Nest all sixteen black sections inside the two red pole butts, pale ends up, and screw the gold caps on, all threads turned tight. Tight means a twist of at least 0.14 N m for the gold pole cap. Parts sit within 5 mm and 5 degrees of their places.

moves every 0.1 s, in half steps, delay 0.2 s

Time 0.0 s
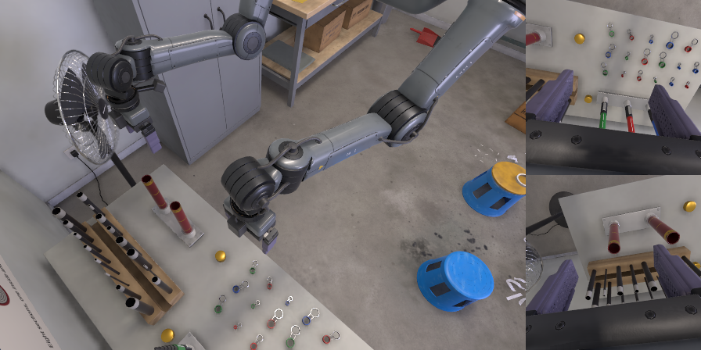C557 R426653378500600500575500434094e493610433 L501653311500600500575500434094e577609359

hold
B500495505
B501482518
B502466533
B503455543
B503452546
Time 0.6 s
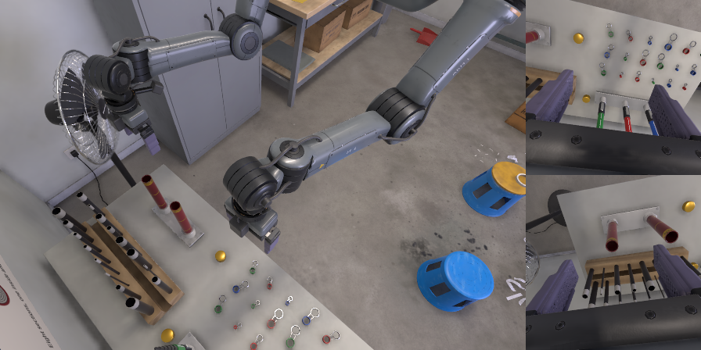C557 R424653374500600500578500438094e487610433 L502653312500600500578500438094e575609364

B503459540
B502472527
hold
hold
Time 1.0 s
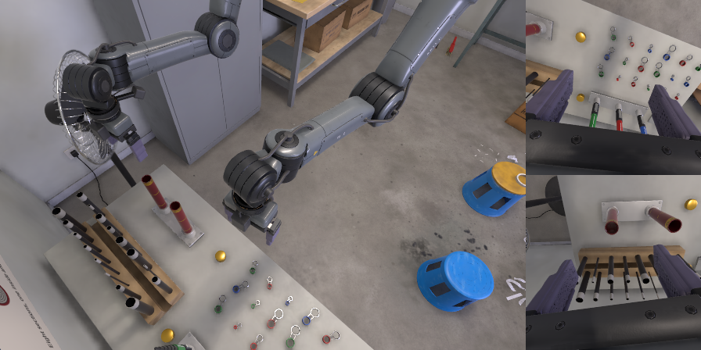C557 R416653368500600500585500448094e473610433 L501653315500600500585500448094e568609375

hold
hold
hold
hold
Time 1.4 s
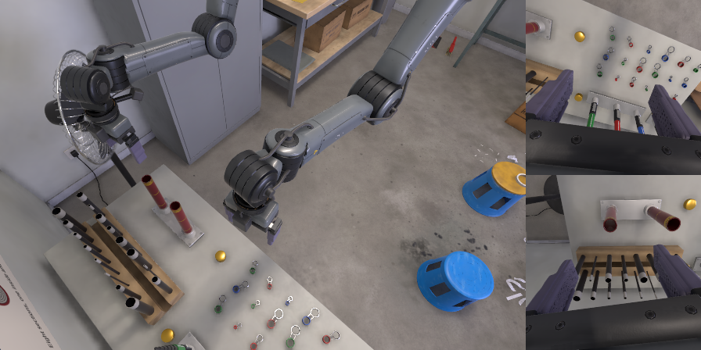C557 R417653368500600500585500448094e474610433 L502653314500600500585500448094e568609375

L491486483490512503460
L478468463478528506460
L460442440462548507460
L447418424448564506500
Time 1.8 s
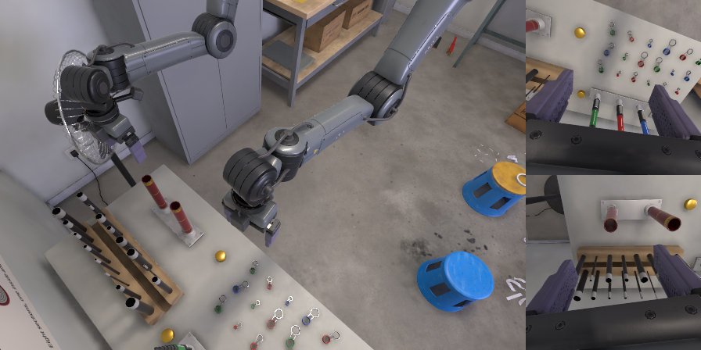C557 R417653368500600500585500448094e474610433 L500651312498600495582498442094e568609374

L439406428442570504460
L438406443443572502460
L440412460447568497460
L445418473450562492500
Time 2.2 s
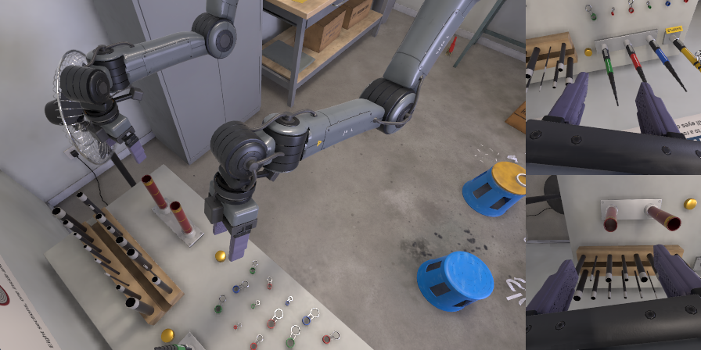C557 R417653368500600500585500448094e473610433 L487631296482589458541468415054e573605362

L441418485447562490500
L438414496444566488500
L438418508441568482500
L441426521441568482500
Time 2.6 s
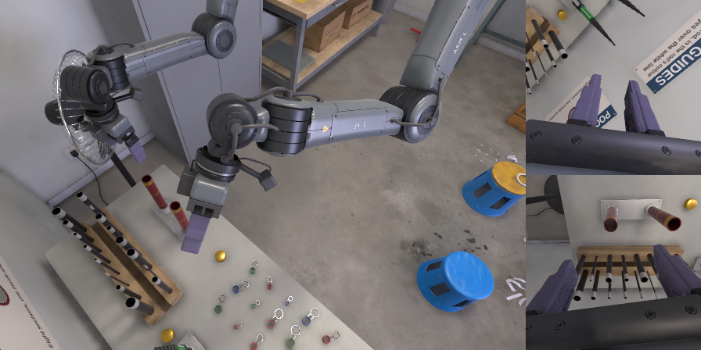C557 R417653368500600500585500448094e473610433 L474612292462569439496433426020e578597350

L450440530446562482500
L458450536449556481500
L459456547446556479500
L462462557441560478500
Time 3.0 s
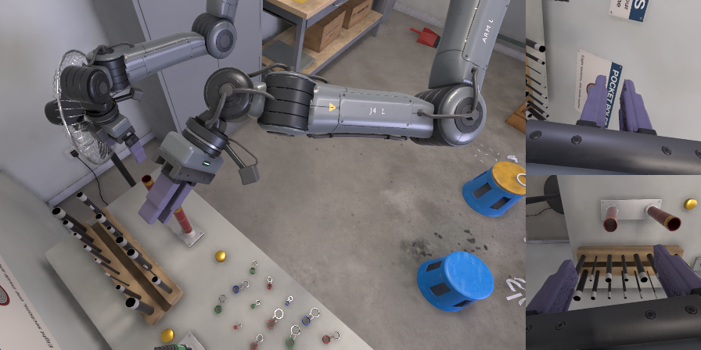C557 R417653368500600500585500448094e473610433 L463600297443551436462414465020e583587339

L466474565440562477500
L474484571441560475500
L482496577443560476500
L491504578443558479500
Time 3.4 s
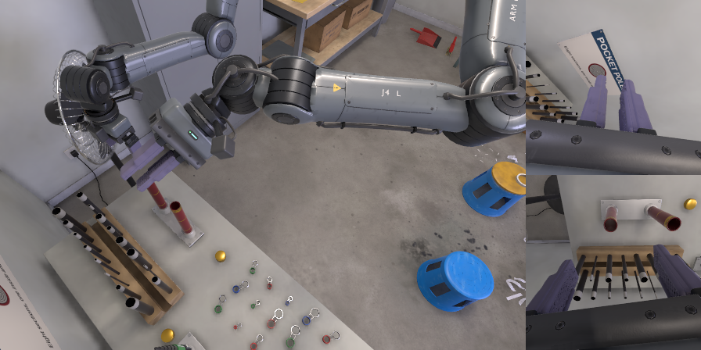C557 R417653368500600500585500448094e473610433 L456593310423536447445421526020e587572329

L499514574447554480500
L507520570452550481500
L516528572452550484500
L525536577449554484500
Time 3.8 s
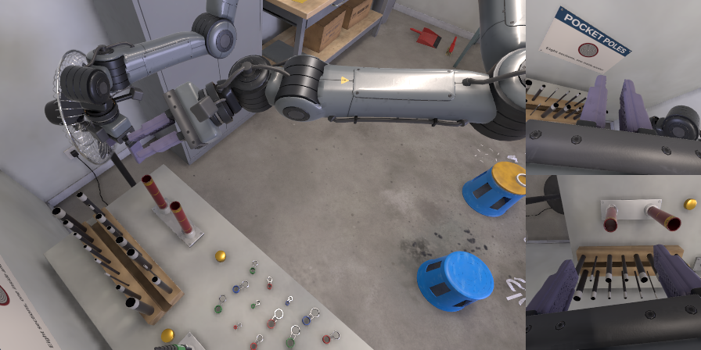C557 R417653368500600500585500448094e473610433 L455595329410532471459455579020e591561324

L532538574454552485500
L534536564460546487500
L531532549470536490500
L525524534480526493500
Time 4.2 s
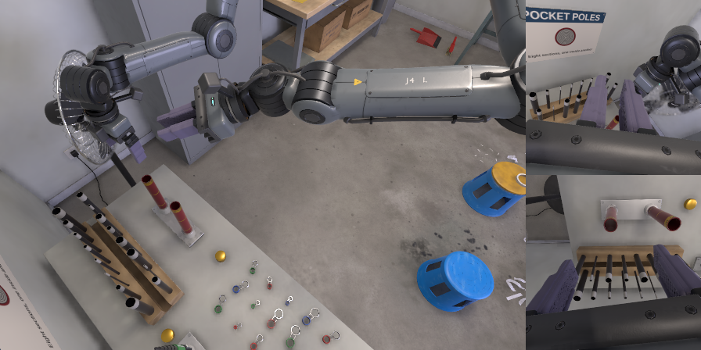C557 R417653368500600500585500448094e473610433 L460602343407536492486487598020e594558323

L514512518490514497500
hold
hold
hold
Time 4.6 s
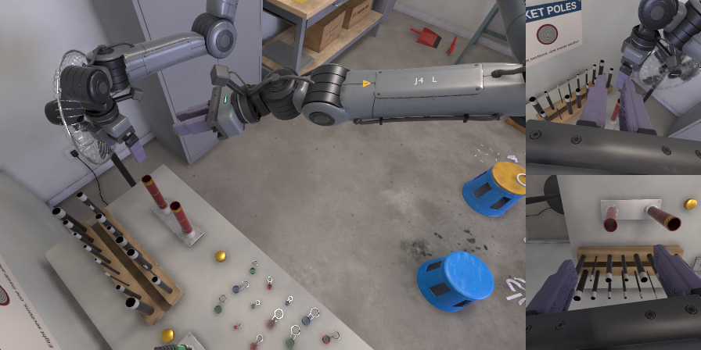C557 R417653368500600500585500448094e473610433 L465606349408539502502500600020e597555322

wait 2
R498496496499498502500
R494484485496496505500
R487470470494492511500
R483454457492488514500
R478436443488484519500
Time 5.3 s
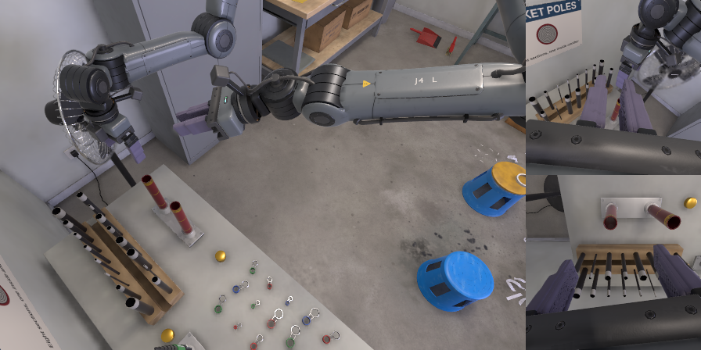C557 R416651365497600498586501450094e472610432 L465606349408539502502500600020e597556322

R475418431486478525500
R478402420483474529500
R483388414482470534500
R490374407481466538500
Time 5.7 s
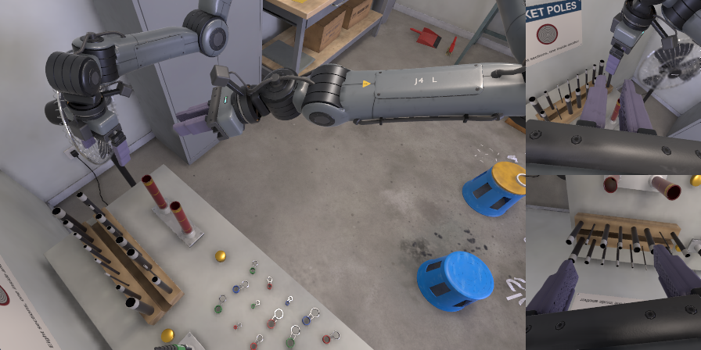C557 R412638354485598490591510460094e468606429 L465606349408539502502500600020e597556323

R500364404481462541500
R513356404482460544500
R526352407484458548500
R538352413486454552500
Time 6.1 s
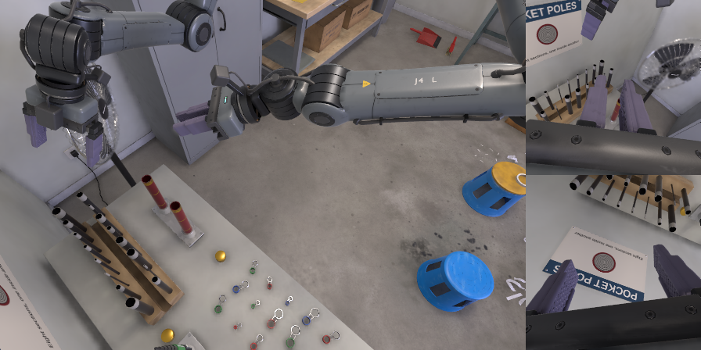C557 R410607332460586467592536484094e456596423 L465606349408539502502500600020e597556323

R552360422488452552500
R563370430492452554500
R573386440496452555500
R576406452500452556500
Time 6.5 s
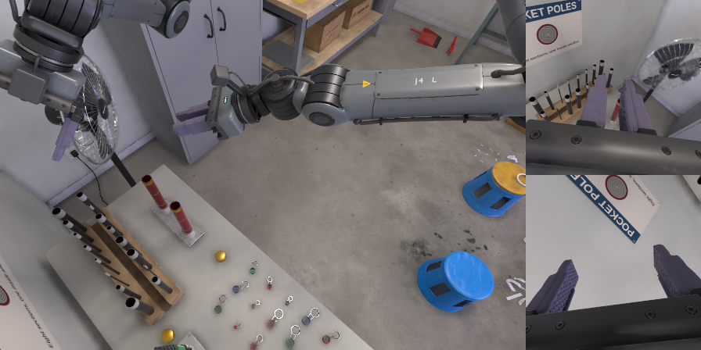C557 R418579315447566446576565505094e448585419 L465606349408539502502500600020e597556323

R578426464505452556500
R572450474510454556500
R563472483515454556500e459424511
R549492492522456557500e456418515
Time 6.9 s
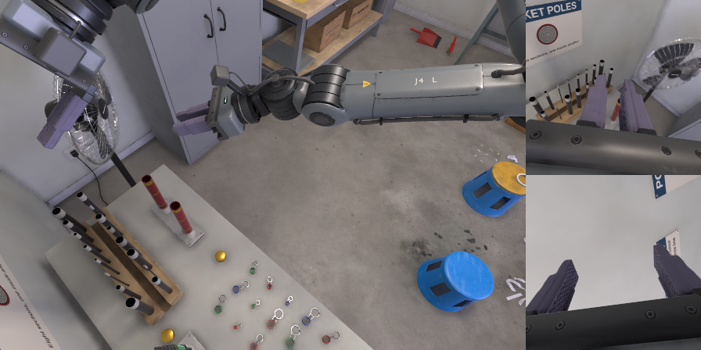C557 R434557304447543427536590527094e437570418 L465606349408539502502500600020e597556323

R528510503529458557500e459422521
R510528513535460557500e462426527
R489540524539462555500e466426535
R471548535543464553500e467428540
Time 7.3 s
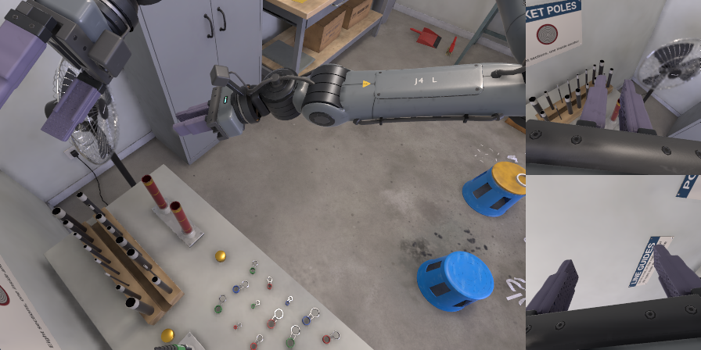C557 R445555302457535417483588545094e428553421 L465606349408539502502500600020e597555322

R457550543544468548500e470432540
R446552552544472541500e476438542
R441548558543476535500e482444544
R440544562540478530500e483452542
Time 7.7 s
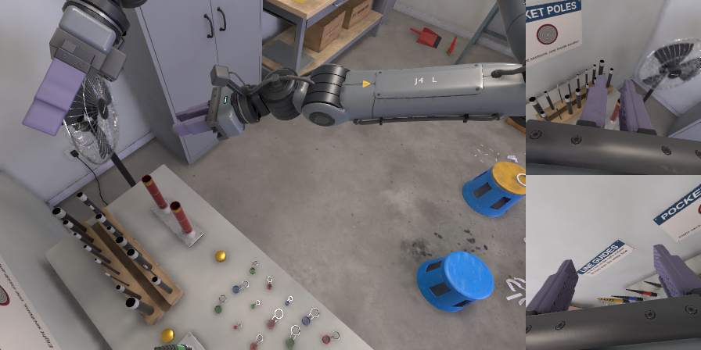C557 R440565309463545418439555557094e421538429 L465606349408539502502500600020e597555323

R444542563537482523500e487460540
R448536561534486518500e491466536
R453530555529488515500e493472530
R461524548523492510500e494480528
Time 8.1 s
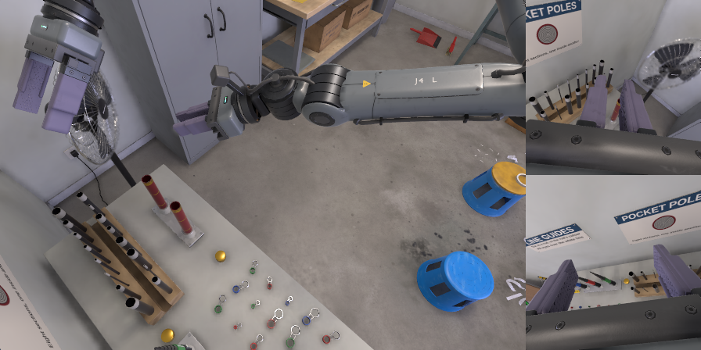C557 R425576324464561430419517556094e417525441 L465606349408539502502500600020e597555322

R471518538518494506500e497484518
R481514528514496505500e499488512
R488506516508498503500e500492507
R495504506
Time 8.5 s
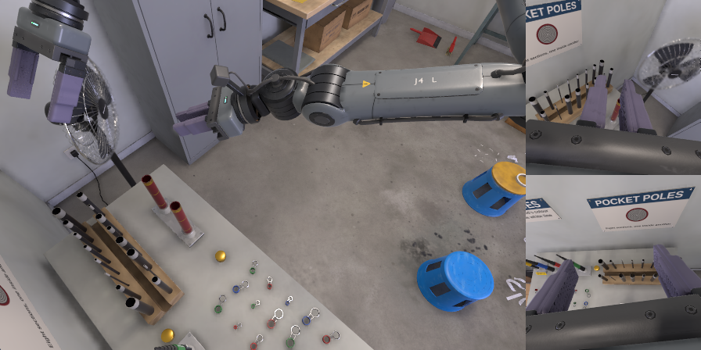C557 R418581334463570438415502553094e416522446 L465606349408539502502500600020e597556323

R499500502
hold
hold
R501500498500500500460
R500500500500500500460
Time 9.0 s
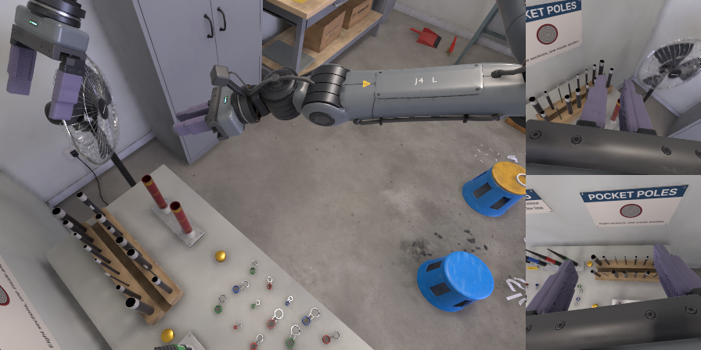C557 R417582336463571440415500552094e416522446 L465606349408539502502500600020e597556322

R500500500500500500460
hold
R500500500500500500460
R500500500500500500468
hold
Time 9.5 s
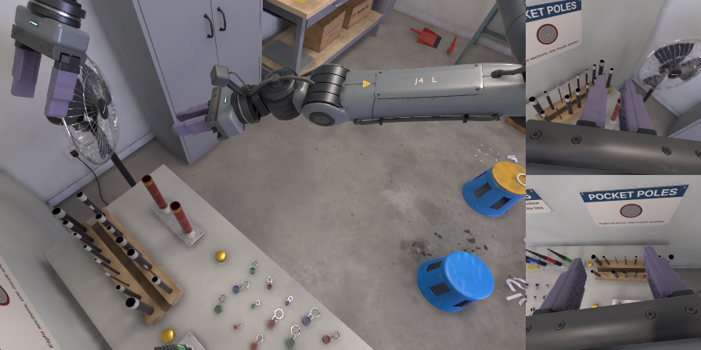C557 R417582336463571440415500552057e416522446 L465606349408539502502500600020e597556322

hold
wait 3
R500506500 L500506500
R500514500e500512500 L500514500e500514500
R500522500e500522500 L502522501e500522500
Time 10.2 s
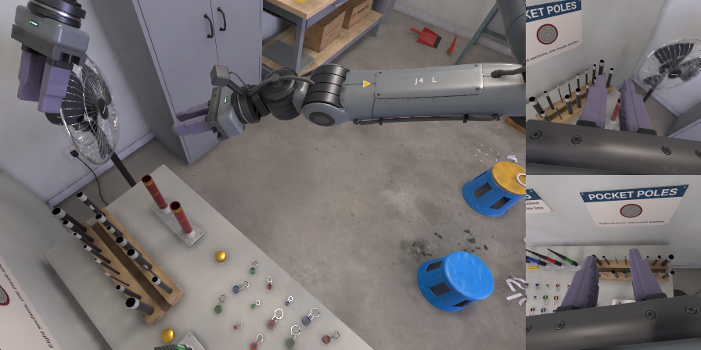C557 R417582336463571440415500552039e416522446 L465606349408539502502500600020e597556323

R500526500e500528500 L502526501e501528498
R500532500e499534502 L498532499e500534500
R500540500e499538502 L500540500e500540500
R500546500e500542500 L500546500e500544500
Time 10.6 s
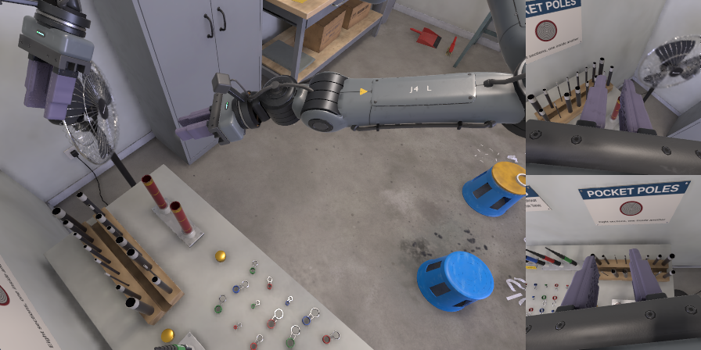C557 R417587335463571440415500552039e416528446 L465612349408539502502500600020e597562323

R500550500e500546500 L500550500e499548502
R500548500e499546502 L500548500e499544502
R500538500e499538502 L500538500e500538500
R500536500e500536500 L500536500e500536500
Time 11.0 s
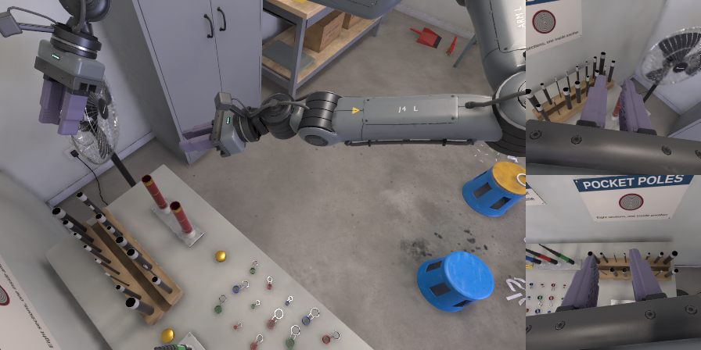C557 R417598336463571440415500552039e416538446 L465622349408539502502500600020e597572323

R500536500e500536500 L500536500e500536500
R500536500e500536500 L500536500e500536500
R500534500e500536500 L500534500e500536500
R500534500e500536500 L500534500e500536500
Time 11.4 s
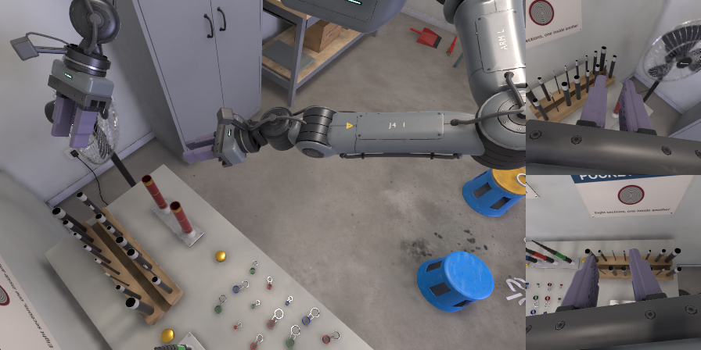C557 R417606336463571440415500552039e416546446 L465630349408539502502500600020e597580323

R500536500e500536500 L500536500e500536500
R500538500e500536500 L500536500e500536500
R500538500e500536500 L500538500e500536500
R500534500e500536500 L500534500e500534500
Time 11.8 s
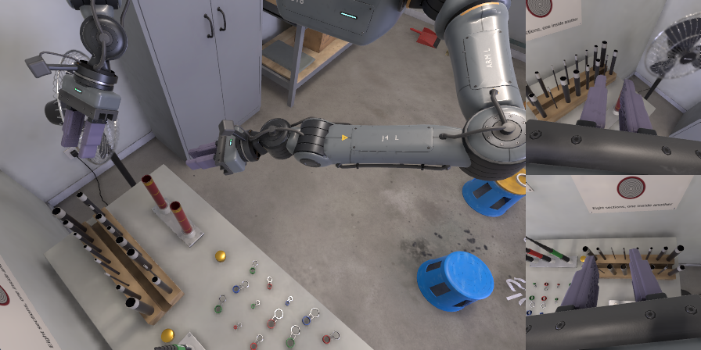C557 R417613336463571440415500552039e416552446 L465637349408539502502500600020e597586323

R500534500e500534500 L500534500e500534500
R500532500e500534500 L500532500e500534500
R500536500e500536500 L500536500e500536500
R500538500e500536500 L500538500e500536500
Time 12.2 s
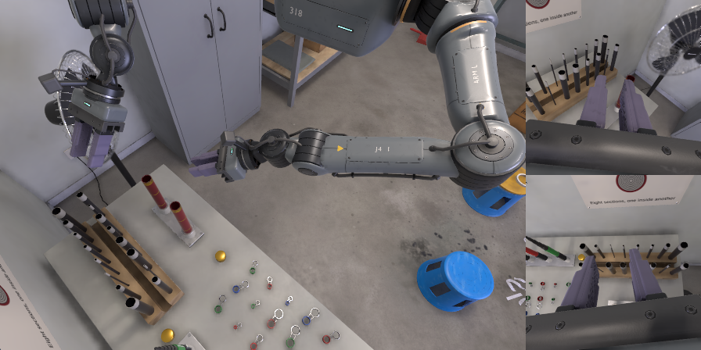C557 R417621336463571440415500552039e416561446 L465646349408539502502500600020e597596323

R500534500e500534500 L500536500e500536500
R500534500e500534500 L499534502e500536500
R501532498e500534500 L500532500e501534498
R500538500e500538500 L500538500e500536500
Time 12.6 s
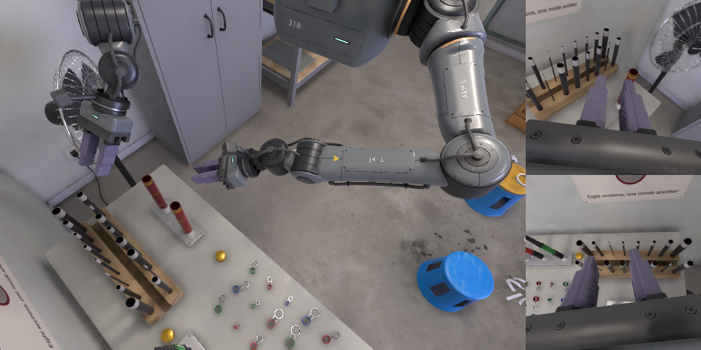C557 R417629336463571440415500552039e416569446 L465654349408539502502500600020e597604323

R500536500e499536502 L500536500e500536500
R500536500e499534502 L500534500e500534500
R500530500e500532500 L500530500e501532498
R500536500e500536500 L500536500e501536498
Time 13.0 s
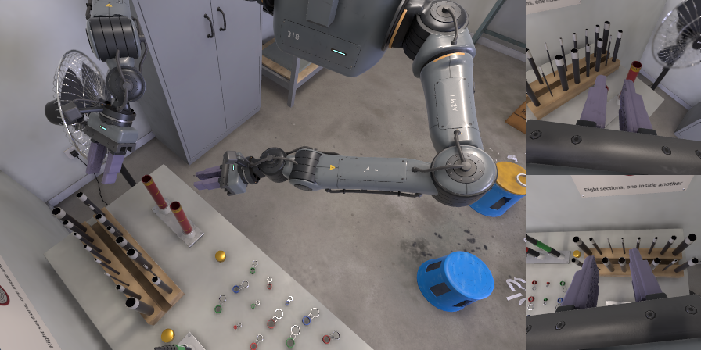C557 R417637336463571440415500552039e416577446 L464662349408539502502500600020e597611323

R500540500e500540500 L500540500e500540500
R500540500e500540500 L500540500e500538500
R500538500e499538502 L500538500e500538500
R500536500e499536502 L500536500e500536500
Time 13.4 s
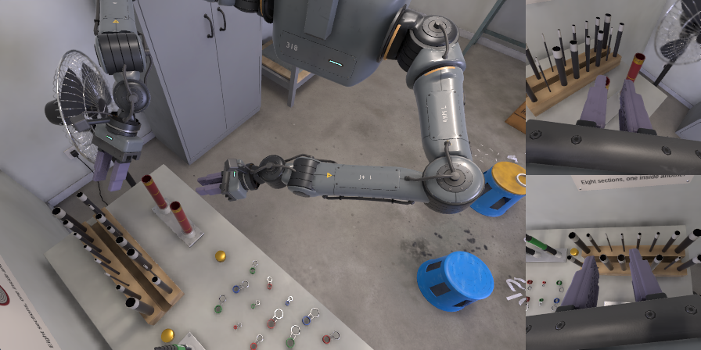C557 R417645336463571440415500552039e416585446 L465670349408539502502500600020e597620323

R500534500e500534500 L500534500e500534500
R500532500e500534500 L500532500e501534498
R500538500e500538500 L500538500e500538500
R500538500e500538500 L500538500e500538500
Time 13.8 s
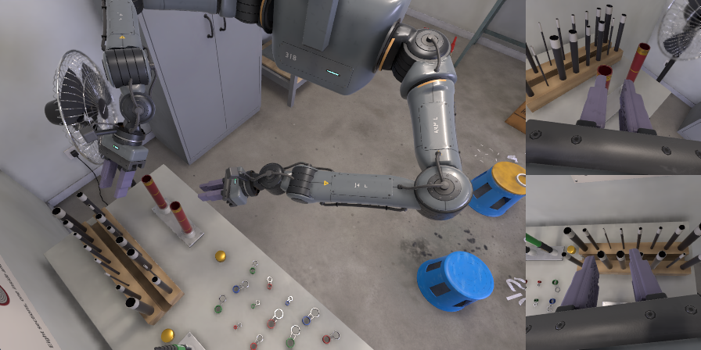C557 R417653336463571440415500552039e416593446 L465678349408539502502500600020e597627323

R500536500e500536500 L500538500e500536500
R500534500e500534500 L500534500e501534498
R500528500e502534501 L500528500e501532498
R500520500e502528501 L500520500e501526498
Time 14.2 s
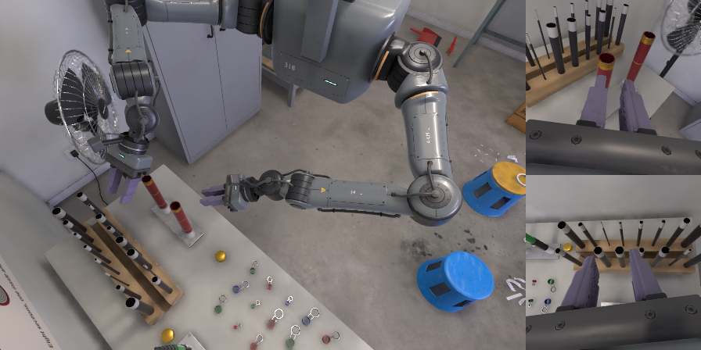C557 R417661336463571440415500552039e416601446 L465686349408539502502500600020e597636323

R500512500 L500512500e501514498
Le500504500
hold
hold
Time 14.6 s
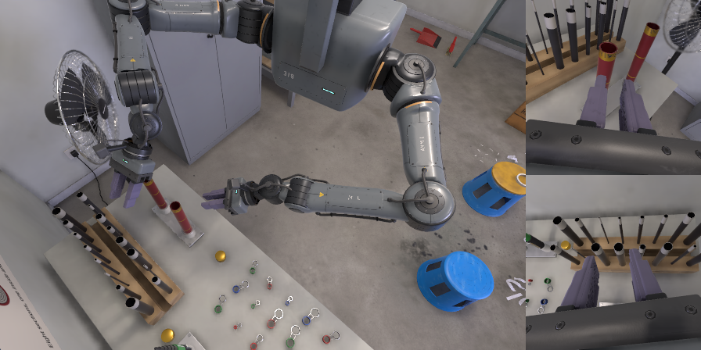C557 R417665336463571440415500552039e416605446 L465689349408539502502500600020e597639322

L500502500
hold
R500500497500498500500 L498502499
R501504488500492500500 L490506500
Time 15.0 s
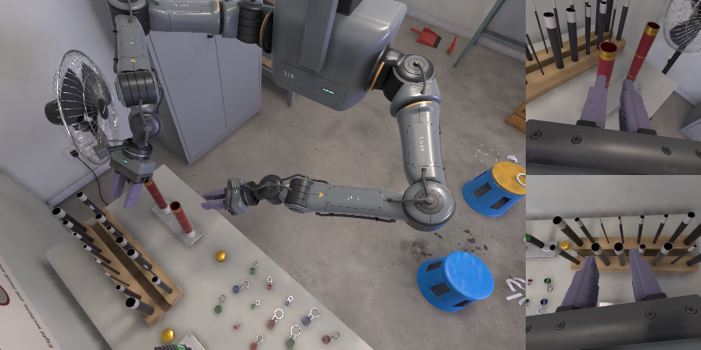C557 R417665336463571440415500552039e416605446 L465690349408539502502500600020e597639322

R504508475500484500500 L477512500
R508516453500480500500 L460520503500502500500
R511522433500480500500 L450524502
R513528417500482500500 L456520502
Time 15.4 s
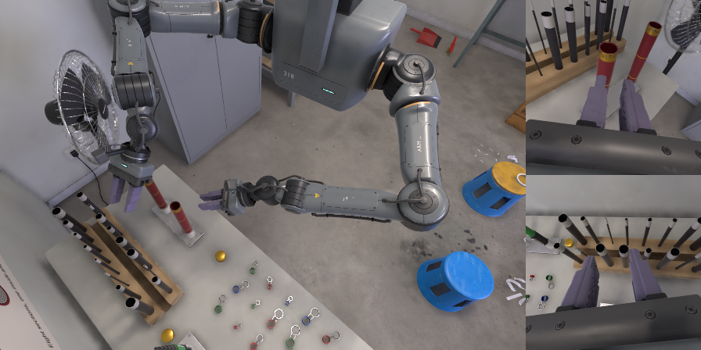C557 R417666332468571437411500545039e416606446 L461692349408539502502500600020e595640323

R515530408498482499500 L472514501
R516534407498480499500 L487508500
R515534404500480500500
R514532402500480500500
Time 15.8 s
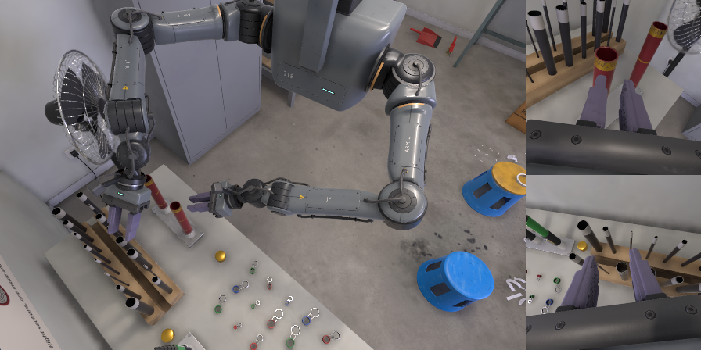C557 R420674310479571433405500530039e422611430 L453696350408539503503500600020e585644325

R514532405498480499500
R514538412499482502500
R513544420499482502500
R512546438500482500500
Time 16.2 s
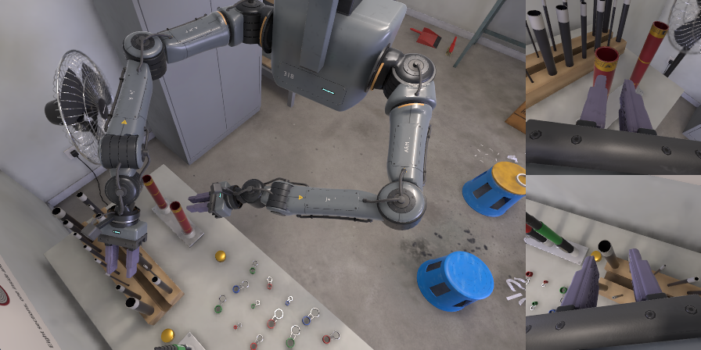C557 R423681290489571430401500516039e434617412 L453696350408539503503500600020e585644325

R507546458500482500500
R504548475498488499500
R502550484498494499500
R502542491
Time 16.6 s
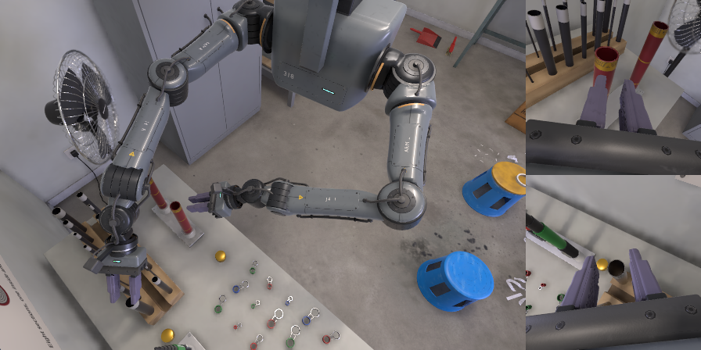C557 R425690280498571430400500504039e445624402 L453696350408539503503500600020e585644325

R502528494
R498514499
hold
hold
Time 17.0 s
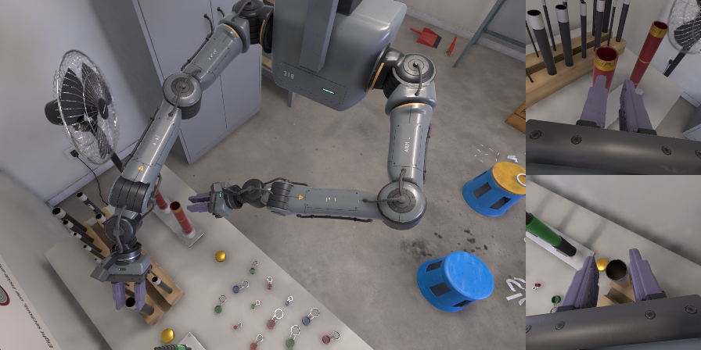C557 R425698278499571429400501502039e454632397 L453696350408539503503500600020e585644325

hold
R500500500500500500478
hold
hold
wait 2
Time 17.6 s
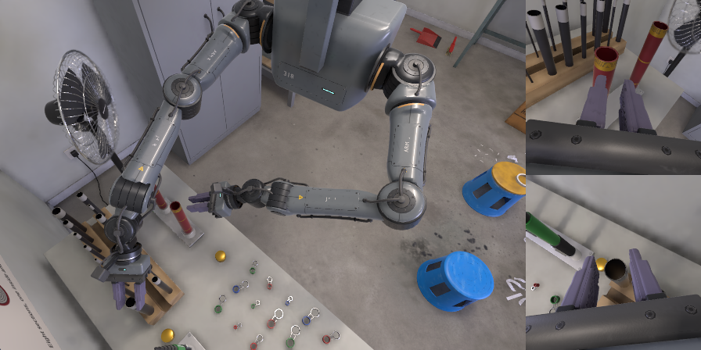C557 R425698278499571429400501502039e453632397 L453696350408539503503500600020e585644325

hold
R500498500
R500488500
R500472500500500500490
R498446499
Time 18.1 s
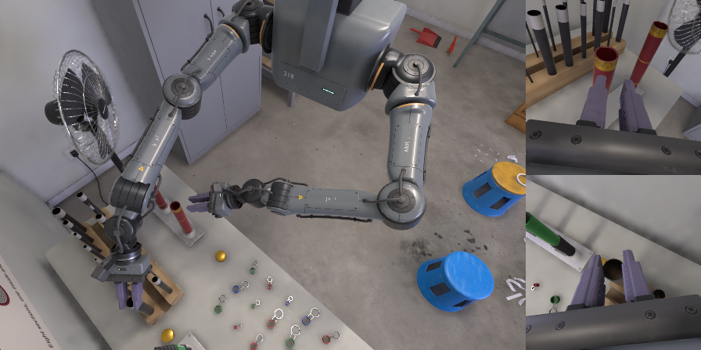C557 R425698278499571429400501502025e453632397 L453696350408539503503500600020e585644325

R498424499
R500406500
R500398503
R501396506
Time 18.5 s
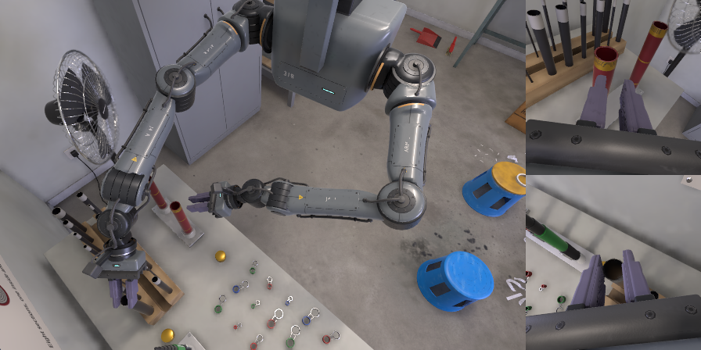C557 R425684278499571429400501502025e448621400 L453696350408539503503500600020e585644325

R502396511
R503398522
R503404535501500496500
R506414552500500493500
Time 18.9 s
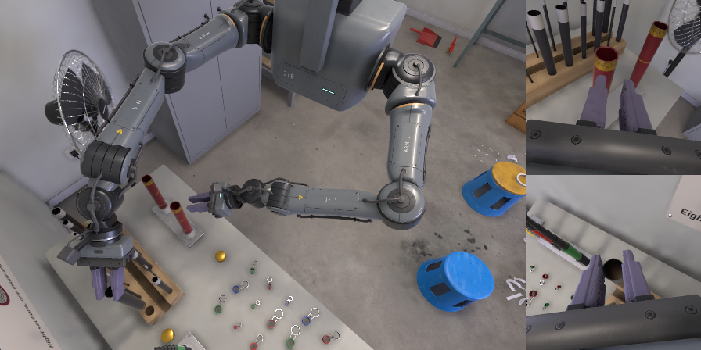C557 R426661280499571429400501502025e444608404 L453696350408539503503500600020e585644325

R509424567500500493500e443448575
R511442584500498490500
R513462595500498490500
R513478602500500490500
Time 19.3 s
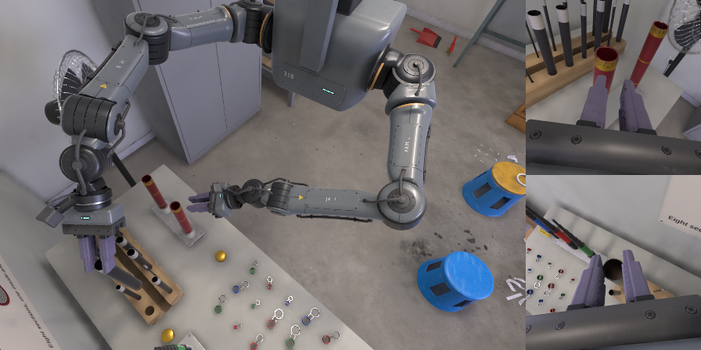C557 R427645290501570429400504503025e435599415 L453696350408539503503500600020e585644325

R514490604501500488500
R514500604501498488500
R514502604500498490500
R514504604502500491500
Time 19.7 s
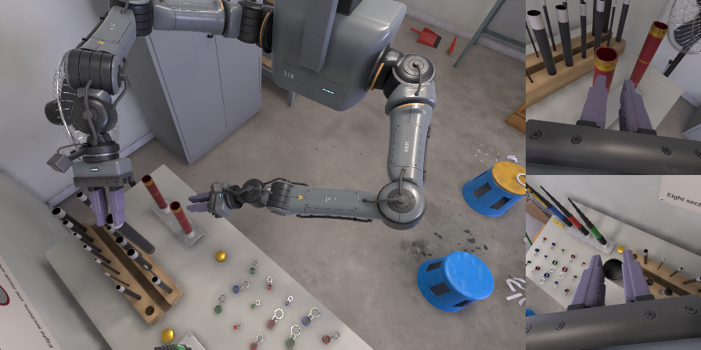C557 R430638312506570429401511503025e422597436 L453696350408539503503500600020e585644325

R512504600502500491500e477512593
R510506583502500491500
R508512562500498493500
R506516535
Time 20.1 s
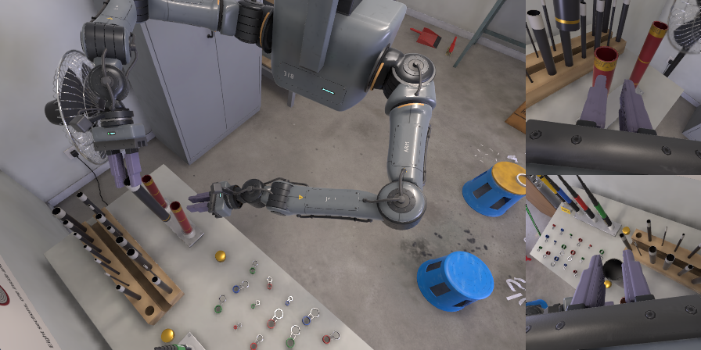C557 R433639337511569429402518503025e414601461 L453696350408539503503500600020e585644325

R502518514501500498500
R500512503
hold
hold
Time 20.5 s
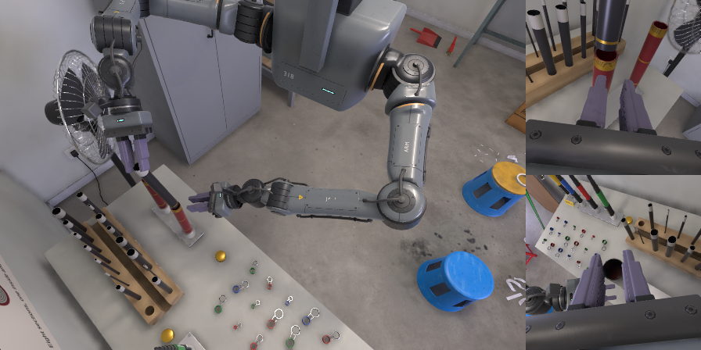C557 R434642344513569429402521502025e413603466 L453696350408539503503500600020e585644325

R499506502
R500510503
R502510501
R500508500
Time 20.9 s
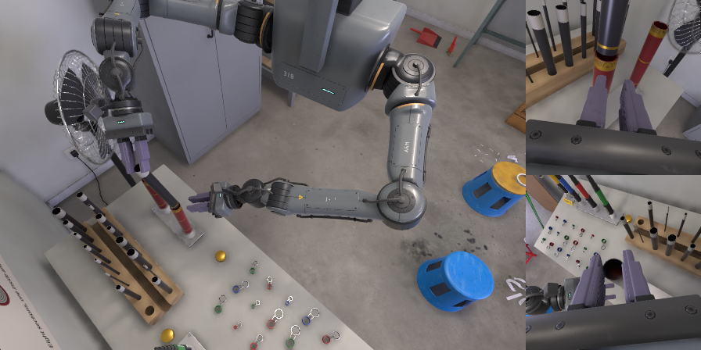C557 R434643344513569429402521502025e413604466 L453696350408539503503500600020e585644325

R496504499
R493502500
R497502500500500503500
R504500501500500507500
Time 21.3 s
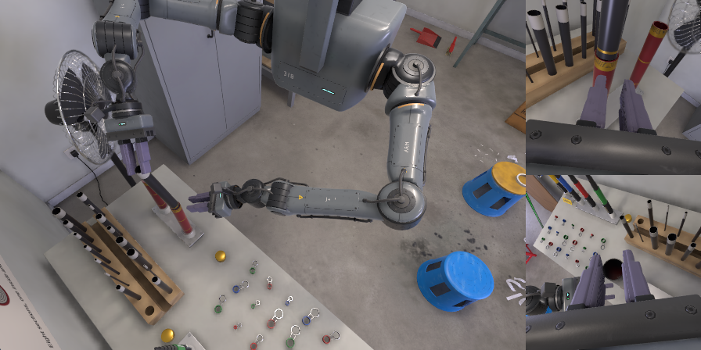C557 R433644344513569429402521502025e413604467 L453696350408539503503500600020e585644325

R517500501500500513500
R527500501501500518500
R534498498500500520500
R536500499500500520500
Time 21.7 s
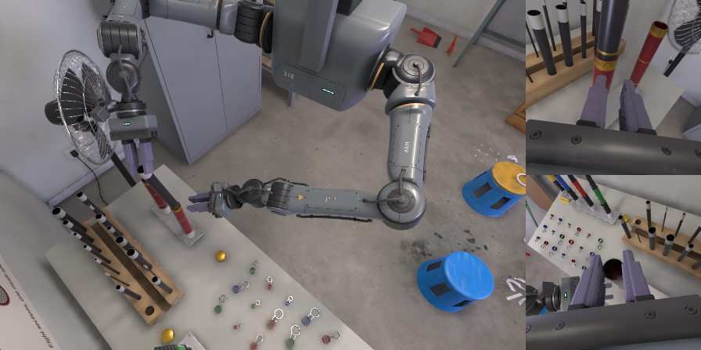C557 R436644344509570429401515502025e413604466 L453696350408539503503500600020e585644325

R524500501500500513500
hold
hold
R506512499500500503500
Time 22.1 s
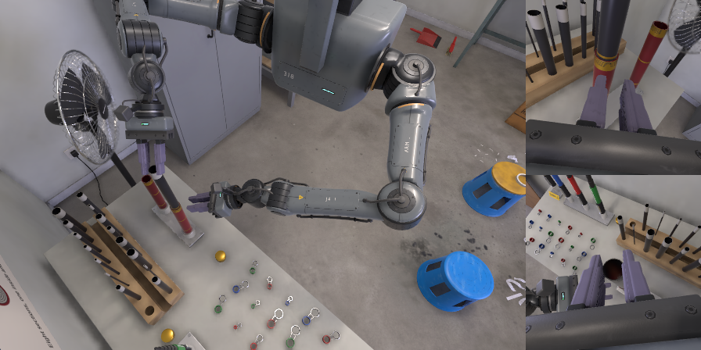C557 R442644344500571429400503502025e414601462 L453696350408539503503500600020e585644325

R511526498501500506500
R510546500e498510496
R504566501e496520499
R502588501e492538501
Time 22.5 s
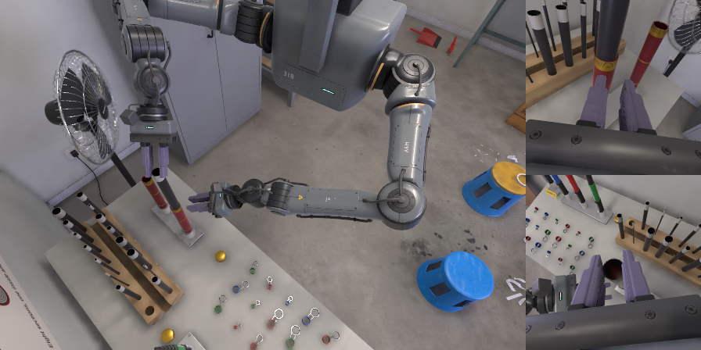C557 R443650344498571430400500502025e414602461 L453696350408539503503500600020e585644325

R502602501e492544497
R502606501e493548500
R502602501e495544496
R502586501
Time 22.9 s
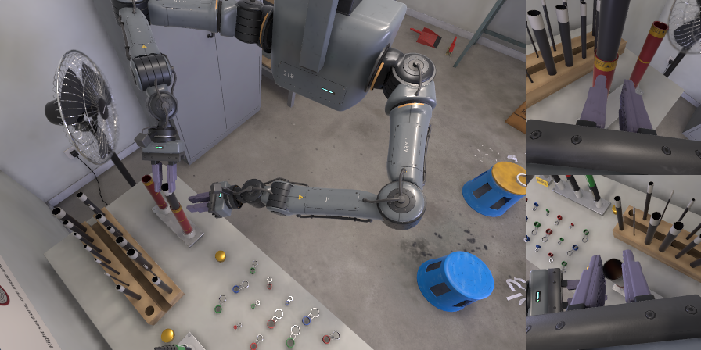C557 R443671344498571430400500502025e412611460 L453696350408539503503500600020e585643325

R503568500
R503550500
R503534500500498500512
R503516500
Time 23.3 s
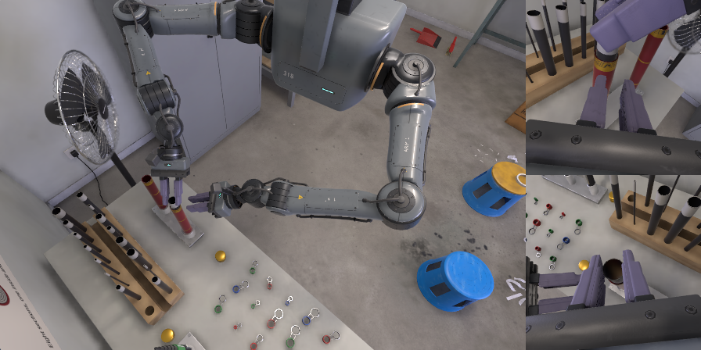C557 R443686344498571430400500503025e412618459 L453696350408539503503500600020e585644325

R503504500
hold
hold
hold
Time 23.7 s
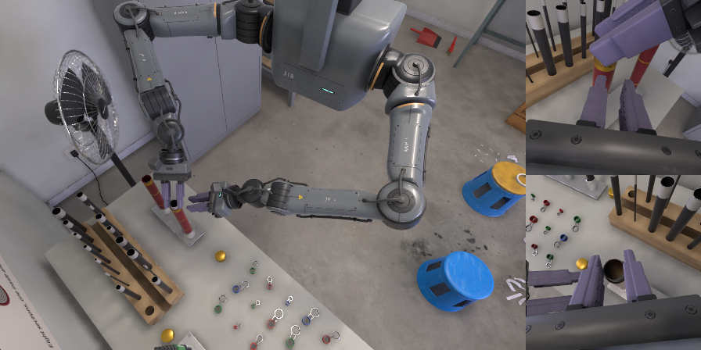C557 R443689344499571430400500502037e412619458 L453696350408539503503500600020e585644325

hold
hold
R500500500
hold
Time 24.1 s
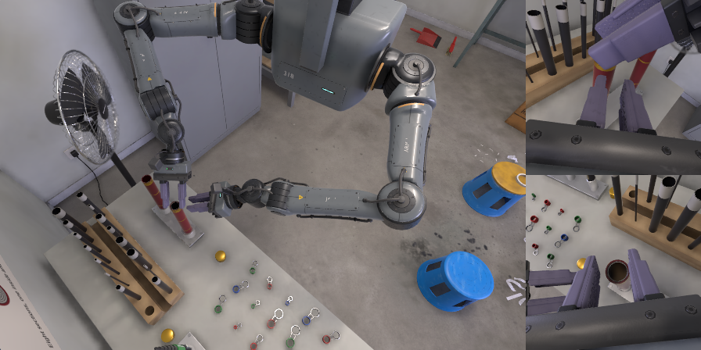C557 R443689344499571430400500502037e412619458 L453696350408539503503500600020e585644325

hold
hold
hold
hold
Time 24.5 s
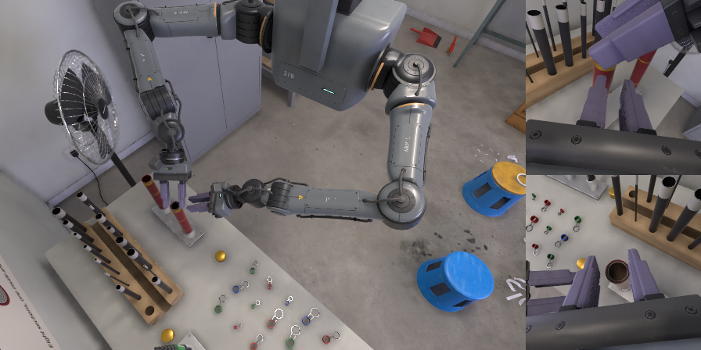C557 R443689344499571430400500502037e412619458 L453696350408539503503500600020e585644325

hold
R500498500
R498490499
R495480494
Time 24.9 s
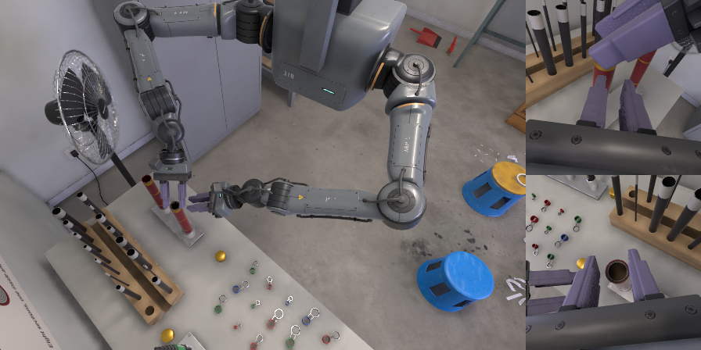C557 R443689344499571430400500502037e412619459 L453696350408539503503500600020e585644325

R481474475
R467476455
R452488438e508490456
R443498426e512492448
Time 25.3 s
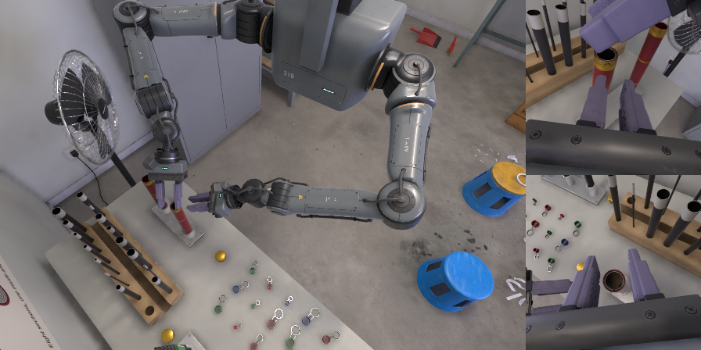C557 R439684339499571430400500502037e412617456 L453696350408539503503500600020e585644325

R438502423
R439504421
R441506425
R446508432
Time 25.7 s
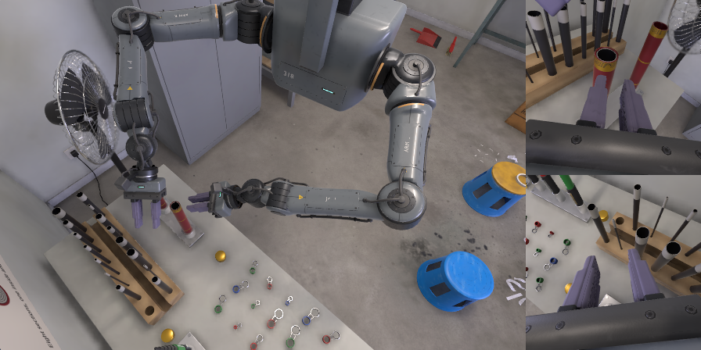C557 R426684322499571430400500501037e416616443 L453696350408539502503500600020e585644325

R460522450
R476536469
R488550489
R497550498
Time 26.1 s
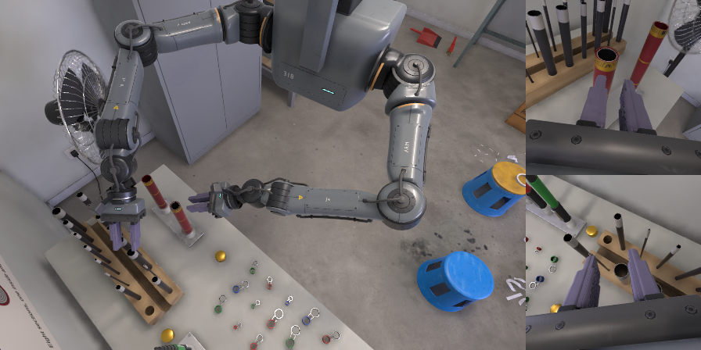C557 R417689311499571430400500501037e420620433 L453696350408539502503500600020e585644325

R500542500
R500528500
R500514500
hold
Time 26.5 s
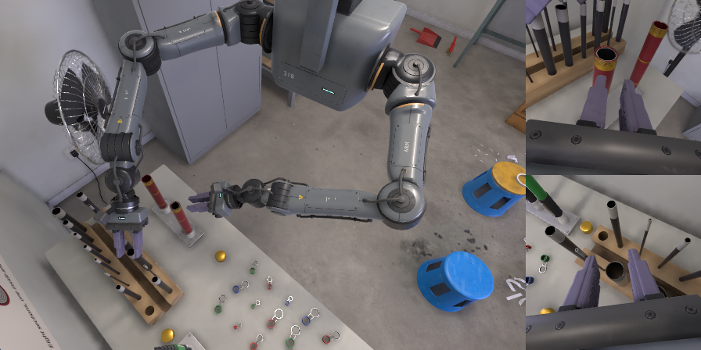C557 R417697310499571430400500502037e421624431 L453696350408539503503500600020e585644325

hold
hold
hold
hold
hold
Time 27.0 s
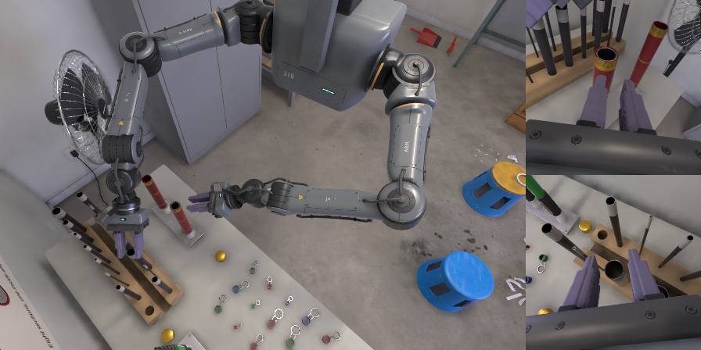C557 R417698310499571430400500502037e421625431 L453696350408539503503500600020e585644325

hold
hold
hold
hold
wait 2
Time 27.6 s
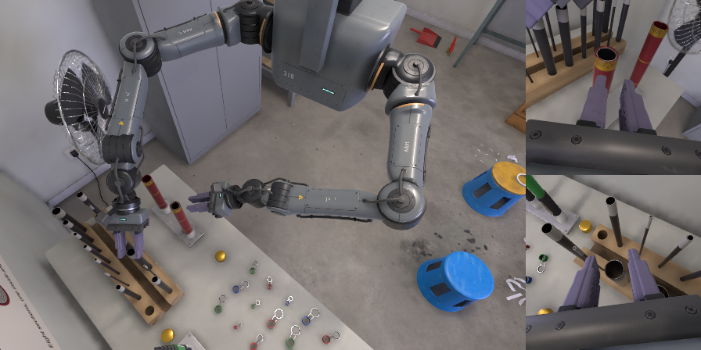C557 R417698310499571430400500502037e421625431 L453696350408539503503500600020e585644325

hold
hold
R500500500500500500477
hold
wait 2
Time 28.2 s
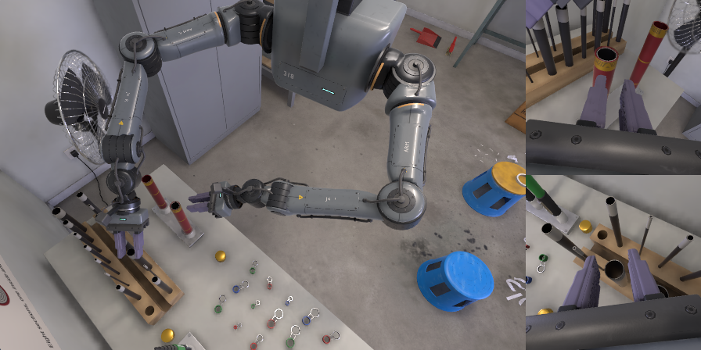C557 R417698310499571430400500502037e421625431 L453696350408539503503500600020e585644325

hold
hold
hold
R500492500
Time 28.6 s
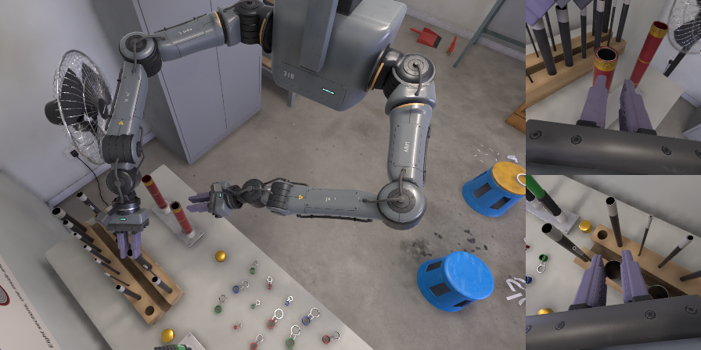C557 R417698310499571430400500502022e421625431 L453696350408539503503500600020e585644325

R500478500
R500454500
R499430502
R497410500e497452508
R500402500e498448509
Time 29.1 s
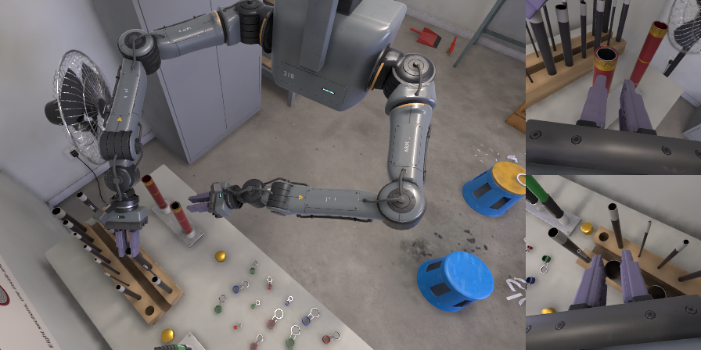C557 R417691310499571429400500502022e420620433 L453696350408539503503500600020e585644325

R502398501e500448510
R502398504e502450511
R506396509500500497500e502450514
R508400516500500493500
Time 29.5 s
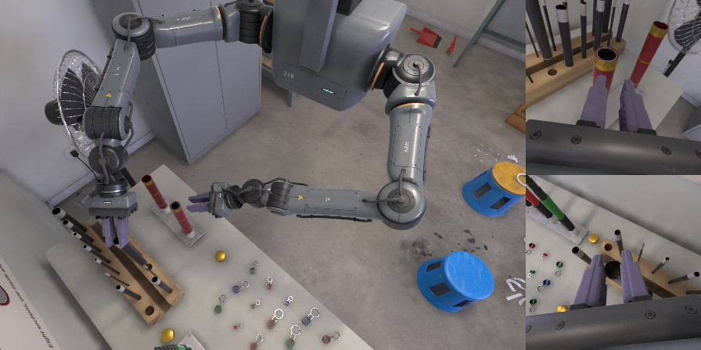C557 R417672311499571429400500502022e419612434 L453696350408539503503500600020e585644325

R515404529500500490500
R522412544500500487500
R528434562501500486500
R538460579501500486500
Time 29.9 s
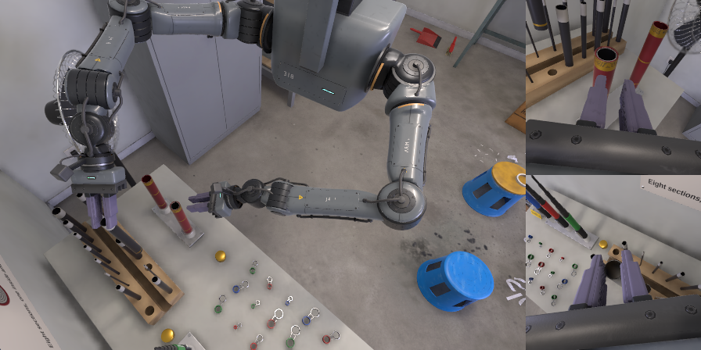C557 R420647316503570429400506502022e419600441 L453696350408539503503500600020e585644325

R542482587499500484500
R543496588499500484500
R538504576500500487500e487514570
R528510559500498490500e493508555
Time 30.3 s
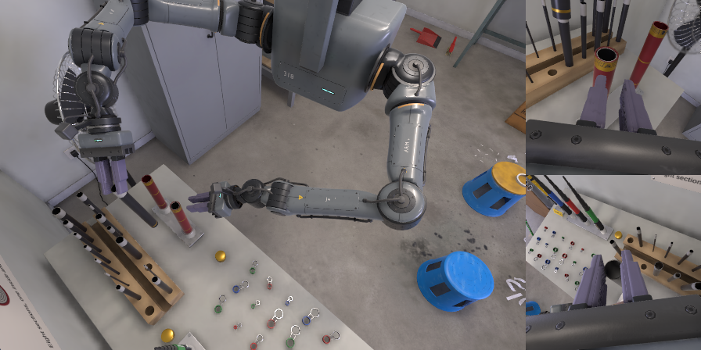C557 R428639333510569429401517502022e414602459 L453696350408539503503500600020e585644325

R516514535500498493500e495510536
R508520516
R505514504
hold
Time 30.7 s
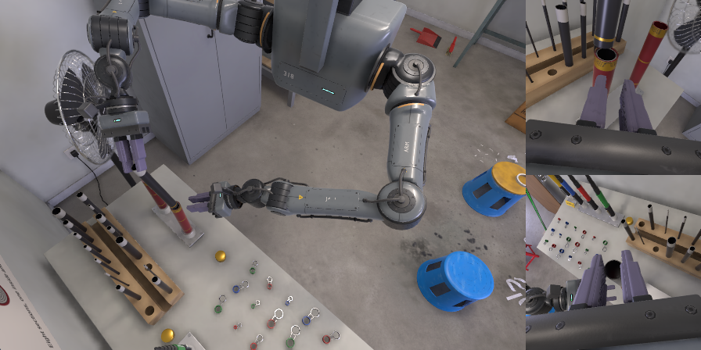C557 R433641344515569429403523502022e413604467 L453696350408539503503500600020e585644325

hold
R494502501
R492504501
R494506501
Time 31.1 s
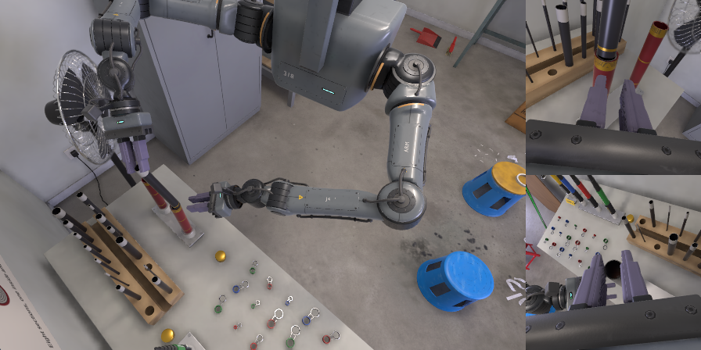C557 R433643344515569429403523502022e413604467 L453696350408539503503500600020e585644325

R497508500
R496506499
R494504501
R497502500500500503500
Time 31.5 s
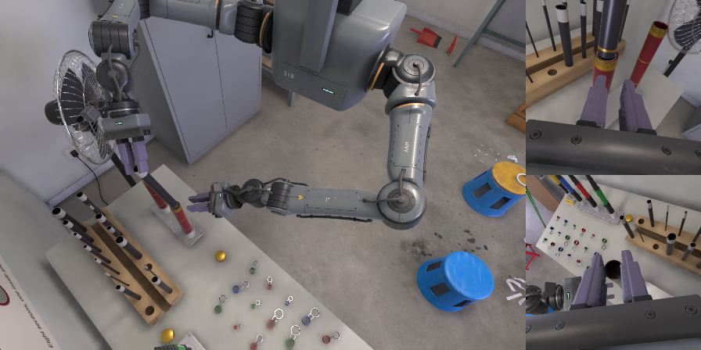C557 R432644344515569429403523502022e413605468 L453696350408539503503500600020e585644325

R506500499501500506500
R518498499502500514500
R530498500500500520500
R538498499500500523500
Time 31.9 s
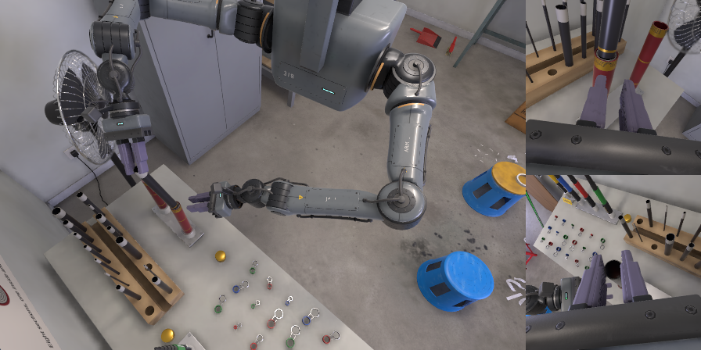C557 R434644344512570429402518502022e413604466 L453696350408539503503500600020e585644325

R538500499500500523500
R526500499499500514500
hold
hold
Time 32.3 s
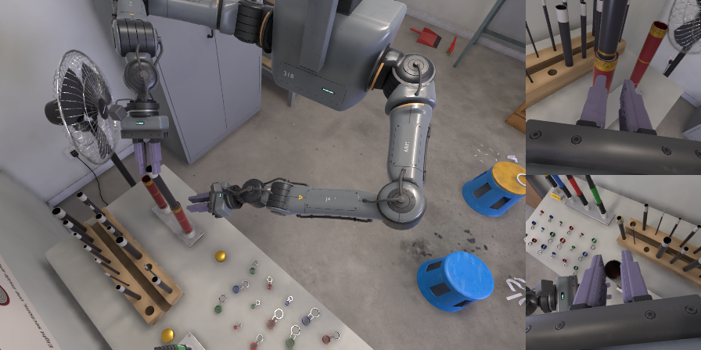C557 R441644344501571429400503502022e414601462 L453696350408539503503500600020e585644325

hold
R506512499500500503500
R513526500501500506500
R510546500
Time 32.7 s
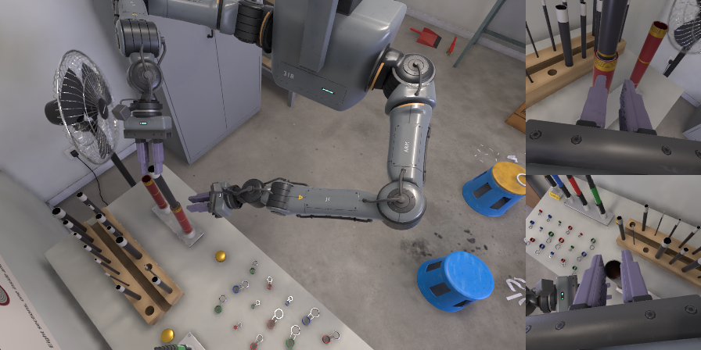C557 R441645344500571429400502502022e414601462 L453696350408539503503500600020e585644325

R506566499
R503586500e494532498
R503602500e494536498
R502618504
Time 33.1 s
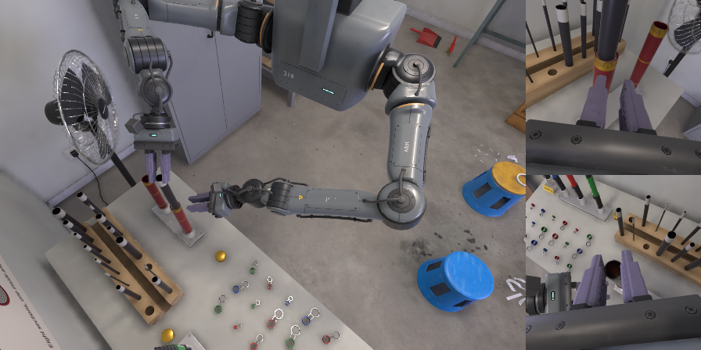C557 R443657344499570429400501502022e413606461 L453696350408539503503500600020e585643325

R502606501
R502586501
R500566500
R500548500
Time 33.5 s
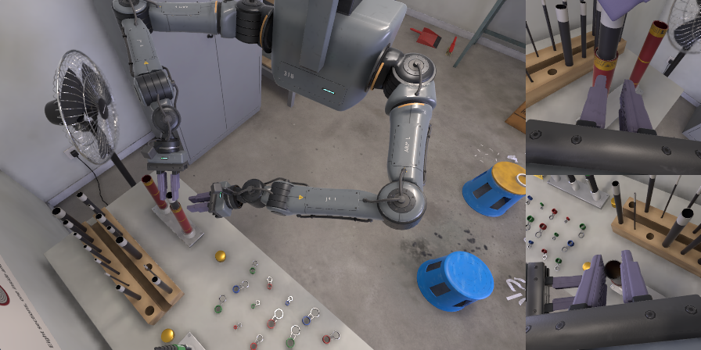C557 R443679344499571430400501502022e412614460 L453696350408539503503500600020e585644325

R500534500500500500512
R500516500
hold
hold
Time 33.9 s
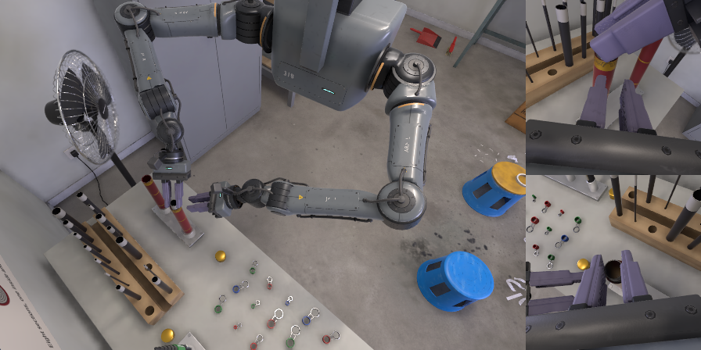C557 R443689344499571429400501502022e412619459 L453696350408539503503500600020e585644325

hold
hold
hold
hold
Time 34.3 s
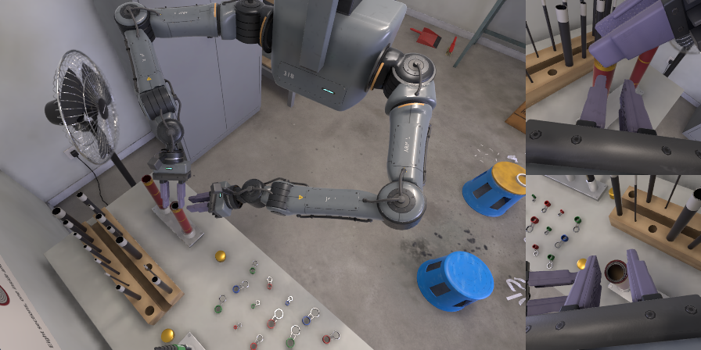C557 R443688344499571429400501502034e412619459 L453696350408539503503500600020e585644325

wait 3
R497490500
R491478498
R466474495
R438478493e499484514
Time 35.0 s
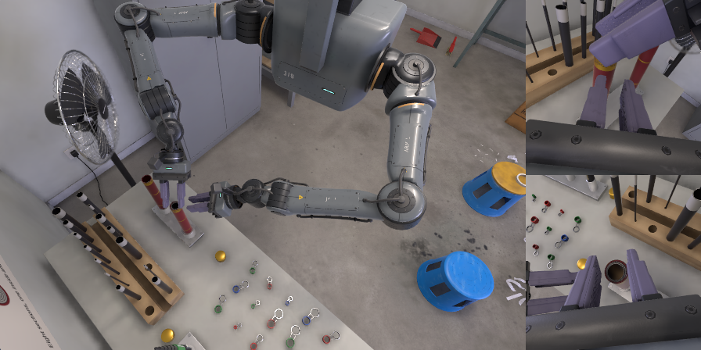C557 R443687344499571429400501502034e412619460 L453696350408539503503500600020e585644325

R414488490
R404496487
R400502487
R397504487
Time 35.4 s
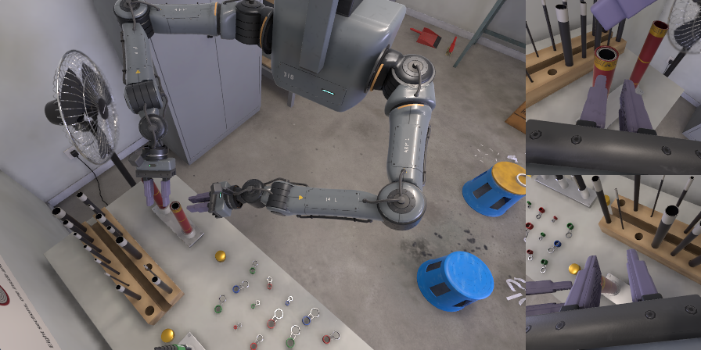C557 R431683343499571429400501502034e412617462 L453696350408539503503500600020e585644325

R398504488
R398504488
R401504488
R408506488
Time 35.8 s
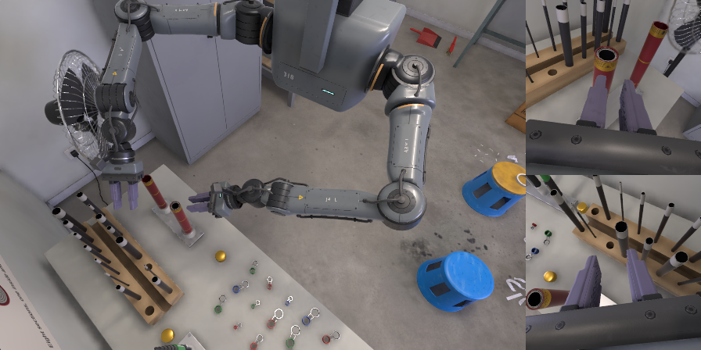C557 R406684340499571430400501502034e412618461 L453696350408539503503500600020e585644325

R432520491
R456536495e503510477
R478546499e501510483
R493550500e503520490
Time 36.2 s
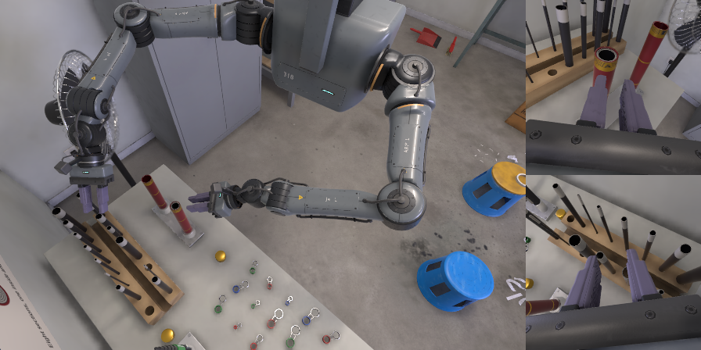C557 R389686337499571429400501502034e412619457 L453696350408539502503500600020e585644325

R500544500e500524493
R500530500e502514497
R500514500
R500504500
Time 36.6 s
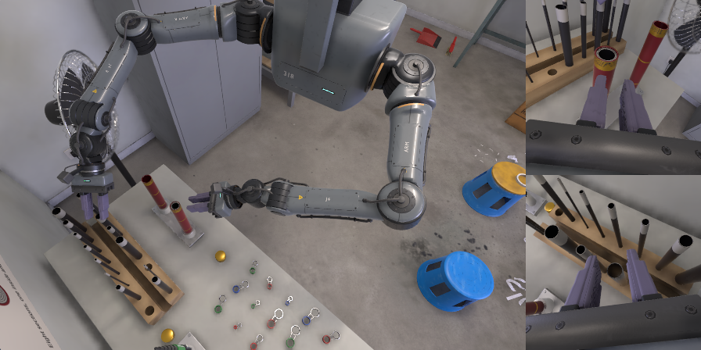C557 R387697337499571429400501502034e413624454 L453696350408539503503500600020e585644325

hold
hold
R500500500500500500477
hold
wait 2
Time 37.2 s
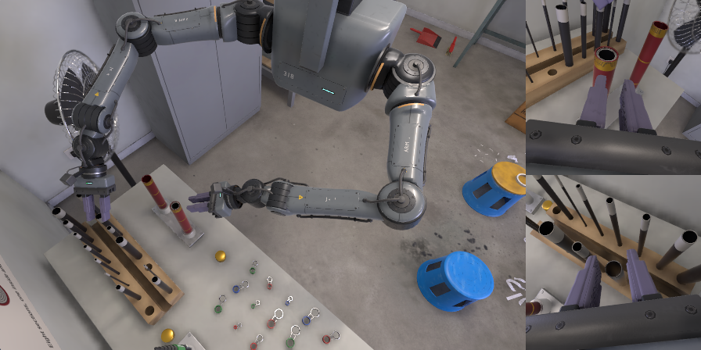C557 R386698337499571429400501502034e413624454 L453696350408539503503500600020e585644325

hold
hold
R500492500
R500480500
R500458500
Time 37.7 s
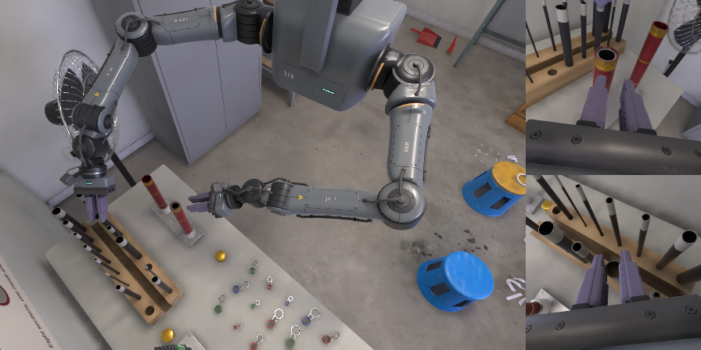C557 R386698337499571429400501502019e413624454 L453696350408539503503500600020e585644325

R500432500
R498408499
R500396500
R503390500
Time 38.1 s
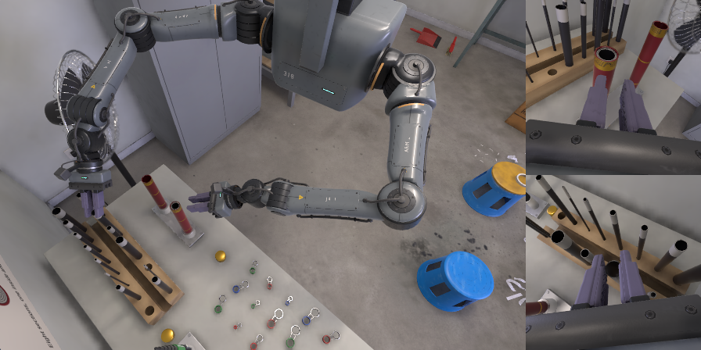C557 R386686337499571429400500502019e412618456 L453696350408539503503500600020e585644325

R507392500
R516394502501500498500
R528396503499500494500e506456509
R545404507500500490500e506458512
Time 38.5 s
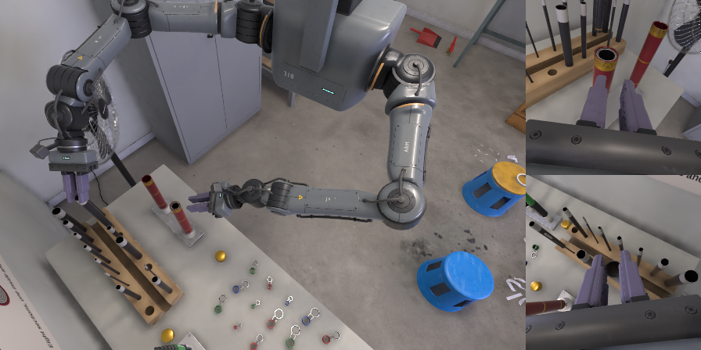C557 R388662337499571429400501502019e413609458 L453696350408539503503500600020e585644325

R564416511500500487500e505466516
R585438514501500486500
R598466517501500486500
R608486517499500484500
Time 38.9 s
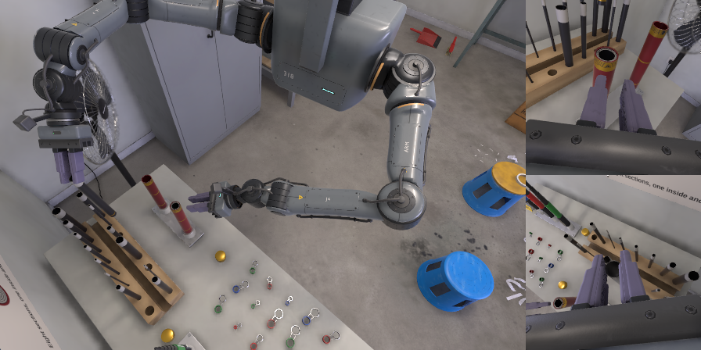C557 R397644339503570429400507502019e414602461 L453696350408539503503500600020e585644325

R609498518499498484500
R598504517501498486500
R578506514500500487500
R552510507500500490500
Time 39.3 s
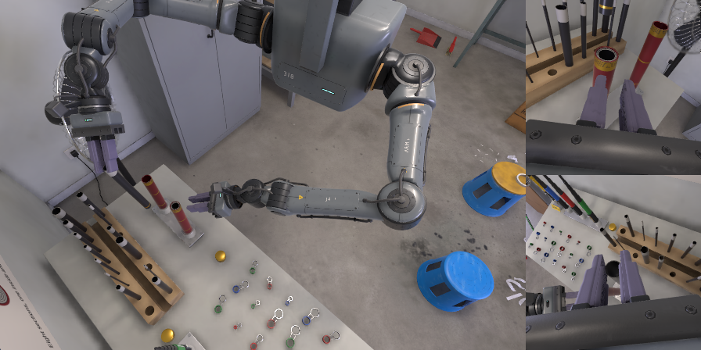C557 R423640343512569429402519502019e413603467 L453696350408539503503500600020e585644325

R528516503
R510516500
hold
hold
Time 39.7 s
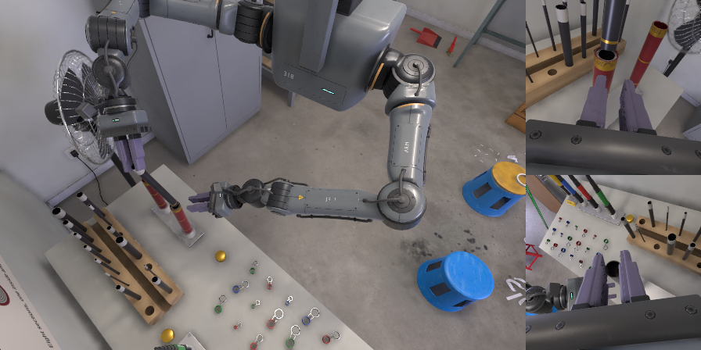C557 R432642345516569429403525502019e413605467 L453696350408539503503500600020e585644325

hold
R498502499
R498506499
R498508499
R497508500
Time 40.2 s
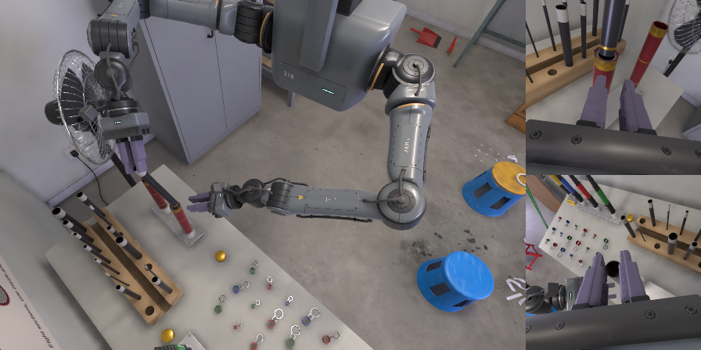C557 R432643344516569429403525502019e413605467 L453696350408539503503500600020e585644325

R494506501
R493502500
R497500500500500503500
R504500501500500507500
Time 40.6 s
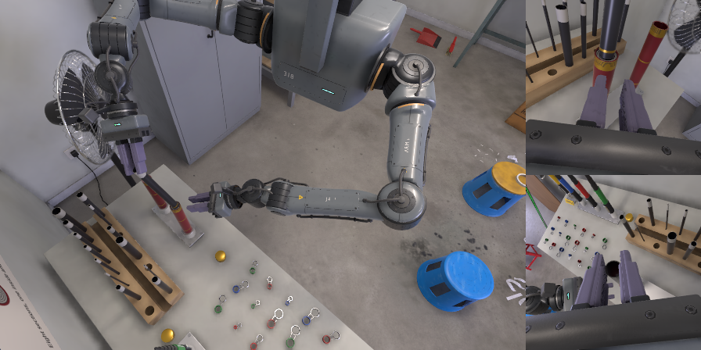C557 R431645344516569429403525502019e413605468 L453696350408539503503500600020e585644325

R520498500499500514500
R531498499500500520500
R541496499500500523500e507474478
R541498499500500523500
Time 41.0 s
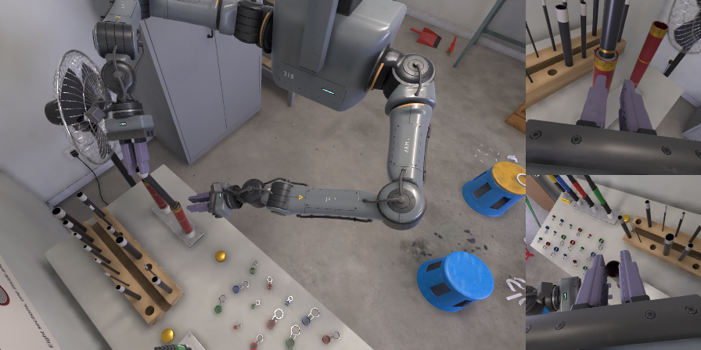C557 R435644344509570429401515502019e413604466 L453696350408539503503500600020e585644325

R526500499501500516500
hold
hold
hold
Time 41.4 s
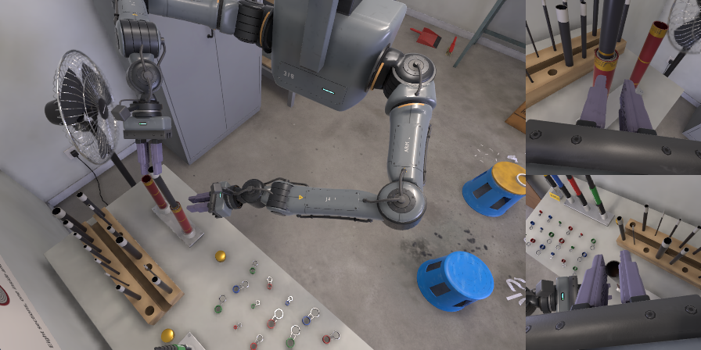C557 R441644344501571429400503502019e414600463 L453696350408539503503500600020e585644325

R509514502500500503500
R514528501501500506500
R512554501504500505500
R508586503
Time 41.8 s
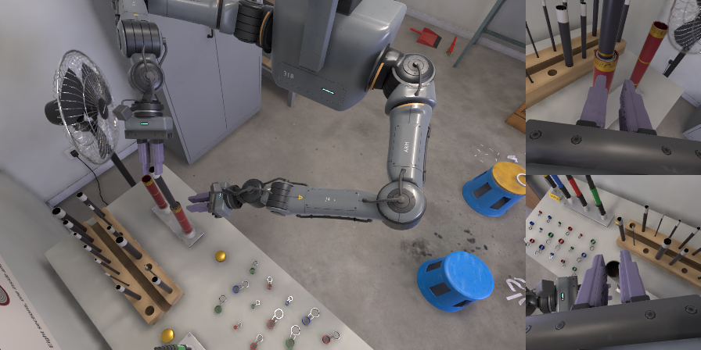C557 R442644344499570428400501502019e414600462 L452695349408539503503500600020e585643325

R504588501
R502600501e493540500
R503604500e494540498
R503600500e495542496
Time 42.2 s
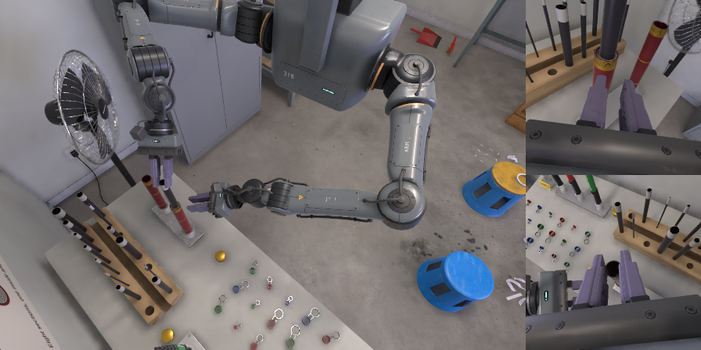C557 R443662344499571430400500502019e413606461 L453696350408539503503500600020e585644325

R502584501e496538495
R500568500e499528494
R500548500
R500532500498500499512
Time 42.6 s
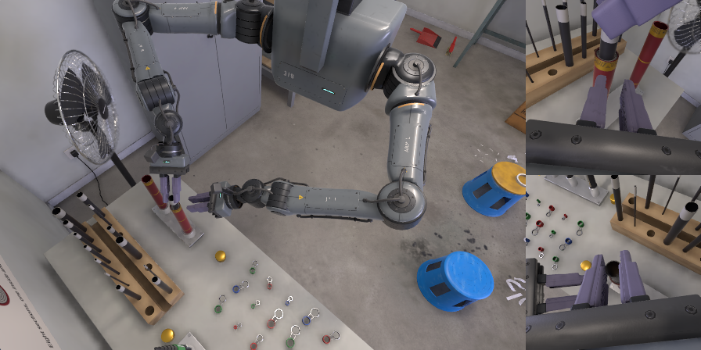C557 R443682344499571430400500502019e412615459 L453696350408539503503500600020e585643325

R500516500
R500506500500500500500
hold
hold
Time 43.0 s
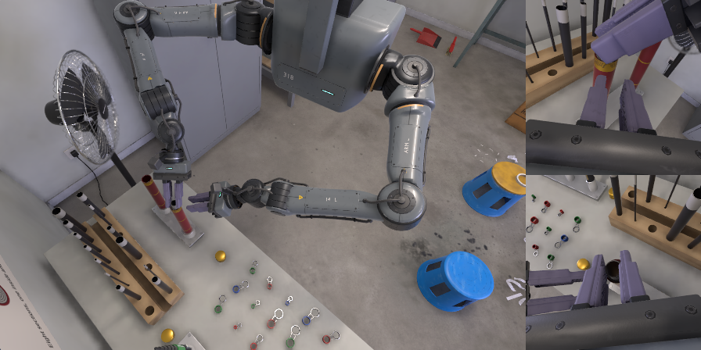C557 R443689344499571429400501502026e412618459 L453695350408539503503500600020e586644325

hold
R500486497
R498476489
R495476461
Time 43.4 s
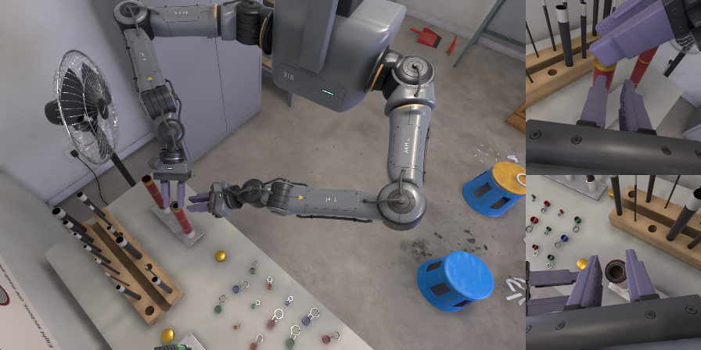C557 R443687344499571429400500502031e412618459 L453696350408539503503500600020e586644325

R493480430
R491488406
R489498396
R487504392e534500405
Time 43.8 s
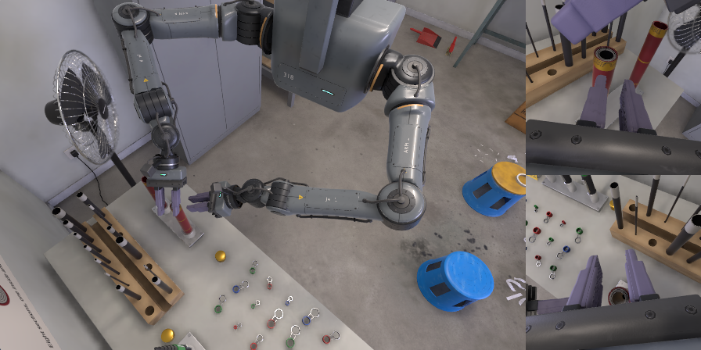C557 R442683330499571430400500502031e415616447 L453696350408539502503500600020e585644325

R488504390e541498406
R487502392
R487504398
R490518417
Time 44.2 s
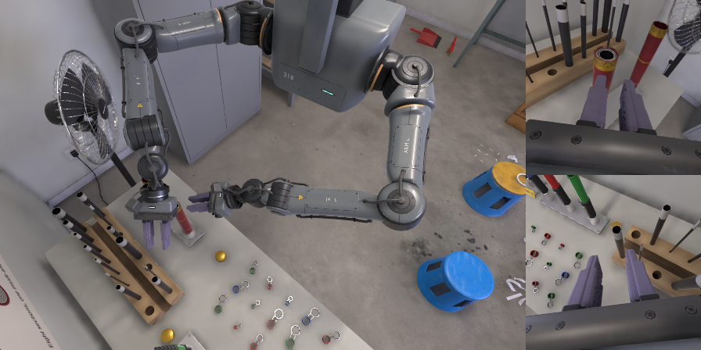C557 R439684306499571430400501502031e423616426 L453695350408539502503500600020e585644325

R494532442
R496546469
R497554490
R500548500
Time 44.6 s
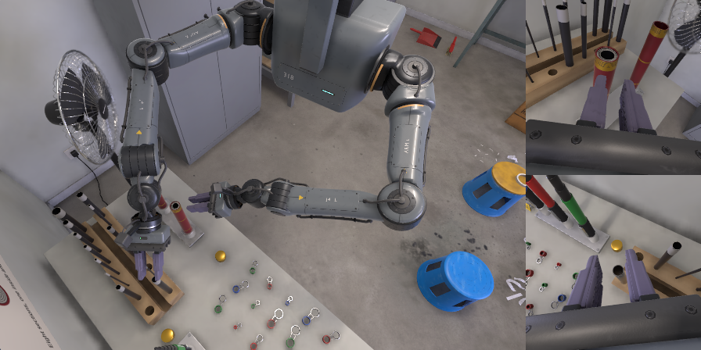C557 R437690293499571430400501502031e432621414 L453696350408539502503500600020e585644325

R499534502
R500518500
hold
hold
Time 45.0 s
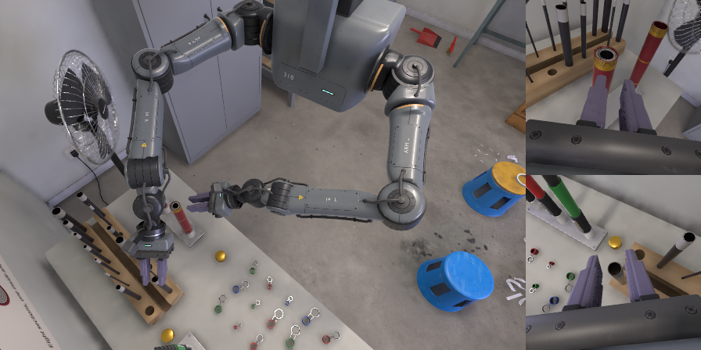C557 R437698293499571429400500502031e433626413 L453696350408539503503500600020e585644325

hold
R499500502500500500478
hold
hold
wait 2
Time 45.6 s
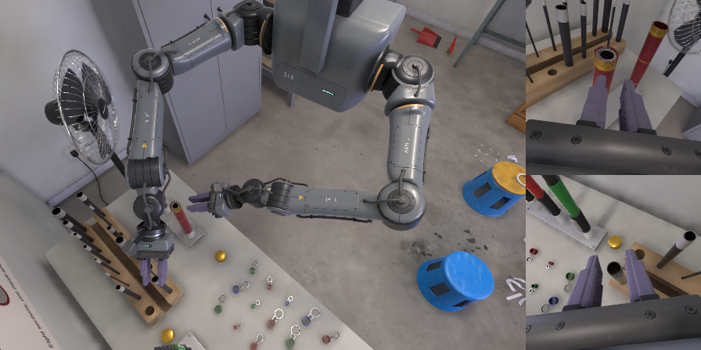C557 R437698293499571429400500502031e433626414 L453696350408539503503500600020e586644325

hold
hold
hold
R500494500
R500482500
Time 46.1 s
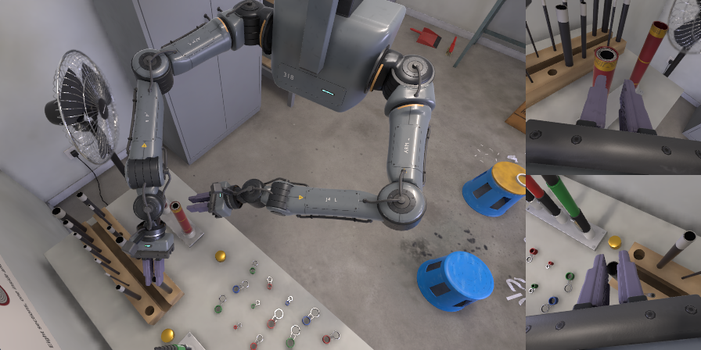C557 R437698293499571429400500502016e432626414 L453696350408539503503500600020e586644325

R500460500
R498434499
R498416499
R501402498
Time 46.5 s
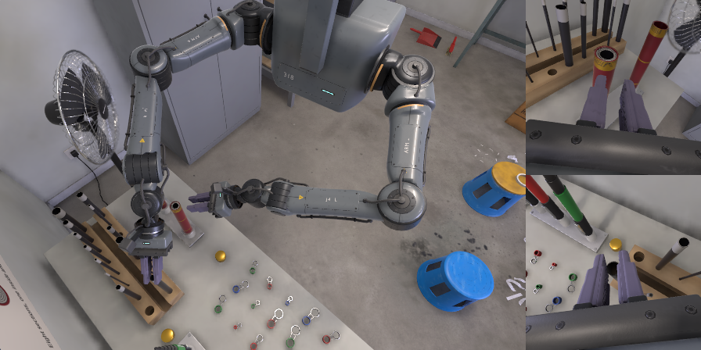C557 R437692293499571429400500502016e432623414 L453696350408539503503500600020e586644325

R502398501
R498396506
R498396513501500498500
R497400523501500496500e493444525
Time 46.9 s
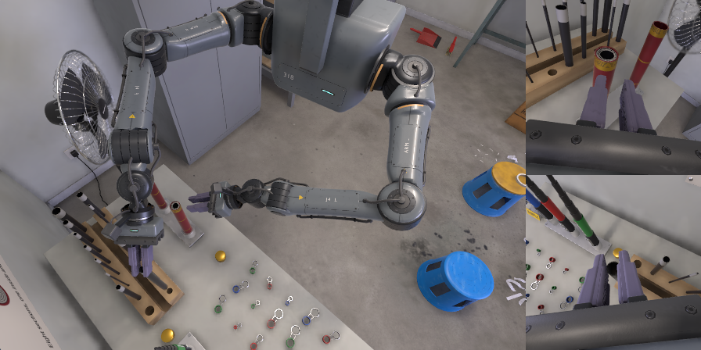C557 R437667293499571429400500502016e431610417 L453696350408539503503500600020e586644325

R495406539499500492500
R493416555500500490500
R493434572500500487500
R492452587501498486500
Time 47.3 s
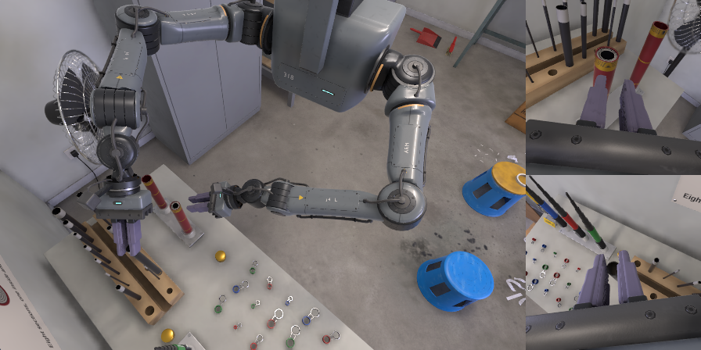C557 R436647302502571429400505503016e427600425 L453696350408539503503500600020e586644325

R489474597501498486500
R488492602501500486500
R487502603501500486500
R488506602501500486500
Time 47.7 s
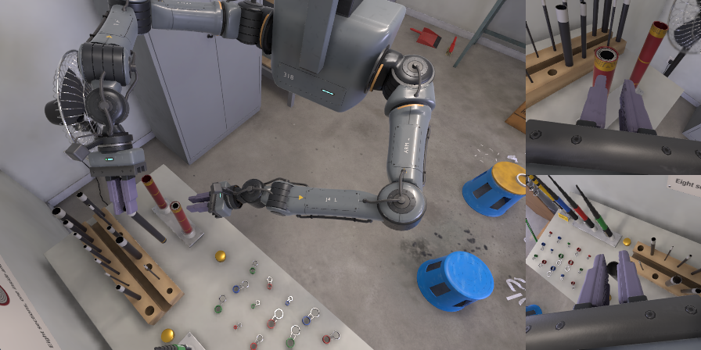C557 R434639322509570429401516502016e418600445 L453696350408539503503500600020e586644325

R489506590500498487500e481516591
R493510572500498490500e489514574
R496514548500500493500
R499516522
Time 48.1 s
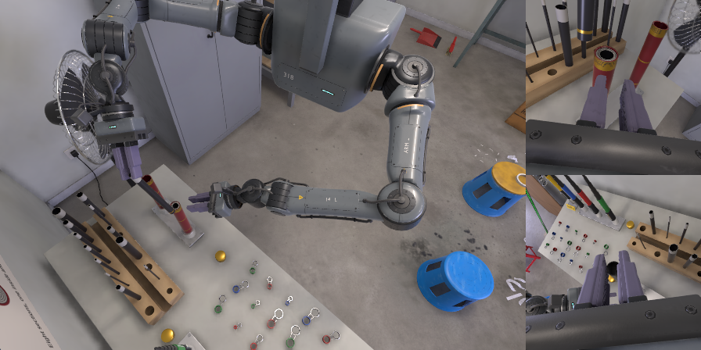C557 R432640340515569429403524502016e414603461 L453696350408539503503500600020e586644325

R500514507
hold
hold
hold
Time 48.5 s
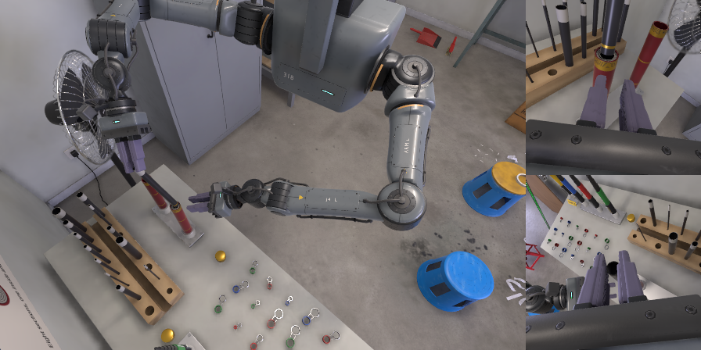C557 R432643345517568429403526502016e413606468 L453696350408539503503500600020e586644325

R497504500
R497506500
R499508502
R499506502
R496504499
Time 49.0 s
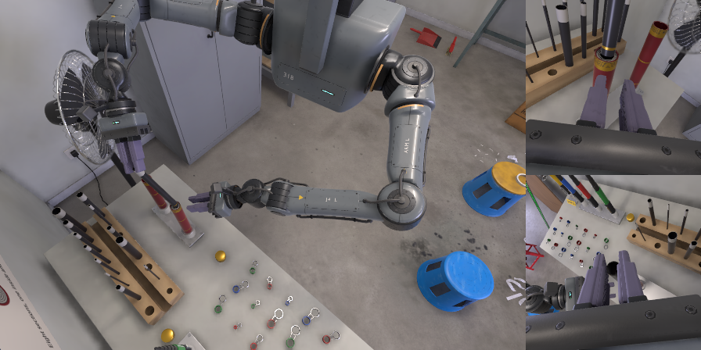C557 R431644345517568429403526502016e413607468 L453696350408539503503500600020e586644325

R493502500
R496502499500500503500
R503500500500500507500
R520496500499500514500
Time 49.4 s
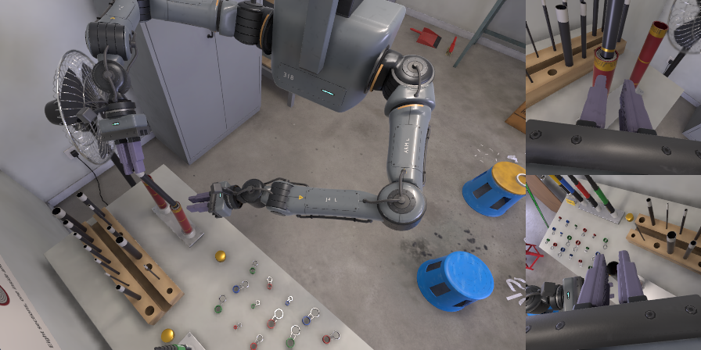C557 R431645345517568429403526502016e413607468 L453696350408539503503500600020e586644325

R533496500500500523500
R544498498502500527500
R546500499502500524500
R530498500501500516500
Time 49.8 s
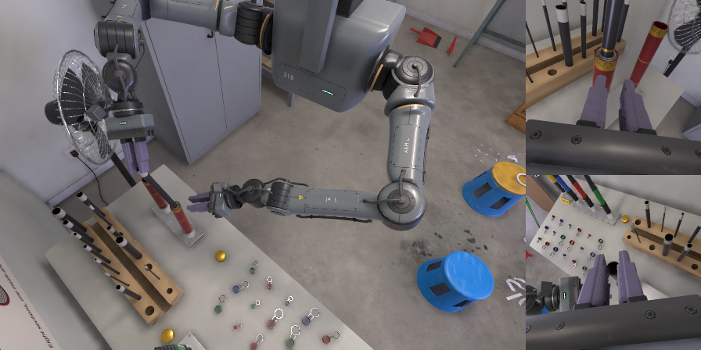C557 R434644345510570429401516502016e413605467 L453696350408539503503500600020e586644325

hold
hold
hold
R507512500500500503500
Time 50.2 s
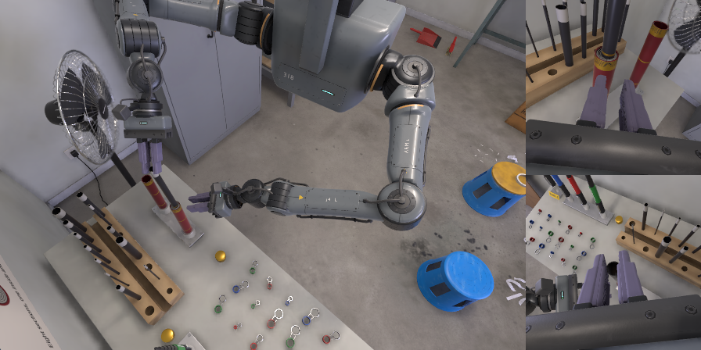C557 R441644345501571429400503502016e414602462 L453696350408539503503500600020e585644325

R514526501500500507500
R513546500
R506566499
R501588498e494532498
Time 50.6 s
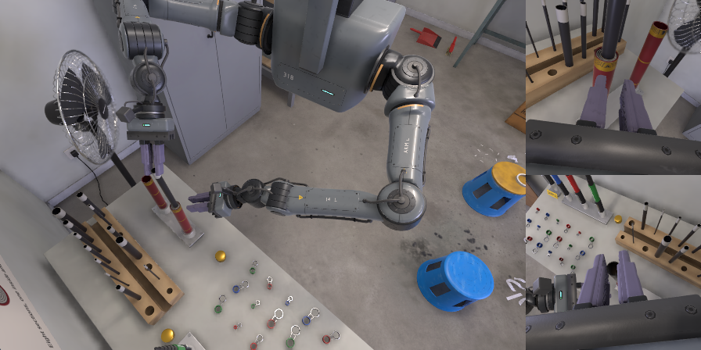C557 R442647345499571429400501502016e414603462 L453696350408539503503500600020e585644325

R503602500e494536498
R504606501
R504602501
R503586500
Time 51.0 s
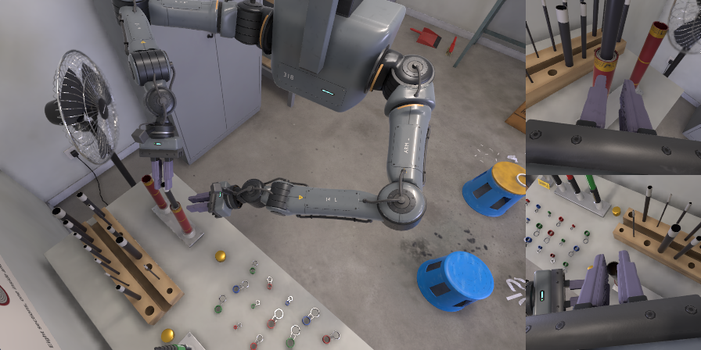C557 R443665344499571429400500502016e413609461 L453696350408539503503500600020e585644325

R500566500
R500546500
R500532500500500500512
R500518500
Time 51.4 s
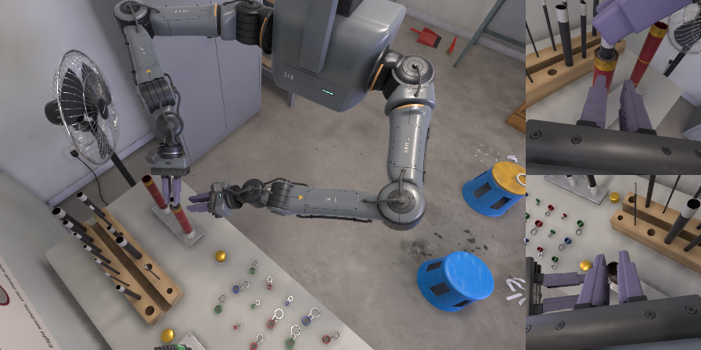C557 R443684344499571429400500502016e412618460 L453696350408539503503500600020e585644325

hold
hold
hold
hold
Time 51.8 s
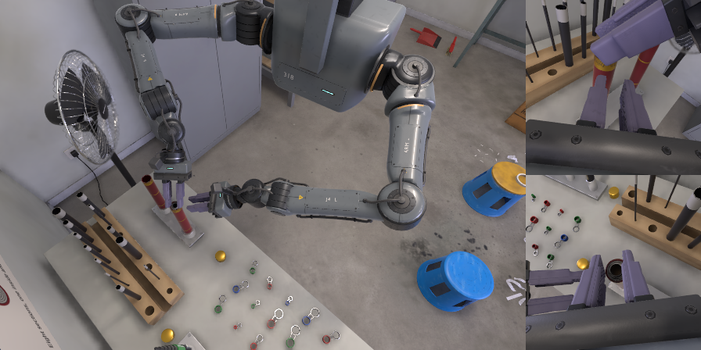C557 R444689344499571429400500502028e412621459 L453696350408539503503500600020e585644325

R500486497
R494474491
R482474464e505480474
R468480436
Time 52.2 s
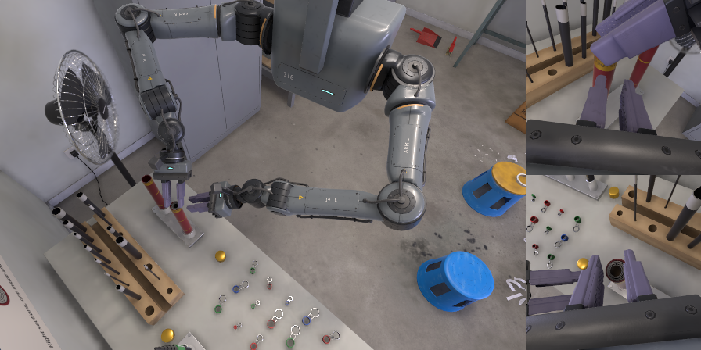C557 R443686344499571429400500502028e412619459 L453696350408539503503500600020e585644325

R459488416
R453498406
R451504402
R452502401
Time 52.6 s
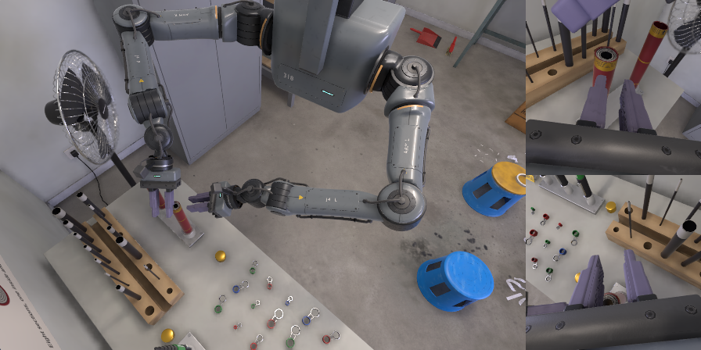C557 R436683329499571430400500502028e415618446 L453695350408539502503500600020e586644325

R451502402
R451502402e544504413
R451504402e552504409
R453506406
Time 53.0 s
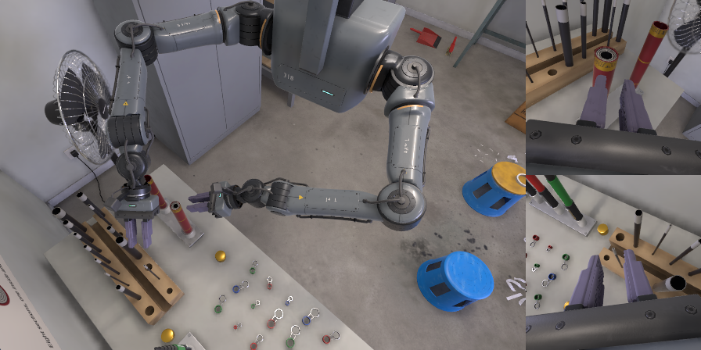C557 R425684308499571430400501502028e422619428 L453696350408539502503500600020e586644325

R463518427
R474532448
R485548474
R494554491
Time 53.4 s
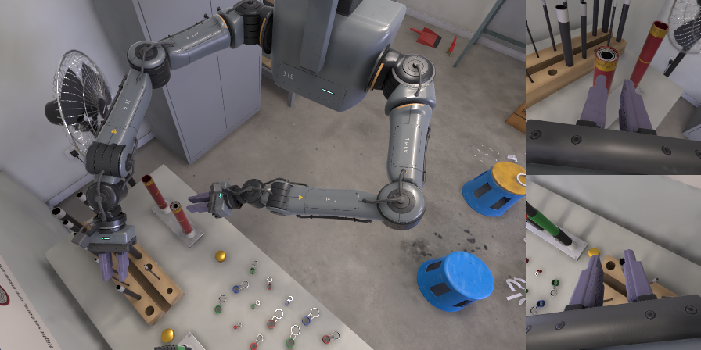C557 R416686290499571430400501502028e437623409 L453696349408539502503500600020e585644325

R497548500
R500534500
R498518499
hold
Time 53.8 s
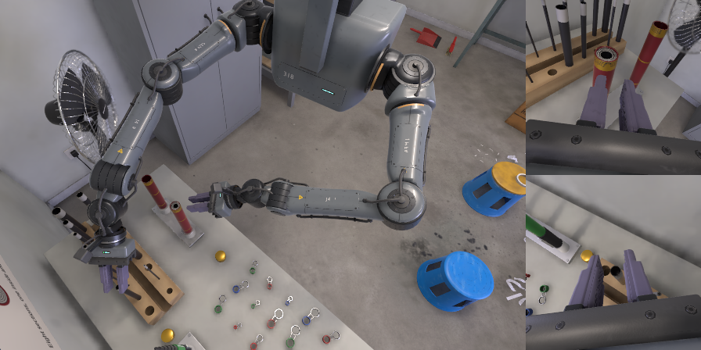C557 R415696288499571430400500502028e440630406 L453696350408539503503500600020e585644325

hold
R500500500500500500480
hold
hold
hold
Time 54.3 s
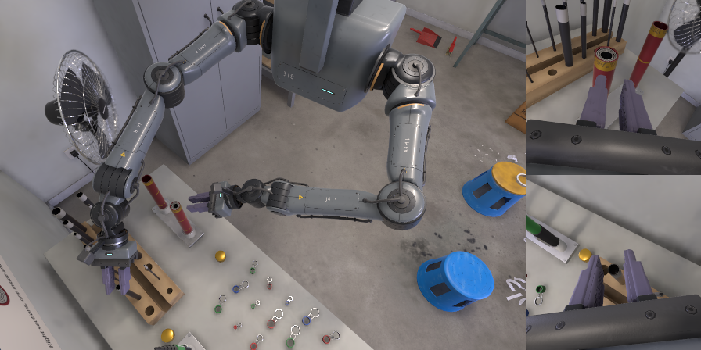C557 R415698287499571429400500502028e441630406 L453696350408539503503500600020e585644325

hold
hold
R500498500
R500488500
R500470500
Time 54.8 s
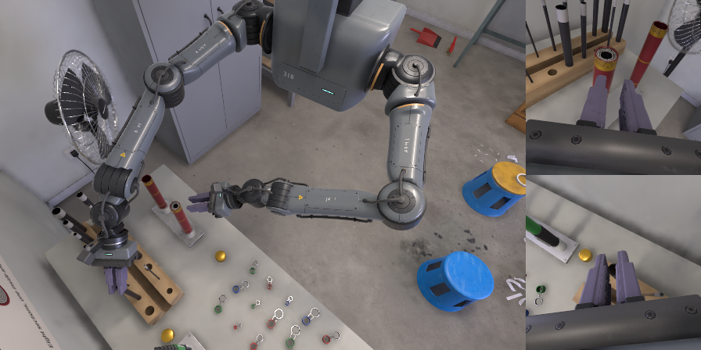C557 R415698287499571429400500502013e441630406 L453696350408539503503500600020e585644325

R499442502
R499420502
R500402500
R500394500
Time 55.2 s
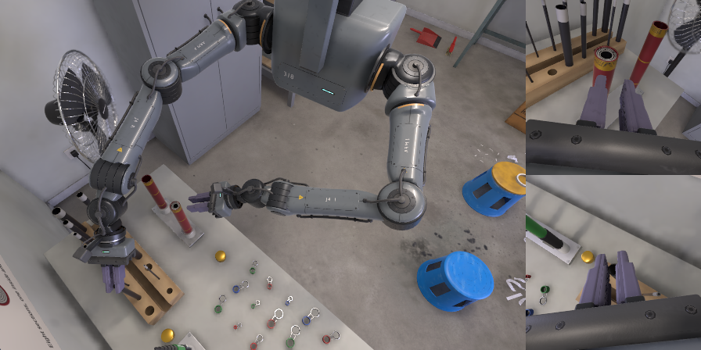C557 R415689288498571429400500502013e438623408 L453696350408539503503500600020e585644325

R501392506
R502394514
R505396526501500496500
R510402540500500490500
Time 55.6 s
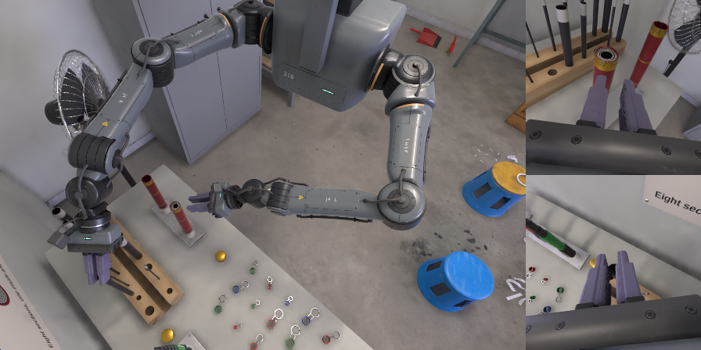C557 R415669288499571429400500502013e436613410 L453696350408539503503500600020e585644325

R516414558500498487500
R520430576500498487500
R522452590501500486500
R525474599501500483500
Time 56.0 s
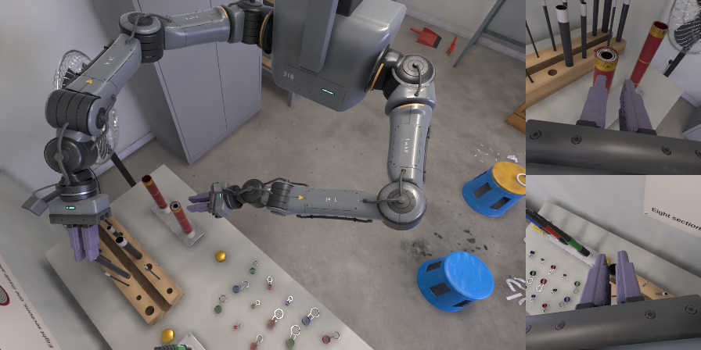C557 R417647297503571429400506502013e430602420 L453696350408539503503500600020e585644325

R526492605501500483500
R526502608501498483500e459516607
R527506606501498483500e467518606
R525506602501500483500e475522599
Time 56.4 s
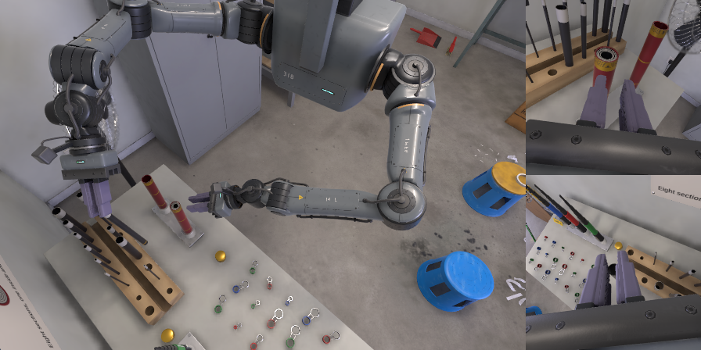C557 R422640318510570429401517503013e419602441 L453696350408539503503500600020e585644325

R521508584501500486500
R517512563501498488500
R511518538
R505520516
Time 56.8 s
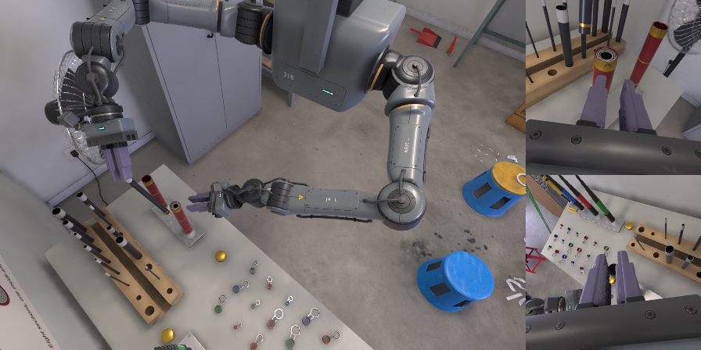C557 R428641341519568429404529502013e413607465 L453696350408539503503500600020e585644325

R501512506
hold
hold
R501502498
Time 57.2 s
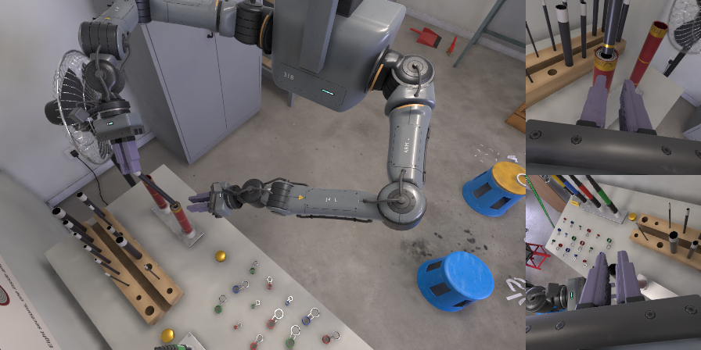C557 R429644345520567429405531502013e412609468 L453696350408539503503500600020e586644325

hold
hold
R498502499
R498506499
R498506499
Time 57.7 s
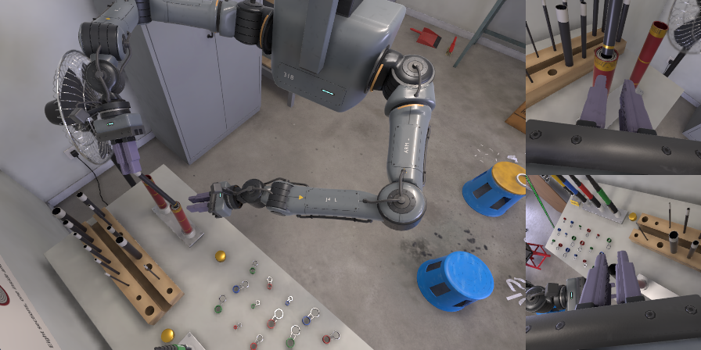C557 R429644344520568429405531502013e412609468 L453696350408539503503500600020e585644325

R498504499
R497502500
R510498500500500507500
R524496501499500517500
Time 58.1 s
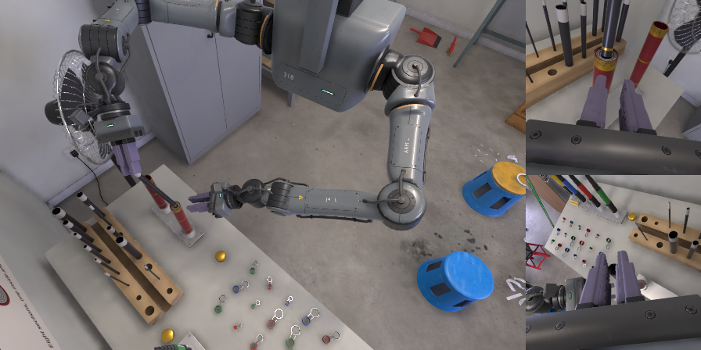C557 R429645344520568429405531502013e412609468 L453696350408539503503500600020e585644325

R538494499499500524500
R546494499502500527500
R548496499501500528500
R546500499501500526500
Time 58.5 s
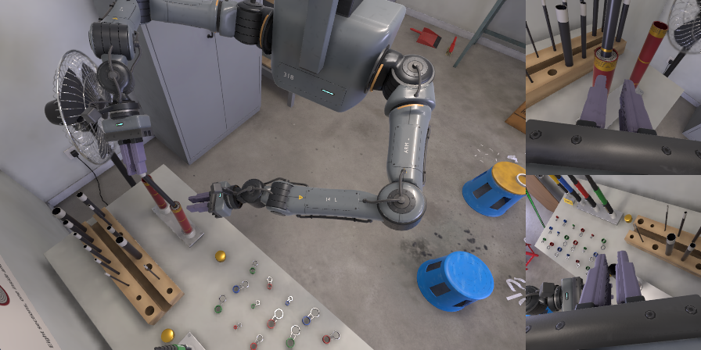C557 R435644344511570429402517502013e413606465 L453696350408539503503500600020e585644325

R528500499501500516500
hold
R500500500
hold
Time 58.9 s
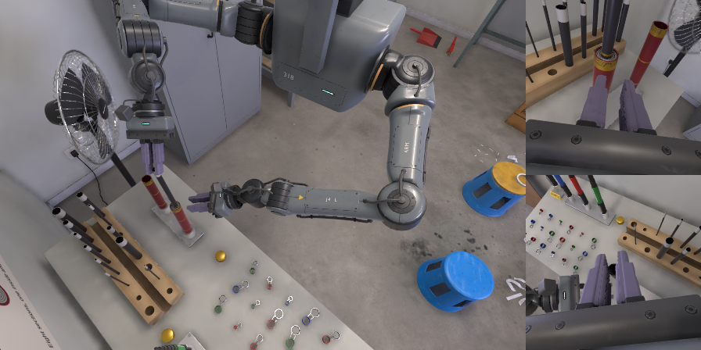C557 R443644344500571429400502502013e414603461 L453696350408539503503500600020e585644325

R502502501
R504512501500500503500
R504526501
R504546501e498512499
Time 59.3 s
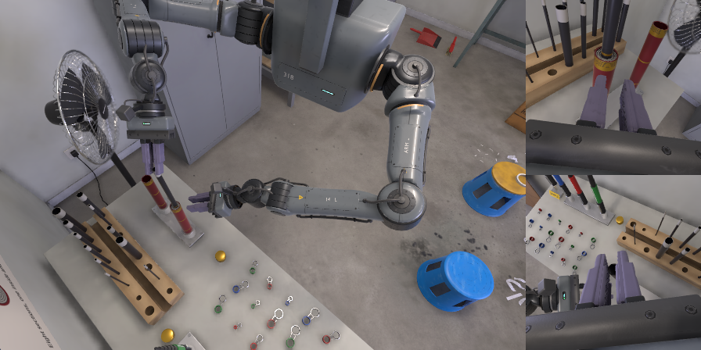C557 R443644344500571429400502502013e414604460 L453696350408539503503500600020e585644325

R502566501e496522502
R500586500499500502500e493536502
R500602500e493542502
R502606501
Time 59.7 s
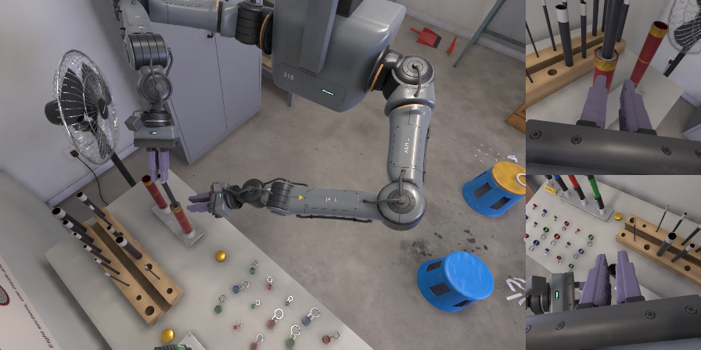C557 R443654344499571430400501502013e413606460 L453696350408539503503500600020e585644325

R500600500
R500586500
R500568500
R499548502
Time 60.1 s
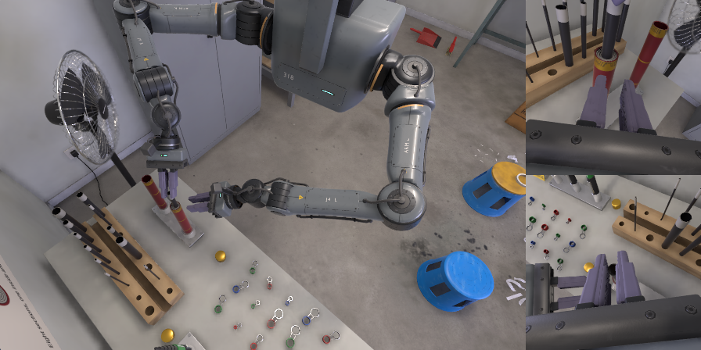C557 R443679344499571430400500502013e412618460 L453696350408539503503500600020e586644325

R499532502500500500512
R500516500
hold
hold
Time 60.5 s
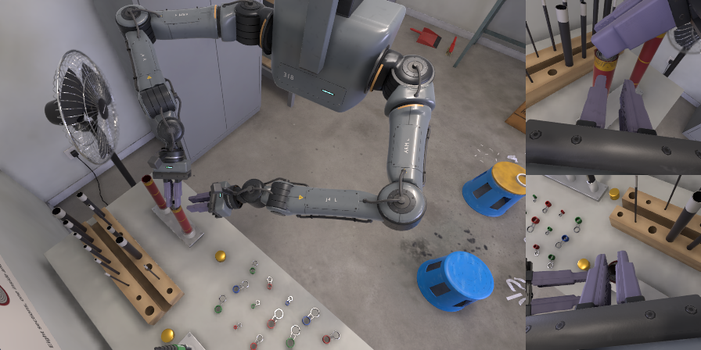C557 R443688344499571429400500502013e412622460 L453696350408539503503500600020e585644325

R500500500
hold
hold
hold
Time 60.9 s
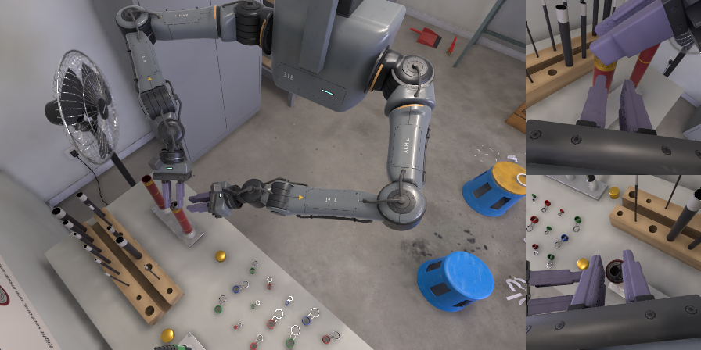C557 R443688344499571429400500502025e412622459 L453696350408539503503500600020e586644325

hold
R498490499
R492478497
R471474485
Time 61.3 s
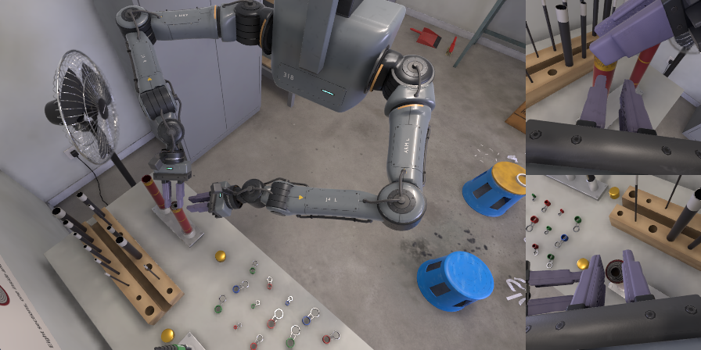C557 R443688344499571430400500502025e412622459 L453696350408539503503500600020e586644325

R447476474e501484496
R428486463e501488486
R415496456e503496480
R409502454
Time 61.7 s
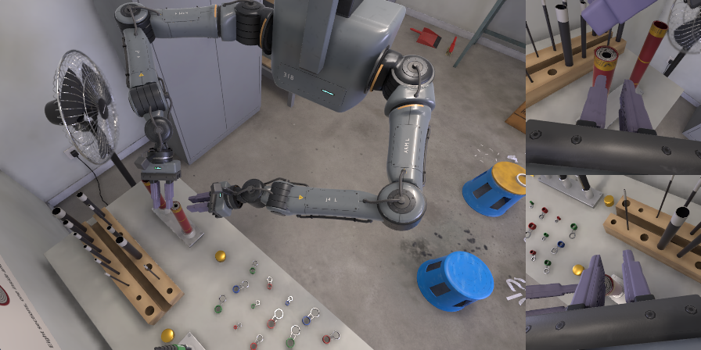C557 R433683339499571430400500502025e412619458 L453696350408539503503500600020e586644325

R409502454
R411502455
R411502455
R411502455
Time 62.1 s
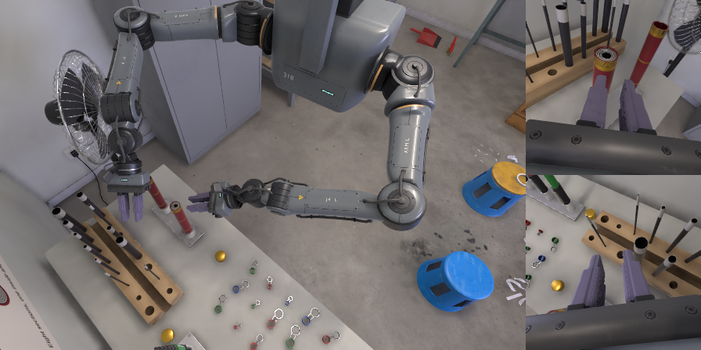C557 R413684329499571430400500501025e413620451 L453696350408539503503500600020e586644325

R411504455
R413504456
R419506458
R439520468
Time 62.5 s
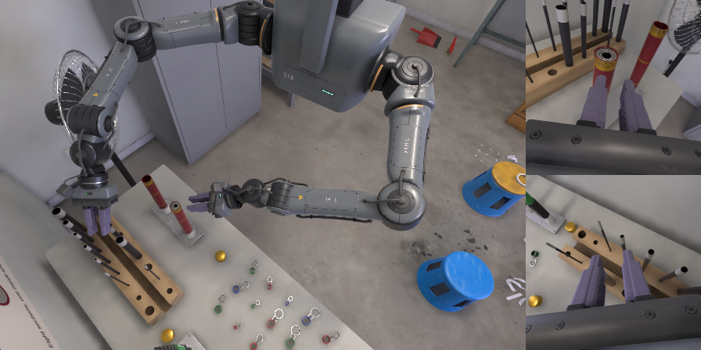C557 R396684320499571430400500501025e416621443 L453696350408539502503500600020e586644325

R462536481
R482548494
R493550500
R497542500
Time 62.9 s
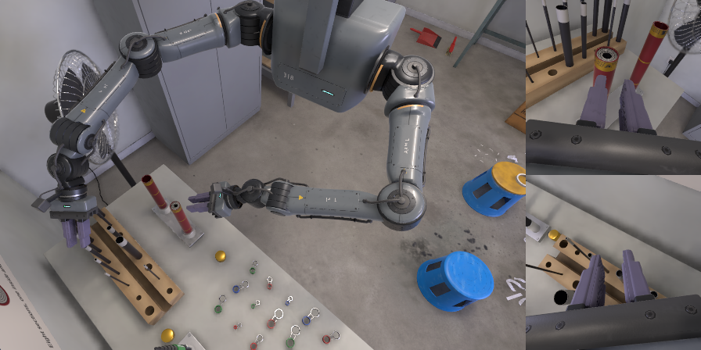C557 R385689314499571430400500501025e422624429 L453696350408539502503500600020e586644325

R500530500
R500516500
hold
hold
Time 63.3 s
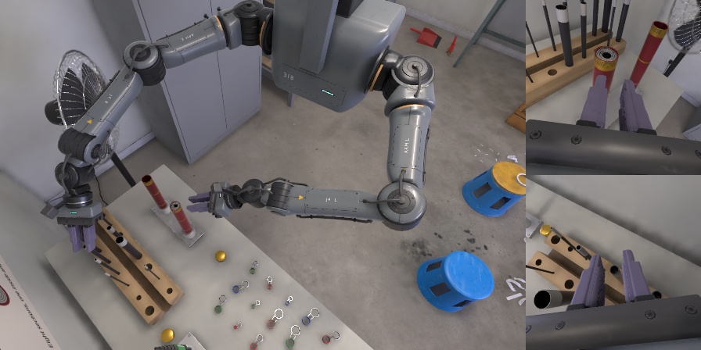C557 R384698314499571430400500502025e423629427 L453696350408539503503500600020e586644325

R500498500500500500481
hold
hold
hold
hold
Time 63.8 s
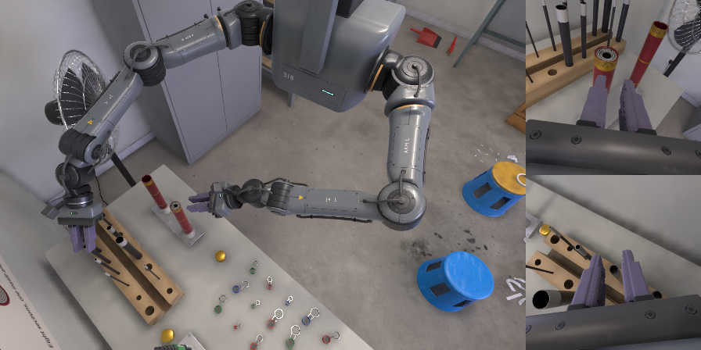C557 R384698314499571430400500502017e423629427 L453696350408539503503500600020e586644325

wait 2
R500488500
R500474500
R498450499
R500428500
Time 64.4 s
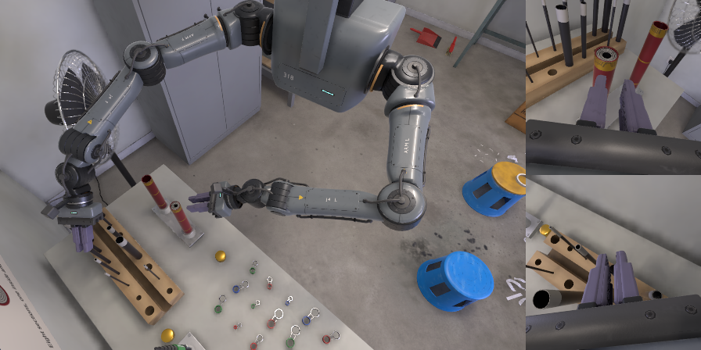C557 R384696314499571429400500502010e423628428 L453696350408539503503500600020e586644325

R500408500
R500400500
R503398502
R506398505
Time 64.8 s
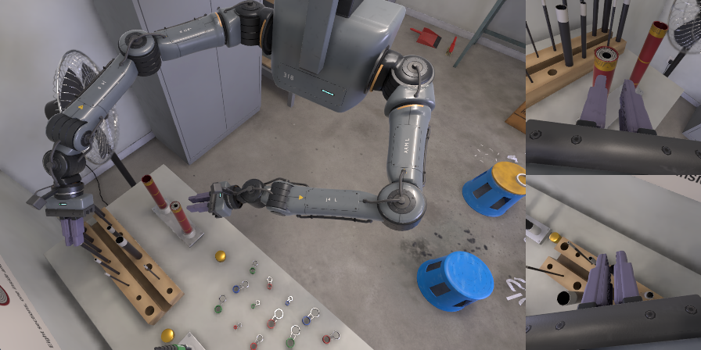C557 R384682314499571429400500502010e421621430 L453696350408539503503500600020e586644325

R514400511499500494500
R525402517500500490500
R539412527501500486500e493452535
R552422537501500483500
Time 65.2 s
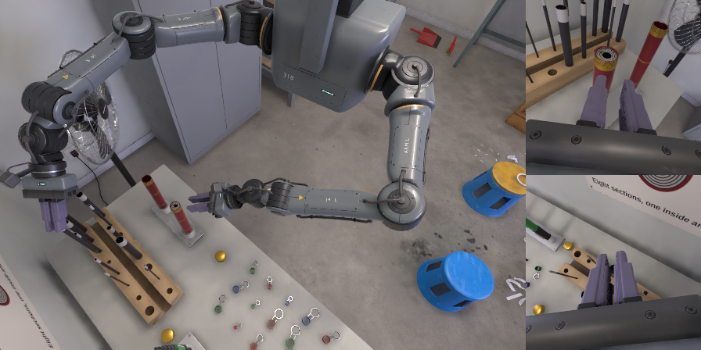C557 R387657316500571429400503502010e421607434 L453696350408539503503500600020e586644325

R566444548499500482500
R579464555500500480500
R584486561500500480500
R586500563500498480500
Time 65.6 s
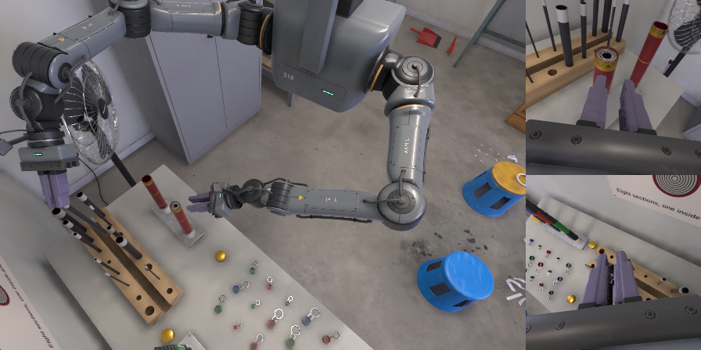C557 R399642325509570429401515502010e417602447 L453696350408539503503500600020e586644325

R584508561500498480500
R580508556501498483500
R566508545499500484500
R549510535500500487500
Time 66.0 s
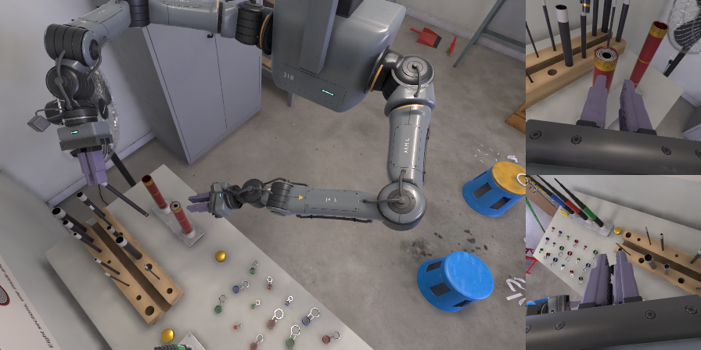C557 R418641338519568429404529502010e413607463 L453696350408539503503500600020e586644325

R529516522502498491500
R511518508
R504512501
hold
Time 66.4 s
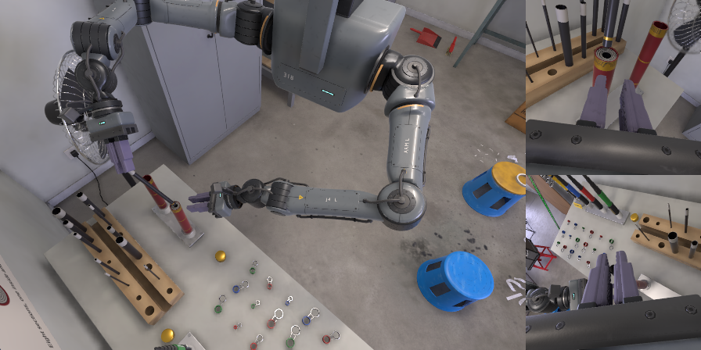C557 R426643345524566429407536502010e412610468 L453696350408539503503500600020e586644325

hold
hold
R497502498
R495504496
R497506498
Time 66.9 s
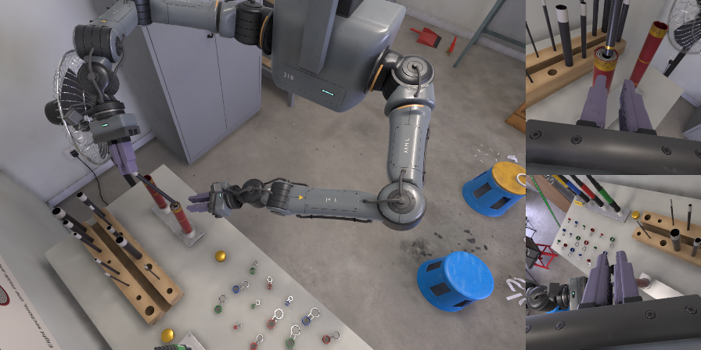C557 R427645345524566429407536502010e412610468 L453696350408539503503500600020e586644325

R497506500
R497504500
R500502500499500502500
R514498501500500510500
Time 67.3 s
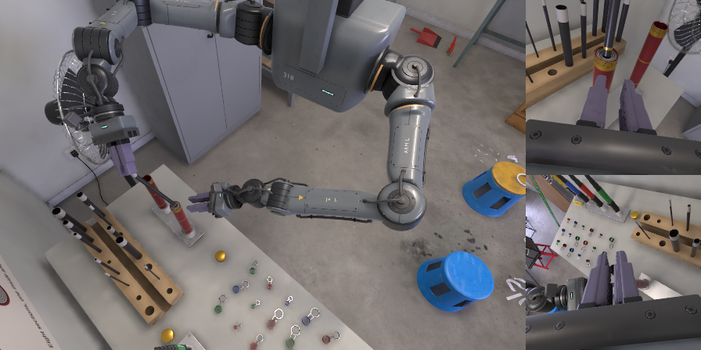C557 R426646344524566429407536502010e412611468 L453696350408539503503500600020e586644325

R532492501500502520500e502482497
R546488499499500527500e504472491
R553490500500500533500
R556494500502500534500
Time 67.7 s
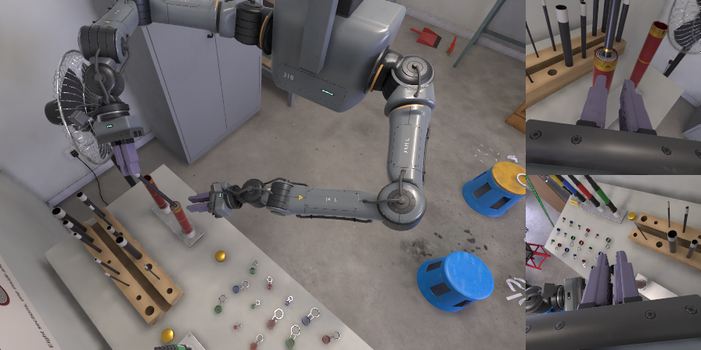C557 R429646345519568429404529502010e412609468 L453696350408539503503500600020e586644325

R553496500501500531500
R533498500501500518500
hold
R500500500
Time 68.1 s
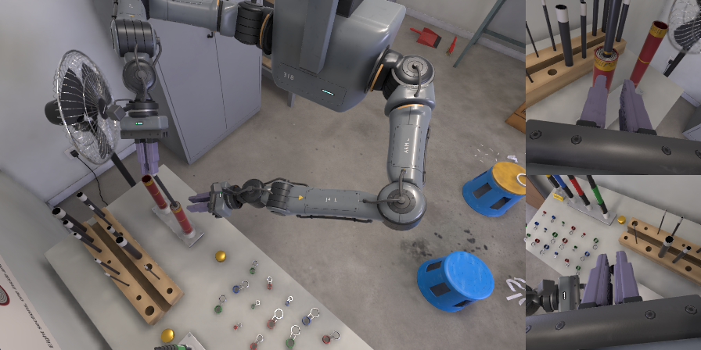C557 R442644344501571429400503502010e414603461 L453696350408539503503500600020e586644325

hold
R501502498
R503512500499500502500
R506526499499500504500
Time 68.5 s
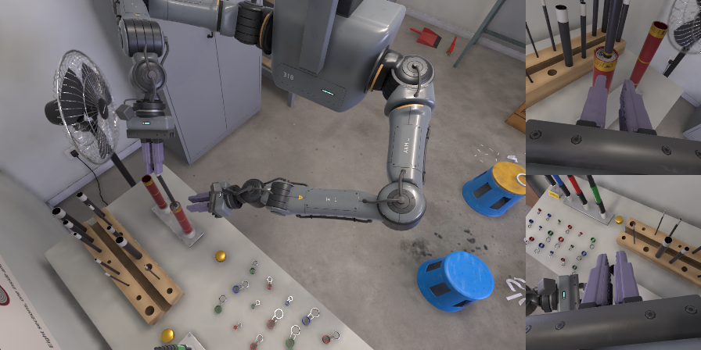C557 R442644344500571430400502502010e414603461 L453696350408539503503500600020e585644325

R506546502
R503566500
R500588500
R500600500
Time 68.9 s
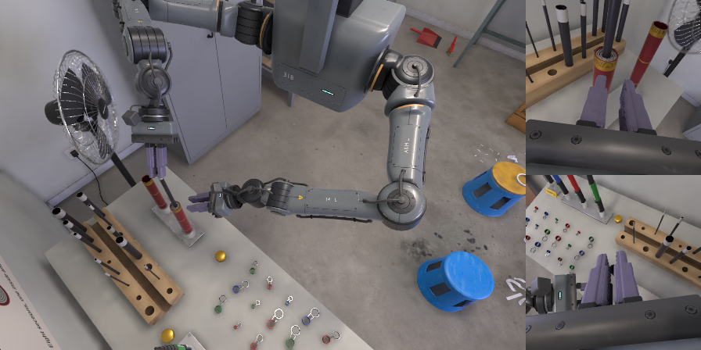C557 R443651344499571429400500502010e413607461 L453696350408539503503500600020e586644325

R500606500e496538499
R500602500
R500586500
R502568501
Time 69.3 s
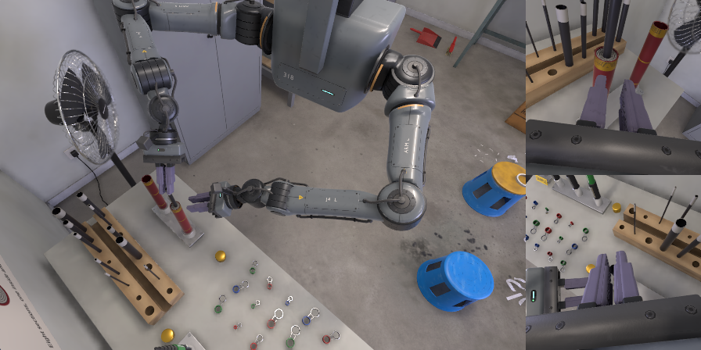C557 R443674344499571429400500502010e412616460 L453696350408539503503500600020e586644325

R500548500
R500532500500500500513
R499518502
hold
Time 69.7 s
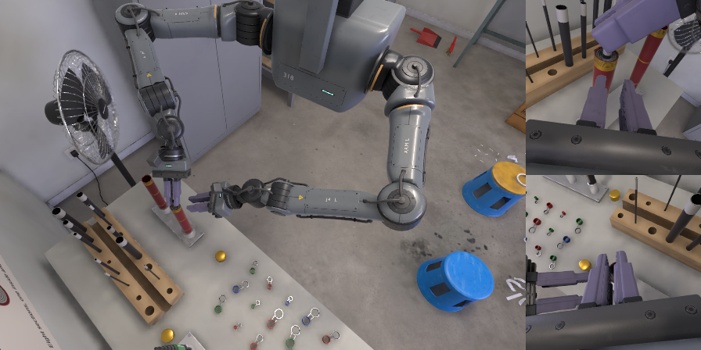C557 R444686344499571429400500502010e412621460 L453696350408539503503500600020e586644325

hold
hold
hold
hold
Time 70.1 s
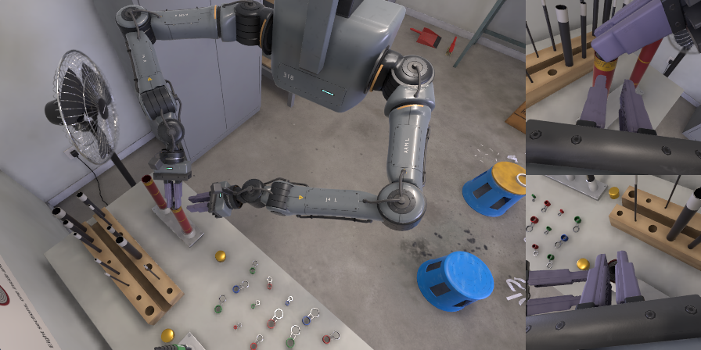C557 R443689344499571429400500502023e412622460 L453696350408539503503500600020e586644325

hold
hold
R498486499
R493476492
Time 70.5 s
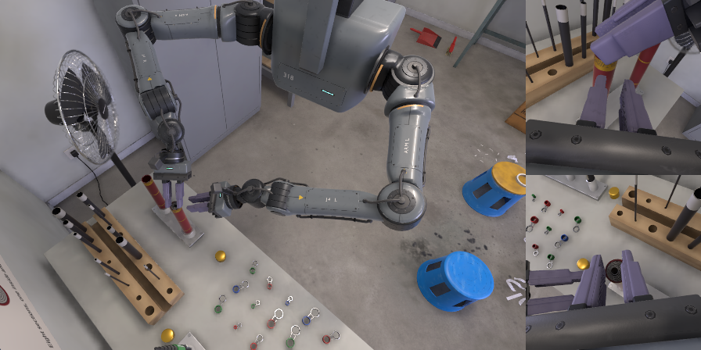C557 R443688344499571429400500502023e412622460 L453696350408539503503500600020e586644325

R469474474
R445480456
R428488443
R418498435e507494460
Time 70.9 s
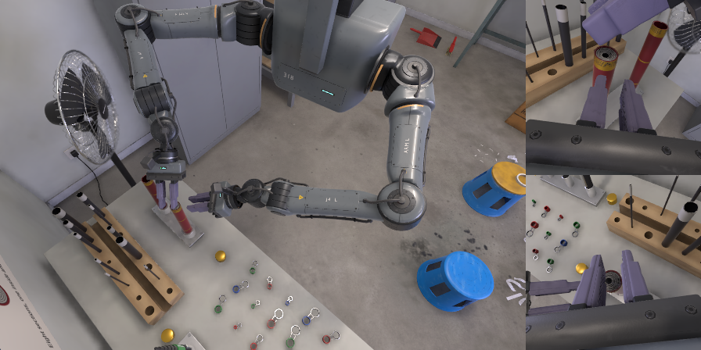C557 R439684341499571429400500502023e412620459 L453696350408539503503500600020e586644325

R415504433
R415502433
R417502434
R416502431
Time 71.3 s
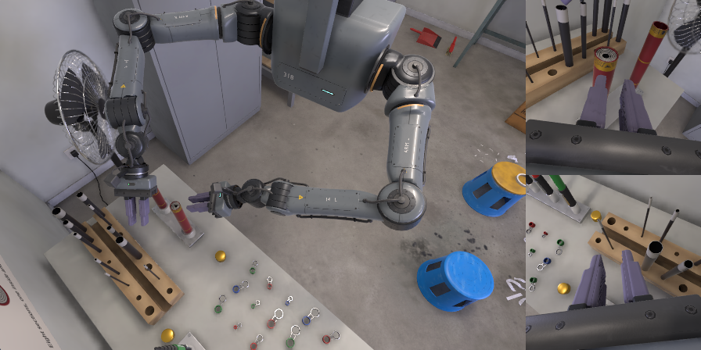C557 R419684325499571430400501502023e414620447 L453696350408539502503500600020e585644325

R418502433
R420504437
R436516449
R457532465
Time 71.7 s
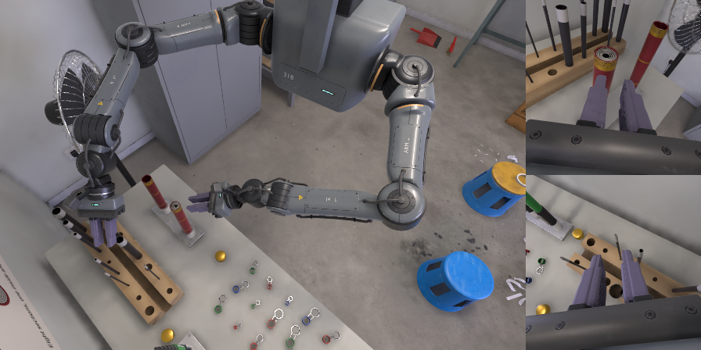C557 R403684312499571429400501502023e418621436 L453696350408539502503500600020e585644325

R478548483
R492554494
R497546500
R498534499
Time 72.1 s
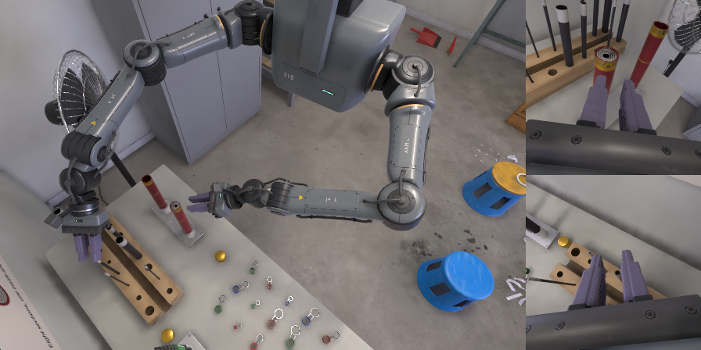C557 R394693305499571430400501502023e426627422 L453696350408539503503500600020e585644325

R500518500
hold
hold
hold
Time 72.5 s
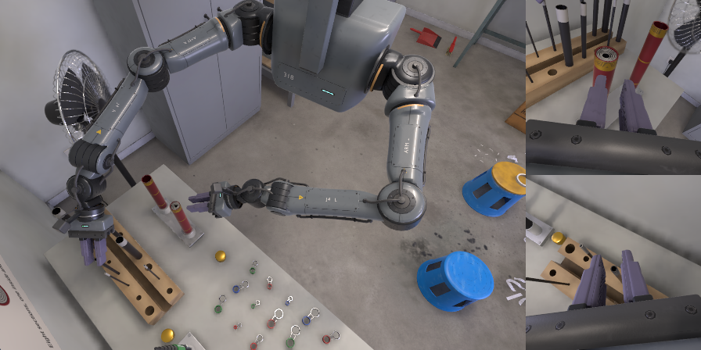C557 R394698305499571429400500502023e427630421 L453696350408539503503500600020e585644325

R501498498500500500477
hold
R500500500
hold
hold
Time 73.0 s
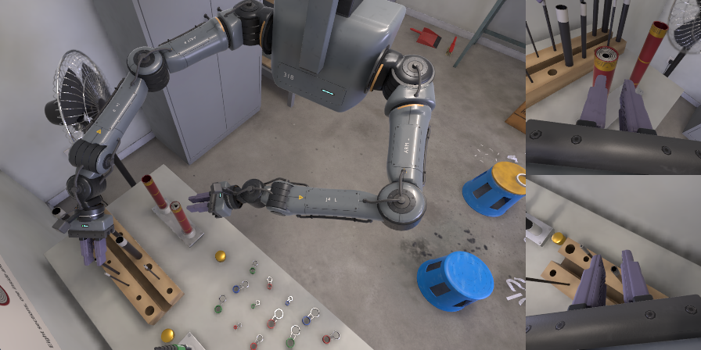C557 R394698305499571429400500502023e427629421 L453696350408539503503500600020e585644325

hold
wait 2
R500498500
R500488500
R500474500
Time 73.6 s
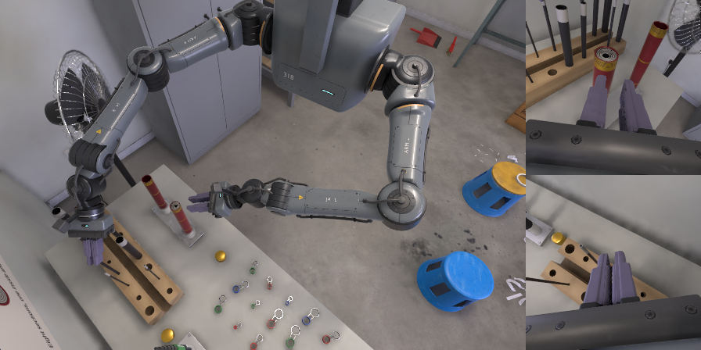C557 R394698305499571429400500502007e427629421 L453696350408539503503500600020e585644325

R498450499
R498428499
R498410499
R500402500
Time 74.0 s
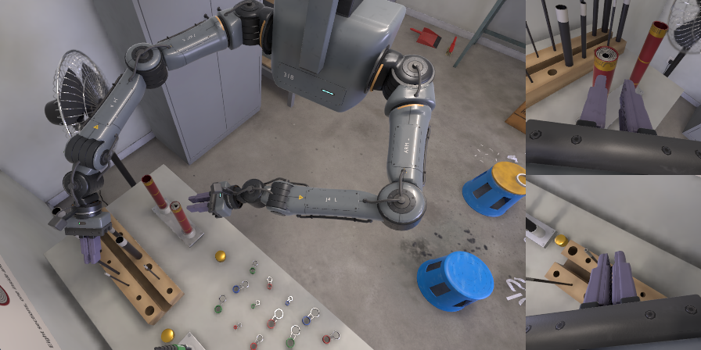C557 R394692305499571429400500502007e426626422 L453696350408539503503500600020e585644325

R502398501
R503398502
R506400509499500494500
R514402518501500488500
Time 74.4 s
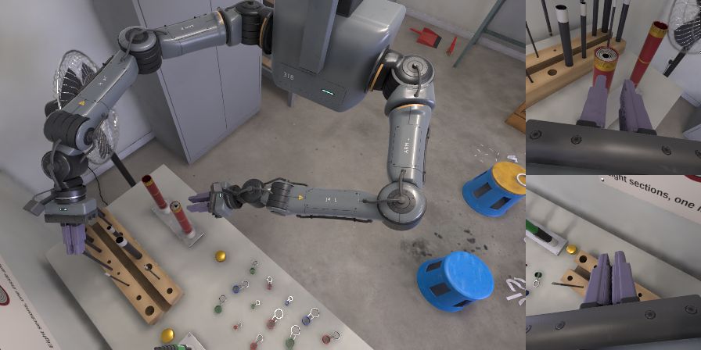C557 R394671305499571429400500502007e425615424 L453696350408539503503500600020e586644325

R526412532501500486500
R538422546501500483500
R550444563500500480500e469478574
R559466575500498477500e463494588
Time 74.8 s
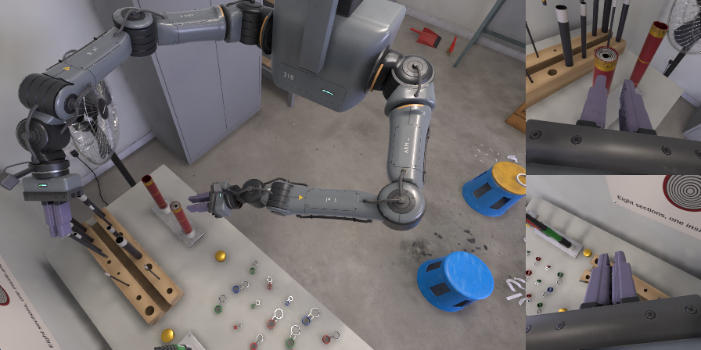C557 R399647311504570429400509502007e422603432 L453696350408539503503500600020e586644325

R564488581500498477500e464512593
R564502581500500477500
R564508581500500480500
R561508579500498480500
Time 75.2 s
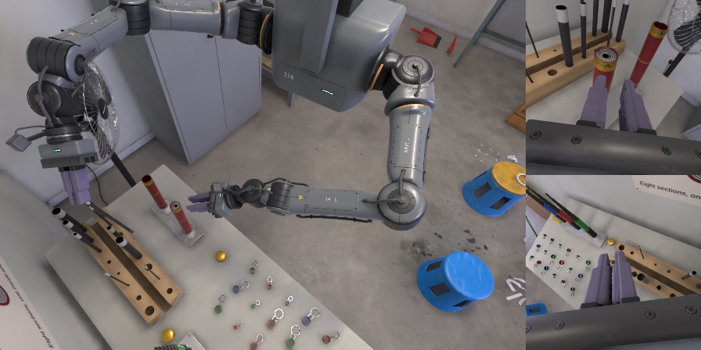C557 R410641325514569429403522502007e416603447 L453696350408539503503500600020e586644325

R550512563501498483500
R536514545501498486500
R521518526
R509518512500500497500
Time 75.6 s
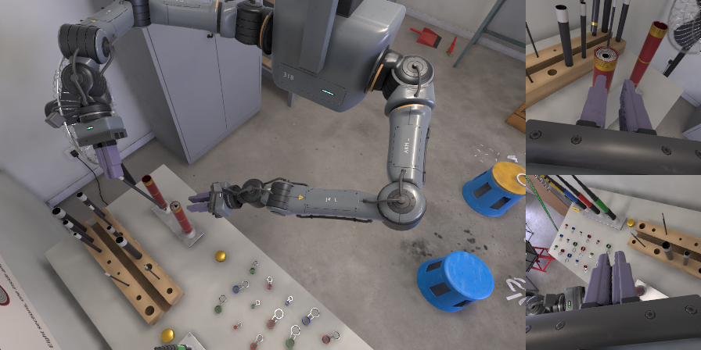C557 R423643342524566429407537502007e412610466 L453696350408539503503500600020e586644325

R503512502
R500504500
hold
hold
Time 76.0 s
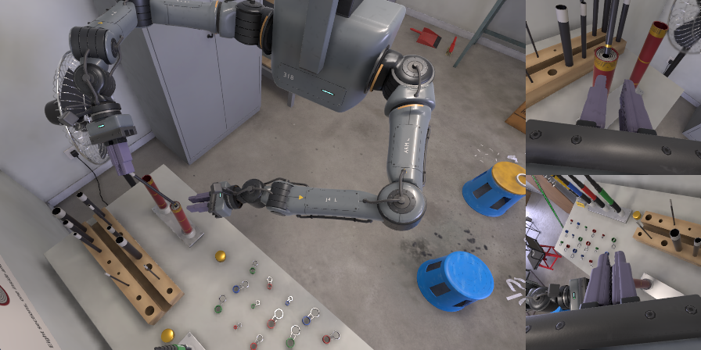C557 R425645345526565429408539502007e412612468 L453696350408539503503500600020e586644325

R498502499
R496506499
R497506500
R497504500
R497504500
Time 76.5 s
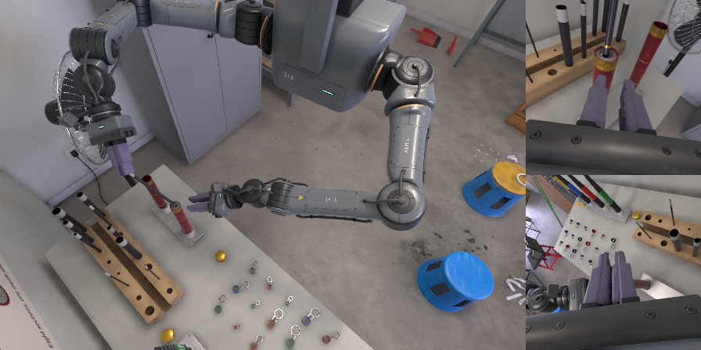C557 R425646344526565429408539502007e412612468 L453696350408539503503500600020e586644325

R500502500
R516496499500500510500
R536490499500500523500
R550490500501500531500
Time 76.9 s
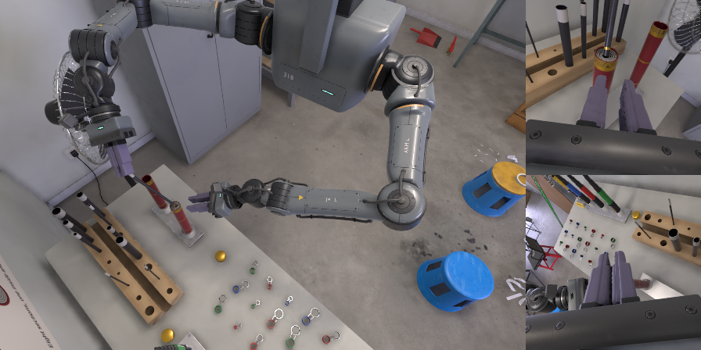C557 R424647344526565429408539502007e412612469 L453696350408539503503500600020e586644325

R558490499501500536500
R562492497499500537500e507468470
R557494498502500534500e509464464
R534498501501500521500
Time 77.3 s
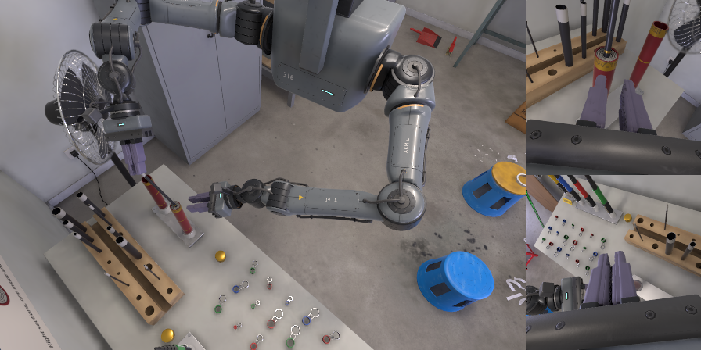C557 R436644344509570429401515502007e413606464 L453696350408539503503500600020e586644325

R513498500
hold
R500500500
R500502500
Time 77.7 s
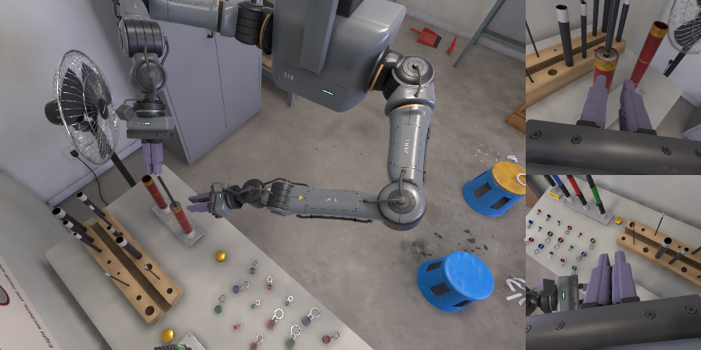C557 R442644344500571429400502502007e414603461 L453696350408539503503500600020e585644325

R504512501500500503500
R507526500
R506546499500500503500
R503566500
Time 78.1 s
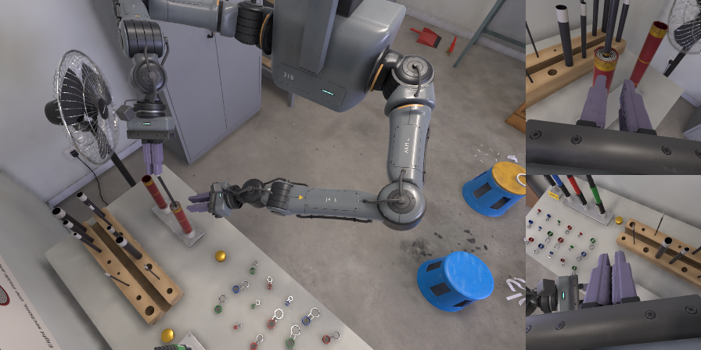C557 R443646344499571429400501502007e414604460 L453696350408539503503500600020e586644325

R500588500
R500600500e494540505
R500606503e495542504
R500602503e496544502
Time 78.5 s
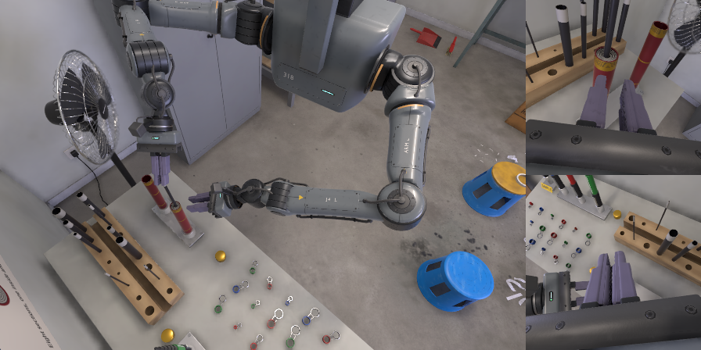C557 R443659344498571430400500502007e413610460 L453696350408539503503500600020e586644325

R499588502e497538498
R500566500
R500548500
R500534500500500500516
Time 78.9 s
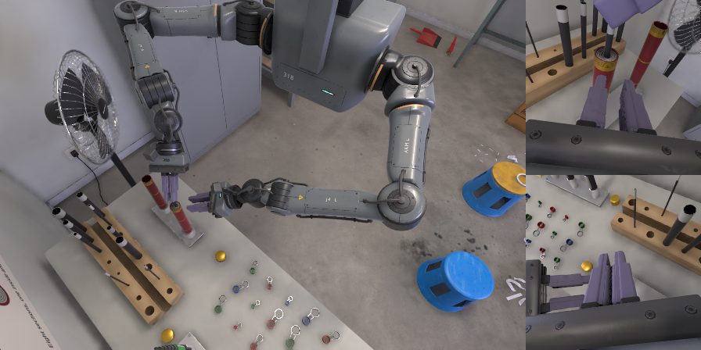C557 R443681344498571430400500502007e412619460 L453696350408539503503500600020e586644325

R500516500
hold
hold
R500500500
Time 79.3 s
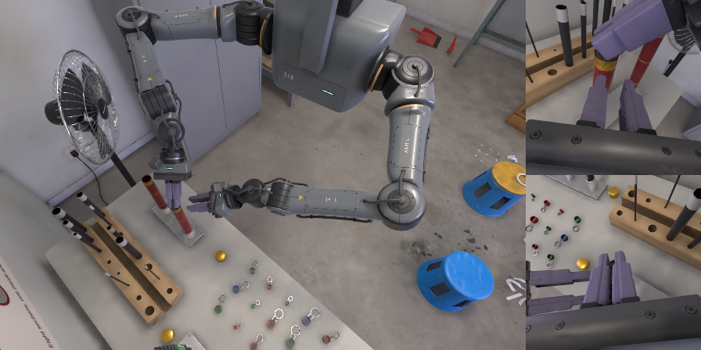C557 R443688344498571430400500502007e412622459 L453696350408539503503500600020e585644325

hold
hold
hold
hold
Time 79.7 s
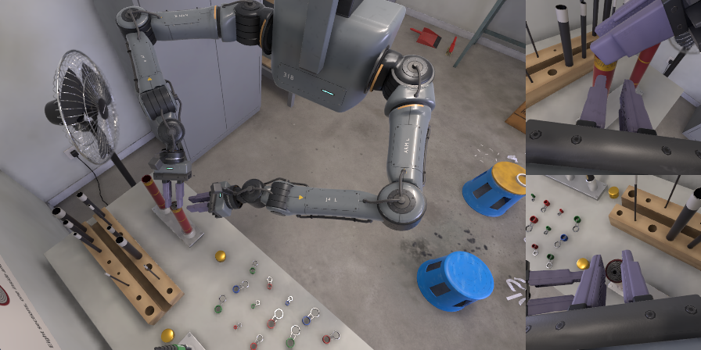C557 R443688344498571430400500502023e412622459 L453696350408539503503500600020e586644325

hold
R498488499
R496478492
R489474469
R478478443
R471488420
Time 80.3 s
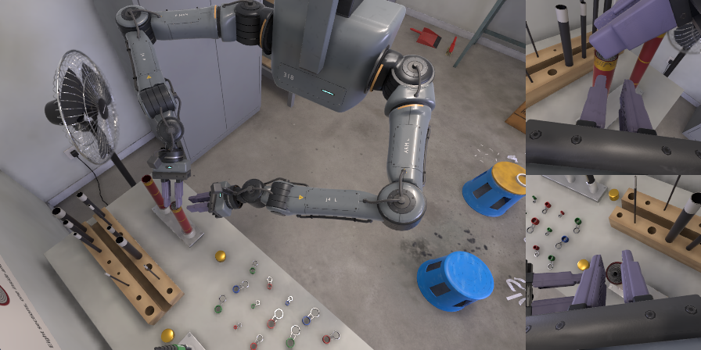C557 R443685343498571430400500502023e412621457 L453696350408539503503500600020e585644325

R466498409e517498428
R464504405e524494425
R463504407
R465502408
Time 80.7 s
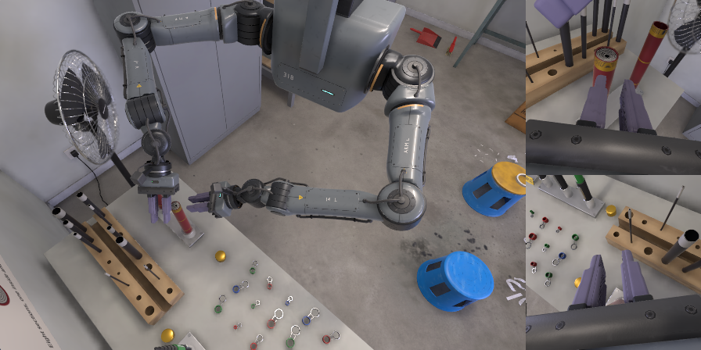C557 R437683328499571430400500502023e414620447 L453696350408539502503500600020e585644325

R468506413
R475522433
R484536458
R492548481
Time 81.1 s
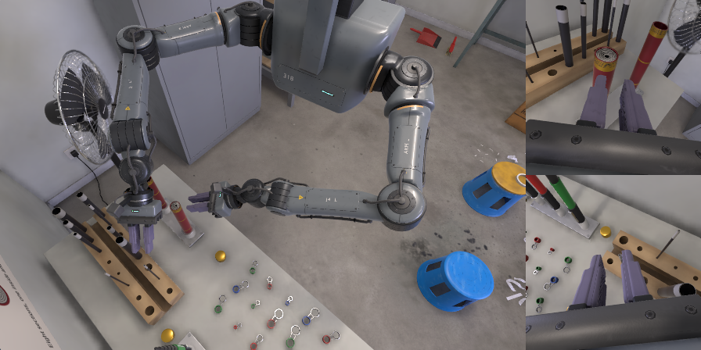C557 R429684307499571430400500502023e421621430 L453695350408539502503500600020e586644325

R496550495
R497544500
R500530500
R500516500
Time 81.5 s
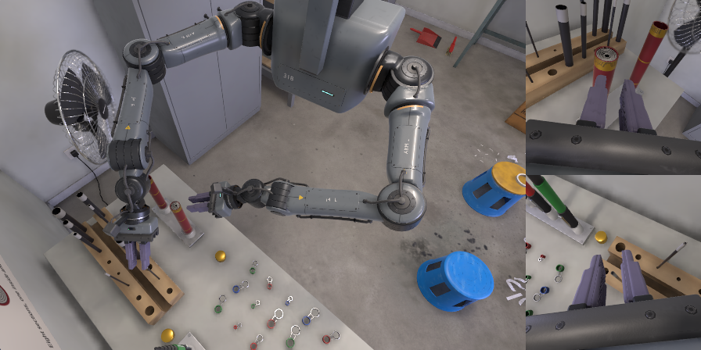C557 R427695302499571430400500502023e425627423 L453696350408539503503500600020e586644325

hold
hold
R500500500498500499477
hold
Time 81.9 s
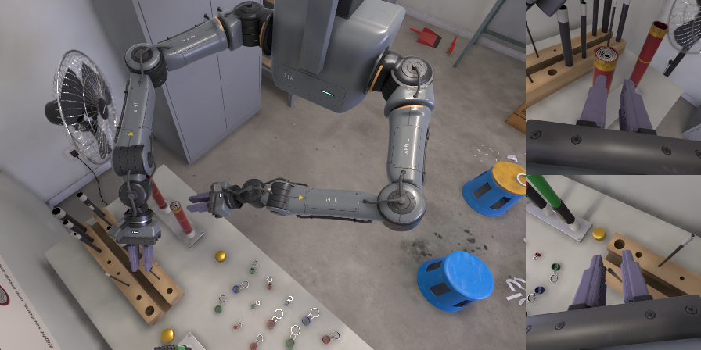C557 R427698302498571430400500502023e425628423 L453696350408539503503500600020e586644325

hold
hold
hold
hold
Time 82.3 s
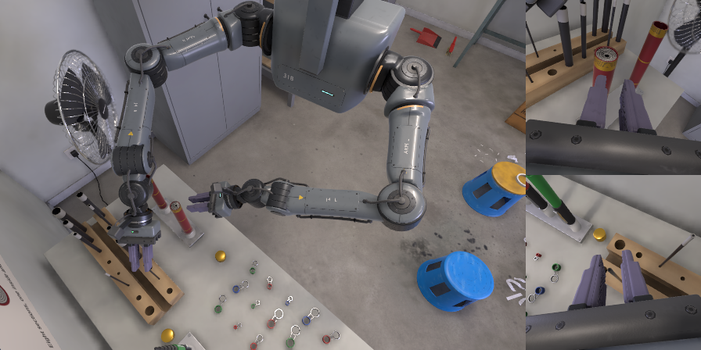C557 R427698302499571429400501502009e425629424 L453696350408539503503500600020e586644325

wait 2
R500498500
R500486500
R500470500
R500442500
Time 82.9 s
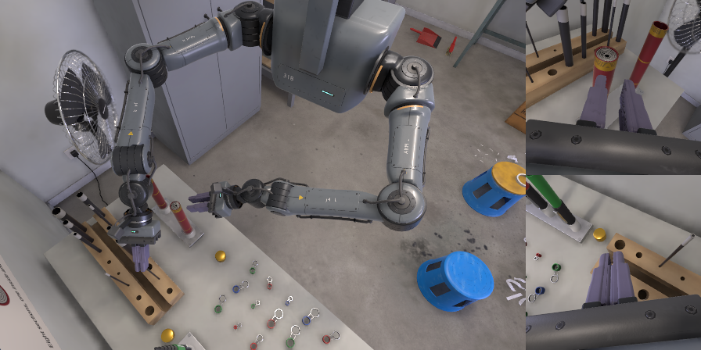C557 R427697302499571429400501502004e425629424 L453696350408539503503500600020e586644325

R500416500
R500400500
R499394502
R502392504e501440506
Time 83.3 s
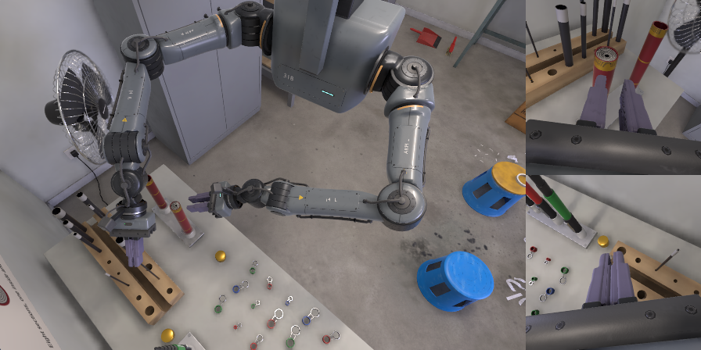C557 R427683302499570429400500502004e424623425 L453696350408539503503500600020e586644325

R504392511e501438508
R509392522
R513400532
R520410550
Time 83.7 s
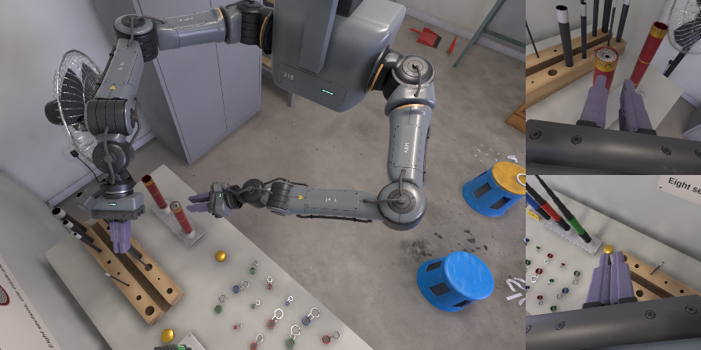C557 R428659303499570429400501502004e424610427 L453696350408539503503500600020e586644325

R526424568
R533452585
R537476596
R539492600
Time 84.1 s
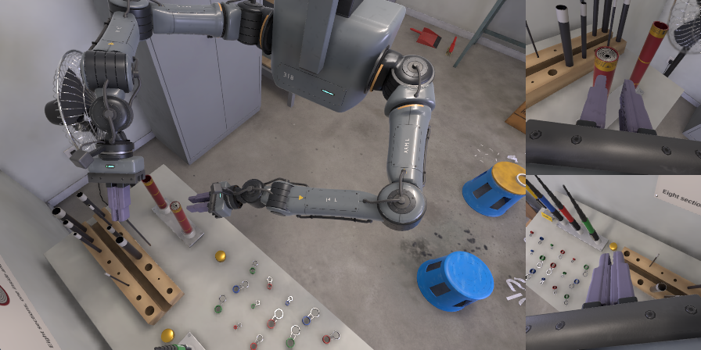C557 R433640316499570429400500502004e421601436 L453696350408539503503500600020e586644325

R538498599e480498575
R534504584
R526510565
R517514538
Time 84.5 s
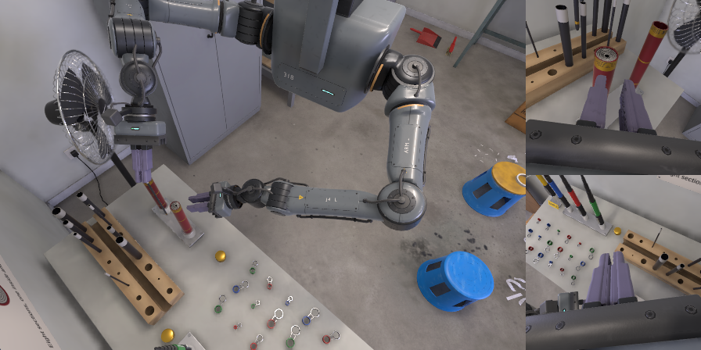C557 R441638337498570429400500502004e416600453 L453696350408539503503500600020e586644325

R508518516
R502514504
hold
hold
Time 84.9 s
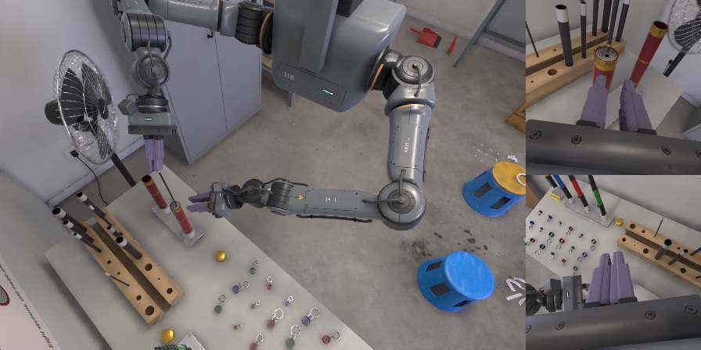C557 R444641345499571429400501502004e414602460 L453696350408539503503500600020e586644325

R497506500
R496510499
hold
R498504499
R500504500
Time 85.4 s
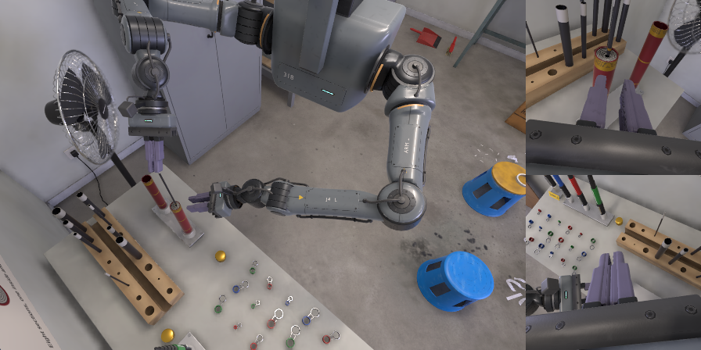C557 R443643345499571429400501502004e414603460 L453696350408539503503500600020e585644325

R500506500
R500506500
R500506500
hold
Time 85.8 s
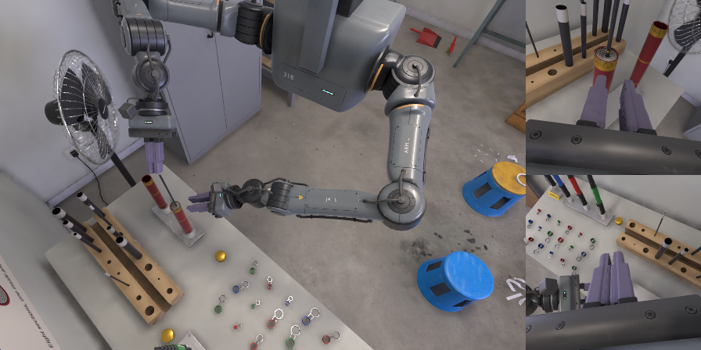C557 R443644344499571429400501502004e414604460 L453696350408539503503500600020e585644325

hold
hold
R500510500
R500526500
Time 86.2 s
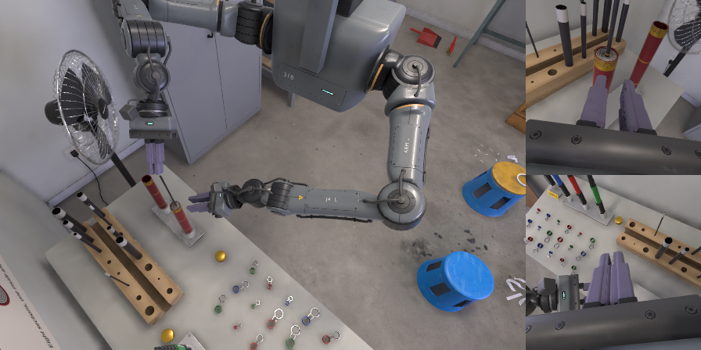C557 R443644344499571429400501502004e414604460 L453696350408539503503500600020e585644325

R500546500
R500564500
R500586500
R500602500e496538499
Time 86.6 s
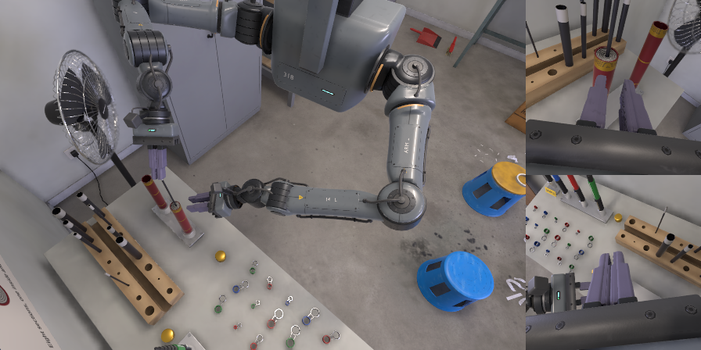C557 R443654344499571429400501502004e413608461 L453696350408539503503500600020e585644325

R500606500e496538502
R500602500
R500584500
R500566500
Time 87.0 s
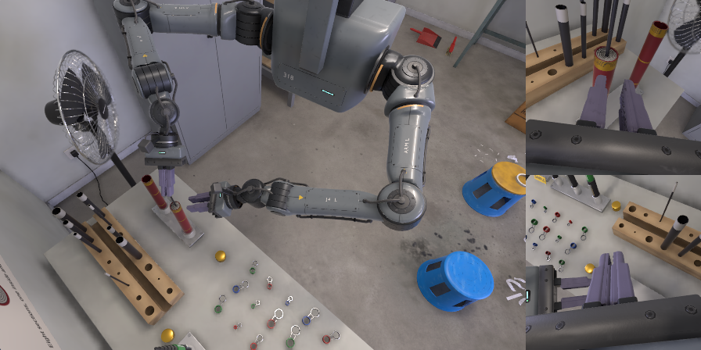C557 R443676344499571429400501502004e412617461 L453696350408539503503500600020e586644325

R500548500
R498534499500500500519
R500518500
hold
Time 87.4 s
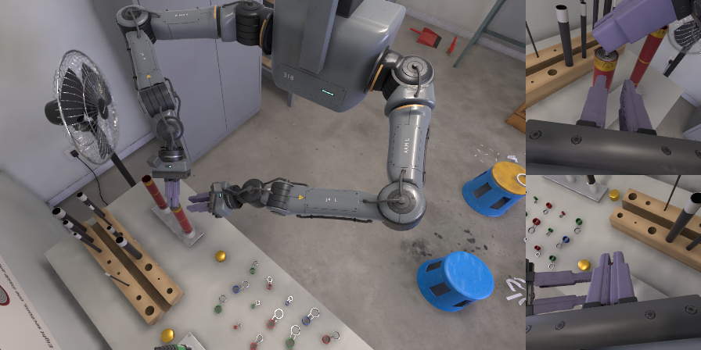C557 R443687344499571429400501502004e412622460 L453696350408539503503500600020e586644325

hold
hold
hold
hold
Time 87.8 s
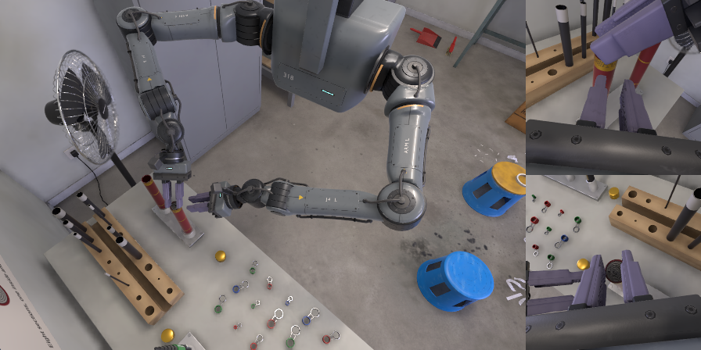C557 R443688344499571429400501502023e412623460 L453696350408539503503500600020e586644325

hold
hold
R496486499500500500516
R488474499
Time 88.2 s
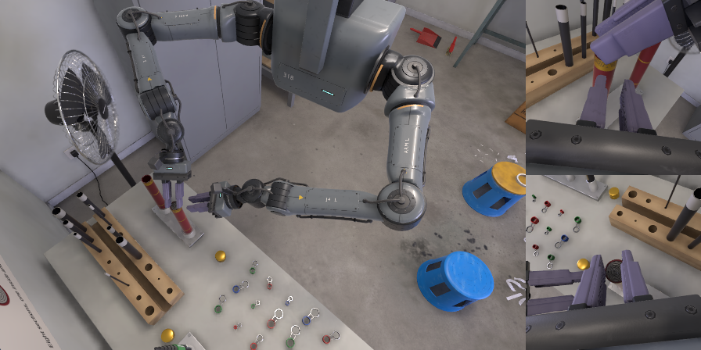C557 R443688344499571429400501502023e412623460 L453696350408539503503500600020e586644325

R458474499
R427480497
R405490496
R394498495e500492520 L499500502
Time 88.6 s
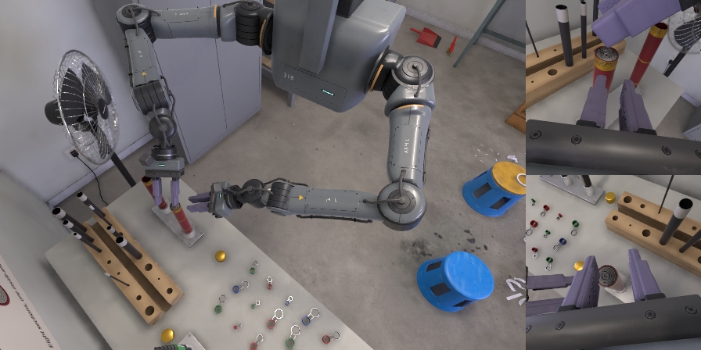C557 R437684344499571429400501502039e412621462 L453696350408539503503500600020e586644325

R388502495 L502500511
R388500495 L501500526
R391504498 L500500550
R390502496 L498500569
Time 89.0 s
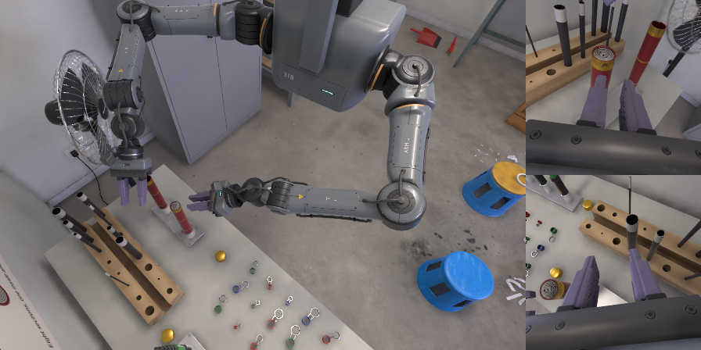C557 R410683343499571429400501502039e411621466 L453696352408539503503500600020e585645325

R390502496 L486500575
R391502495 L471500571
R391502495 L457498553
R390502496 L447500533
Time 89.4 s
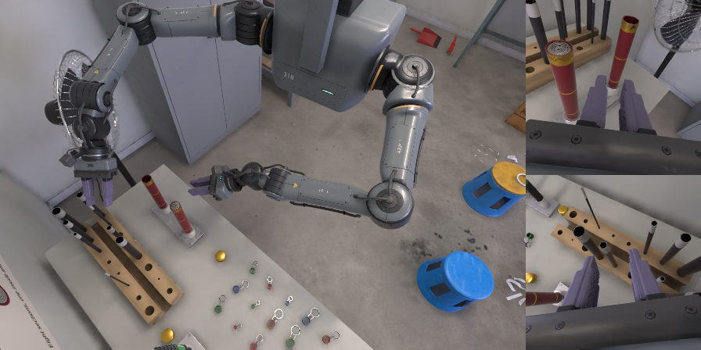C557 R386684342499571429400501502039e412621461 L450696368408539503503500600020e578648328

R391502495 L442500516
R395504496 L441498508
R414514495 L442498501
R434528498 L442500501
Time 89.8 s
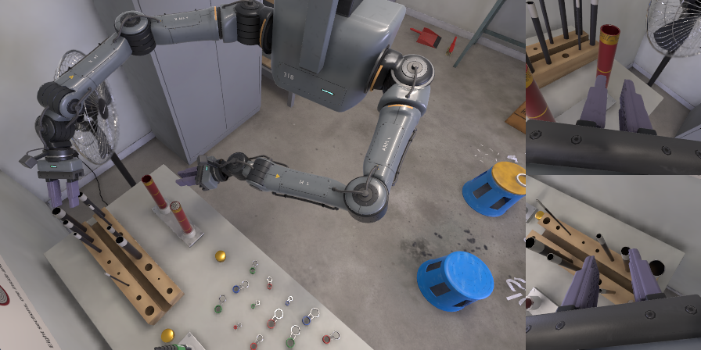C557 R363684341500571429400501501039e414622447 L437696373408539503503500600020e567650333

R463542499 L456500502
R484552501 L470500503
R494548501 L484500501
R497536500
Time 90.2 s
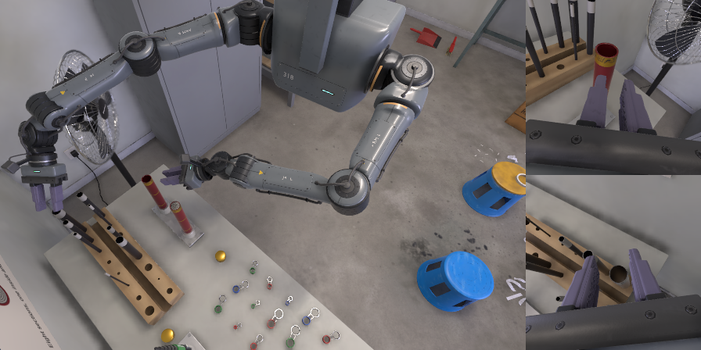C557 R354693341499571429400501502039e420629433 L427695373408539503503500600020e558650338

R498520499
hold
hold
hold
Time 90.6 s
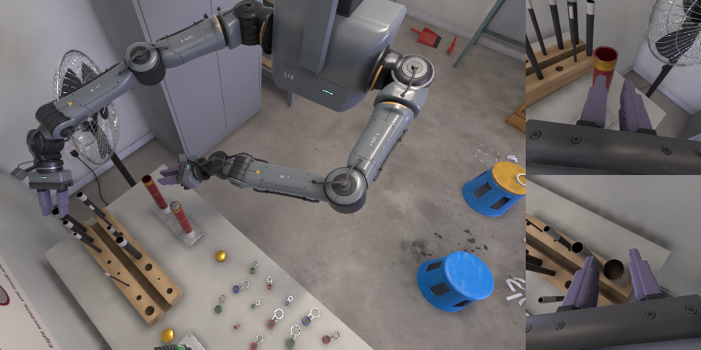C557 R354698341499571429400501502039e421632431 L427695373408539503503500600020e558650338

R499498502500500500478
hold
R500500500
hold
hold
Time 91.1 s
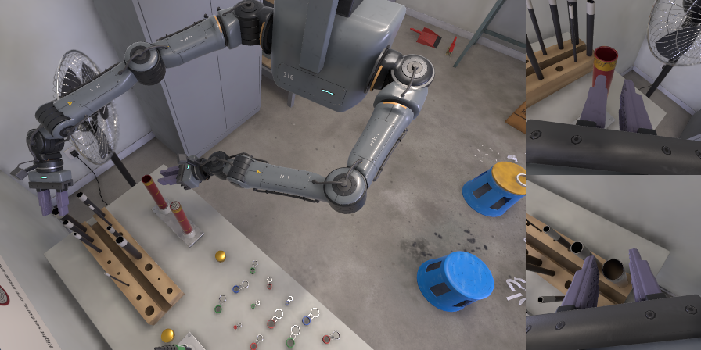C557 R354698341499571429400501502039e421632431 L427695373408539503503500600020e558650338

hold
R500494500
R500482500
R500458500
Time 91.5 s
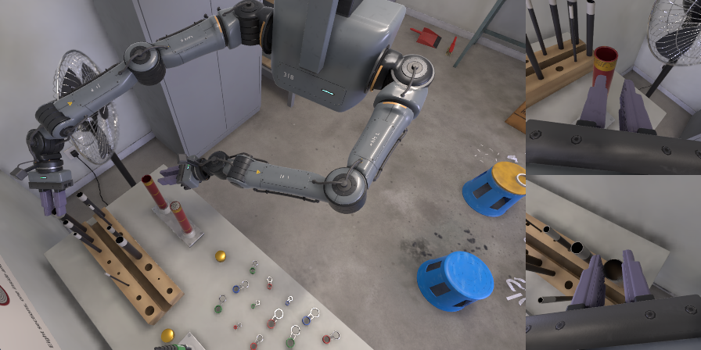C557 R354698341499571429400501502025e421632431 L427695373408539503503500600020e558650338

R500432500
R497410500
R500396500
R502390501
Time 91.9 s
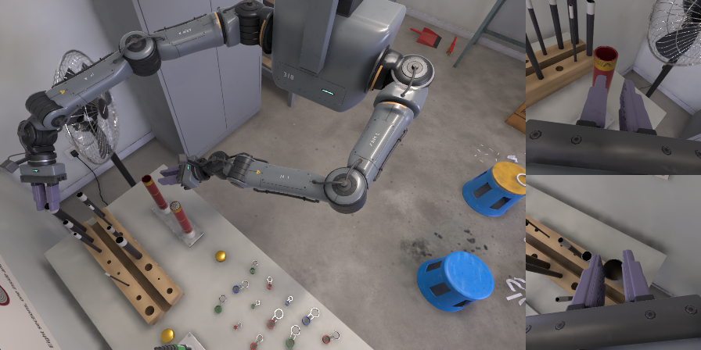C557 R353684341499571429400500502025e419623435 L427695373408539503503500600020e558650338

R503390502
R511392506
R527396511501500496500
R541406521500500493500
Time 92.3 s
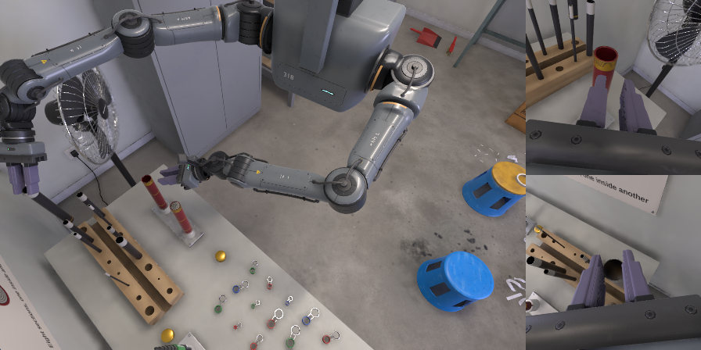C557 R354662341499571429400500502025e418613437 L427695373408539503503500600020e558650338

R561420532499498492500
R580440541500498490500
R592462545501500488500
R598480547500500487500
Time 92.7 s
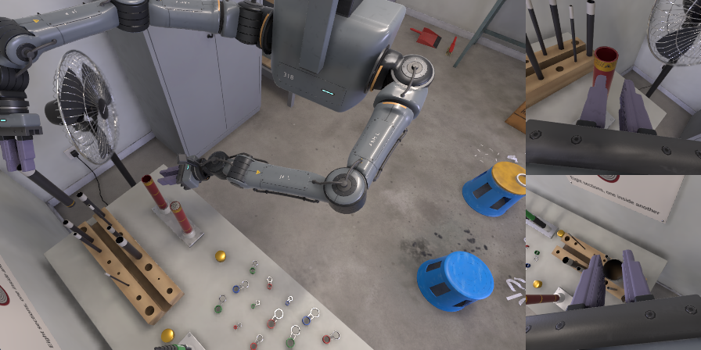C557 R367642348503571429400506502025e415601455 L426695373408539503503500600020e558650338

R601492549500498487500
R601500552500498487500
R601502549501500488500e501520581
R592504545500500490500e505516566
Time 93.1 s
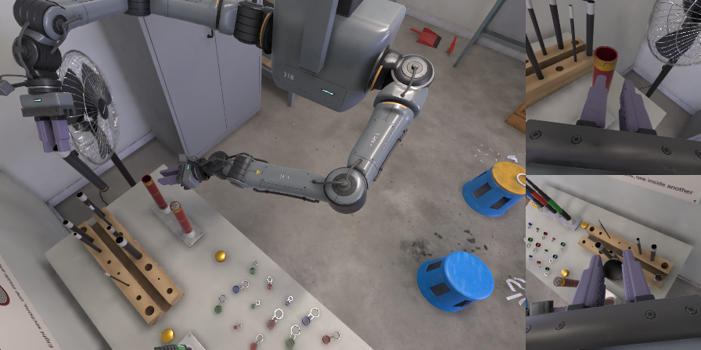C557 R386639357508570429401513502025e413604470 L427695373408539503503500600020e558650338

R576506535500498490500
R553512526
R530518513
R512516504500500497500
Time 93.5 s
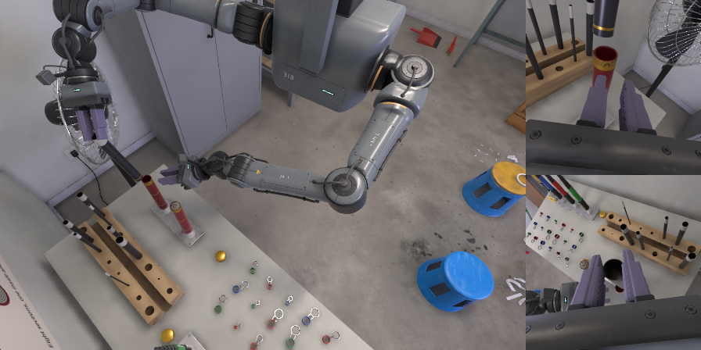C557 R406640367513569429402520502025e414609487 L427695373408539503503500600020e558650338

hold
hold
hold
R497504500
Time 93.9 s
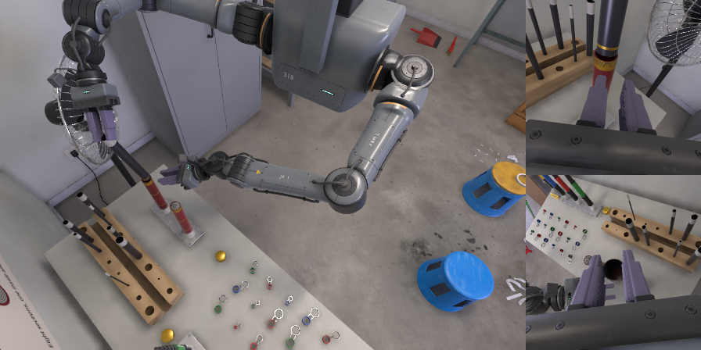C557 R407642367514569429402521502025e414610488 L427695373408539503503500600020e558650338

R497508500
R498508499
R498508499
R496506499
R494504501
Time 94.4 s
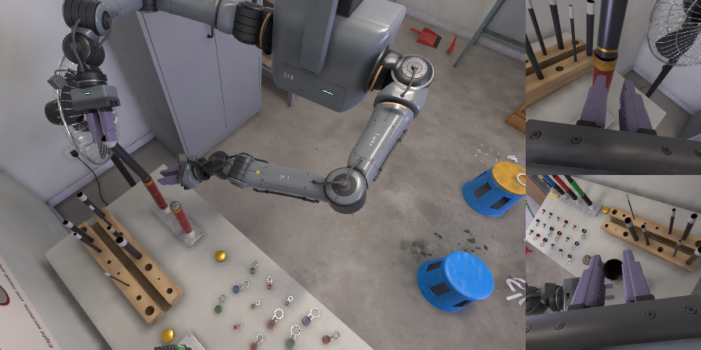C557 R407644367514569429402521502025e414611488 L427695373408539503503500600020e558650338

R499500502500500503500
R504498501500500507500
R516498499500500513500
R526498499500500520500
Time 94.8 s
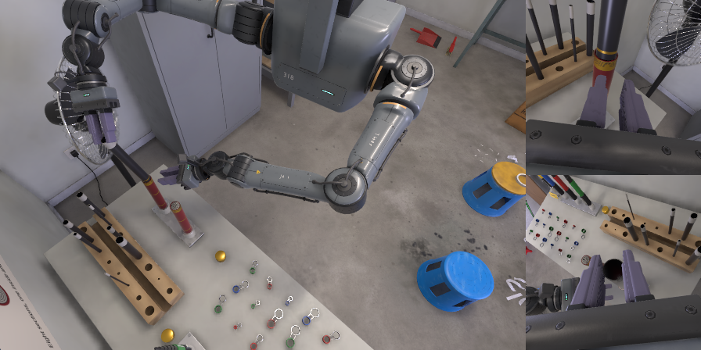C557 R406644367514569429402521502025e414611488 L427695373408539503503500600020e558650338

R536500499500500523500
R536500499501500521500
R523500500500500513500
hold
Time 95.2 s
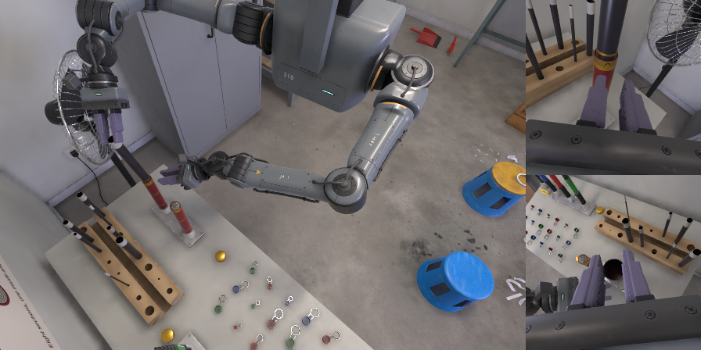C557 R413644367503571429400506502025e414610489 L427696373408539503503500600020e558650338

hold
R500500500
R503502500
R507512500500500503500
R510526500501500506500
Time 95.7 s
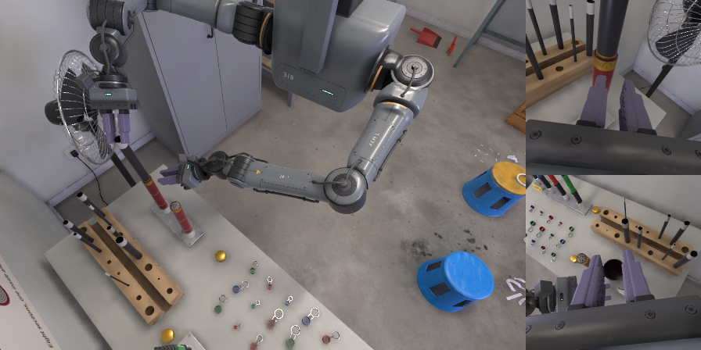C557 R415644367501571429400503502025e414610489 L427695373408539503503500600020e558650338

R508546499
R504564501
R502586501
R502600501
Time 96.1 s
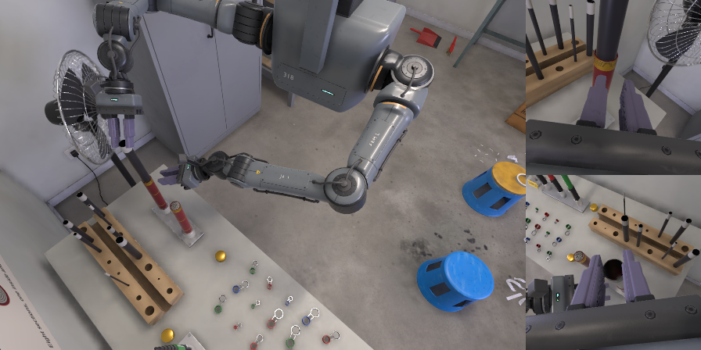C557 R416650367499571430400500502025e414612489 L427695373408539503503500600020e558650338

R503608500e500520507
R503602500
R502584501
R502568501
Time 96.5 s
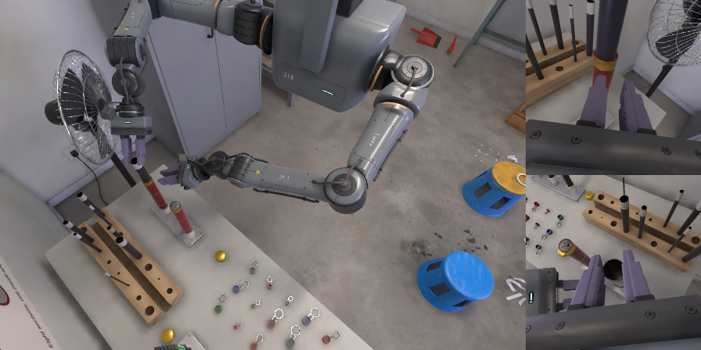C557 R417671367499571430400500502025e414617490 L427696373408539503503500600020e558650338

R500548500
R500534500500500500512
R500518500
hold
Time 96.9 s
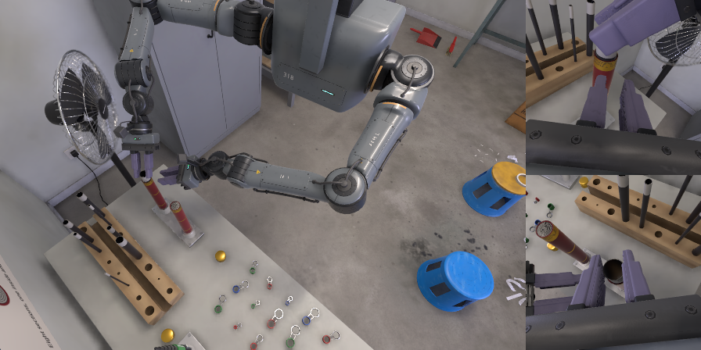C557 R417687367499571430400500502025e413621489 L427695373408539503503500600020e558650338

hold
hold
hold
hold
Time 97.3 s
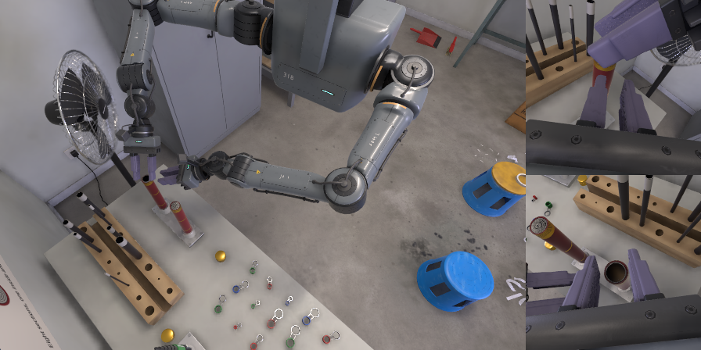C557 R417689367499571430400500502037e413621489 L427695373408539503503500600020e558650338

hold
hold
hold
hold
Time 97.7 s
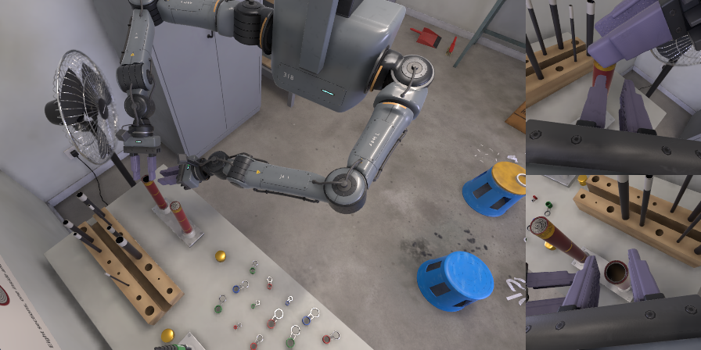C557 R417688367499571430400500502037e413621489 L427695373408539503503500600020e558650338

hold
hold
R500488497
R500476490
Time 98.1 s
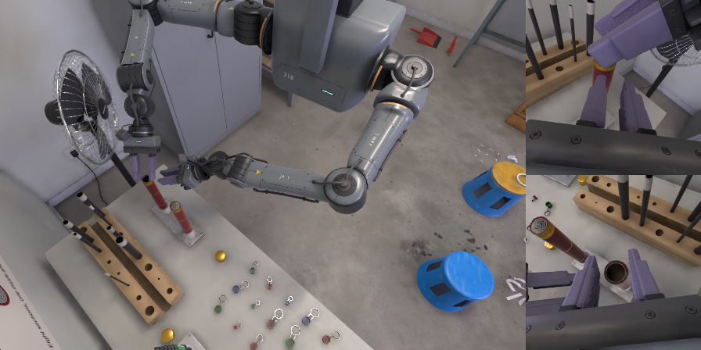C557 R417688367499571430400500502037e413621489 L427695373408539503503500600020e558650338

R493474462
R486480436
R483488414e490484417
R479498401e495484401 Le498494499
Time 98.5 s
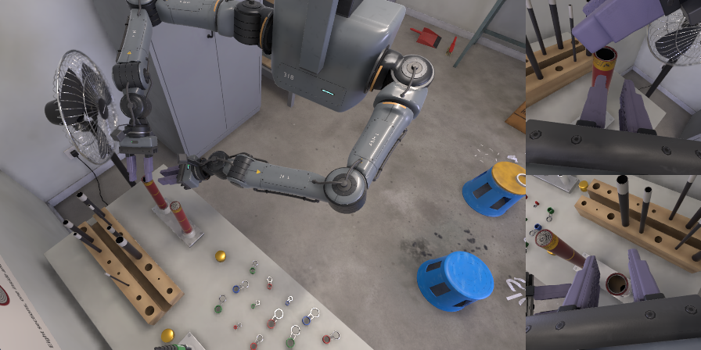C557 R416684362499571430400500502037e413620486 L427696373408539503503500600020e558650338

R479502396
R477504397
R479504399
R481506405
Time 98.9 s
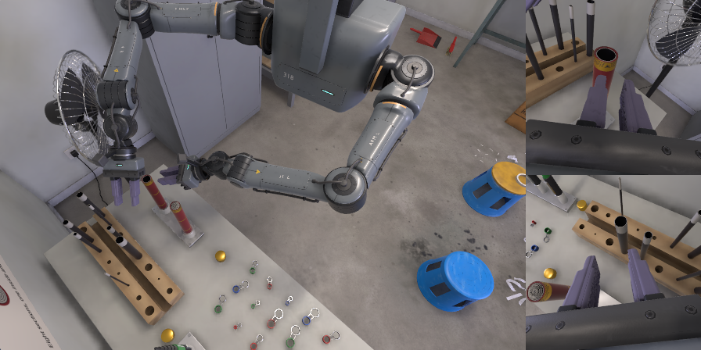C557 R411684340499571430400500502037e411617465 L427695373408539502503500600020e558649338

R484518425
R489532449
R495548476
R498552493
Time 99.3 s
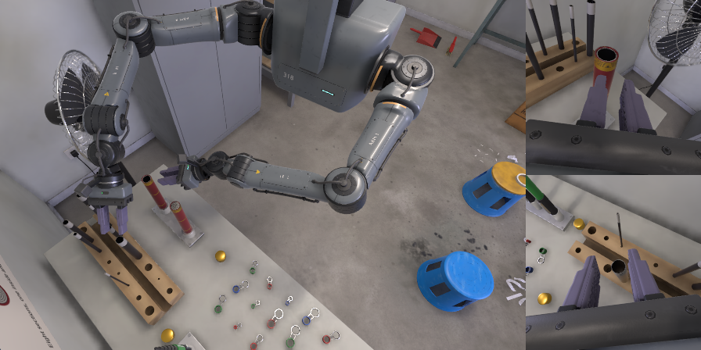C557 R407686321499571430400500502037e415618445 L427695373408539502503500600020e558649338

R497546500
R500532500
R500516500
hold
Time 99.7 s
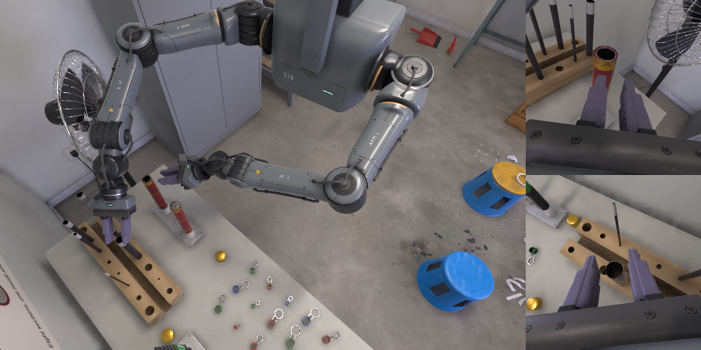C557 R407697319499571430400500502037e417624440 L427695373408539503503500600020e558649338

hold
hold
hold
hold
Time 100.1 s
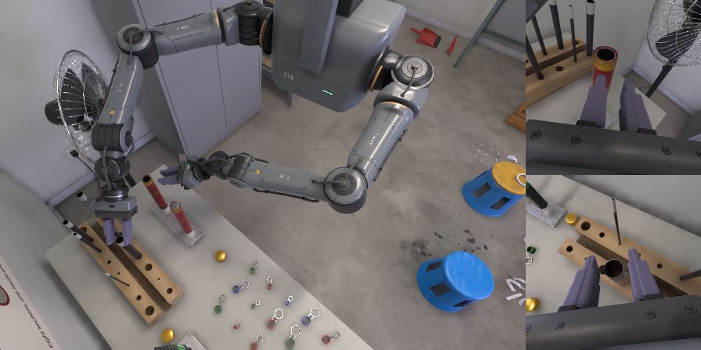C557 R407698319499571430400500502037e417625440 L427695373408539503503500600020e558649338

R500500500500500500477
hold
hold
hold
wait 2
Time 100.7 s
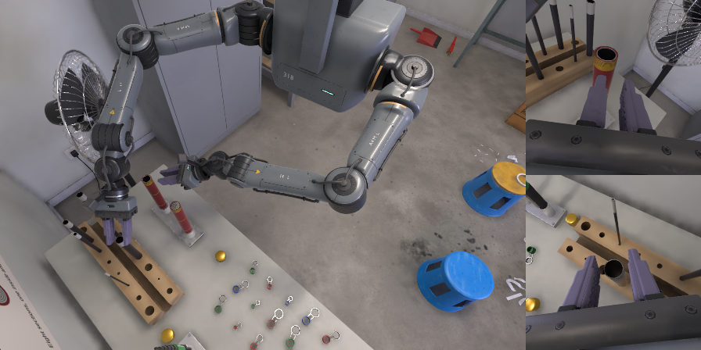C557 R407698319499571430400500502035e417625440 L427695373408539503503500600020e558649338

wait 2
R500498500
R500488500
R500474500500500500490
R500450500e498468506
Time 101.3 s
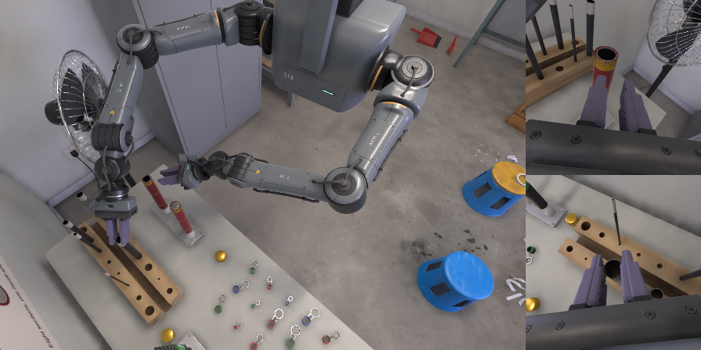C557 R407697319499571430400500502022e417625440 L427695373408539503503500600020e558649338

R500428500
R498410499
R497404500
R499398504
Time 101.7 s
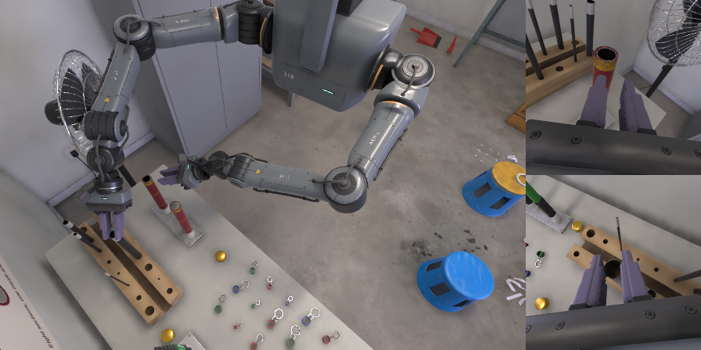C557 R407682319498571429400500502022e416617442 L427696373408539503503500600020e558649338

R500400507
R499400514500500497500
R500402523500500493500
R499408537500500490500
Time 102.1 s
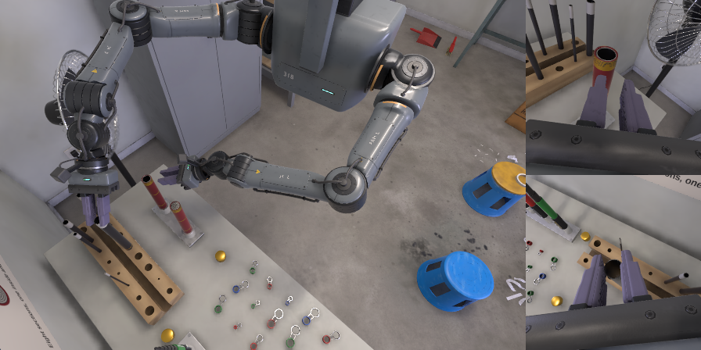C557 R407660321499571429400501502022e416607445 L427695373408539503503500600020e558649338

R500418553500500490500e496466548
R500436573500498490500
R499456587501498488500
R497478596500500487500
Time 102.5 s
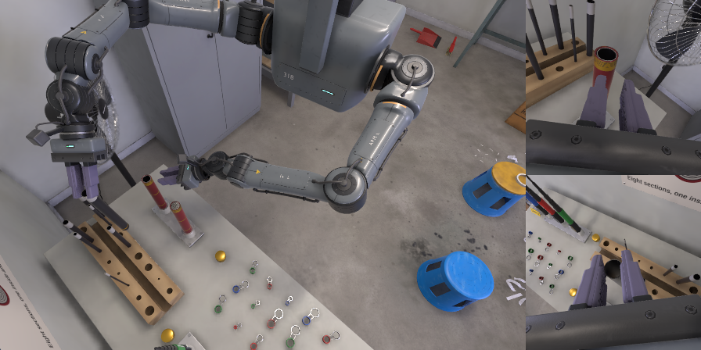C557 R407642333504570429400508502022e415601456 L427696373408539503503500600020e558649338

R498494599500500487500
R498502599500500487500
R499504594501500488500
R499506577502500491500
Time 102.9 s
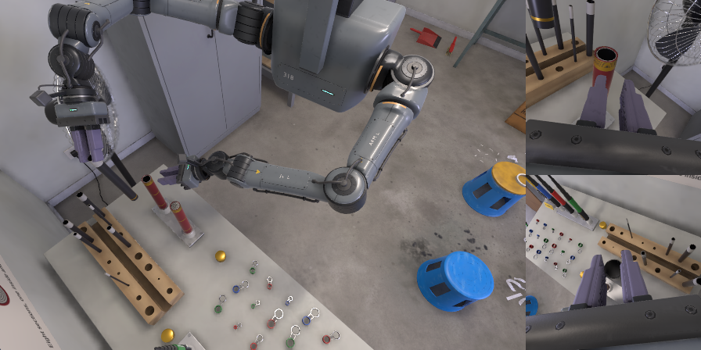C557 R406639354511569429402517502022e413605476 L427695373408539503503500600020e558649338

R500510556500498493500
R499514532
R499518514
hold
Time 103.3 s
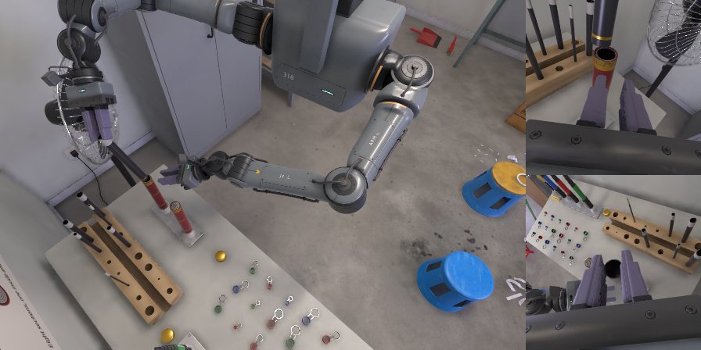C557 R406641367514569429403522502022e414610488 L427695373408539503503500600020e558649338

R500504500
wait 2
R500504500
R500506500
R500508500
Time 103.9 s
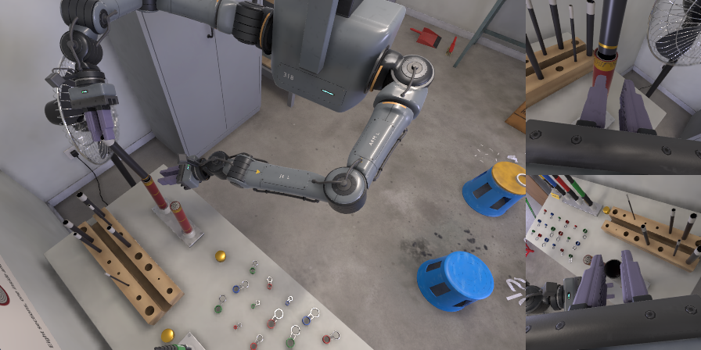C557 R406642368515569429403522502022e414610488 L427695373408539503503500600020e558649338

R498508499
R496506499
R494502501
hold
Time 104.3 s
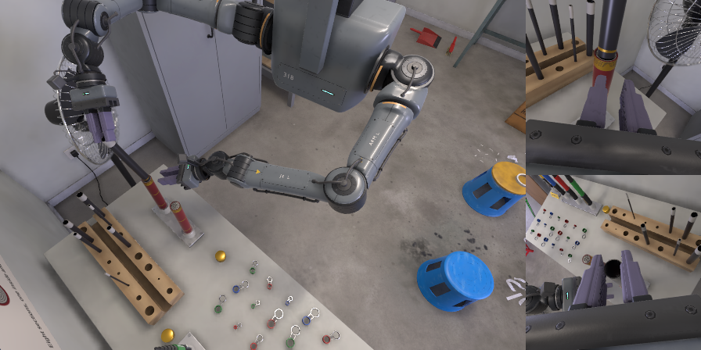C557 R406644368515569429403522502022e414611488 L427695373408539503503500600020e558649338

R504500501501500506500
R517498501500500513500
R528498499500502520500
R537498501500500523500
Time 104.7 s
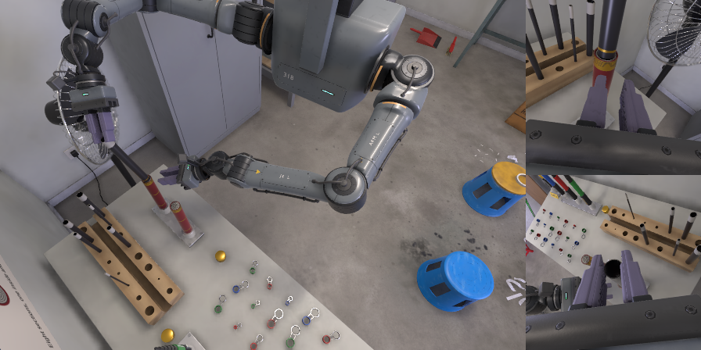C557 R406644368513569429402520502022e414611489 L427695373408539503503500600020e558649338

R538500499500500523500
R526500499499500514500
hold
hold
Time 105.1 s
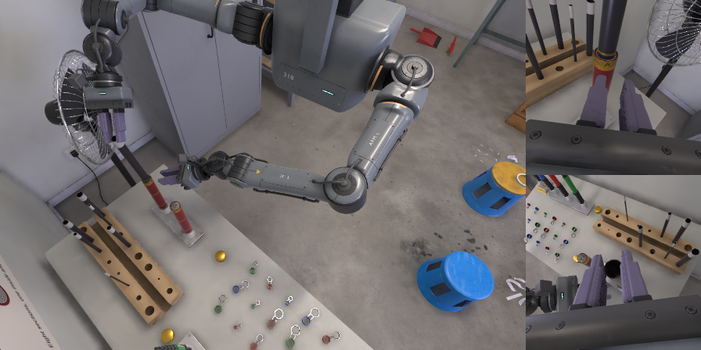C557 R414644368501571429400504502022e414610489 L427695373408539503503500600020e558649338

hold
R506512499500500503500e502494501
R513526500501500506500
R510546500501500506500
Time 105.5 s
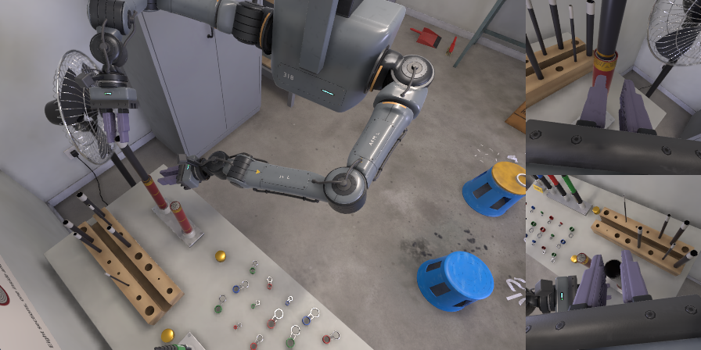C557 R414644368501570429400503502022e414610490 L427695373408539503503500600020e558649338

R504566501
R503586500
R503602500
R503608500
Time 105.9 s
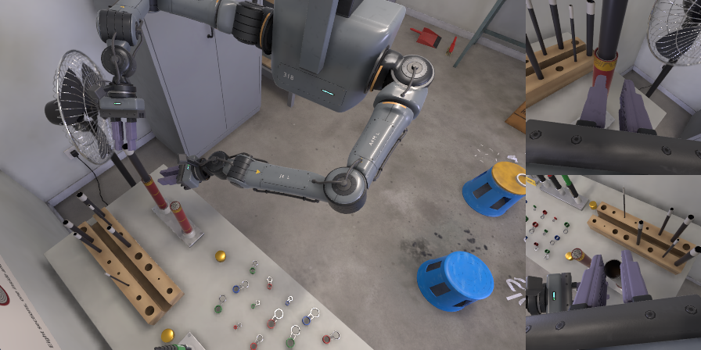C557 R416654367498571429400500502022e414612490 L427695373408539503503500600020e558649338

R503600500
R502588501
R502572501
R500548500e499506494
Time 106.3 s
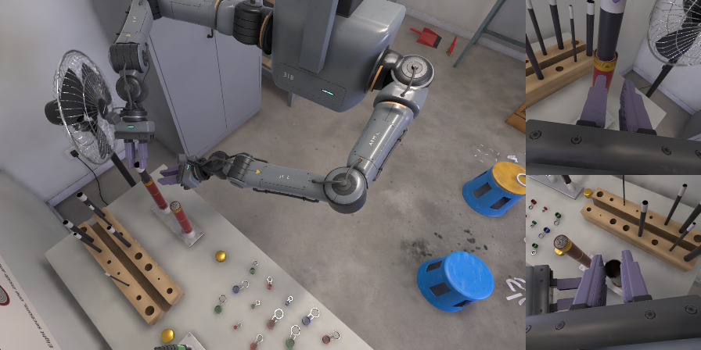C557 R417676367498571429400500502022e414618491 L426695373408539503503500600020e558649338

R500532500500500500512e499500494
R500516500
hold
hold
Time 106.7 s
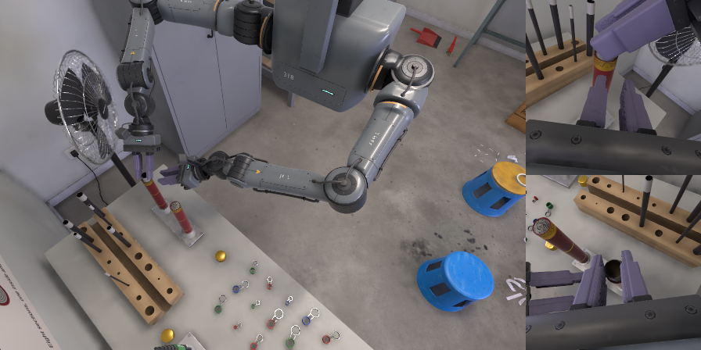C557 R417688367498571429400500502022e413620489 L427695373408539503503500600020e558649338

hold
hold
hold
hold
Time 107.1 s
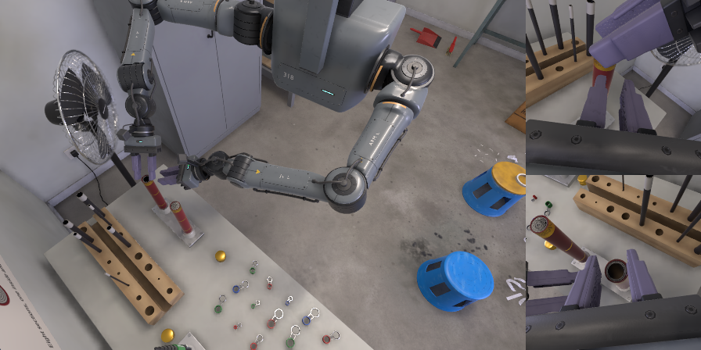C557 R417689367498571429400500502034e413620489 L427695373408539503503500600020e558649338

hold
R496486499
R490474497
R460474490
R431482482
R410490477
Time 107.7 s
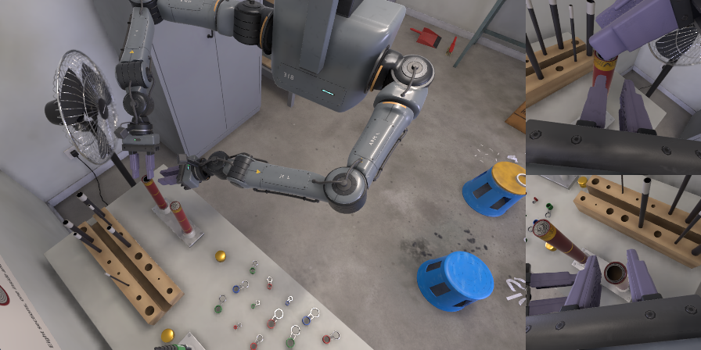C557 R415685367498571429400500502034e413619489 L427695373408539503503500600020e558649338

R399500474
R394504475
R394504475
R395502473e495492441
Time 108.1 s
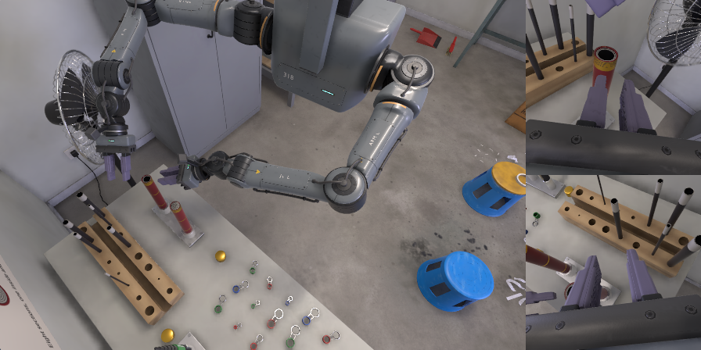C557 R397683362498571429400500502034e412619484 L427695373408539502503500600020e558649338

R399504474500500500500e496490436
R417514480
R440530487
R468546493
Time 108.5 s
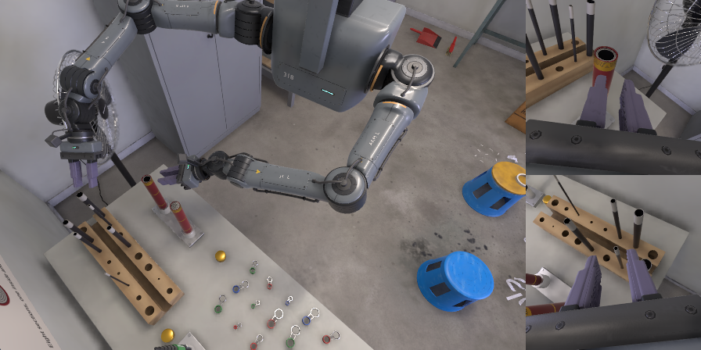C557 R372685356499571429400500502034e411618468 L427696373408539502503500600020e558649338

R488554499
R499546502
R499534502
R500518500
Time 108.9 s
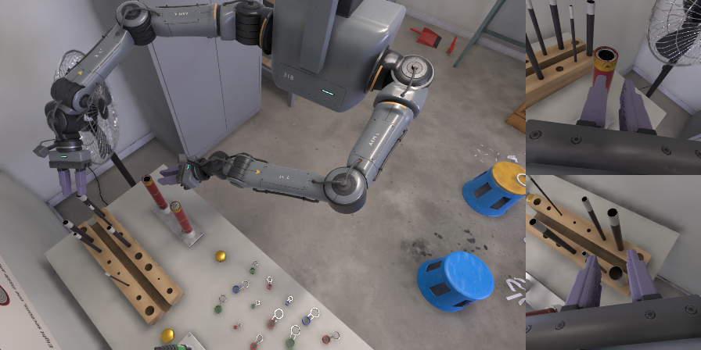C557 R366695355499571430400500502034e411622463 L427695373408539503503500600020e558649338

hold
hold
hold
R500500500500500500477
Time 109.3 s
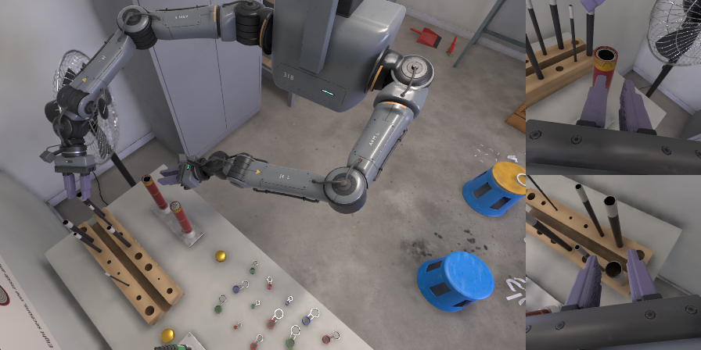C557 R366698355499571429400500502034e412624462 L427695373408539503503500600020e558649338

hold
hold
hold
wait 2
R500492500
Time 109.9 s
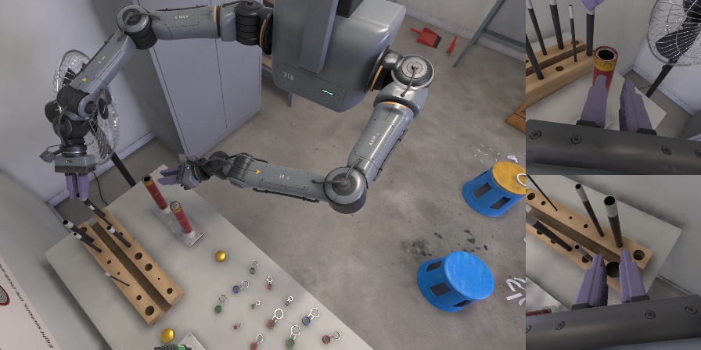C557 R366698355499571429400500502019e412624462 L427695373408539503503500600020e558649338

R500482500
R498460499
R498434499
R499414502
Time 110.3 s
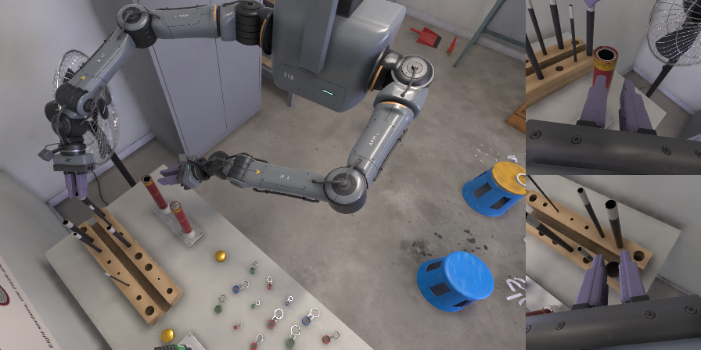C557 R366693355499571429400500502019e411622463 L427696373408539503503500600020e558649338

R500402500
R503396500
R504394501
R510396503500500497500
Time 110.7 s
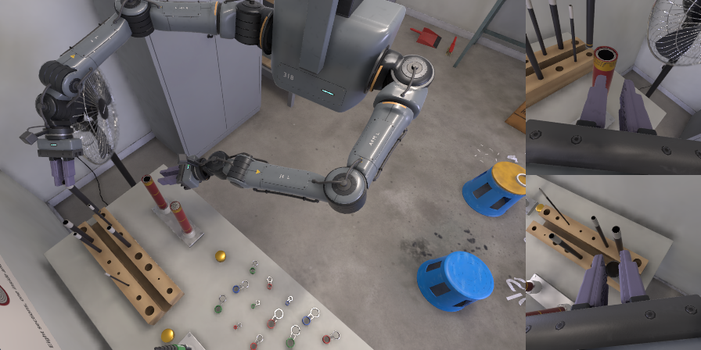C557 R366673355498571429400500502019e412613466 L427695373408539503503500600020e558649338

R521398506500500493500
R534404511500500490500
R549410515500500487500e507462523
R569430522499500484500e505476536
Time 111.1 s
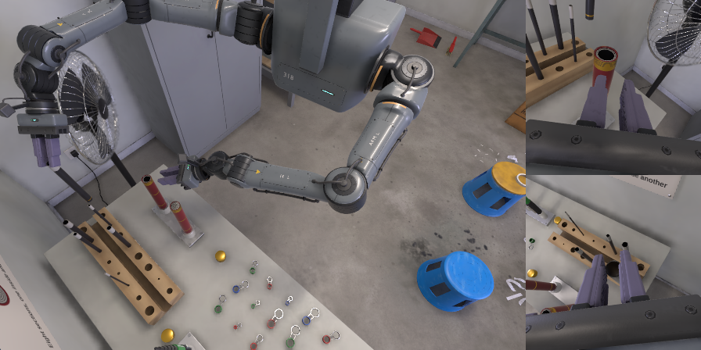C557 R369653356501571429400503502019e412607468 L427695373408539503503500600020e558649338

R585458527499500484500
R597482531499498484500
R601496532502498484500
R589502528501500486500
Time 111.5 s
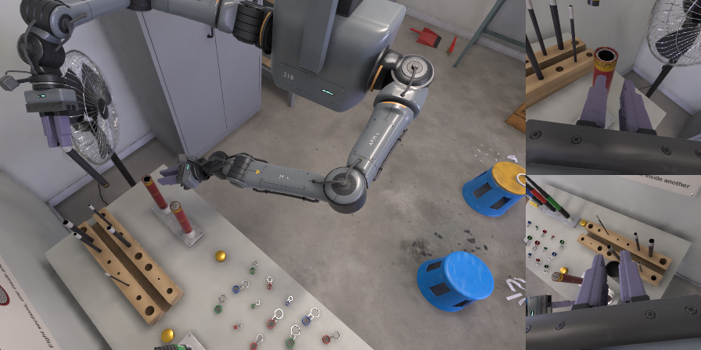C557 R388640362509570429401515502019e414604479 L427695373408539503503500600020e558649338

R571506522500500487500
R549512515499498492500
R525518507
R509516502
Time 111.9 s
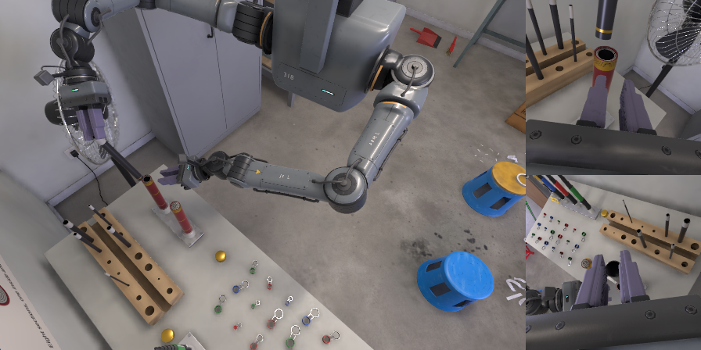C557 R404641367515569429403524502019e414608488 L427696373408539503503500600020e558649338

R502508501
hold
hold
hold
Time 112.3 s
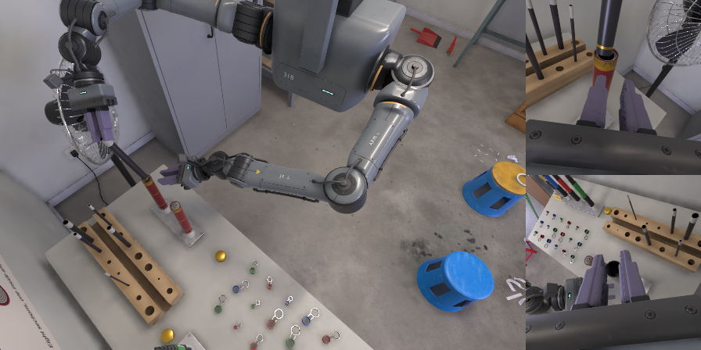C557 R406643367516568429403524502019e414609488 L427695373408539503503500600020e558649338

R499502502
R496504505
R496506505
R499508502
R497506500
R494502501
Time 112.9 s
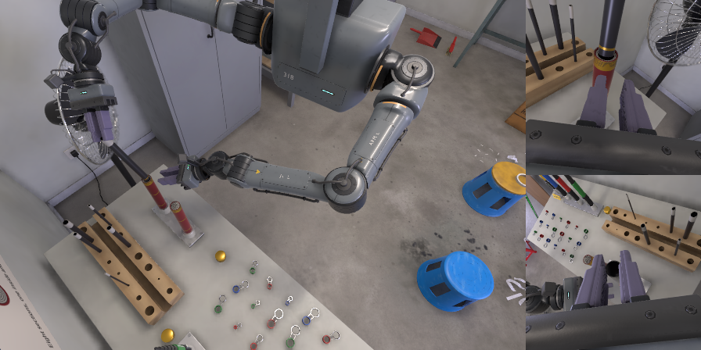C557 R405644368516568429403524502019e414610489 L427695373408539503503500600020e558649338

R497500500500500503500
R504500498501500506500
R517498498502500514500
R530496497501500521500
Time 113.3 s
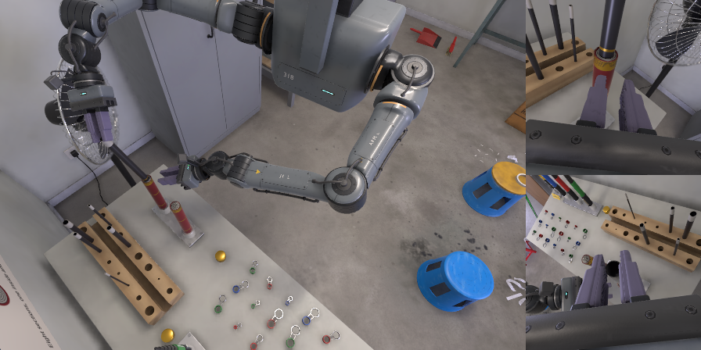C557 R405644368515569429403523502019e414610489 L427695373408539503503500600020e558649338

R540498497501500526500
R543500500502500524500
R527498501501500516500
R508498499499500504500
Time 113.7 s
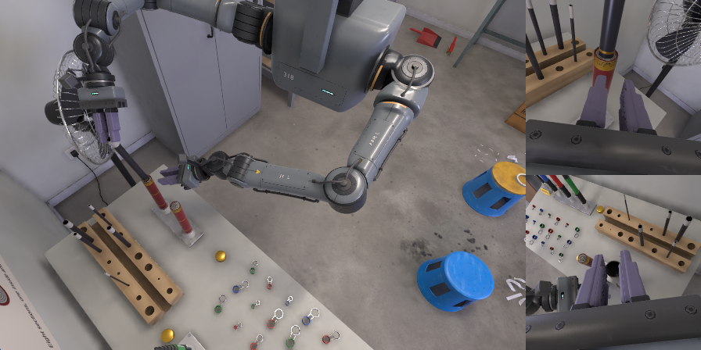C557 R412644368504571430400508502019e414609489 L427696373408539503503500600020e558649338

hold
R500500500
R502502501
R507512500500500503500
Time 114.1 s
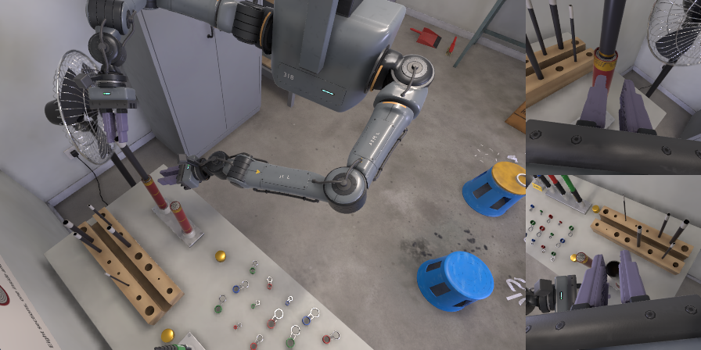C557 R414644368501571430400504502019e414609489 L427695373408539503503500600020e558649338

R511524498500500507500
R511546498
R506566499e501512506
R503586500
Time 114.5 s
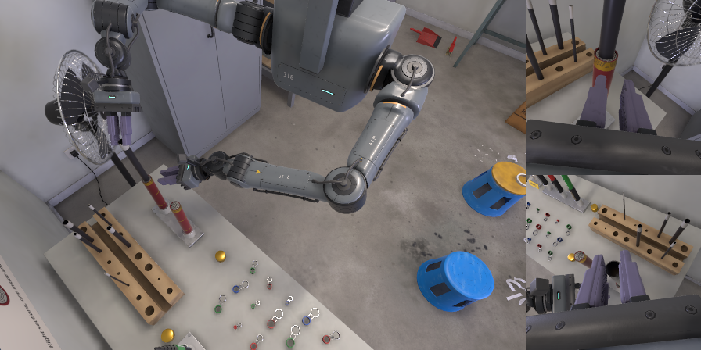C557 R416648367499571429400500502019e414609490 L427695373408539503503500600020e558649338

R503600500500500500500
R504608501
R503602500
R502586501
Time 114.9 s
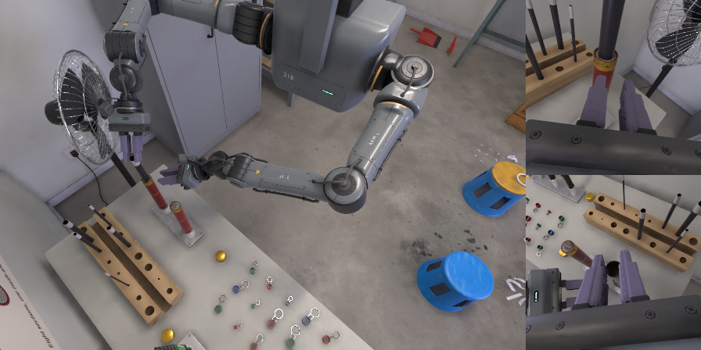C557 R416671367499571430400500502019e414615491 L427695373408539503503500600020e558649338

R502566501
R502548501
R500534500500500500512
R500518500
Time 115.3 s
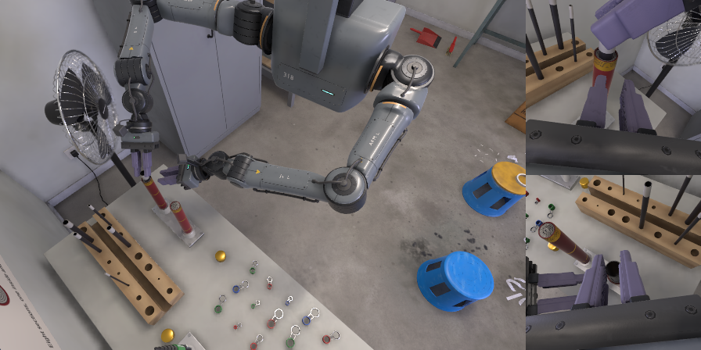C557 R417685367499571430400500502019e414619490 L427695373408539503503500600020e558649338

hold
hold
hold
hold
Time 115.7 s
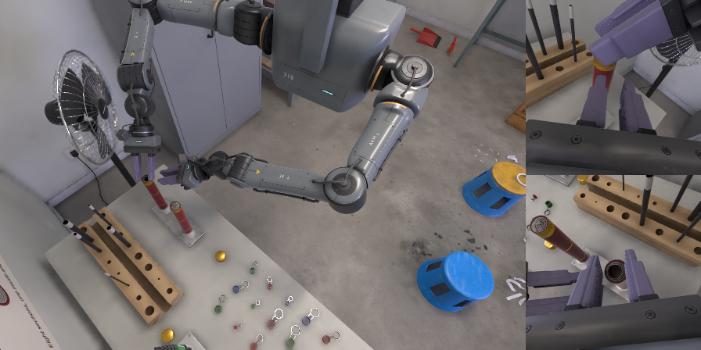C557 R417688367499571430400500502031e413620489 L427695373408539503503500600020e558649338

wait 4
R497488498e501488498
R490476493
R467472477
R442480461
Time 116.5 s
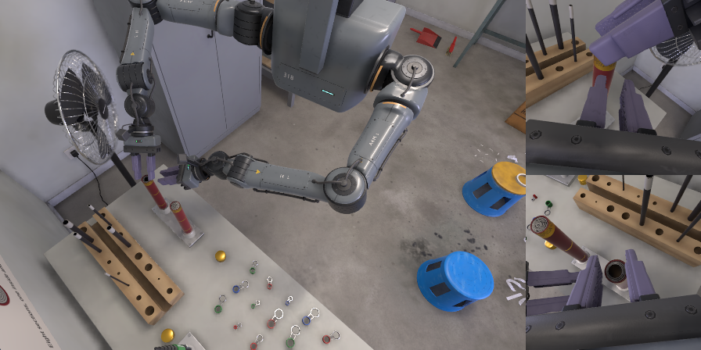C557 R417688367499571430400500502031e413619489 L427696373408539503503500600020e558650338

R423490446
R414498442
R412502441
R410502439
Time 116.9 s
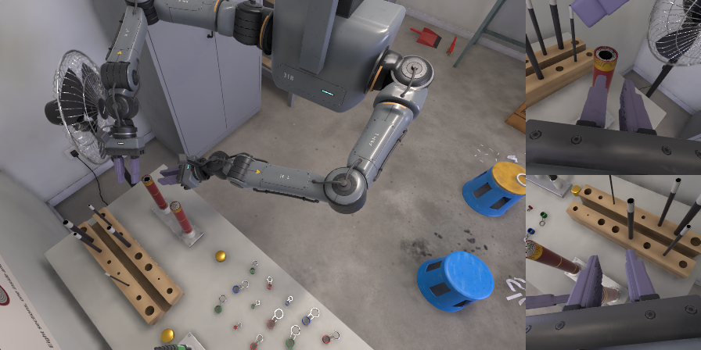C557 R403683358499571430400500502031e412616478 L427695373408539502503500600020e558650338

R409502438
R410502439
R409504441e513502404
R412506443
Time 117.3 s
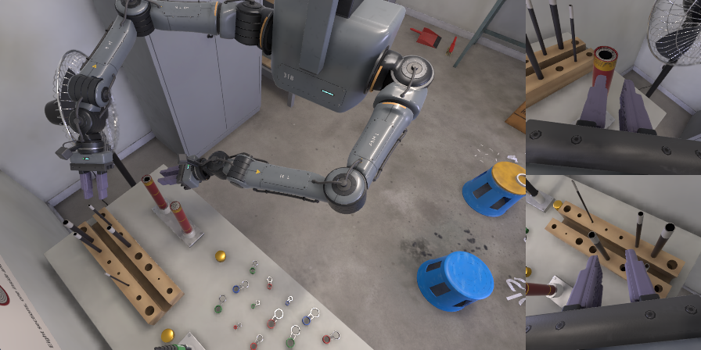C557 R383684344499571430400500502031e412616459 L427695373408539502503500600020e558650338

R431516452
R451532468
R474546485
R491552496
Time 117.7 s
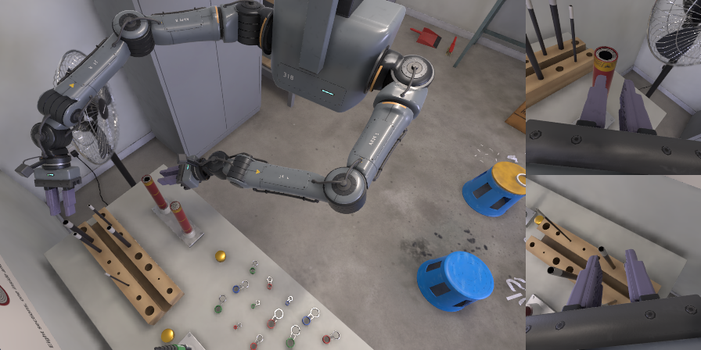C557 R367685334499571430400501501031e416619442 L426695373408539502503500600020e558649338

R497546500497502500500
R498534499
R499518502500500500500
hold
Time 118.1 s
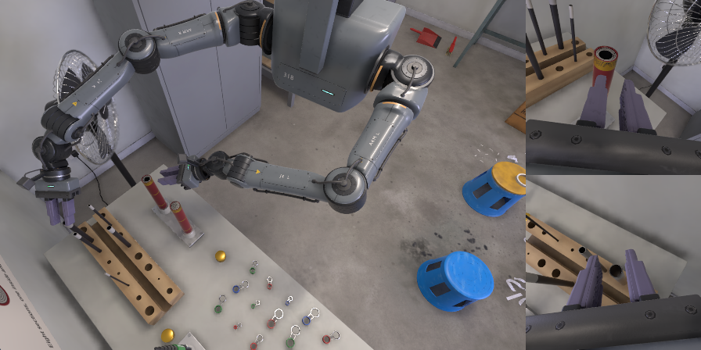C557 R364695332499571429400500502031e419626435 L427695373408539503503500600020e558649338

hold
hold
R500502500500500500478
hold
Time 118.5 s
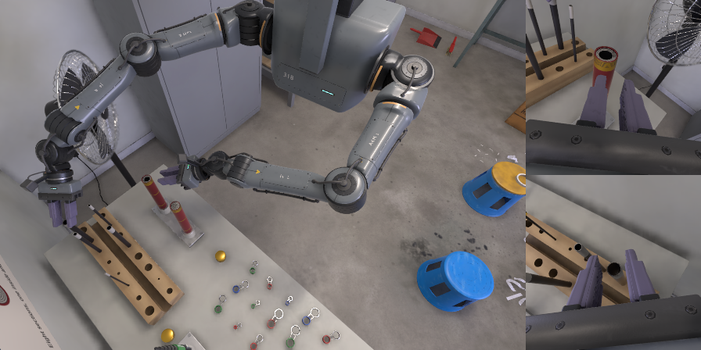C557 R364698332499571429400500502031e419628435 L427695373408539503503500600020e558649338

hold
hold
hold
hold
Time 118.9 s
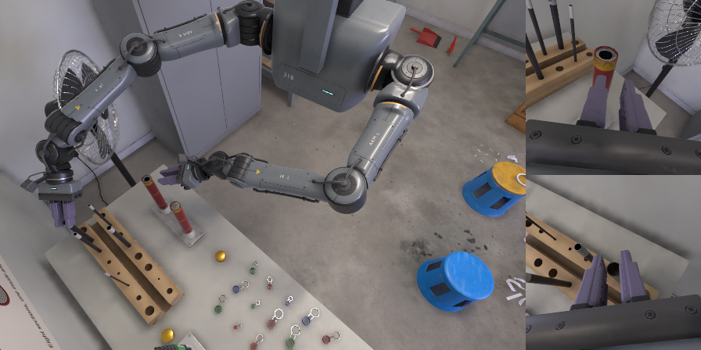C557 R364698332499571429400500502016e419628435 L427695373408539503503500600020e558649338

R500498500
R500488500
R500472500
R500446500
R498422499
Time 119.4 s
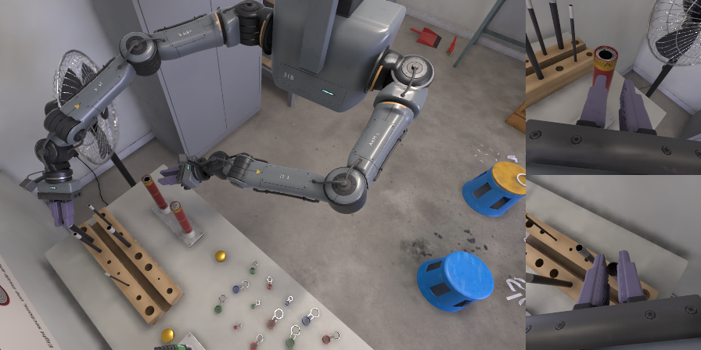C557 R364695332499571429400500502016e418626436 L427695373408539503503500600020e558649338

R498406499
R500398500
R502394501
R503394502
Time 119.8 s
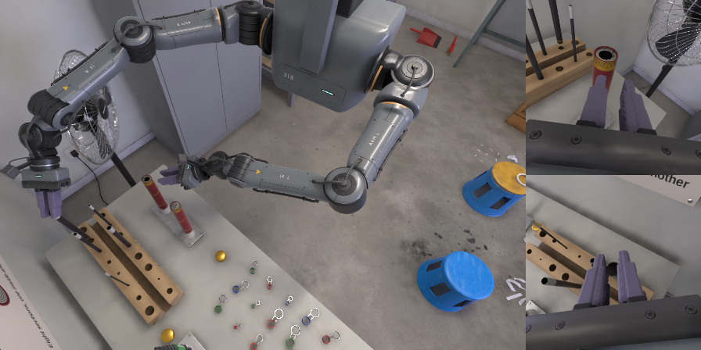C557 R364679332499571429400500502016e418618438 L427695373408539503503500600020e558649338

R511396508500500497500
R522400517500500493500
R536410532500500490500
R551424546500500487500
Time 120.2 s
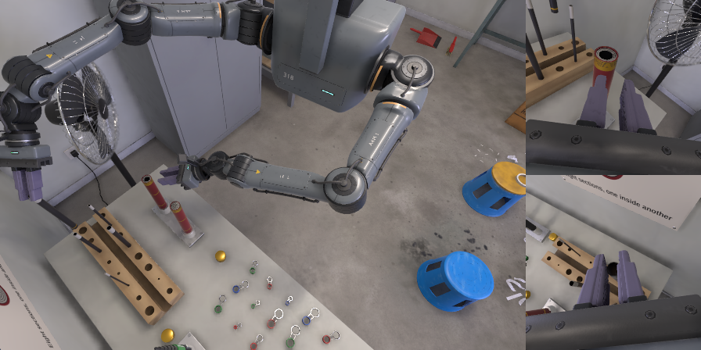C557 R367653334500571429400503502016e418603442 L427695373408539503503500600020e558649338

R566446558501500486500
R574466564501498486500
R579484568501498486500
R582498570501500486500e491518598
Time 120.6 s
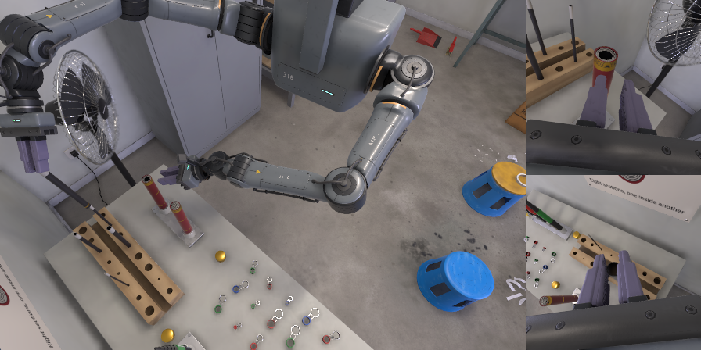C557 R380640346507570429401512502016e415598461 L427695373408539503503500600020e558649338

R581504572499500484500e496522595
R576506568500498487500
R563508556500498490500
R550510540500498490500
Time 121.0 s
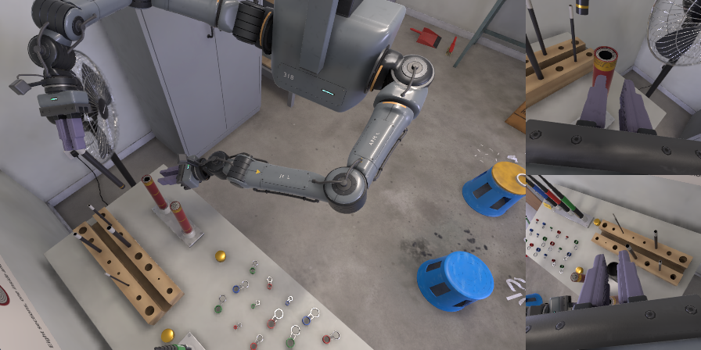C557 R395639359513569429402521503016e414601477 L427695373408539503503500600020e558649338

R529514525
R513518510
R503512502
hold
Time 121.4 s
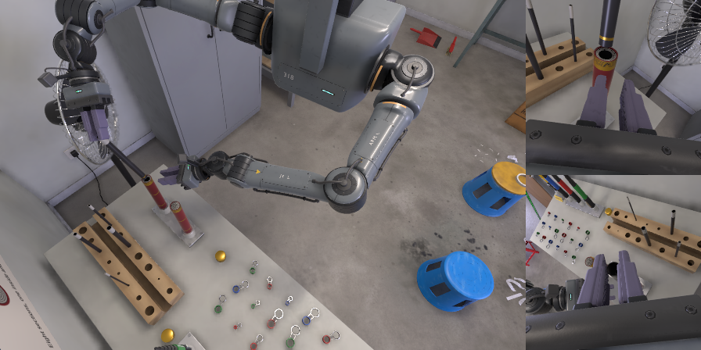C557 R404642367517568429403526502016e415607488 L427695373408539503503500600020e558649338

hold
R500506500
R502512501
R502514501
R500510500
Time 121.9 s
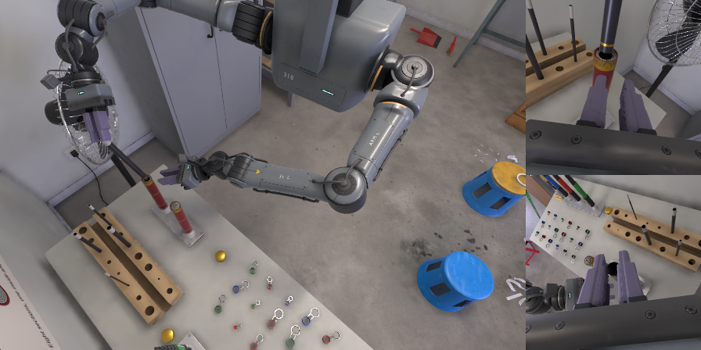C557 R405644367517568429403526502016e414607489 L427695373408539503503500600020e558649338

R496504499
R493502500
R496500499500500503500
R504500501500500507500
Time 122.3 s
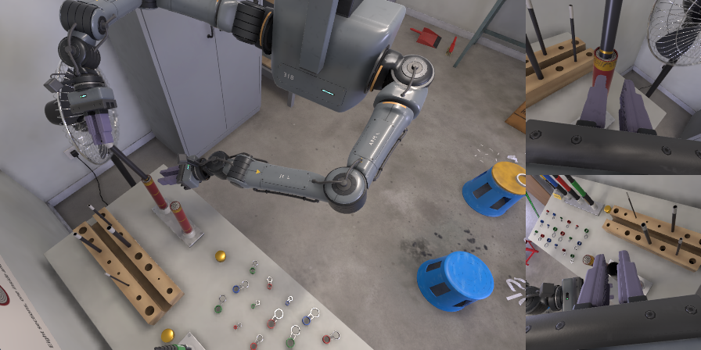C557 R404645367517568429403526502016e414608489 L427695373408539503503500600020e558649338

R517498501501502516500
R530496500500502523500
R543498500499500527500
R546498499501500526500
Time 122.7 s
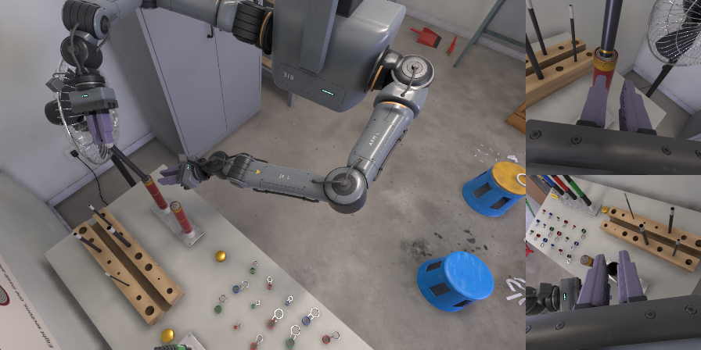C557 R407645367511570429402518502016e415608490 L427695373408539503503500600020e558649338

R528498499
R508498499500498503500
hold
hold
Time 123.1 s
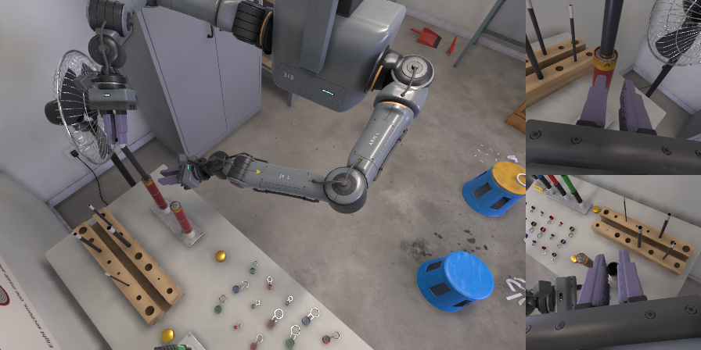C557 R414645367501571429400504502016e415607490 L427696373408539503503500600020e558649338

R507512500499500504500
R514526501501500508500
R513546500501500506500
R506564499e499514504
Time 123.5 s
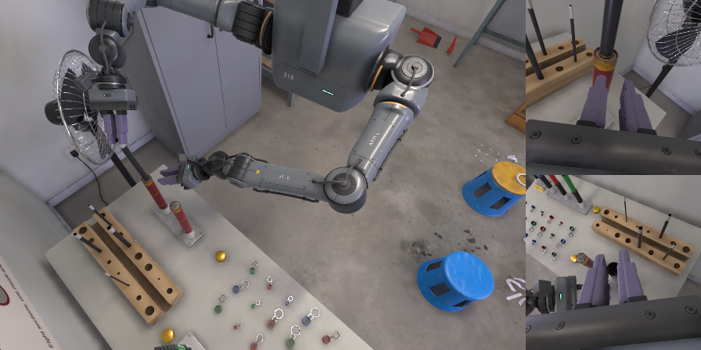C557 R415646367500571429400502502016e415608490 L427695373408539503503500600020e558649338

R503586500e498520509
R504600501e498524503
R506606502
R504600501
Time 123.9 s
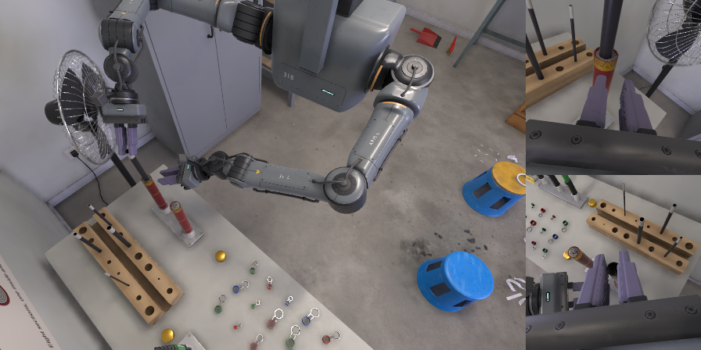C557 R416659367499571429400500502016e415611491 L427695373408539503503500600020e558649338

R502584501
R502564501
R502546501
R500532500500500500512
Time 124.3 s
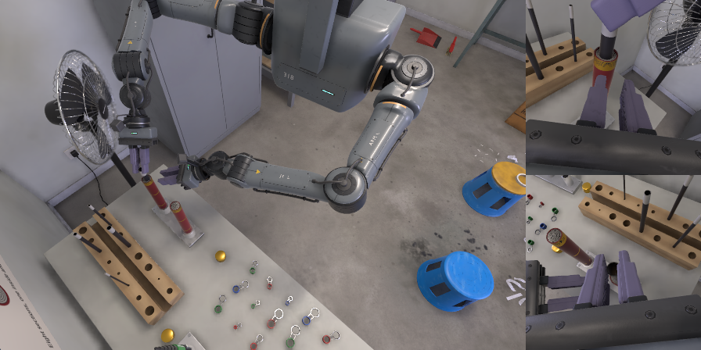C557 R417682367499571429400500502016e414617489 L427695373408539503503500600020e558649338

R500516500
hold
R500500500
hold
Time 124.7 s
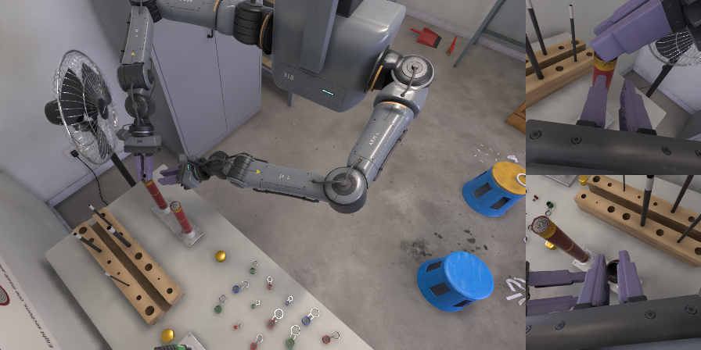C557 R417688367499571429400500502016e413618489 L427695373408539503503500600020e558649338

hold
hold
hold
hold
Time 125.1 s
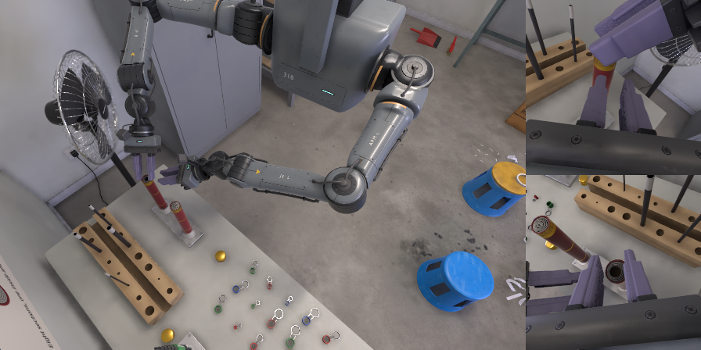C557 R417688367499571429400500502028e413618489 L427695373408539503503500600020e558649338

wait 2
R498490499
R496478492
R485474471
R472478448e493476447
R462488428e492476428
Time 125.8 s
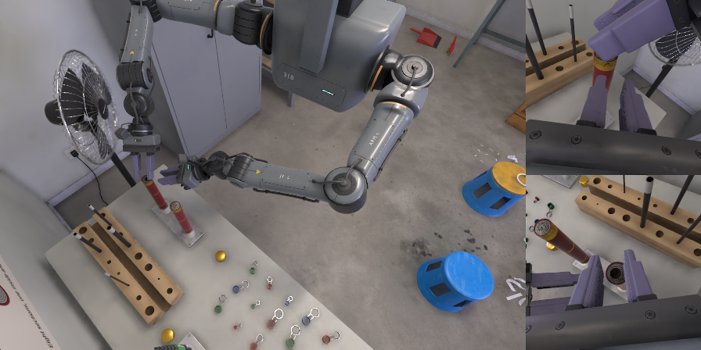C557 R417686367499571429400500502028e413617488 L427695373408539503503500600020e558649338

R456496416e494484412
R455504413e499486406
R455504411
R454506415
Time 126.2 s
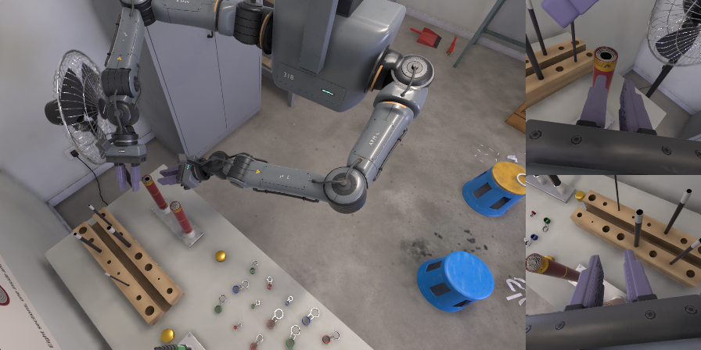C557 R408683350499571429400501502028e412612468 L427695373408539502503500600020e558649338

R458508420
R469522441
R482536464
R491548486
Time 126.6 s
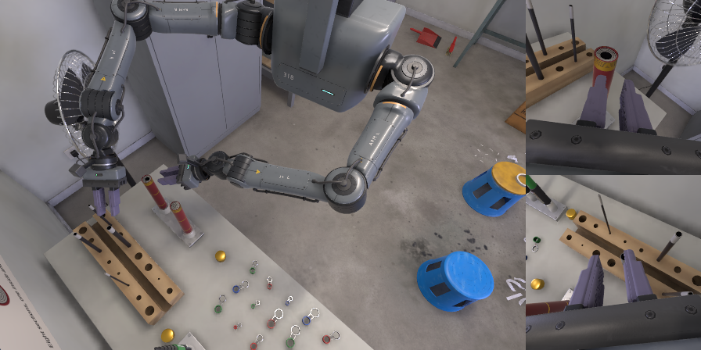C557 R399685333499571429400501501028e413612454 L427695373408539502503500600020e558649338

R497550498
R499542502
R500528500
R500514500
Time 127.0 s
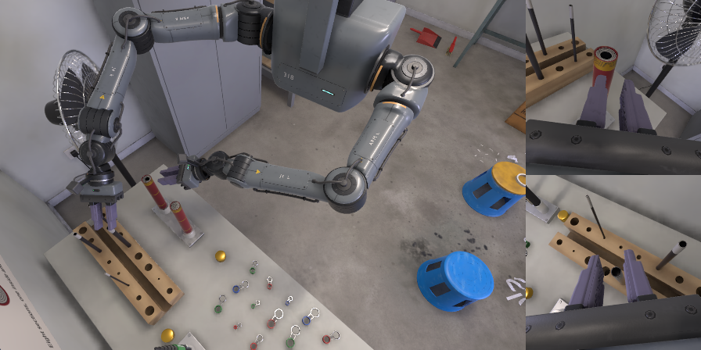C557 R397695328499571429400500502028e415619446 L427695373408539503503500600020e558649338

hold
hold
R500500500500500500480
hold
hold
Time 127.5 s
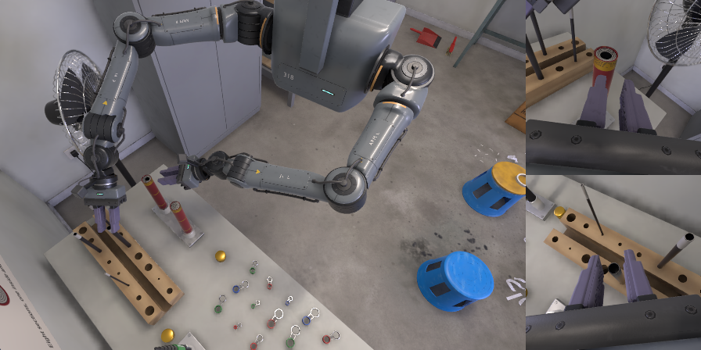C557 R397698328499571429400500502028e415620446 L427695373408539503503500600020e558649338

hold
hold
hold
R500498500
R500488500
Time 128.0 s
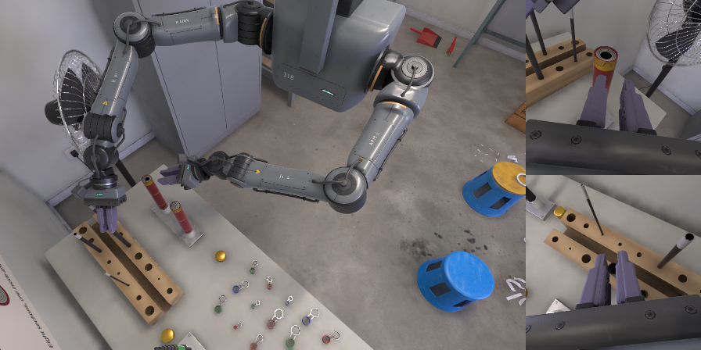C557 R397698328499571429400500502013e415620446 L427695373408539503503500600020e558649338

R500474500
R498448499
R498424499
R499408502e502450511
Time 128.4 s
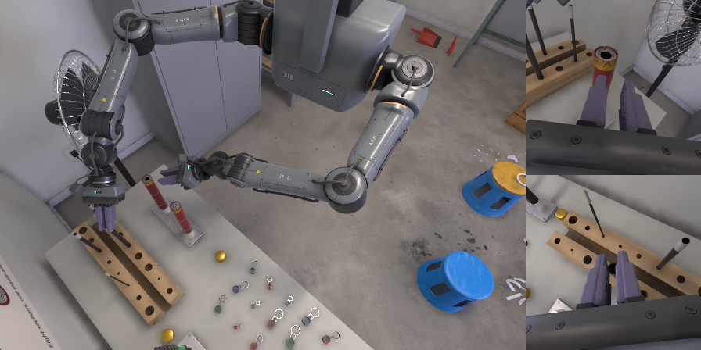C557 R397694329499571429400500502013e414618447 L427695373408539503503500600020e558649338

R499400502
R500396503
R502396507
R504396515499500494500
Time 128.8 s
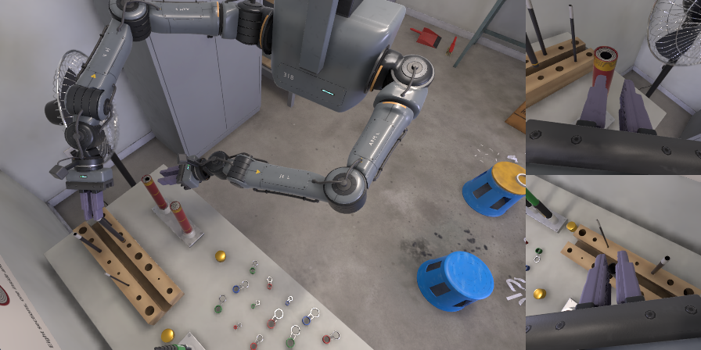C557 R396670329499571429400500502013e415606450 L427695373408539503503500600020e558649338

R502400524501500488500
R505408539501500486500
R509418557501500483500
R511446578500500480500
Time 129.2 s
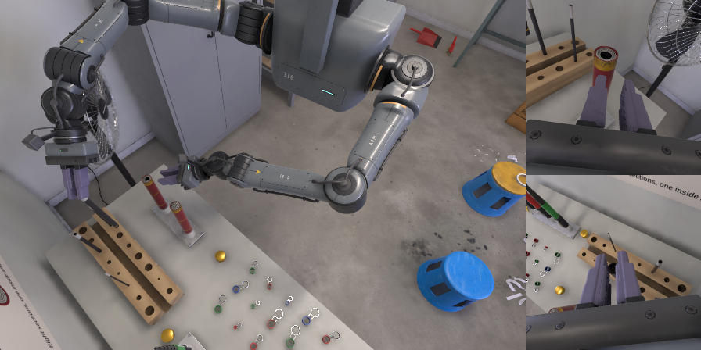C557 R397648334504571429400507502013e415599457 L427695373408539503503500600020e558649338

R513472592500500480500e493506588
R515492599500500480500
R513502598500500480500
R511510581501498483500
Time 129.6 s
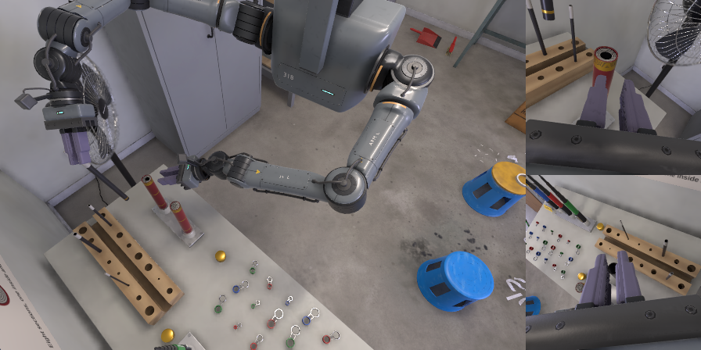C557 R400640353513569429402521503013e414600475 L427695373408539503503500600020e558649338

R510512560500498487500
R505516534500500493500
R502518514
R500514503
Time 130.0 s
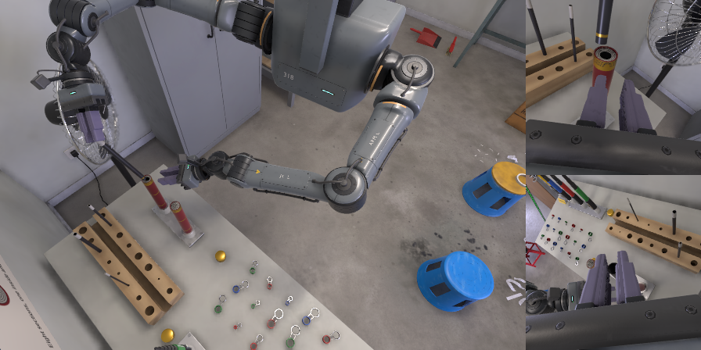C557 R402642367520567429405530502013e414605486 L427695373408539503503500600020e558649338

hold
hold
R500500500
hold
R500502500
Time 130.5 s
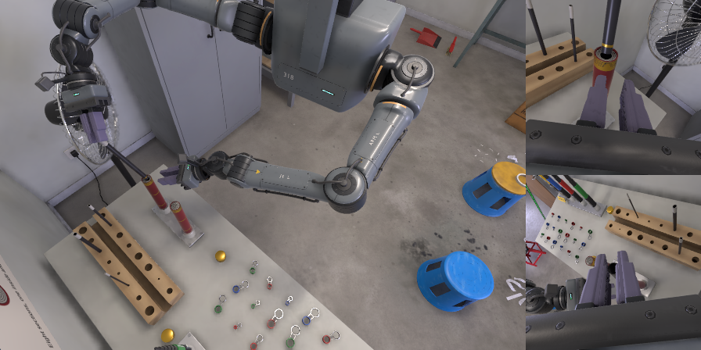C557 R402644367520567429405531502013e414607488 L427695373408539503503500600020e558649338

R500506500
R500508500
R500506500
R497504500
hold
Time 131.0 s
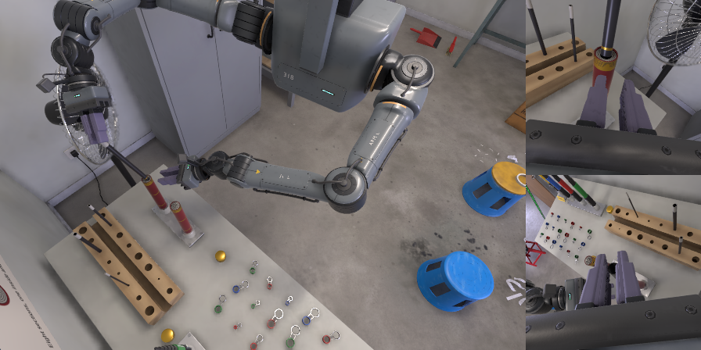C557 R402645367520567429405531502013e414607488 L427695373408539503503500600020e558649338

R510498500500500507500
R526494499499500517500
R540492500501500526500
R546494499501500528500
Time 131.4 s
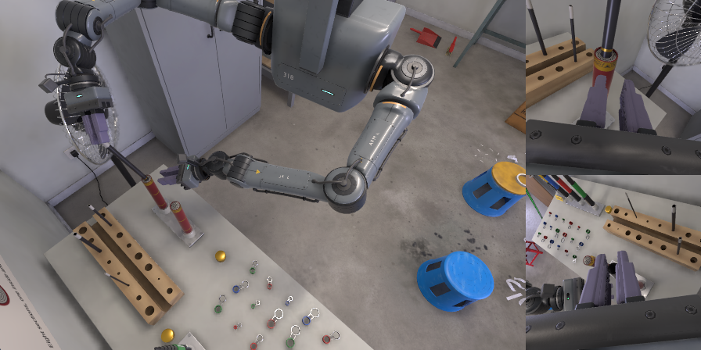C557 R403645367518568429404527502013e414607488 L426695373408539503503500600020e558649338

R548496499501500528500
R546498499501500526500
R528500499501500516500
hold
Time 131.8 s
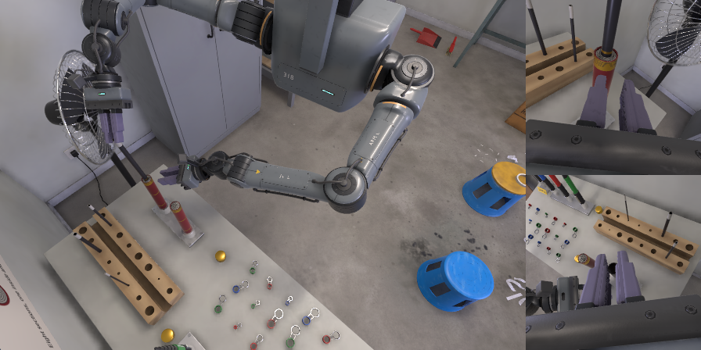C557 R414644367503571429400506502013e415607490 L427695373408539503503500600020e558649338

R500500500500498500500
hold
R500500500
R500502500
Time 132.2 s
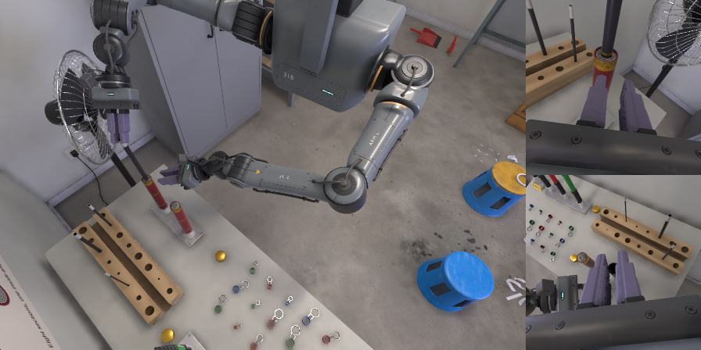C557 R416644367500571429400502502013e415606490 L427695373408539503503500600020e558649338

R503512500499500502500
R506524499500500503500e500500503
R506546499500500503500e499508504
R503564500e498518506
R502588501e497528508
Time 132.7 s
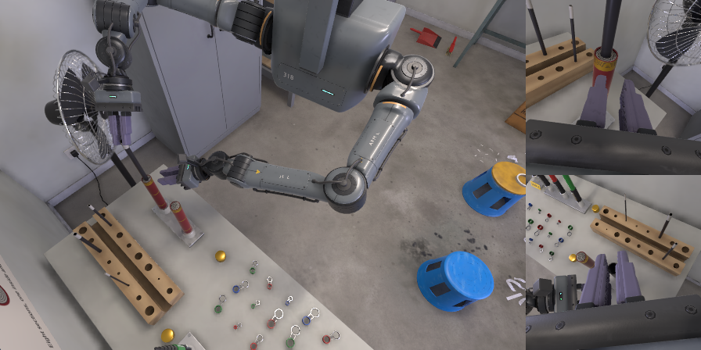C557 R417648367499571429400500502013e415607490 L427695373408539503503500600020e558649338

R502600501e496530505
R502608501e497524498
R502602501
R499586502
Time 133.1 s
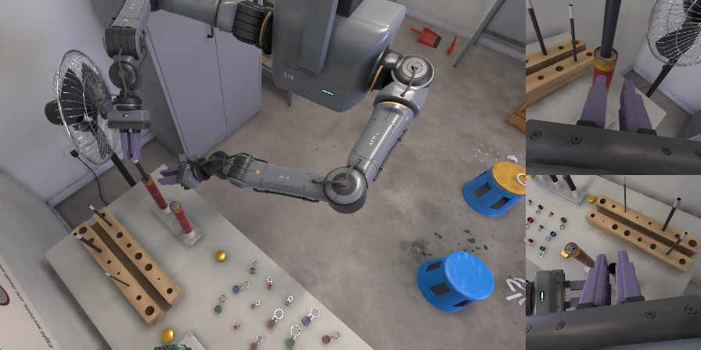C557 R417665367499571429400500502013e414611491 L427696373408539503503500600020e558649338

R500566500
R502548501
R500532500500500500512
R500516500
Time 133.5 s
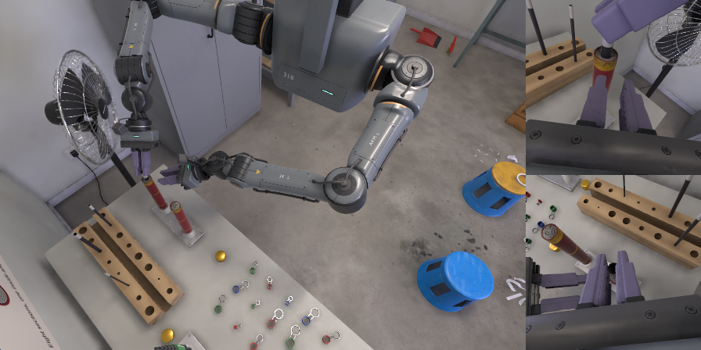C557 R417684367499571429400500502013e414616489 L427695373408539503503500600020e558649338

R500504500
hold
hold
hold
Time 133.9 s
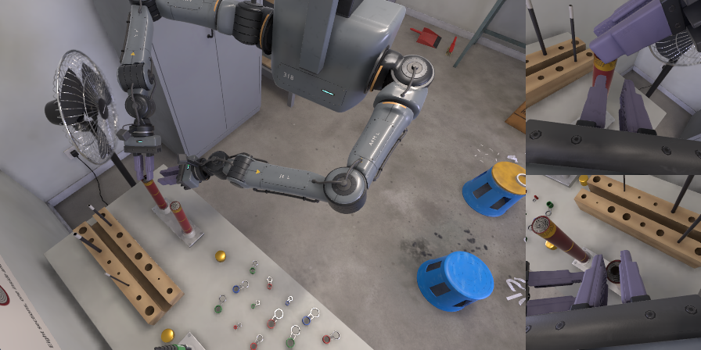C557 R417688367499571429400500502025e413617488 L427695373408539503503500600020e558649338

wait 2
R500498500
R498488499
R493478492
R473474472
R452478451
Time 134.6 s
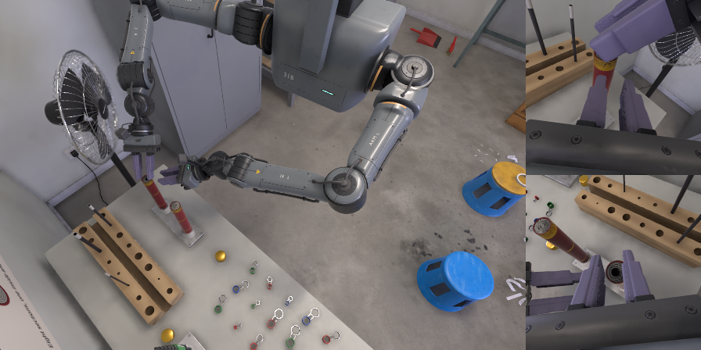C557 R417687367499571429400500502025e413616489 L427695373408539503503500600020e558649338

R435490433
R428498426
R427502424
R425502423
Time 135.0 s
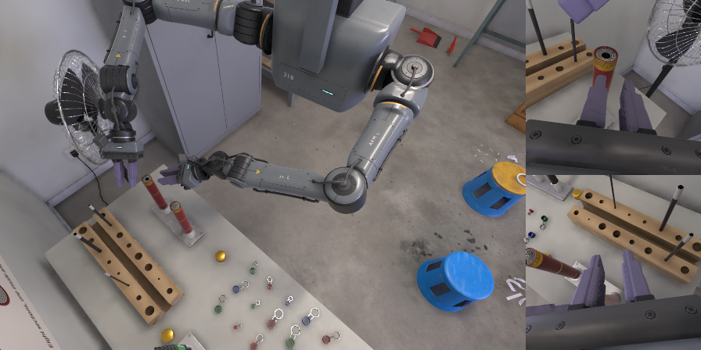C557 R406683356499571429400500502025e412614479 L427695373408539502503500600020e558649338

R425502423
R425504423e513500404
R427504424
R429506428
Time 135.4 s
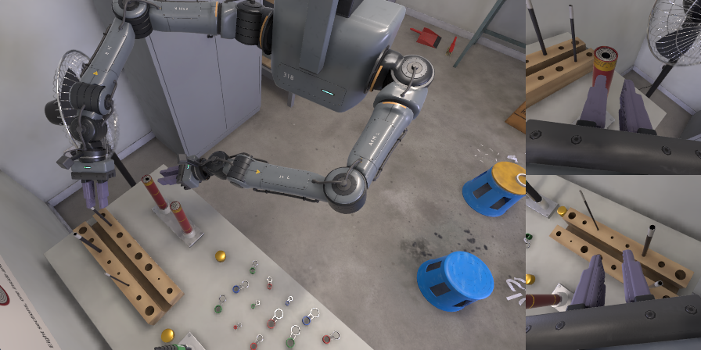C557 R389684339499571429400501501025e412613460 L427695373408539502503500600020e558649338

R445518443
R462532461
R479548481
R492554494
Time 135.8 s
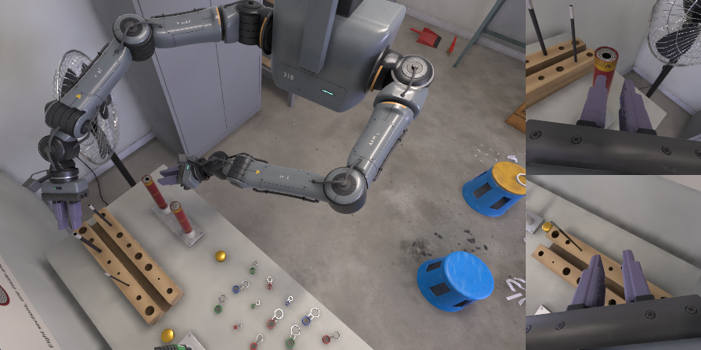C557 R376686325500571429400501501025e417617438 L427695373408539502503500600020e558649338

R498546499
R499532502
R499516502
hold
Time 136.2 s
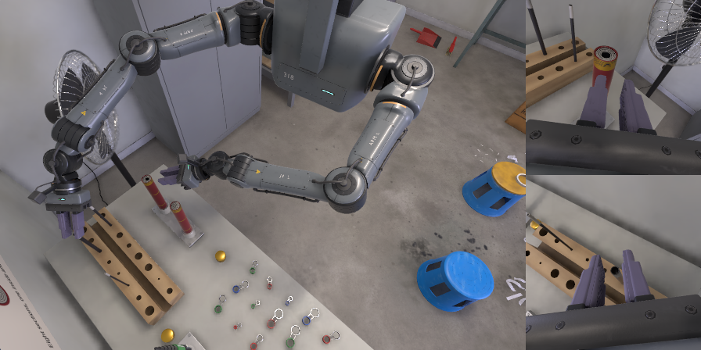C557 R374697323499571429400500502025e420624432 L427696373408539503503500600020e558649338

hold
R500500500500500500481
hold
hold
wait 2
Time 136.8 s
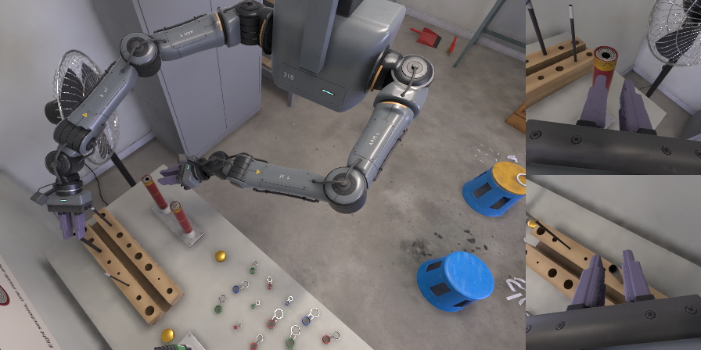C557 R374698323499571429400500502025e420625432 L427695373408539503503500600020e558649338

hold
hold
R500490500
R500474500
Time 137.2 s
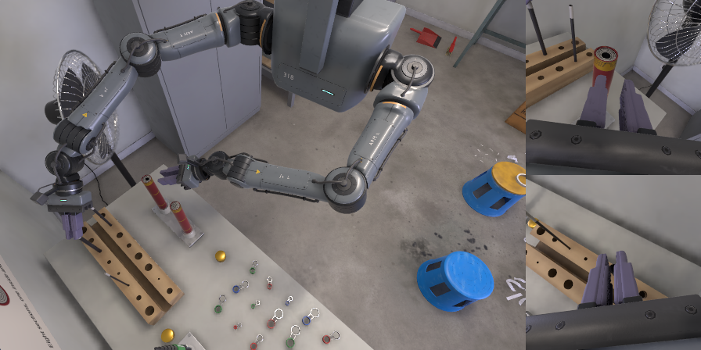C557 R374698323499571429400500502010e420625432 L427695373408539503503500600020e558649338

R500448500
R500426500
R500410500
R500400500
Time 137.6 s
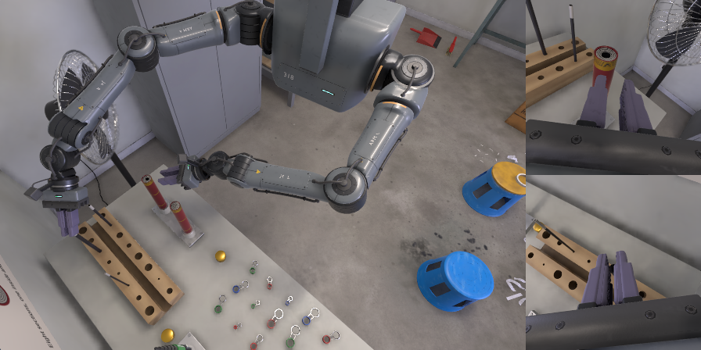C557 R374687323499571429400500502010e419619434 L427695373408539503503500600020e558649338

R500396503
R504398508
R509400514501500496500
R515402524500500490500
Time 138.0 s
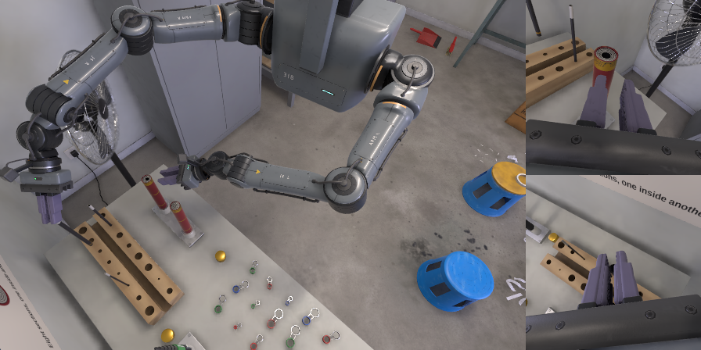C557 R374665324499571429400500502010e419607437 L427695373408539503503500600020e558649338

R524410538499500484500
R530422553501500483500
R540442570501500483500
R547464581500500480500e483488595
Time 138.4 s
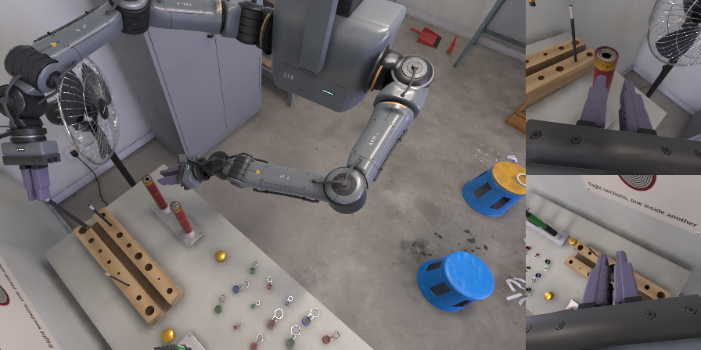C557 R378647330504570429400508502010e419600443 L427695373408539503503500600020e558649338

R552486587500498480500e484504601
R552500590500498480500e487518603
R552506590500500480500e492526600
R549508585500500480500
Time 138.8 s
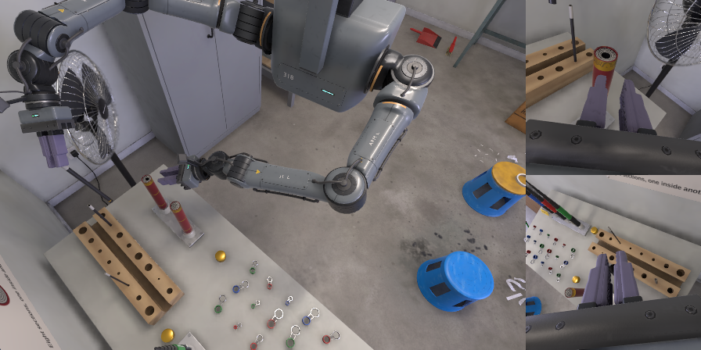C557 R390640351515569429403524502010e415598469 L427695373408539503503500600020e558649338

R541510569499498484500
R530512550500498487500
R517516528
R508518513
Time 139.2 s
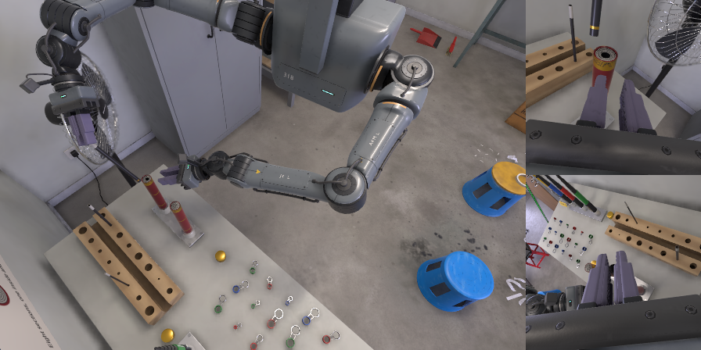C557 R399642366523566429406535502010e414605485 L427695373408539503503500600020e558649338

R502512504
hold
hold
hold
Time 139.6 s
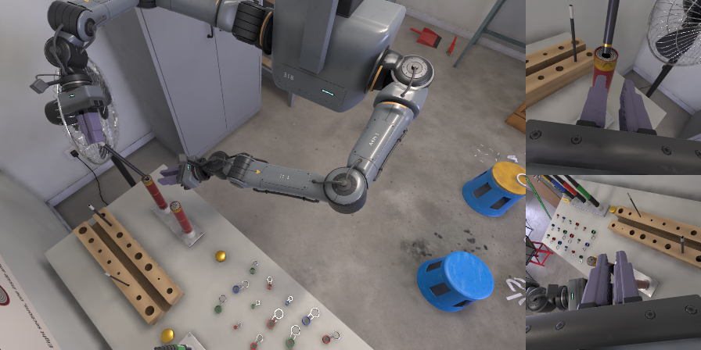C557 R400645368524566429407536502010e414606487 L427695373408539503503500600020e558649338

R500502500
R500504500
R499506502
R499506502
R497506500
hold
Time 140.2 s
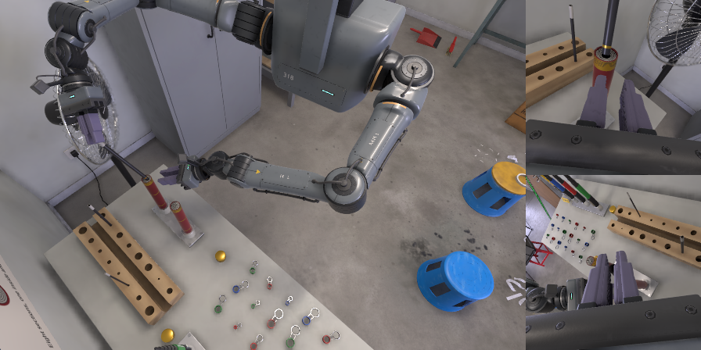C557 R400645368524566429407536502010e414607487 L427695373408539503503500600020e558649338

R513498500500500510500
R531492499500500520500
R546488499501500528500
R554490498501500531500
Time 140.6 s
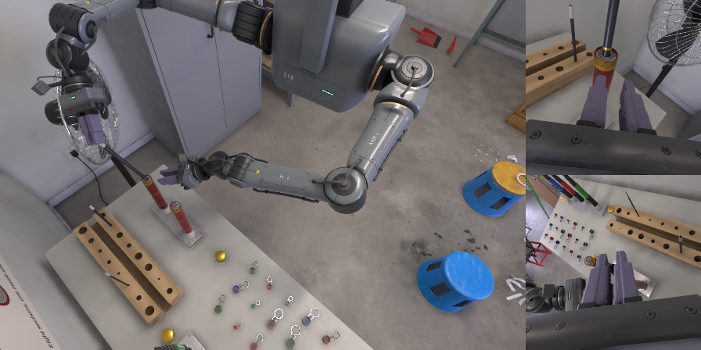C557 R400646368522567429406533502010e414607488 L426695373408539503503500600020e558649338

R557494498500500533500
R553496500500500530500
R532498501501500518500
hold
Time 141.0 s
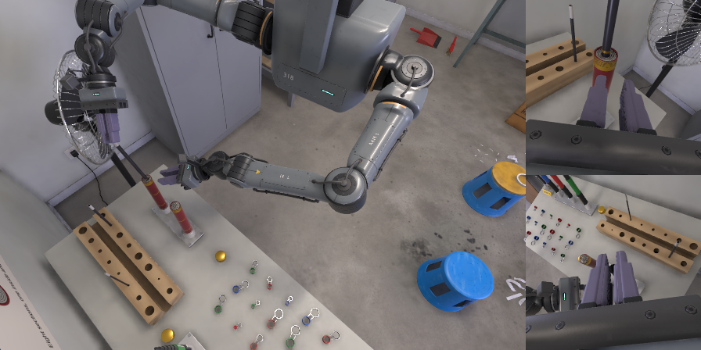C557 R412644367506570429401510502010e415606490 L427695373408539503503500600020e558649338

hold
R500500500
hold
hold
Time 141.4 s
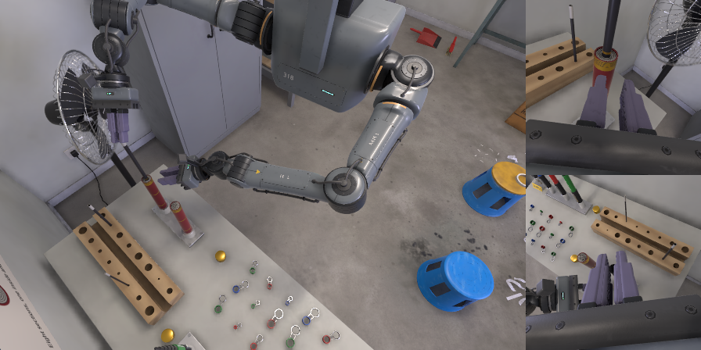C557 R416644367500571429400502502010e415606490 L427695373408539503503500600020e558649338

hold
R504512498500500503500
R507528498499500504500
R507546500e500508503
R503564502
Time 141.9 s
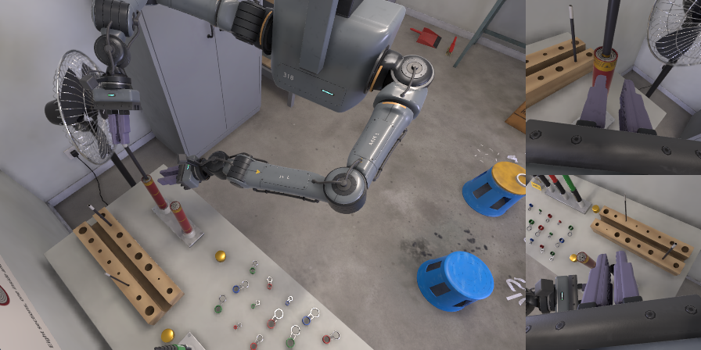C557 R416646367499571429400501502010e415606490 L427695373408539503503500600020e558649338

R500586500
R500604500
R502606501
R502602501
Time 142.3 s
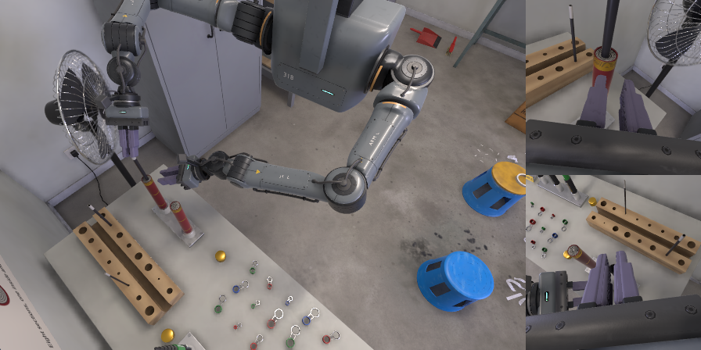C557 R417662367499571429400500502010e415609491 L427695373408539503503500600020e558649338

R500586500
R500566500
R502546501
R500534503500500500513
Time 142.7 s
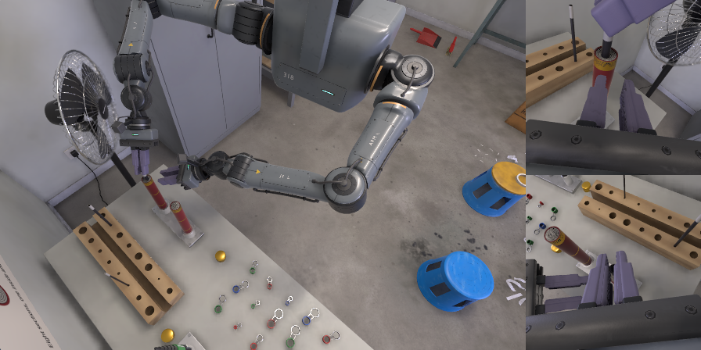C557 R417684367499571429400500502010e414616489 L427695373408539503503500600020e558649338

R500518500
hold
hold
hold
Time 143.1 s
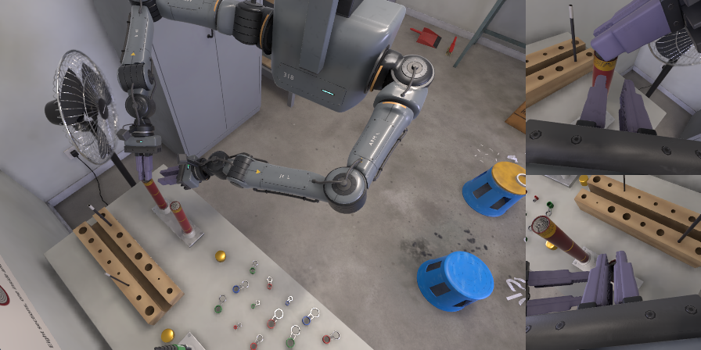C557 R417688367499570429400500502010e413617489 L427695373408539503503500600020e558649338

hold
hold
hold
R497488500
R492478497
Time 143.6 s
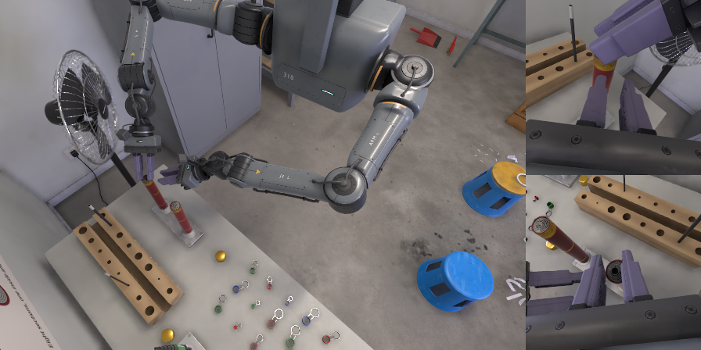C557 R417688367499571429400500502023e413617489 L427695373408539503503500600020e558649338

R469474484
R445478470
R426488459
R414500455
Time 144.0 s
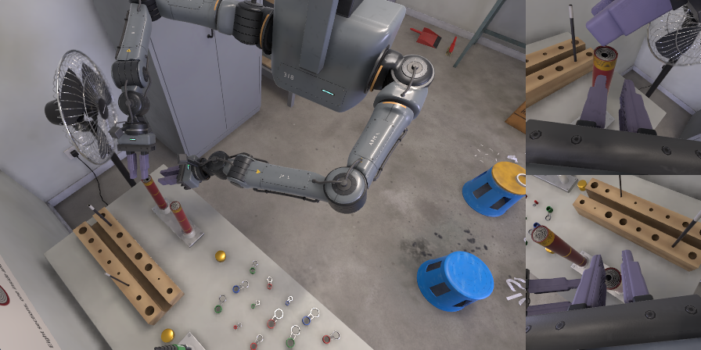C557 R412684365499570429400500502023e413616488 L427696373408539503503500600020e558649338

R409504454
R409504454
R411502452e499490429
R417506457
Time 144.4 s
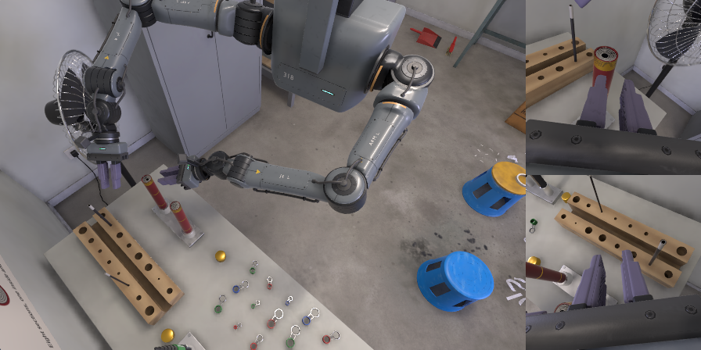C557 R391684354499571429400501502023e412614473 L427695373408539502503500600020e558649338

R437518467
R459538481
R480548493
R494550498
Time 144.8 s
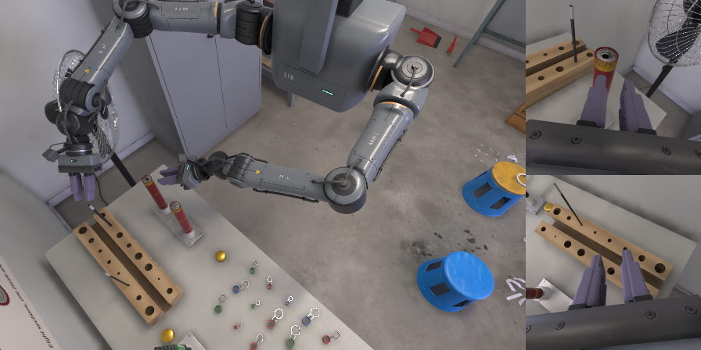C557 R378687347499571429400501502023e412614462 L426695373408539502503500600020e558649338

R500542500
R500532500
R500516500
hold
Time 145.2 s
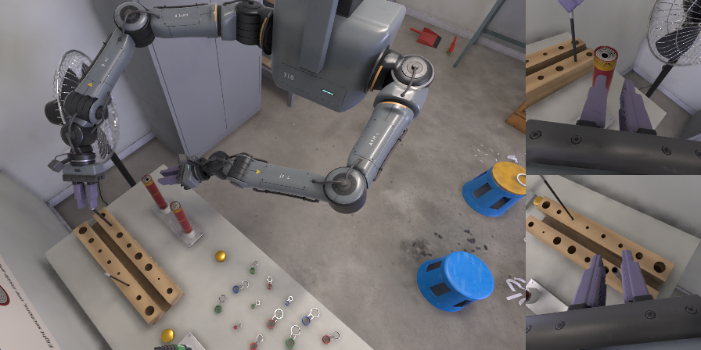C557 R376697346499571429400501502023e412619458 L427695373408539503503500600020e558649338

hold
hold
R500500500500500500477
hold
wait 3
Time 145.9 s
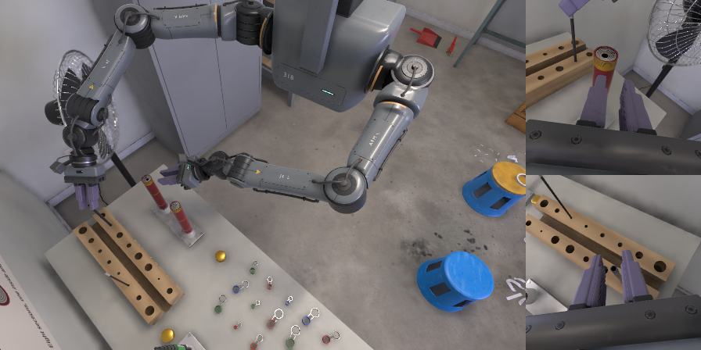C557 R376698346499570429400500502023e412620458 L427695373408539503503500600020e558649338

hold
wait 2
R500494500
R500482500
R498458499
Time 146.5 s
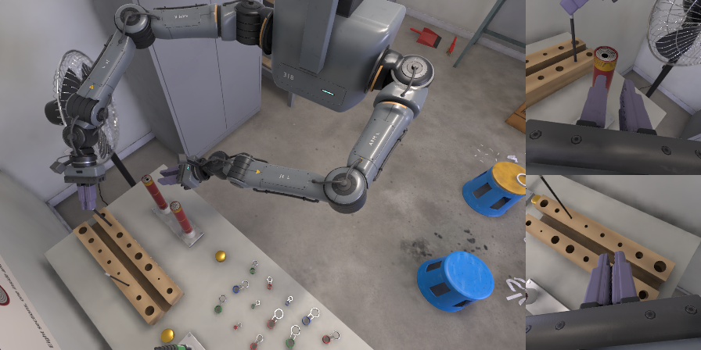C557 R376698346499571429400500502007e412620458 L427695373408539503503500600020e558649338

R498432499
R500412500
R500400500
R499394502
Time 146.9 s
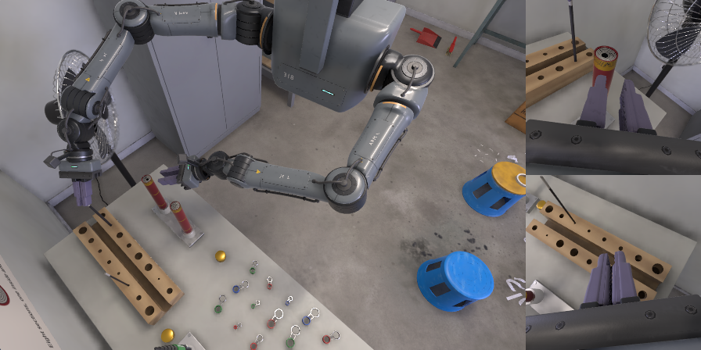C557 R376687346499570429400500502007e412614461 L427695373408539503503500600020e558649338

R503392502e507450510
R508392506501500496500
R514394511500500487500
R526404522501500478500
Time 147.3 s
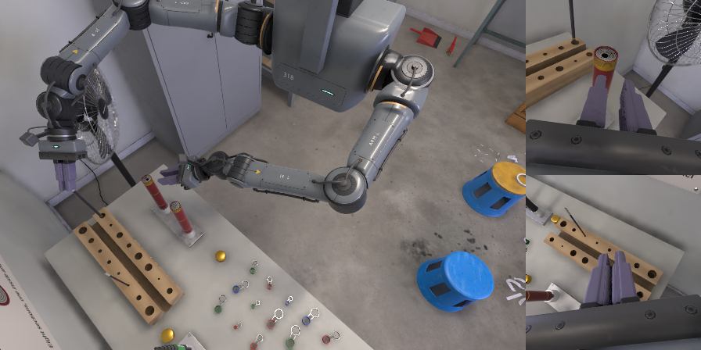C557 R377663347499570429400501502007e413604464 L427696373408539503503500600020e558650338

R539414537501500473500
R556438552499500469500
R569476568500500467500
R570504566500498470500
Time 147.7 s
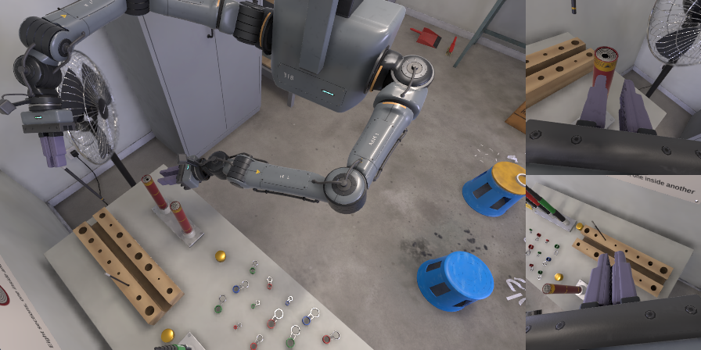C557 R384643353510569429402517502007e414600472 L427695373408539503503500600020e558649338

R557514554501498473500
R537518533500498480500
R519520517
R507518508
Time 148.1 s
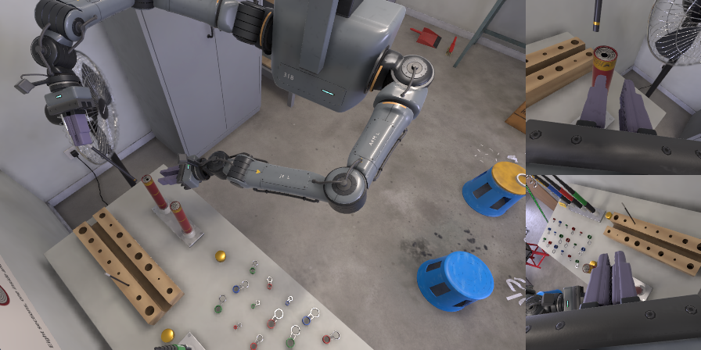C557 R397643366525565429407538502007e414606484 L427696373408539503503500600020e558649338

hold
hold
hold
R500504500
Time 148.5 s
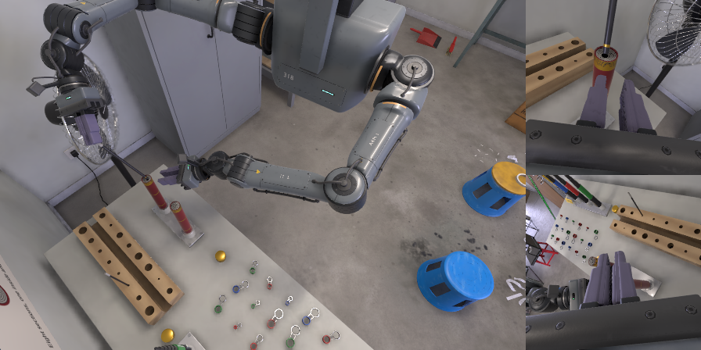C557 R399646367527565429408540502007e414608486 L427695373408539503503500600020e558649338

R500506500
R497506500
R497506500
hold
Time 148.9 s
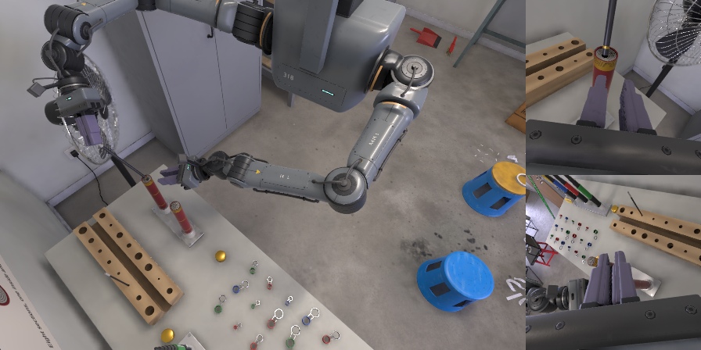C557 R398646367527565429408539502007e414608486 L427695373408539503503500600020e558649338

R500502500500500503500
R516496499500500513500e503492512
R536490499500500523500
R550486500501500528500
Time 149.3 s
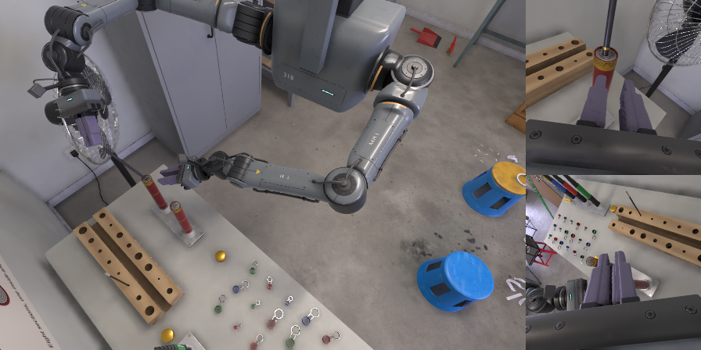C557 R398647367525566429407537502007e414608486 L427695373408539503503500600020e558649338

R557488501500500533500
R561490499501500536500
R558496499502500534500
R536498499501500521500 L500500500
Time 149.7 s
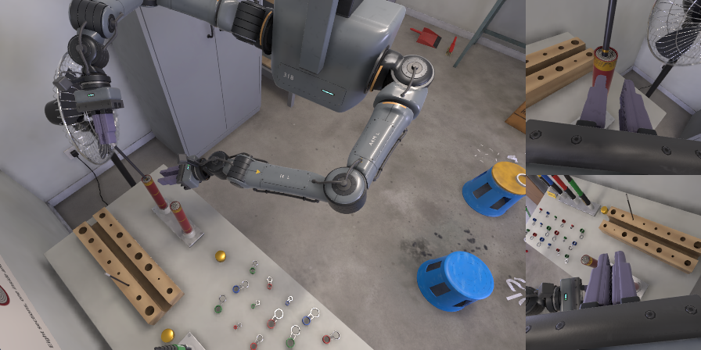C557 R411644367507570429401512502007e415606490 L427695373408539503503500600020e558649338

R513500500500500507500
hold
hold
R503512500500500503500
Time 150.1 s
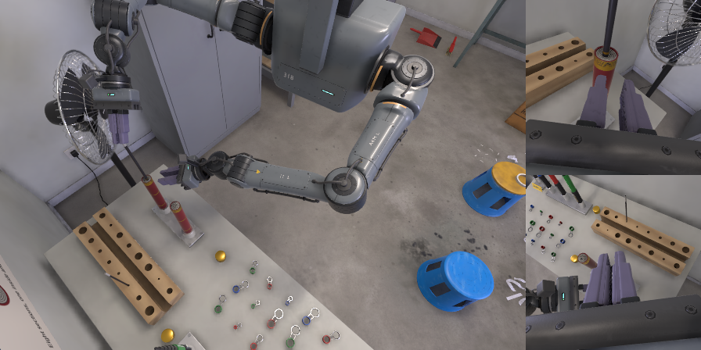C557 R416644367500571429400502502007e415606490 L427695373408539503503500600020e558649338

R506526499
R506546499500500503500
R503566500
R502586501
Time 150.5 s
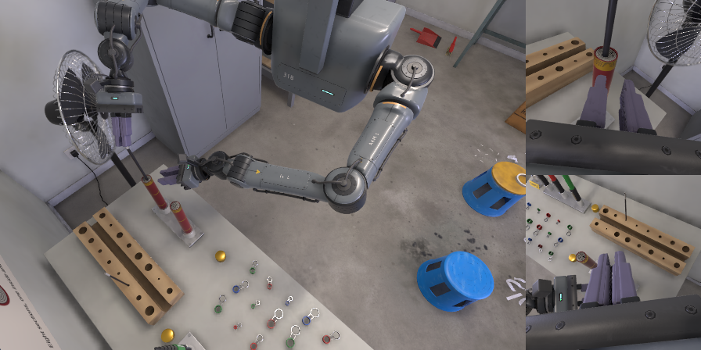C557 R417650367499571430400500502007e415607490 L427696373408539503503500600020e558649338

R500602503e498524503
R500606503e497524500
R500600503e497522498
R499586502
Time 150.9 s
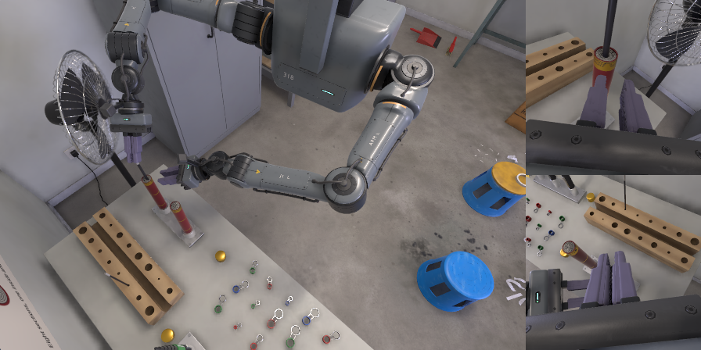C557 R417668367499571430400500502007e414611490 L427695373408539503503500600020e558649338

R499566502
R500548500
R500532500500500500516
R500518500e498512499
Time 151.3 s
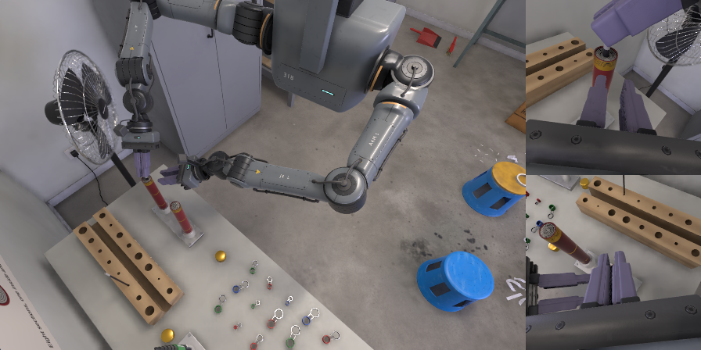C557 R417685367498571430400500502007e414615489 L427695373408539503503500600020e558649338

hold
hold
R500498500
hold
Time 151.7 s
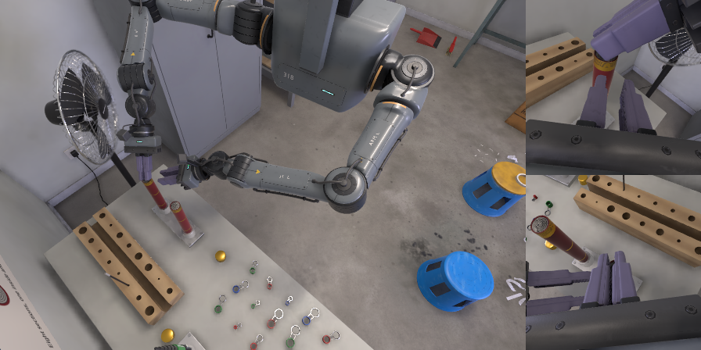C557 R417689367499571430400500502014e413618488 L427695373408539503503500600020e558649338

hold
hold
hold
hold
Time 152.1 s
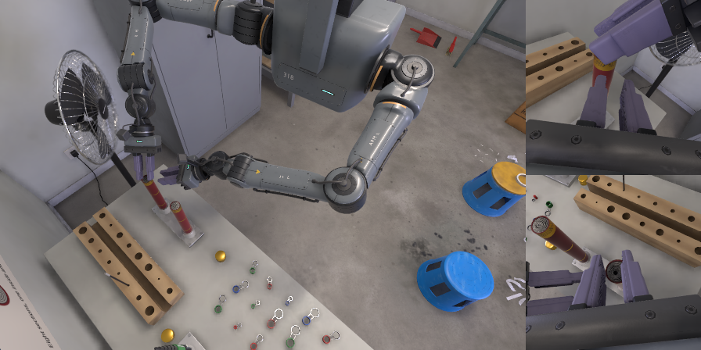C557 R417688367499571430400500502023e413618488 L427696373408539503503500600020e558649338

hold
R500488497
R497476490
R495474464
R490480434
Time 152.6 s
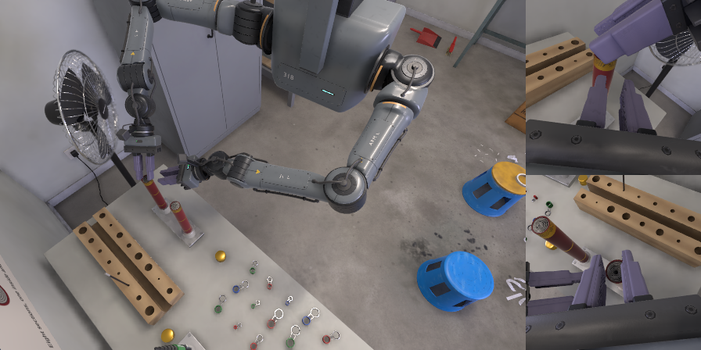C557 R417687367498571429400500502023e413617488 L427696373408539503503500600020e558649338

R485490411
R482496401
R483502397e503484394
R483502397
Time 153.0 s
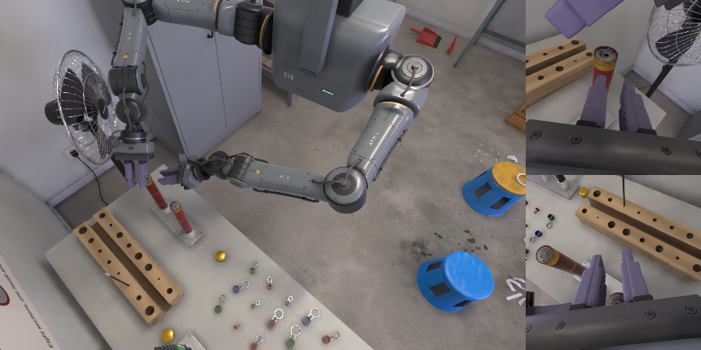C557 R415683354499571430400500502023e412614476 L427696373408539502503500600020e558649338

R481502395
R480504397
R483502397
R482502398
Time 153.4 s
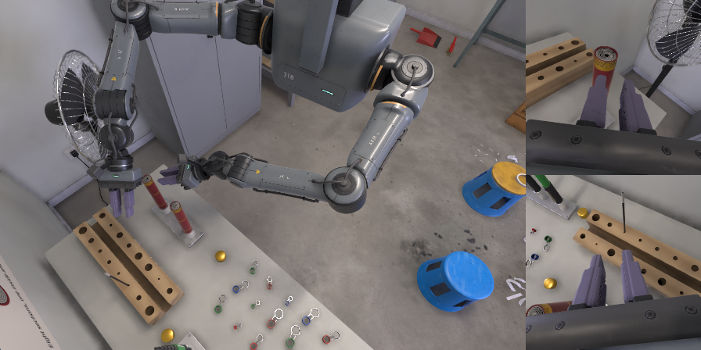C557 R411684331499571430400500502023e413612453 L427696373408539502503500600020e557649338

R482502398
R481504403
R485518424
R490534450
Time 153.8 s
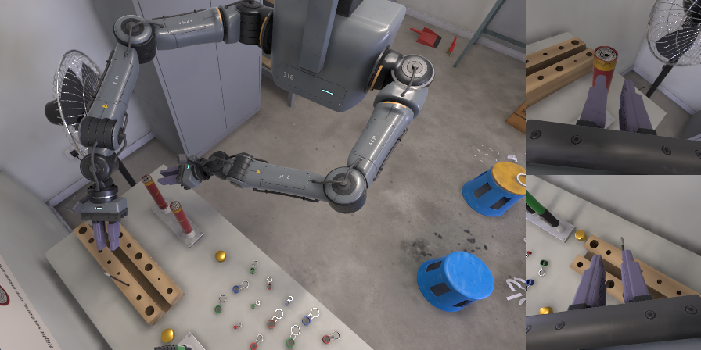C557 R407684306499571430400501502023e425616424 L427696373408539502503500600020e558649338

R494548478
R496552495
R497544500
R497532500
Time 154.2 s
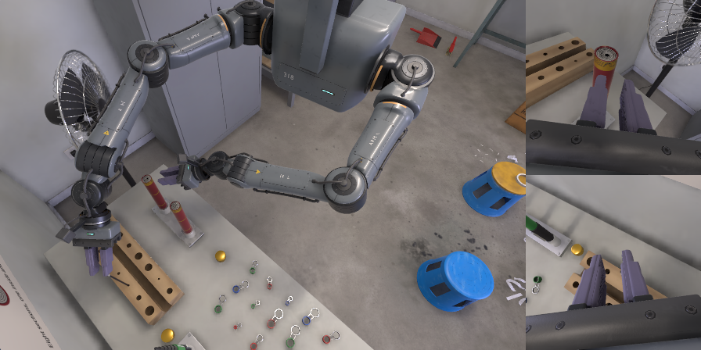C557 R405691296499571430400500502023e431622415 L427696373408539502503500600020e558649338

R498518499
hold
hold
hold
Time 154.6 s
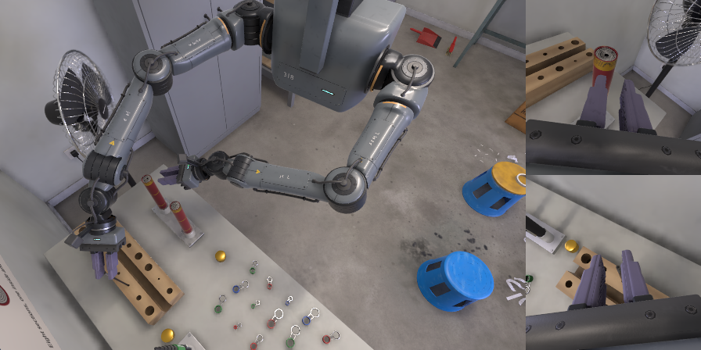C557 R405698296499571430400500502023e432627414 L427696373408539503503500600020e558649338

R499500502500500500477
hold
R500500500
hold
hold
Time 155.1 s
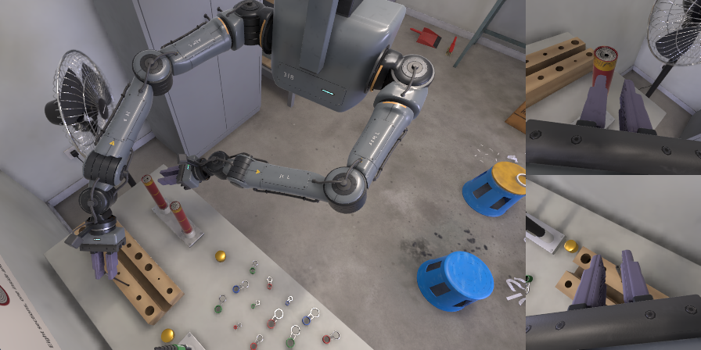C557 R405698297499571429400500502023e432627414 L427695373408539503503500600020e558649338

hold
hold
hold
R500492500
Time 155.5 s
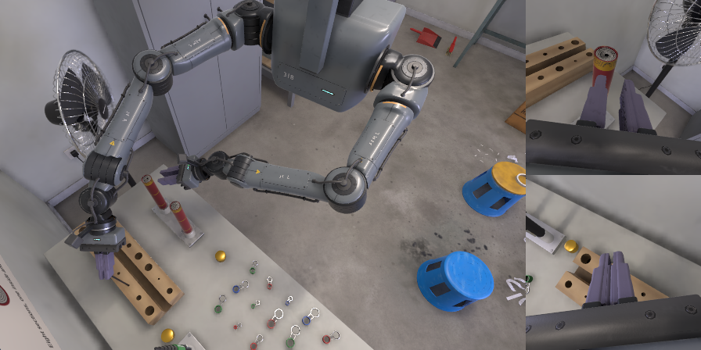C557 R405698296499571429400500502004e432627414 L427696373408539503503500600020e558649338

R500480500
R500456500
R500430500
R500410500
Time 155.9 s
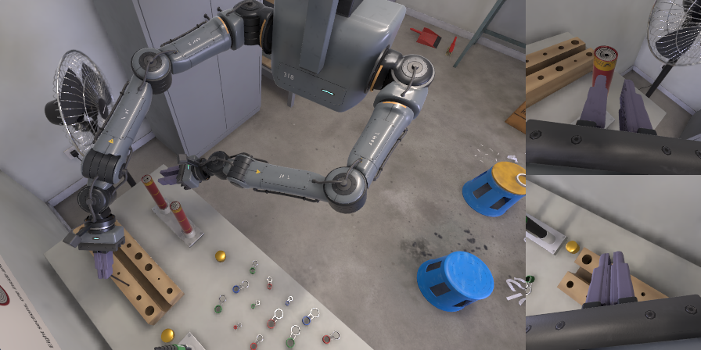C557 R405695297499571430400500502004e432625414 L427696373408539503503500600020e558649338

R500398500
R499394504e498434513
R502392511
R505394524
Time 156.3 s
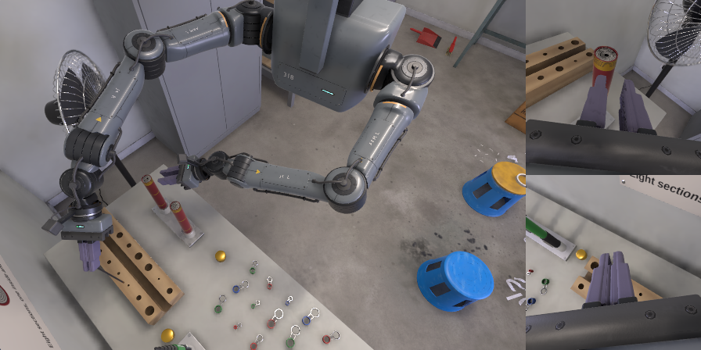C557 R405674297498571429400500502004e430615417 L427695373408539503503500600020e558649338

R507400538
R508412556
R513424572
R515440586
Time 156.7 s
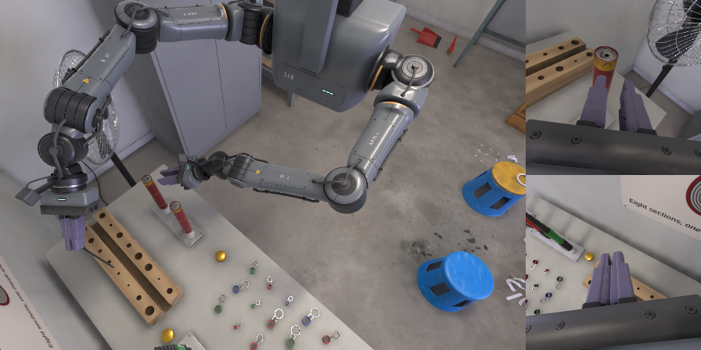C557 R406650305498571429400500502004e426598428 L427695373408539503503500600020e558649338

R517458596
R517474603
R517488606e475498606
R519498607e479508607
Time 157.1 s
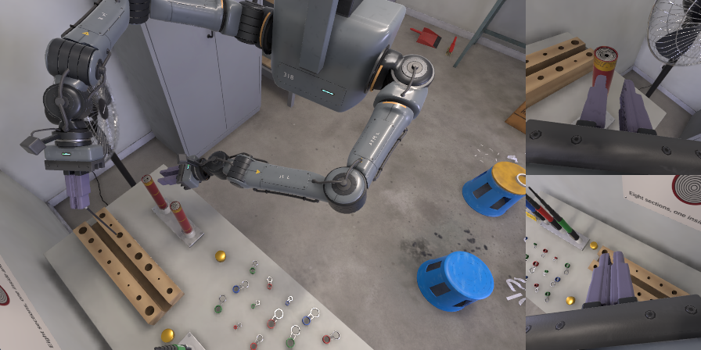C557 R410639326498571429400500502004e419593450 L427695373408539503503500600020e558649338

R519502607e483518605
R519502607e490522603
R517502606
R516502595
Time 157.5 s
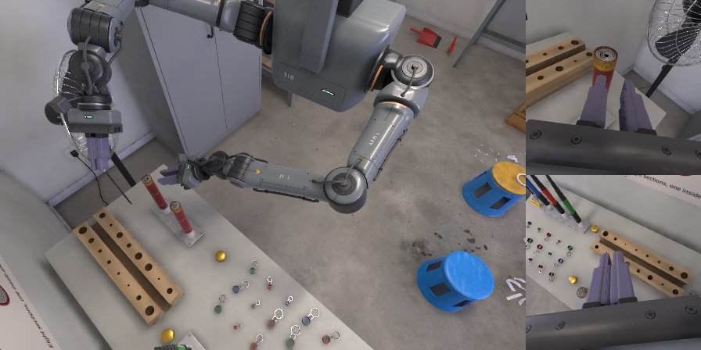C557 R413638346498570429400500502004e416595467 L427695373408539503503500600020e558649338

R513504578
R508510552
R505518526
R503516510
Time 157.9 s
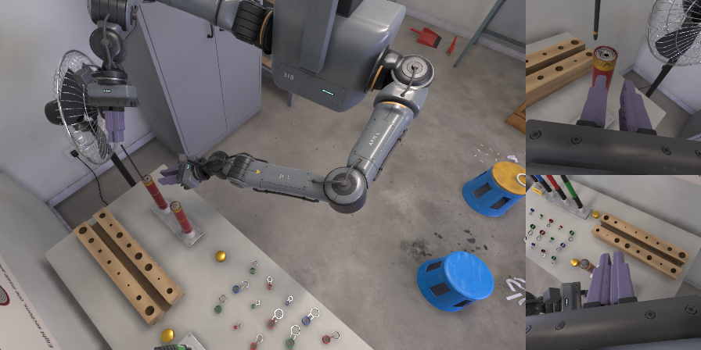C557 R417639366498571429400500502004e415603489 L427696373408539503503500600020e558649338

R500510503
hold
hold
hold
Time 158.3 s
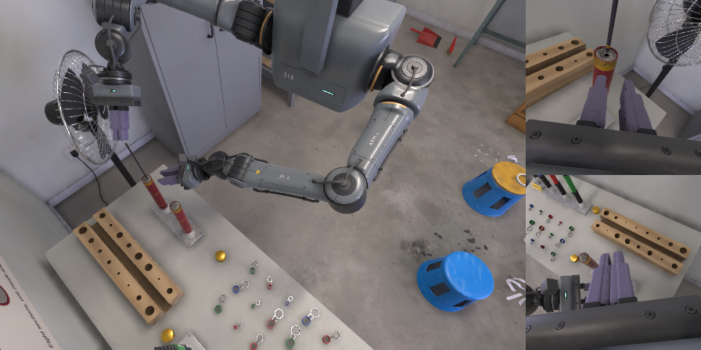C557 R417642368499571429400500502004e415605490 L427695373408539503503500600020e558649338

R500504500
R500508500
hold
R498504499
R498504499
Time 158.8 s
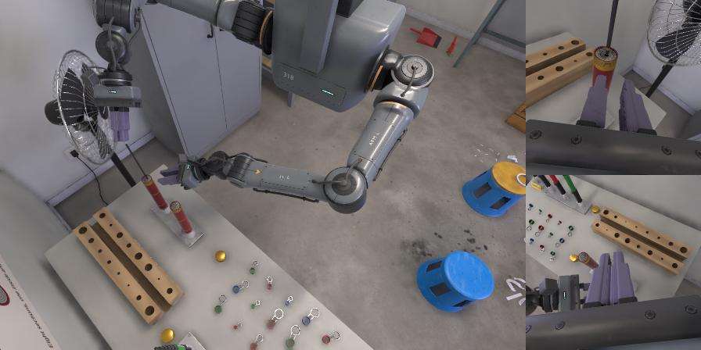C557 R417643368499571430400500502004e415605490 L427696373408539503503500600020e558649338

R500504500
R500504500
R500506500
hold
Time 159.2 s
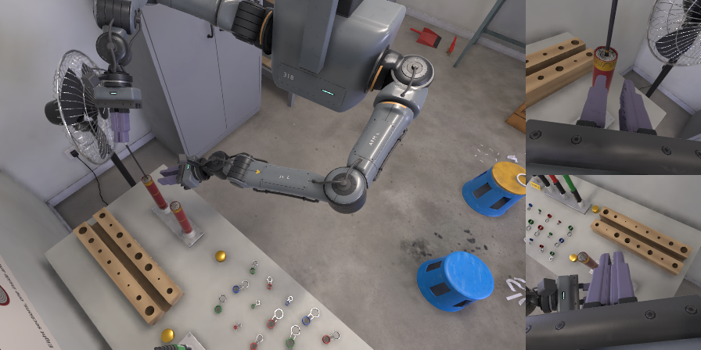C557 R417644368499571429400500502004e415605490 L427695373408539503503500600020e558649338

hold
hold
R500510500
R500526500
R500548500
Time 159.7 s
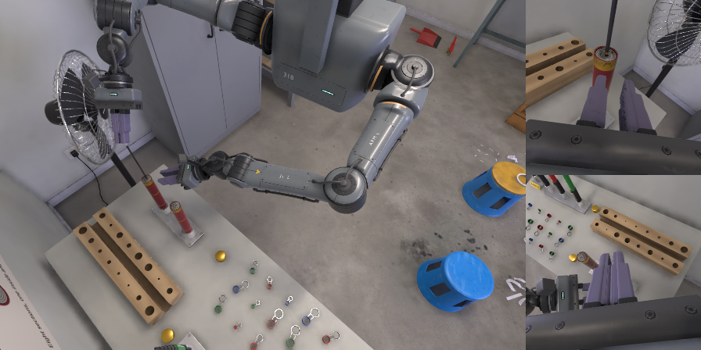C557 R417644367499571429400500502004e415606490 L427695373408539503503500600020e558649338

R500566500
R500586500
R500600500e498522503
R500606500e497520500
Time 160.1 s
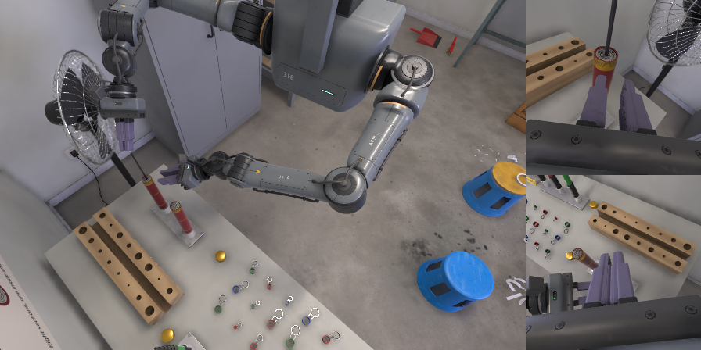C557 R417654367499571430400500502004e415609491 L427696373408539503503500600020e558649338

R500600500e496522492
R500584500e496518492
R500566500
R502548501
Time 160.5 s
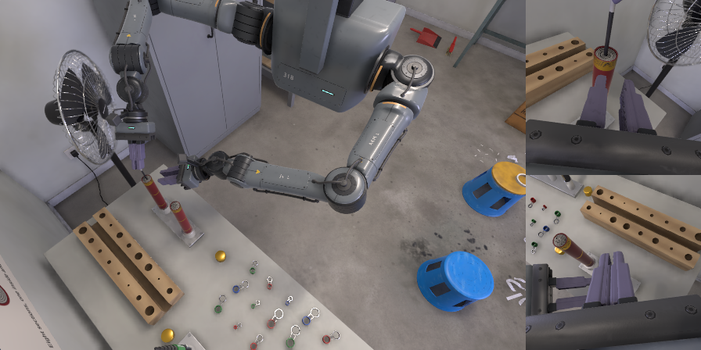C557 R417676367499571430400500502004e414614490 L427695373408539503503500600020e558649338

R502532501500500500519e498518496
R499518502
hold
hold
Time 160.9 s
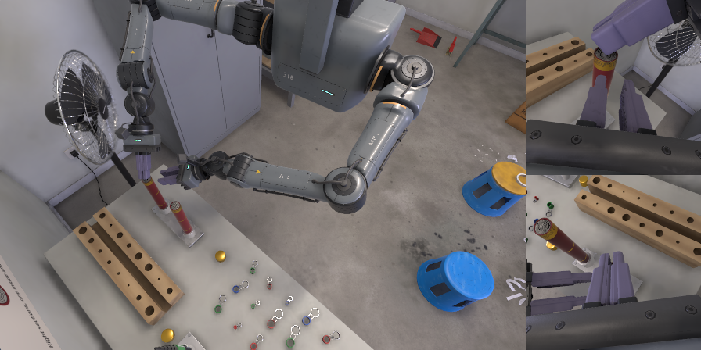C557 R417688367499571430400500502004e413618489 L427696373408539503503500600020e558650338

hold
hold
hold
hold
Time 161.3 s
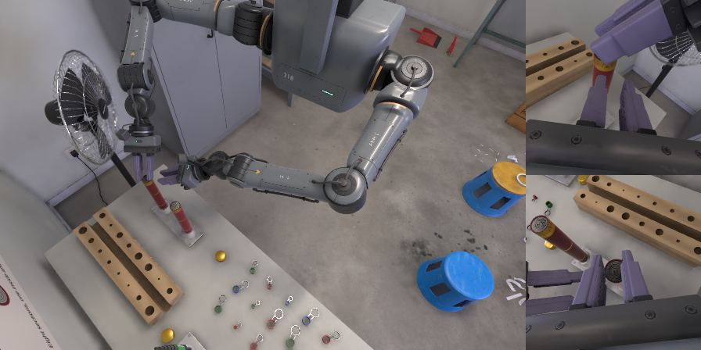C557 R417688367499571429400500502023e413618489 L427695373408539503503500600020e558650338

R500488500503500500537 L513498500
R504472498506500499500 L531496499
R517456488510500500500 L558494496
R531452476517500501500 L581490496500504500500
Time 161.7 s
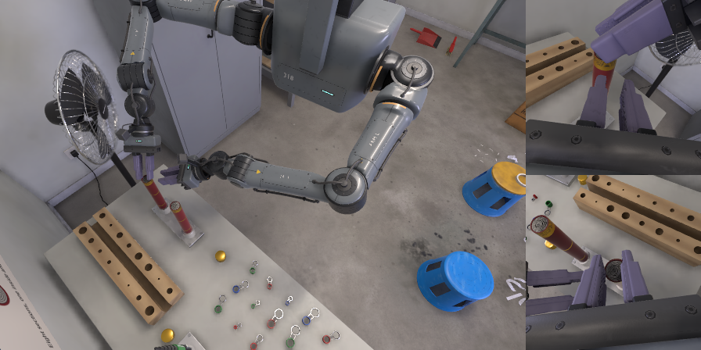C557 R417687368499572430400500502023e413617488 L429695373408539503503500600020e560649336

R556472460533500500500 L597488488500506500500
R574496446546500499500 L606490480500508500500
R583508440550500500500 L606492470500508500500e602476465
R585510441551500499500 L603494463500508500500e607472471
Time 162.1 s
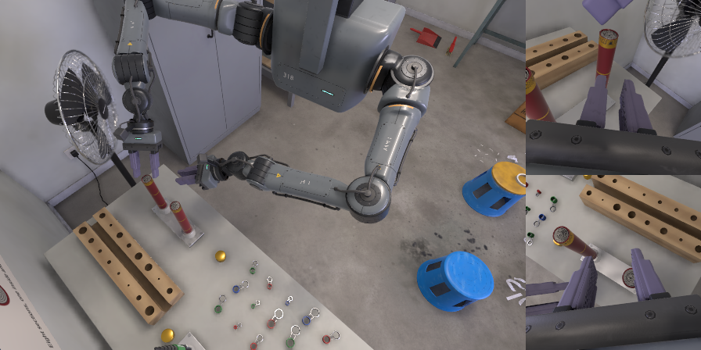C557 R424679363499581441400500502051e412609476 L444693372408539504505500600020e572648330

R582508445551500499500 L601496459500510500500e611472479
R584506443550500500500 L601496453500510500500e612474488
R586504440537500501500 L599496452500510500500e614474496
R587504438526500499500 L599496452502508501500e612472505
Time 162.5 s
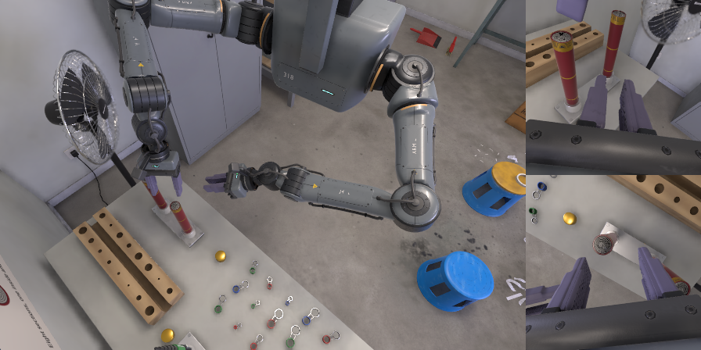C557 R444681348500598480400500502060e428595427 L470692363409539511512500599020e602641323

R586504437517500501500e606488400 L599496455502508501500
R582508435512498501500e607494415 L598496454500510500500
R572524439e586516433 L599496452501510498500
R559550452 L599496452501508498500
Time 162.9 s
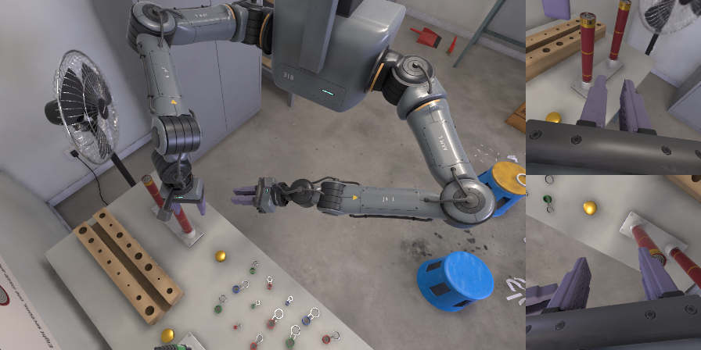C557 R462682334500600499400500502060e450594404 L492691352409539517518500598020e626635325

R533578473500500500500 L598498454500508500500
R512598491 L595498454500508500500
R500606500 L589496455500508500500
R497608500 L580496461500508500500
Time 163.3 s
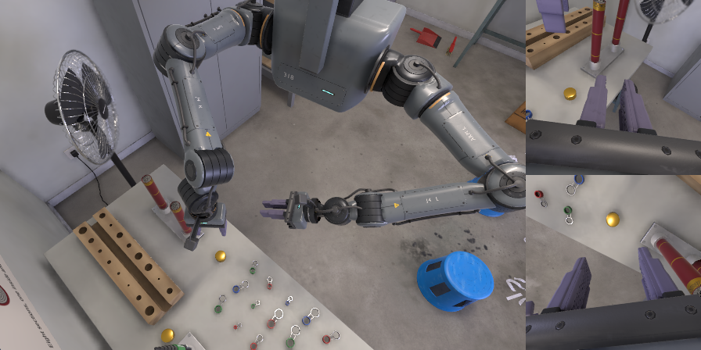C557 R473695326500600501400500502060e459605395 L514690342411539522524500597020e647630334

R500608500 L559498472
R500606500 L536500482
R500598500 L513500492
R497586500 L502500497
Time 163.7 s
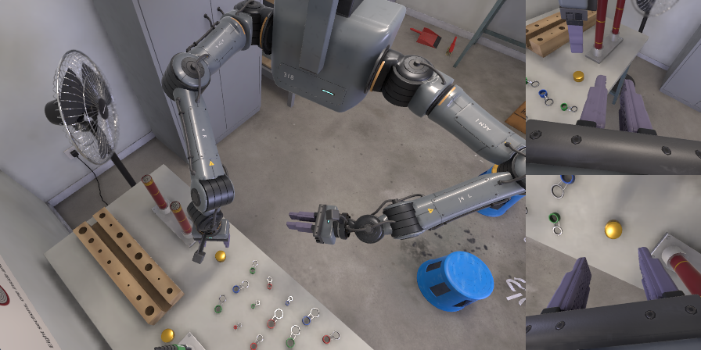C557 R473716326500600501400500502060e460616393 L528689335412539526528500596020e655628340

R498562499
R500538500
R500518500
hold
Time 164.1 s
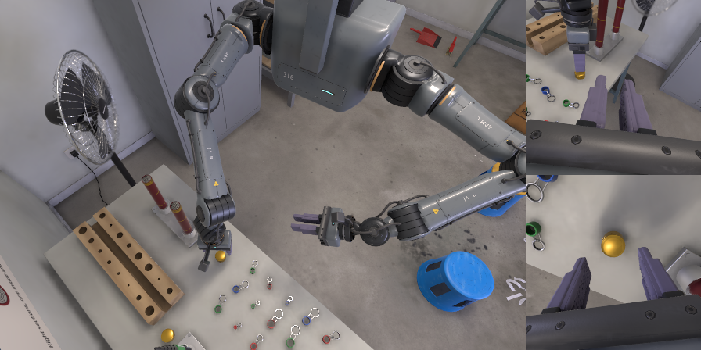C557 R473734326500600500400500502060e465629391 L530689334412539526528500596020e657628341

hold
hold
R500510497
R500522497e510526500
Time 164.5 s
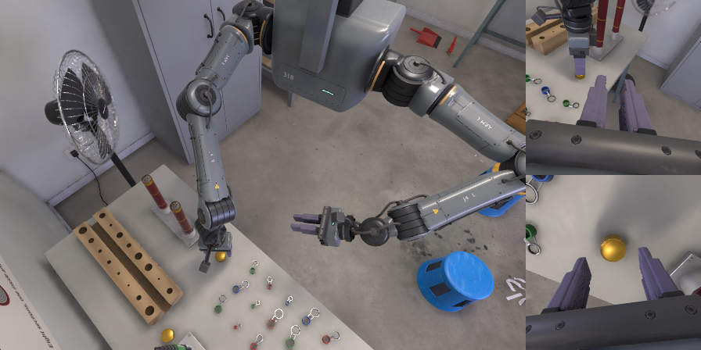C557 R473737326500600500400500502060e465631391 L530689334412539526528500596020e657628341

R500536500e513540502
R500544500
R500538500
R502528501
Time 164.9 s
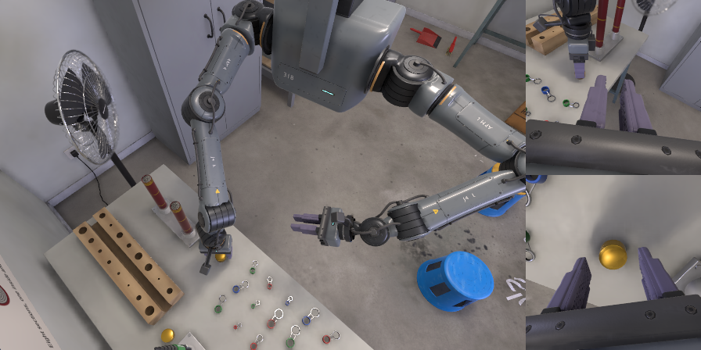C557 R473744326500600500400500502060e469638391 L530689334412539526528500596020e657628341

R500514500
hold
hold
R498500499500500500467
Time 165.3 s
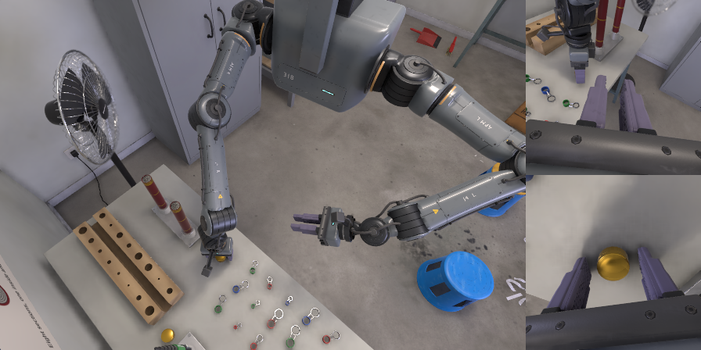C557 R473748326500600500400500502060e471641391 L530689334412539526528500596020e657628341

hold
hold
hold
hold
hold
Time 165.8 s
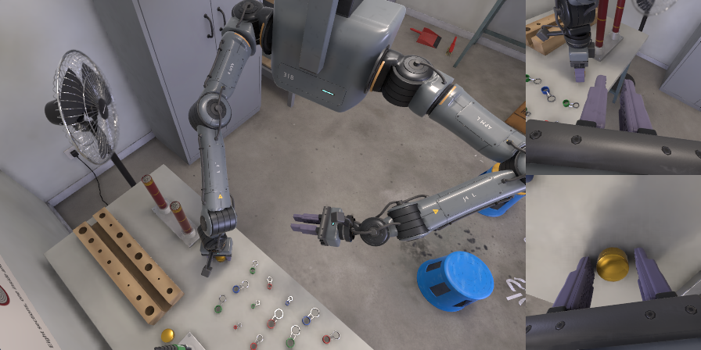C557 R473748325500600500400500502044e471641391 L530689334412539526528500596020e657628341

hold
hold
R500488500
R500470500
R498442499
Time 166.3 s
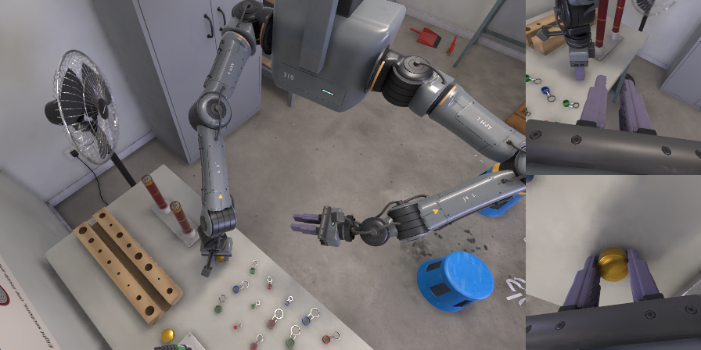C557 R473747326500600500400500502036e470640391 L530689334412539526528500596020e657628341

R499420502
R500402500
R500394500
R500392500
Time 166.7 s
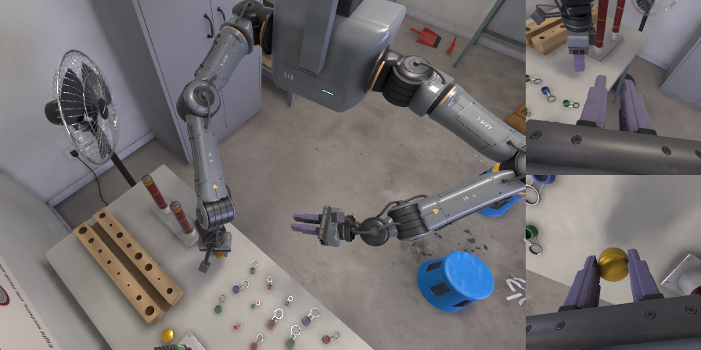C557 R473730325500600500400500502037e463628392 L530689334412539526528500596020e657628341

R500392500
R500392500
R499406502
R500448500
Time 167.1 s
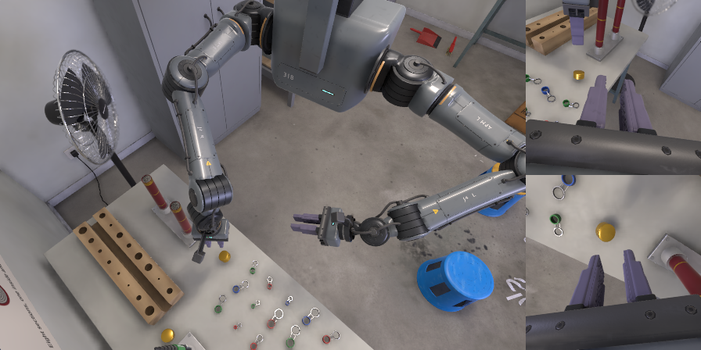C557 R473706325500600500400500502027e458613394 L530689334412539526528500596020e657628341

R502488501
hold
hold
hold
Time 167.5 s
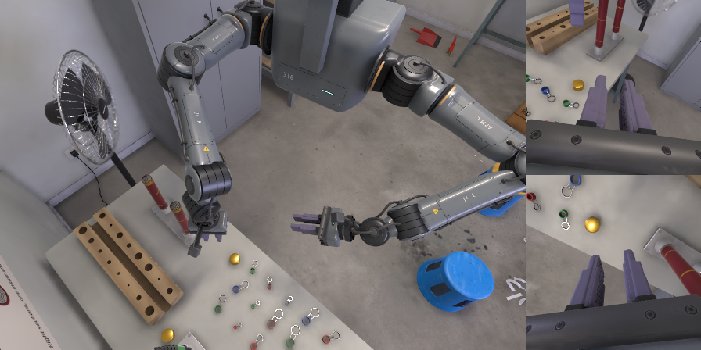C557 R473700326500600500400500502027e458609395 L530689334412539526528500596020e657628341

R504512498500480500533
R511528498500462500500
R518554499500456500500
R525578497500454500500
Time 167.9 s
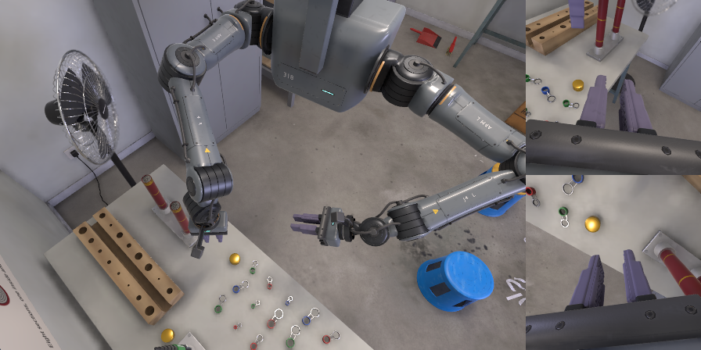C557 R474703325500600500401500488027e459610394 L530689334412539526528500596020e657628341

R532594494500454500500
R535598494500454500500
R535596494497454500500
R529584495497454500500e532566491
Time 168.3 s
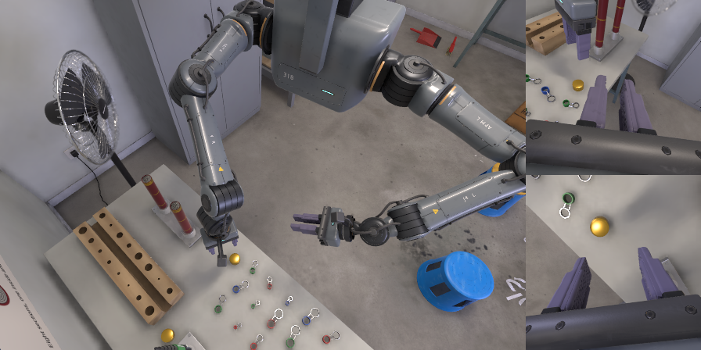C557 R480722324500600501411500454060e466620390 L530689334412539526528500596020e657628341

R521562496500454500500e529562495
R512538497500458500500e520542500
R504516498500474500500
hold
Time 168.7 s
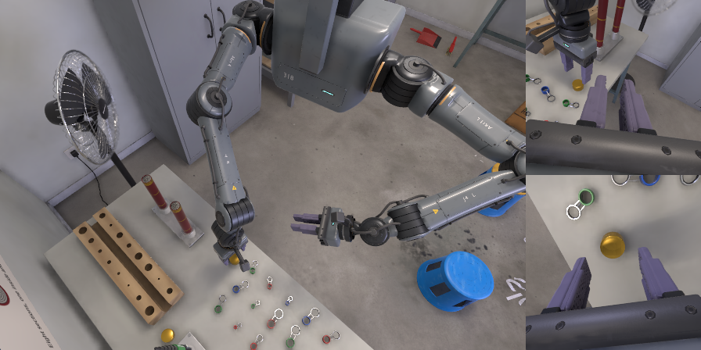C557 R485736323500600500429500429060e472631389 L530689334412539526528500596020e657628341

hold
hold
R500510500
R500524500
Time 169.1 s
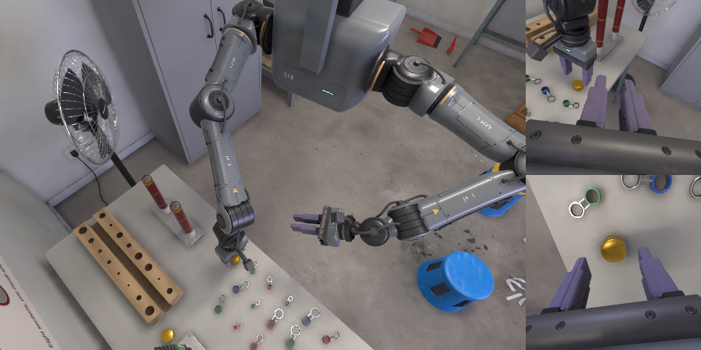C557 R485737323500600500435500424060e474633389 L530689334412539526528500596020e657628341

R499538502
R499544502
R501538498e519536505
R501528498e516530505
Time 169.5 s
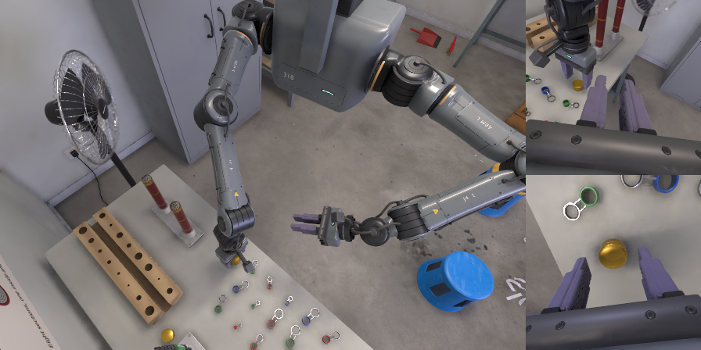C557 R485744324500600501435500424060e477639389 L530689334412539526528500596020e657628341

R500514500e509516504
Re502504504
hold
R500500500500500500467
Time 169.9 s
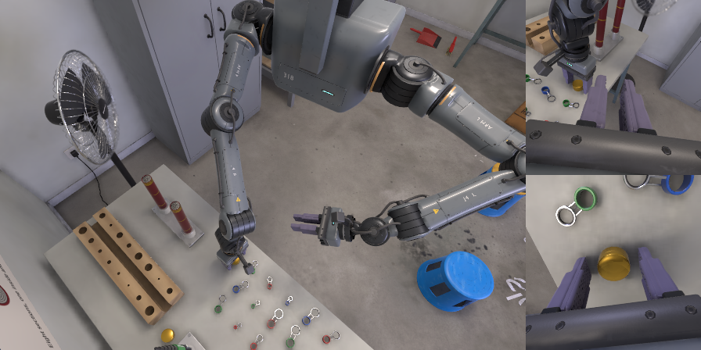C557 R485748323500600500435500424060e479643389 L530689334412539526528500596020e657628341

hold
hold
hold
hold
hold
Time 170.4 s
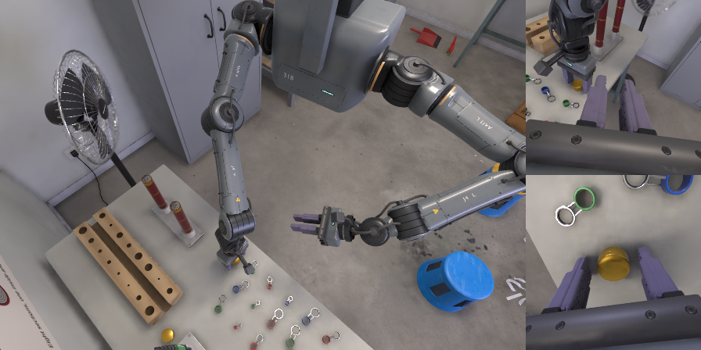C557 R485748323500600500435500424046e479643389 L530689334412539526528500596020e657628341

hold
hold
R500488500
R500470500
R498442499
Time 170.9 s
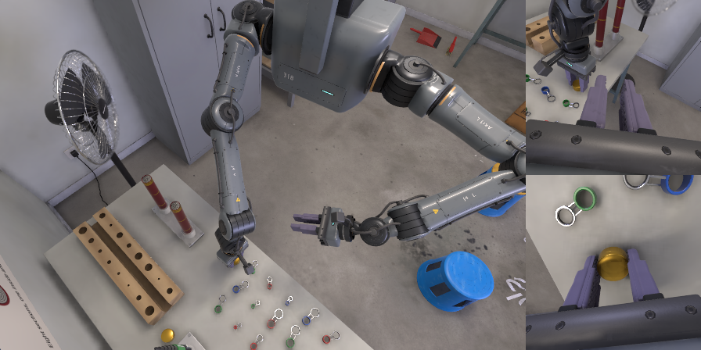C557 R485748324500600500435500424036e478642389 L530689334412539526528500596020e657628341

R497420500
R498402499500500500500
R500394500
R502392501
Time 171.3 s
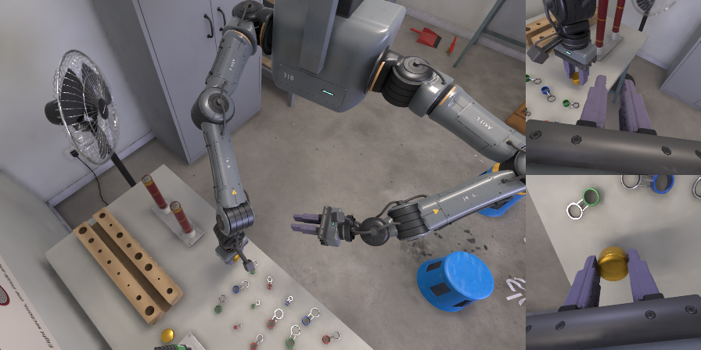C557 R485733323500600500434500424036e470630389 L530689334412539526528500596020e657628341

R499394502
R500392500
R500392500e498422509
R499394502e502412514
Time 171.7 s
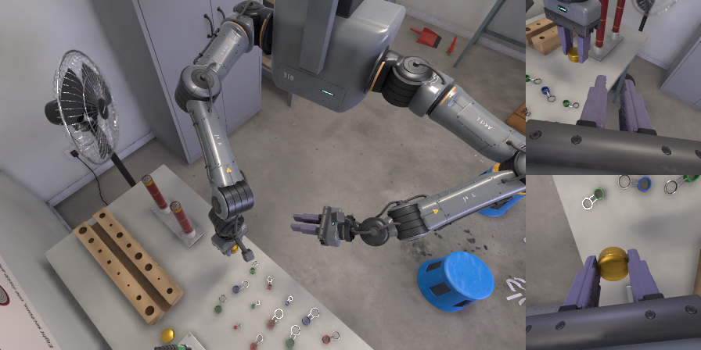C557 R485710323500600500434499424036e465615391 L530689334412539526528500596020e657628341

R492396507500502500500e499418517
R469410521500508500500e480424530
R445430536501512498500e456440542
R424462550501514498500
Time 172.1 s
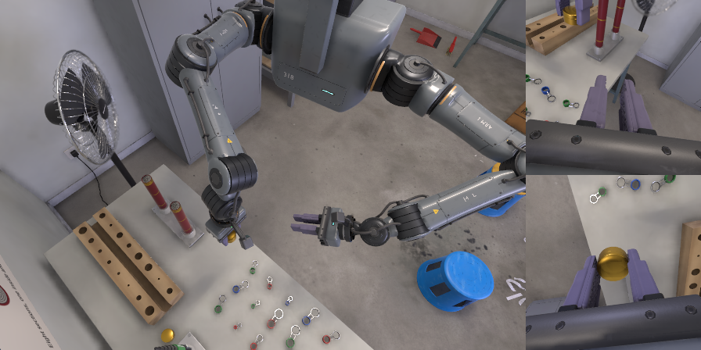C557 R484686324500600499433499425036e463596396 L530689334412539526528500596020e657628341

R415488559500514500500
R411498561500514500500
R408502561503512500500
R410502559502512501500
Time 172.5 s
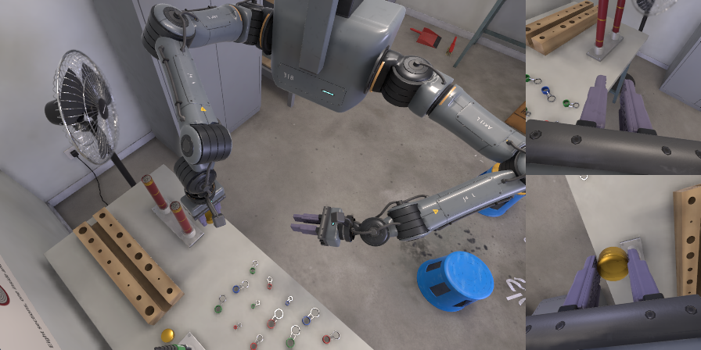C557 R467679336500600499426499433036e447591408 L530689334412539526528500596020e657628341

R411500561500514500500
R410500559500514500500
R410502559500514500500
R411500561502514501500e459496564
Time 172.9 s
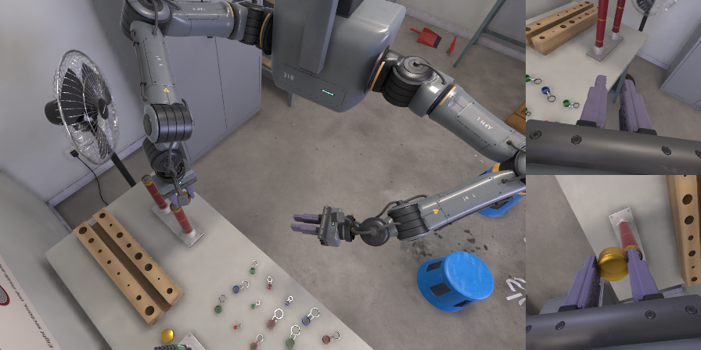C557 R450679347500600500420500440036e436591418 L530689334412539526528500596020e657628341

R411500561502512501500e464496561
R418500555500512500500e469500557
R425502549500514500500
R448500536500514500500
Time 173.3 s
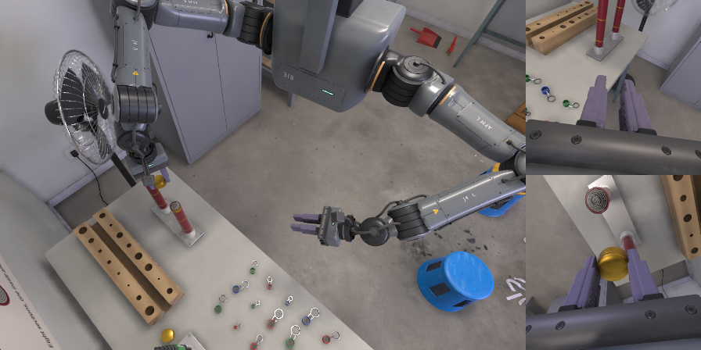C557 R427680363500600500414500449036e425591436 L530689334412539526528500596020e657628341

R469500521500512500500
R486500509502508501500
hold
R500500500500500500500
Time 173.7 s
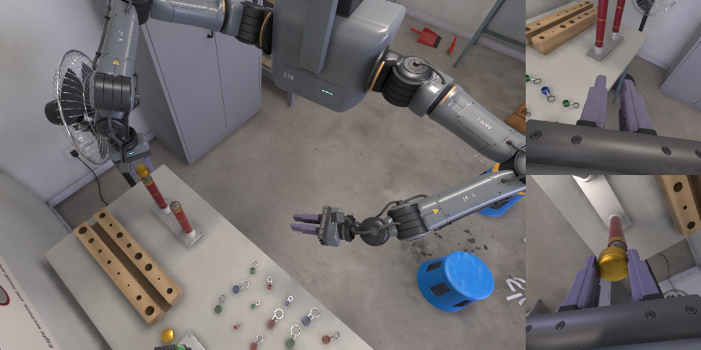C557 R418680369500600500410500457036e422592441 L530689334412539526528500596020e657628341

hold
hold
R500508500
R498520499
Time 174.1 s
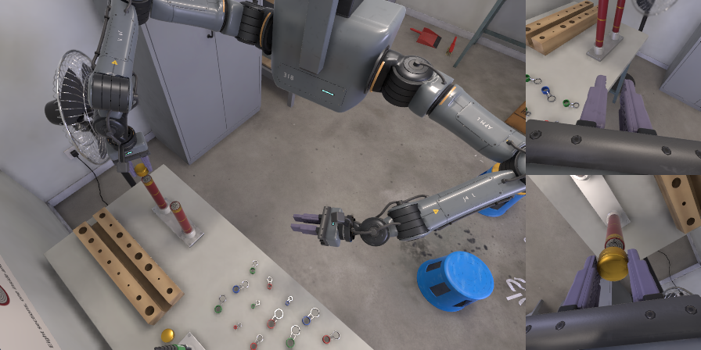C557 R417680370500600500409500458036e422592441 L530689334412539526528500596020e657628341

R497534500
R497540500
R497536500
R500528500500496500500
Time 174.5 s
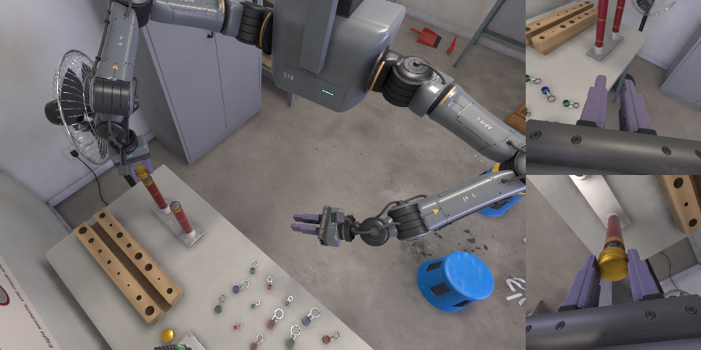C557 R417685370500600500409500458036e421595440 L530689334412539526528500596020e657628341

R500518500500476500500
R500510500500454500500
R501502498498444499500
R502500501500444500500
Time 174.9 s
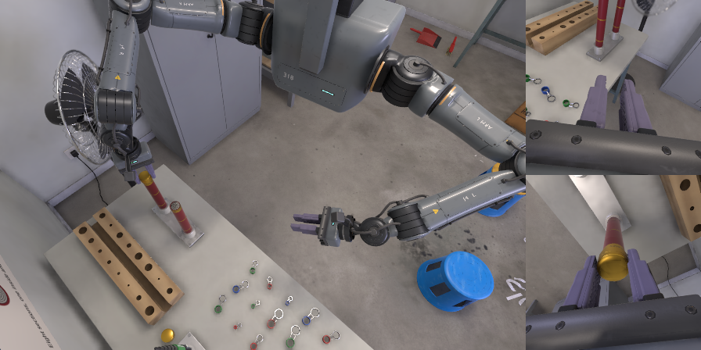C557 R417691370500600500415500447036e421597439 L530689334412539526528500596020e657628341

R502500501500444500500
R502500501500444500500e498500503
R499498502500444500500
R497500500500442500500
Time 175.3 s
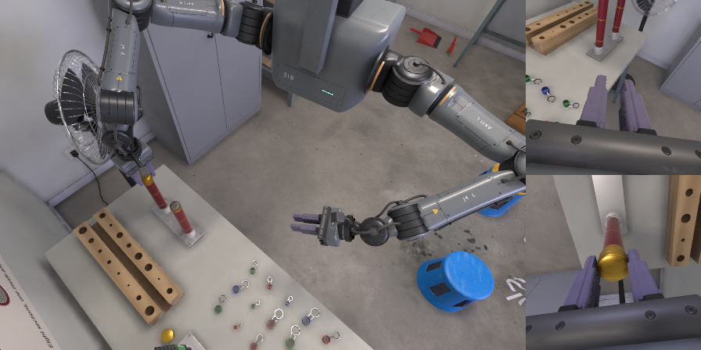C557 R417691370500600500446500416036e421595439 L530689334412539526528500596020e657628341

R498500499500442500500
R501500498500448500500
R501500498500468500500
R502504501
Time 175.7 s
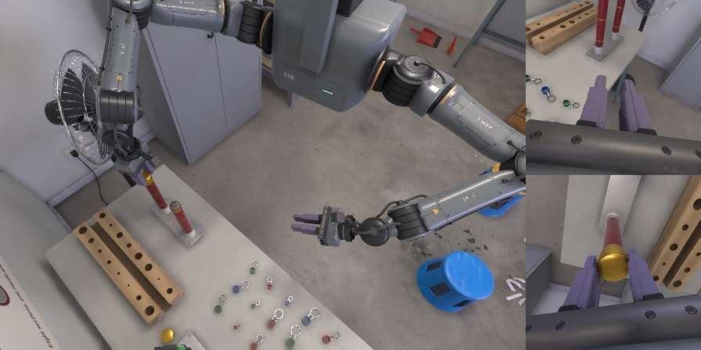C557 R416691370500600500481500402036e422594439 L530689334412539526528500596020e657627341

R502508501500498500500
R500510500
R502506501501500498500
hold
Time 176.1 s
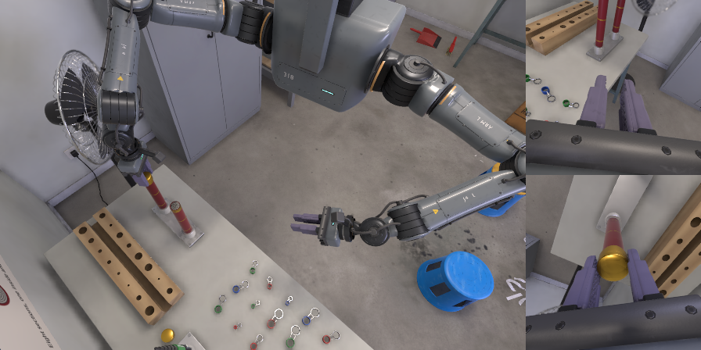C557 R417691370499600499495499400036e422594439 L530689334412539526528500596020e657627341

hold
R502502501500548500500
R500502500500596500500
R500500500501614498500
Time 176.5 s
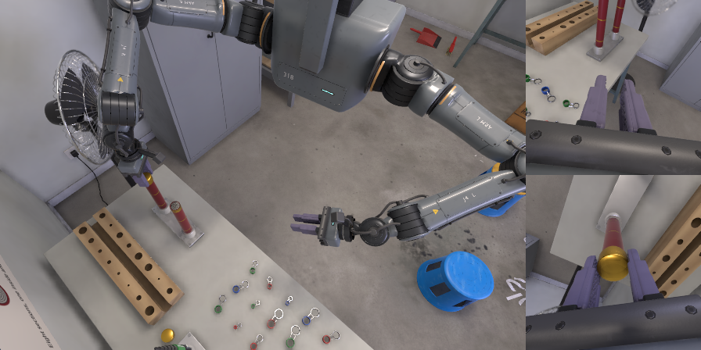C557 R416692370499600500491500400036e422594439 L530689334412539526528500596020e657627341

R500500500500616500500
R500500500500616500500
R500500500500616500500e495516504
R500500500500614500500
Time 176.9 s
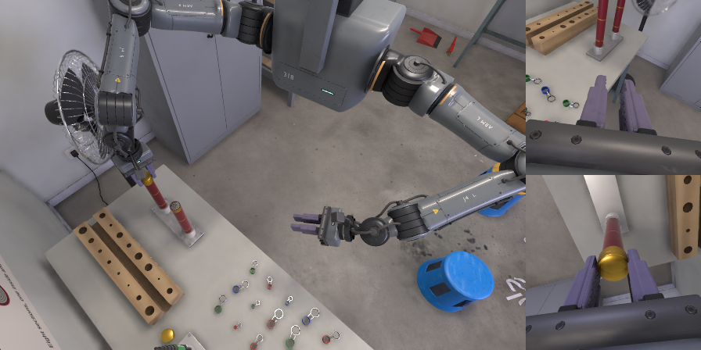C557 R417692370500600500413500450036e420600440 L530689334412539526528500596020e657627341

R500500500500614500500e498506503
R500500500500614500500e500498500
R500500500500614500500e500500500
R498500499500616500500e501498498
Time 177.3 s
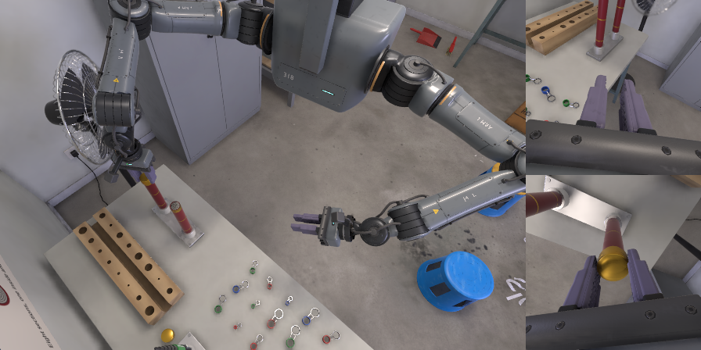C557 R417692370500600500406500534036e419602440 L530689334412539526528500596020e657628341

R498500499500614500500
R497500500500614500500e500500500
R497500500500616500500
R499500502499614502500e499500502
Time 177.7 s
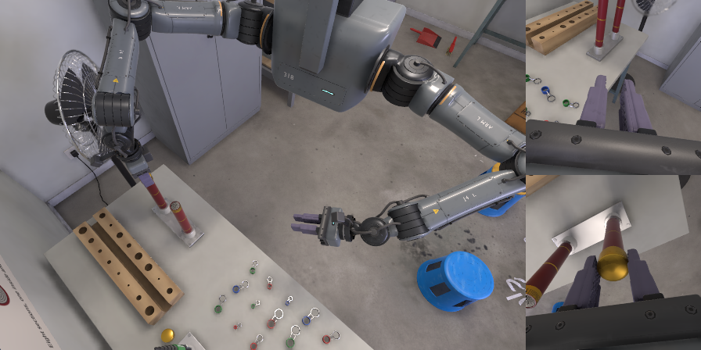C557 R417692370500600500465500594036e419602440 L530689334412539526528500596020e657628341

R499500502500614500500e500494503
R499500502500614500500
R499500502500614500500e501498498
R499500502500616500500
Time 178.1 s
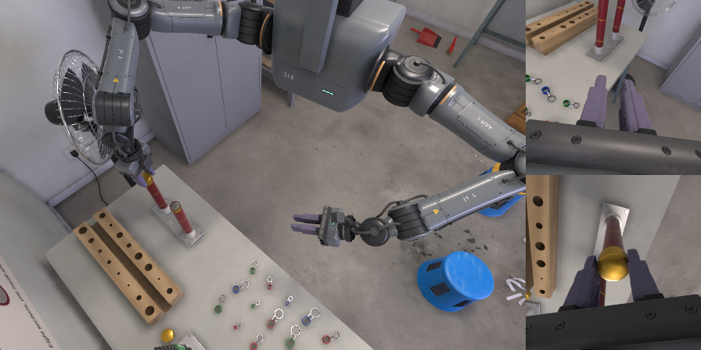C557 R417692369500600500539500592036e419602440 L530689334412539526528500596020e657627341

R499500502502616501500e501498498
R499500502502614501500e501498498
R499500502500614500500e500498500
R500500503500614500500e501496498
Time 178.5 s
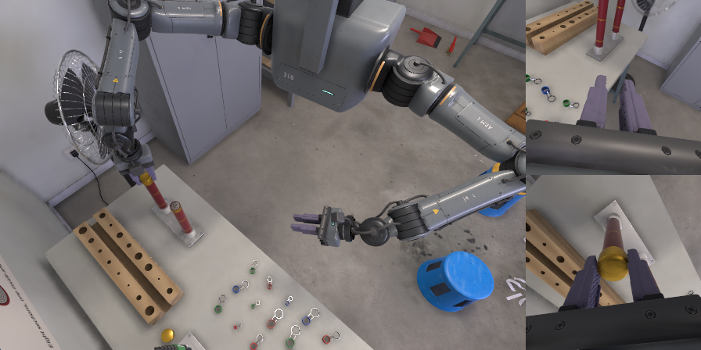C557 R417692369500600500595500530036e419602440 L530689334412539526528500596020e657628341

R500500503500614500500
R500500503500614500500e497512500
R500500503500608500500e501498498
R500500503500566500500
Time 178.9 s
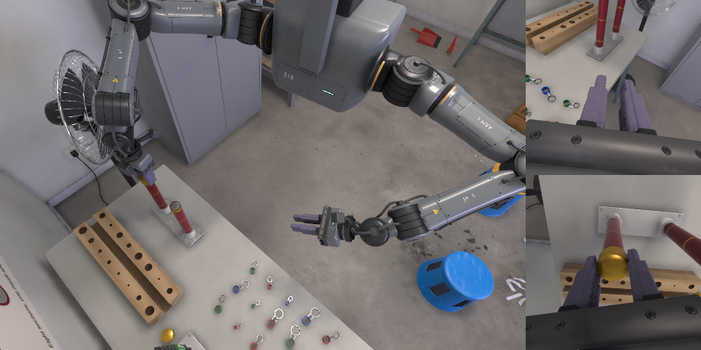C557 R417692369500600500585500447036e419603440 L530689334412539526528500596020e657628341

R502500501500522500500
hold
hold
R500500503500500500510
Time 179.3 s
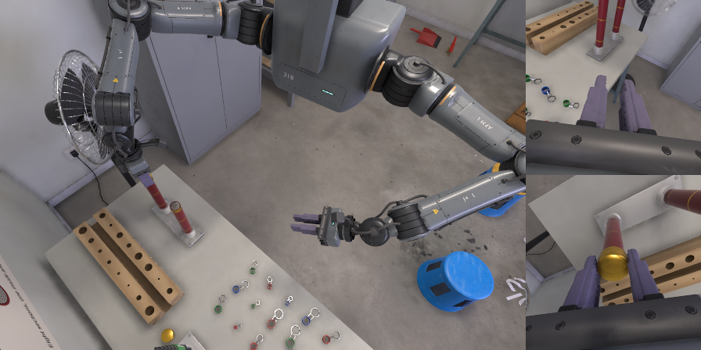C557 R417692369500600500556500417036e419603440 L530689334412539526528500596020e657628341

hold
hold
hold
hold
hold
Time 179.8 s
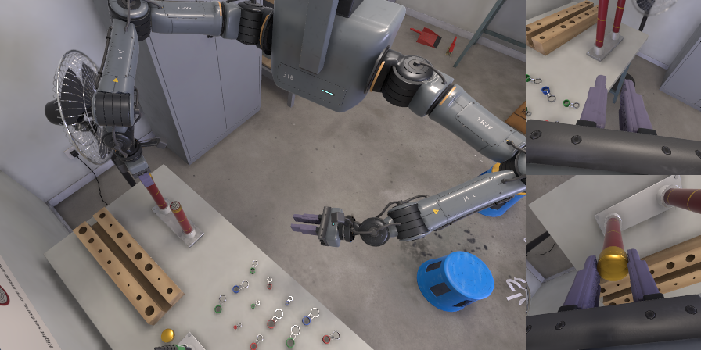C557 R417692370500600500556500417041e419603441 L530689334412539526528500596020e657628341

R500500497500492500500
R500500497500454500500e506486492
R500500500500414500500
R500500500500396500500
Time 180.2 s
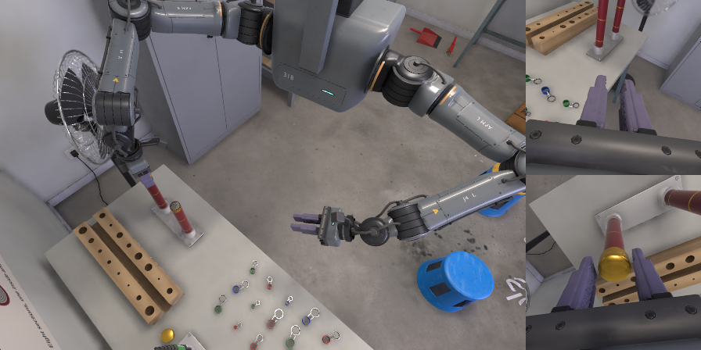C557 R417692370500600500558500418046e419603441 L530689334412539526528500596020e657628341

R500500500500394500500e508480496
R500500500500394500500
R500500500500392500500
R500500500500392500500
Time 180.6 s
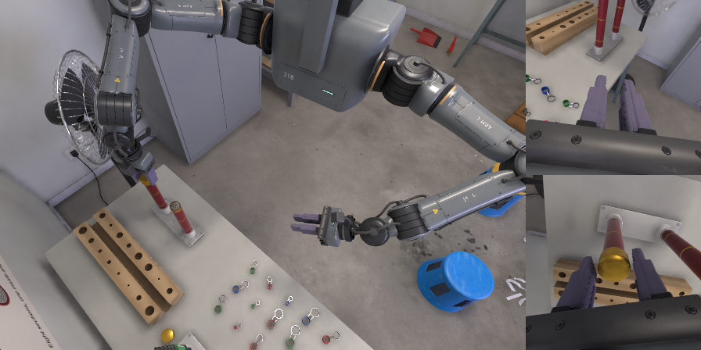C557 R416692370500600500599500487046e421598439 L530689334412539526528500596020e657628341

R500500500500394500500e504494495
R500500500500394500500e497506500
R500500500500392500500
R500500500500392500500e500500500
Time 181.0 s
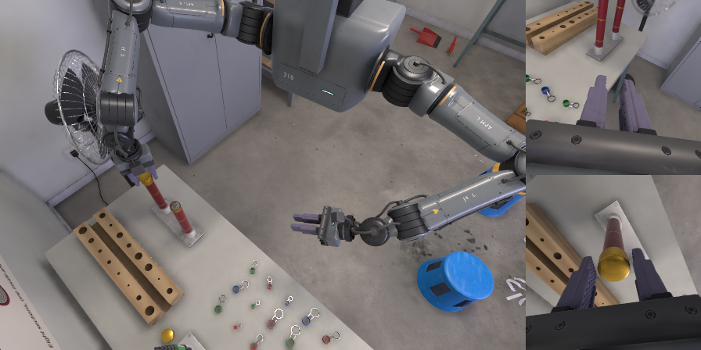C557 R416692370500600500578500563046e421597439 L530689334412539526528500596020e657628341

R500500500500394500500
R499500502500394500500e499504502
R500498500499392502500
R500502500500392500500e500500500
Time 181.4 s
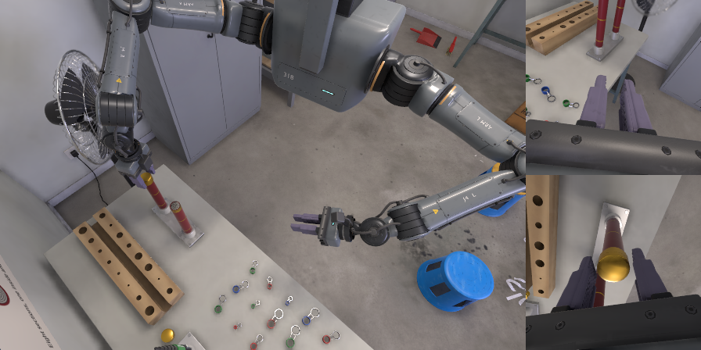C557 R416692370500600500518500598046e421596439 L530689334412539526528500596020e657628341

R501500498500394500500e497506500
R500500500500394500500
R500500500500392500500e500500500
R500500500500392500500
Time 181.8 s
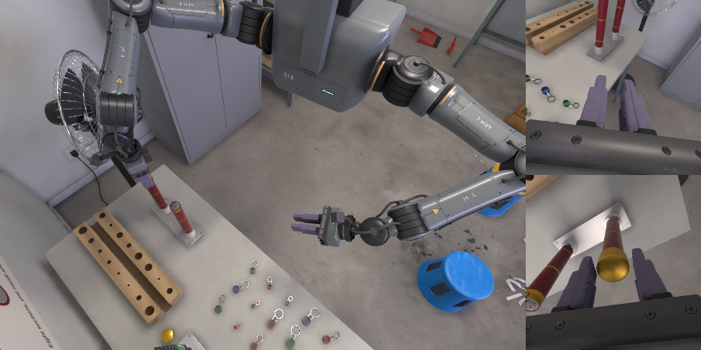C557 R416692370500600500441500581046e421597439 L530689334412539526528500596020e657628341

R500500500500394500500e499502502
R500498500500394500500
R499500502500400500481e500498500
R500500500500436500500
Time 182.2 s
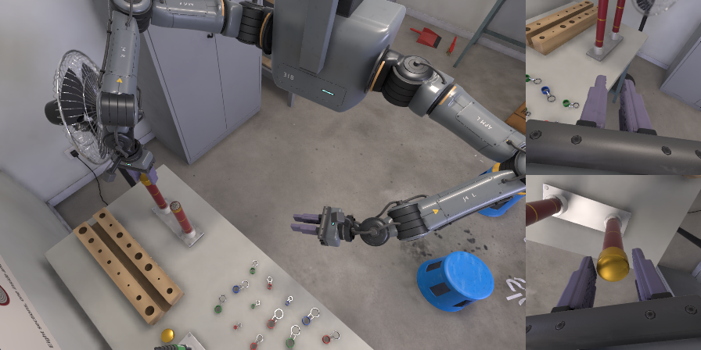C557 R417692369500600500401500513046e421597439 L530689334412539526528500596020e657628341

hold
hold
hold
R500500500500500500500
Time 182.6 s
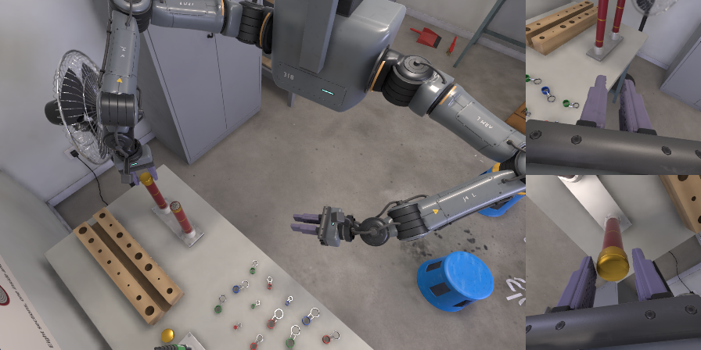C557 R416692370499600500406500465044e421596439 L530689334412539526528500596020e657627341

R500500500500508500500
R500500500500546500500
R500500500500586500500
R500500500500604500500
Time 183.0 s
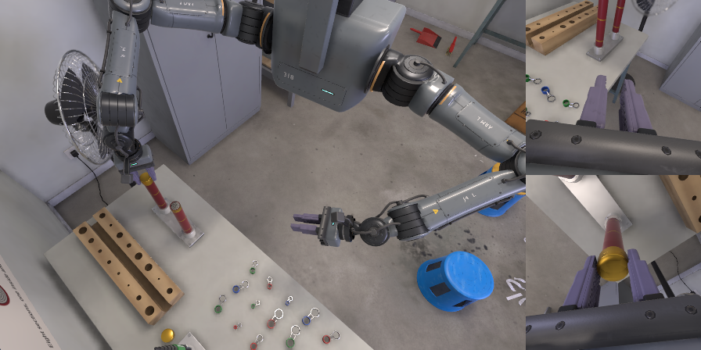C557 R417692370500600500404500472036e421597439 L530689334412539526528500596020e657627341

R498500499500608500500
R498500499500610500500
R498500499500610500500e496514502
R498500499500608500500e500498503
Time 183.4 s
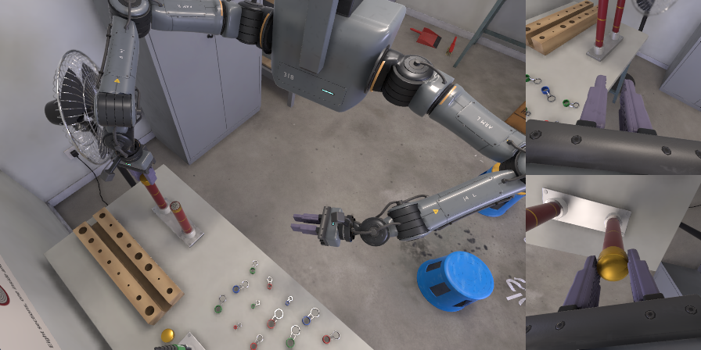C557 R417692370500600500412500548036e419602440 L530689334412539526528500596020e657627341

R497500500500608500500
R497500500500610500500e499502502
R497500500500610500500e501494498
R497500500502608501500
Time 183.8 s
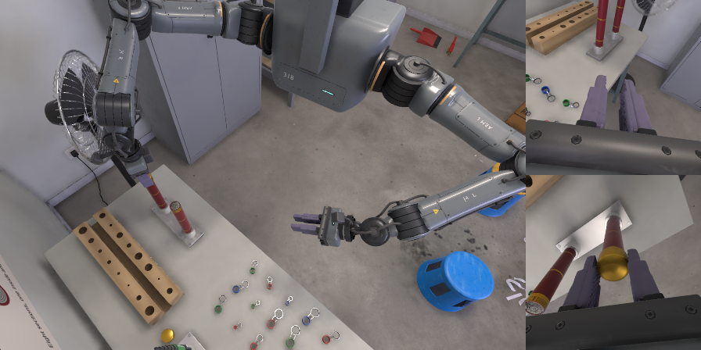C557 R417693370500600500465500594036e419603440 L530689334412539526528500596020e657628341

R497500500502608501500e502496497
R497500500500610500500
R499500502500608500500e499502502
R499500502502608501500e502494501
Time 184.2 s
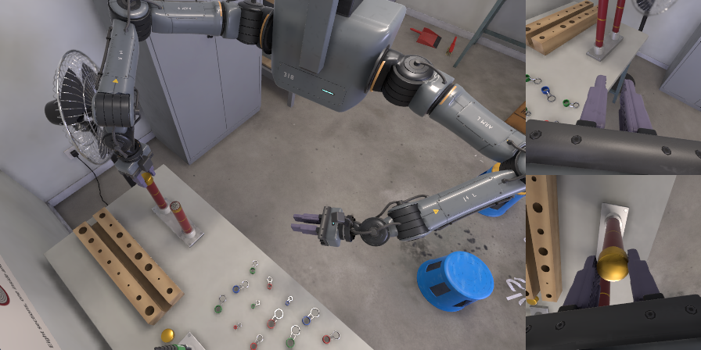C557 R417693369500600500555500584036e419603440 L530689334412539526528500596020e657628341

R499500502502608501500
R499500502500610500500e501496498
R499500502500610500500
R499500502500608500500e501498498
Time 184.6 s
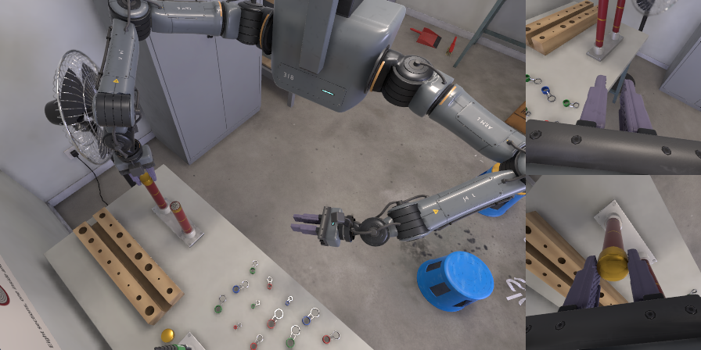C557 R417693369500600500599500517036e419603440 L530689334412539526528500596020e657627341

R499500502500608500500e503492500
R500500503501608498500
R500500503501602498500
R500500503500564500500
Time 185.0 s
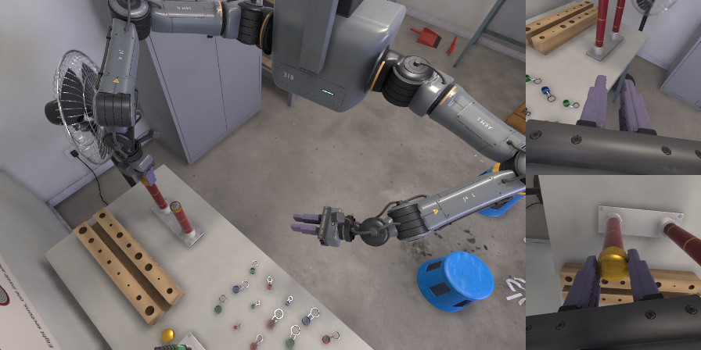C557 R416693369500600500579500439036e419603440 L530689334412539526528500596020e657628341

R500500503500522500500
hold
hold
R500500503500500500510
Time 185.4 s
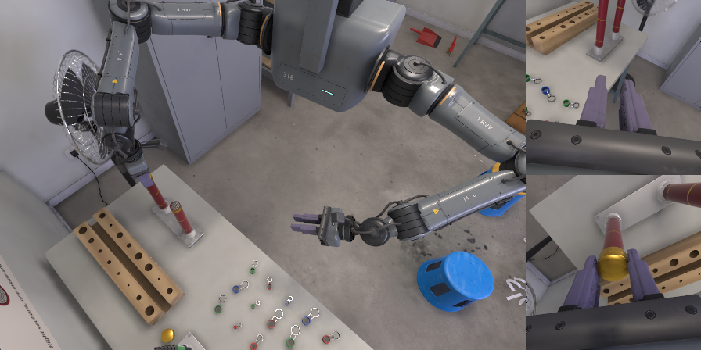C557 R416693369500600500550500413036e418605440 L530689334412539526528500596020e657628341

hold
hold
hold
hold
R500498500500498500500
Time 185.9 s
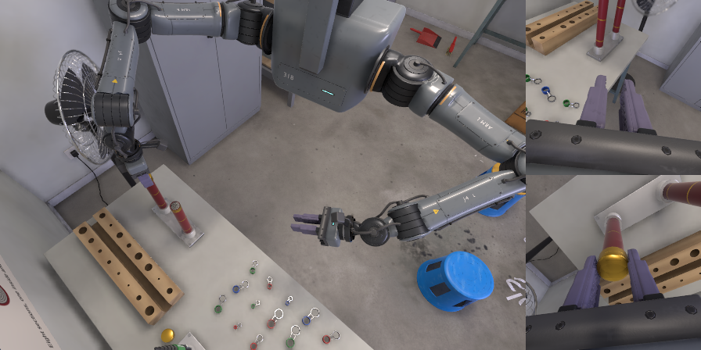C557 R416693370499600500550500413041e418605441 L530689334412539526528500596020e657628341

R500498497500474500500e504490495
R501500498500430500500
R500500500500402500500
R500500500500394500500e507480498
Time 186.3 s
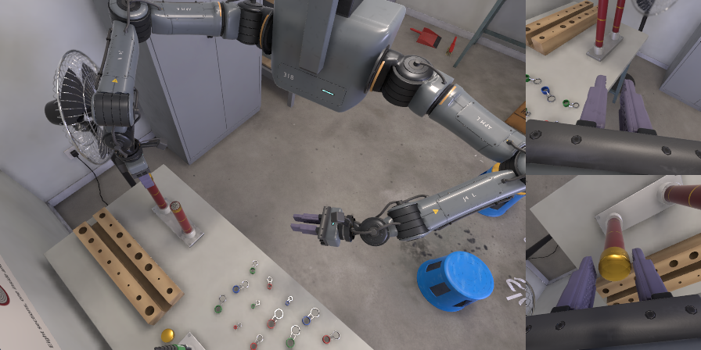C557 R416693370499600500556500417046e418604440 L530689334412539526528500596020e657628341

R500500500500392500500
R500500500500392500500
R500500500500390500500e509478494
R500500500500390500500
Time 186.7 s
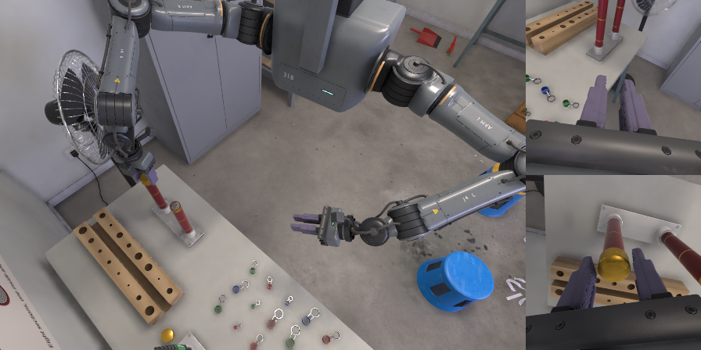C557 R416693370500600500598500480046e420600440 L530689334412539526528500596020e657628341

R500500500500392500500e502494497
R500500500500394500500
R500500500500392500500e498504499
R500500500500392500500
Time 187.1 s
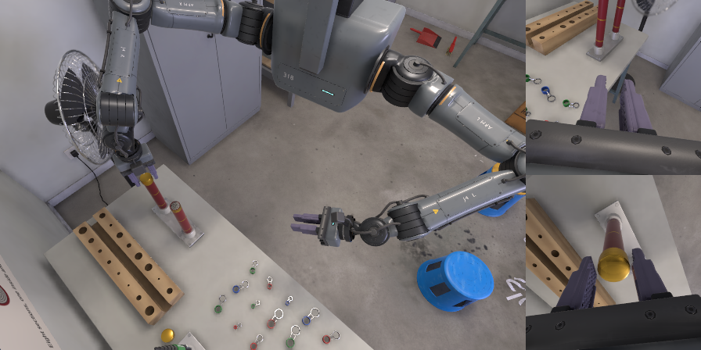C557 R416693370500600500581500559046e421597439 L530689334412539526528500596020e657628341

R499500502500392500500e500502500
R500498500500392500500
R500500500500392500500e500502500
R501500498499392502500
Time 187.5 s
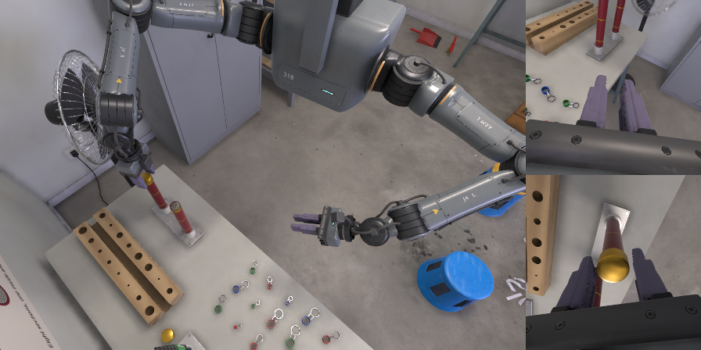C557 R416693370500600500502500600046e421597439 L530689334412539526528500596020e657628341

R500502500500392500500e499500502
R500500500500392500500e499502502
R499500502500392500500e499502502
R500500500500390500500e499502502
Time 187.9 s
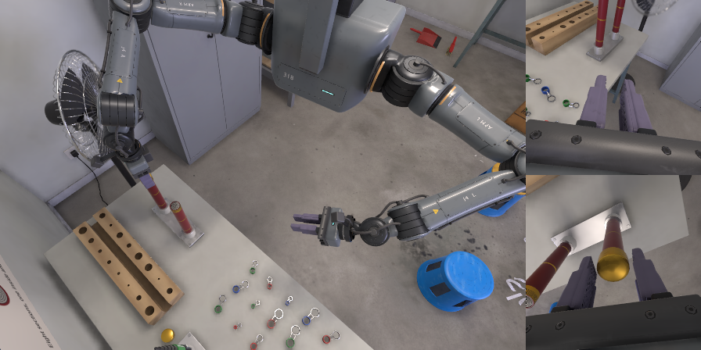C557 R417693370500600500435500576046e421597439 L530689334412539526528500596020e657628341

R500500500500392500500
R500500500500392500500e500500500
R500498500500416500481
R500500500500460500500
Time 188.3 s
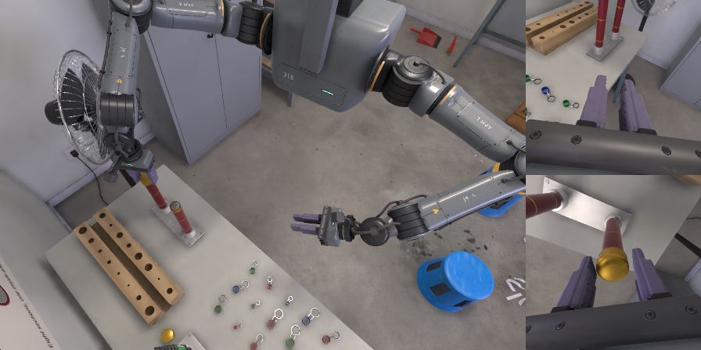C557 R416693370500600500400500494046e421597439 L530689334412539526528500596020e657628341

hold
hold
hold
R500500500500500500500
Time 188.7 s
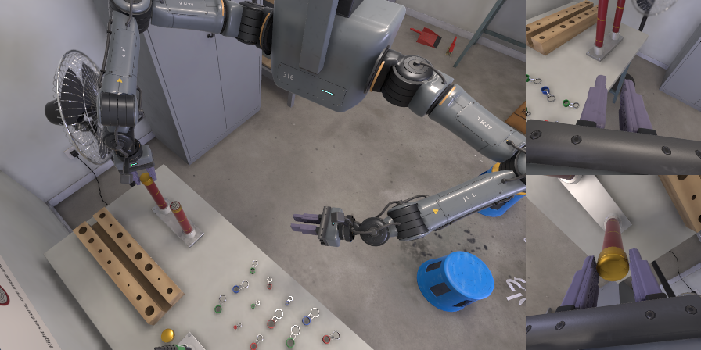C557 R417692370500600500406500467036e421596439 L530689334412539526528500596020e657628341

R500502500500524500500
R500502500500568500500
R500502500500600500500
R500502500500610500500
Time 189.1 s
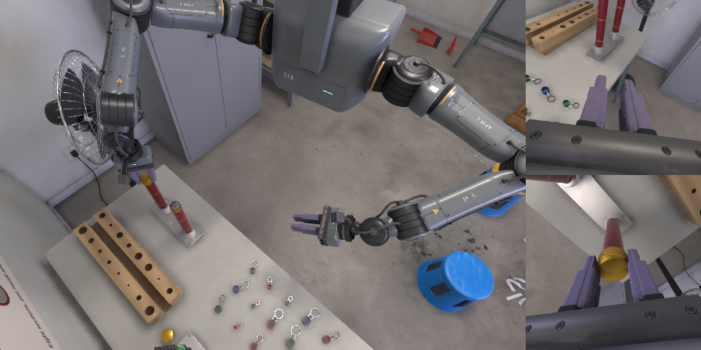C557 R417693370500600500401500489036e421598439 L530689334412539526528500596020e657628341

R498502499500608500500
R497502500500610500500
R497502500500610500500e498504503
R497502500500608500500e502494497
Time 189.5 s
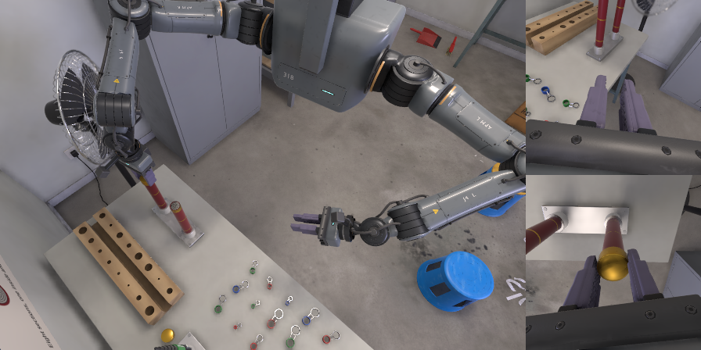C557 R417693370500600500418500558036e419602440 L530689334412539526528500596020e657628341

R497502500500608500500
R497502500500610500500e500500500
R497502500500610500500
R497502500500608500500e500502500
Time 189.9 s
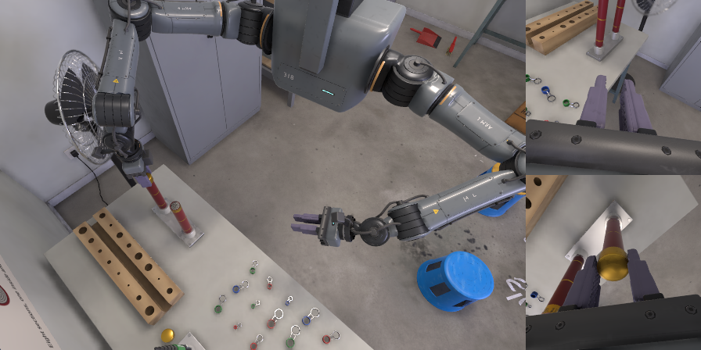C557 R417693370500600500487500599036e419603440 L530689334412539526528500596020e657628341

R497502500500610500500e501498498
R499502502502610501500
R499502502502610501500e501496498
R499502502500608500500
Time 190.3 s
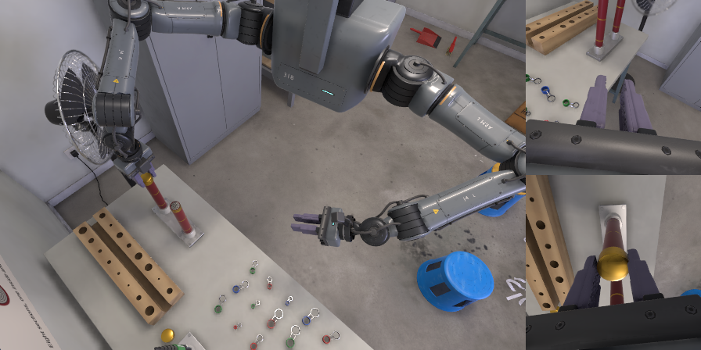C557 R417693369500600500564500577036e419603440 L530689334412539526528500596020e657628341

R499502502500608500500e500500500
R499502502500608500500e501498498
R499502502500608500500e500500500
R499502502500610500500e501496498
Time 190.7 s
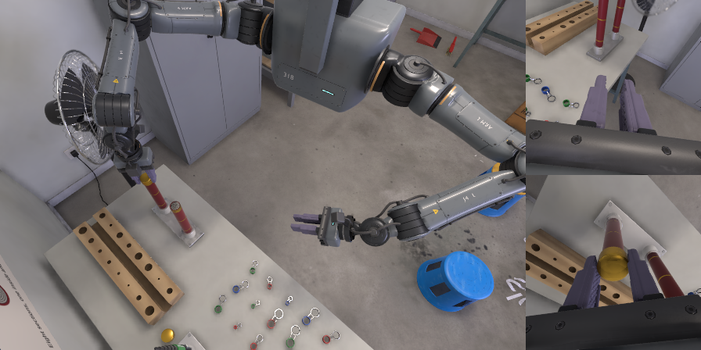C557 R417693369500600500600500495036e419603440 L530689334412539526528500596020e657628341

R499502502500610500500
R499502502500608500500e497510500
R499502502500584500500
R499502502500540500500
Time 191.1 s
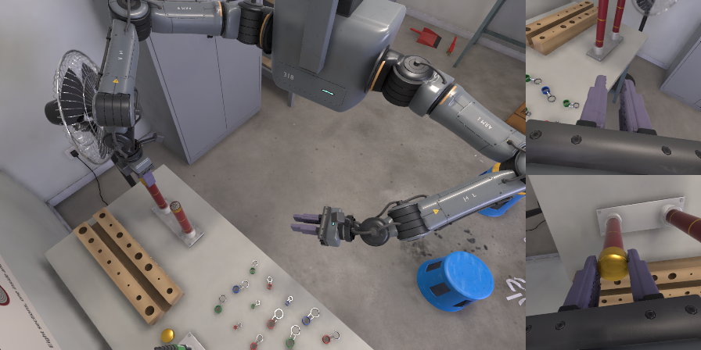C557 R417693369500600500571500430036e419603440 L530689334412539526528500596020e657627341

hold
hold
R499500502500500500510
hold
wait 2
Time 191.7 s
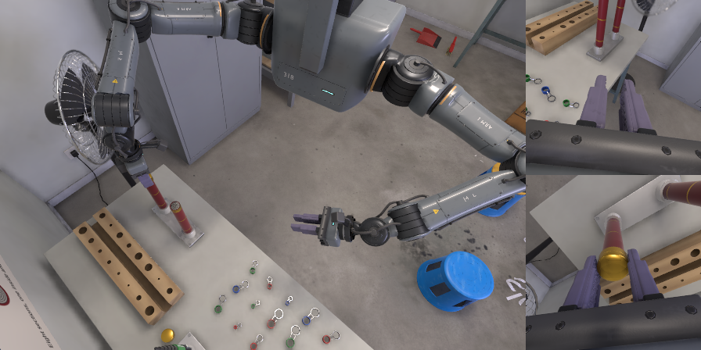C557 R416693369500600500549500413036e418604440 L530689334412539526528500596020e657627341

R500500500500492500500
R501500498500454500500
R501500498500412500500
R500500500500394500500e508480493
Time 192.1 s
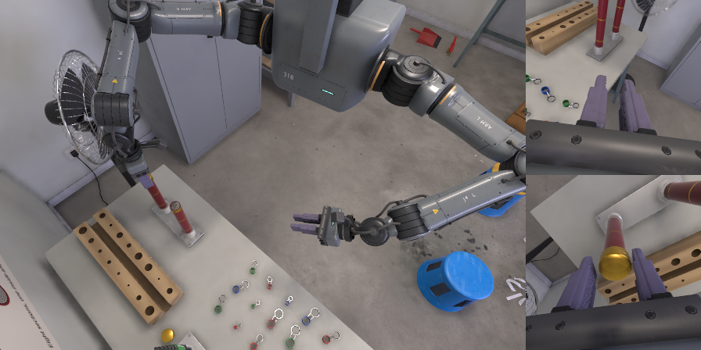C557 R416693370500600500554500416046e418604440 L530689334412539526528500596020e657627341

R500500500500392500500
R501500498500392500500
R500500500500394500500e508480496
R500500500500392500500
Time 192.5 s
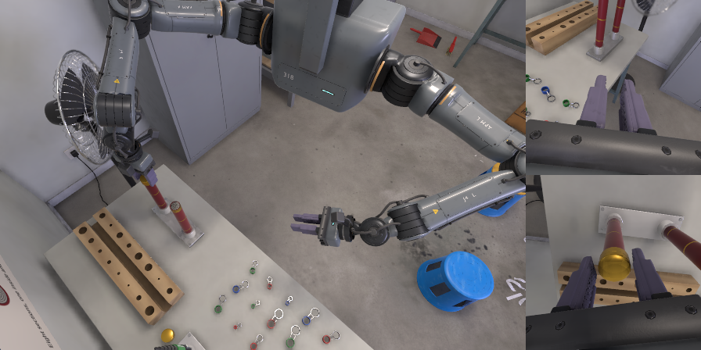C557 R416693370500600500598500480046e420600440 L530689334412539526528500596020e657628341

R500498500500390500500
R500500500500392500500e501496498
R500500500500392500500
R500500500500392500500e499502502
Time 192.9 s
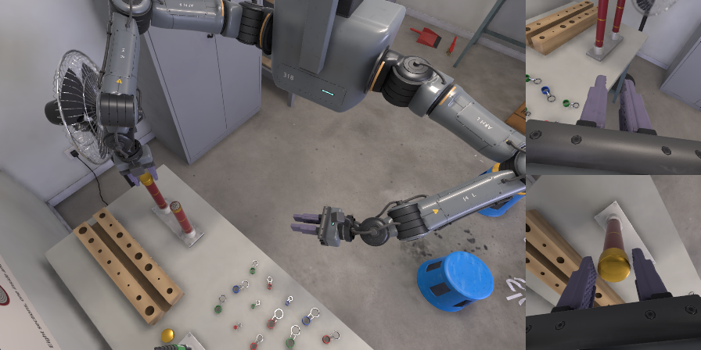C557 R416693370500600500582500558046e421597439 L530689334412539526528500596020e657628341

R500498500500392500500
R499500502500392500500e500500500
R500500500500392500500
R500502500500392500500e497506500
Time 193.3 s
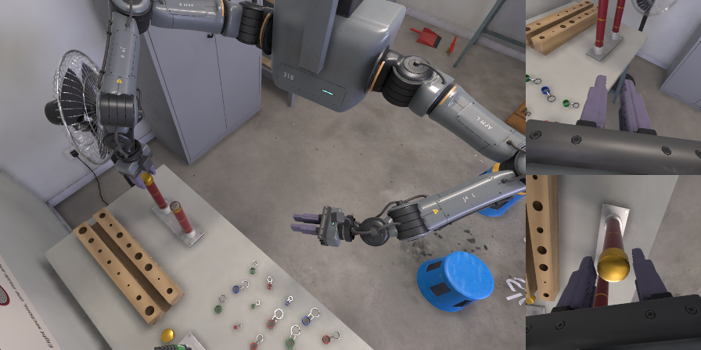C557 R416693370500600500524500597046e421597439 L530689334412539526528500596020e657628341

R500500500500392500500
R500500500500392500500e499504502
R501498498500392500500
R500500500500392500500e499502502
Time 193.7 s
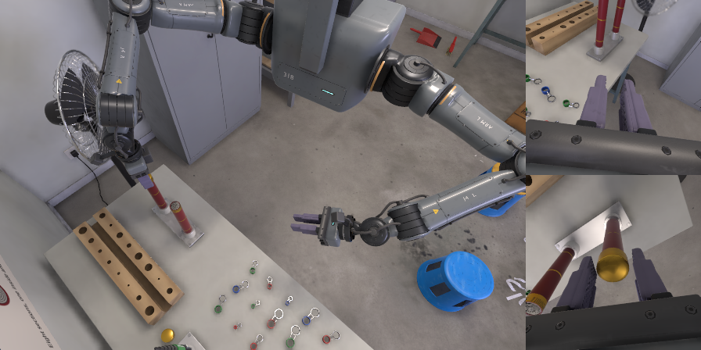C557 R416693370500600500437500577046e421597439 L530689334412539526528500596020e657628341

R500500500500392500500
R499502502500392500500e498502503
R500500500500398500481
R500500500500436500500e499502502
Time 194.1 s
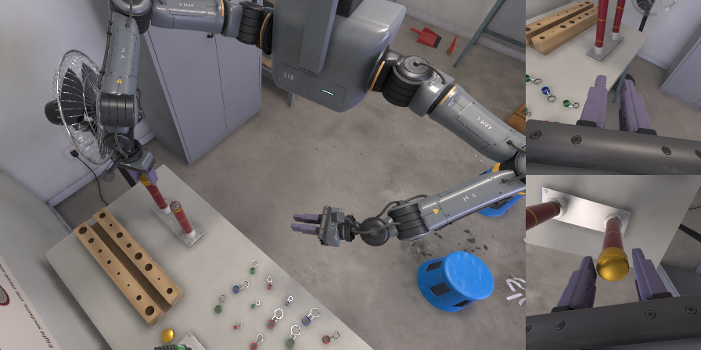C557 R416693370500600500400500507046e421597439 L530689334412539526528500596020e657628341

hold
hold
hold
hold
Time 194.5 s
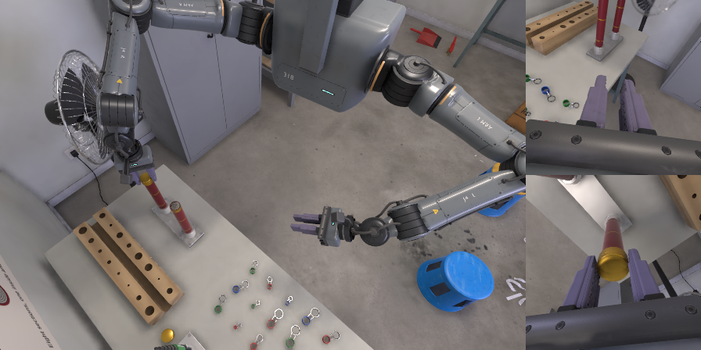C557 R417693370500600500405500468036e421597439 L530689334412539526528500596020e657628341

R500500500500508500500
R500500500500546500500
R500500500500588500500
R500500500500608500500
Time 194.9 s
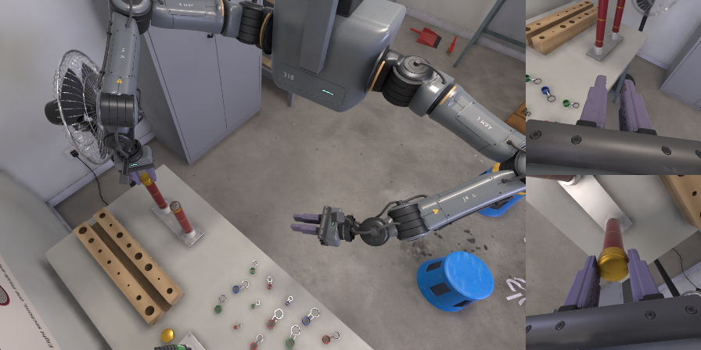C557 R417693370500600500401500483036e421598439 L530689334412539526528500596020e657628341

R499500502500610500500
R499500502500610500500e495514504
R499500502500610500500
R497500500500612500500e500500500
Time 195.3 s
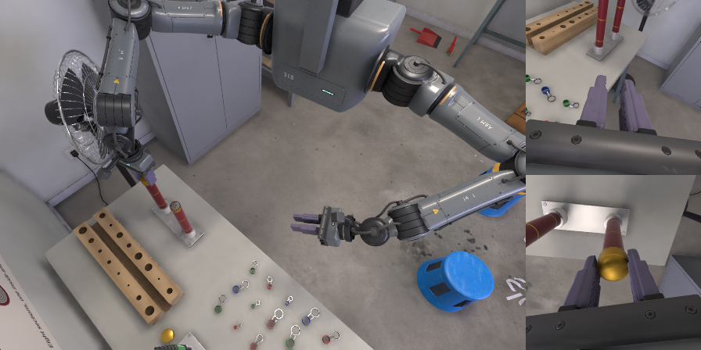C557 R417693370500600500420500560036e419602440 L530689334412539526528500596020e657628341

R497500500500612500500
R497500500500612500500e502494501
R499500502500612500500
R499500502500610500500e500498500
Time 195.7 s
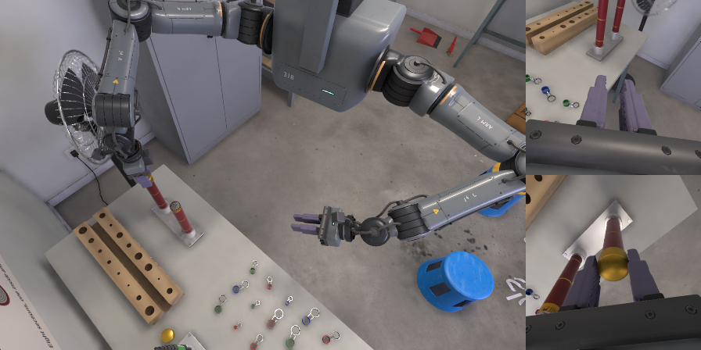C557 R417693370500600500493500600036e419603440 L530689334412539526528500596020e657628341

R499500502502610501500e502494497
R499500502502612501500
R499500502500612500500e501498498
R499500502500610500500
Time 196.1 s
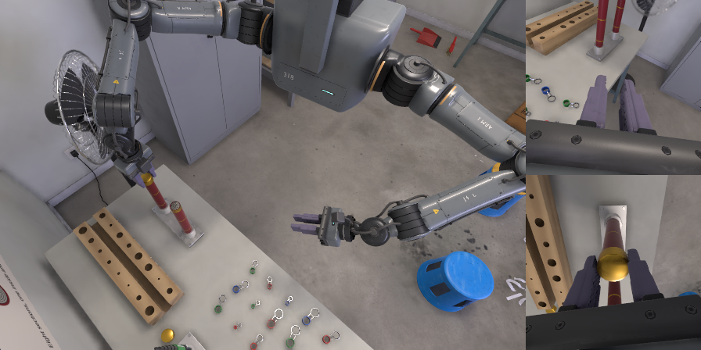C557 R417693369500600500570500572036e419603440 L530689334412539526528500596020e657628341

R499500502500610500500e501496498
R499500502500610500500e502494497
R499500502502610501500e501500498
R499500502500612500500e501498498
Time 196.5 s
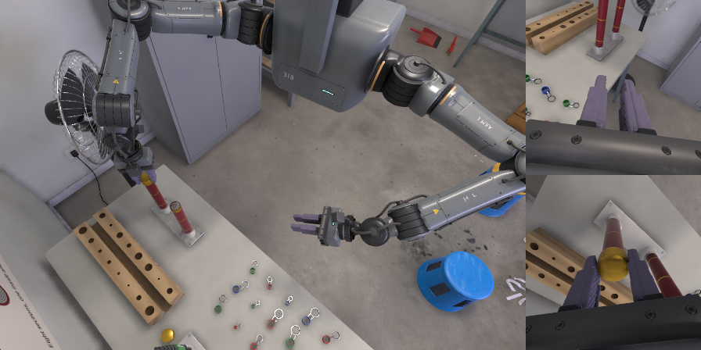C557 R417693369500600500600500507036e419603440 L530689334412539526528500596020e657628341

R499500502500608500500
R499500502500584500500
R499500502500558500500
R499500502500540500500
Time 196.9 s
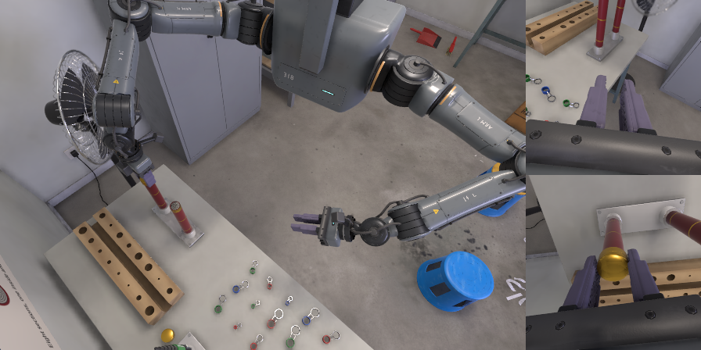C557 R417693370500600500575500434037e419603440 L530689334412539526528500596020e657628341

R499500502500528500500e501498498
R499500502500520500500
R499500502502514501500
R499500502502510501500
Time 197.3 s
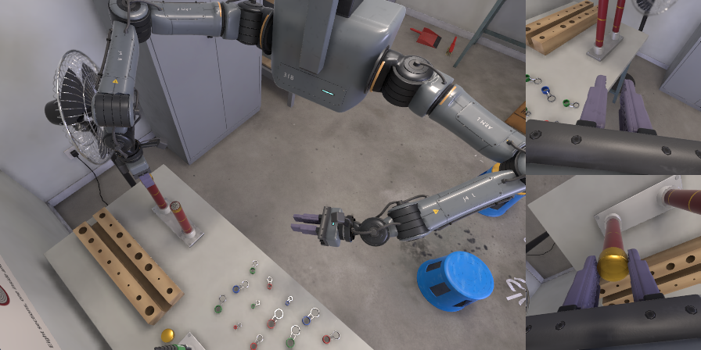C557 R417693370500600499555500416037e418604441 L530689334412539526528500596020e657628341

R497500500500508500500
hold
hold
R499500502500502500510
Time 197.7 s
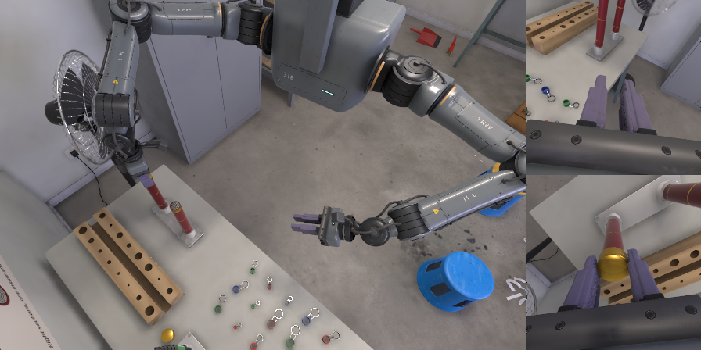C557 R417693370500600500549500413036e418605440 L530689334412539526528500596020e657628341

hold
hold
hold
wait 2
R501500498
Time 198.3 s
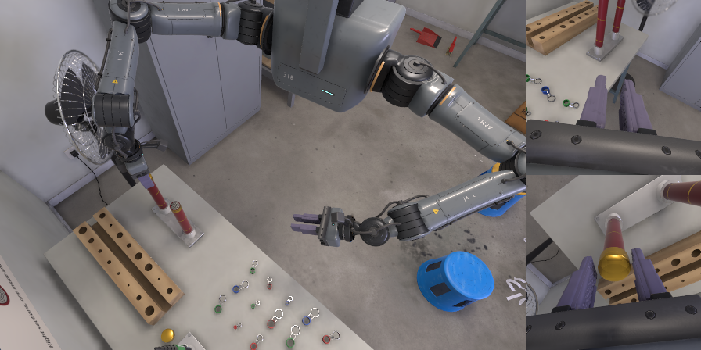C557 R416693370500600500549500413046e418605441 L530689334412539526528500596020e657628341

hold
hold
R500488500500498500514
R501472498e507474498
R507448490500498500500e514456491
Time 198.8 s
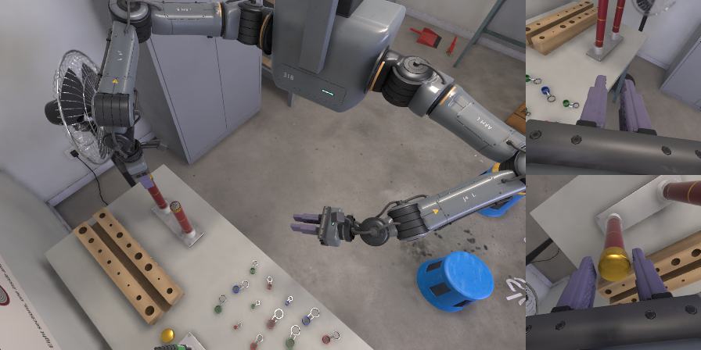C557 R416692370500600500549500413046e418604441 L530689334412539526528500596020e657628341

R516434479500494500500e520456480
R535454451500490500500e528472456
R554484426500484500500
R567500412500482500500
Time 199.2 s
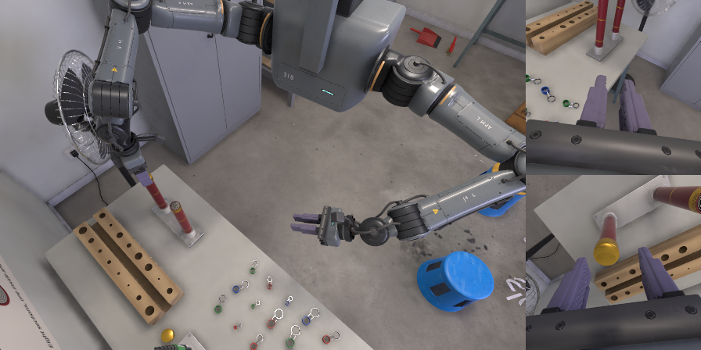C557 R420681364500600500553500415060e423596436 L530689334412539526528500596020e657628341

R567504412500484500500
R565504411500482500500
R564504413500482500500e571506416
R564506413500482500500e582506419
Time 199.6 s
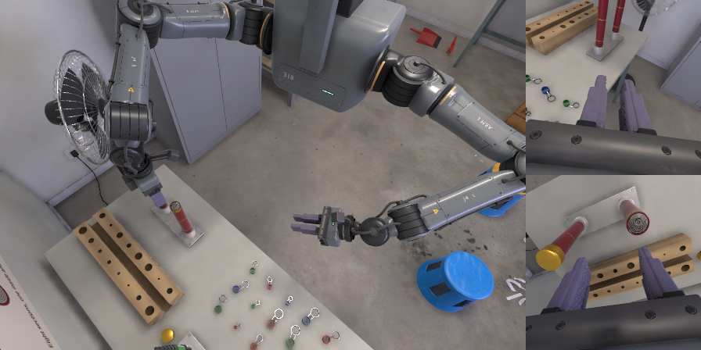C557 R435681345500600500564500423060e434597417 L530689334412539526528500596020e657628341

R564512416500482500500
R559532422499482502500
R552556432499484502500
R538580453500484500500
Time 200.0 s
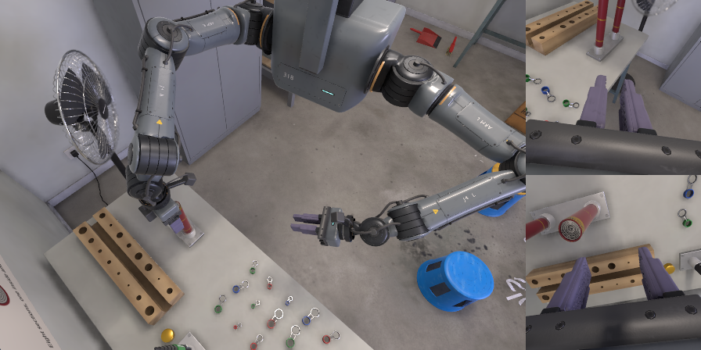C557 R447683328500600500573500431060e449599403 L530689334412539526528500596020e657628341

R525596474500482500500
R514606488497482500500
R509608494497482500500
R505600496500484500500
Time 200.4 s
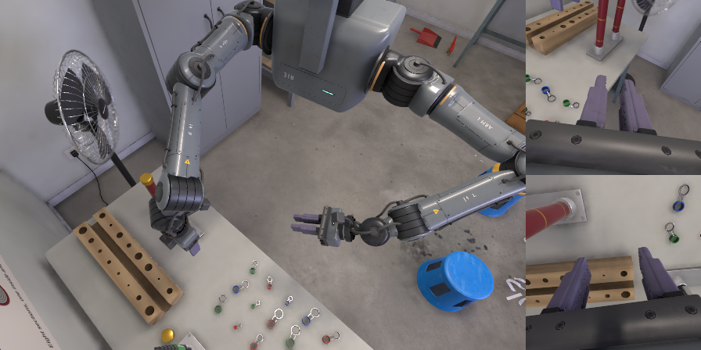C557 R455705319500600500582500443060e464616391 L530689334412539526528500596020e657628341

R508588496500484500500
R505564496499482502500
R501538498499484502500
R500516497500490500500
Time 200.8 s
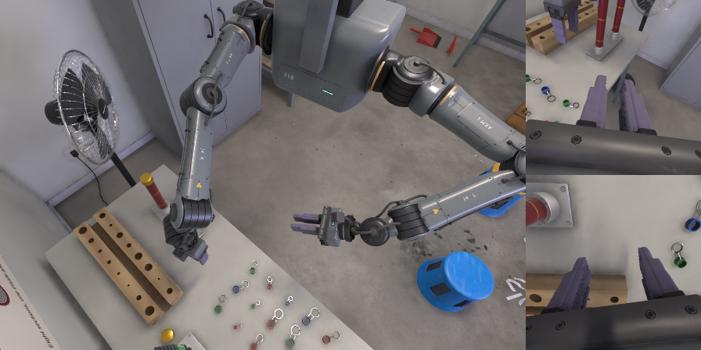C557 R457723319500600500588500453060e469628390 L530689334412539526528500596020e657628341

R498504499
hold
hold
hold
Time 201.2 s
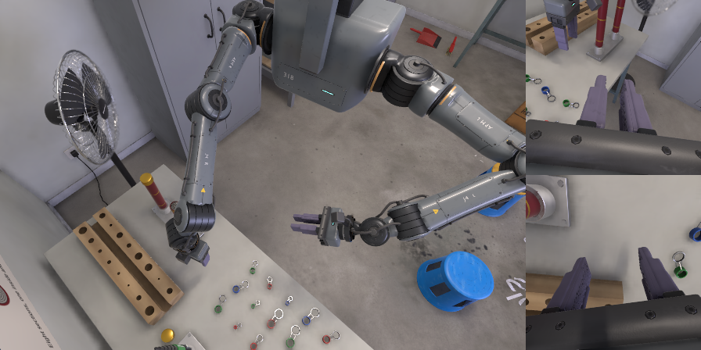C557 R457726318500600500591500458060e471632389 L530689334412539526528500596020e657628341

R499500502
R496500502 B500500501
R495500504500502500500 B500500502
R495500504 B500500503
R494500505 B500500504
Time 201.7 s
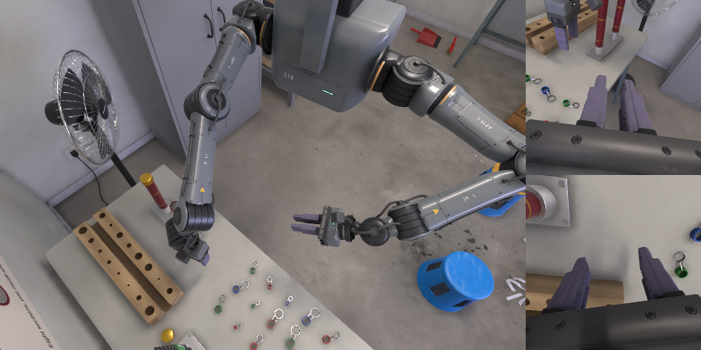C557 R456726319500600500591500458060e470631389 L530689334412539526528500596020e657628341

R491500506500502500500 B500500505
R488500509 B500500506
R487500510500502500500 B500500507
R487500510500504500500 B500500507
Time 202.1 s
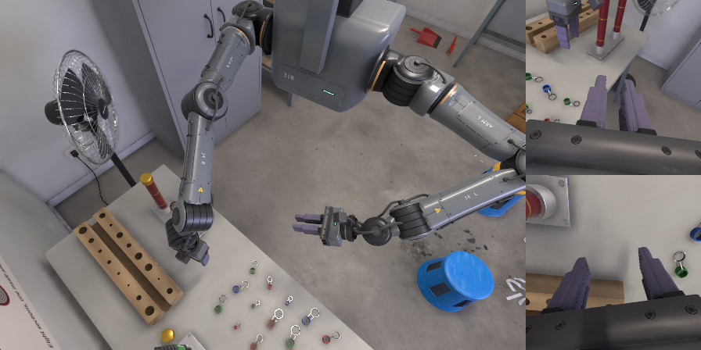C557 R456726318500600500591500458060e469631389 L531689333411539525527500596020e658628343

R486500512500504500500 B500500508
R485500514500504500500 B500500509
R482500514500504500500 B500500510
R481500515500504500500 B500500511
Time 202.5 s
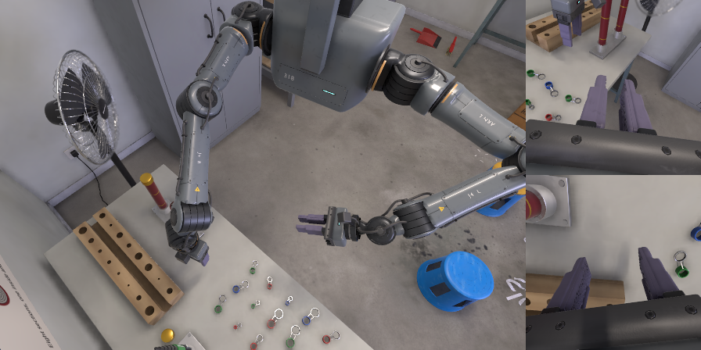C557 R456726319500600500591500458060e464629388 L534689333411539523525500597020e661628346

R478500516500504500500 B500500511
R479500517500506500500e470486513 B500500512
R475500519500506500500 B500500513
R474500521500506500500 B500500514
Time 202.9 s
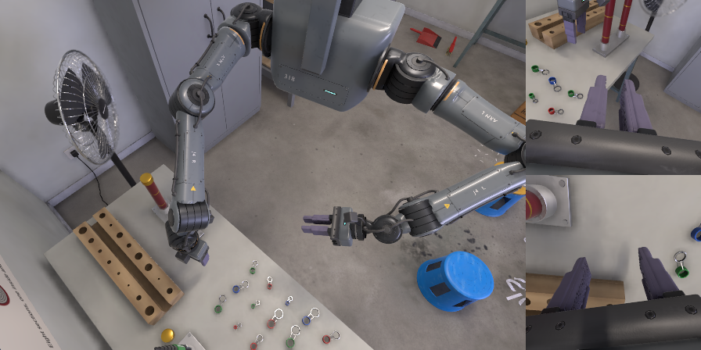C557 R456726319500600500591500458060e460627388 L538689332410539520521500598020e664628349

R474500521500506500500 B500500514
R474500521500506500500 B500500515
R471500521500506500500 B500500516
R469500524500506500500 B500500517
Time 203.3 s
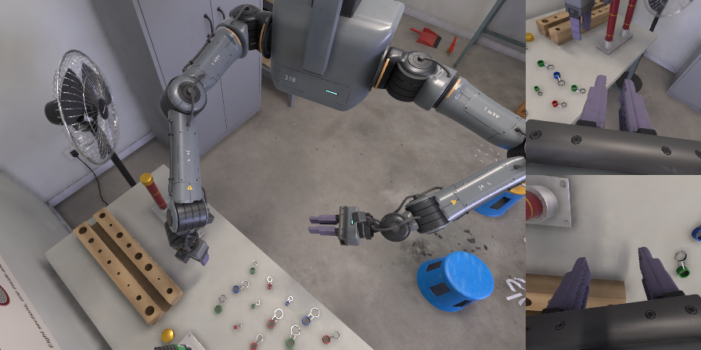C557 R456726319499600500591501458060e455625387 L543689332409539516517500599020e669628354

R469498524500506500500 B500500517
R468500526500508500500 B500500518
R467500527501508498500 B500500518
R467500527501508498500 B500500519
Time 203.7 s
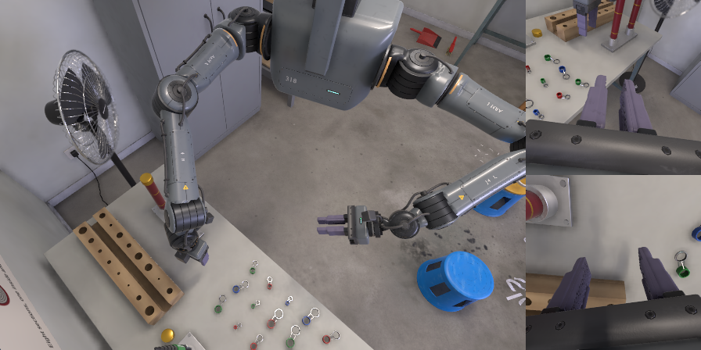C557 R456726319499600500591501458060e450624386 L549689331409539511512500599020e673628361

R465500526500508500500 B500500520
R464500528500508500500e465490523 B500500520
R461500531500508500500e462488524 B500500520
R461500531500508500500e462490524 B500500521
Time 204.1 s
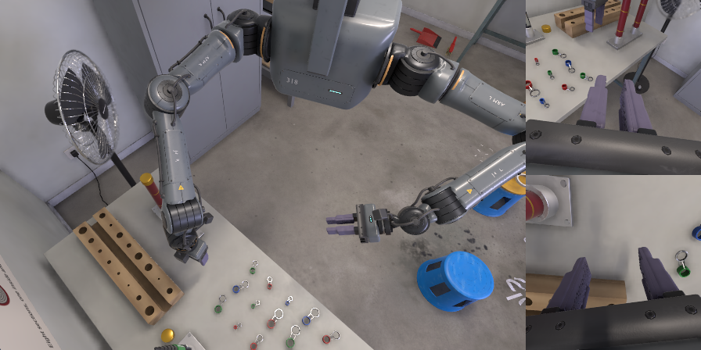C557 R456726319500600500591500458060e447623385 L555689331408539506507500600020e677628366

R461500531500510500500 B500500522
R463502532500510500500 B500500522
R460500533500508500500 B500500522
R460500533500508500500 B500500523
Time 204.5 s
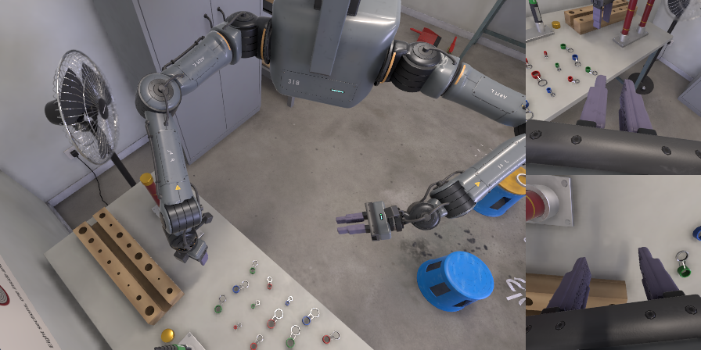C557 R455726319500600500590500457060e442621383 L563689332408539500499500600020e683627376

R459498531500510500500 B500500523
R459500534500510500500 B500500523
R458500536500510500500 B500500524
R456500535500510500500 B500500524
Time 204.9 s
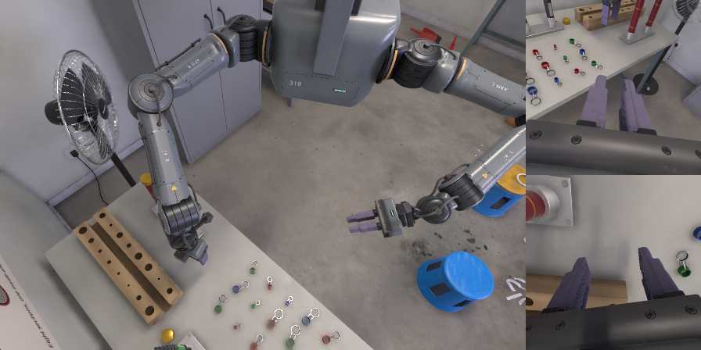C557 R455726319500600500590500457060e437620382 L572689332408539493492500600020e688627386

R456500535500510500500e466490532 B500500524
R456500535500510500500 B500500524
R456500535500510500500 B500500525
R457502537500510500500 B500500525
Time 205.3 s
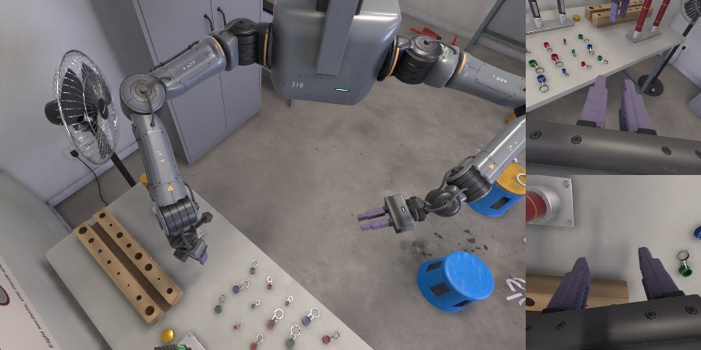C557 R455726320500600500590500457060e434619380 L580689334409539486485500599020e692627396

R457500537500510500500 B500500525
R455498536500510500500 B500500525
R455498536500510500500 B500500525
R455500536500510500500 B500500525
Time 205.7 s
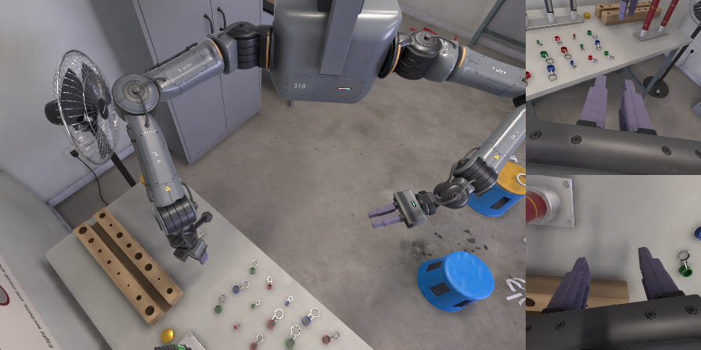C557 R455726320500600500590500457060e431619379 L587689336410539480478500598020e694627404

R455502536500510500500 B500500525
R455502536502510501500e472494534 B500500525
R457500537502510501500 B500500525
R458498536500510500500 B500500525
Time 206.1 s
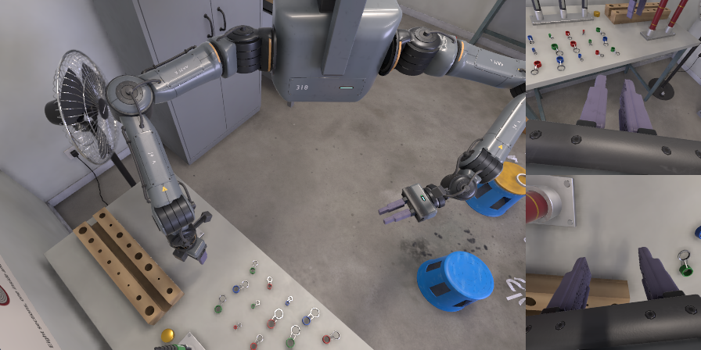C557 R454726320500600499590500457060e428618378 L597689339412539473470500595020e698628417

R456500535501510498500 B500500525
R456500535500510500500 B500500524
R458500536500510500500 B500500524
R458500536500510500500 B500500524
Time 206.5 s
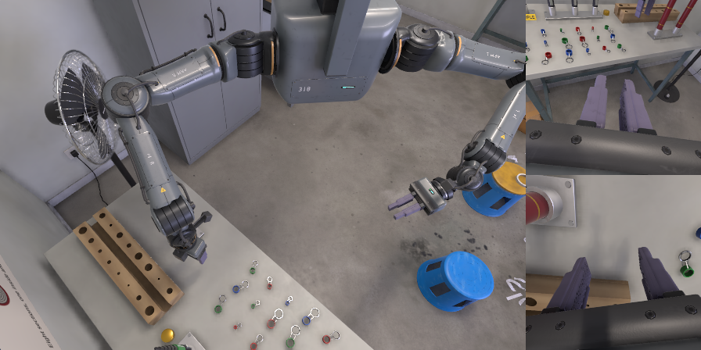C557 R454726320500600500590500457060e427619377 L605689343414539466463500593020e700628429

R456500535500510500500 B500500524
R457500533500510500500 B500500524
R459500534500510500500 B500500523
R460500533500510500500 B500500523
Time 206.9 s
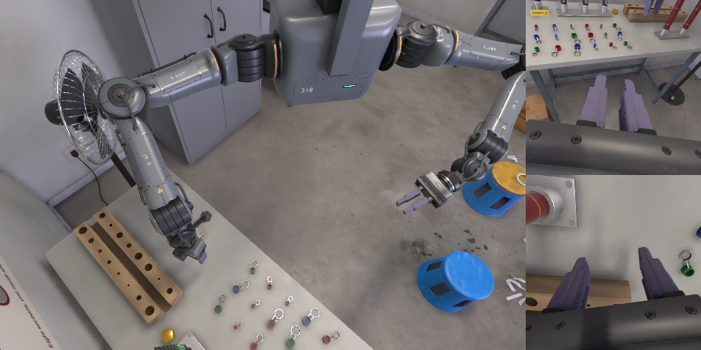C557 R454726320500600500590500457060e425620377 L611689347417539460457500590020e700628437

R460500533500510500500 B500500523
R461500531500508500500 B500500522
R461500531500508500500 B500500521
R463500532500508500500 B500500521
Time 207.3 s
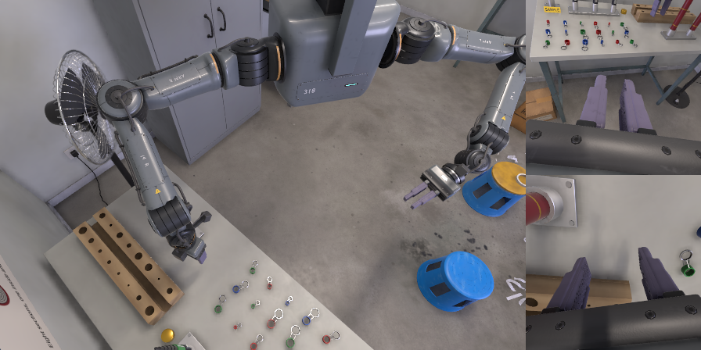C557 R454726320500600500590500456060e424622378 L619689351420539454450500586020e701628450

R464500531500508500500 B500500521
R465500529500510500500 B500500521
R465500529500508500500 B500500520
R465500529502508501500 B500500519
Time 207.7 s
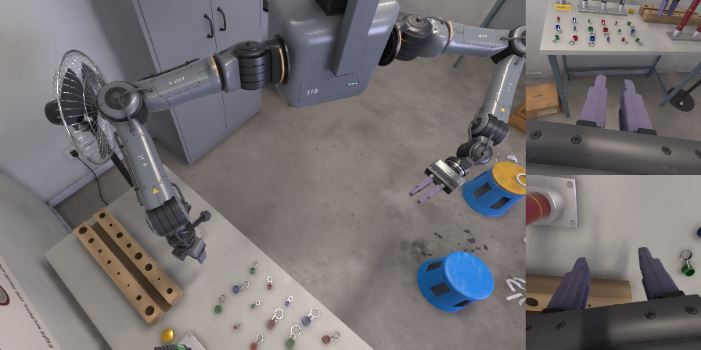C557 R454726320500600500590500456060e423624379 L625689356423539449444500583020e700628459

R467500527500508500500 B500500518
R469500524500508500500 B500500518
R468502526500506500500 B500500518
R472500524500506500500e488514536 B500500517
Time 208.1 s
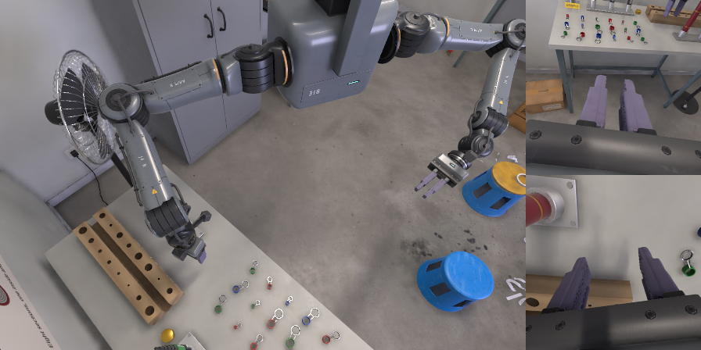C557 R454726321500600500590500456060e423626379 L630689360426539445440500580020e699628465

R472500524500506500500e487516538 B500500516
R474500521500506500500e488514536 B500500515
R474500521502506501500 B500500514
R475500519500506500500 B500500514
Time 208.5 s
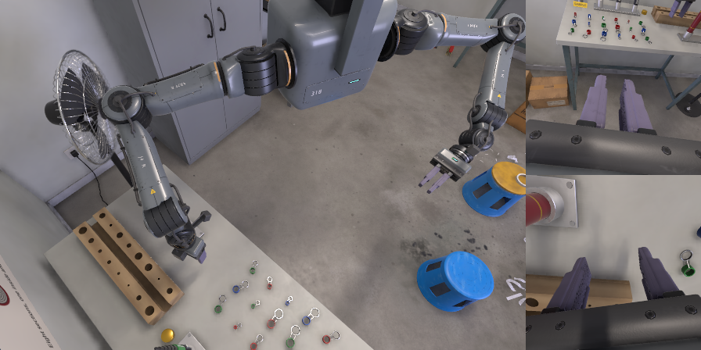C557 R454726321500600500590500456060e423629381 L635689364430539441436500576020e698628475

R475500519500506500500 B500500514
R477500520500506500500 B500500513
R479500517500504500500 B500500511
R482500514500504500500 B500500510
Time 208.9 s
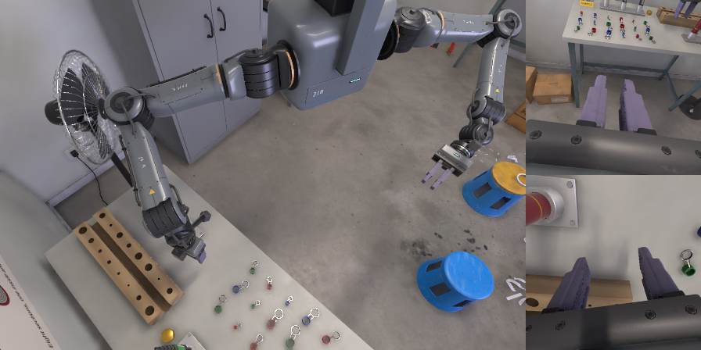C557 R454726321500600500590500456060e424631382 L638689368432539438432500574020e697628481

R482500514500504500500 B500500510
R485500514500504500500 B500500510
R486500512500504500500 B500500509
R487500510 B500500507
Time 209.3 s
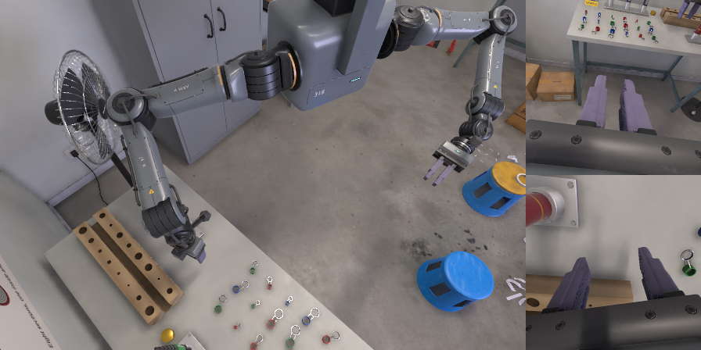C557 R454726321500600500590500456060e424632383 L640689370434539436430500572020e696628484

R487500510500502500500 B500500506
R488500509500504500500e498510513 B500500506
R490500507 B500500506
R494502505 B500500504
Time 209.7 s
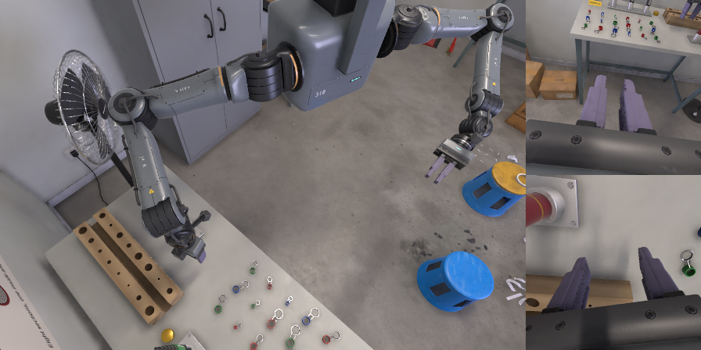C557 R454726321500600500590500456060e425632383 L642689372435539434429500570020e695628487

R495500504 B500500503
R496500502 B500500502
R496500502500502500500 B500500502
hold
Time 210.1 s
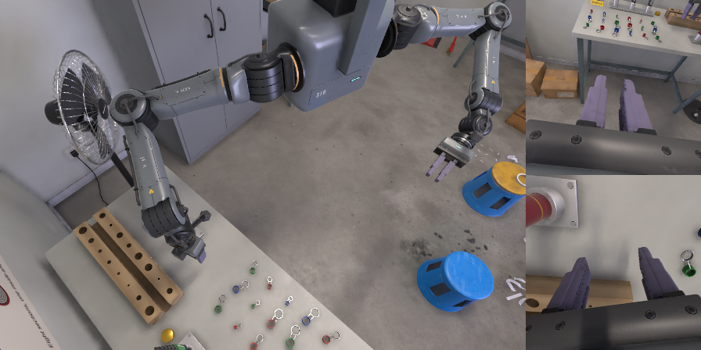C557 R454726321500600500590500456060e425634384 L643689373436539433428500569020e694628489

hold
hold
R496500489e501488488
R491500473500494500500e504472475
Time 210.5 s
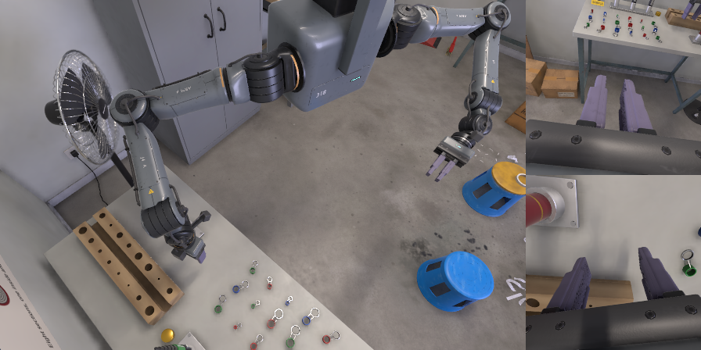C557 R453726321500600500590500456060e425634384 L643689374437539433427500569020e694628490

R482500448500466500500e513468450
R474500428500438500500e521474436
R469502411500422500500
R465502403500418500500
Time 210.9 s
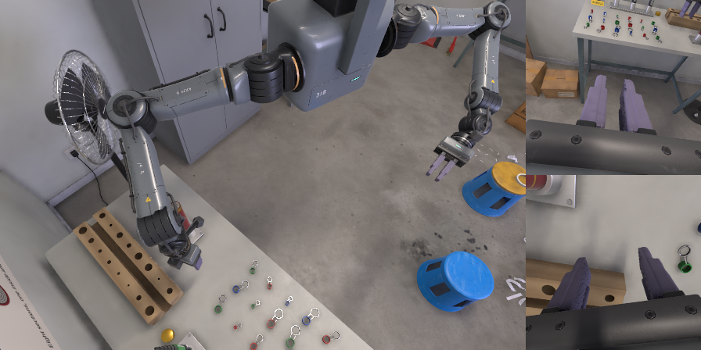C557 R450726313500600500596500472060e427629378 L643689374437539433427500569020e694628490

R465500401500418500500
R465502401497418500500
R467508402497416500500
R467514405499420502500
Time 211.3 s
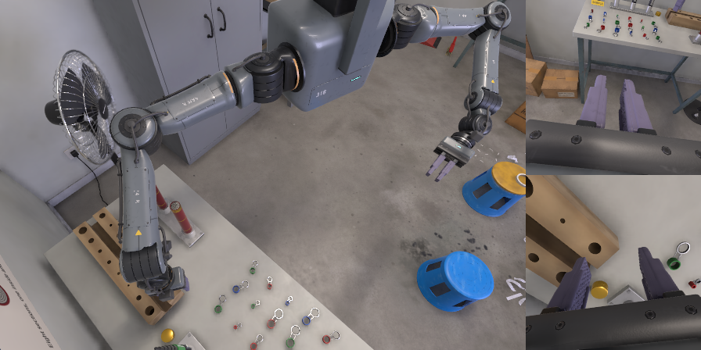C557 R443727292501600501595499533060e435625360 L643689374437539433427500569020e694628490

R480528414499432502500
R491544433499448502500
R497542458499470502500
R501530478
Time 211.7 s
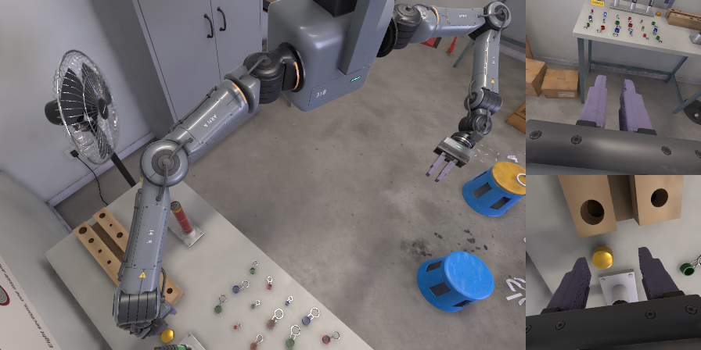C557 R438731272501600500563499577060e453628340 L643689373437539433427500569020e694628490

R499514492
R497504498
R498500499500500500500
hold
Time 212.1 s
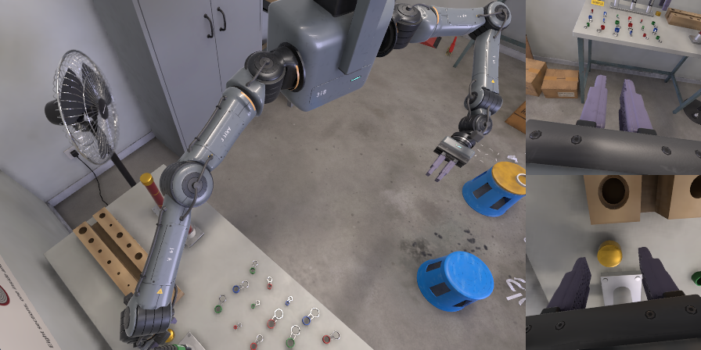C557 R438737268500600500556500583060e465636333 L643689374437539433427500569020e694628490

hold
R499510494
R501522488
R506538489
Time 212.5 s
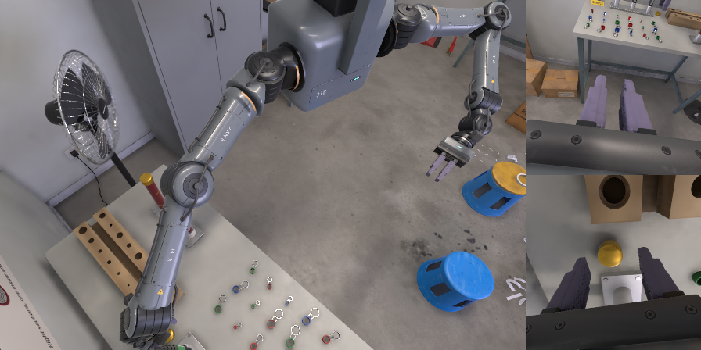C557 R438737267500600500556500583060e465636333 L643689374437539433427500569020e694628490

R506546492
R502542497
R501530498
R500514497
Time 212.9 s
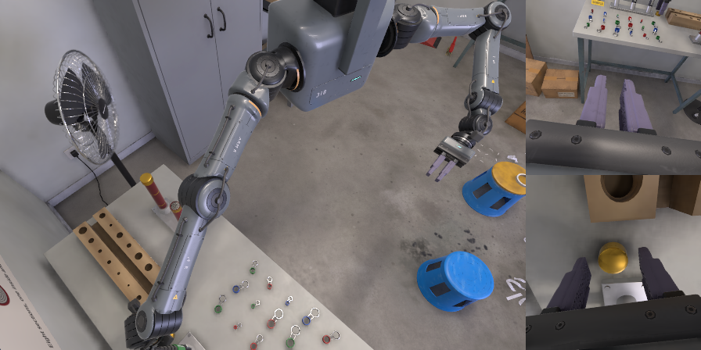C557 R439745265501600500556499583060e473647331 L643689374437539433427500569020e694628490

hold
hold
R500500500500500500467
hold
hold
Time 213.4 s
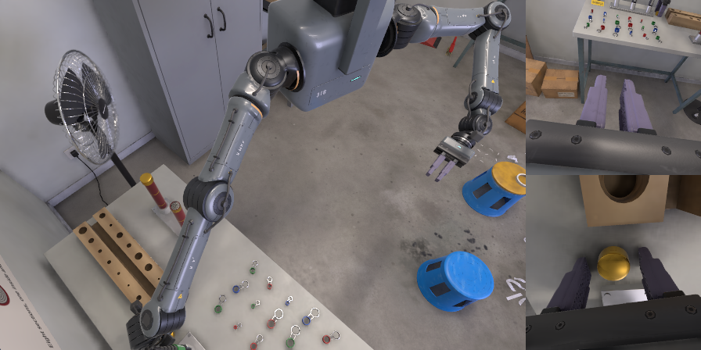C557 R439748265500600500556500583060e475651332 L643689374437539433427500569020e694628490

hold
hold
hold
hold
hold
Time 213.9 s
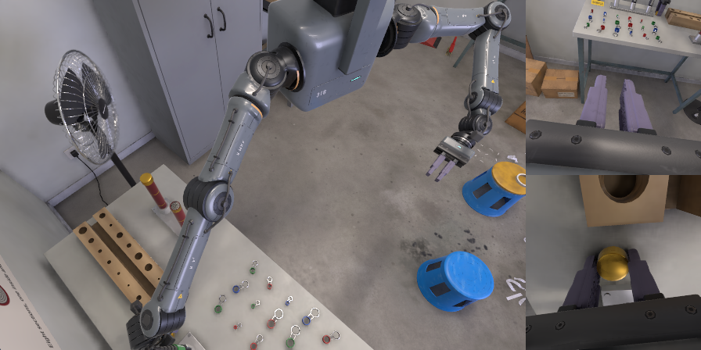C557 R439748265500600500556500583036e475651332 L643689374437539433427500569020e694628490

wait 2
R499488502
R498472503
R496448505
R496428512
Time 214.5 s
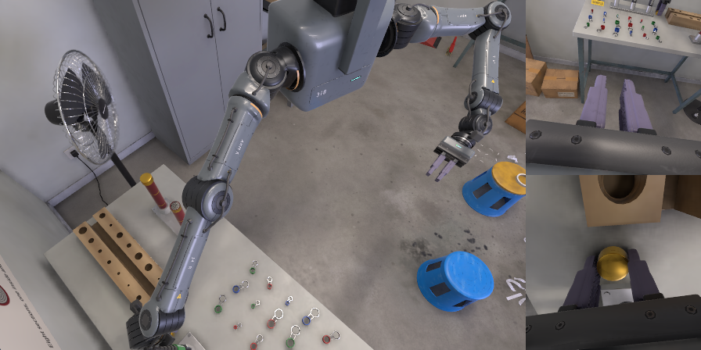C557 R439745265500600500556500583036e474648332 L643689374437539433427500569020e694628490

R503428530
R509436544
R514446561
R522460580
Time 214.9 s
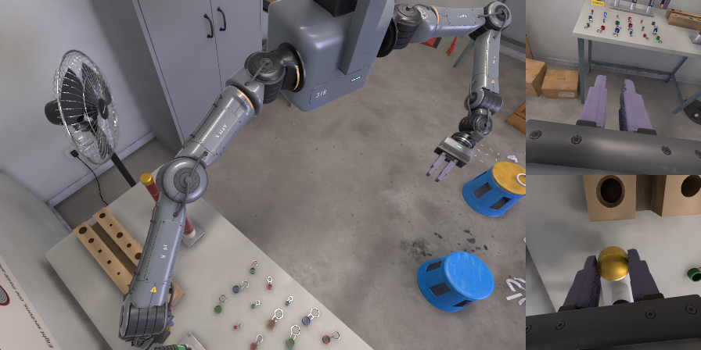C557 R439732269500600500556500583036e462635334 L643689373436539433427500569020e694628490

R527468593500486500500
R527468596501454498500
R524458594501428498500
R517444586501414498500
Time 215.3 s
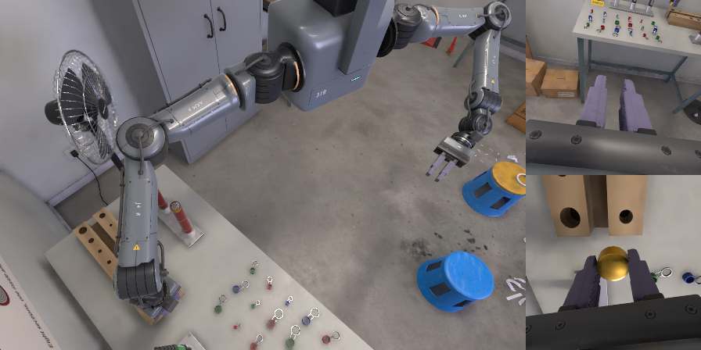C557 R444722290500600499543501590036e437624357 L643689374436539433427500569020e694628490

R511432578503406500500e460478575
R505424569503404500500e473456565
R502418564503404500500e480434560
R500414560503404500500e489418554
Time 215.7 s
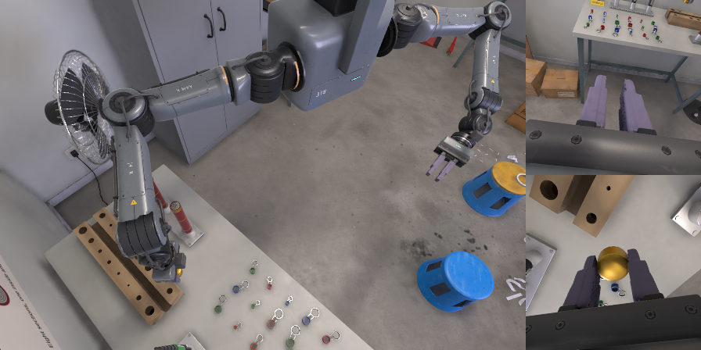C557 R447709305500600499485501599036e429622371 L643689374437539433427500569020e694627490

R500414560501404498500e499400557
R501416561501404498500e510386563
R500428570501404498500e514404571
R495442582501404498500e512428587
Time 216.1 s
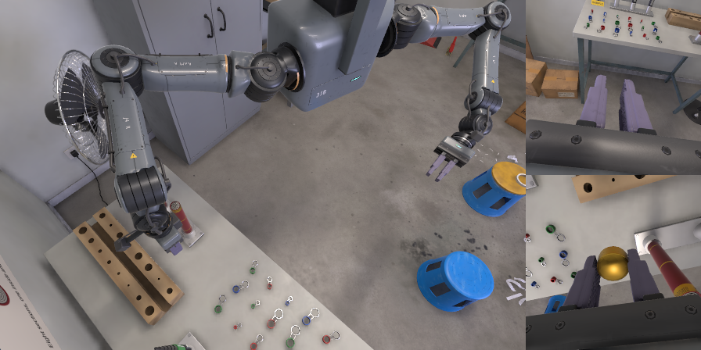C557 R446688320499600499418500557036e427598388 L643689374437539433427500569020e694628490

R491462591501406498500e511450594
R488484592501406498500e513464588
R489498574501404498500e514472574
R492502550501406498500e515478544
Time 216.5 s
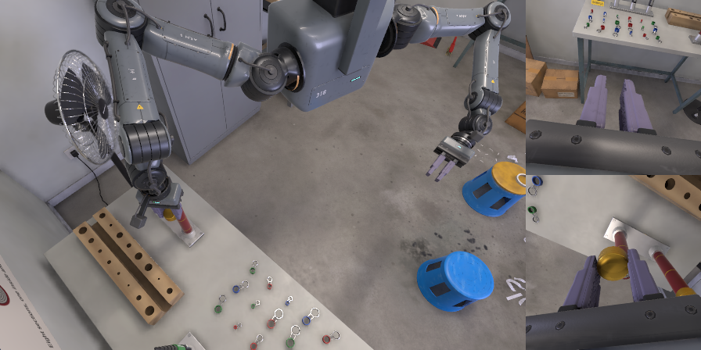C557 R445679337499600499400499497036e429588403 L643689374437539433427500569020e694628490

R495500526503424500500e510484520
R497500510503460500500
hold
hold
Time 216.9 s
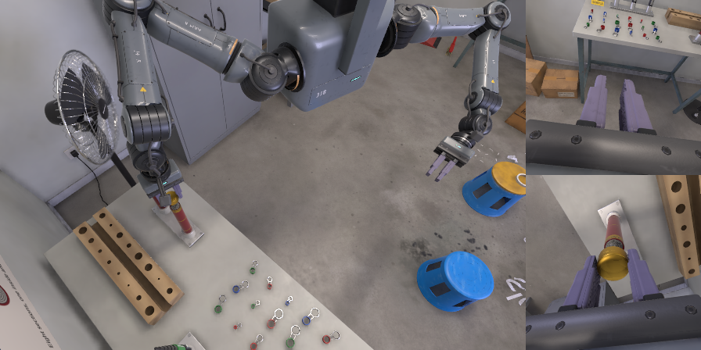C557 R443680347500600501421500439036e432582414 L643689374437539433427500569020e694628490

R500508500
R500520500
R497532500
R497540500
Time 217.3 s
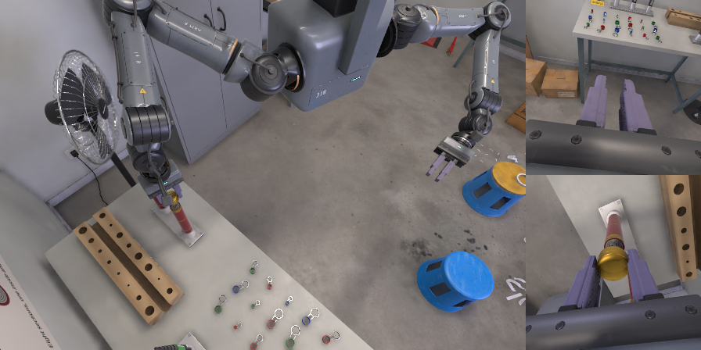C557 R443681347500600501421500439036e432582414 L643689374437539433427500569020e694628490

R499536502
R500528500497496500500
R500516500497476500500
R500508500500454500500
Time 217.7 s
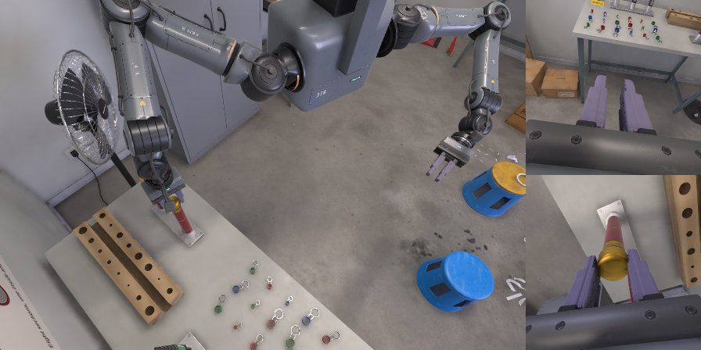C557 R443689347500600500421500438036e430585411 L643689374437539433427500569020e694628490

R500504500500444500500e502496494
R503500500500442500500
R502500501500442500500
R500500503501442498500
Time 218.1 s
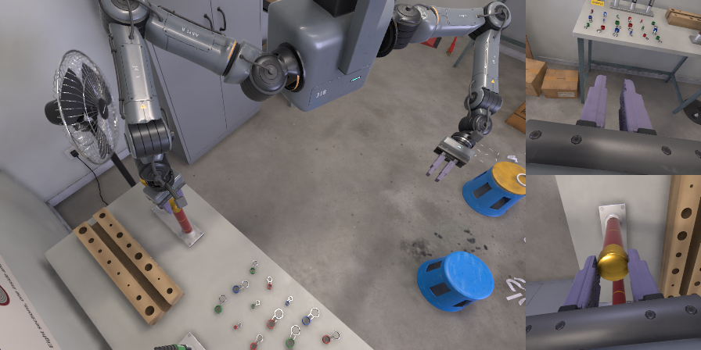C557 R443691347500600500451500413036e430584410 L643689374437539433427500569020e694628490

R499500502501442498500e504494498
R499500502500442500500
R498500499500442500500
R498500499500446500500
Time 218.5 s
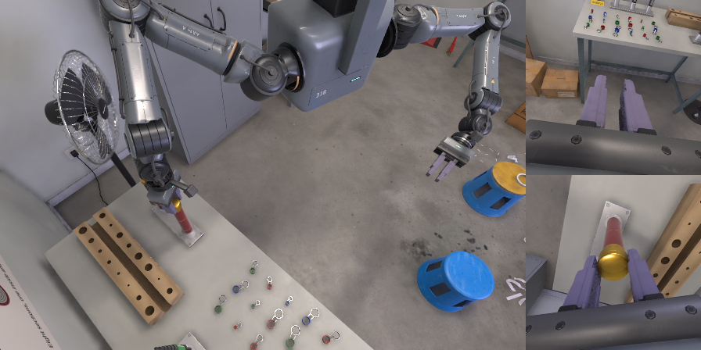C557 R443691347500600500488500401036e431583410 L643689374437539433427500569020e694628490

R500502500500466500500
R502504501502488501500
R502506501
R502508501
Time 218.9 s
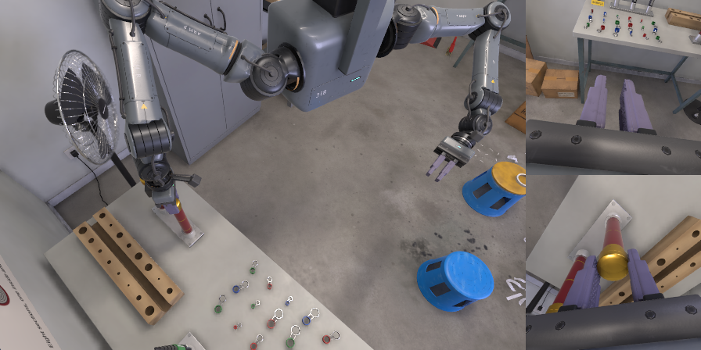C557 R443691346500600500519500402036e432581408 L643689374437539433427500569020e694628490

R500506500
hold
hold
R502502501500548500500e492514507
R500500503500596500500
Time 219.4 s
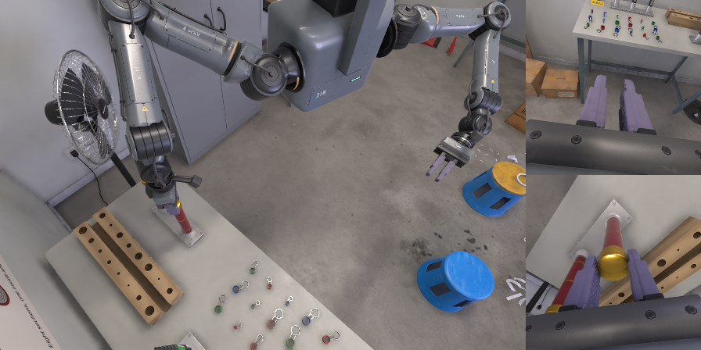C557 R443692346500600500519500402036e432581408 L643689374437539433427500569020e694628490

R502500501500614500500
R502500501500616500500e490518510
R502500501500616500500
R500500500500616500500
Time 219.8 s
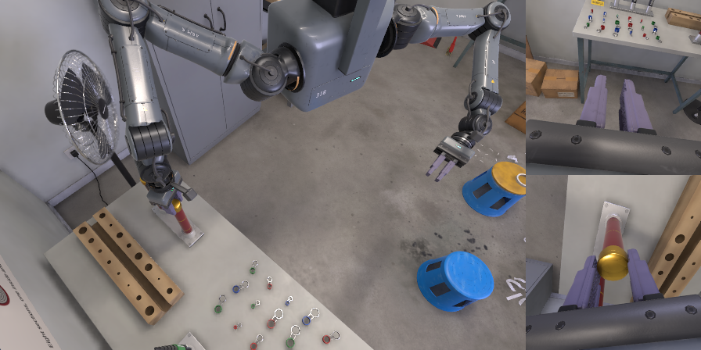C557 R443692347500600500454500411036e430585409 L643689374437539433427500569020e694628490

R500500500500614500500e491520508
R500500500500614500500
R500500500500614500500
R500500500500614500500e492520507
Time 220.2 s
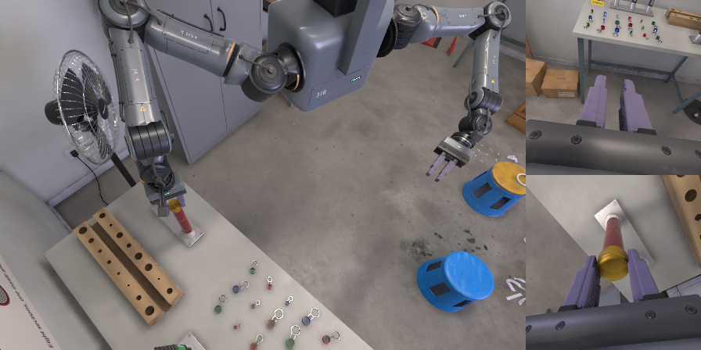C557 R443692347500600500402500478036e428589411 L643689374437539433427500569020e694628490

R500500500500614500500
R500500500500616500500
R500500500500616500500e495520504
R499500502502614501500
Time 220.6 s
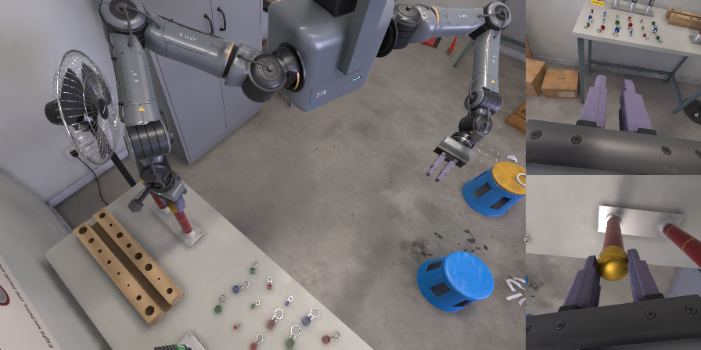C557 R443692347500600500414500551036e427592412 L643689374437539433427500569020e694628490

R499500502502614501500
R499500502502616501500e502490497
R499500502502616501500
R499500502502616501500
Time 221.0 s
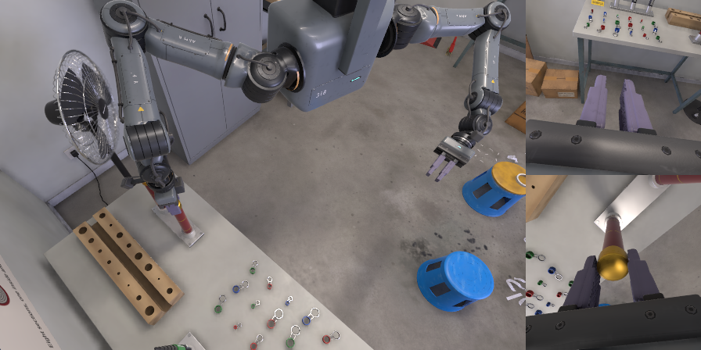C557 R443692346500600500484500599036e426596413 L643689374437539433427500569020e694628490

R499500502502614501500
R499500502502614501500e501490498
R499500502500616500500
R499500502501616498500
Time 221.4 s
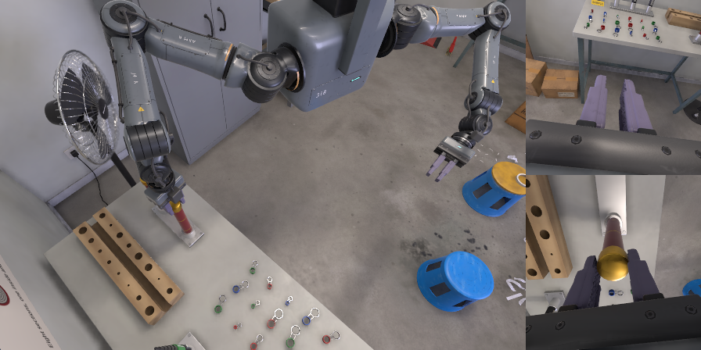C557 R443692346500600500573500568036e426595412 L643689374437539433427500569020e694628490

R499500502501614498500
R499500502500614500500e504492495
R500500503501616498500
R500500503501606498500
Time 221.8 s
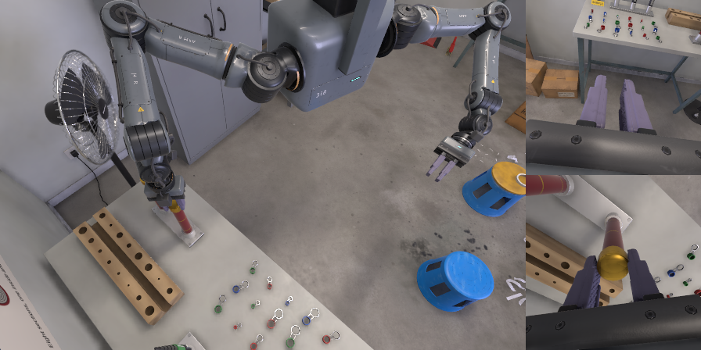C557 R443692346500600500600500499036e426596413 L643689374437539433427500569020e694628490

R500500503500566500500
R500500503500524500500
hold
R500500503501500498500
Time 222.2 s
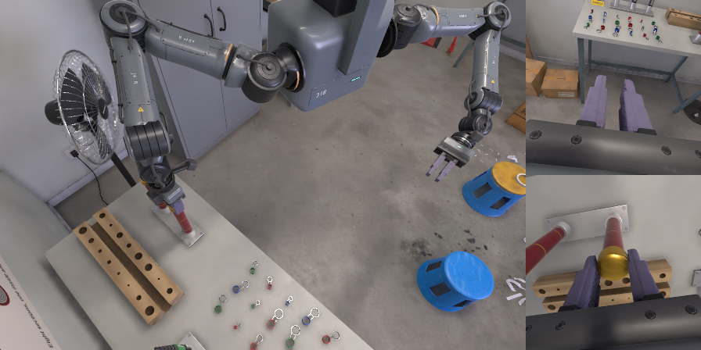C557 R443692346500600500575500434036e426595413 L643689374437539433427500569020e694628490

hold
hold
R500500503500500500510
hold
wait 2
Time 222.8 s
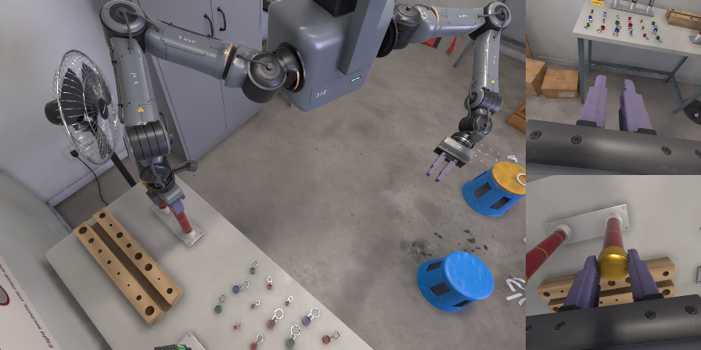C557 R443692346500600500573500432036e426595413 L643689374437539433427500569020e694628490

hold
hold
R501500498500492500500
R501500498500454500500
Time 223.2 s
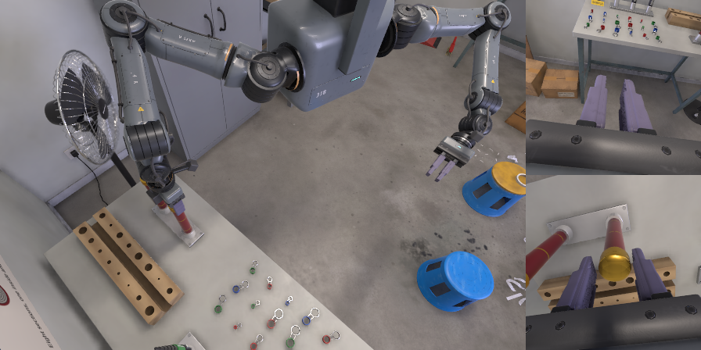C557 R443692347500600500573500432046e426595413 L643689374437539433427500569020e694628490

R500500500501414498500
R500500500500396500500
R498500499500394500500
R500500500500394500500e505488496
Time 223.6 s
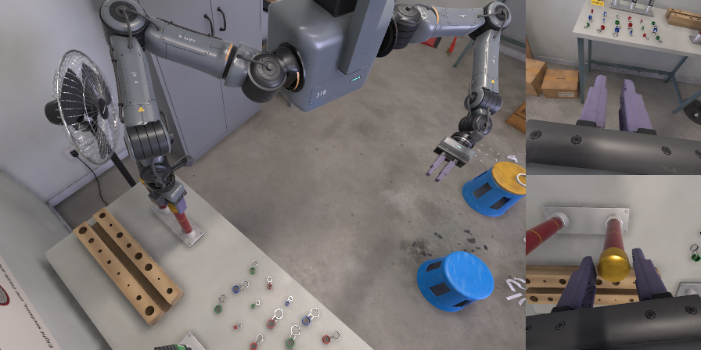C557 R443692347500600500591500460046e427593412 L643689374437539433427500569020e694628490

R500500500500392500500
R500500500500392500500
R500500500500392500500
R500500500500392500500e505486496
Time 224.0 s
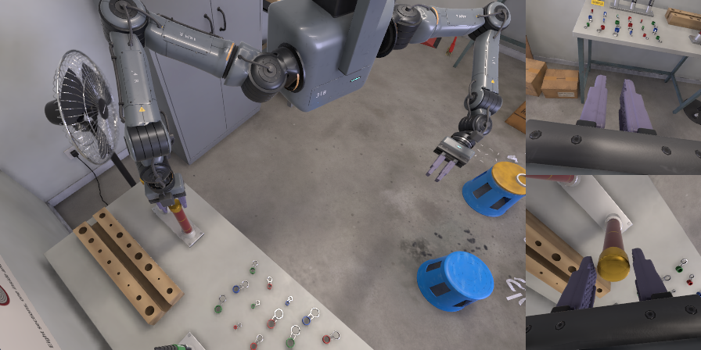C557 R443692347500600500588500548046e429589410 L643689374437539433427500569020e694628490

R500500500500394500500
R500500500500394500500
R500500500500392500500
R500500500500394500500
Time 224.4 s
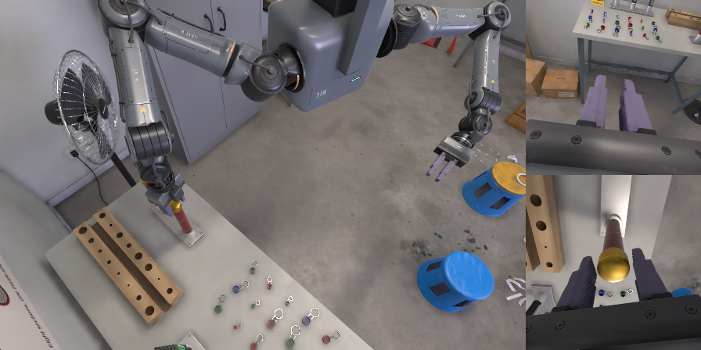C557 R443692347500600500536500593046e430586410 L643689374437539433427500569020e694628490

R500500500501394498500e505488496
R500500500501392498500
R500500500498392499500
R500498500498394499500
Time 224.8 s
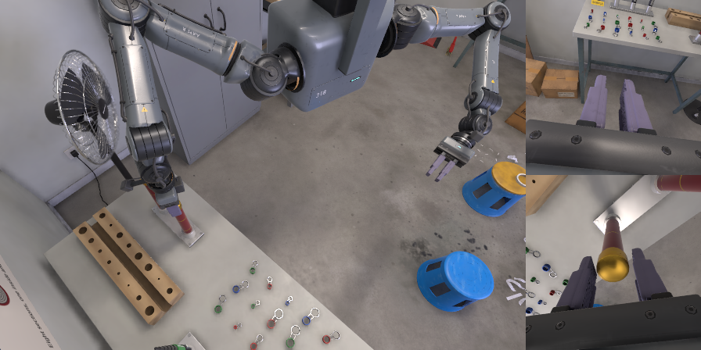C557 R443692346500600501448500585046e432582407 L643689374437539433427500569020e694628490

R500500500500394500500
R500500500500394500500e507486490
R500500500500394500500
R500500500500392500500
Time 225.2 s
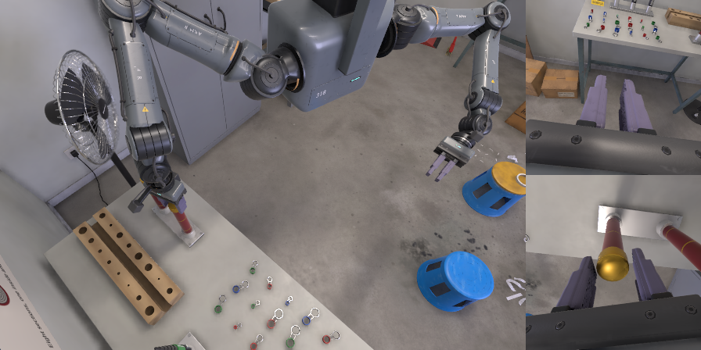C557 R443692347500600500402500521046e434578406 L643689374437539433427500569020e694628490

R500500500500400500481
R500500500498438499500
hold
R499500502500498500500
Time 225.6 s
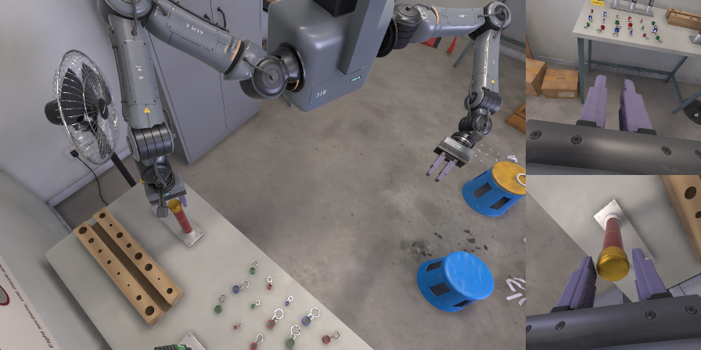C557 R443692346500600500414500449046e436574404 L643689374437539433427500569020e694628490

hold
hold
R500500500500508500500
R500500500500546500500
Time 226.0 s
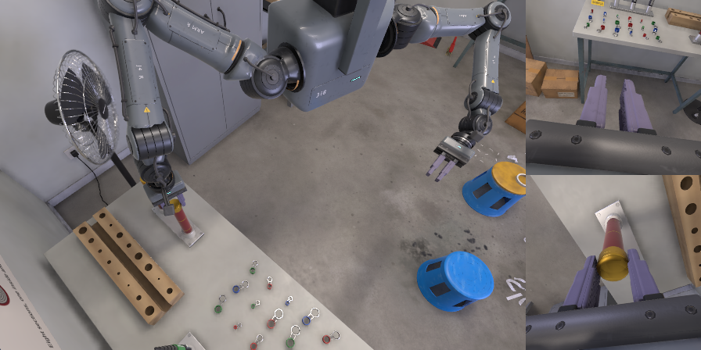C557 R443692347500600500416500445036e436574404 L643689374437539433427500569020e694628490

R500500500500586500500e488518513
R500500500500604500500
R500500500502608501500
R500500500502608501500
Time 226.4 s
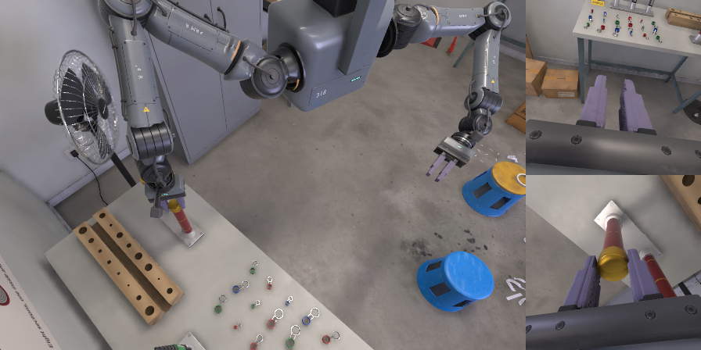C557 R443692347500600500400500496036e434577406 L643689374437539433427500569020e694628490

R500500500500608500500
R500500500500608500500e489522512
R499500502500608500500
R497500500500608500500
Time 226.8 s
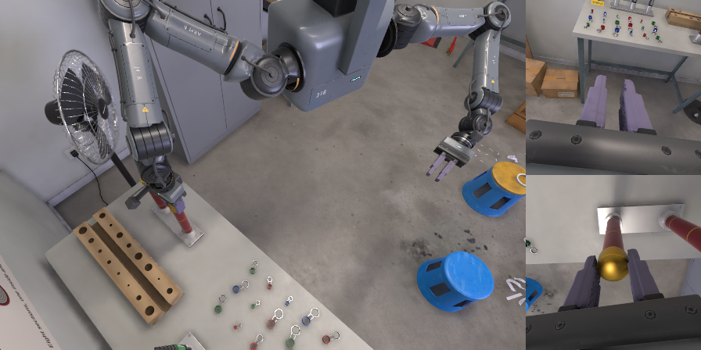C557 R443693347500600500422500563036e433579407 L643689374437539433427500569020e694628490

R497500500502610501500
R499500502502608501500
R499500502502608501500e488520509
R499500502502610501500
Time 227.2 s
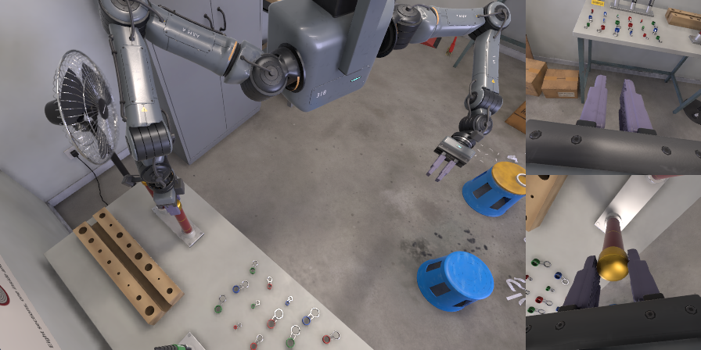C557 R443693346500600500503500600036e431584409 L643689374437539433427500569020e694628490

R499500502502610501500
R499500502500608500500
R499500502500608500500e492520507
R499500502501608498500
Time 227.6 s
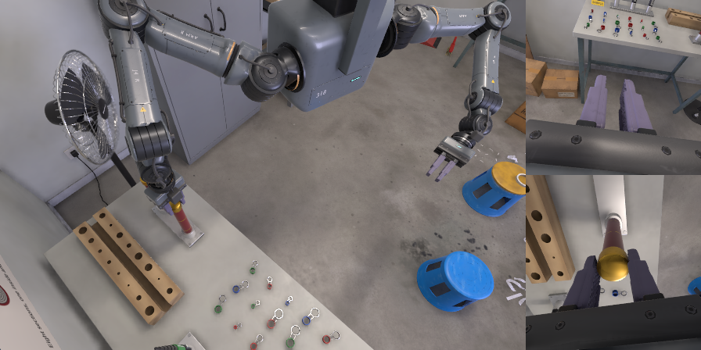C557 R443693346500600499575500566036e429588411 L643689374437539433427500569020e694628490

R499500502501608498500
R499500502502610501500
R499500502500610500500e494518505
R500500503500608500500
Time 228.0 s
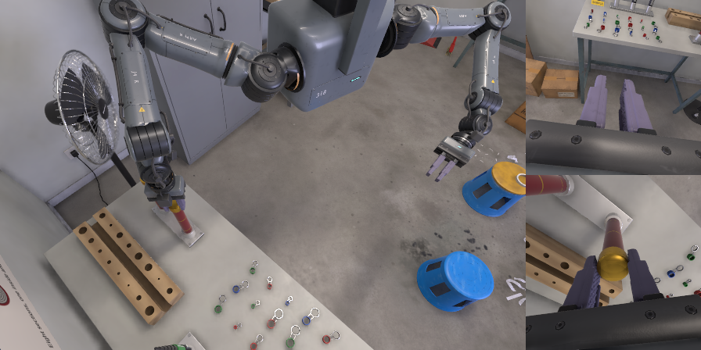C557 R443693346500600500600500500036e427591411 L643689374437539433427500569020e694628490

R500500503500600500500
R500500503501562498500
R500500503501522498500
hold
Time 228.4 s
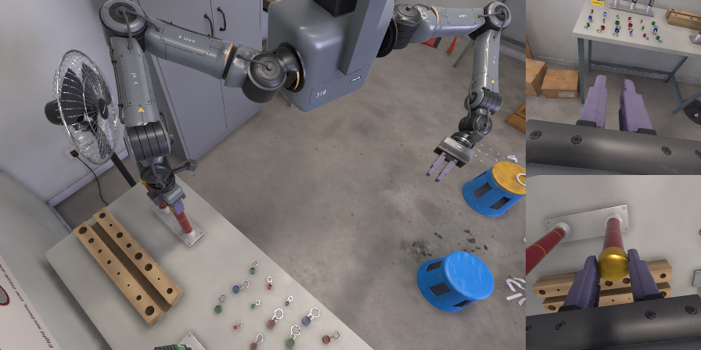C557 R443693346500600500572500431036e426595412 L643689374437539433427500569020e694628490

hold
R500500503500498500510
hold
hold
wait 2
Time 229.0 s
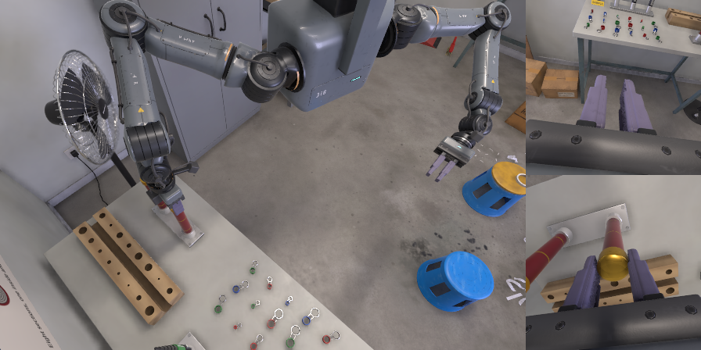C557 R443693346500600500569500428036e426595412 L643689374437539433427500569020e694628490

hold
R501498498500492500500
R501498498500454500500e501498498
R500500500500414500500
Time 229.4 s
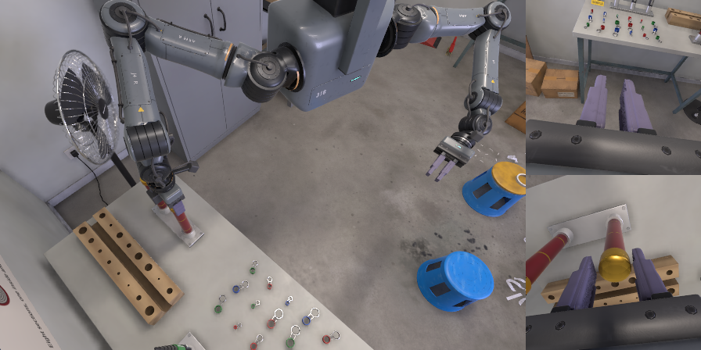C557 R443693347500600500571500430046e426595412 L643689374437539433427500569020e694628490

R500500500500396500500
R500500497500390500500
R498500499500390500500e504488495
R500500500500392500500
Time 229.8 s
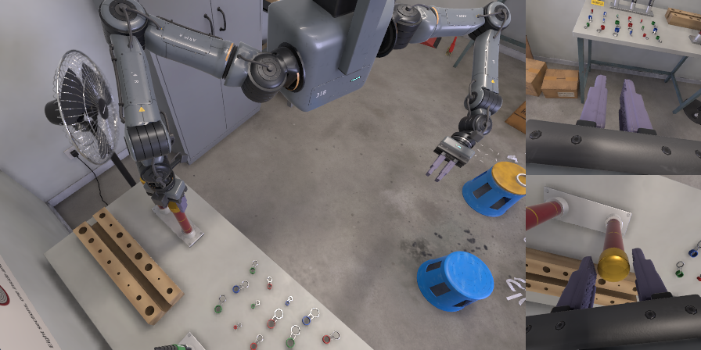C557 R443693347500600500599500485046e427593412 L643689374437539433427500569020e694628490

R502500501500392500500
R500500500500392500500
R500500500500392500500
R500500500500390500500e506488495
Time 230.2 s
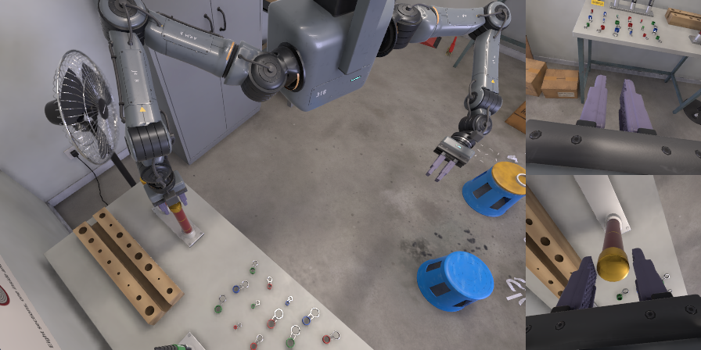C557 R443693347500600500578500562046e428589410 L643689374437539433427500569020e694628490

R500500500500390500500
R500500500500392500500
R500500500500392500500
R500500500501390498500
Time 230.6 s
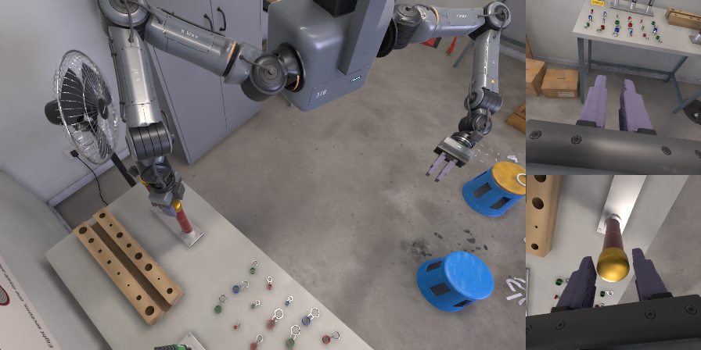C557 R443693347500600500497500600046e430584409 L643689374437539433427500569020e694628490

R500500500500390500500e506486495
R500500500500392500500
R500500500500392500500
R500500500500392500500
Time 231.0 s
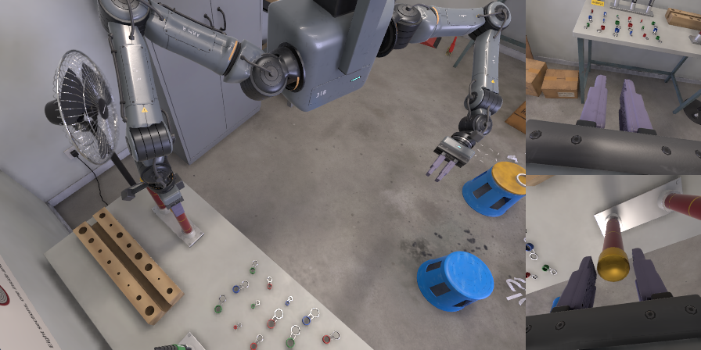C557 R443693347500600500424500565046e432581407 L643689374437539433427500569020e694628490

R500500500500392500500
R500500500501392498500e509486494
R500498500500390497500
R500498500498398499481
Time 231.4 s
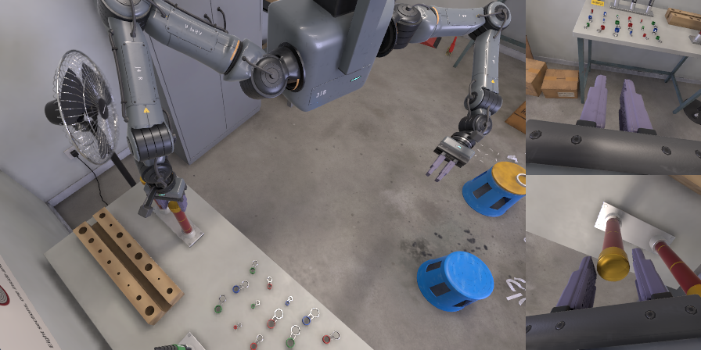C557 R443693347500600501401500489046e435577405 L643689374437539433427500569020e694628490

R500500500500436500500
hold
hold
hold
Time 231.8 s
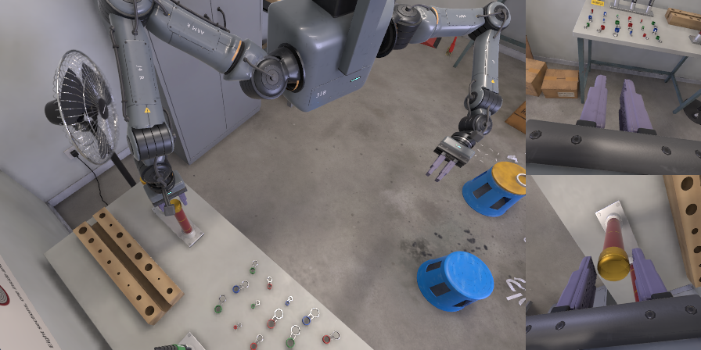C557 R443693346500600500417500444044e436574404 L643689374437539433427500569020e694628490

hold
R499500502500508500500
R499500502500546500500
R499500502500586500500
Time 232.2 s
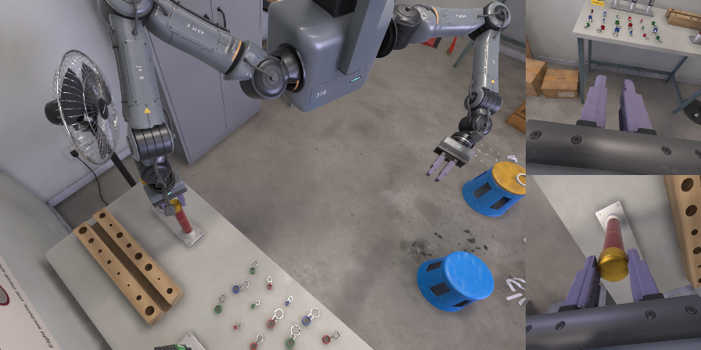C557 R443693346500600500416500446036e436574404 L643689374437539433427500569020e694628490

R499500502500606500500e485522514
R499500502500610500500
R499500502500608500500
R499500502502608501500
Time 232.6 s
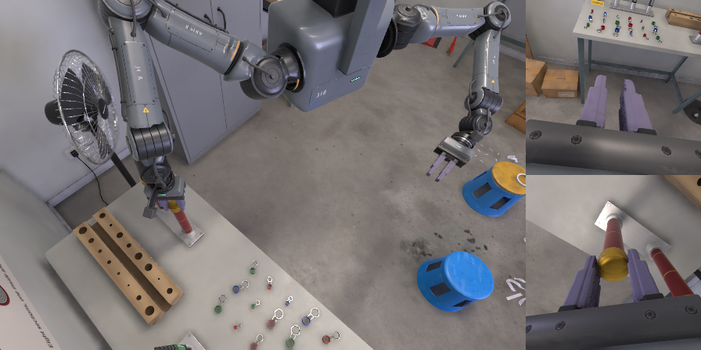C557 R443693346500600500401500516036e434578406 L643689374437539433427500569020e694628490

R499500502502608501500
R499500502500610500500e490522510
R499500502502610501500
R499500502502608501500
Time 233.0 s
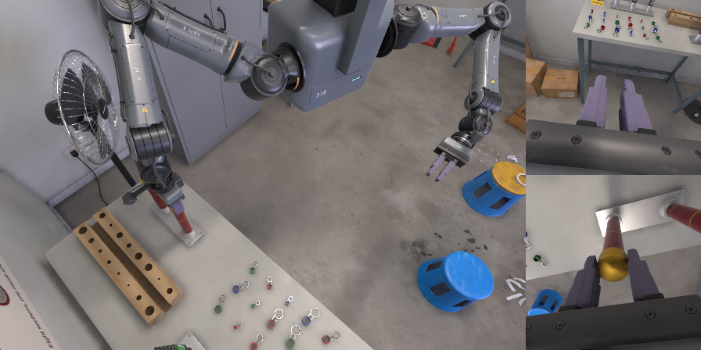C557 R443693346500600500436500577036e432581407 L643689374437539433427500569020e694628490

R500500500500608500500
R500500500502608501500e490520507
R500500500502610501500
R500500500500610500500
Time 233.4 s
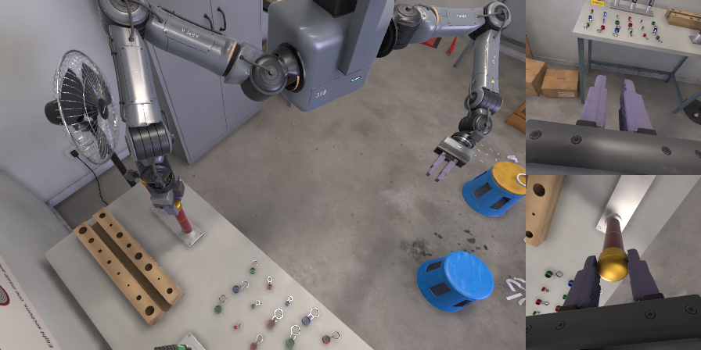C557 R443693346500600500513500599036e430585409 L643689374437539433427500569020e694628490

R500500500500608500500
R500500500500608500500
R500500500500608500500e491520506
R500500500500610500500
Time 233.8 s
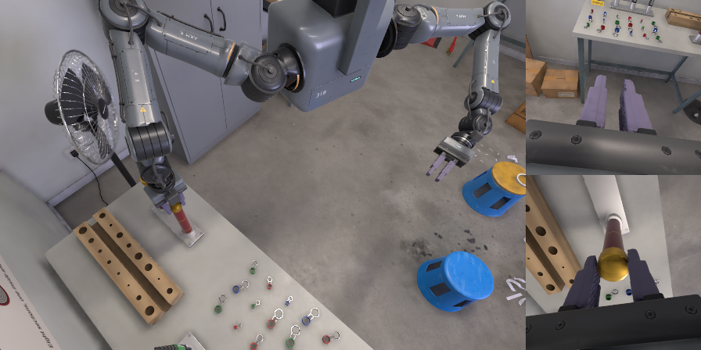C557 R443693346500600500587500549036e428589411 L643689374437539433427500569020e694628490

R500500500500610500500
R500500500500608500500
R500500500500608500500e494520505
R500500500500602500500
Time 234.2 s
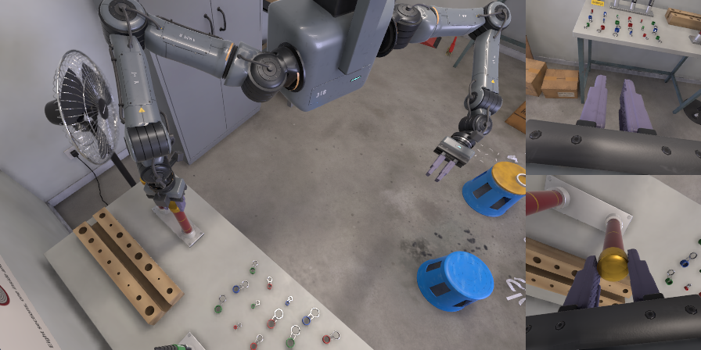C557 R443693346500600500595500469036e427593412 L643689374437539433427500569020e694628490

R500500500500564500500
R499500502500522500500
hold
hold
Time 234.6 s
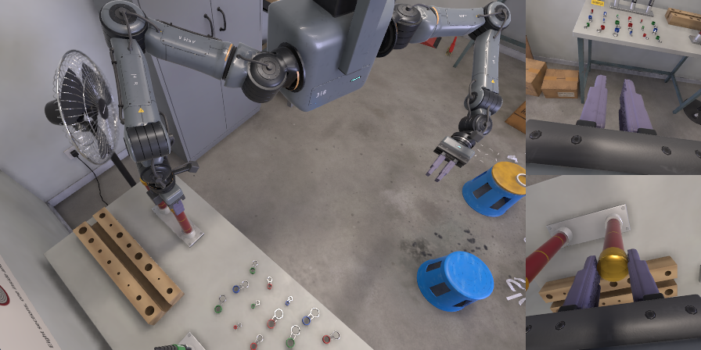C557 R443693346500600500570500428036e426595412 L643689374437539433427500569020e694628490

R500500500500500500510
hold
hold
hold
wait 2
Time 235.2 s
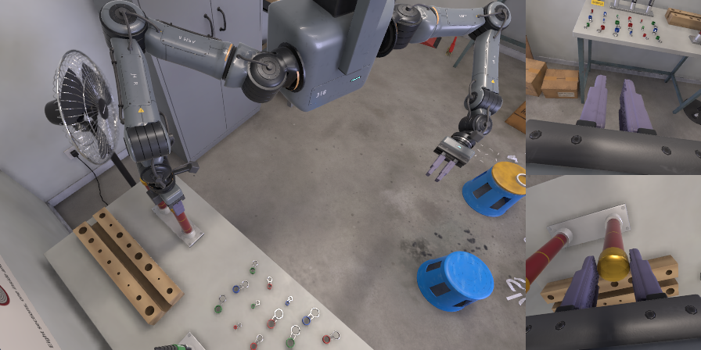C557 R443693347500600500570500428046e426595412 L643689374437539433427500569020e694628490

R500500500500476500500
R500500500500432500500
R500500500500402500500e504488498
R500500500500392500500
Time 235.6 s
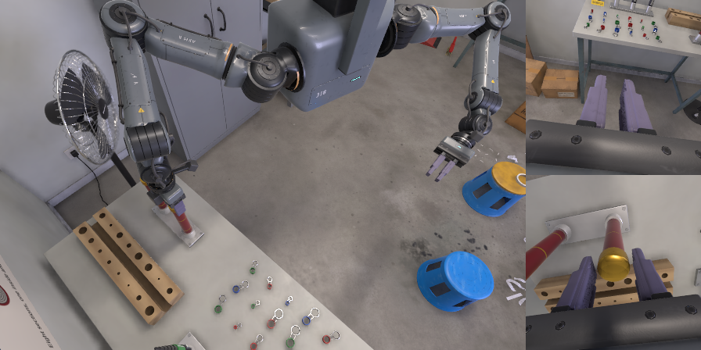C557 R443693347500600500579500439046e426595412 L643689374437539433427500569020e694628490

R500500500500392500500
R500500500500392500500
R500500500500392500500e505488496
R500500500500392500500
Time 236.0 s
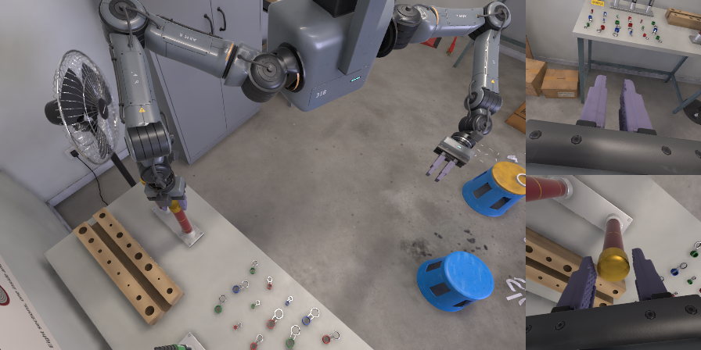C557 R443693346500600500599500515046e427591411 L643689374437539433427500569020e694628490

R499500502500392500500
R500500500500392500500
R500500500500392500500e505486494
R500500500500392500500
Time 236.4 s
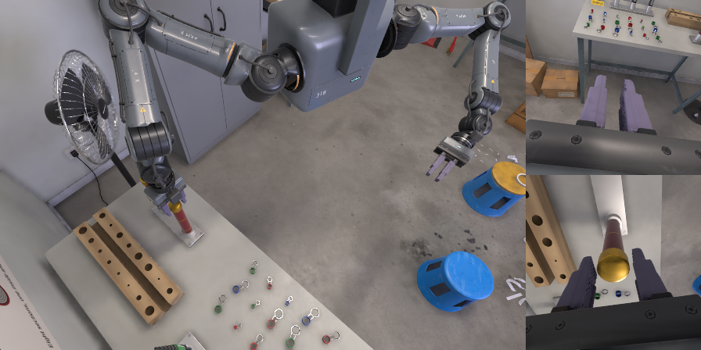C557 R443693347500600500548500588046e429587410 L643689374437539433427500569020e694628490

R500500500500390500500
R500500500500392500500
R500498500500392500500e507486498
R500500500500392500500
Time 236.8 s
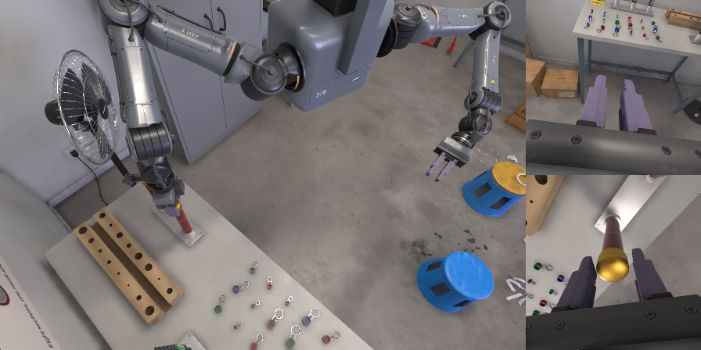C557 R443693347500600500468500595046e431583408 L643689374437539433427500569020e694628490

R500500500500392500500
R500500500500392500500
R500500500500392500500
R500500500501392498500e508486493
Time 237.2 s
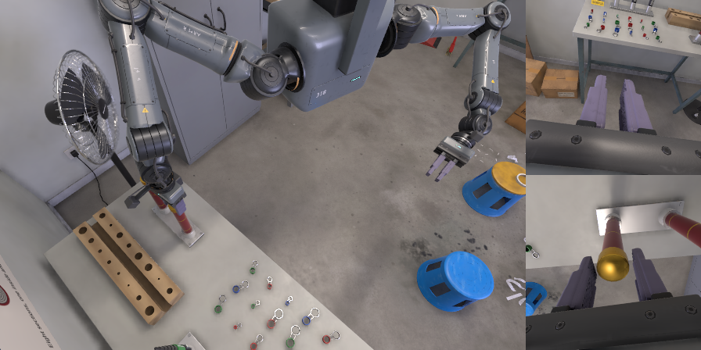C557 R443693346500600500413500550046e432580407 L643689374437539433427500569020e694628490

R500500500501392498500
R500500500498392499500
R500500500498416499481
R500500500500460500500
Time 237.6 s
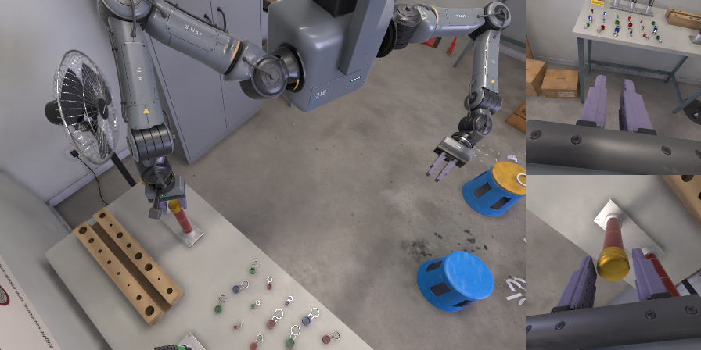C557 R443693347500600501404500471046e435577405 L643689374437539433427500569020e694628490

R500498500500490500500
hold
R500500500
hold
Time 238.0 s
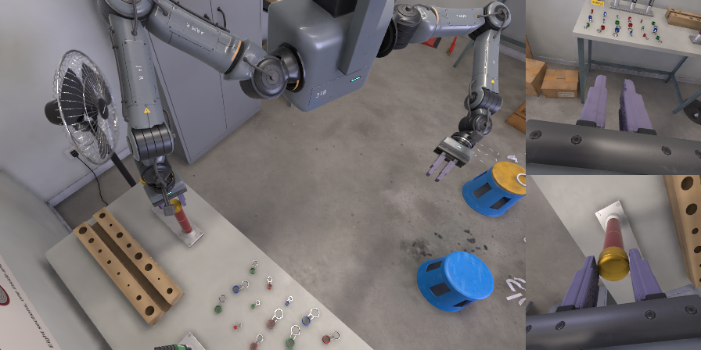C557 R443693347500600500417500445037e436575404 L643689374437539433427500569020e694628490

R500500500500526500500
R500500500500570500500
R500500500500600500500
R500500500500610500500e486522512
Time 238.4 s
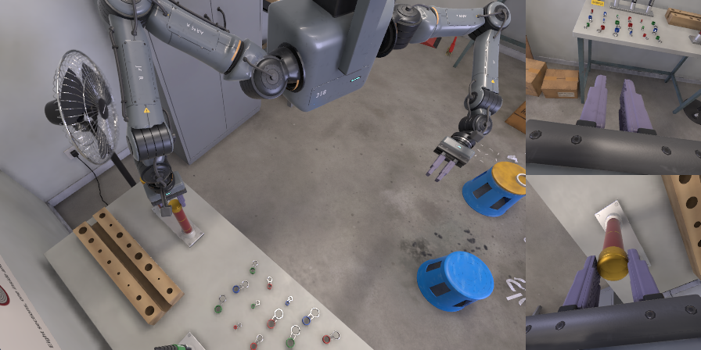C557 R443693347500600500406500467036e435576404 L643689374437539433427500569020e694628490

R500500500500612500500
R500500500502610501500
R500500500502610501500
R500500500500612500500e489522512
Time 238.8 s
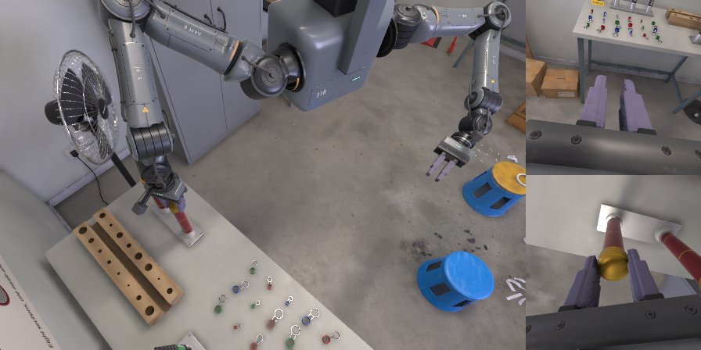C557 R443693347500600500412500548036e433580406 L643689374437539433427500569020e694628490

R500502500500612500500
R499502502502610501500
R499500502502610501500
R499500502502612501500e490520507
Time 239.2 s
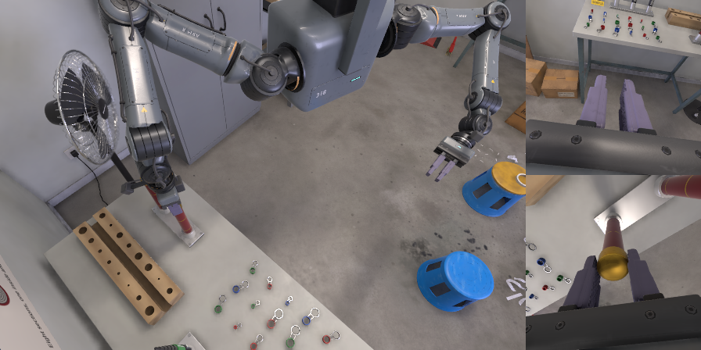C557 R443693346500600500467500595036e431583408 L643689374437539433427500569020e694628490

R499502502502612501500
R499502502502610501500
R499502502500610500500
R499502502500612500500e492520507
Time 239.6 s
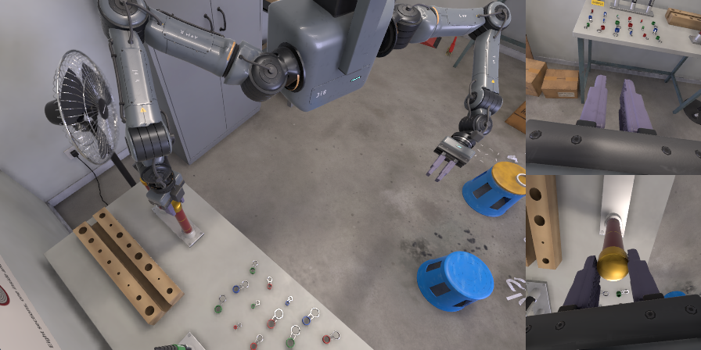C557 R443693346500600500557500582036e429588410 L643689374437539433427500569020e694628490

R499502502501612498500
R500502503501612498500
R500500503502610501500
R500500503502610501500e492522504
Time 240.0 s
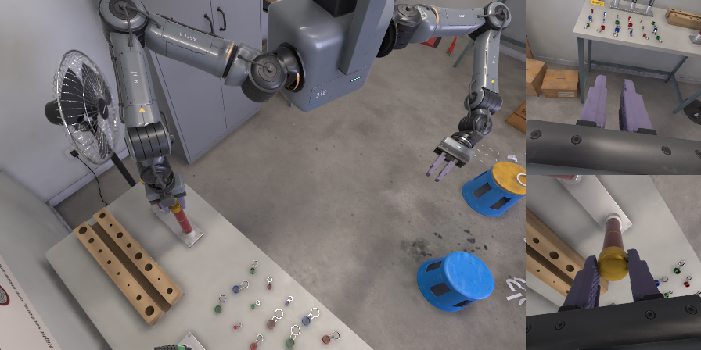C557 R443693346500600500598500522036e428591411 L643689374437539433427500569020e694628490

R500500503501598498500
R500500503500572500500
R500500500500548500500
R498500499500534500500
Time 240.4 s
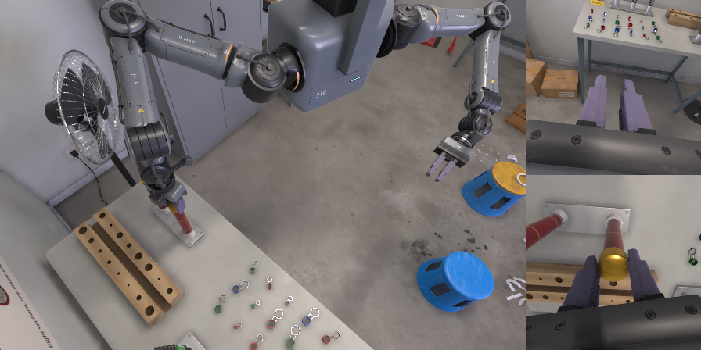C557 R443693347500600500584500446037e426595412 L643689374437539433427500569020e694628490

R498500499500524500500
R499500502500516500500
R499500502500512500500
R499500502500508500500
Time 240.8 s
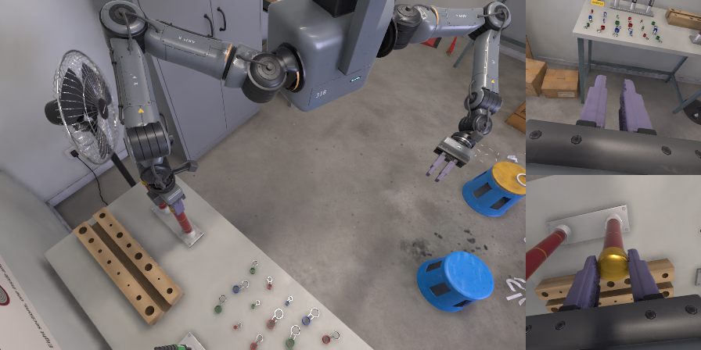C557 R443693346500600500573500431036e426595412 L643689374437539433427500569020e694628490

R500500500500506500500
hold
hold
R499500502500504500510
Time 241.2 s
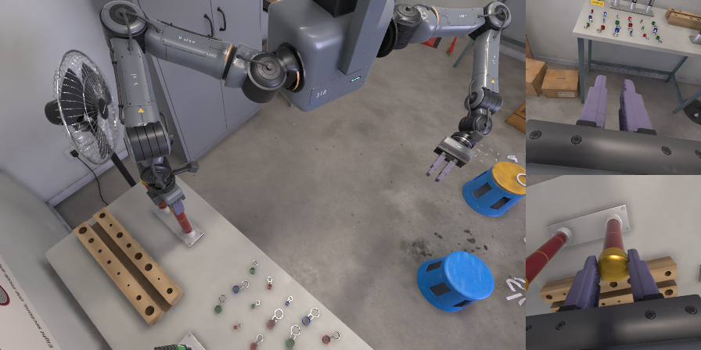C557 R443693347500600500571500429036e426595412 L643689374437539433427500569020e694628490

hold
hold
hold
hold
hold
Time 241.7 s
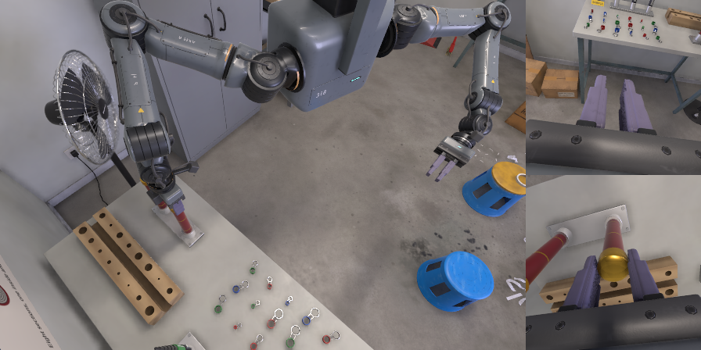C557 R443693347500600500570500429040e426595413 L643689374437539433427500569020e694628490

R501500498
hold
hold
hold
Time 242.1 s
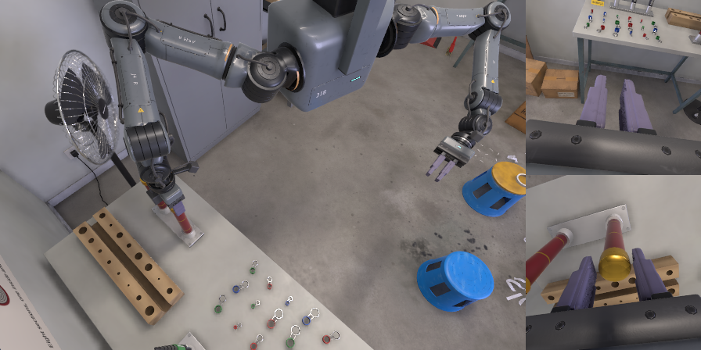C557 R443693347500600500569500428046e426595412 L643689374437539433427500569020e694628490

R500492500500490500500
R500480500500480500500
R500460500500476500500
R504442501500478500500e516464509
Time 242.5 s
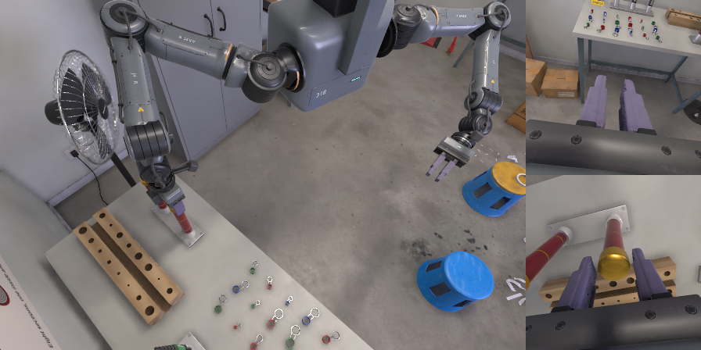C557 R443692347500600500573500432046e426595413 L643689374437539433427500569020e694628490

R520434503500478500500e522450511
R540434503500476500500
R553448503500476500500
R555468504500478500500
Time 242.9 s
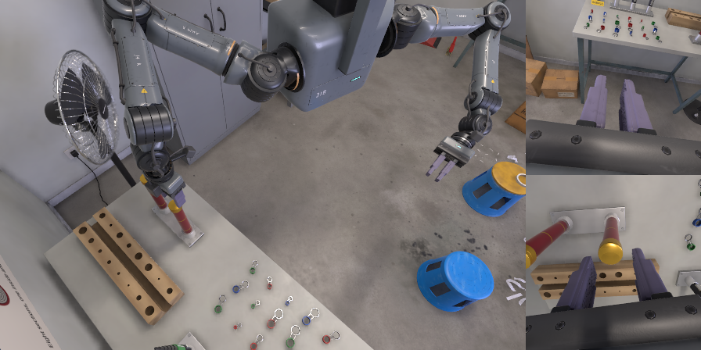C557 R448677347500600500585500448046e430586415 L643689374437539433427500569020e694628490

R543482503501478498500
R524490501501480498500
R510494500500488500500
R503498500500496500500
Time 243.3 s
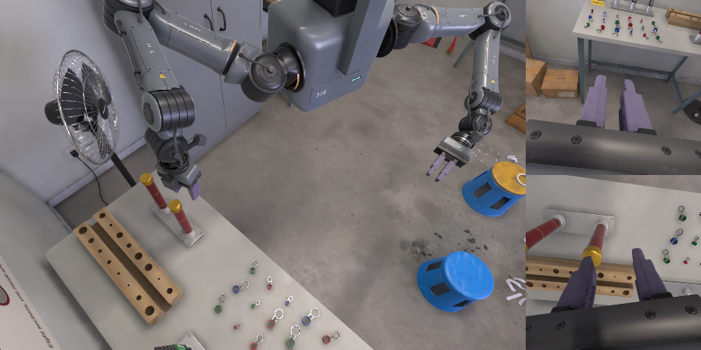C557 R456672347500600500592500461046e431585415 L643689374437539433427500569020e694628490

hold
hold
hold
hold
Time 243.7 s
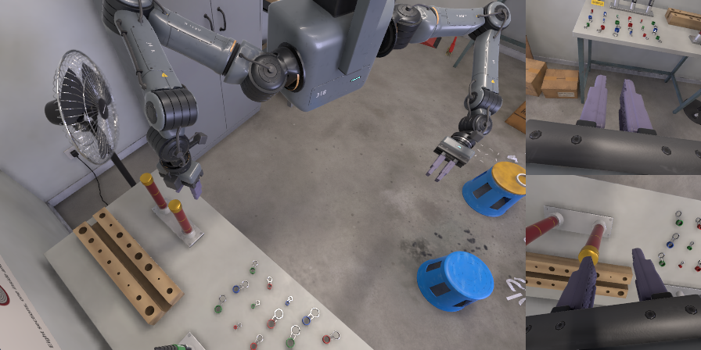C557 R457672347500600500593500464046e431584414 L643689374437539433427500569020e694628490

hold
hold
hold
hold
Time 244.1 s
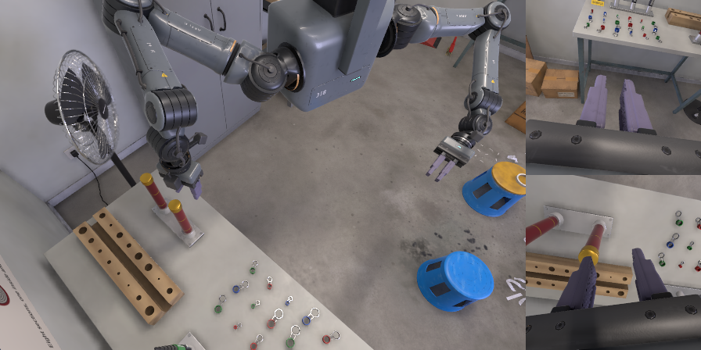C557 R457672347500600500593500464046e431584414 L643689374437539433427500569020e694628490

hold
hold
hold
hold
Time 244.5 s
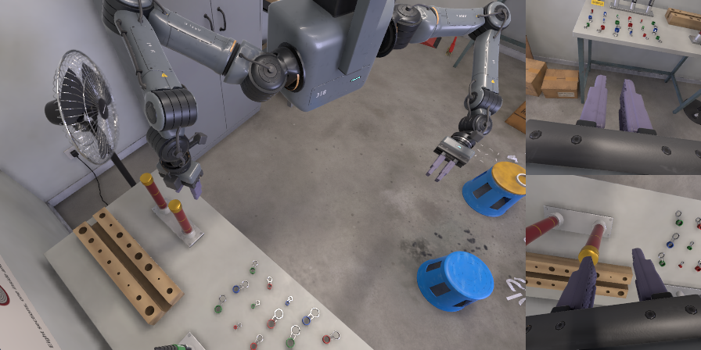C557 R457672347500600500593500464046e431584414 L643689374437539433427500569020e694628490

done
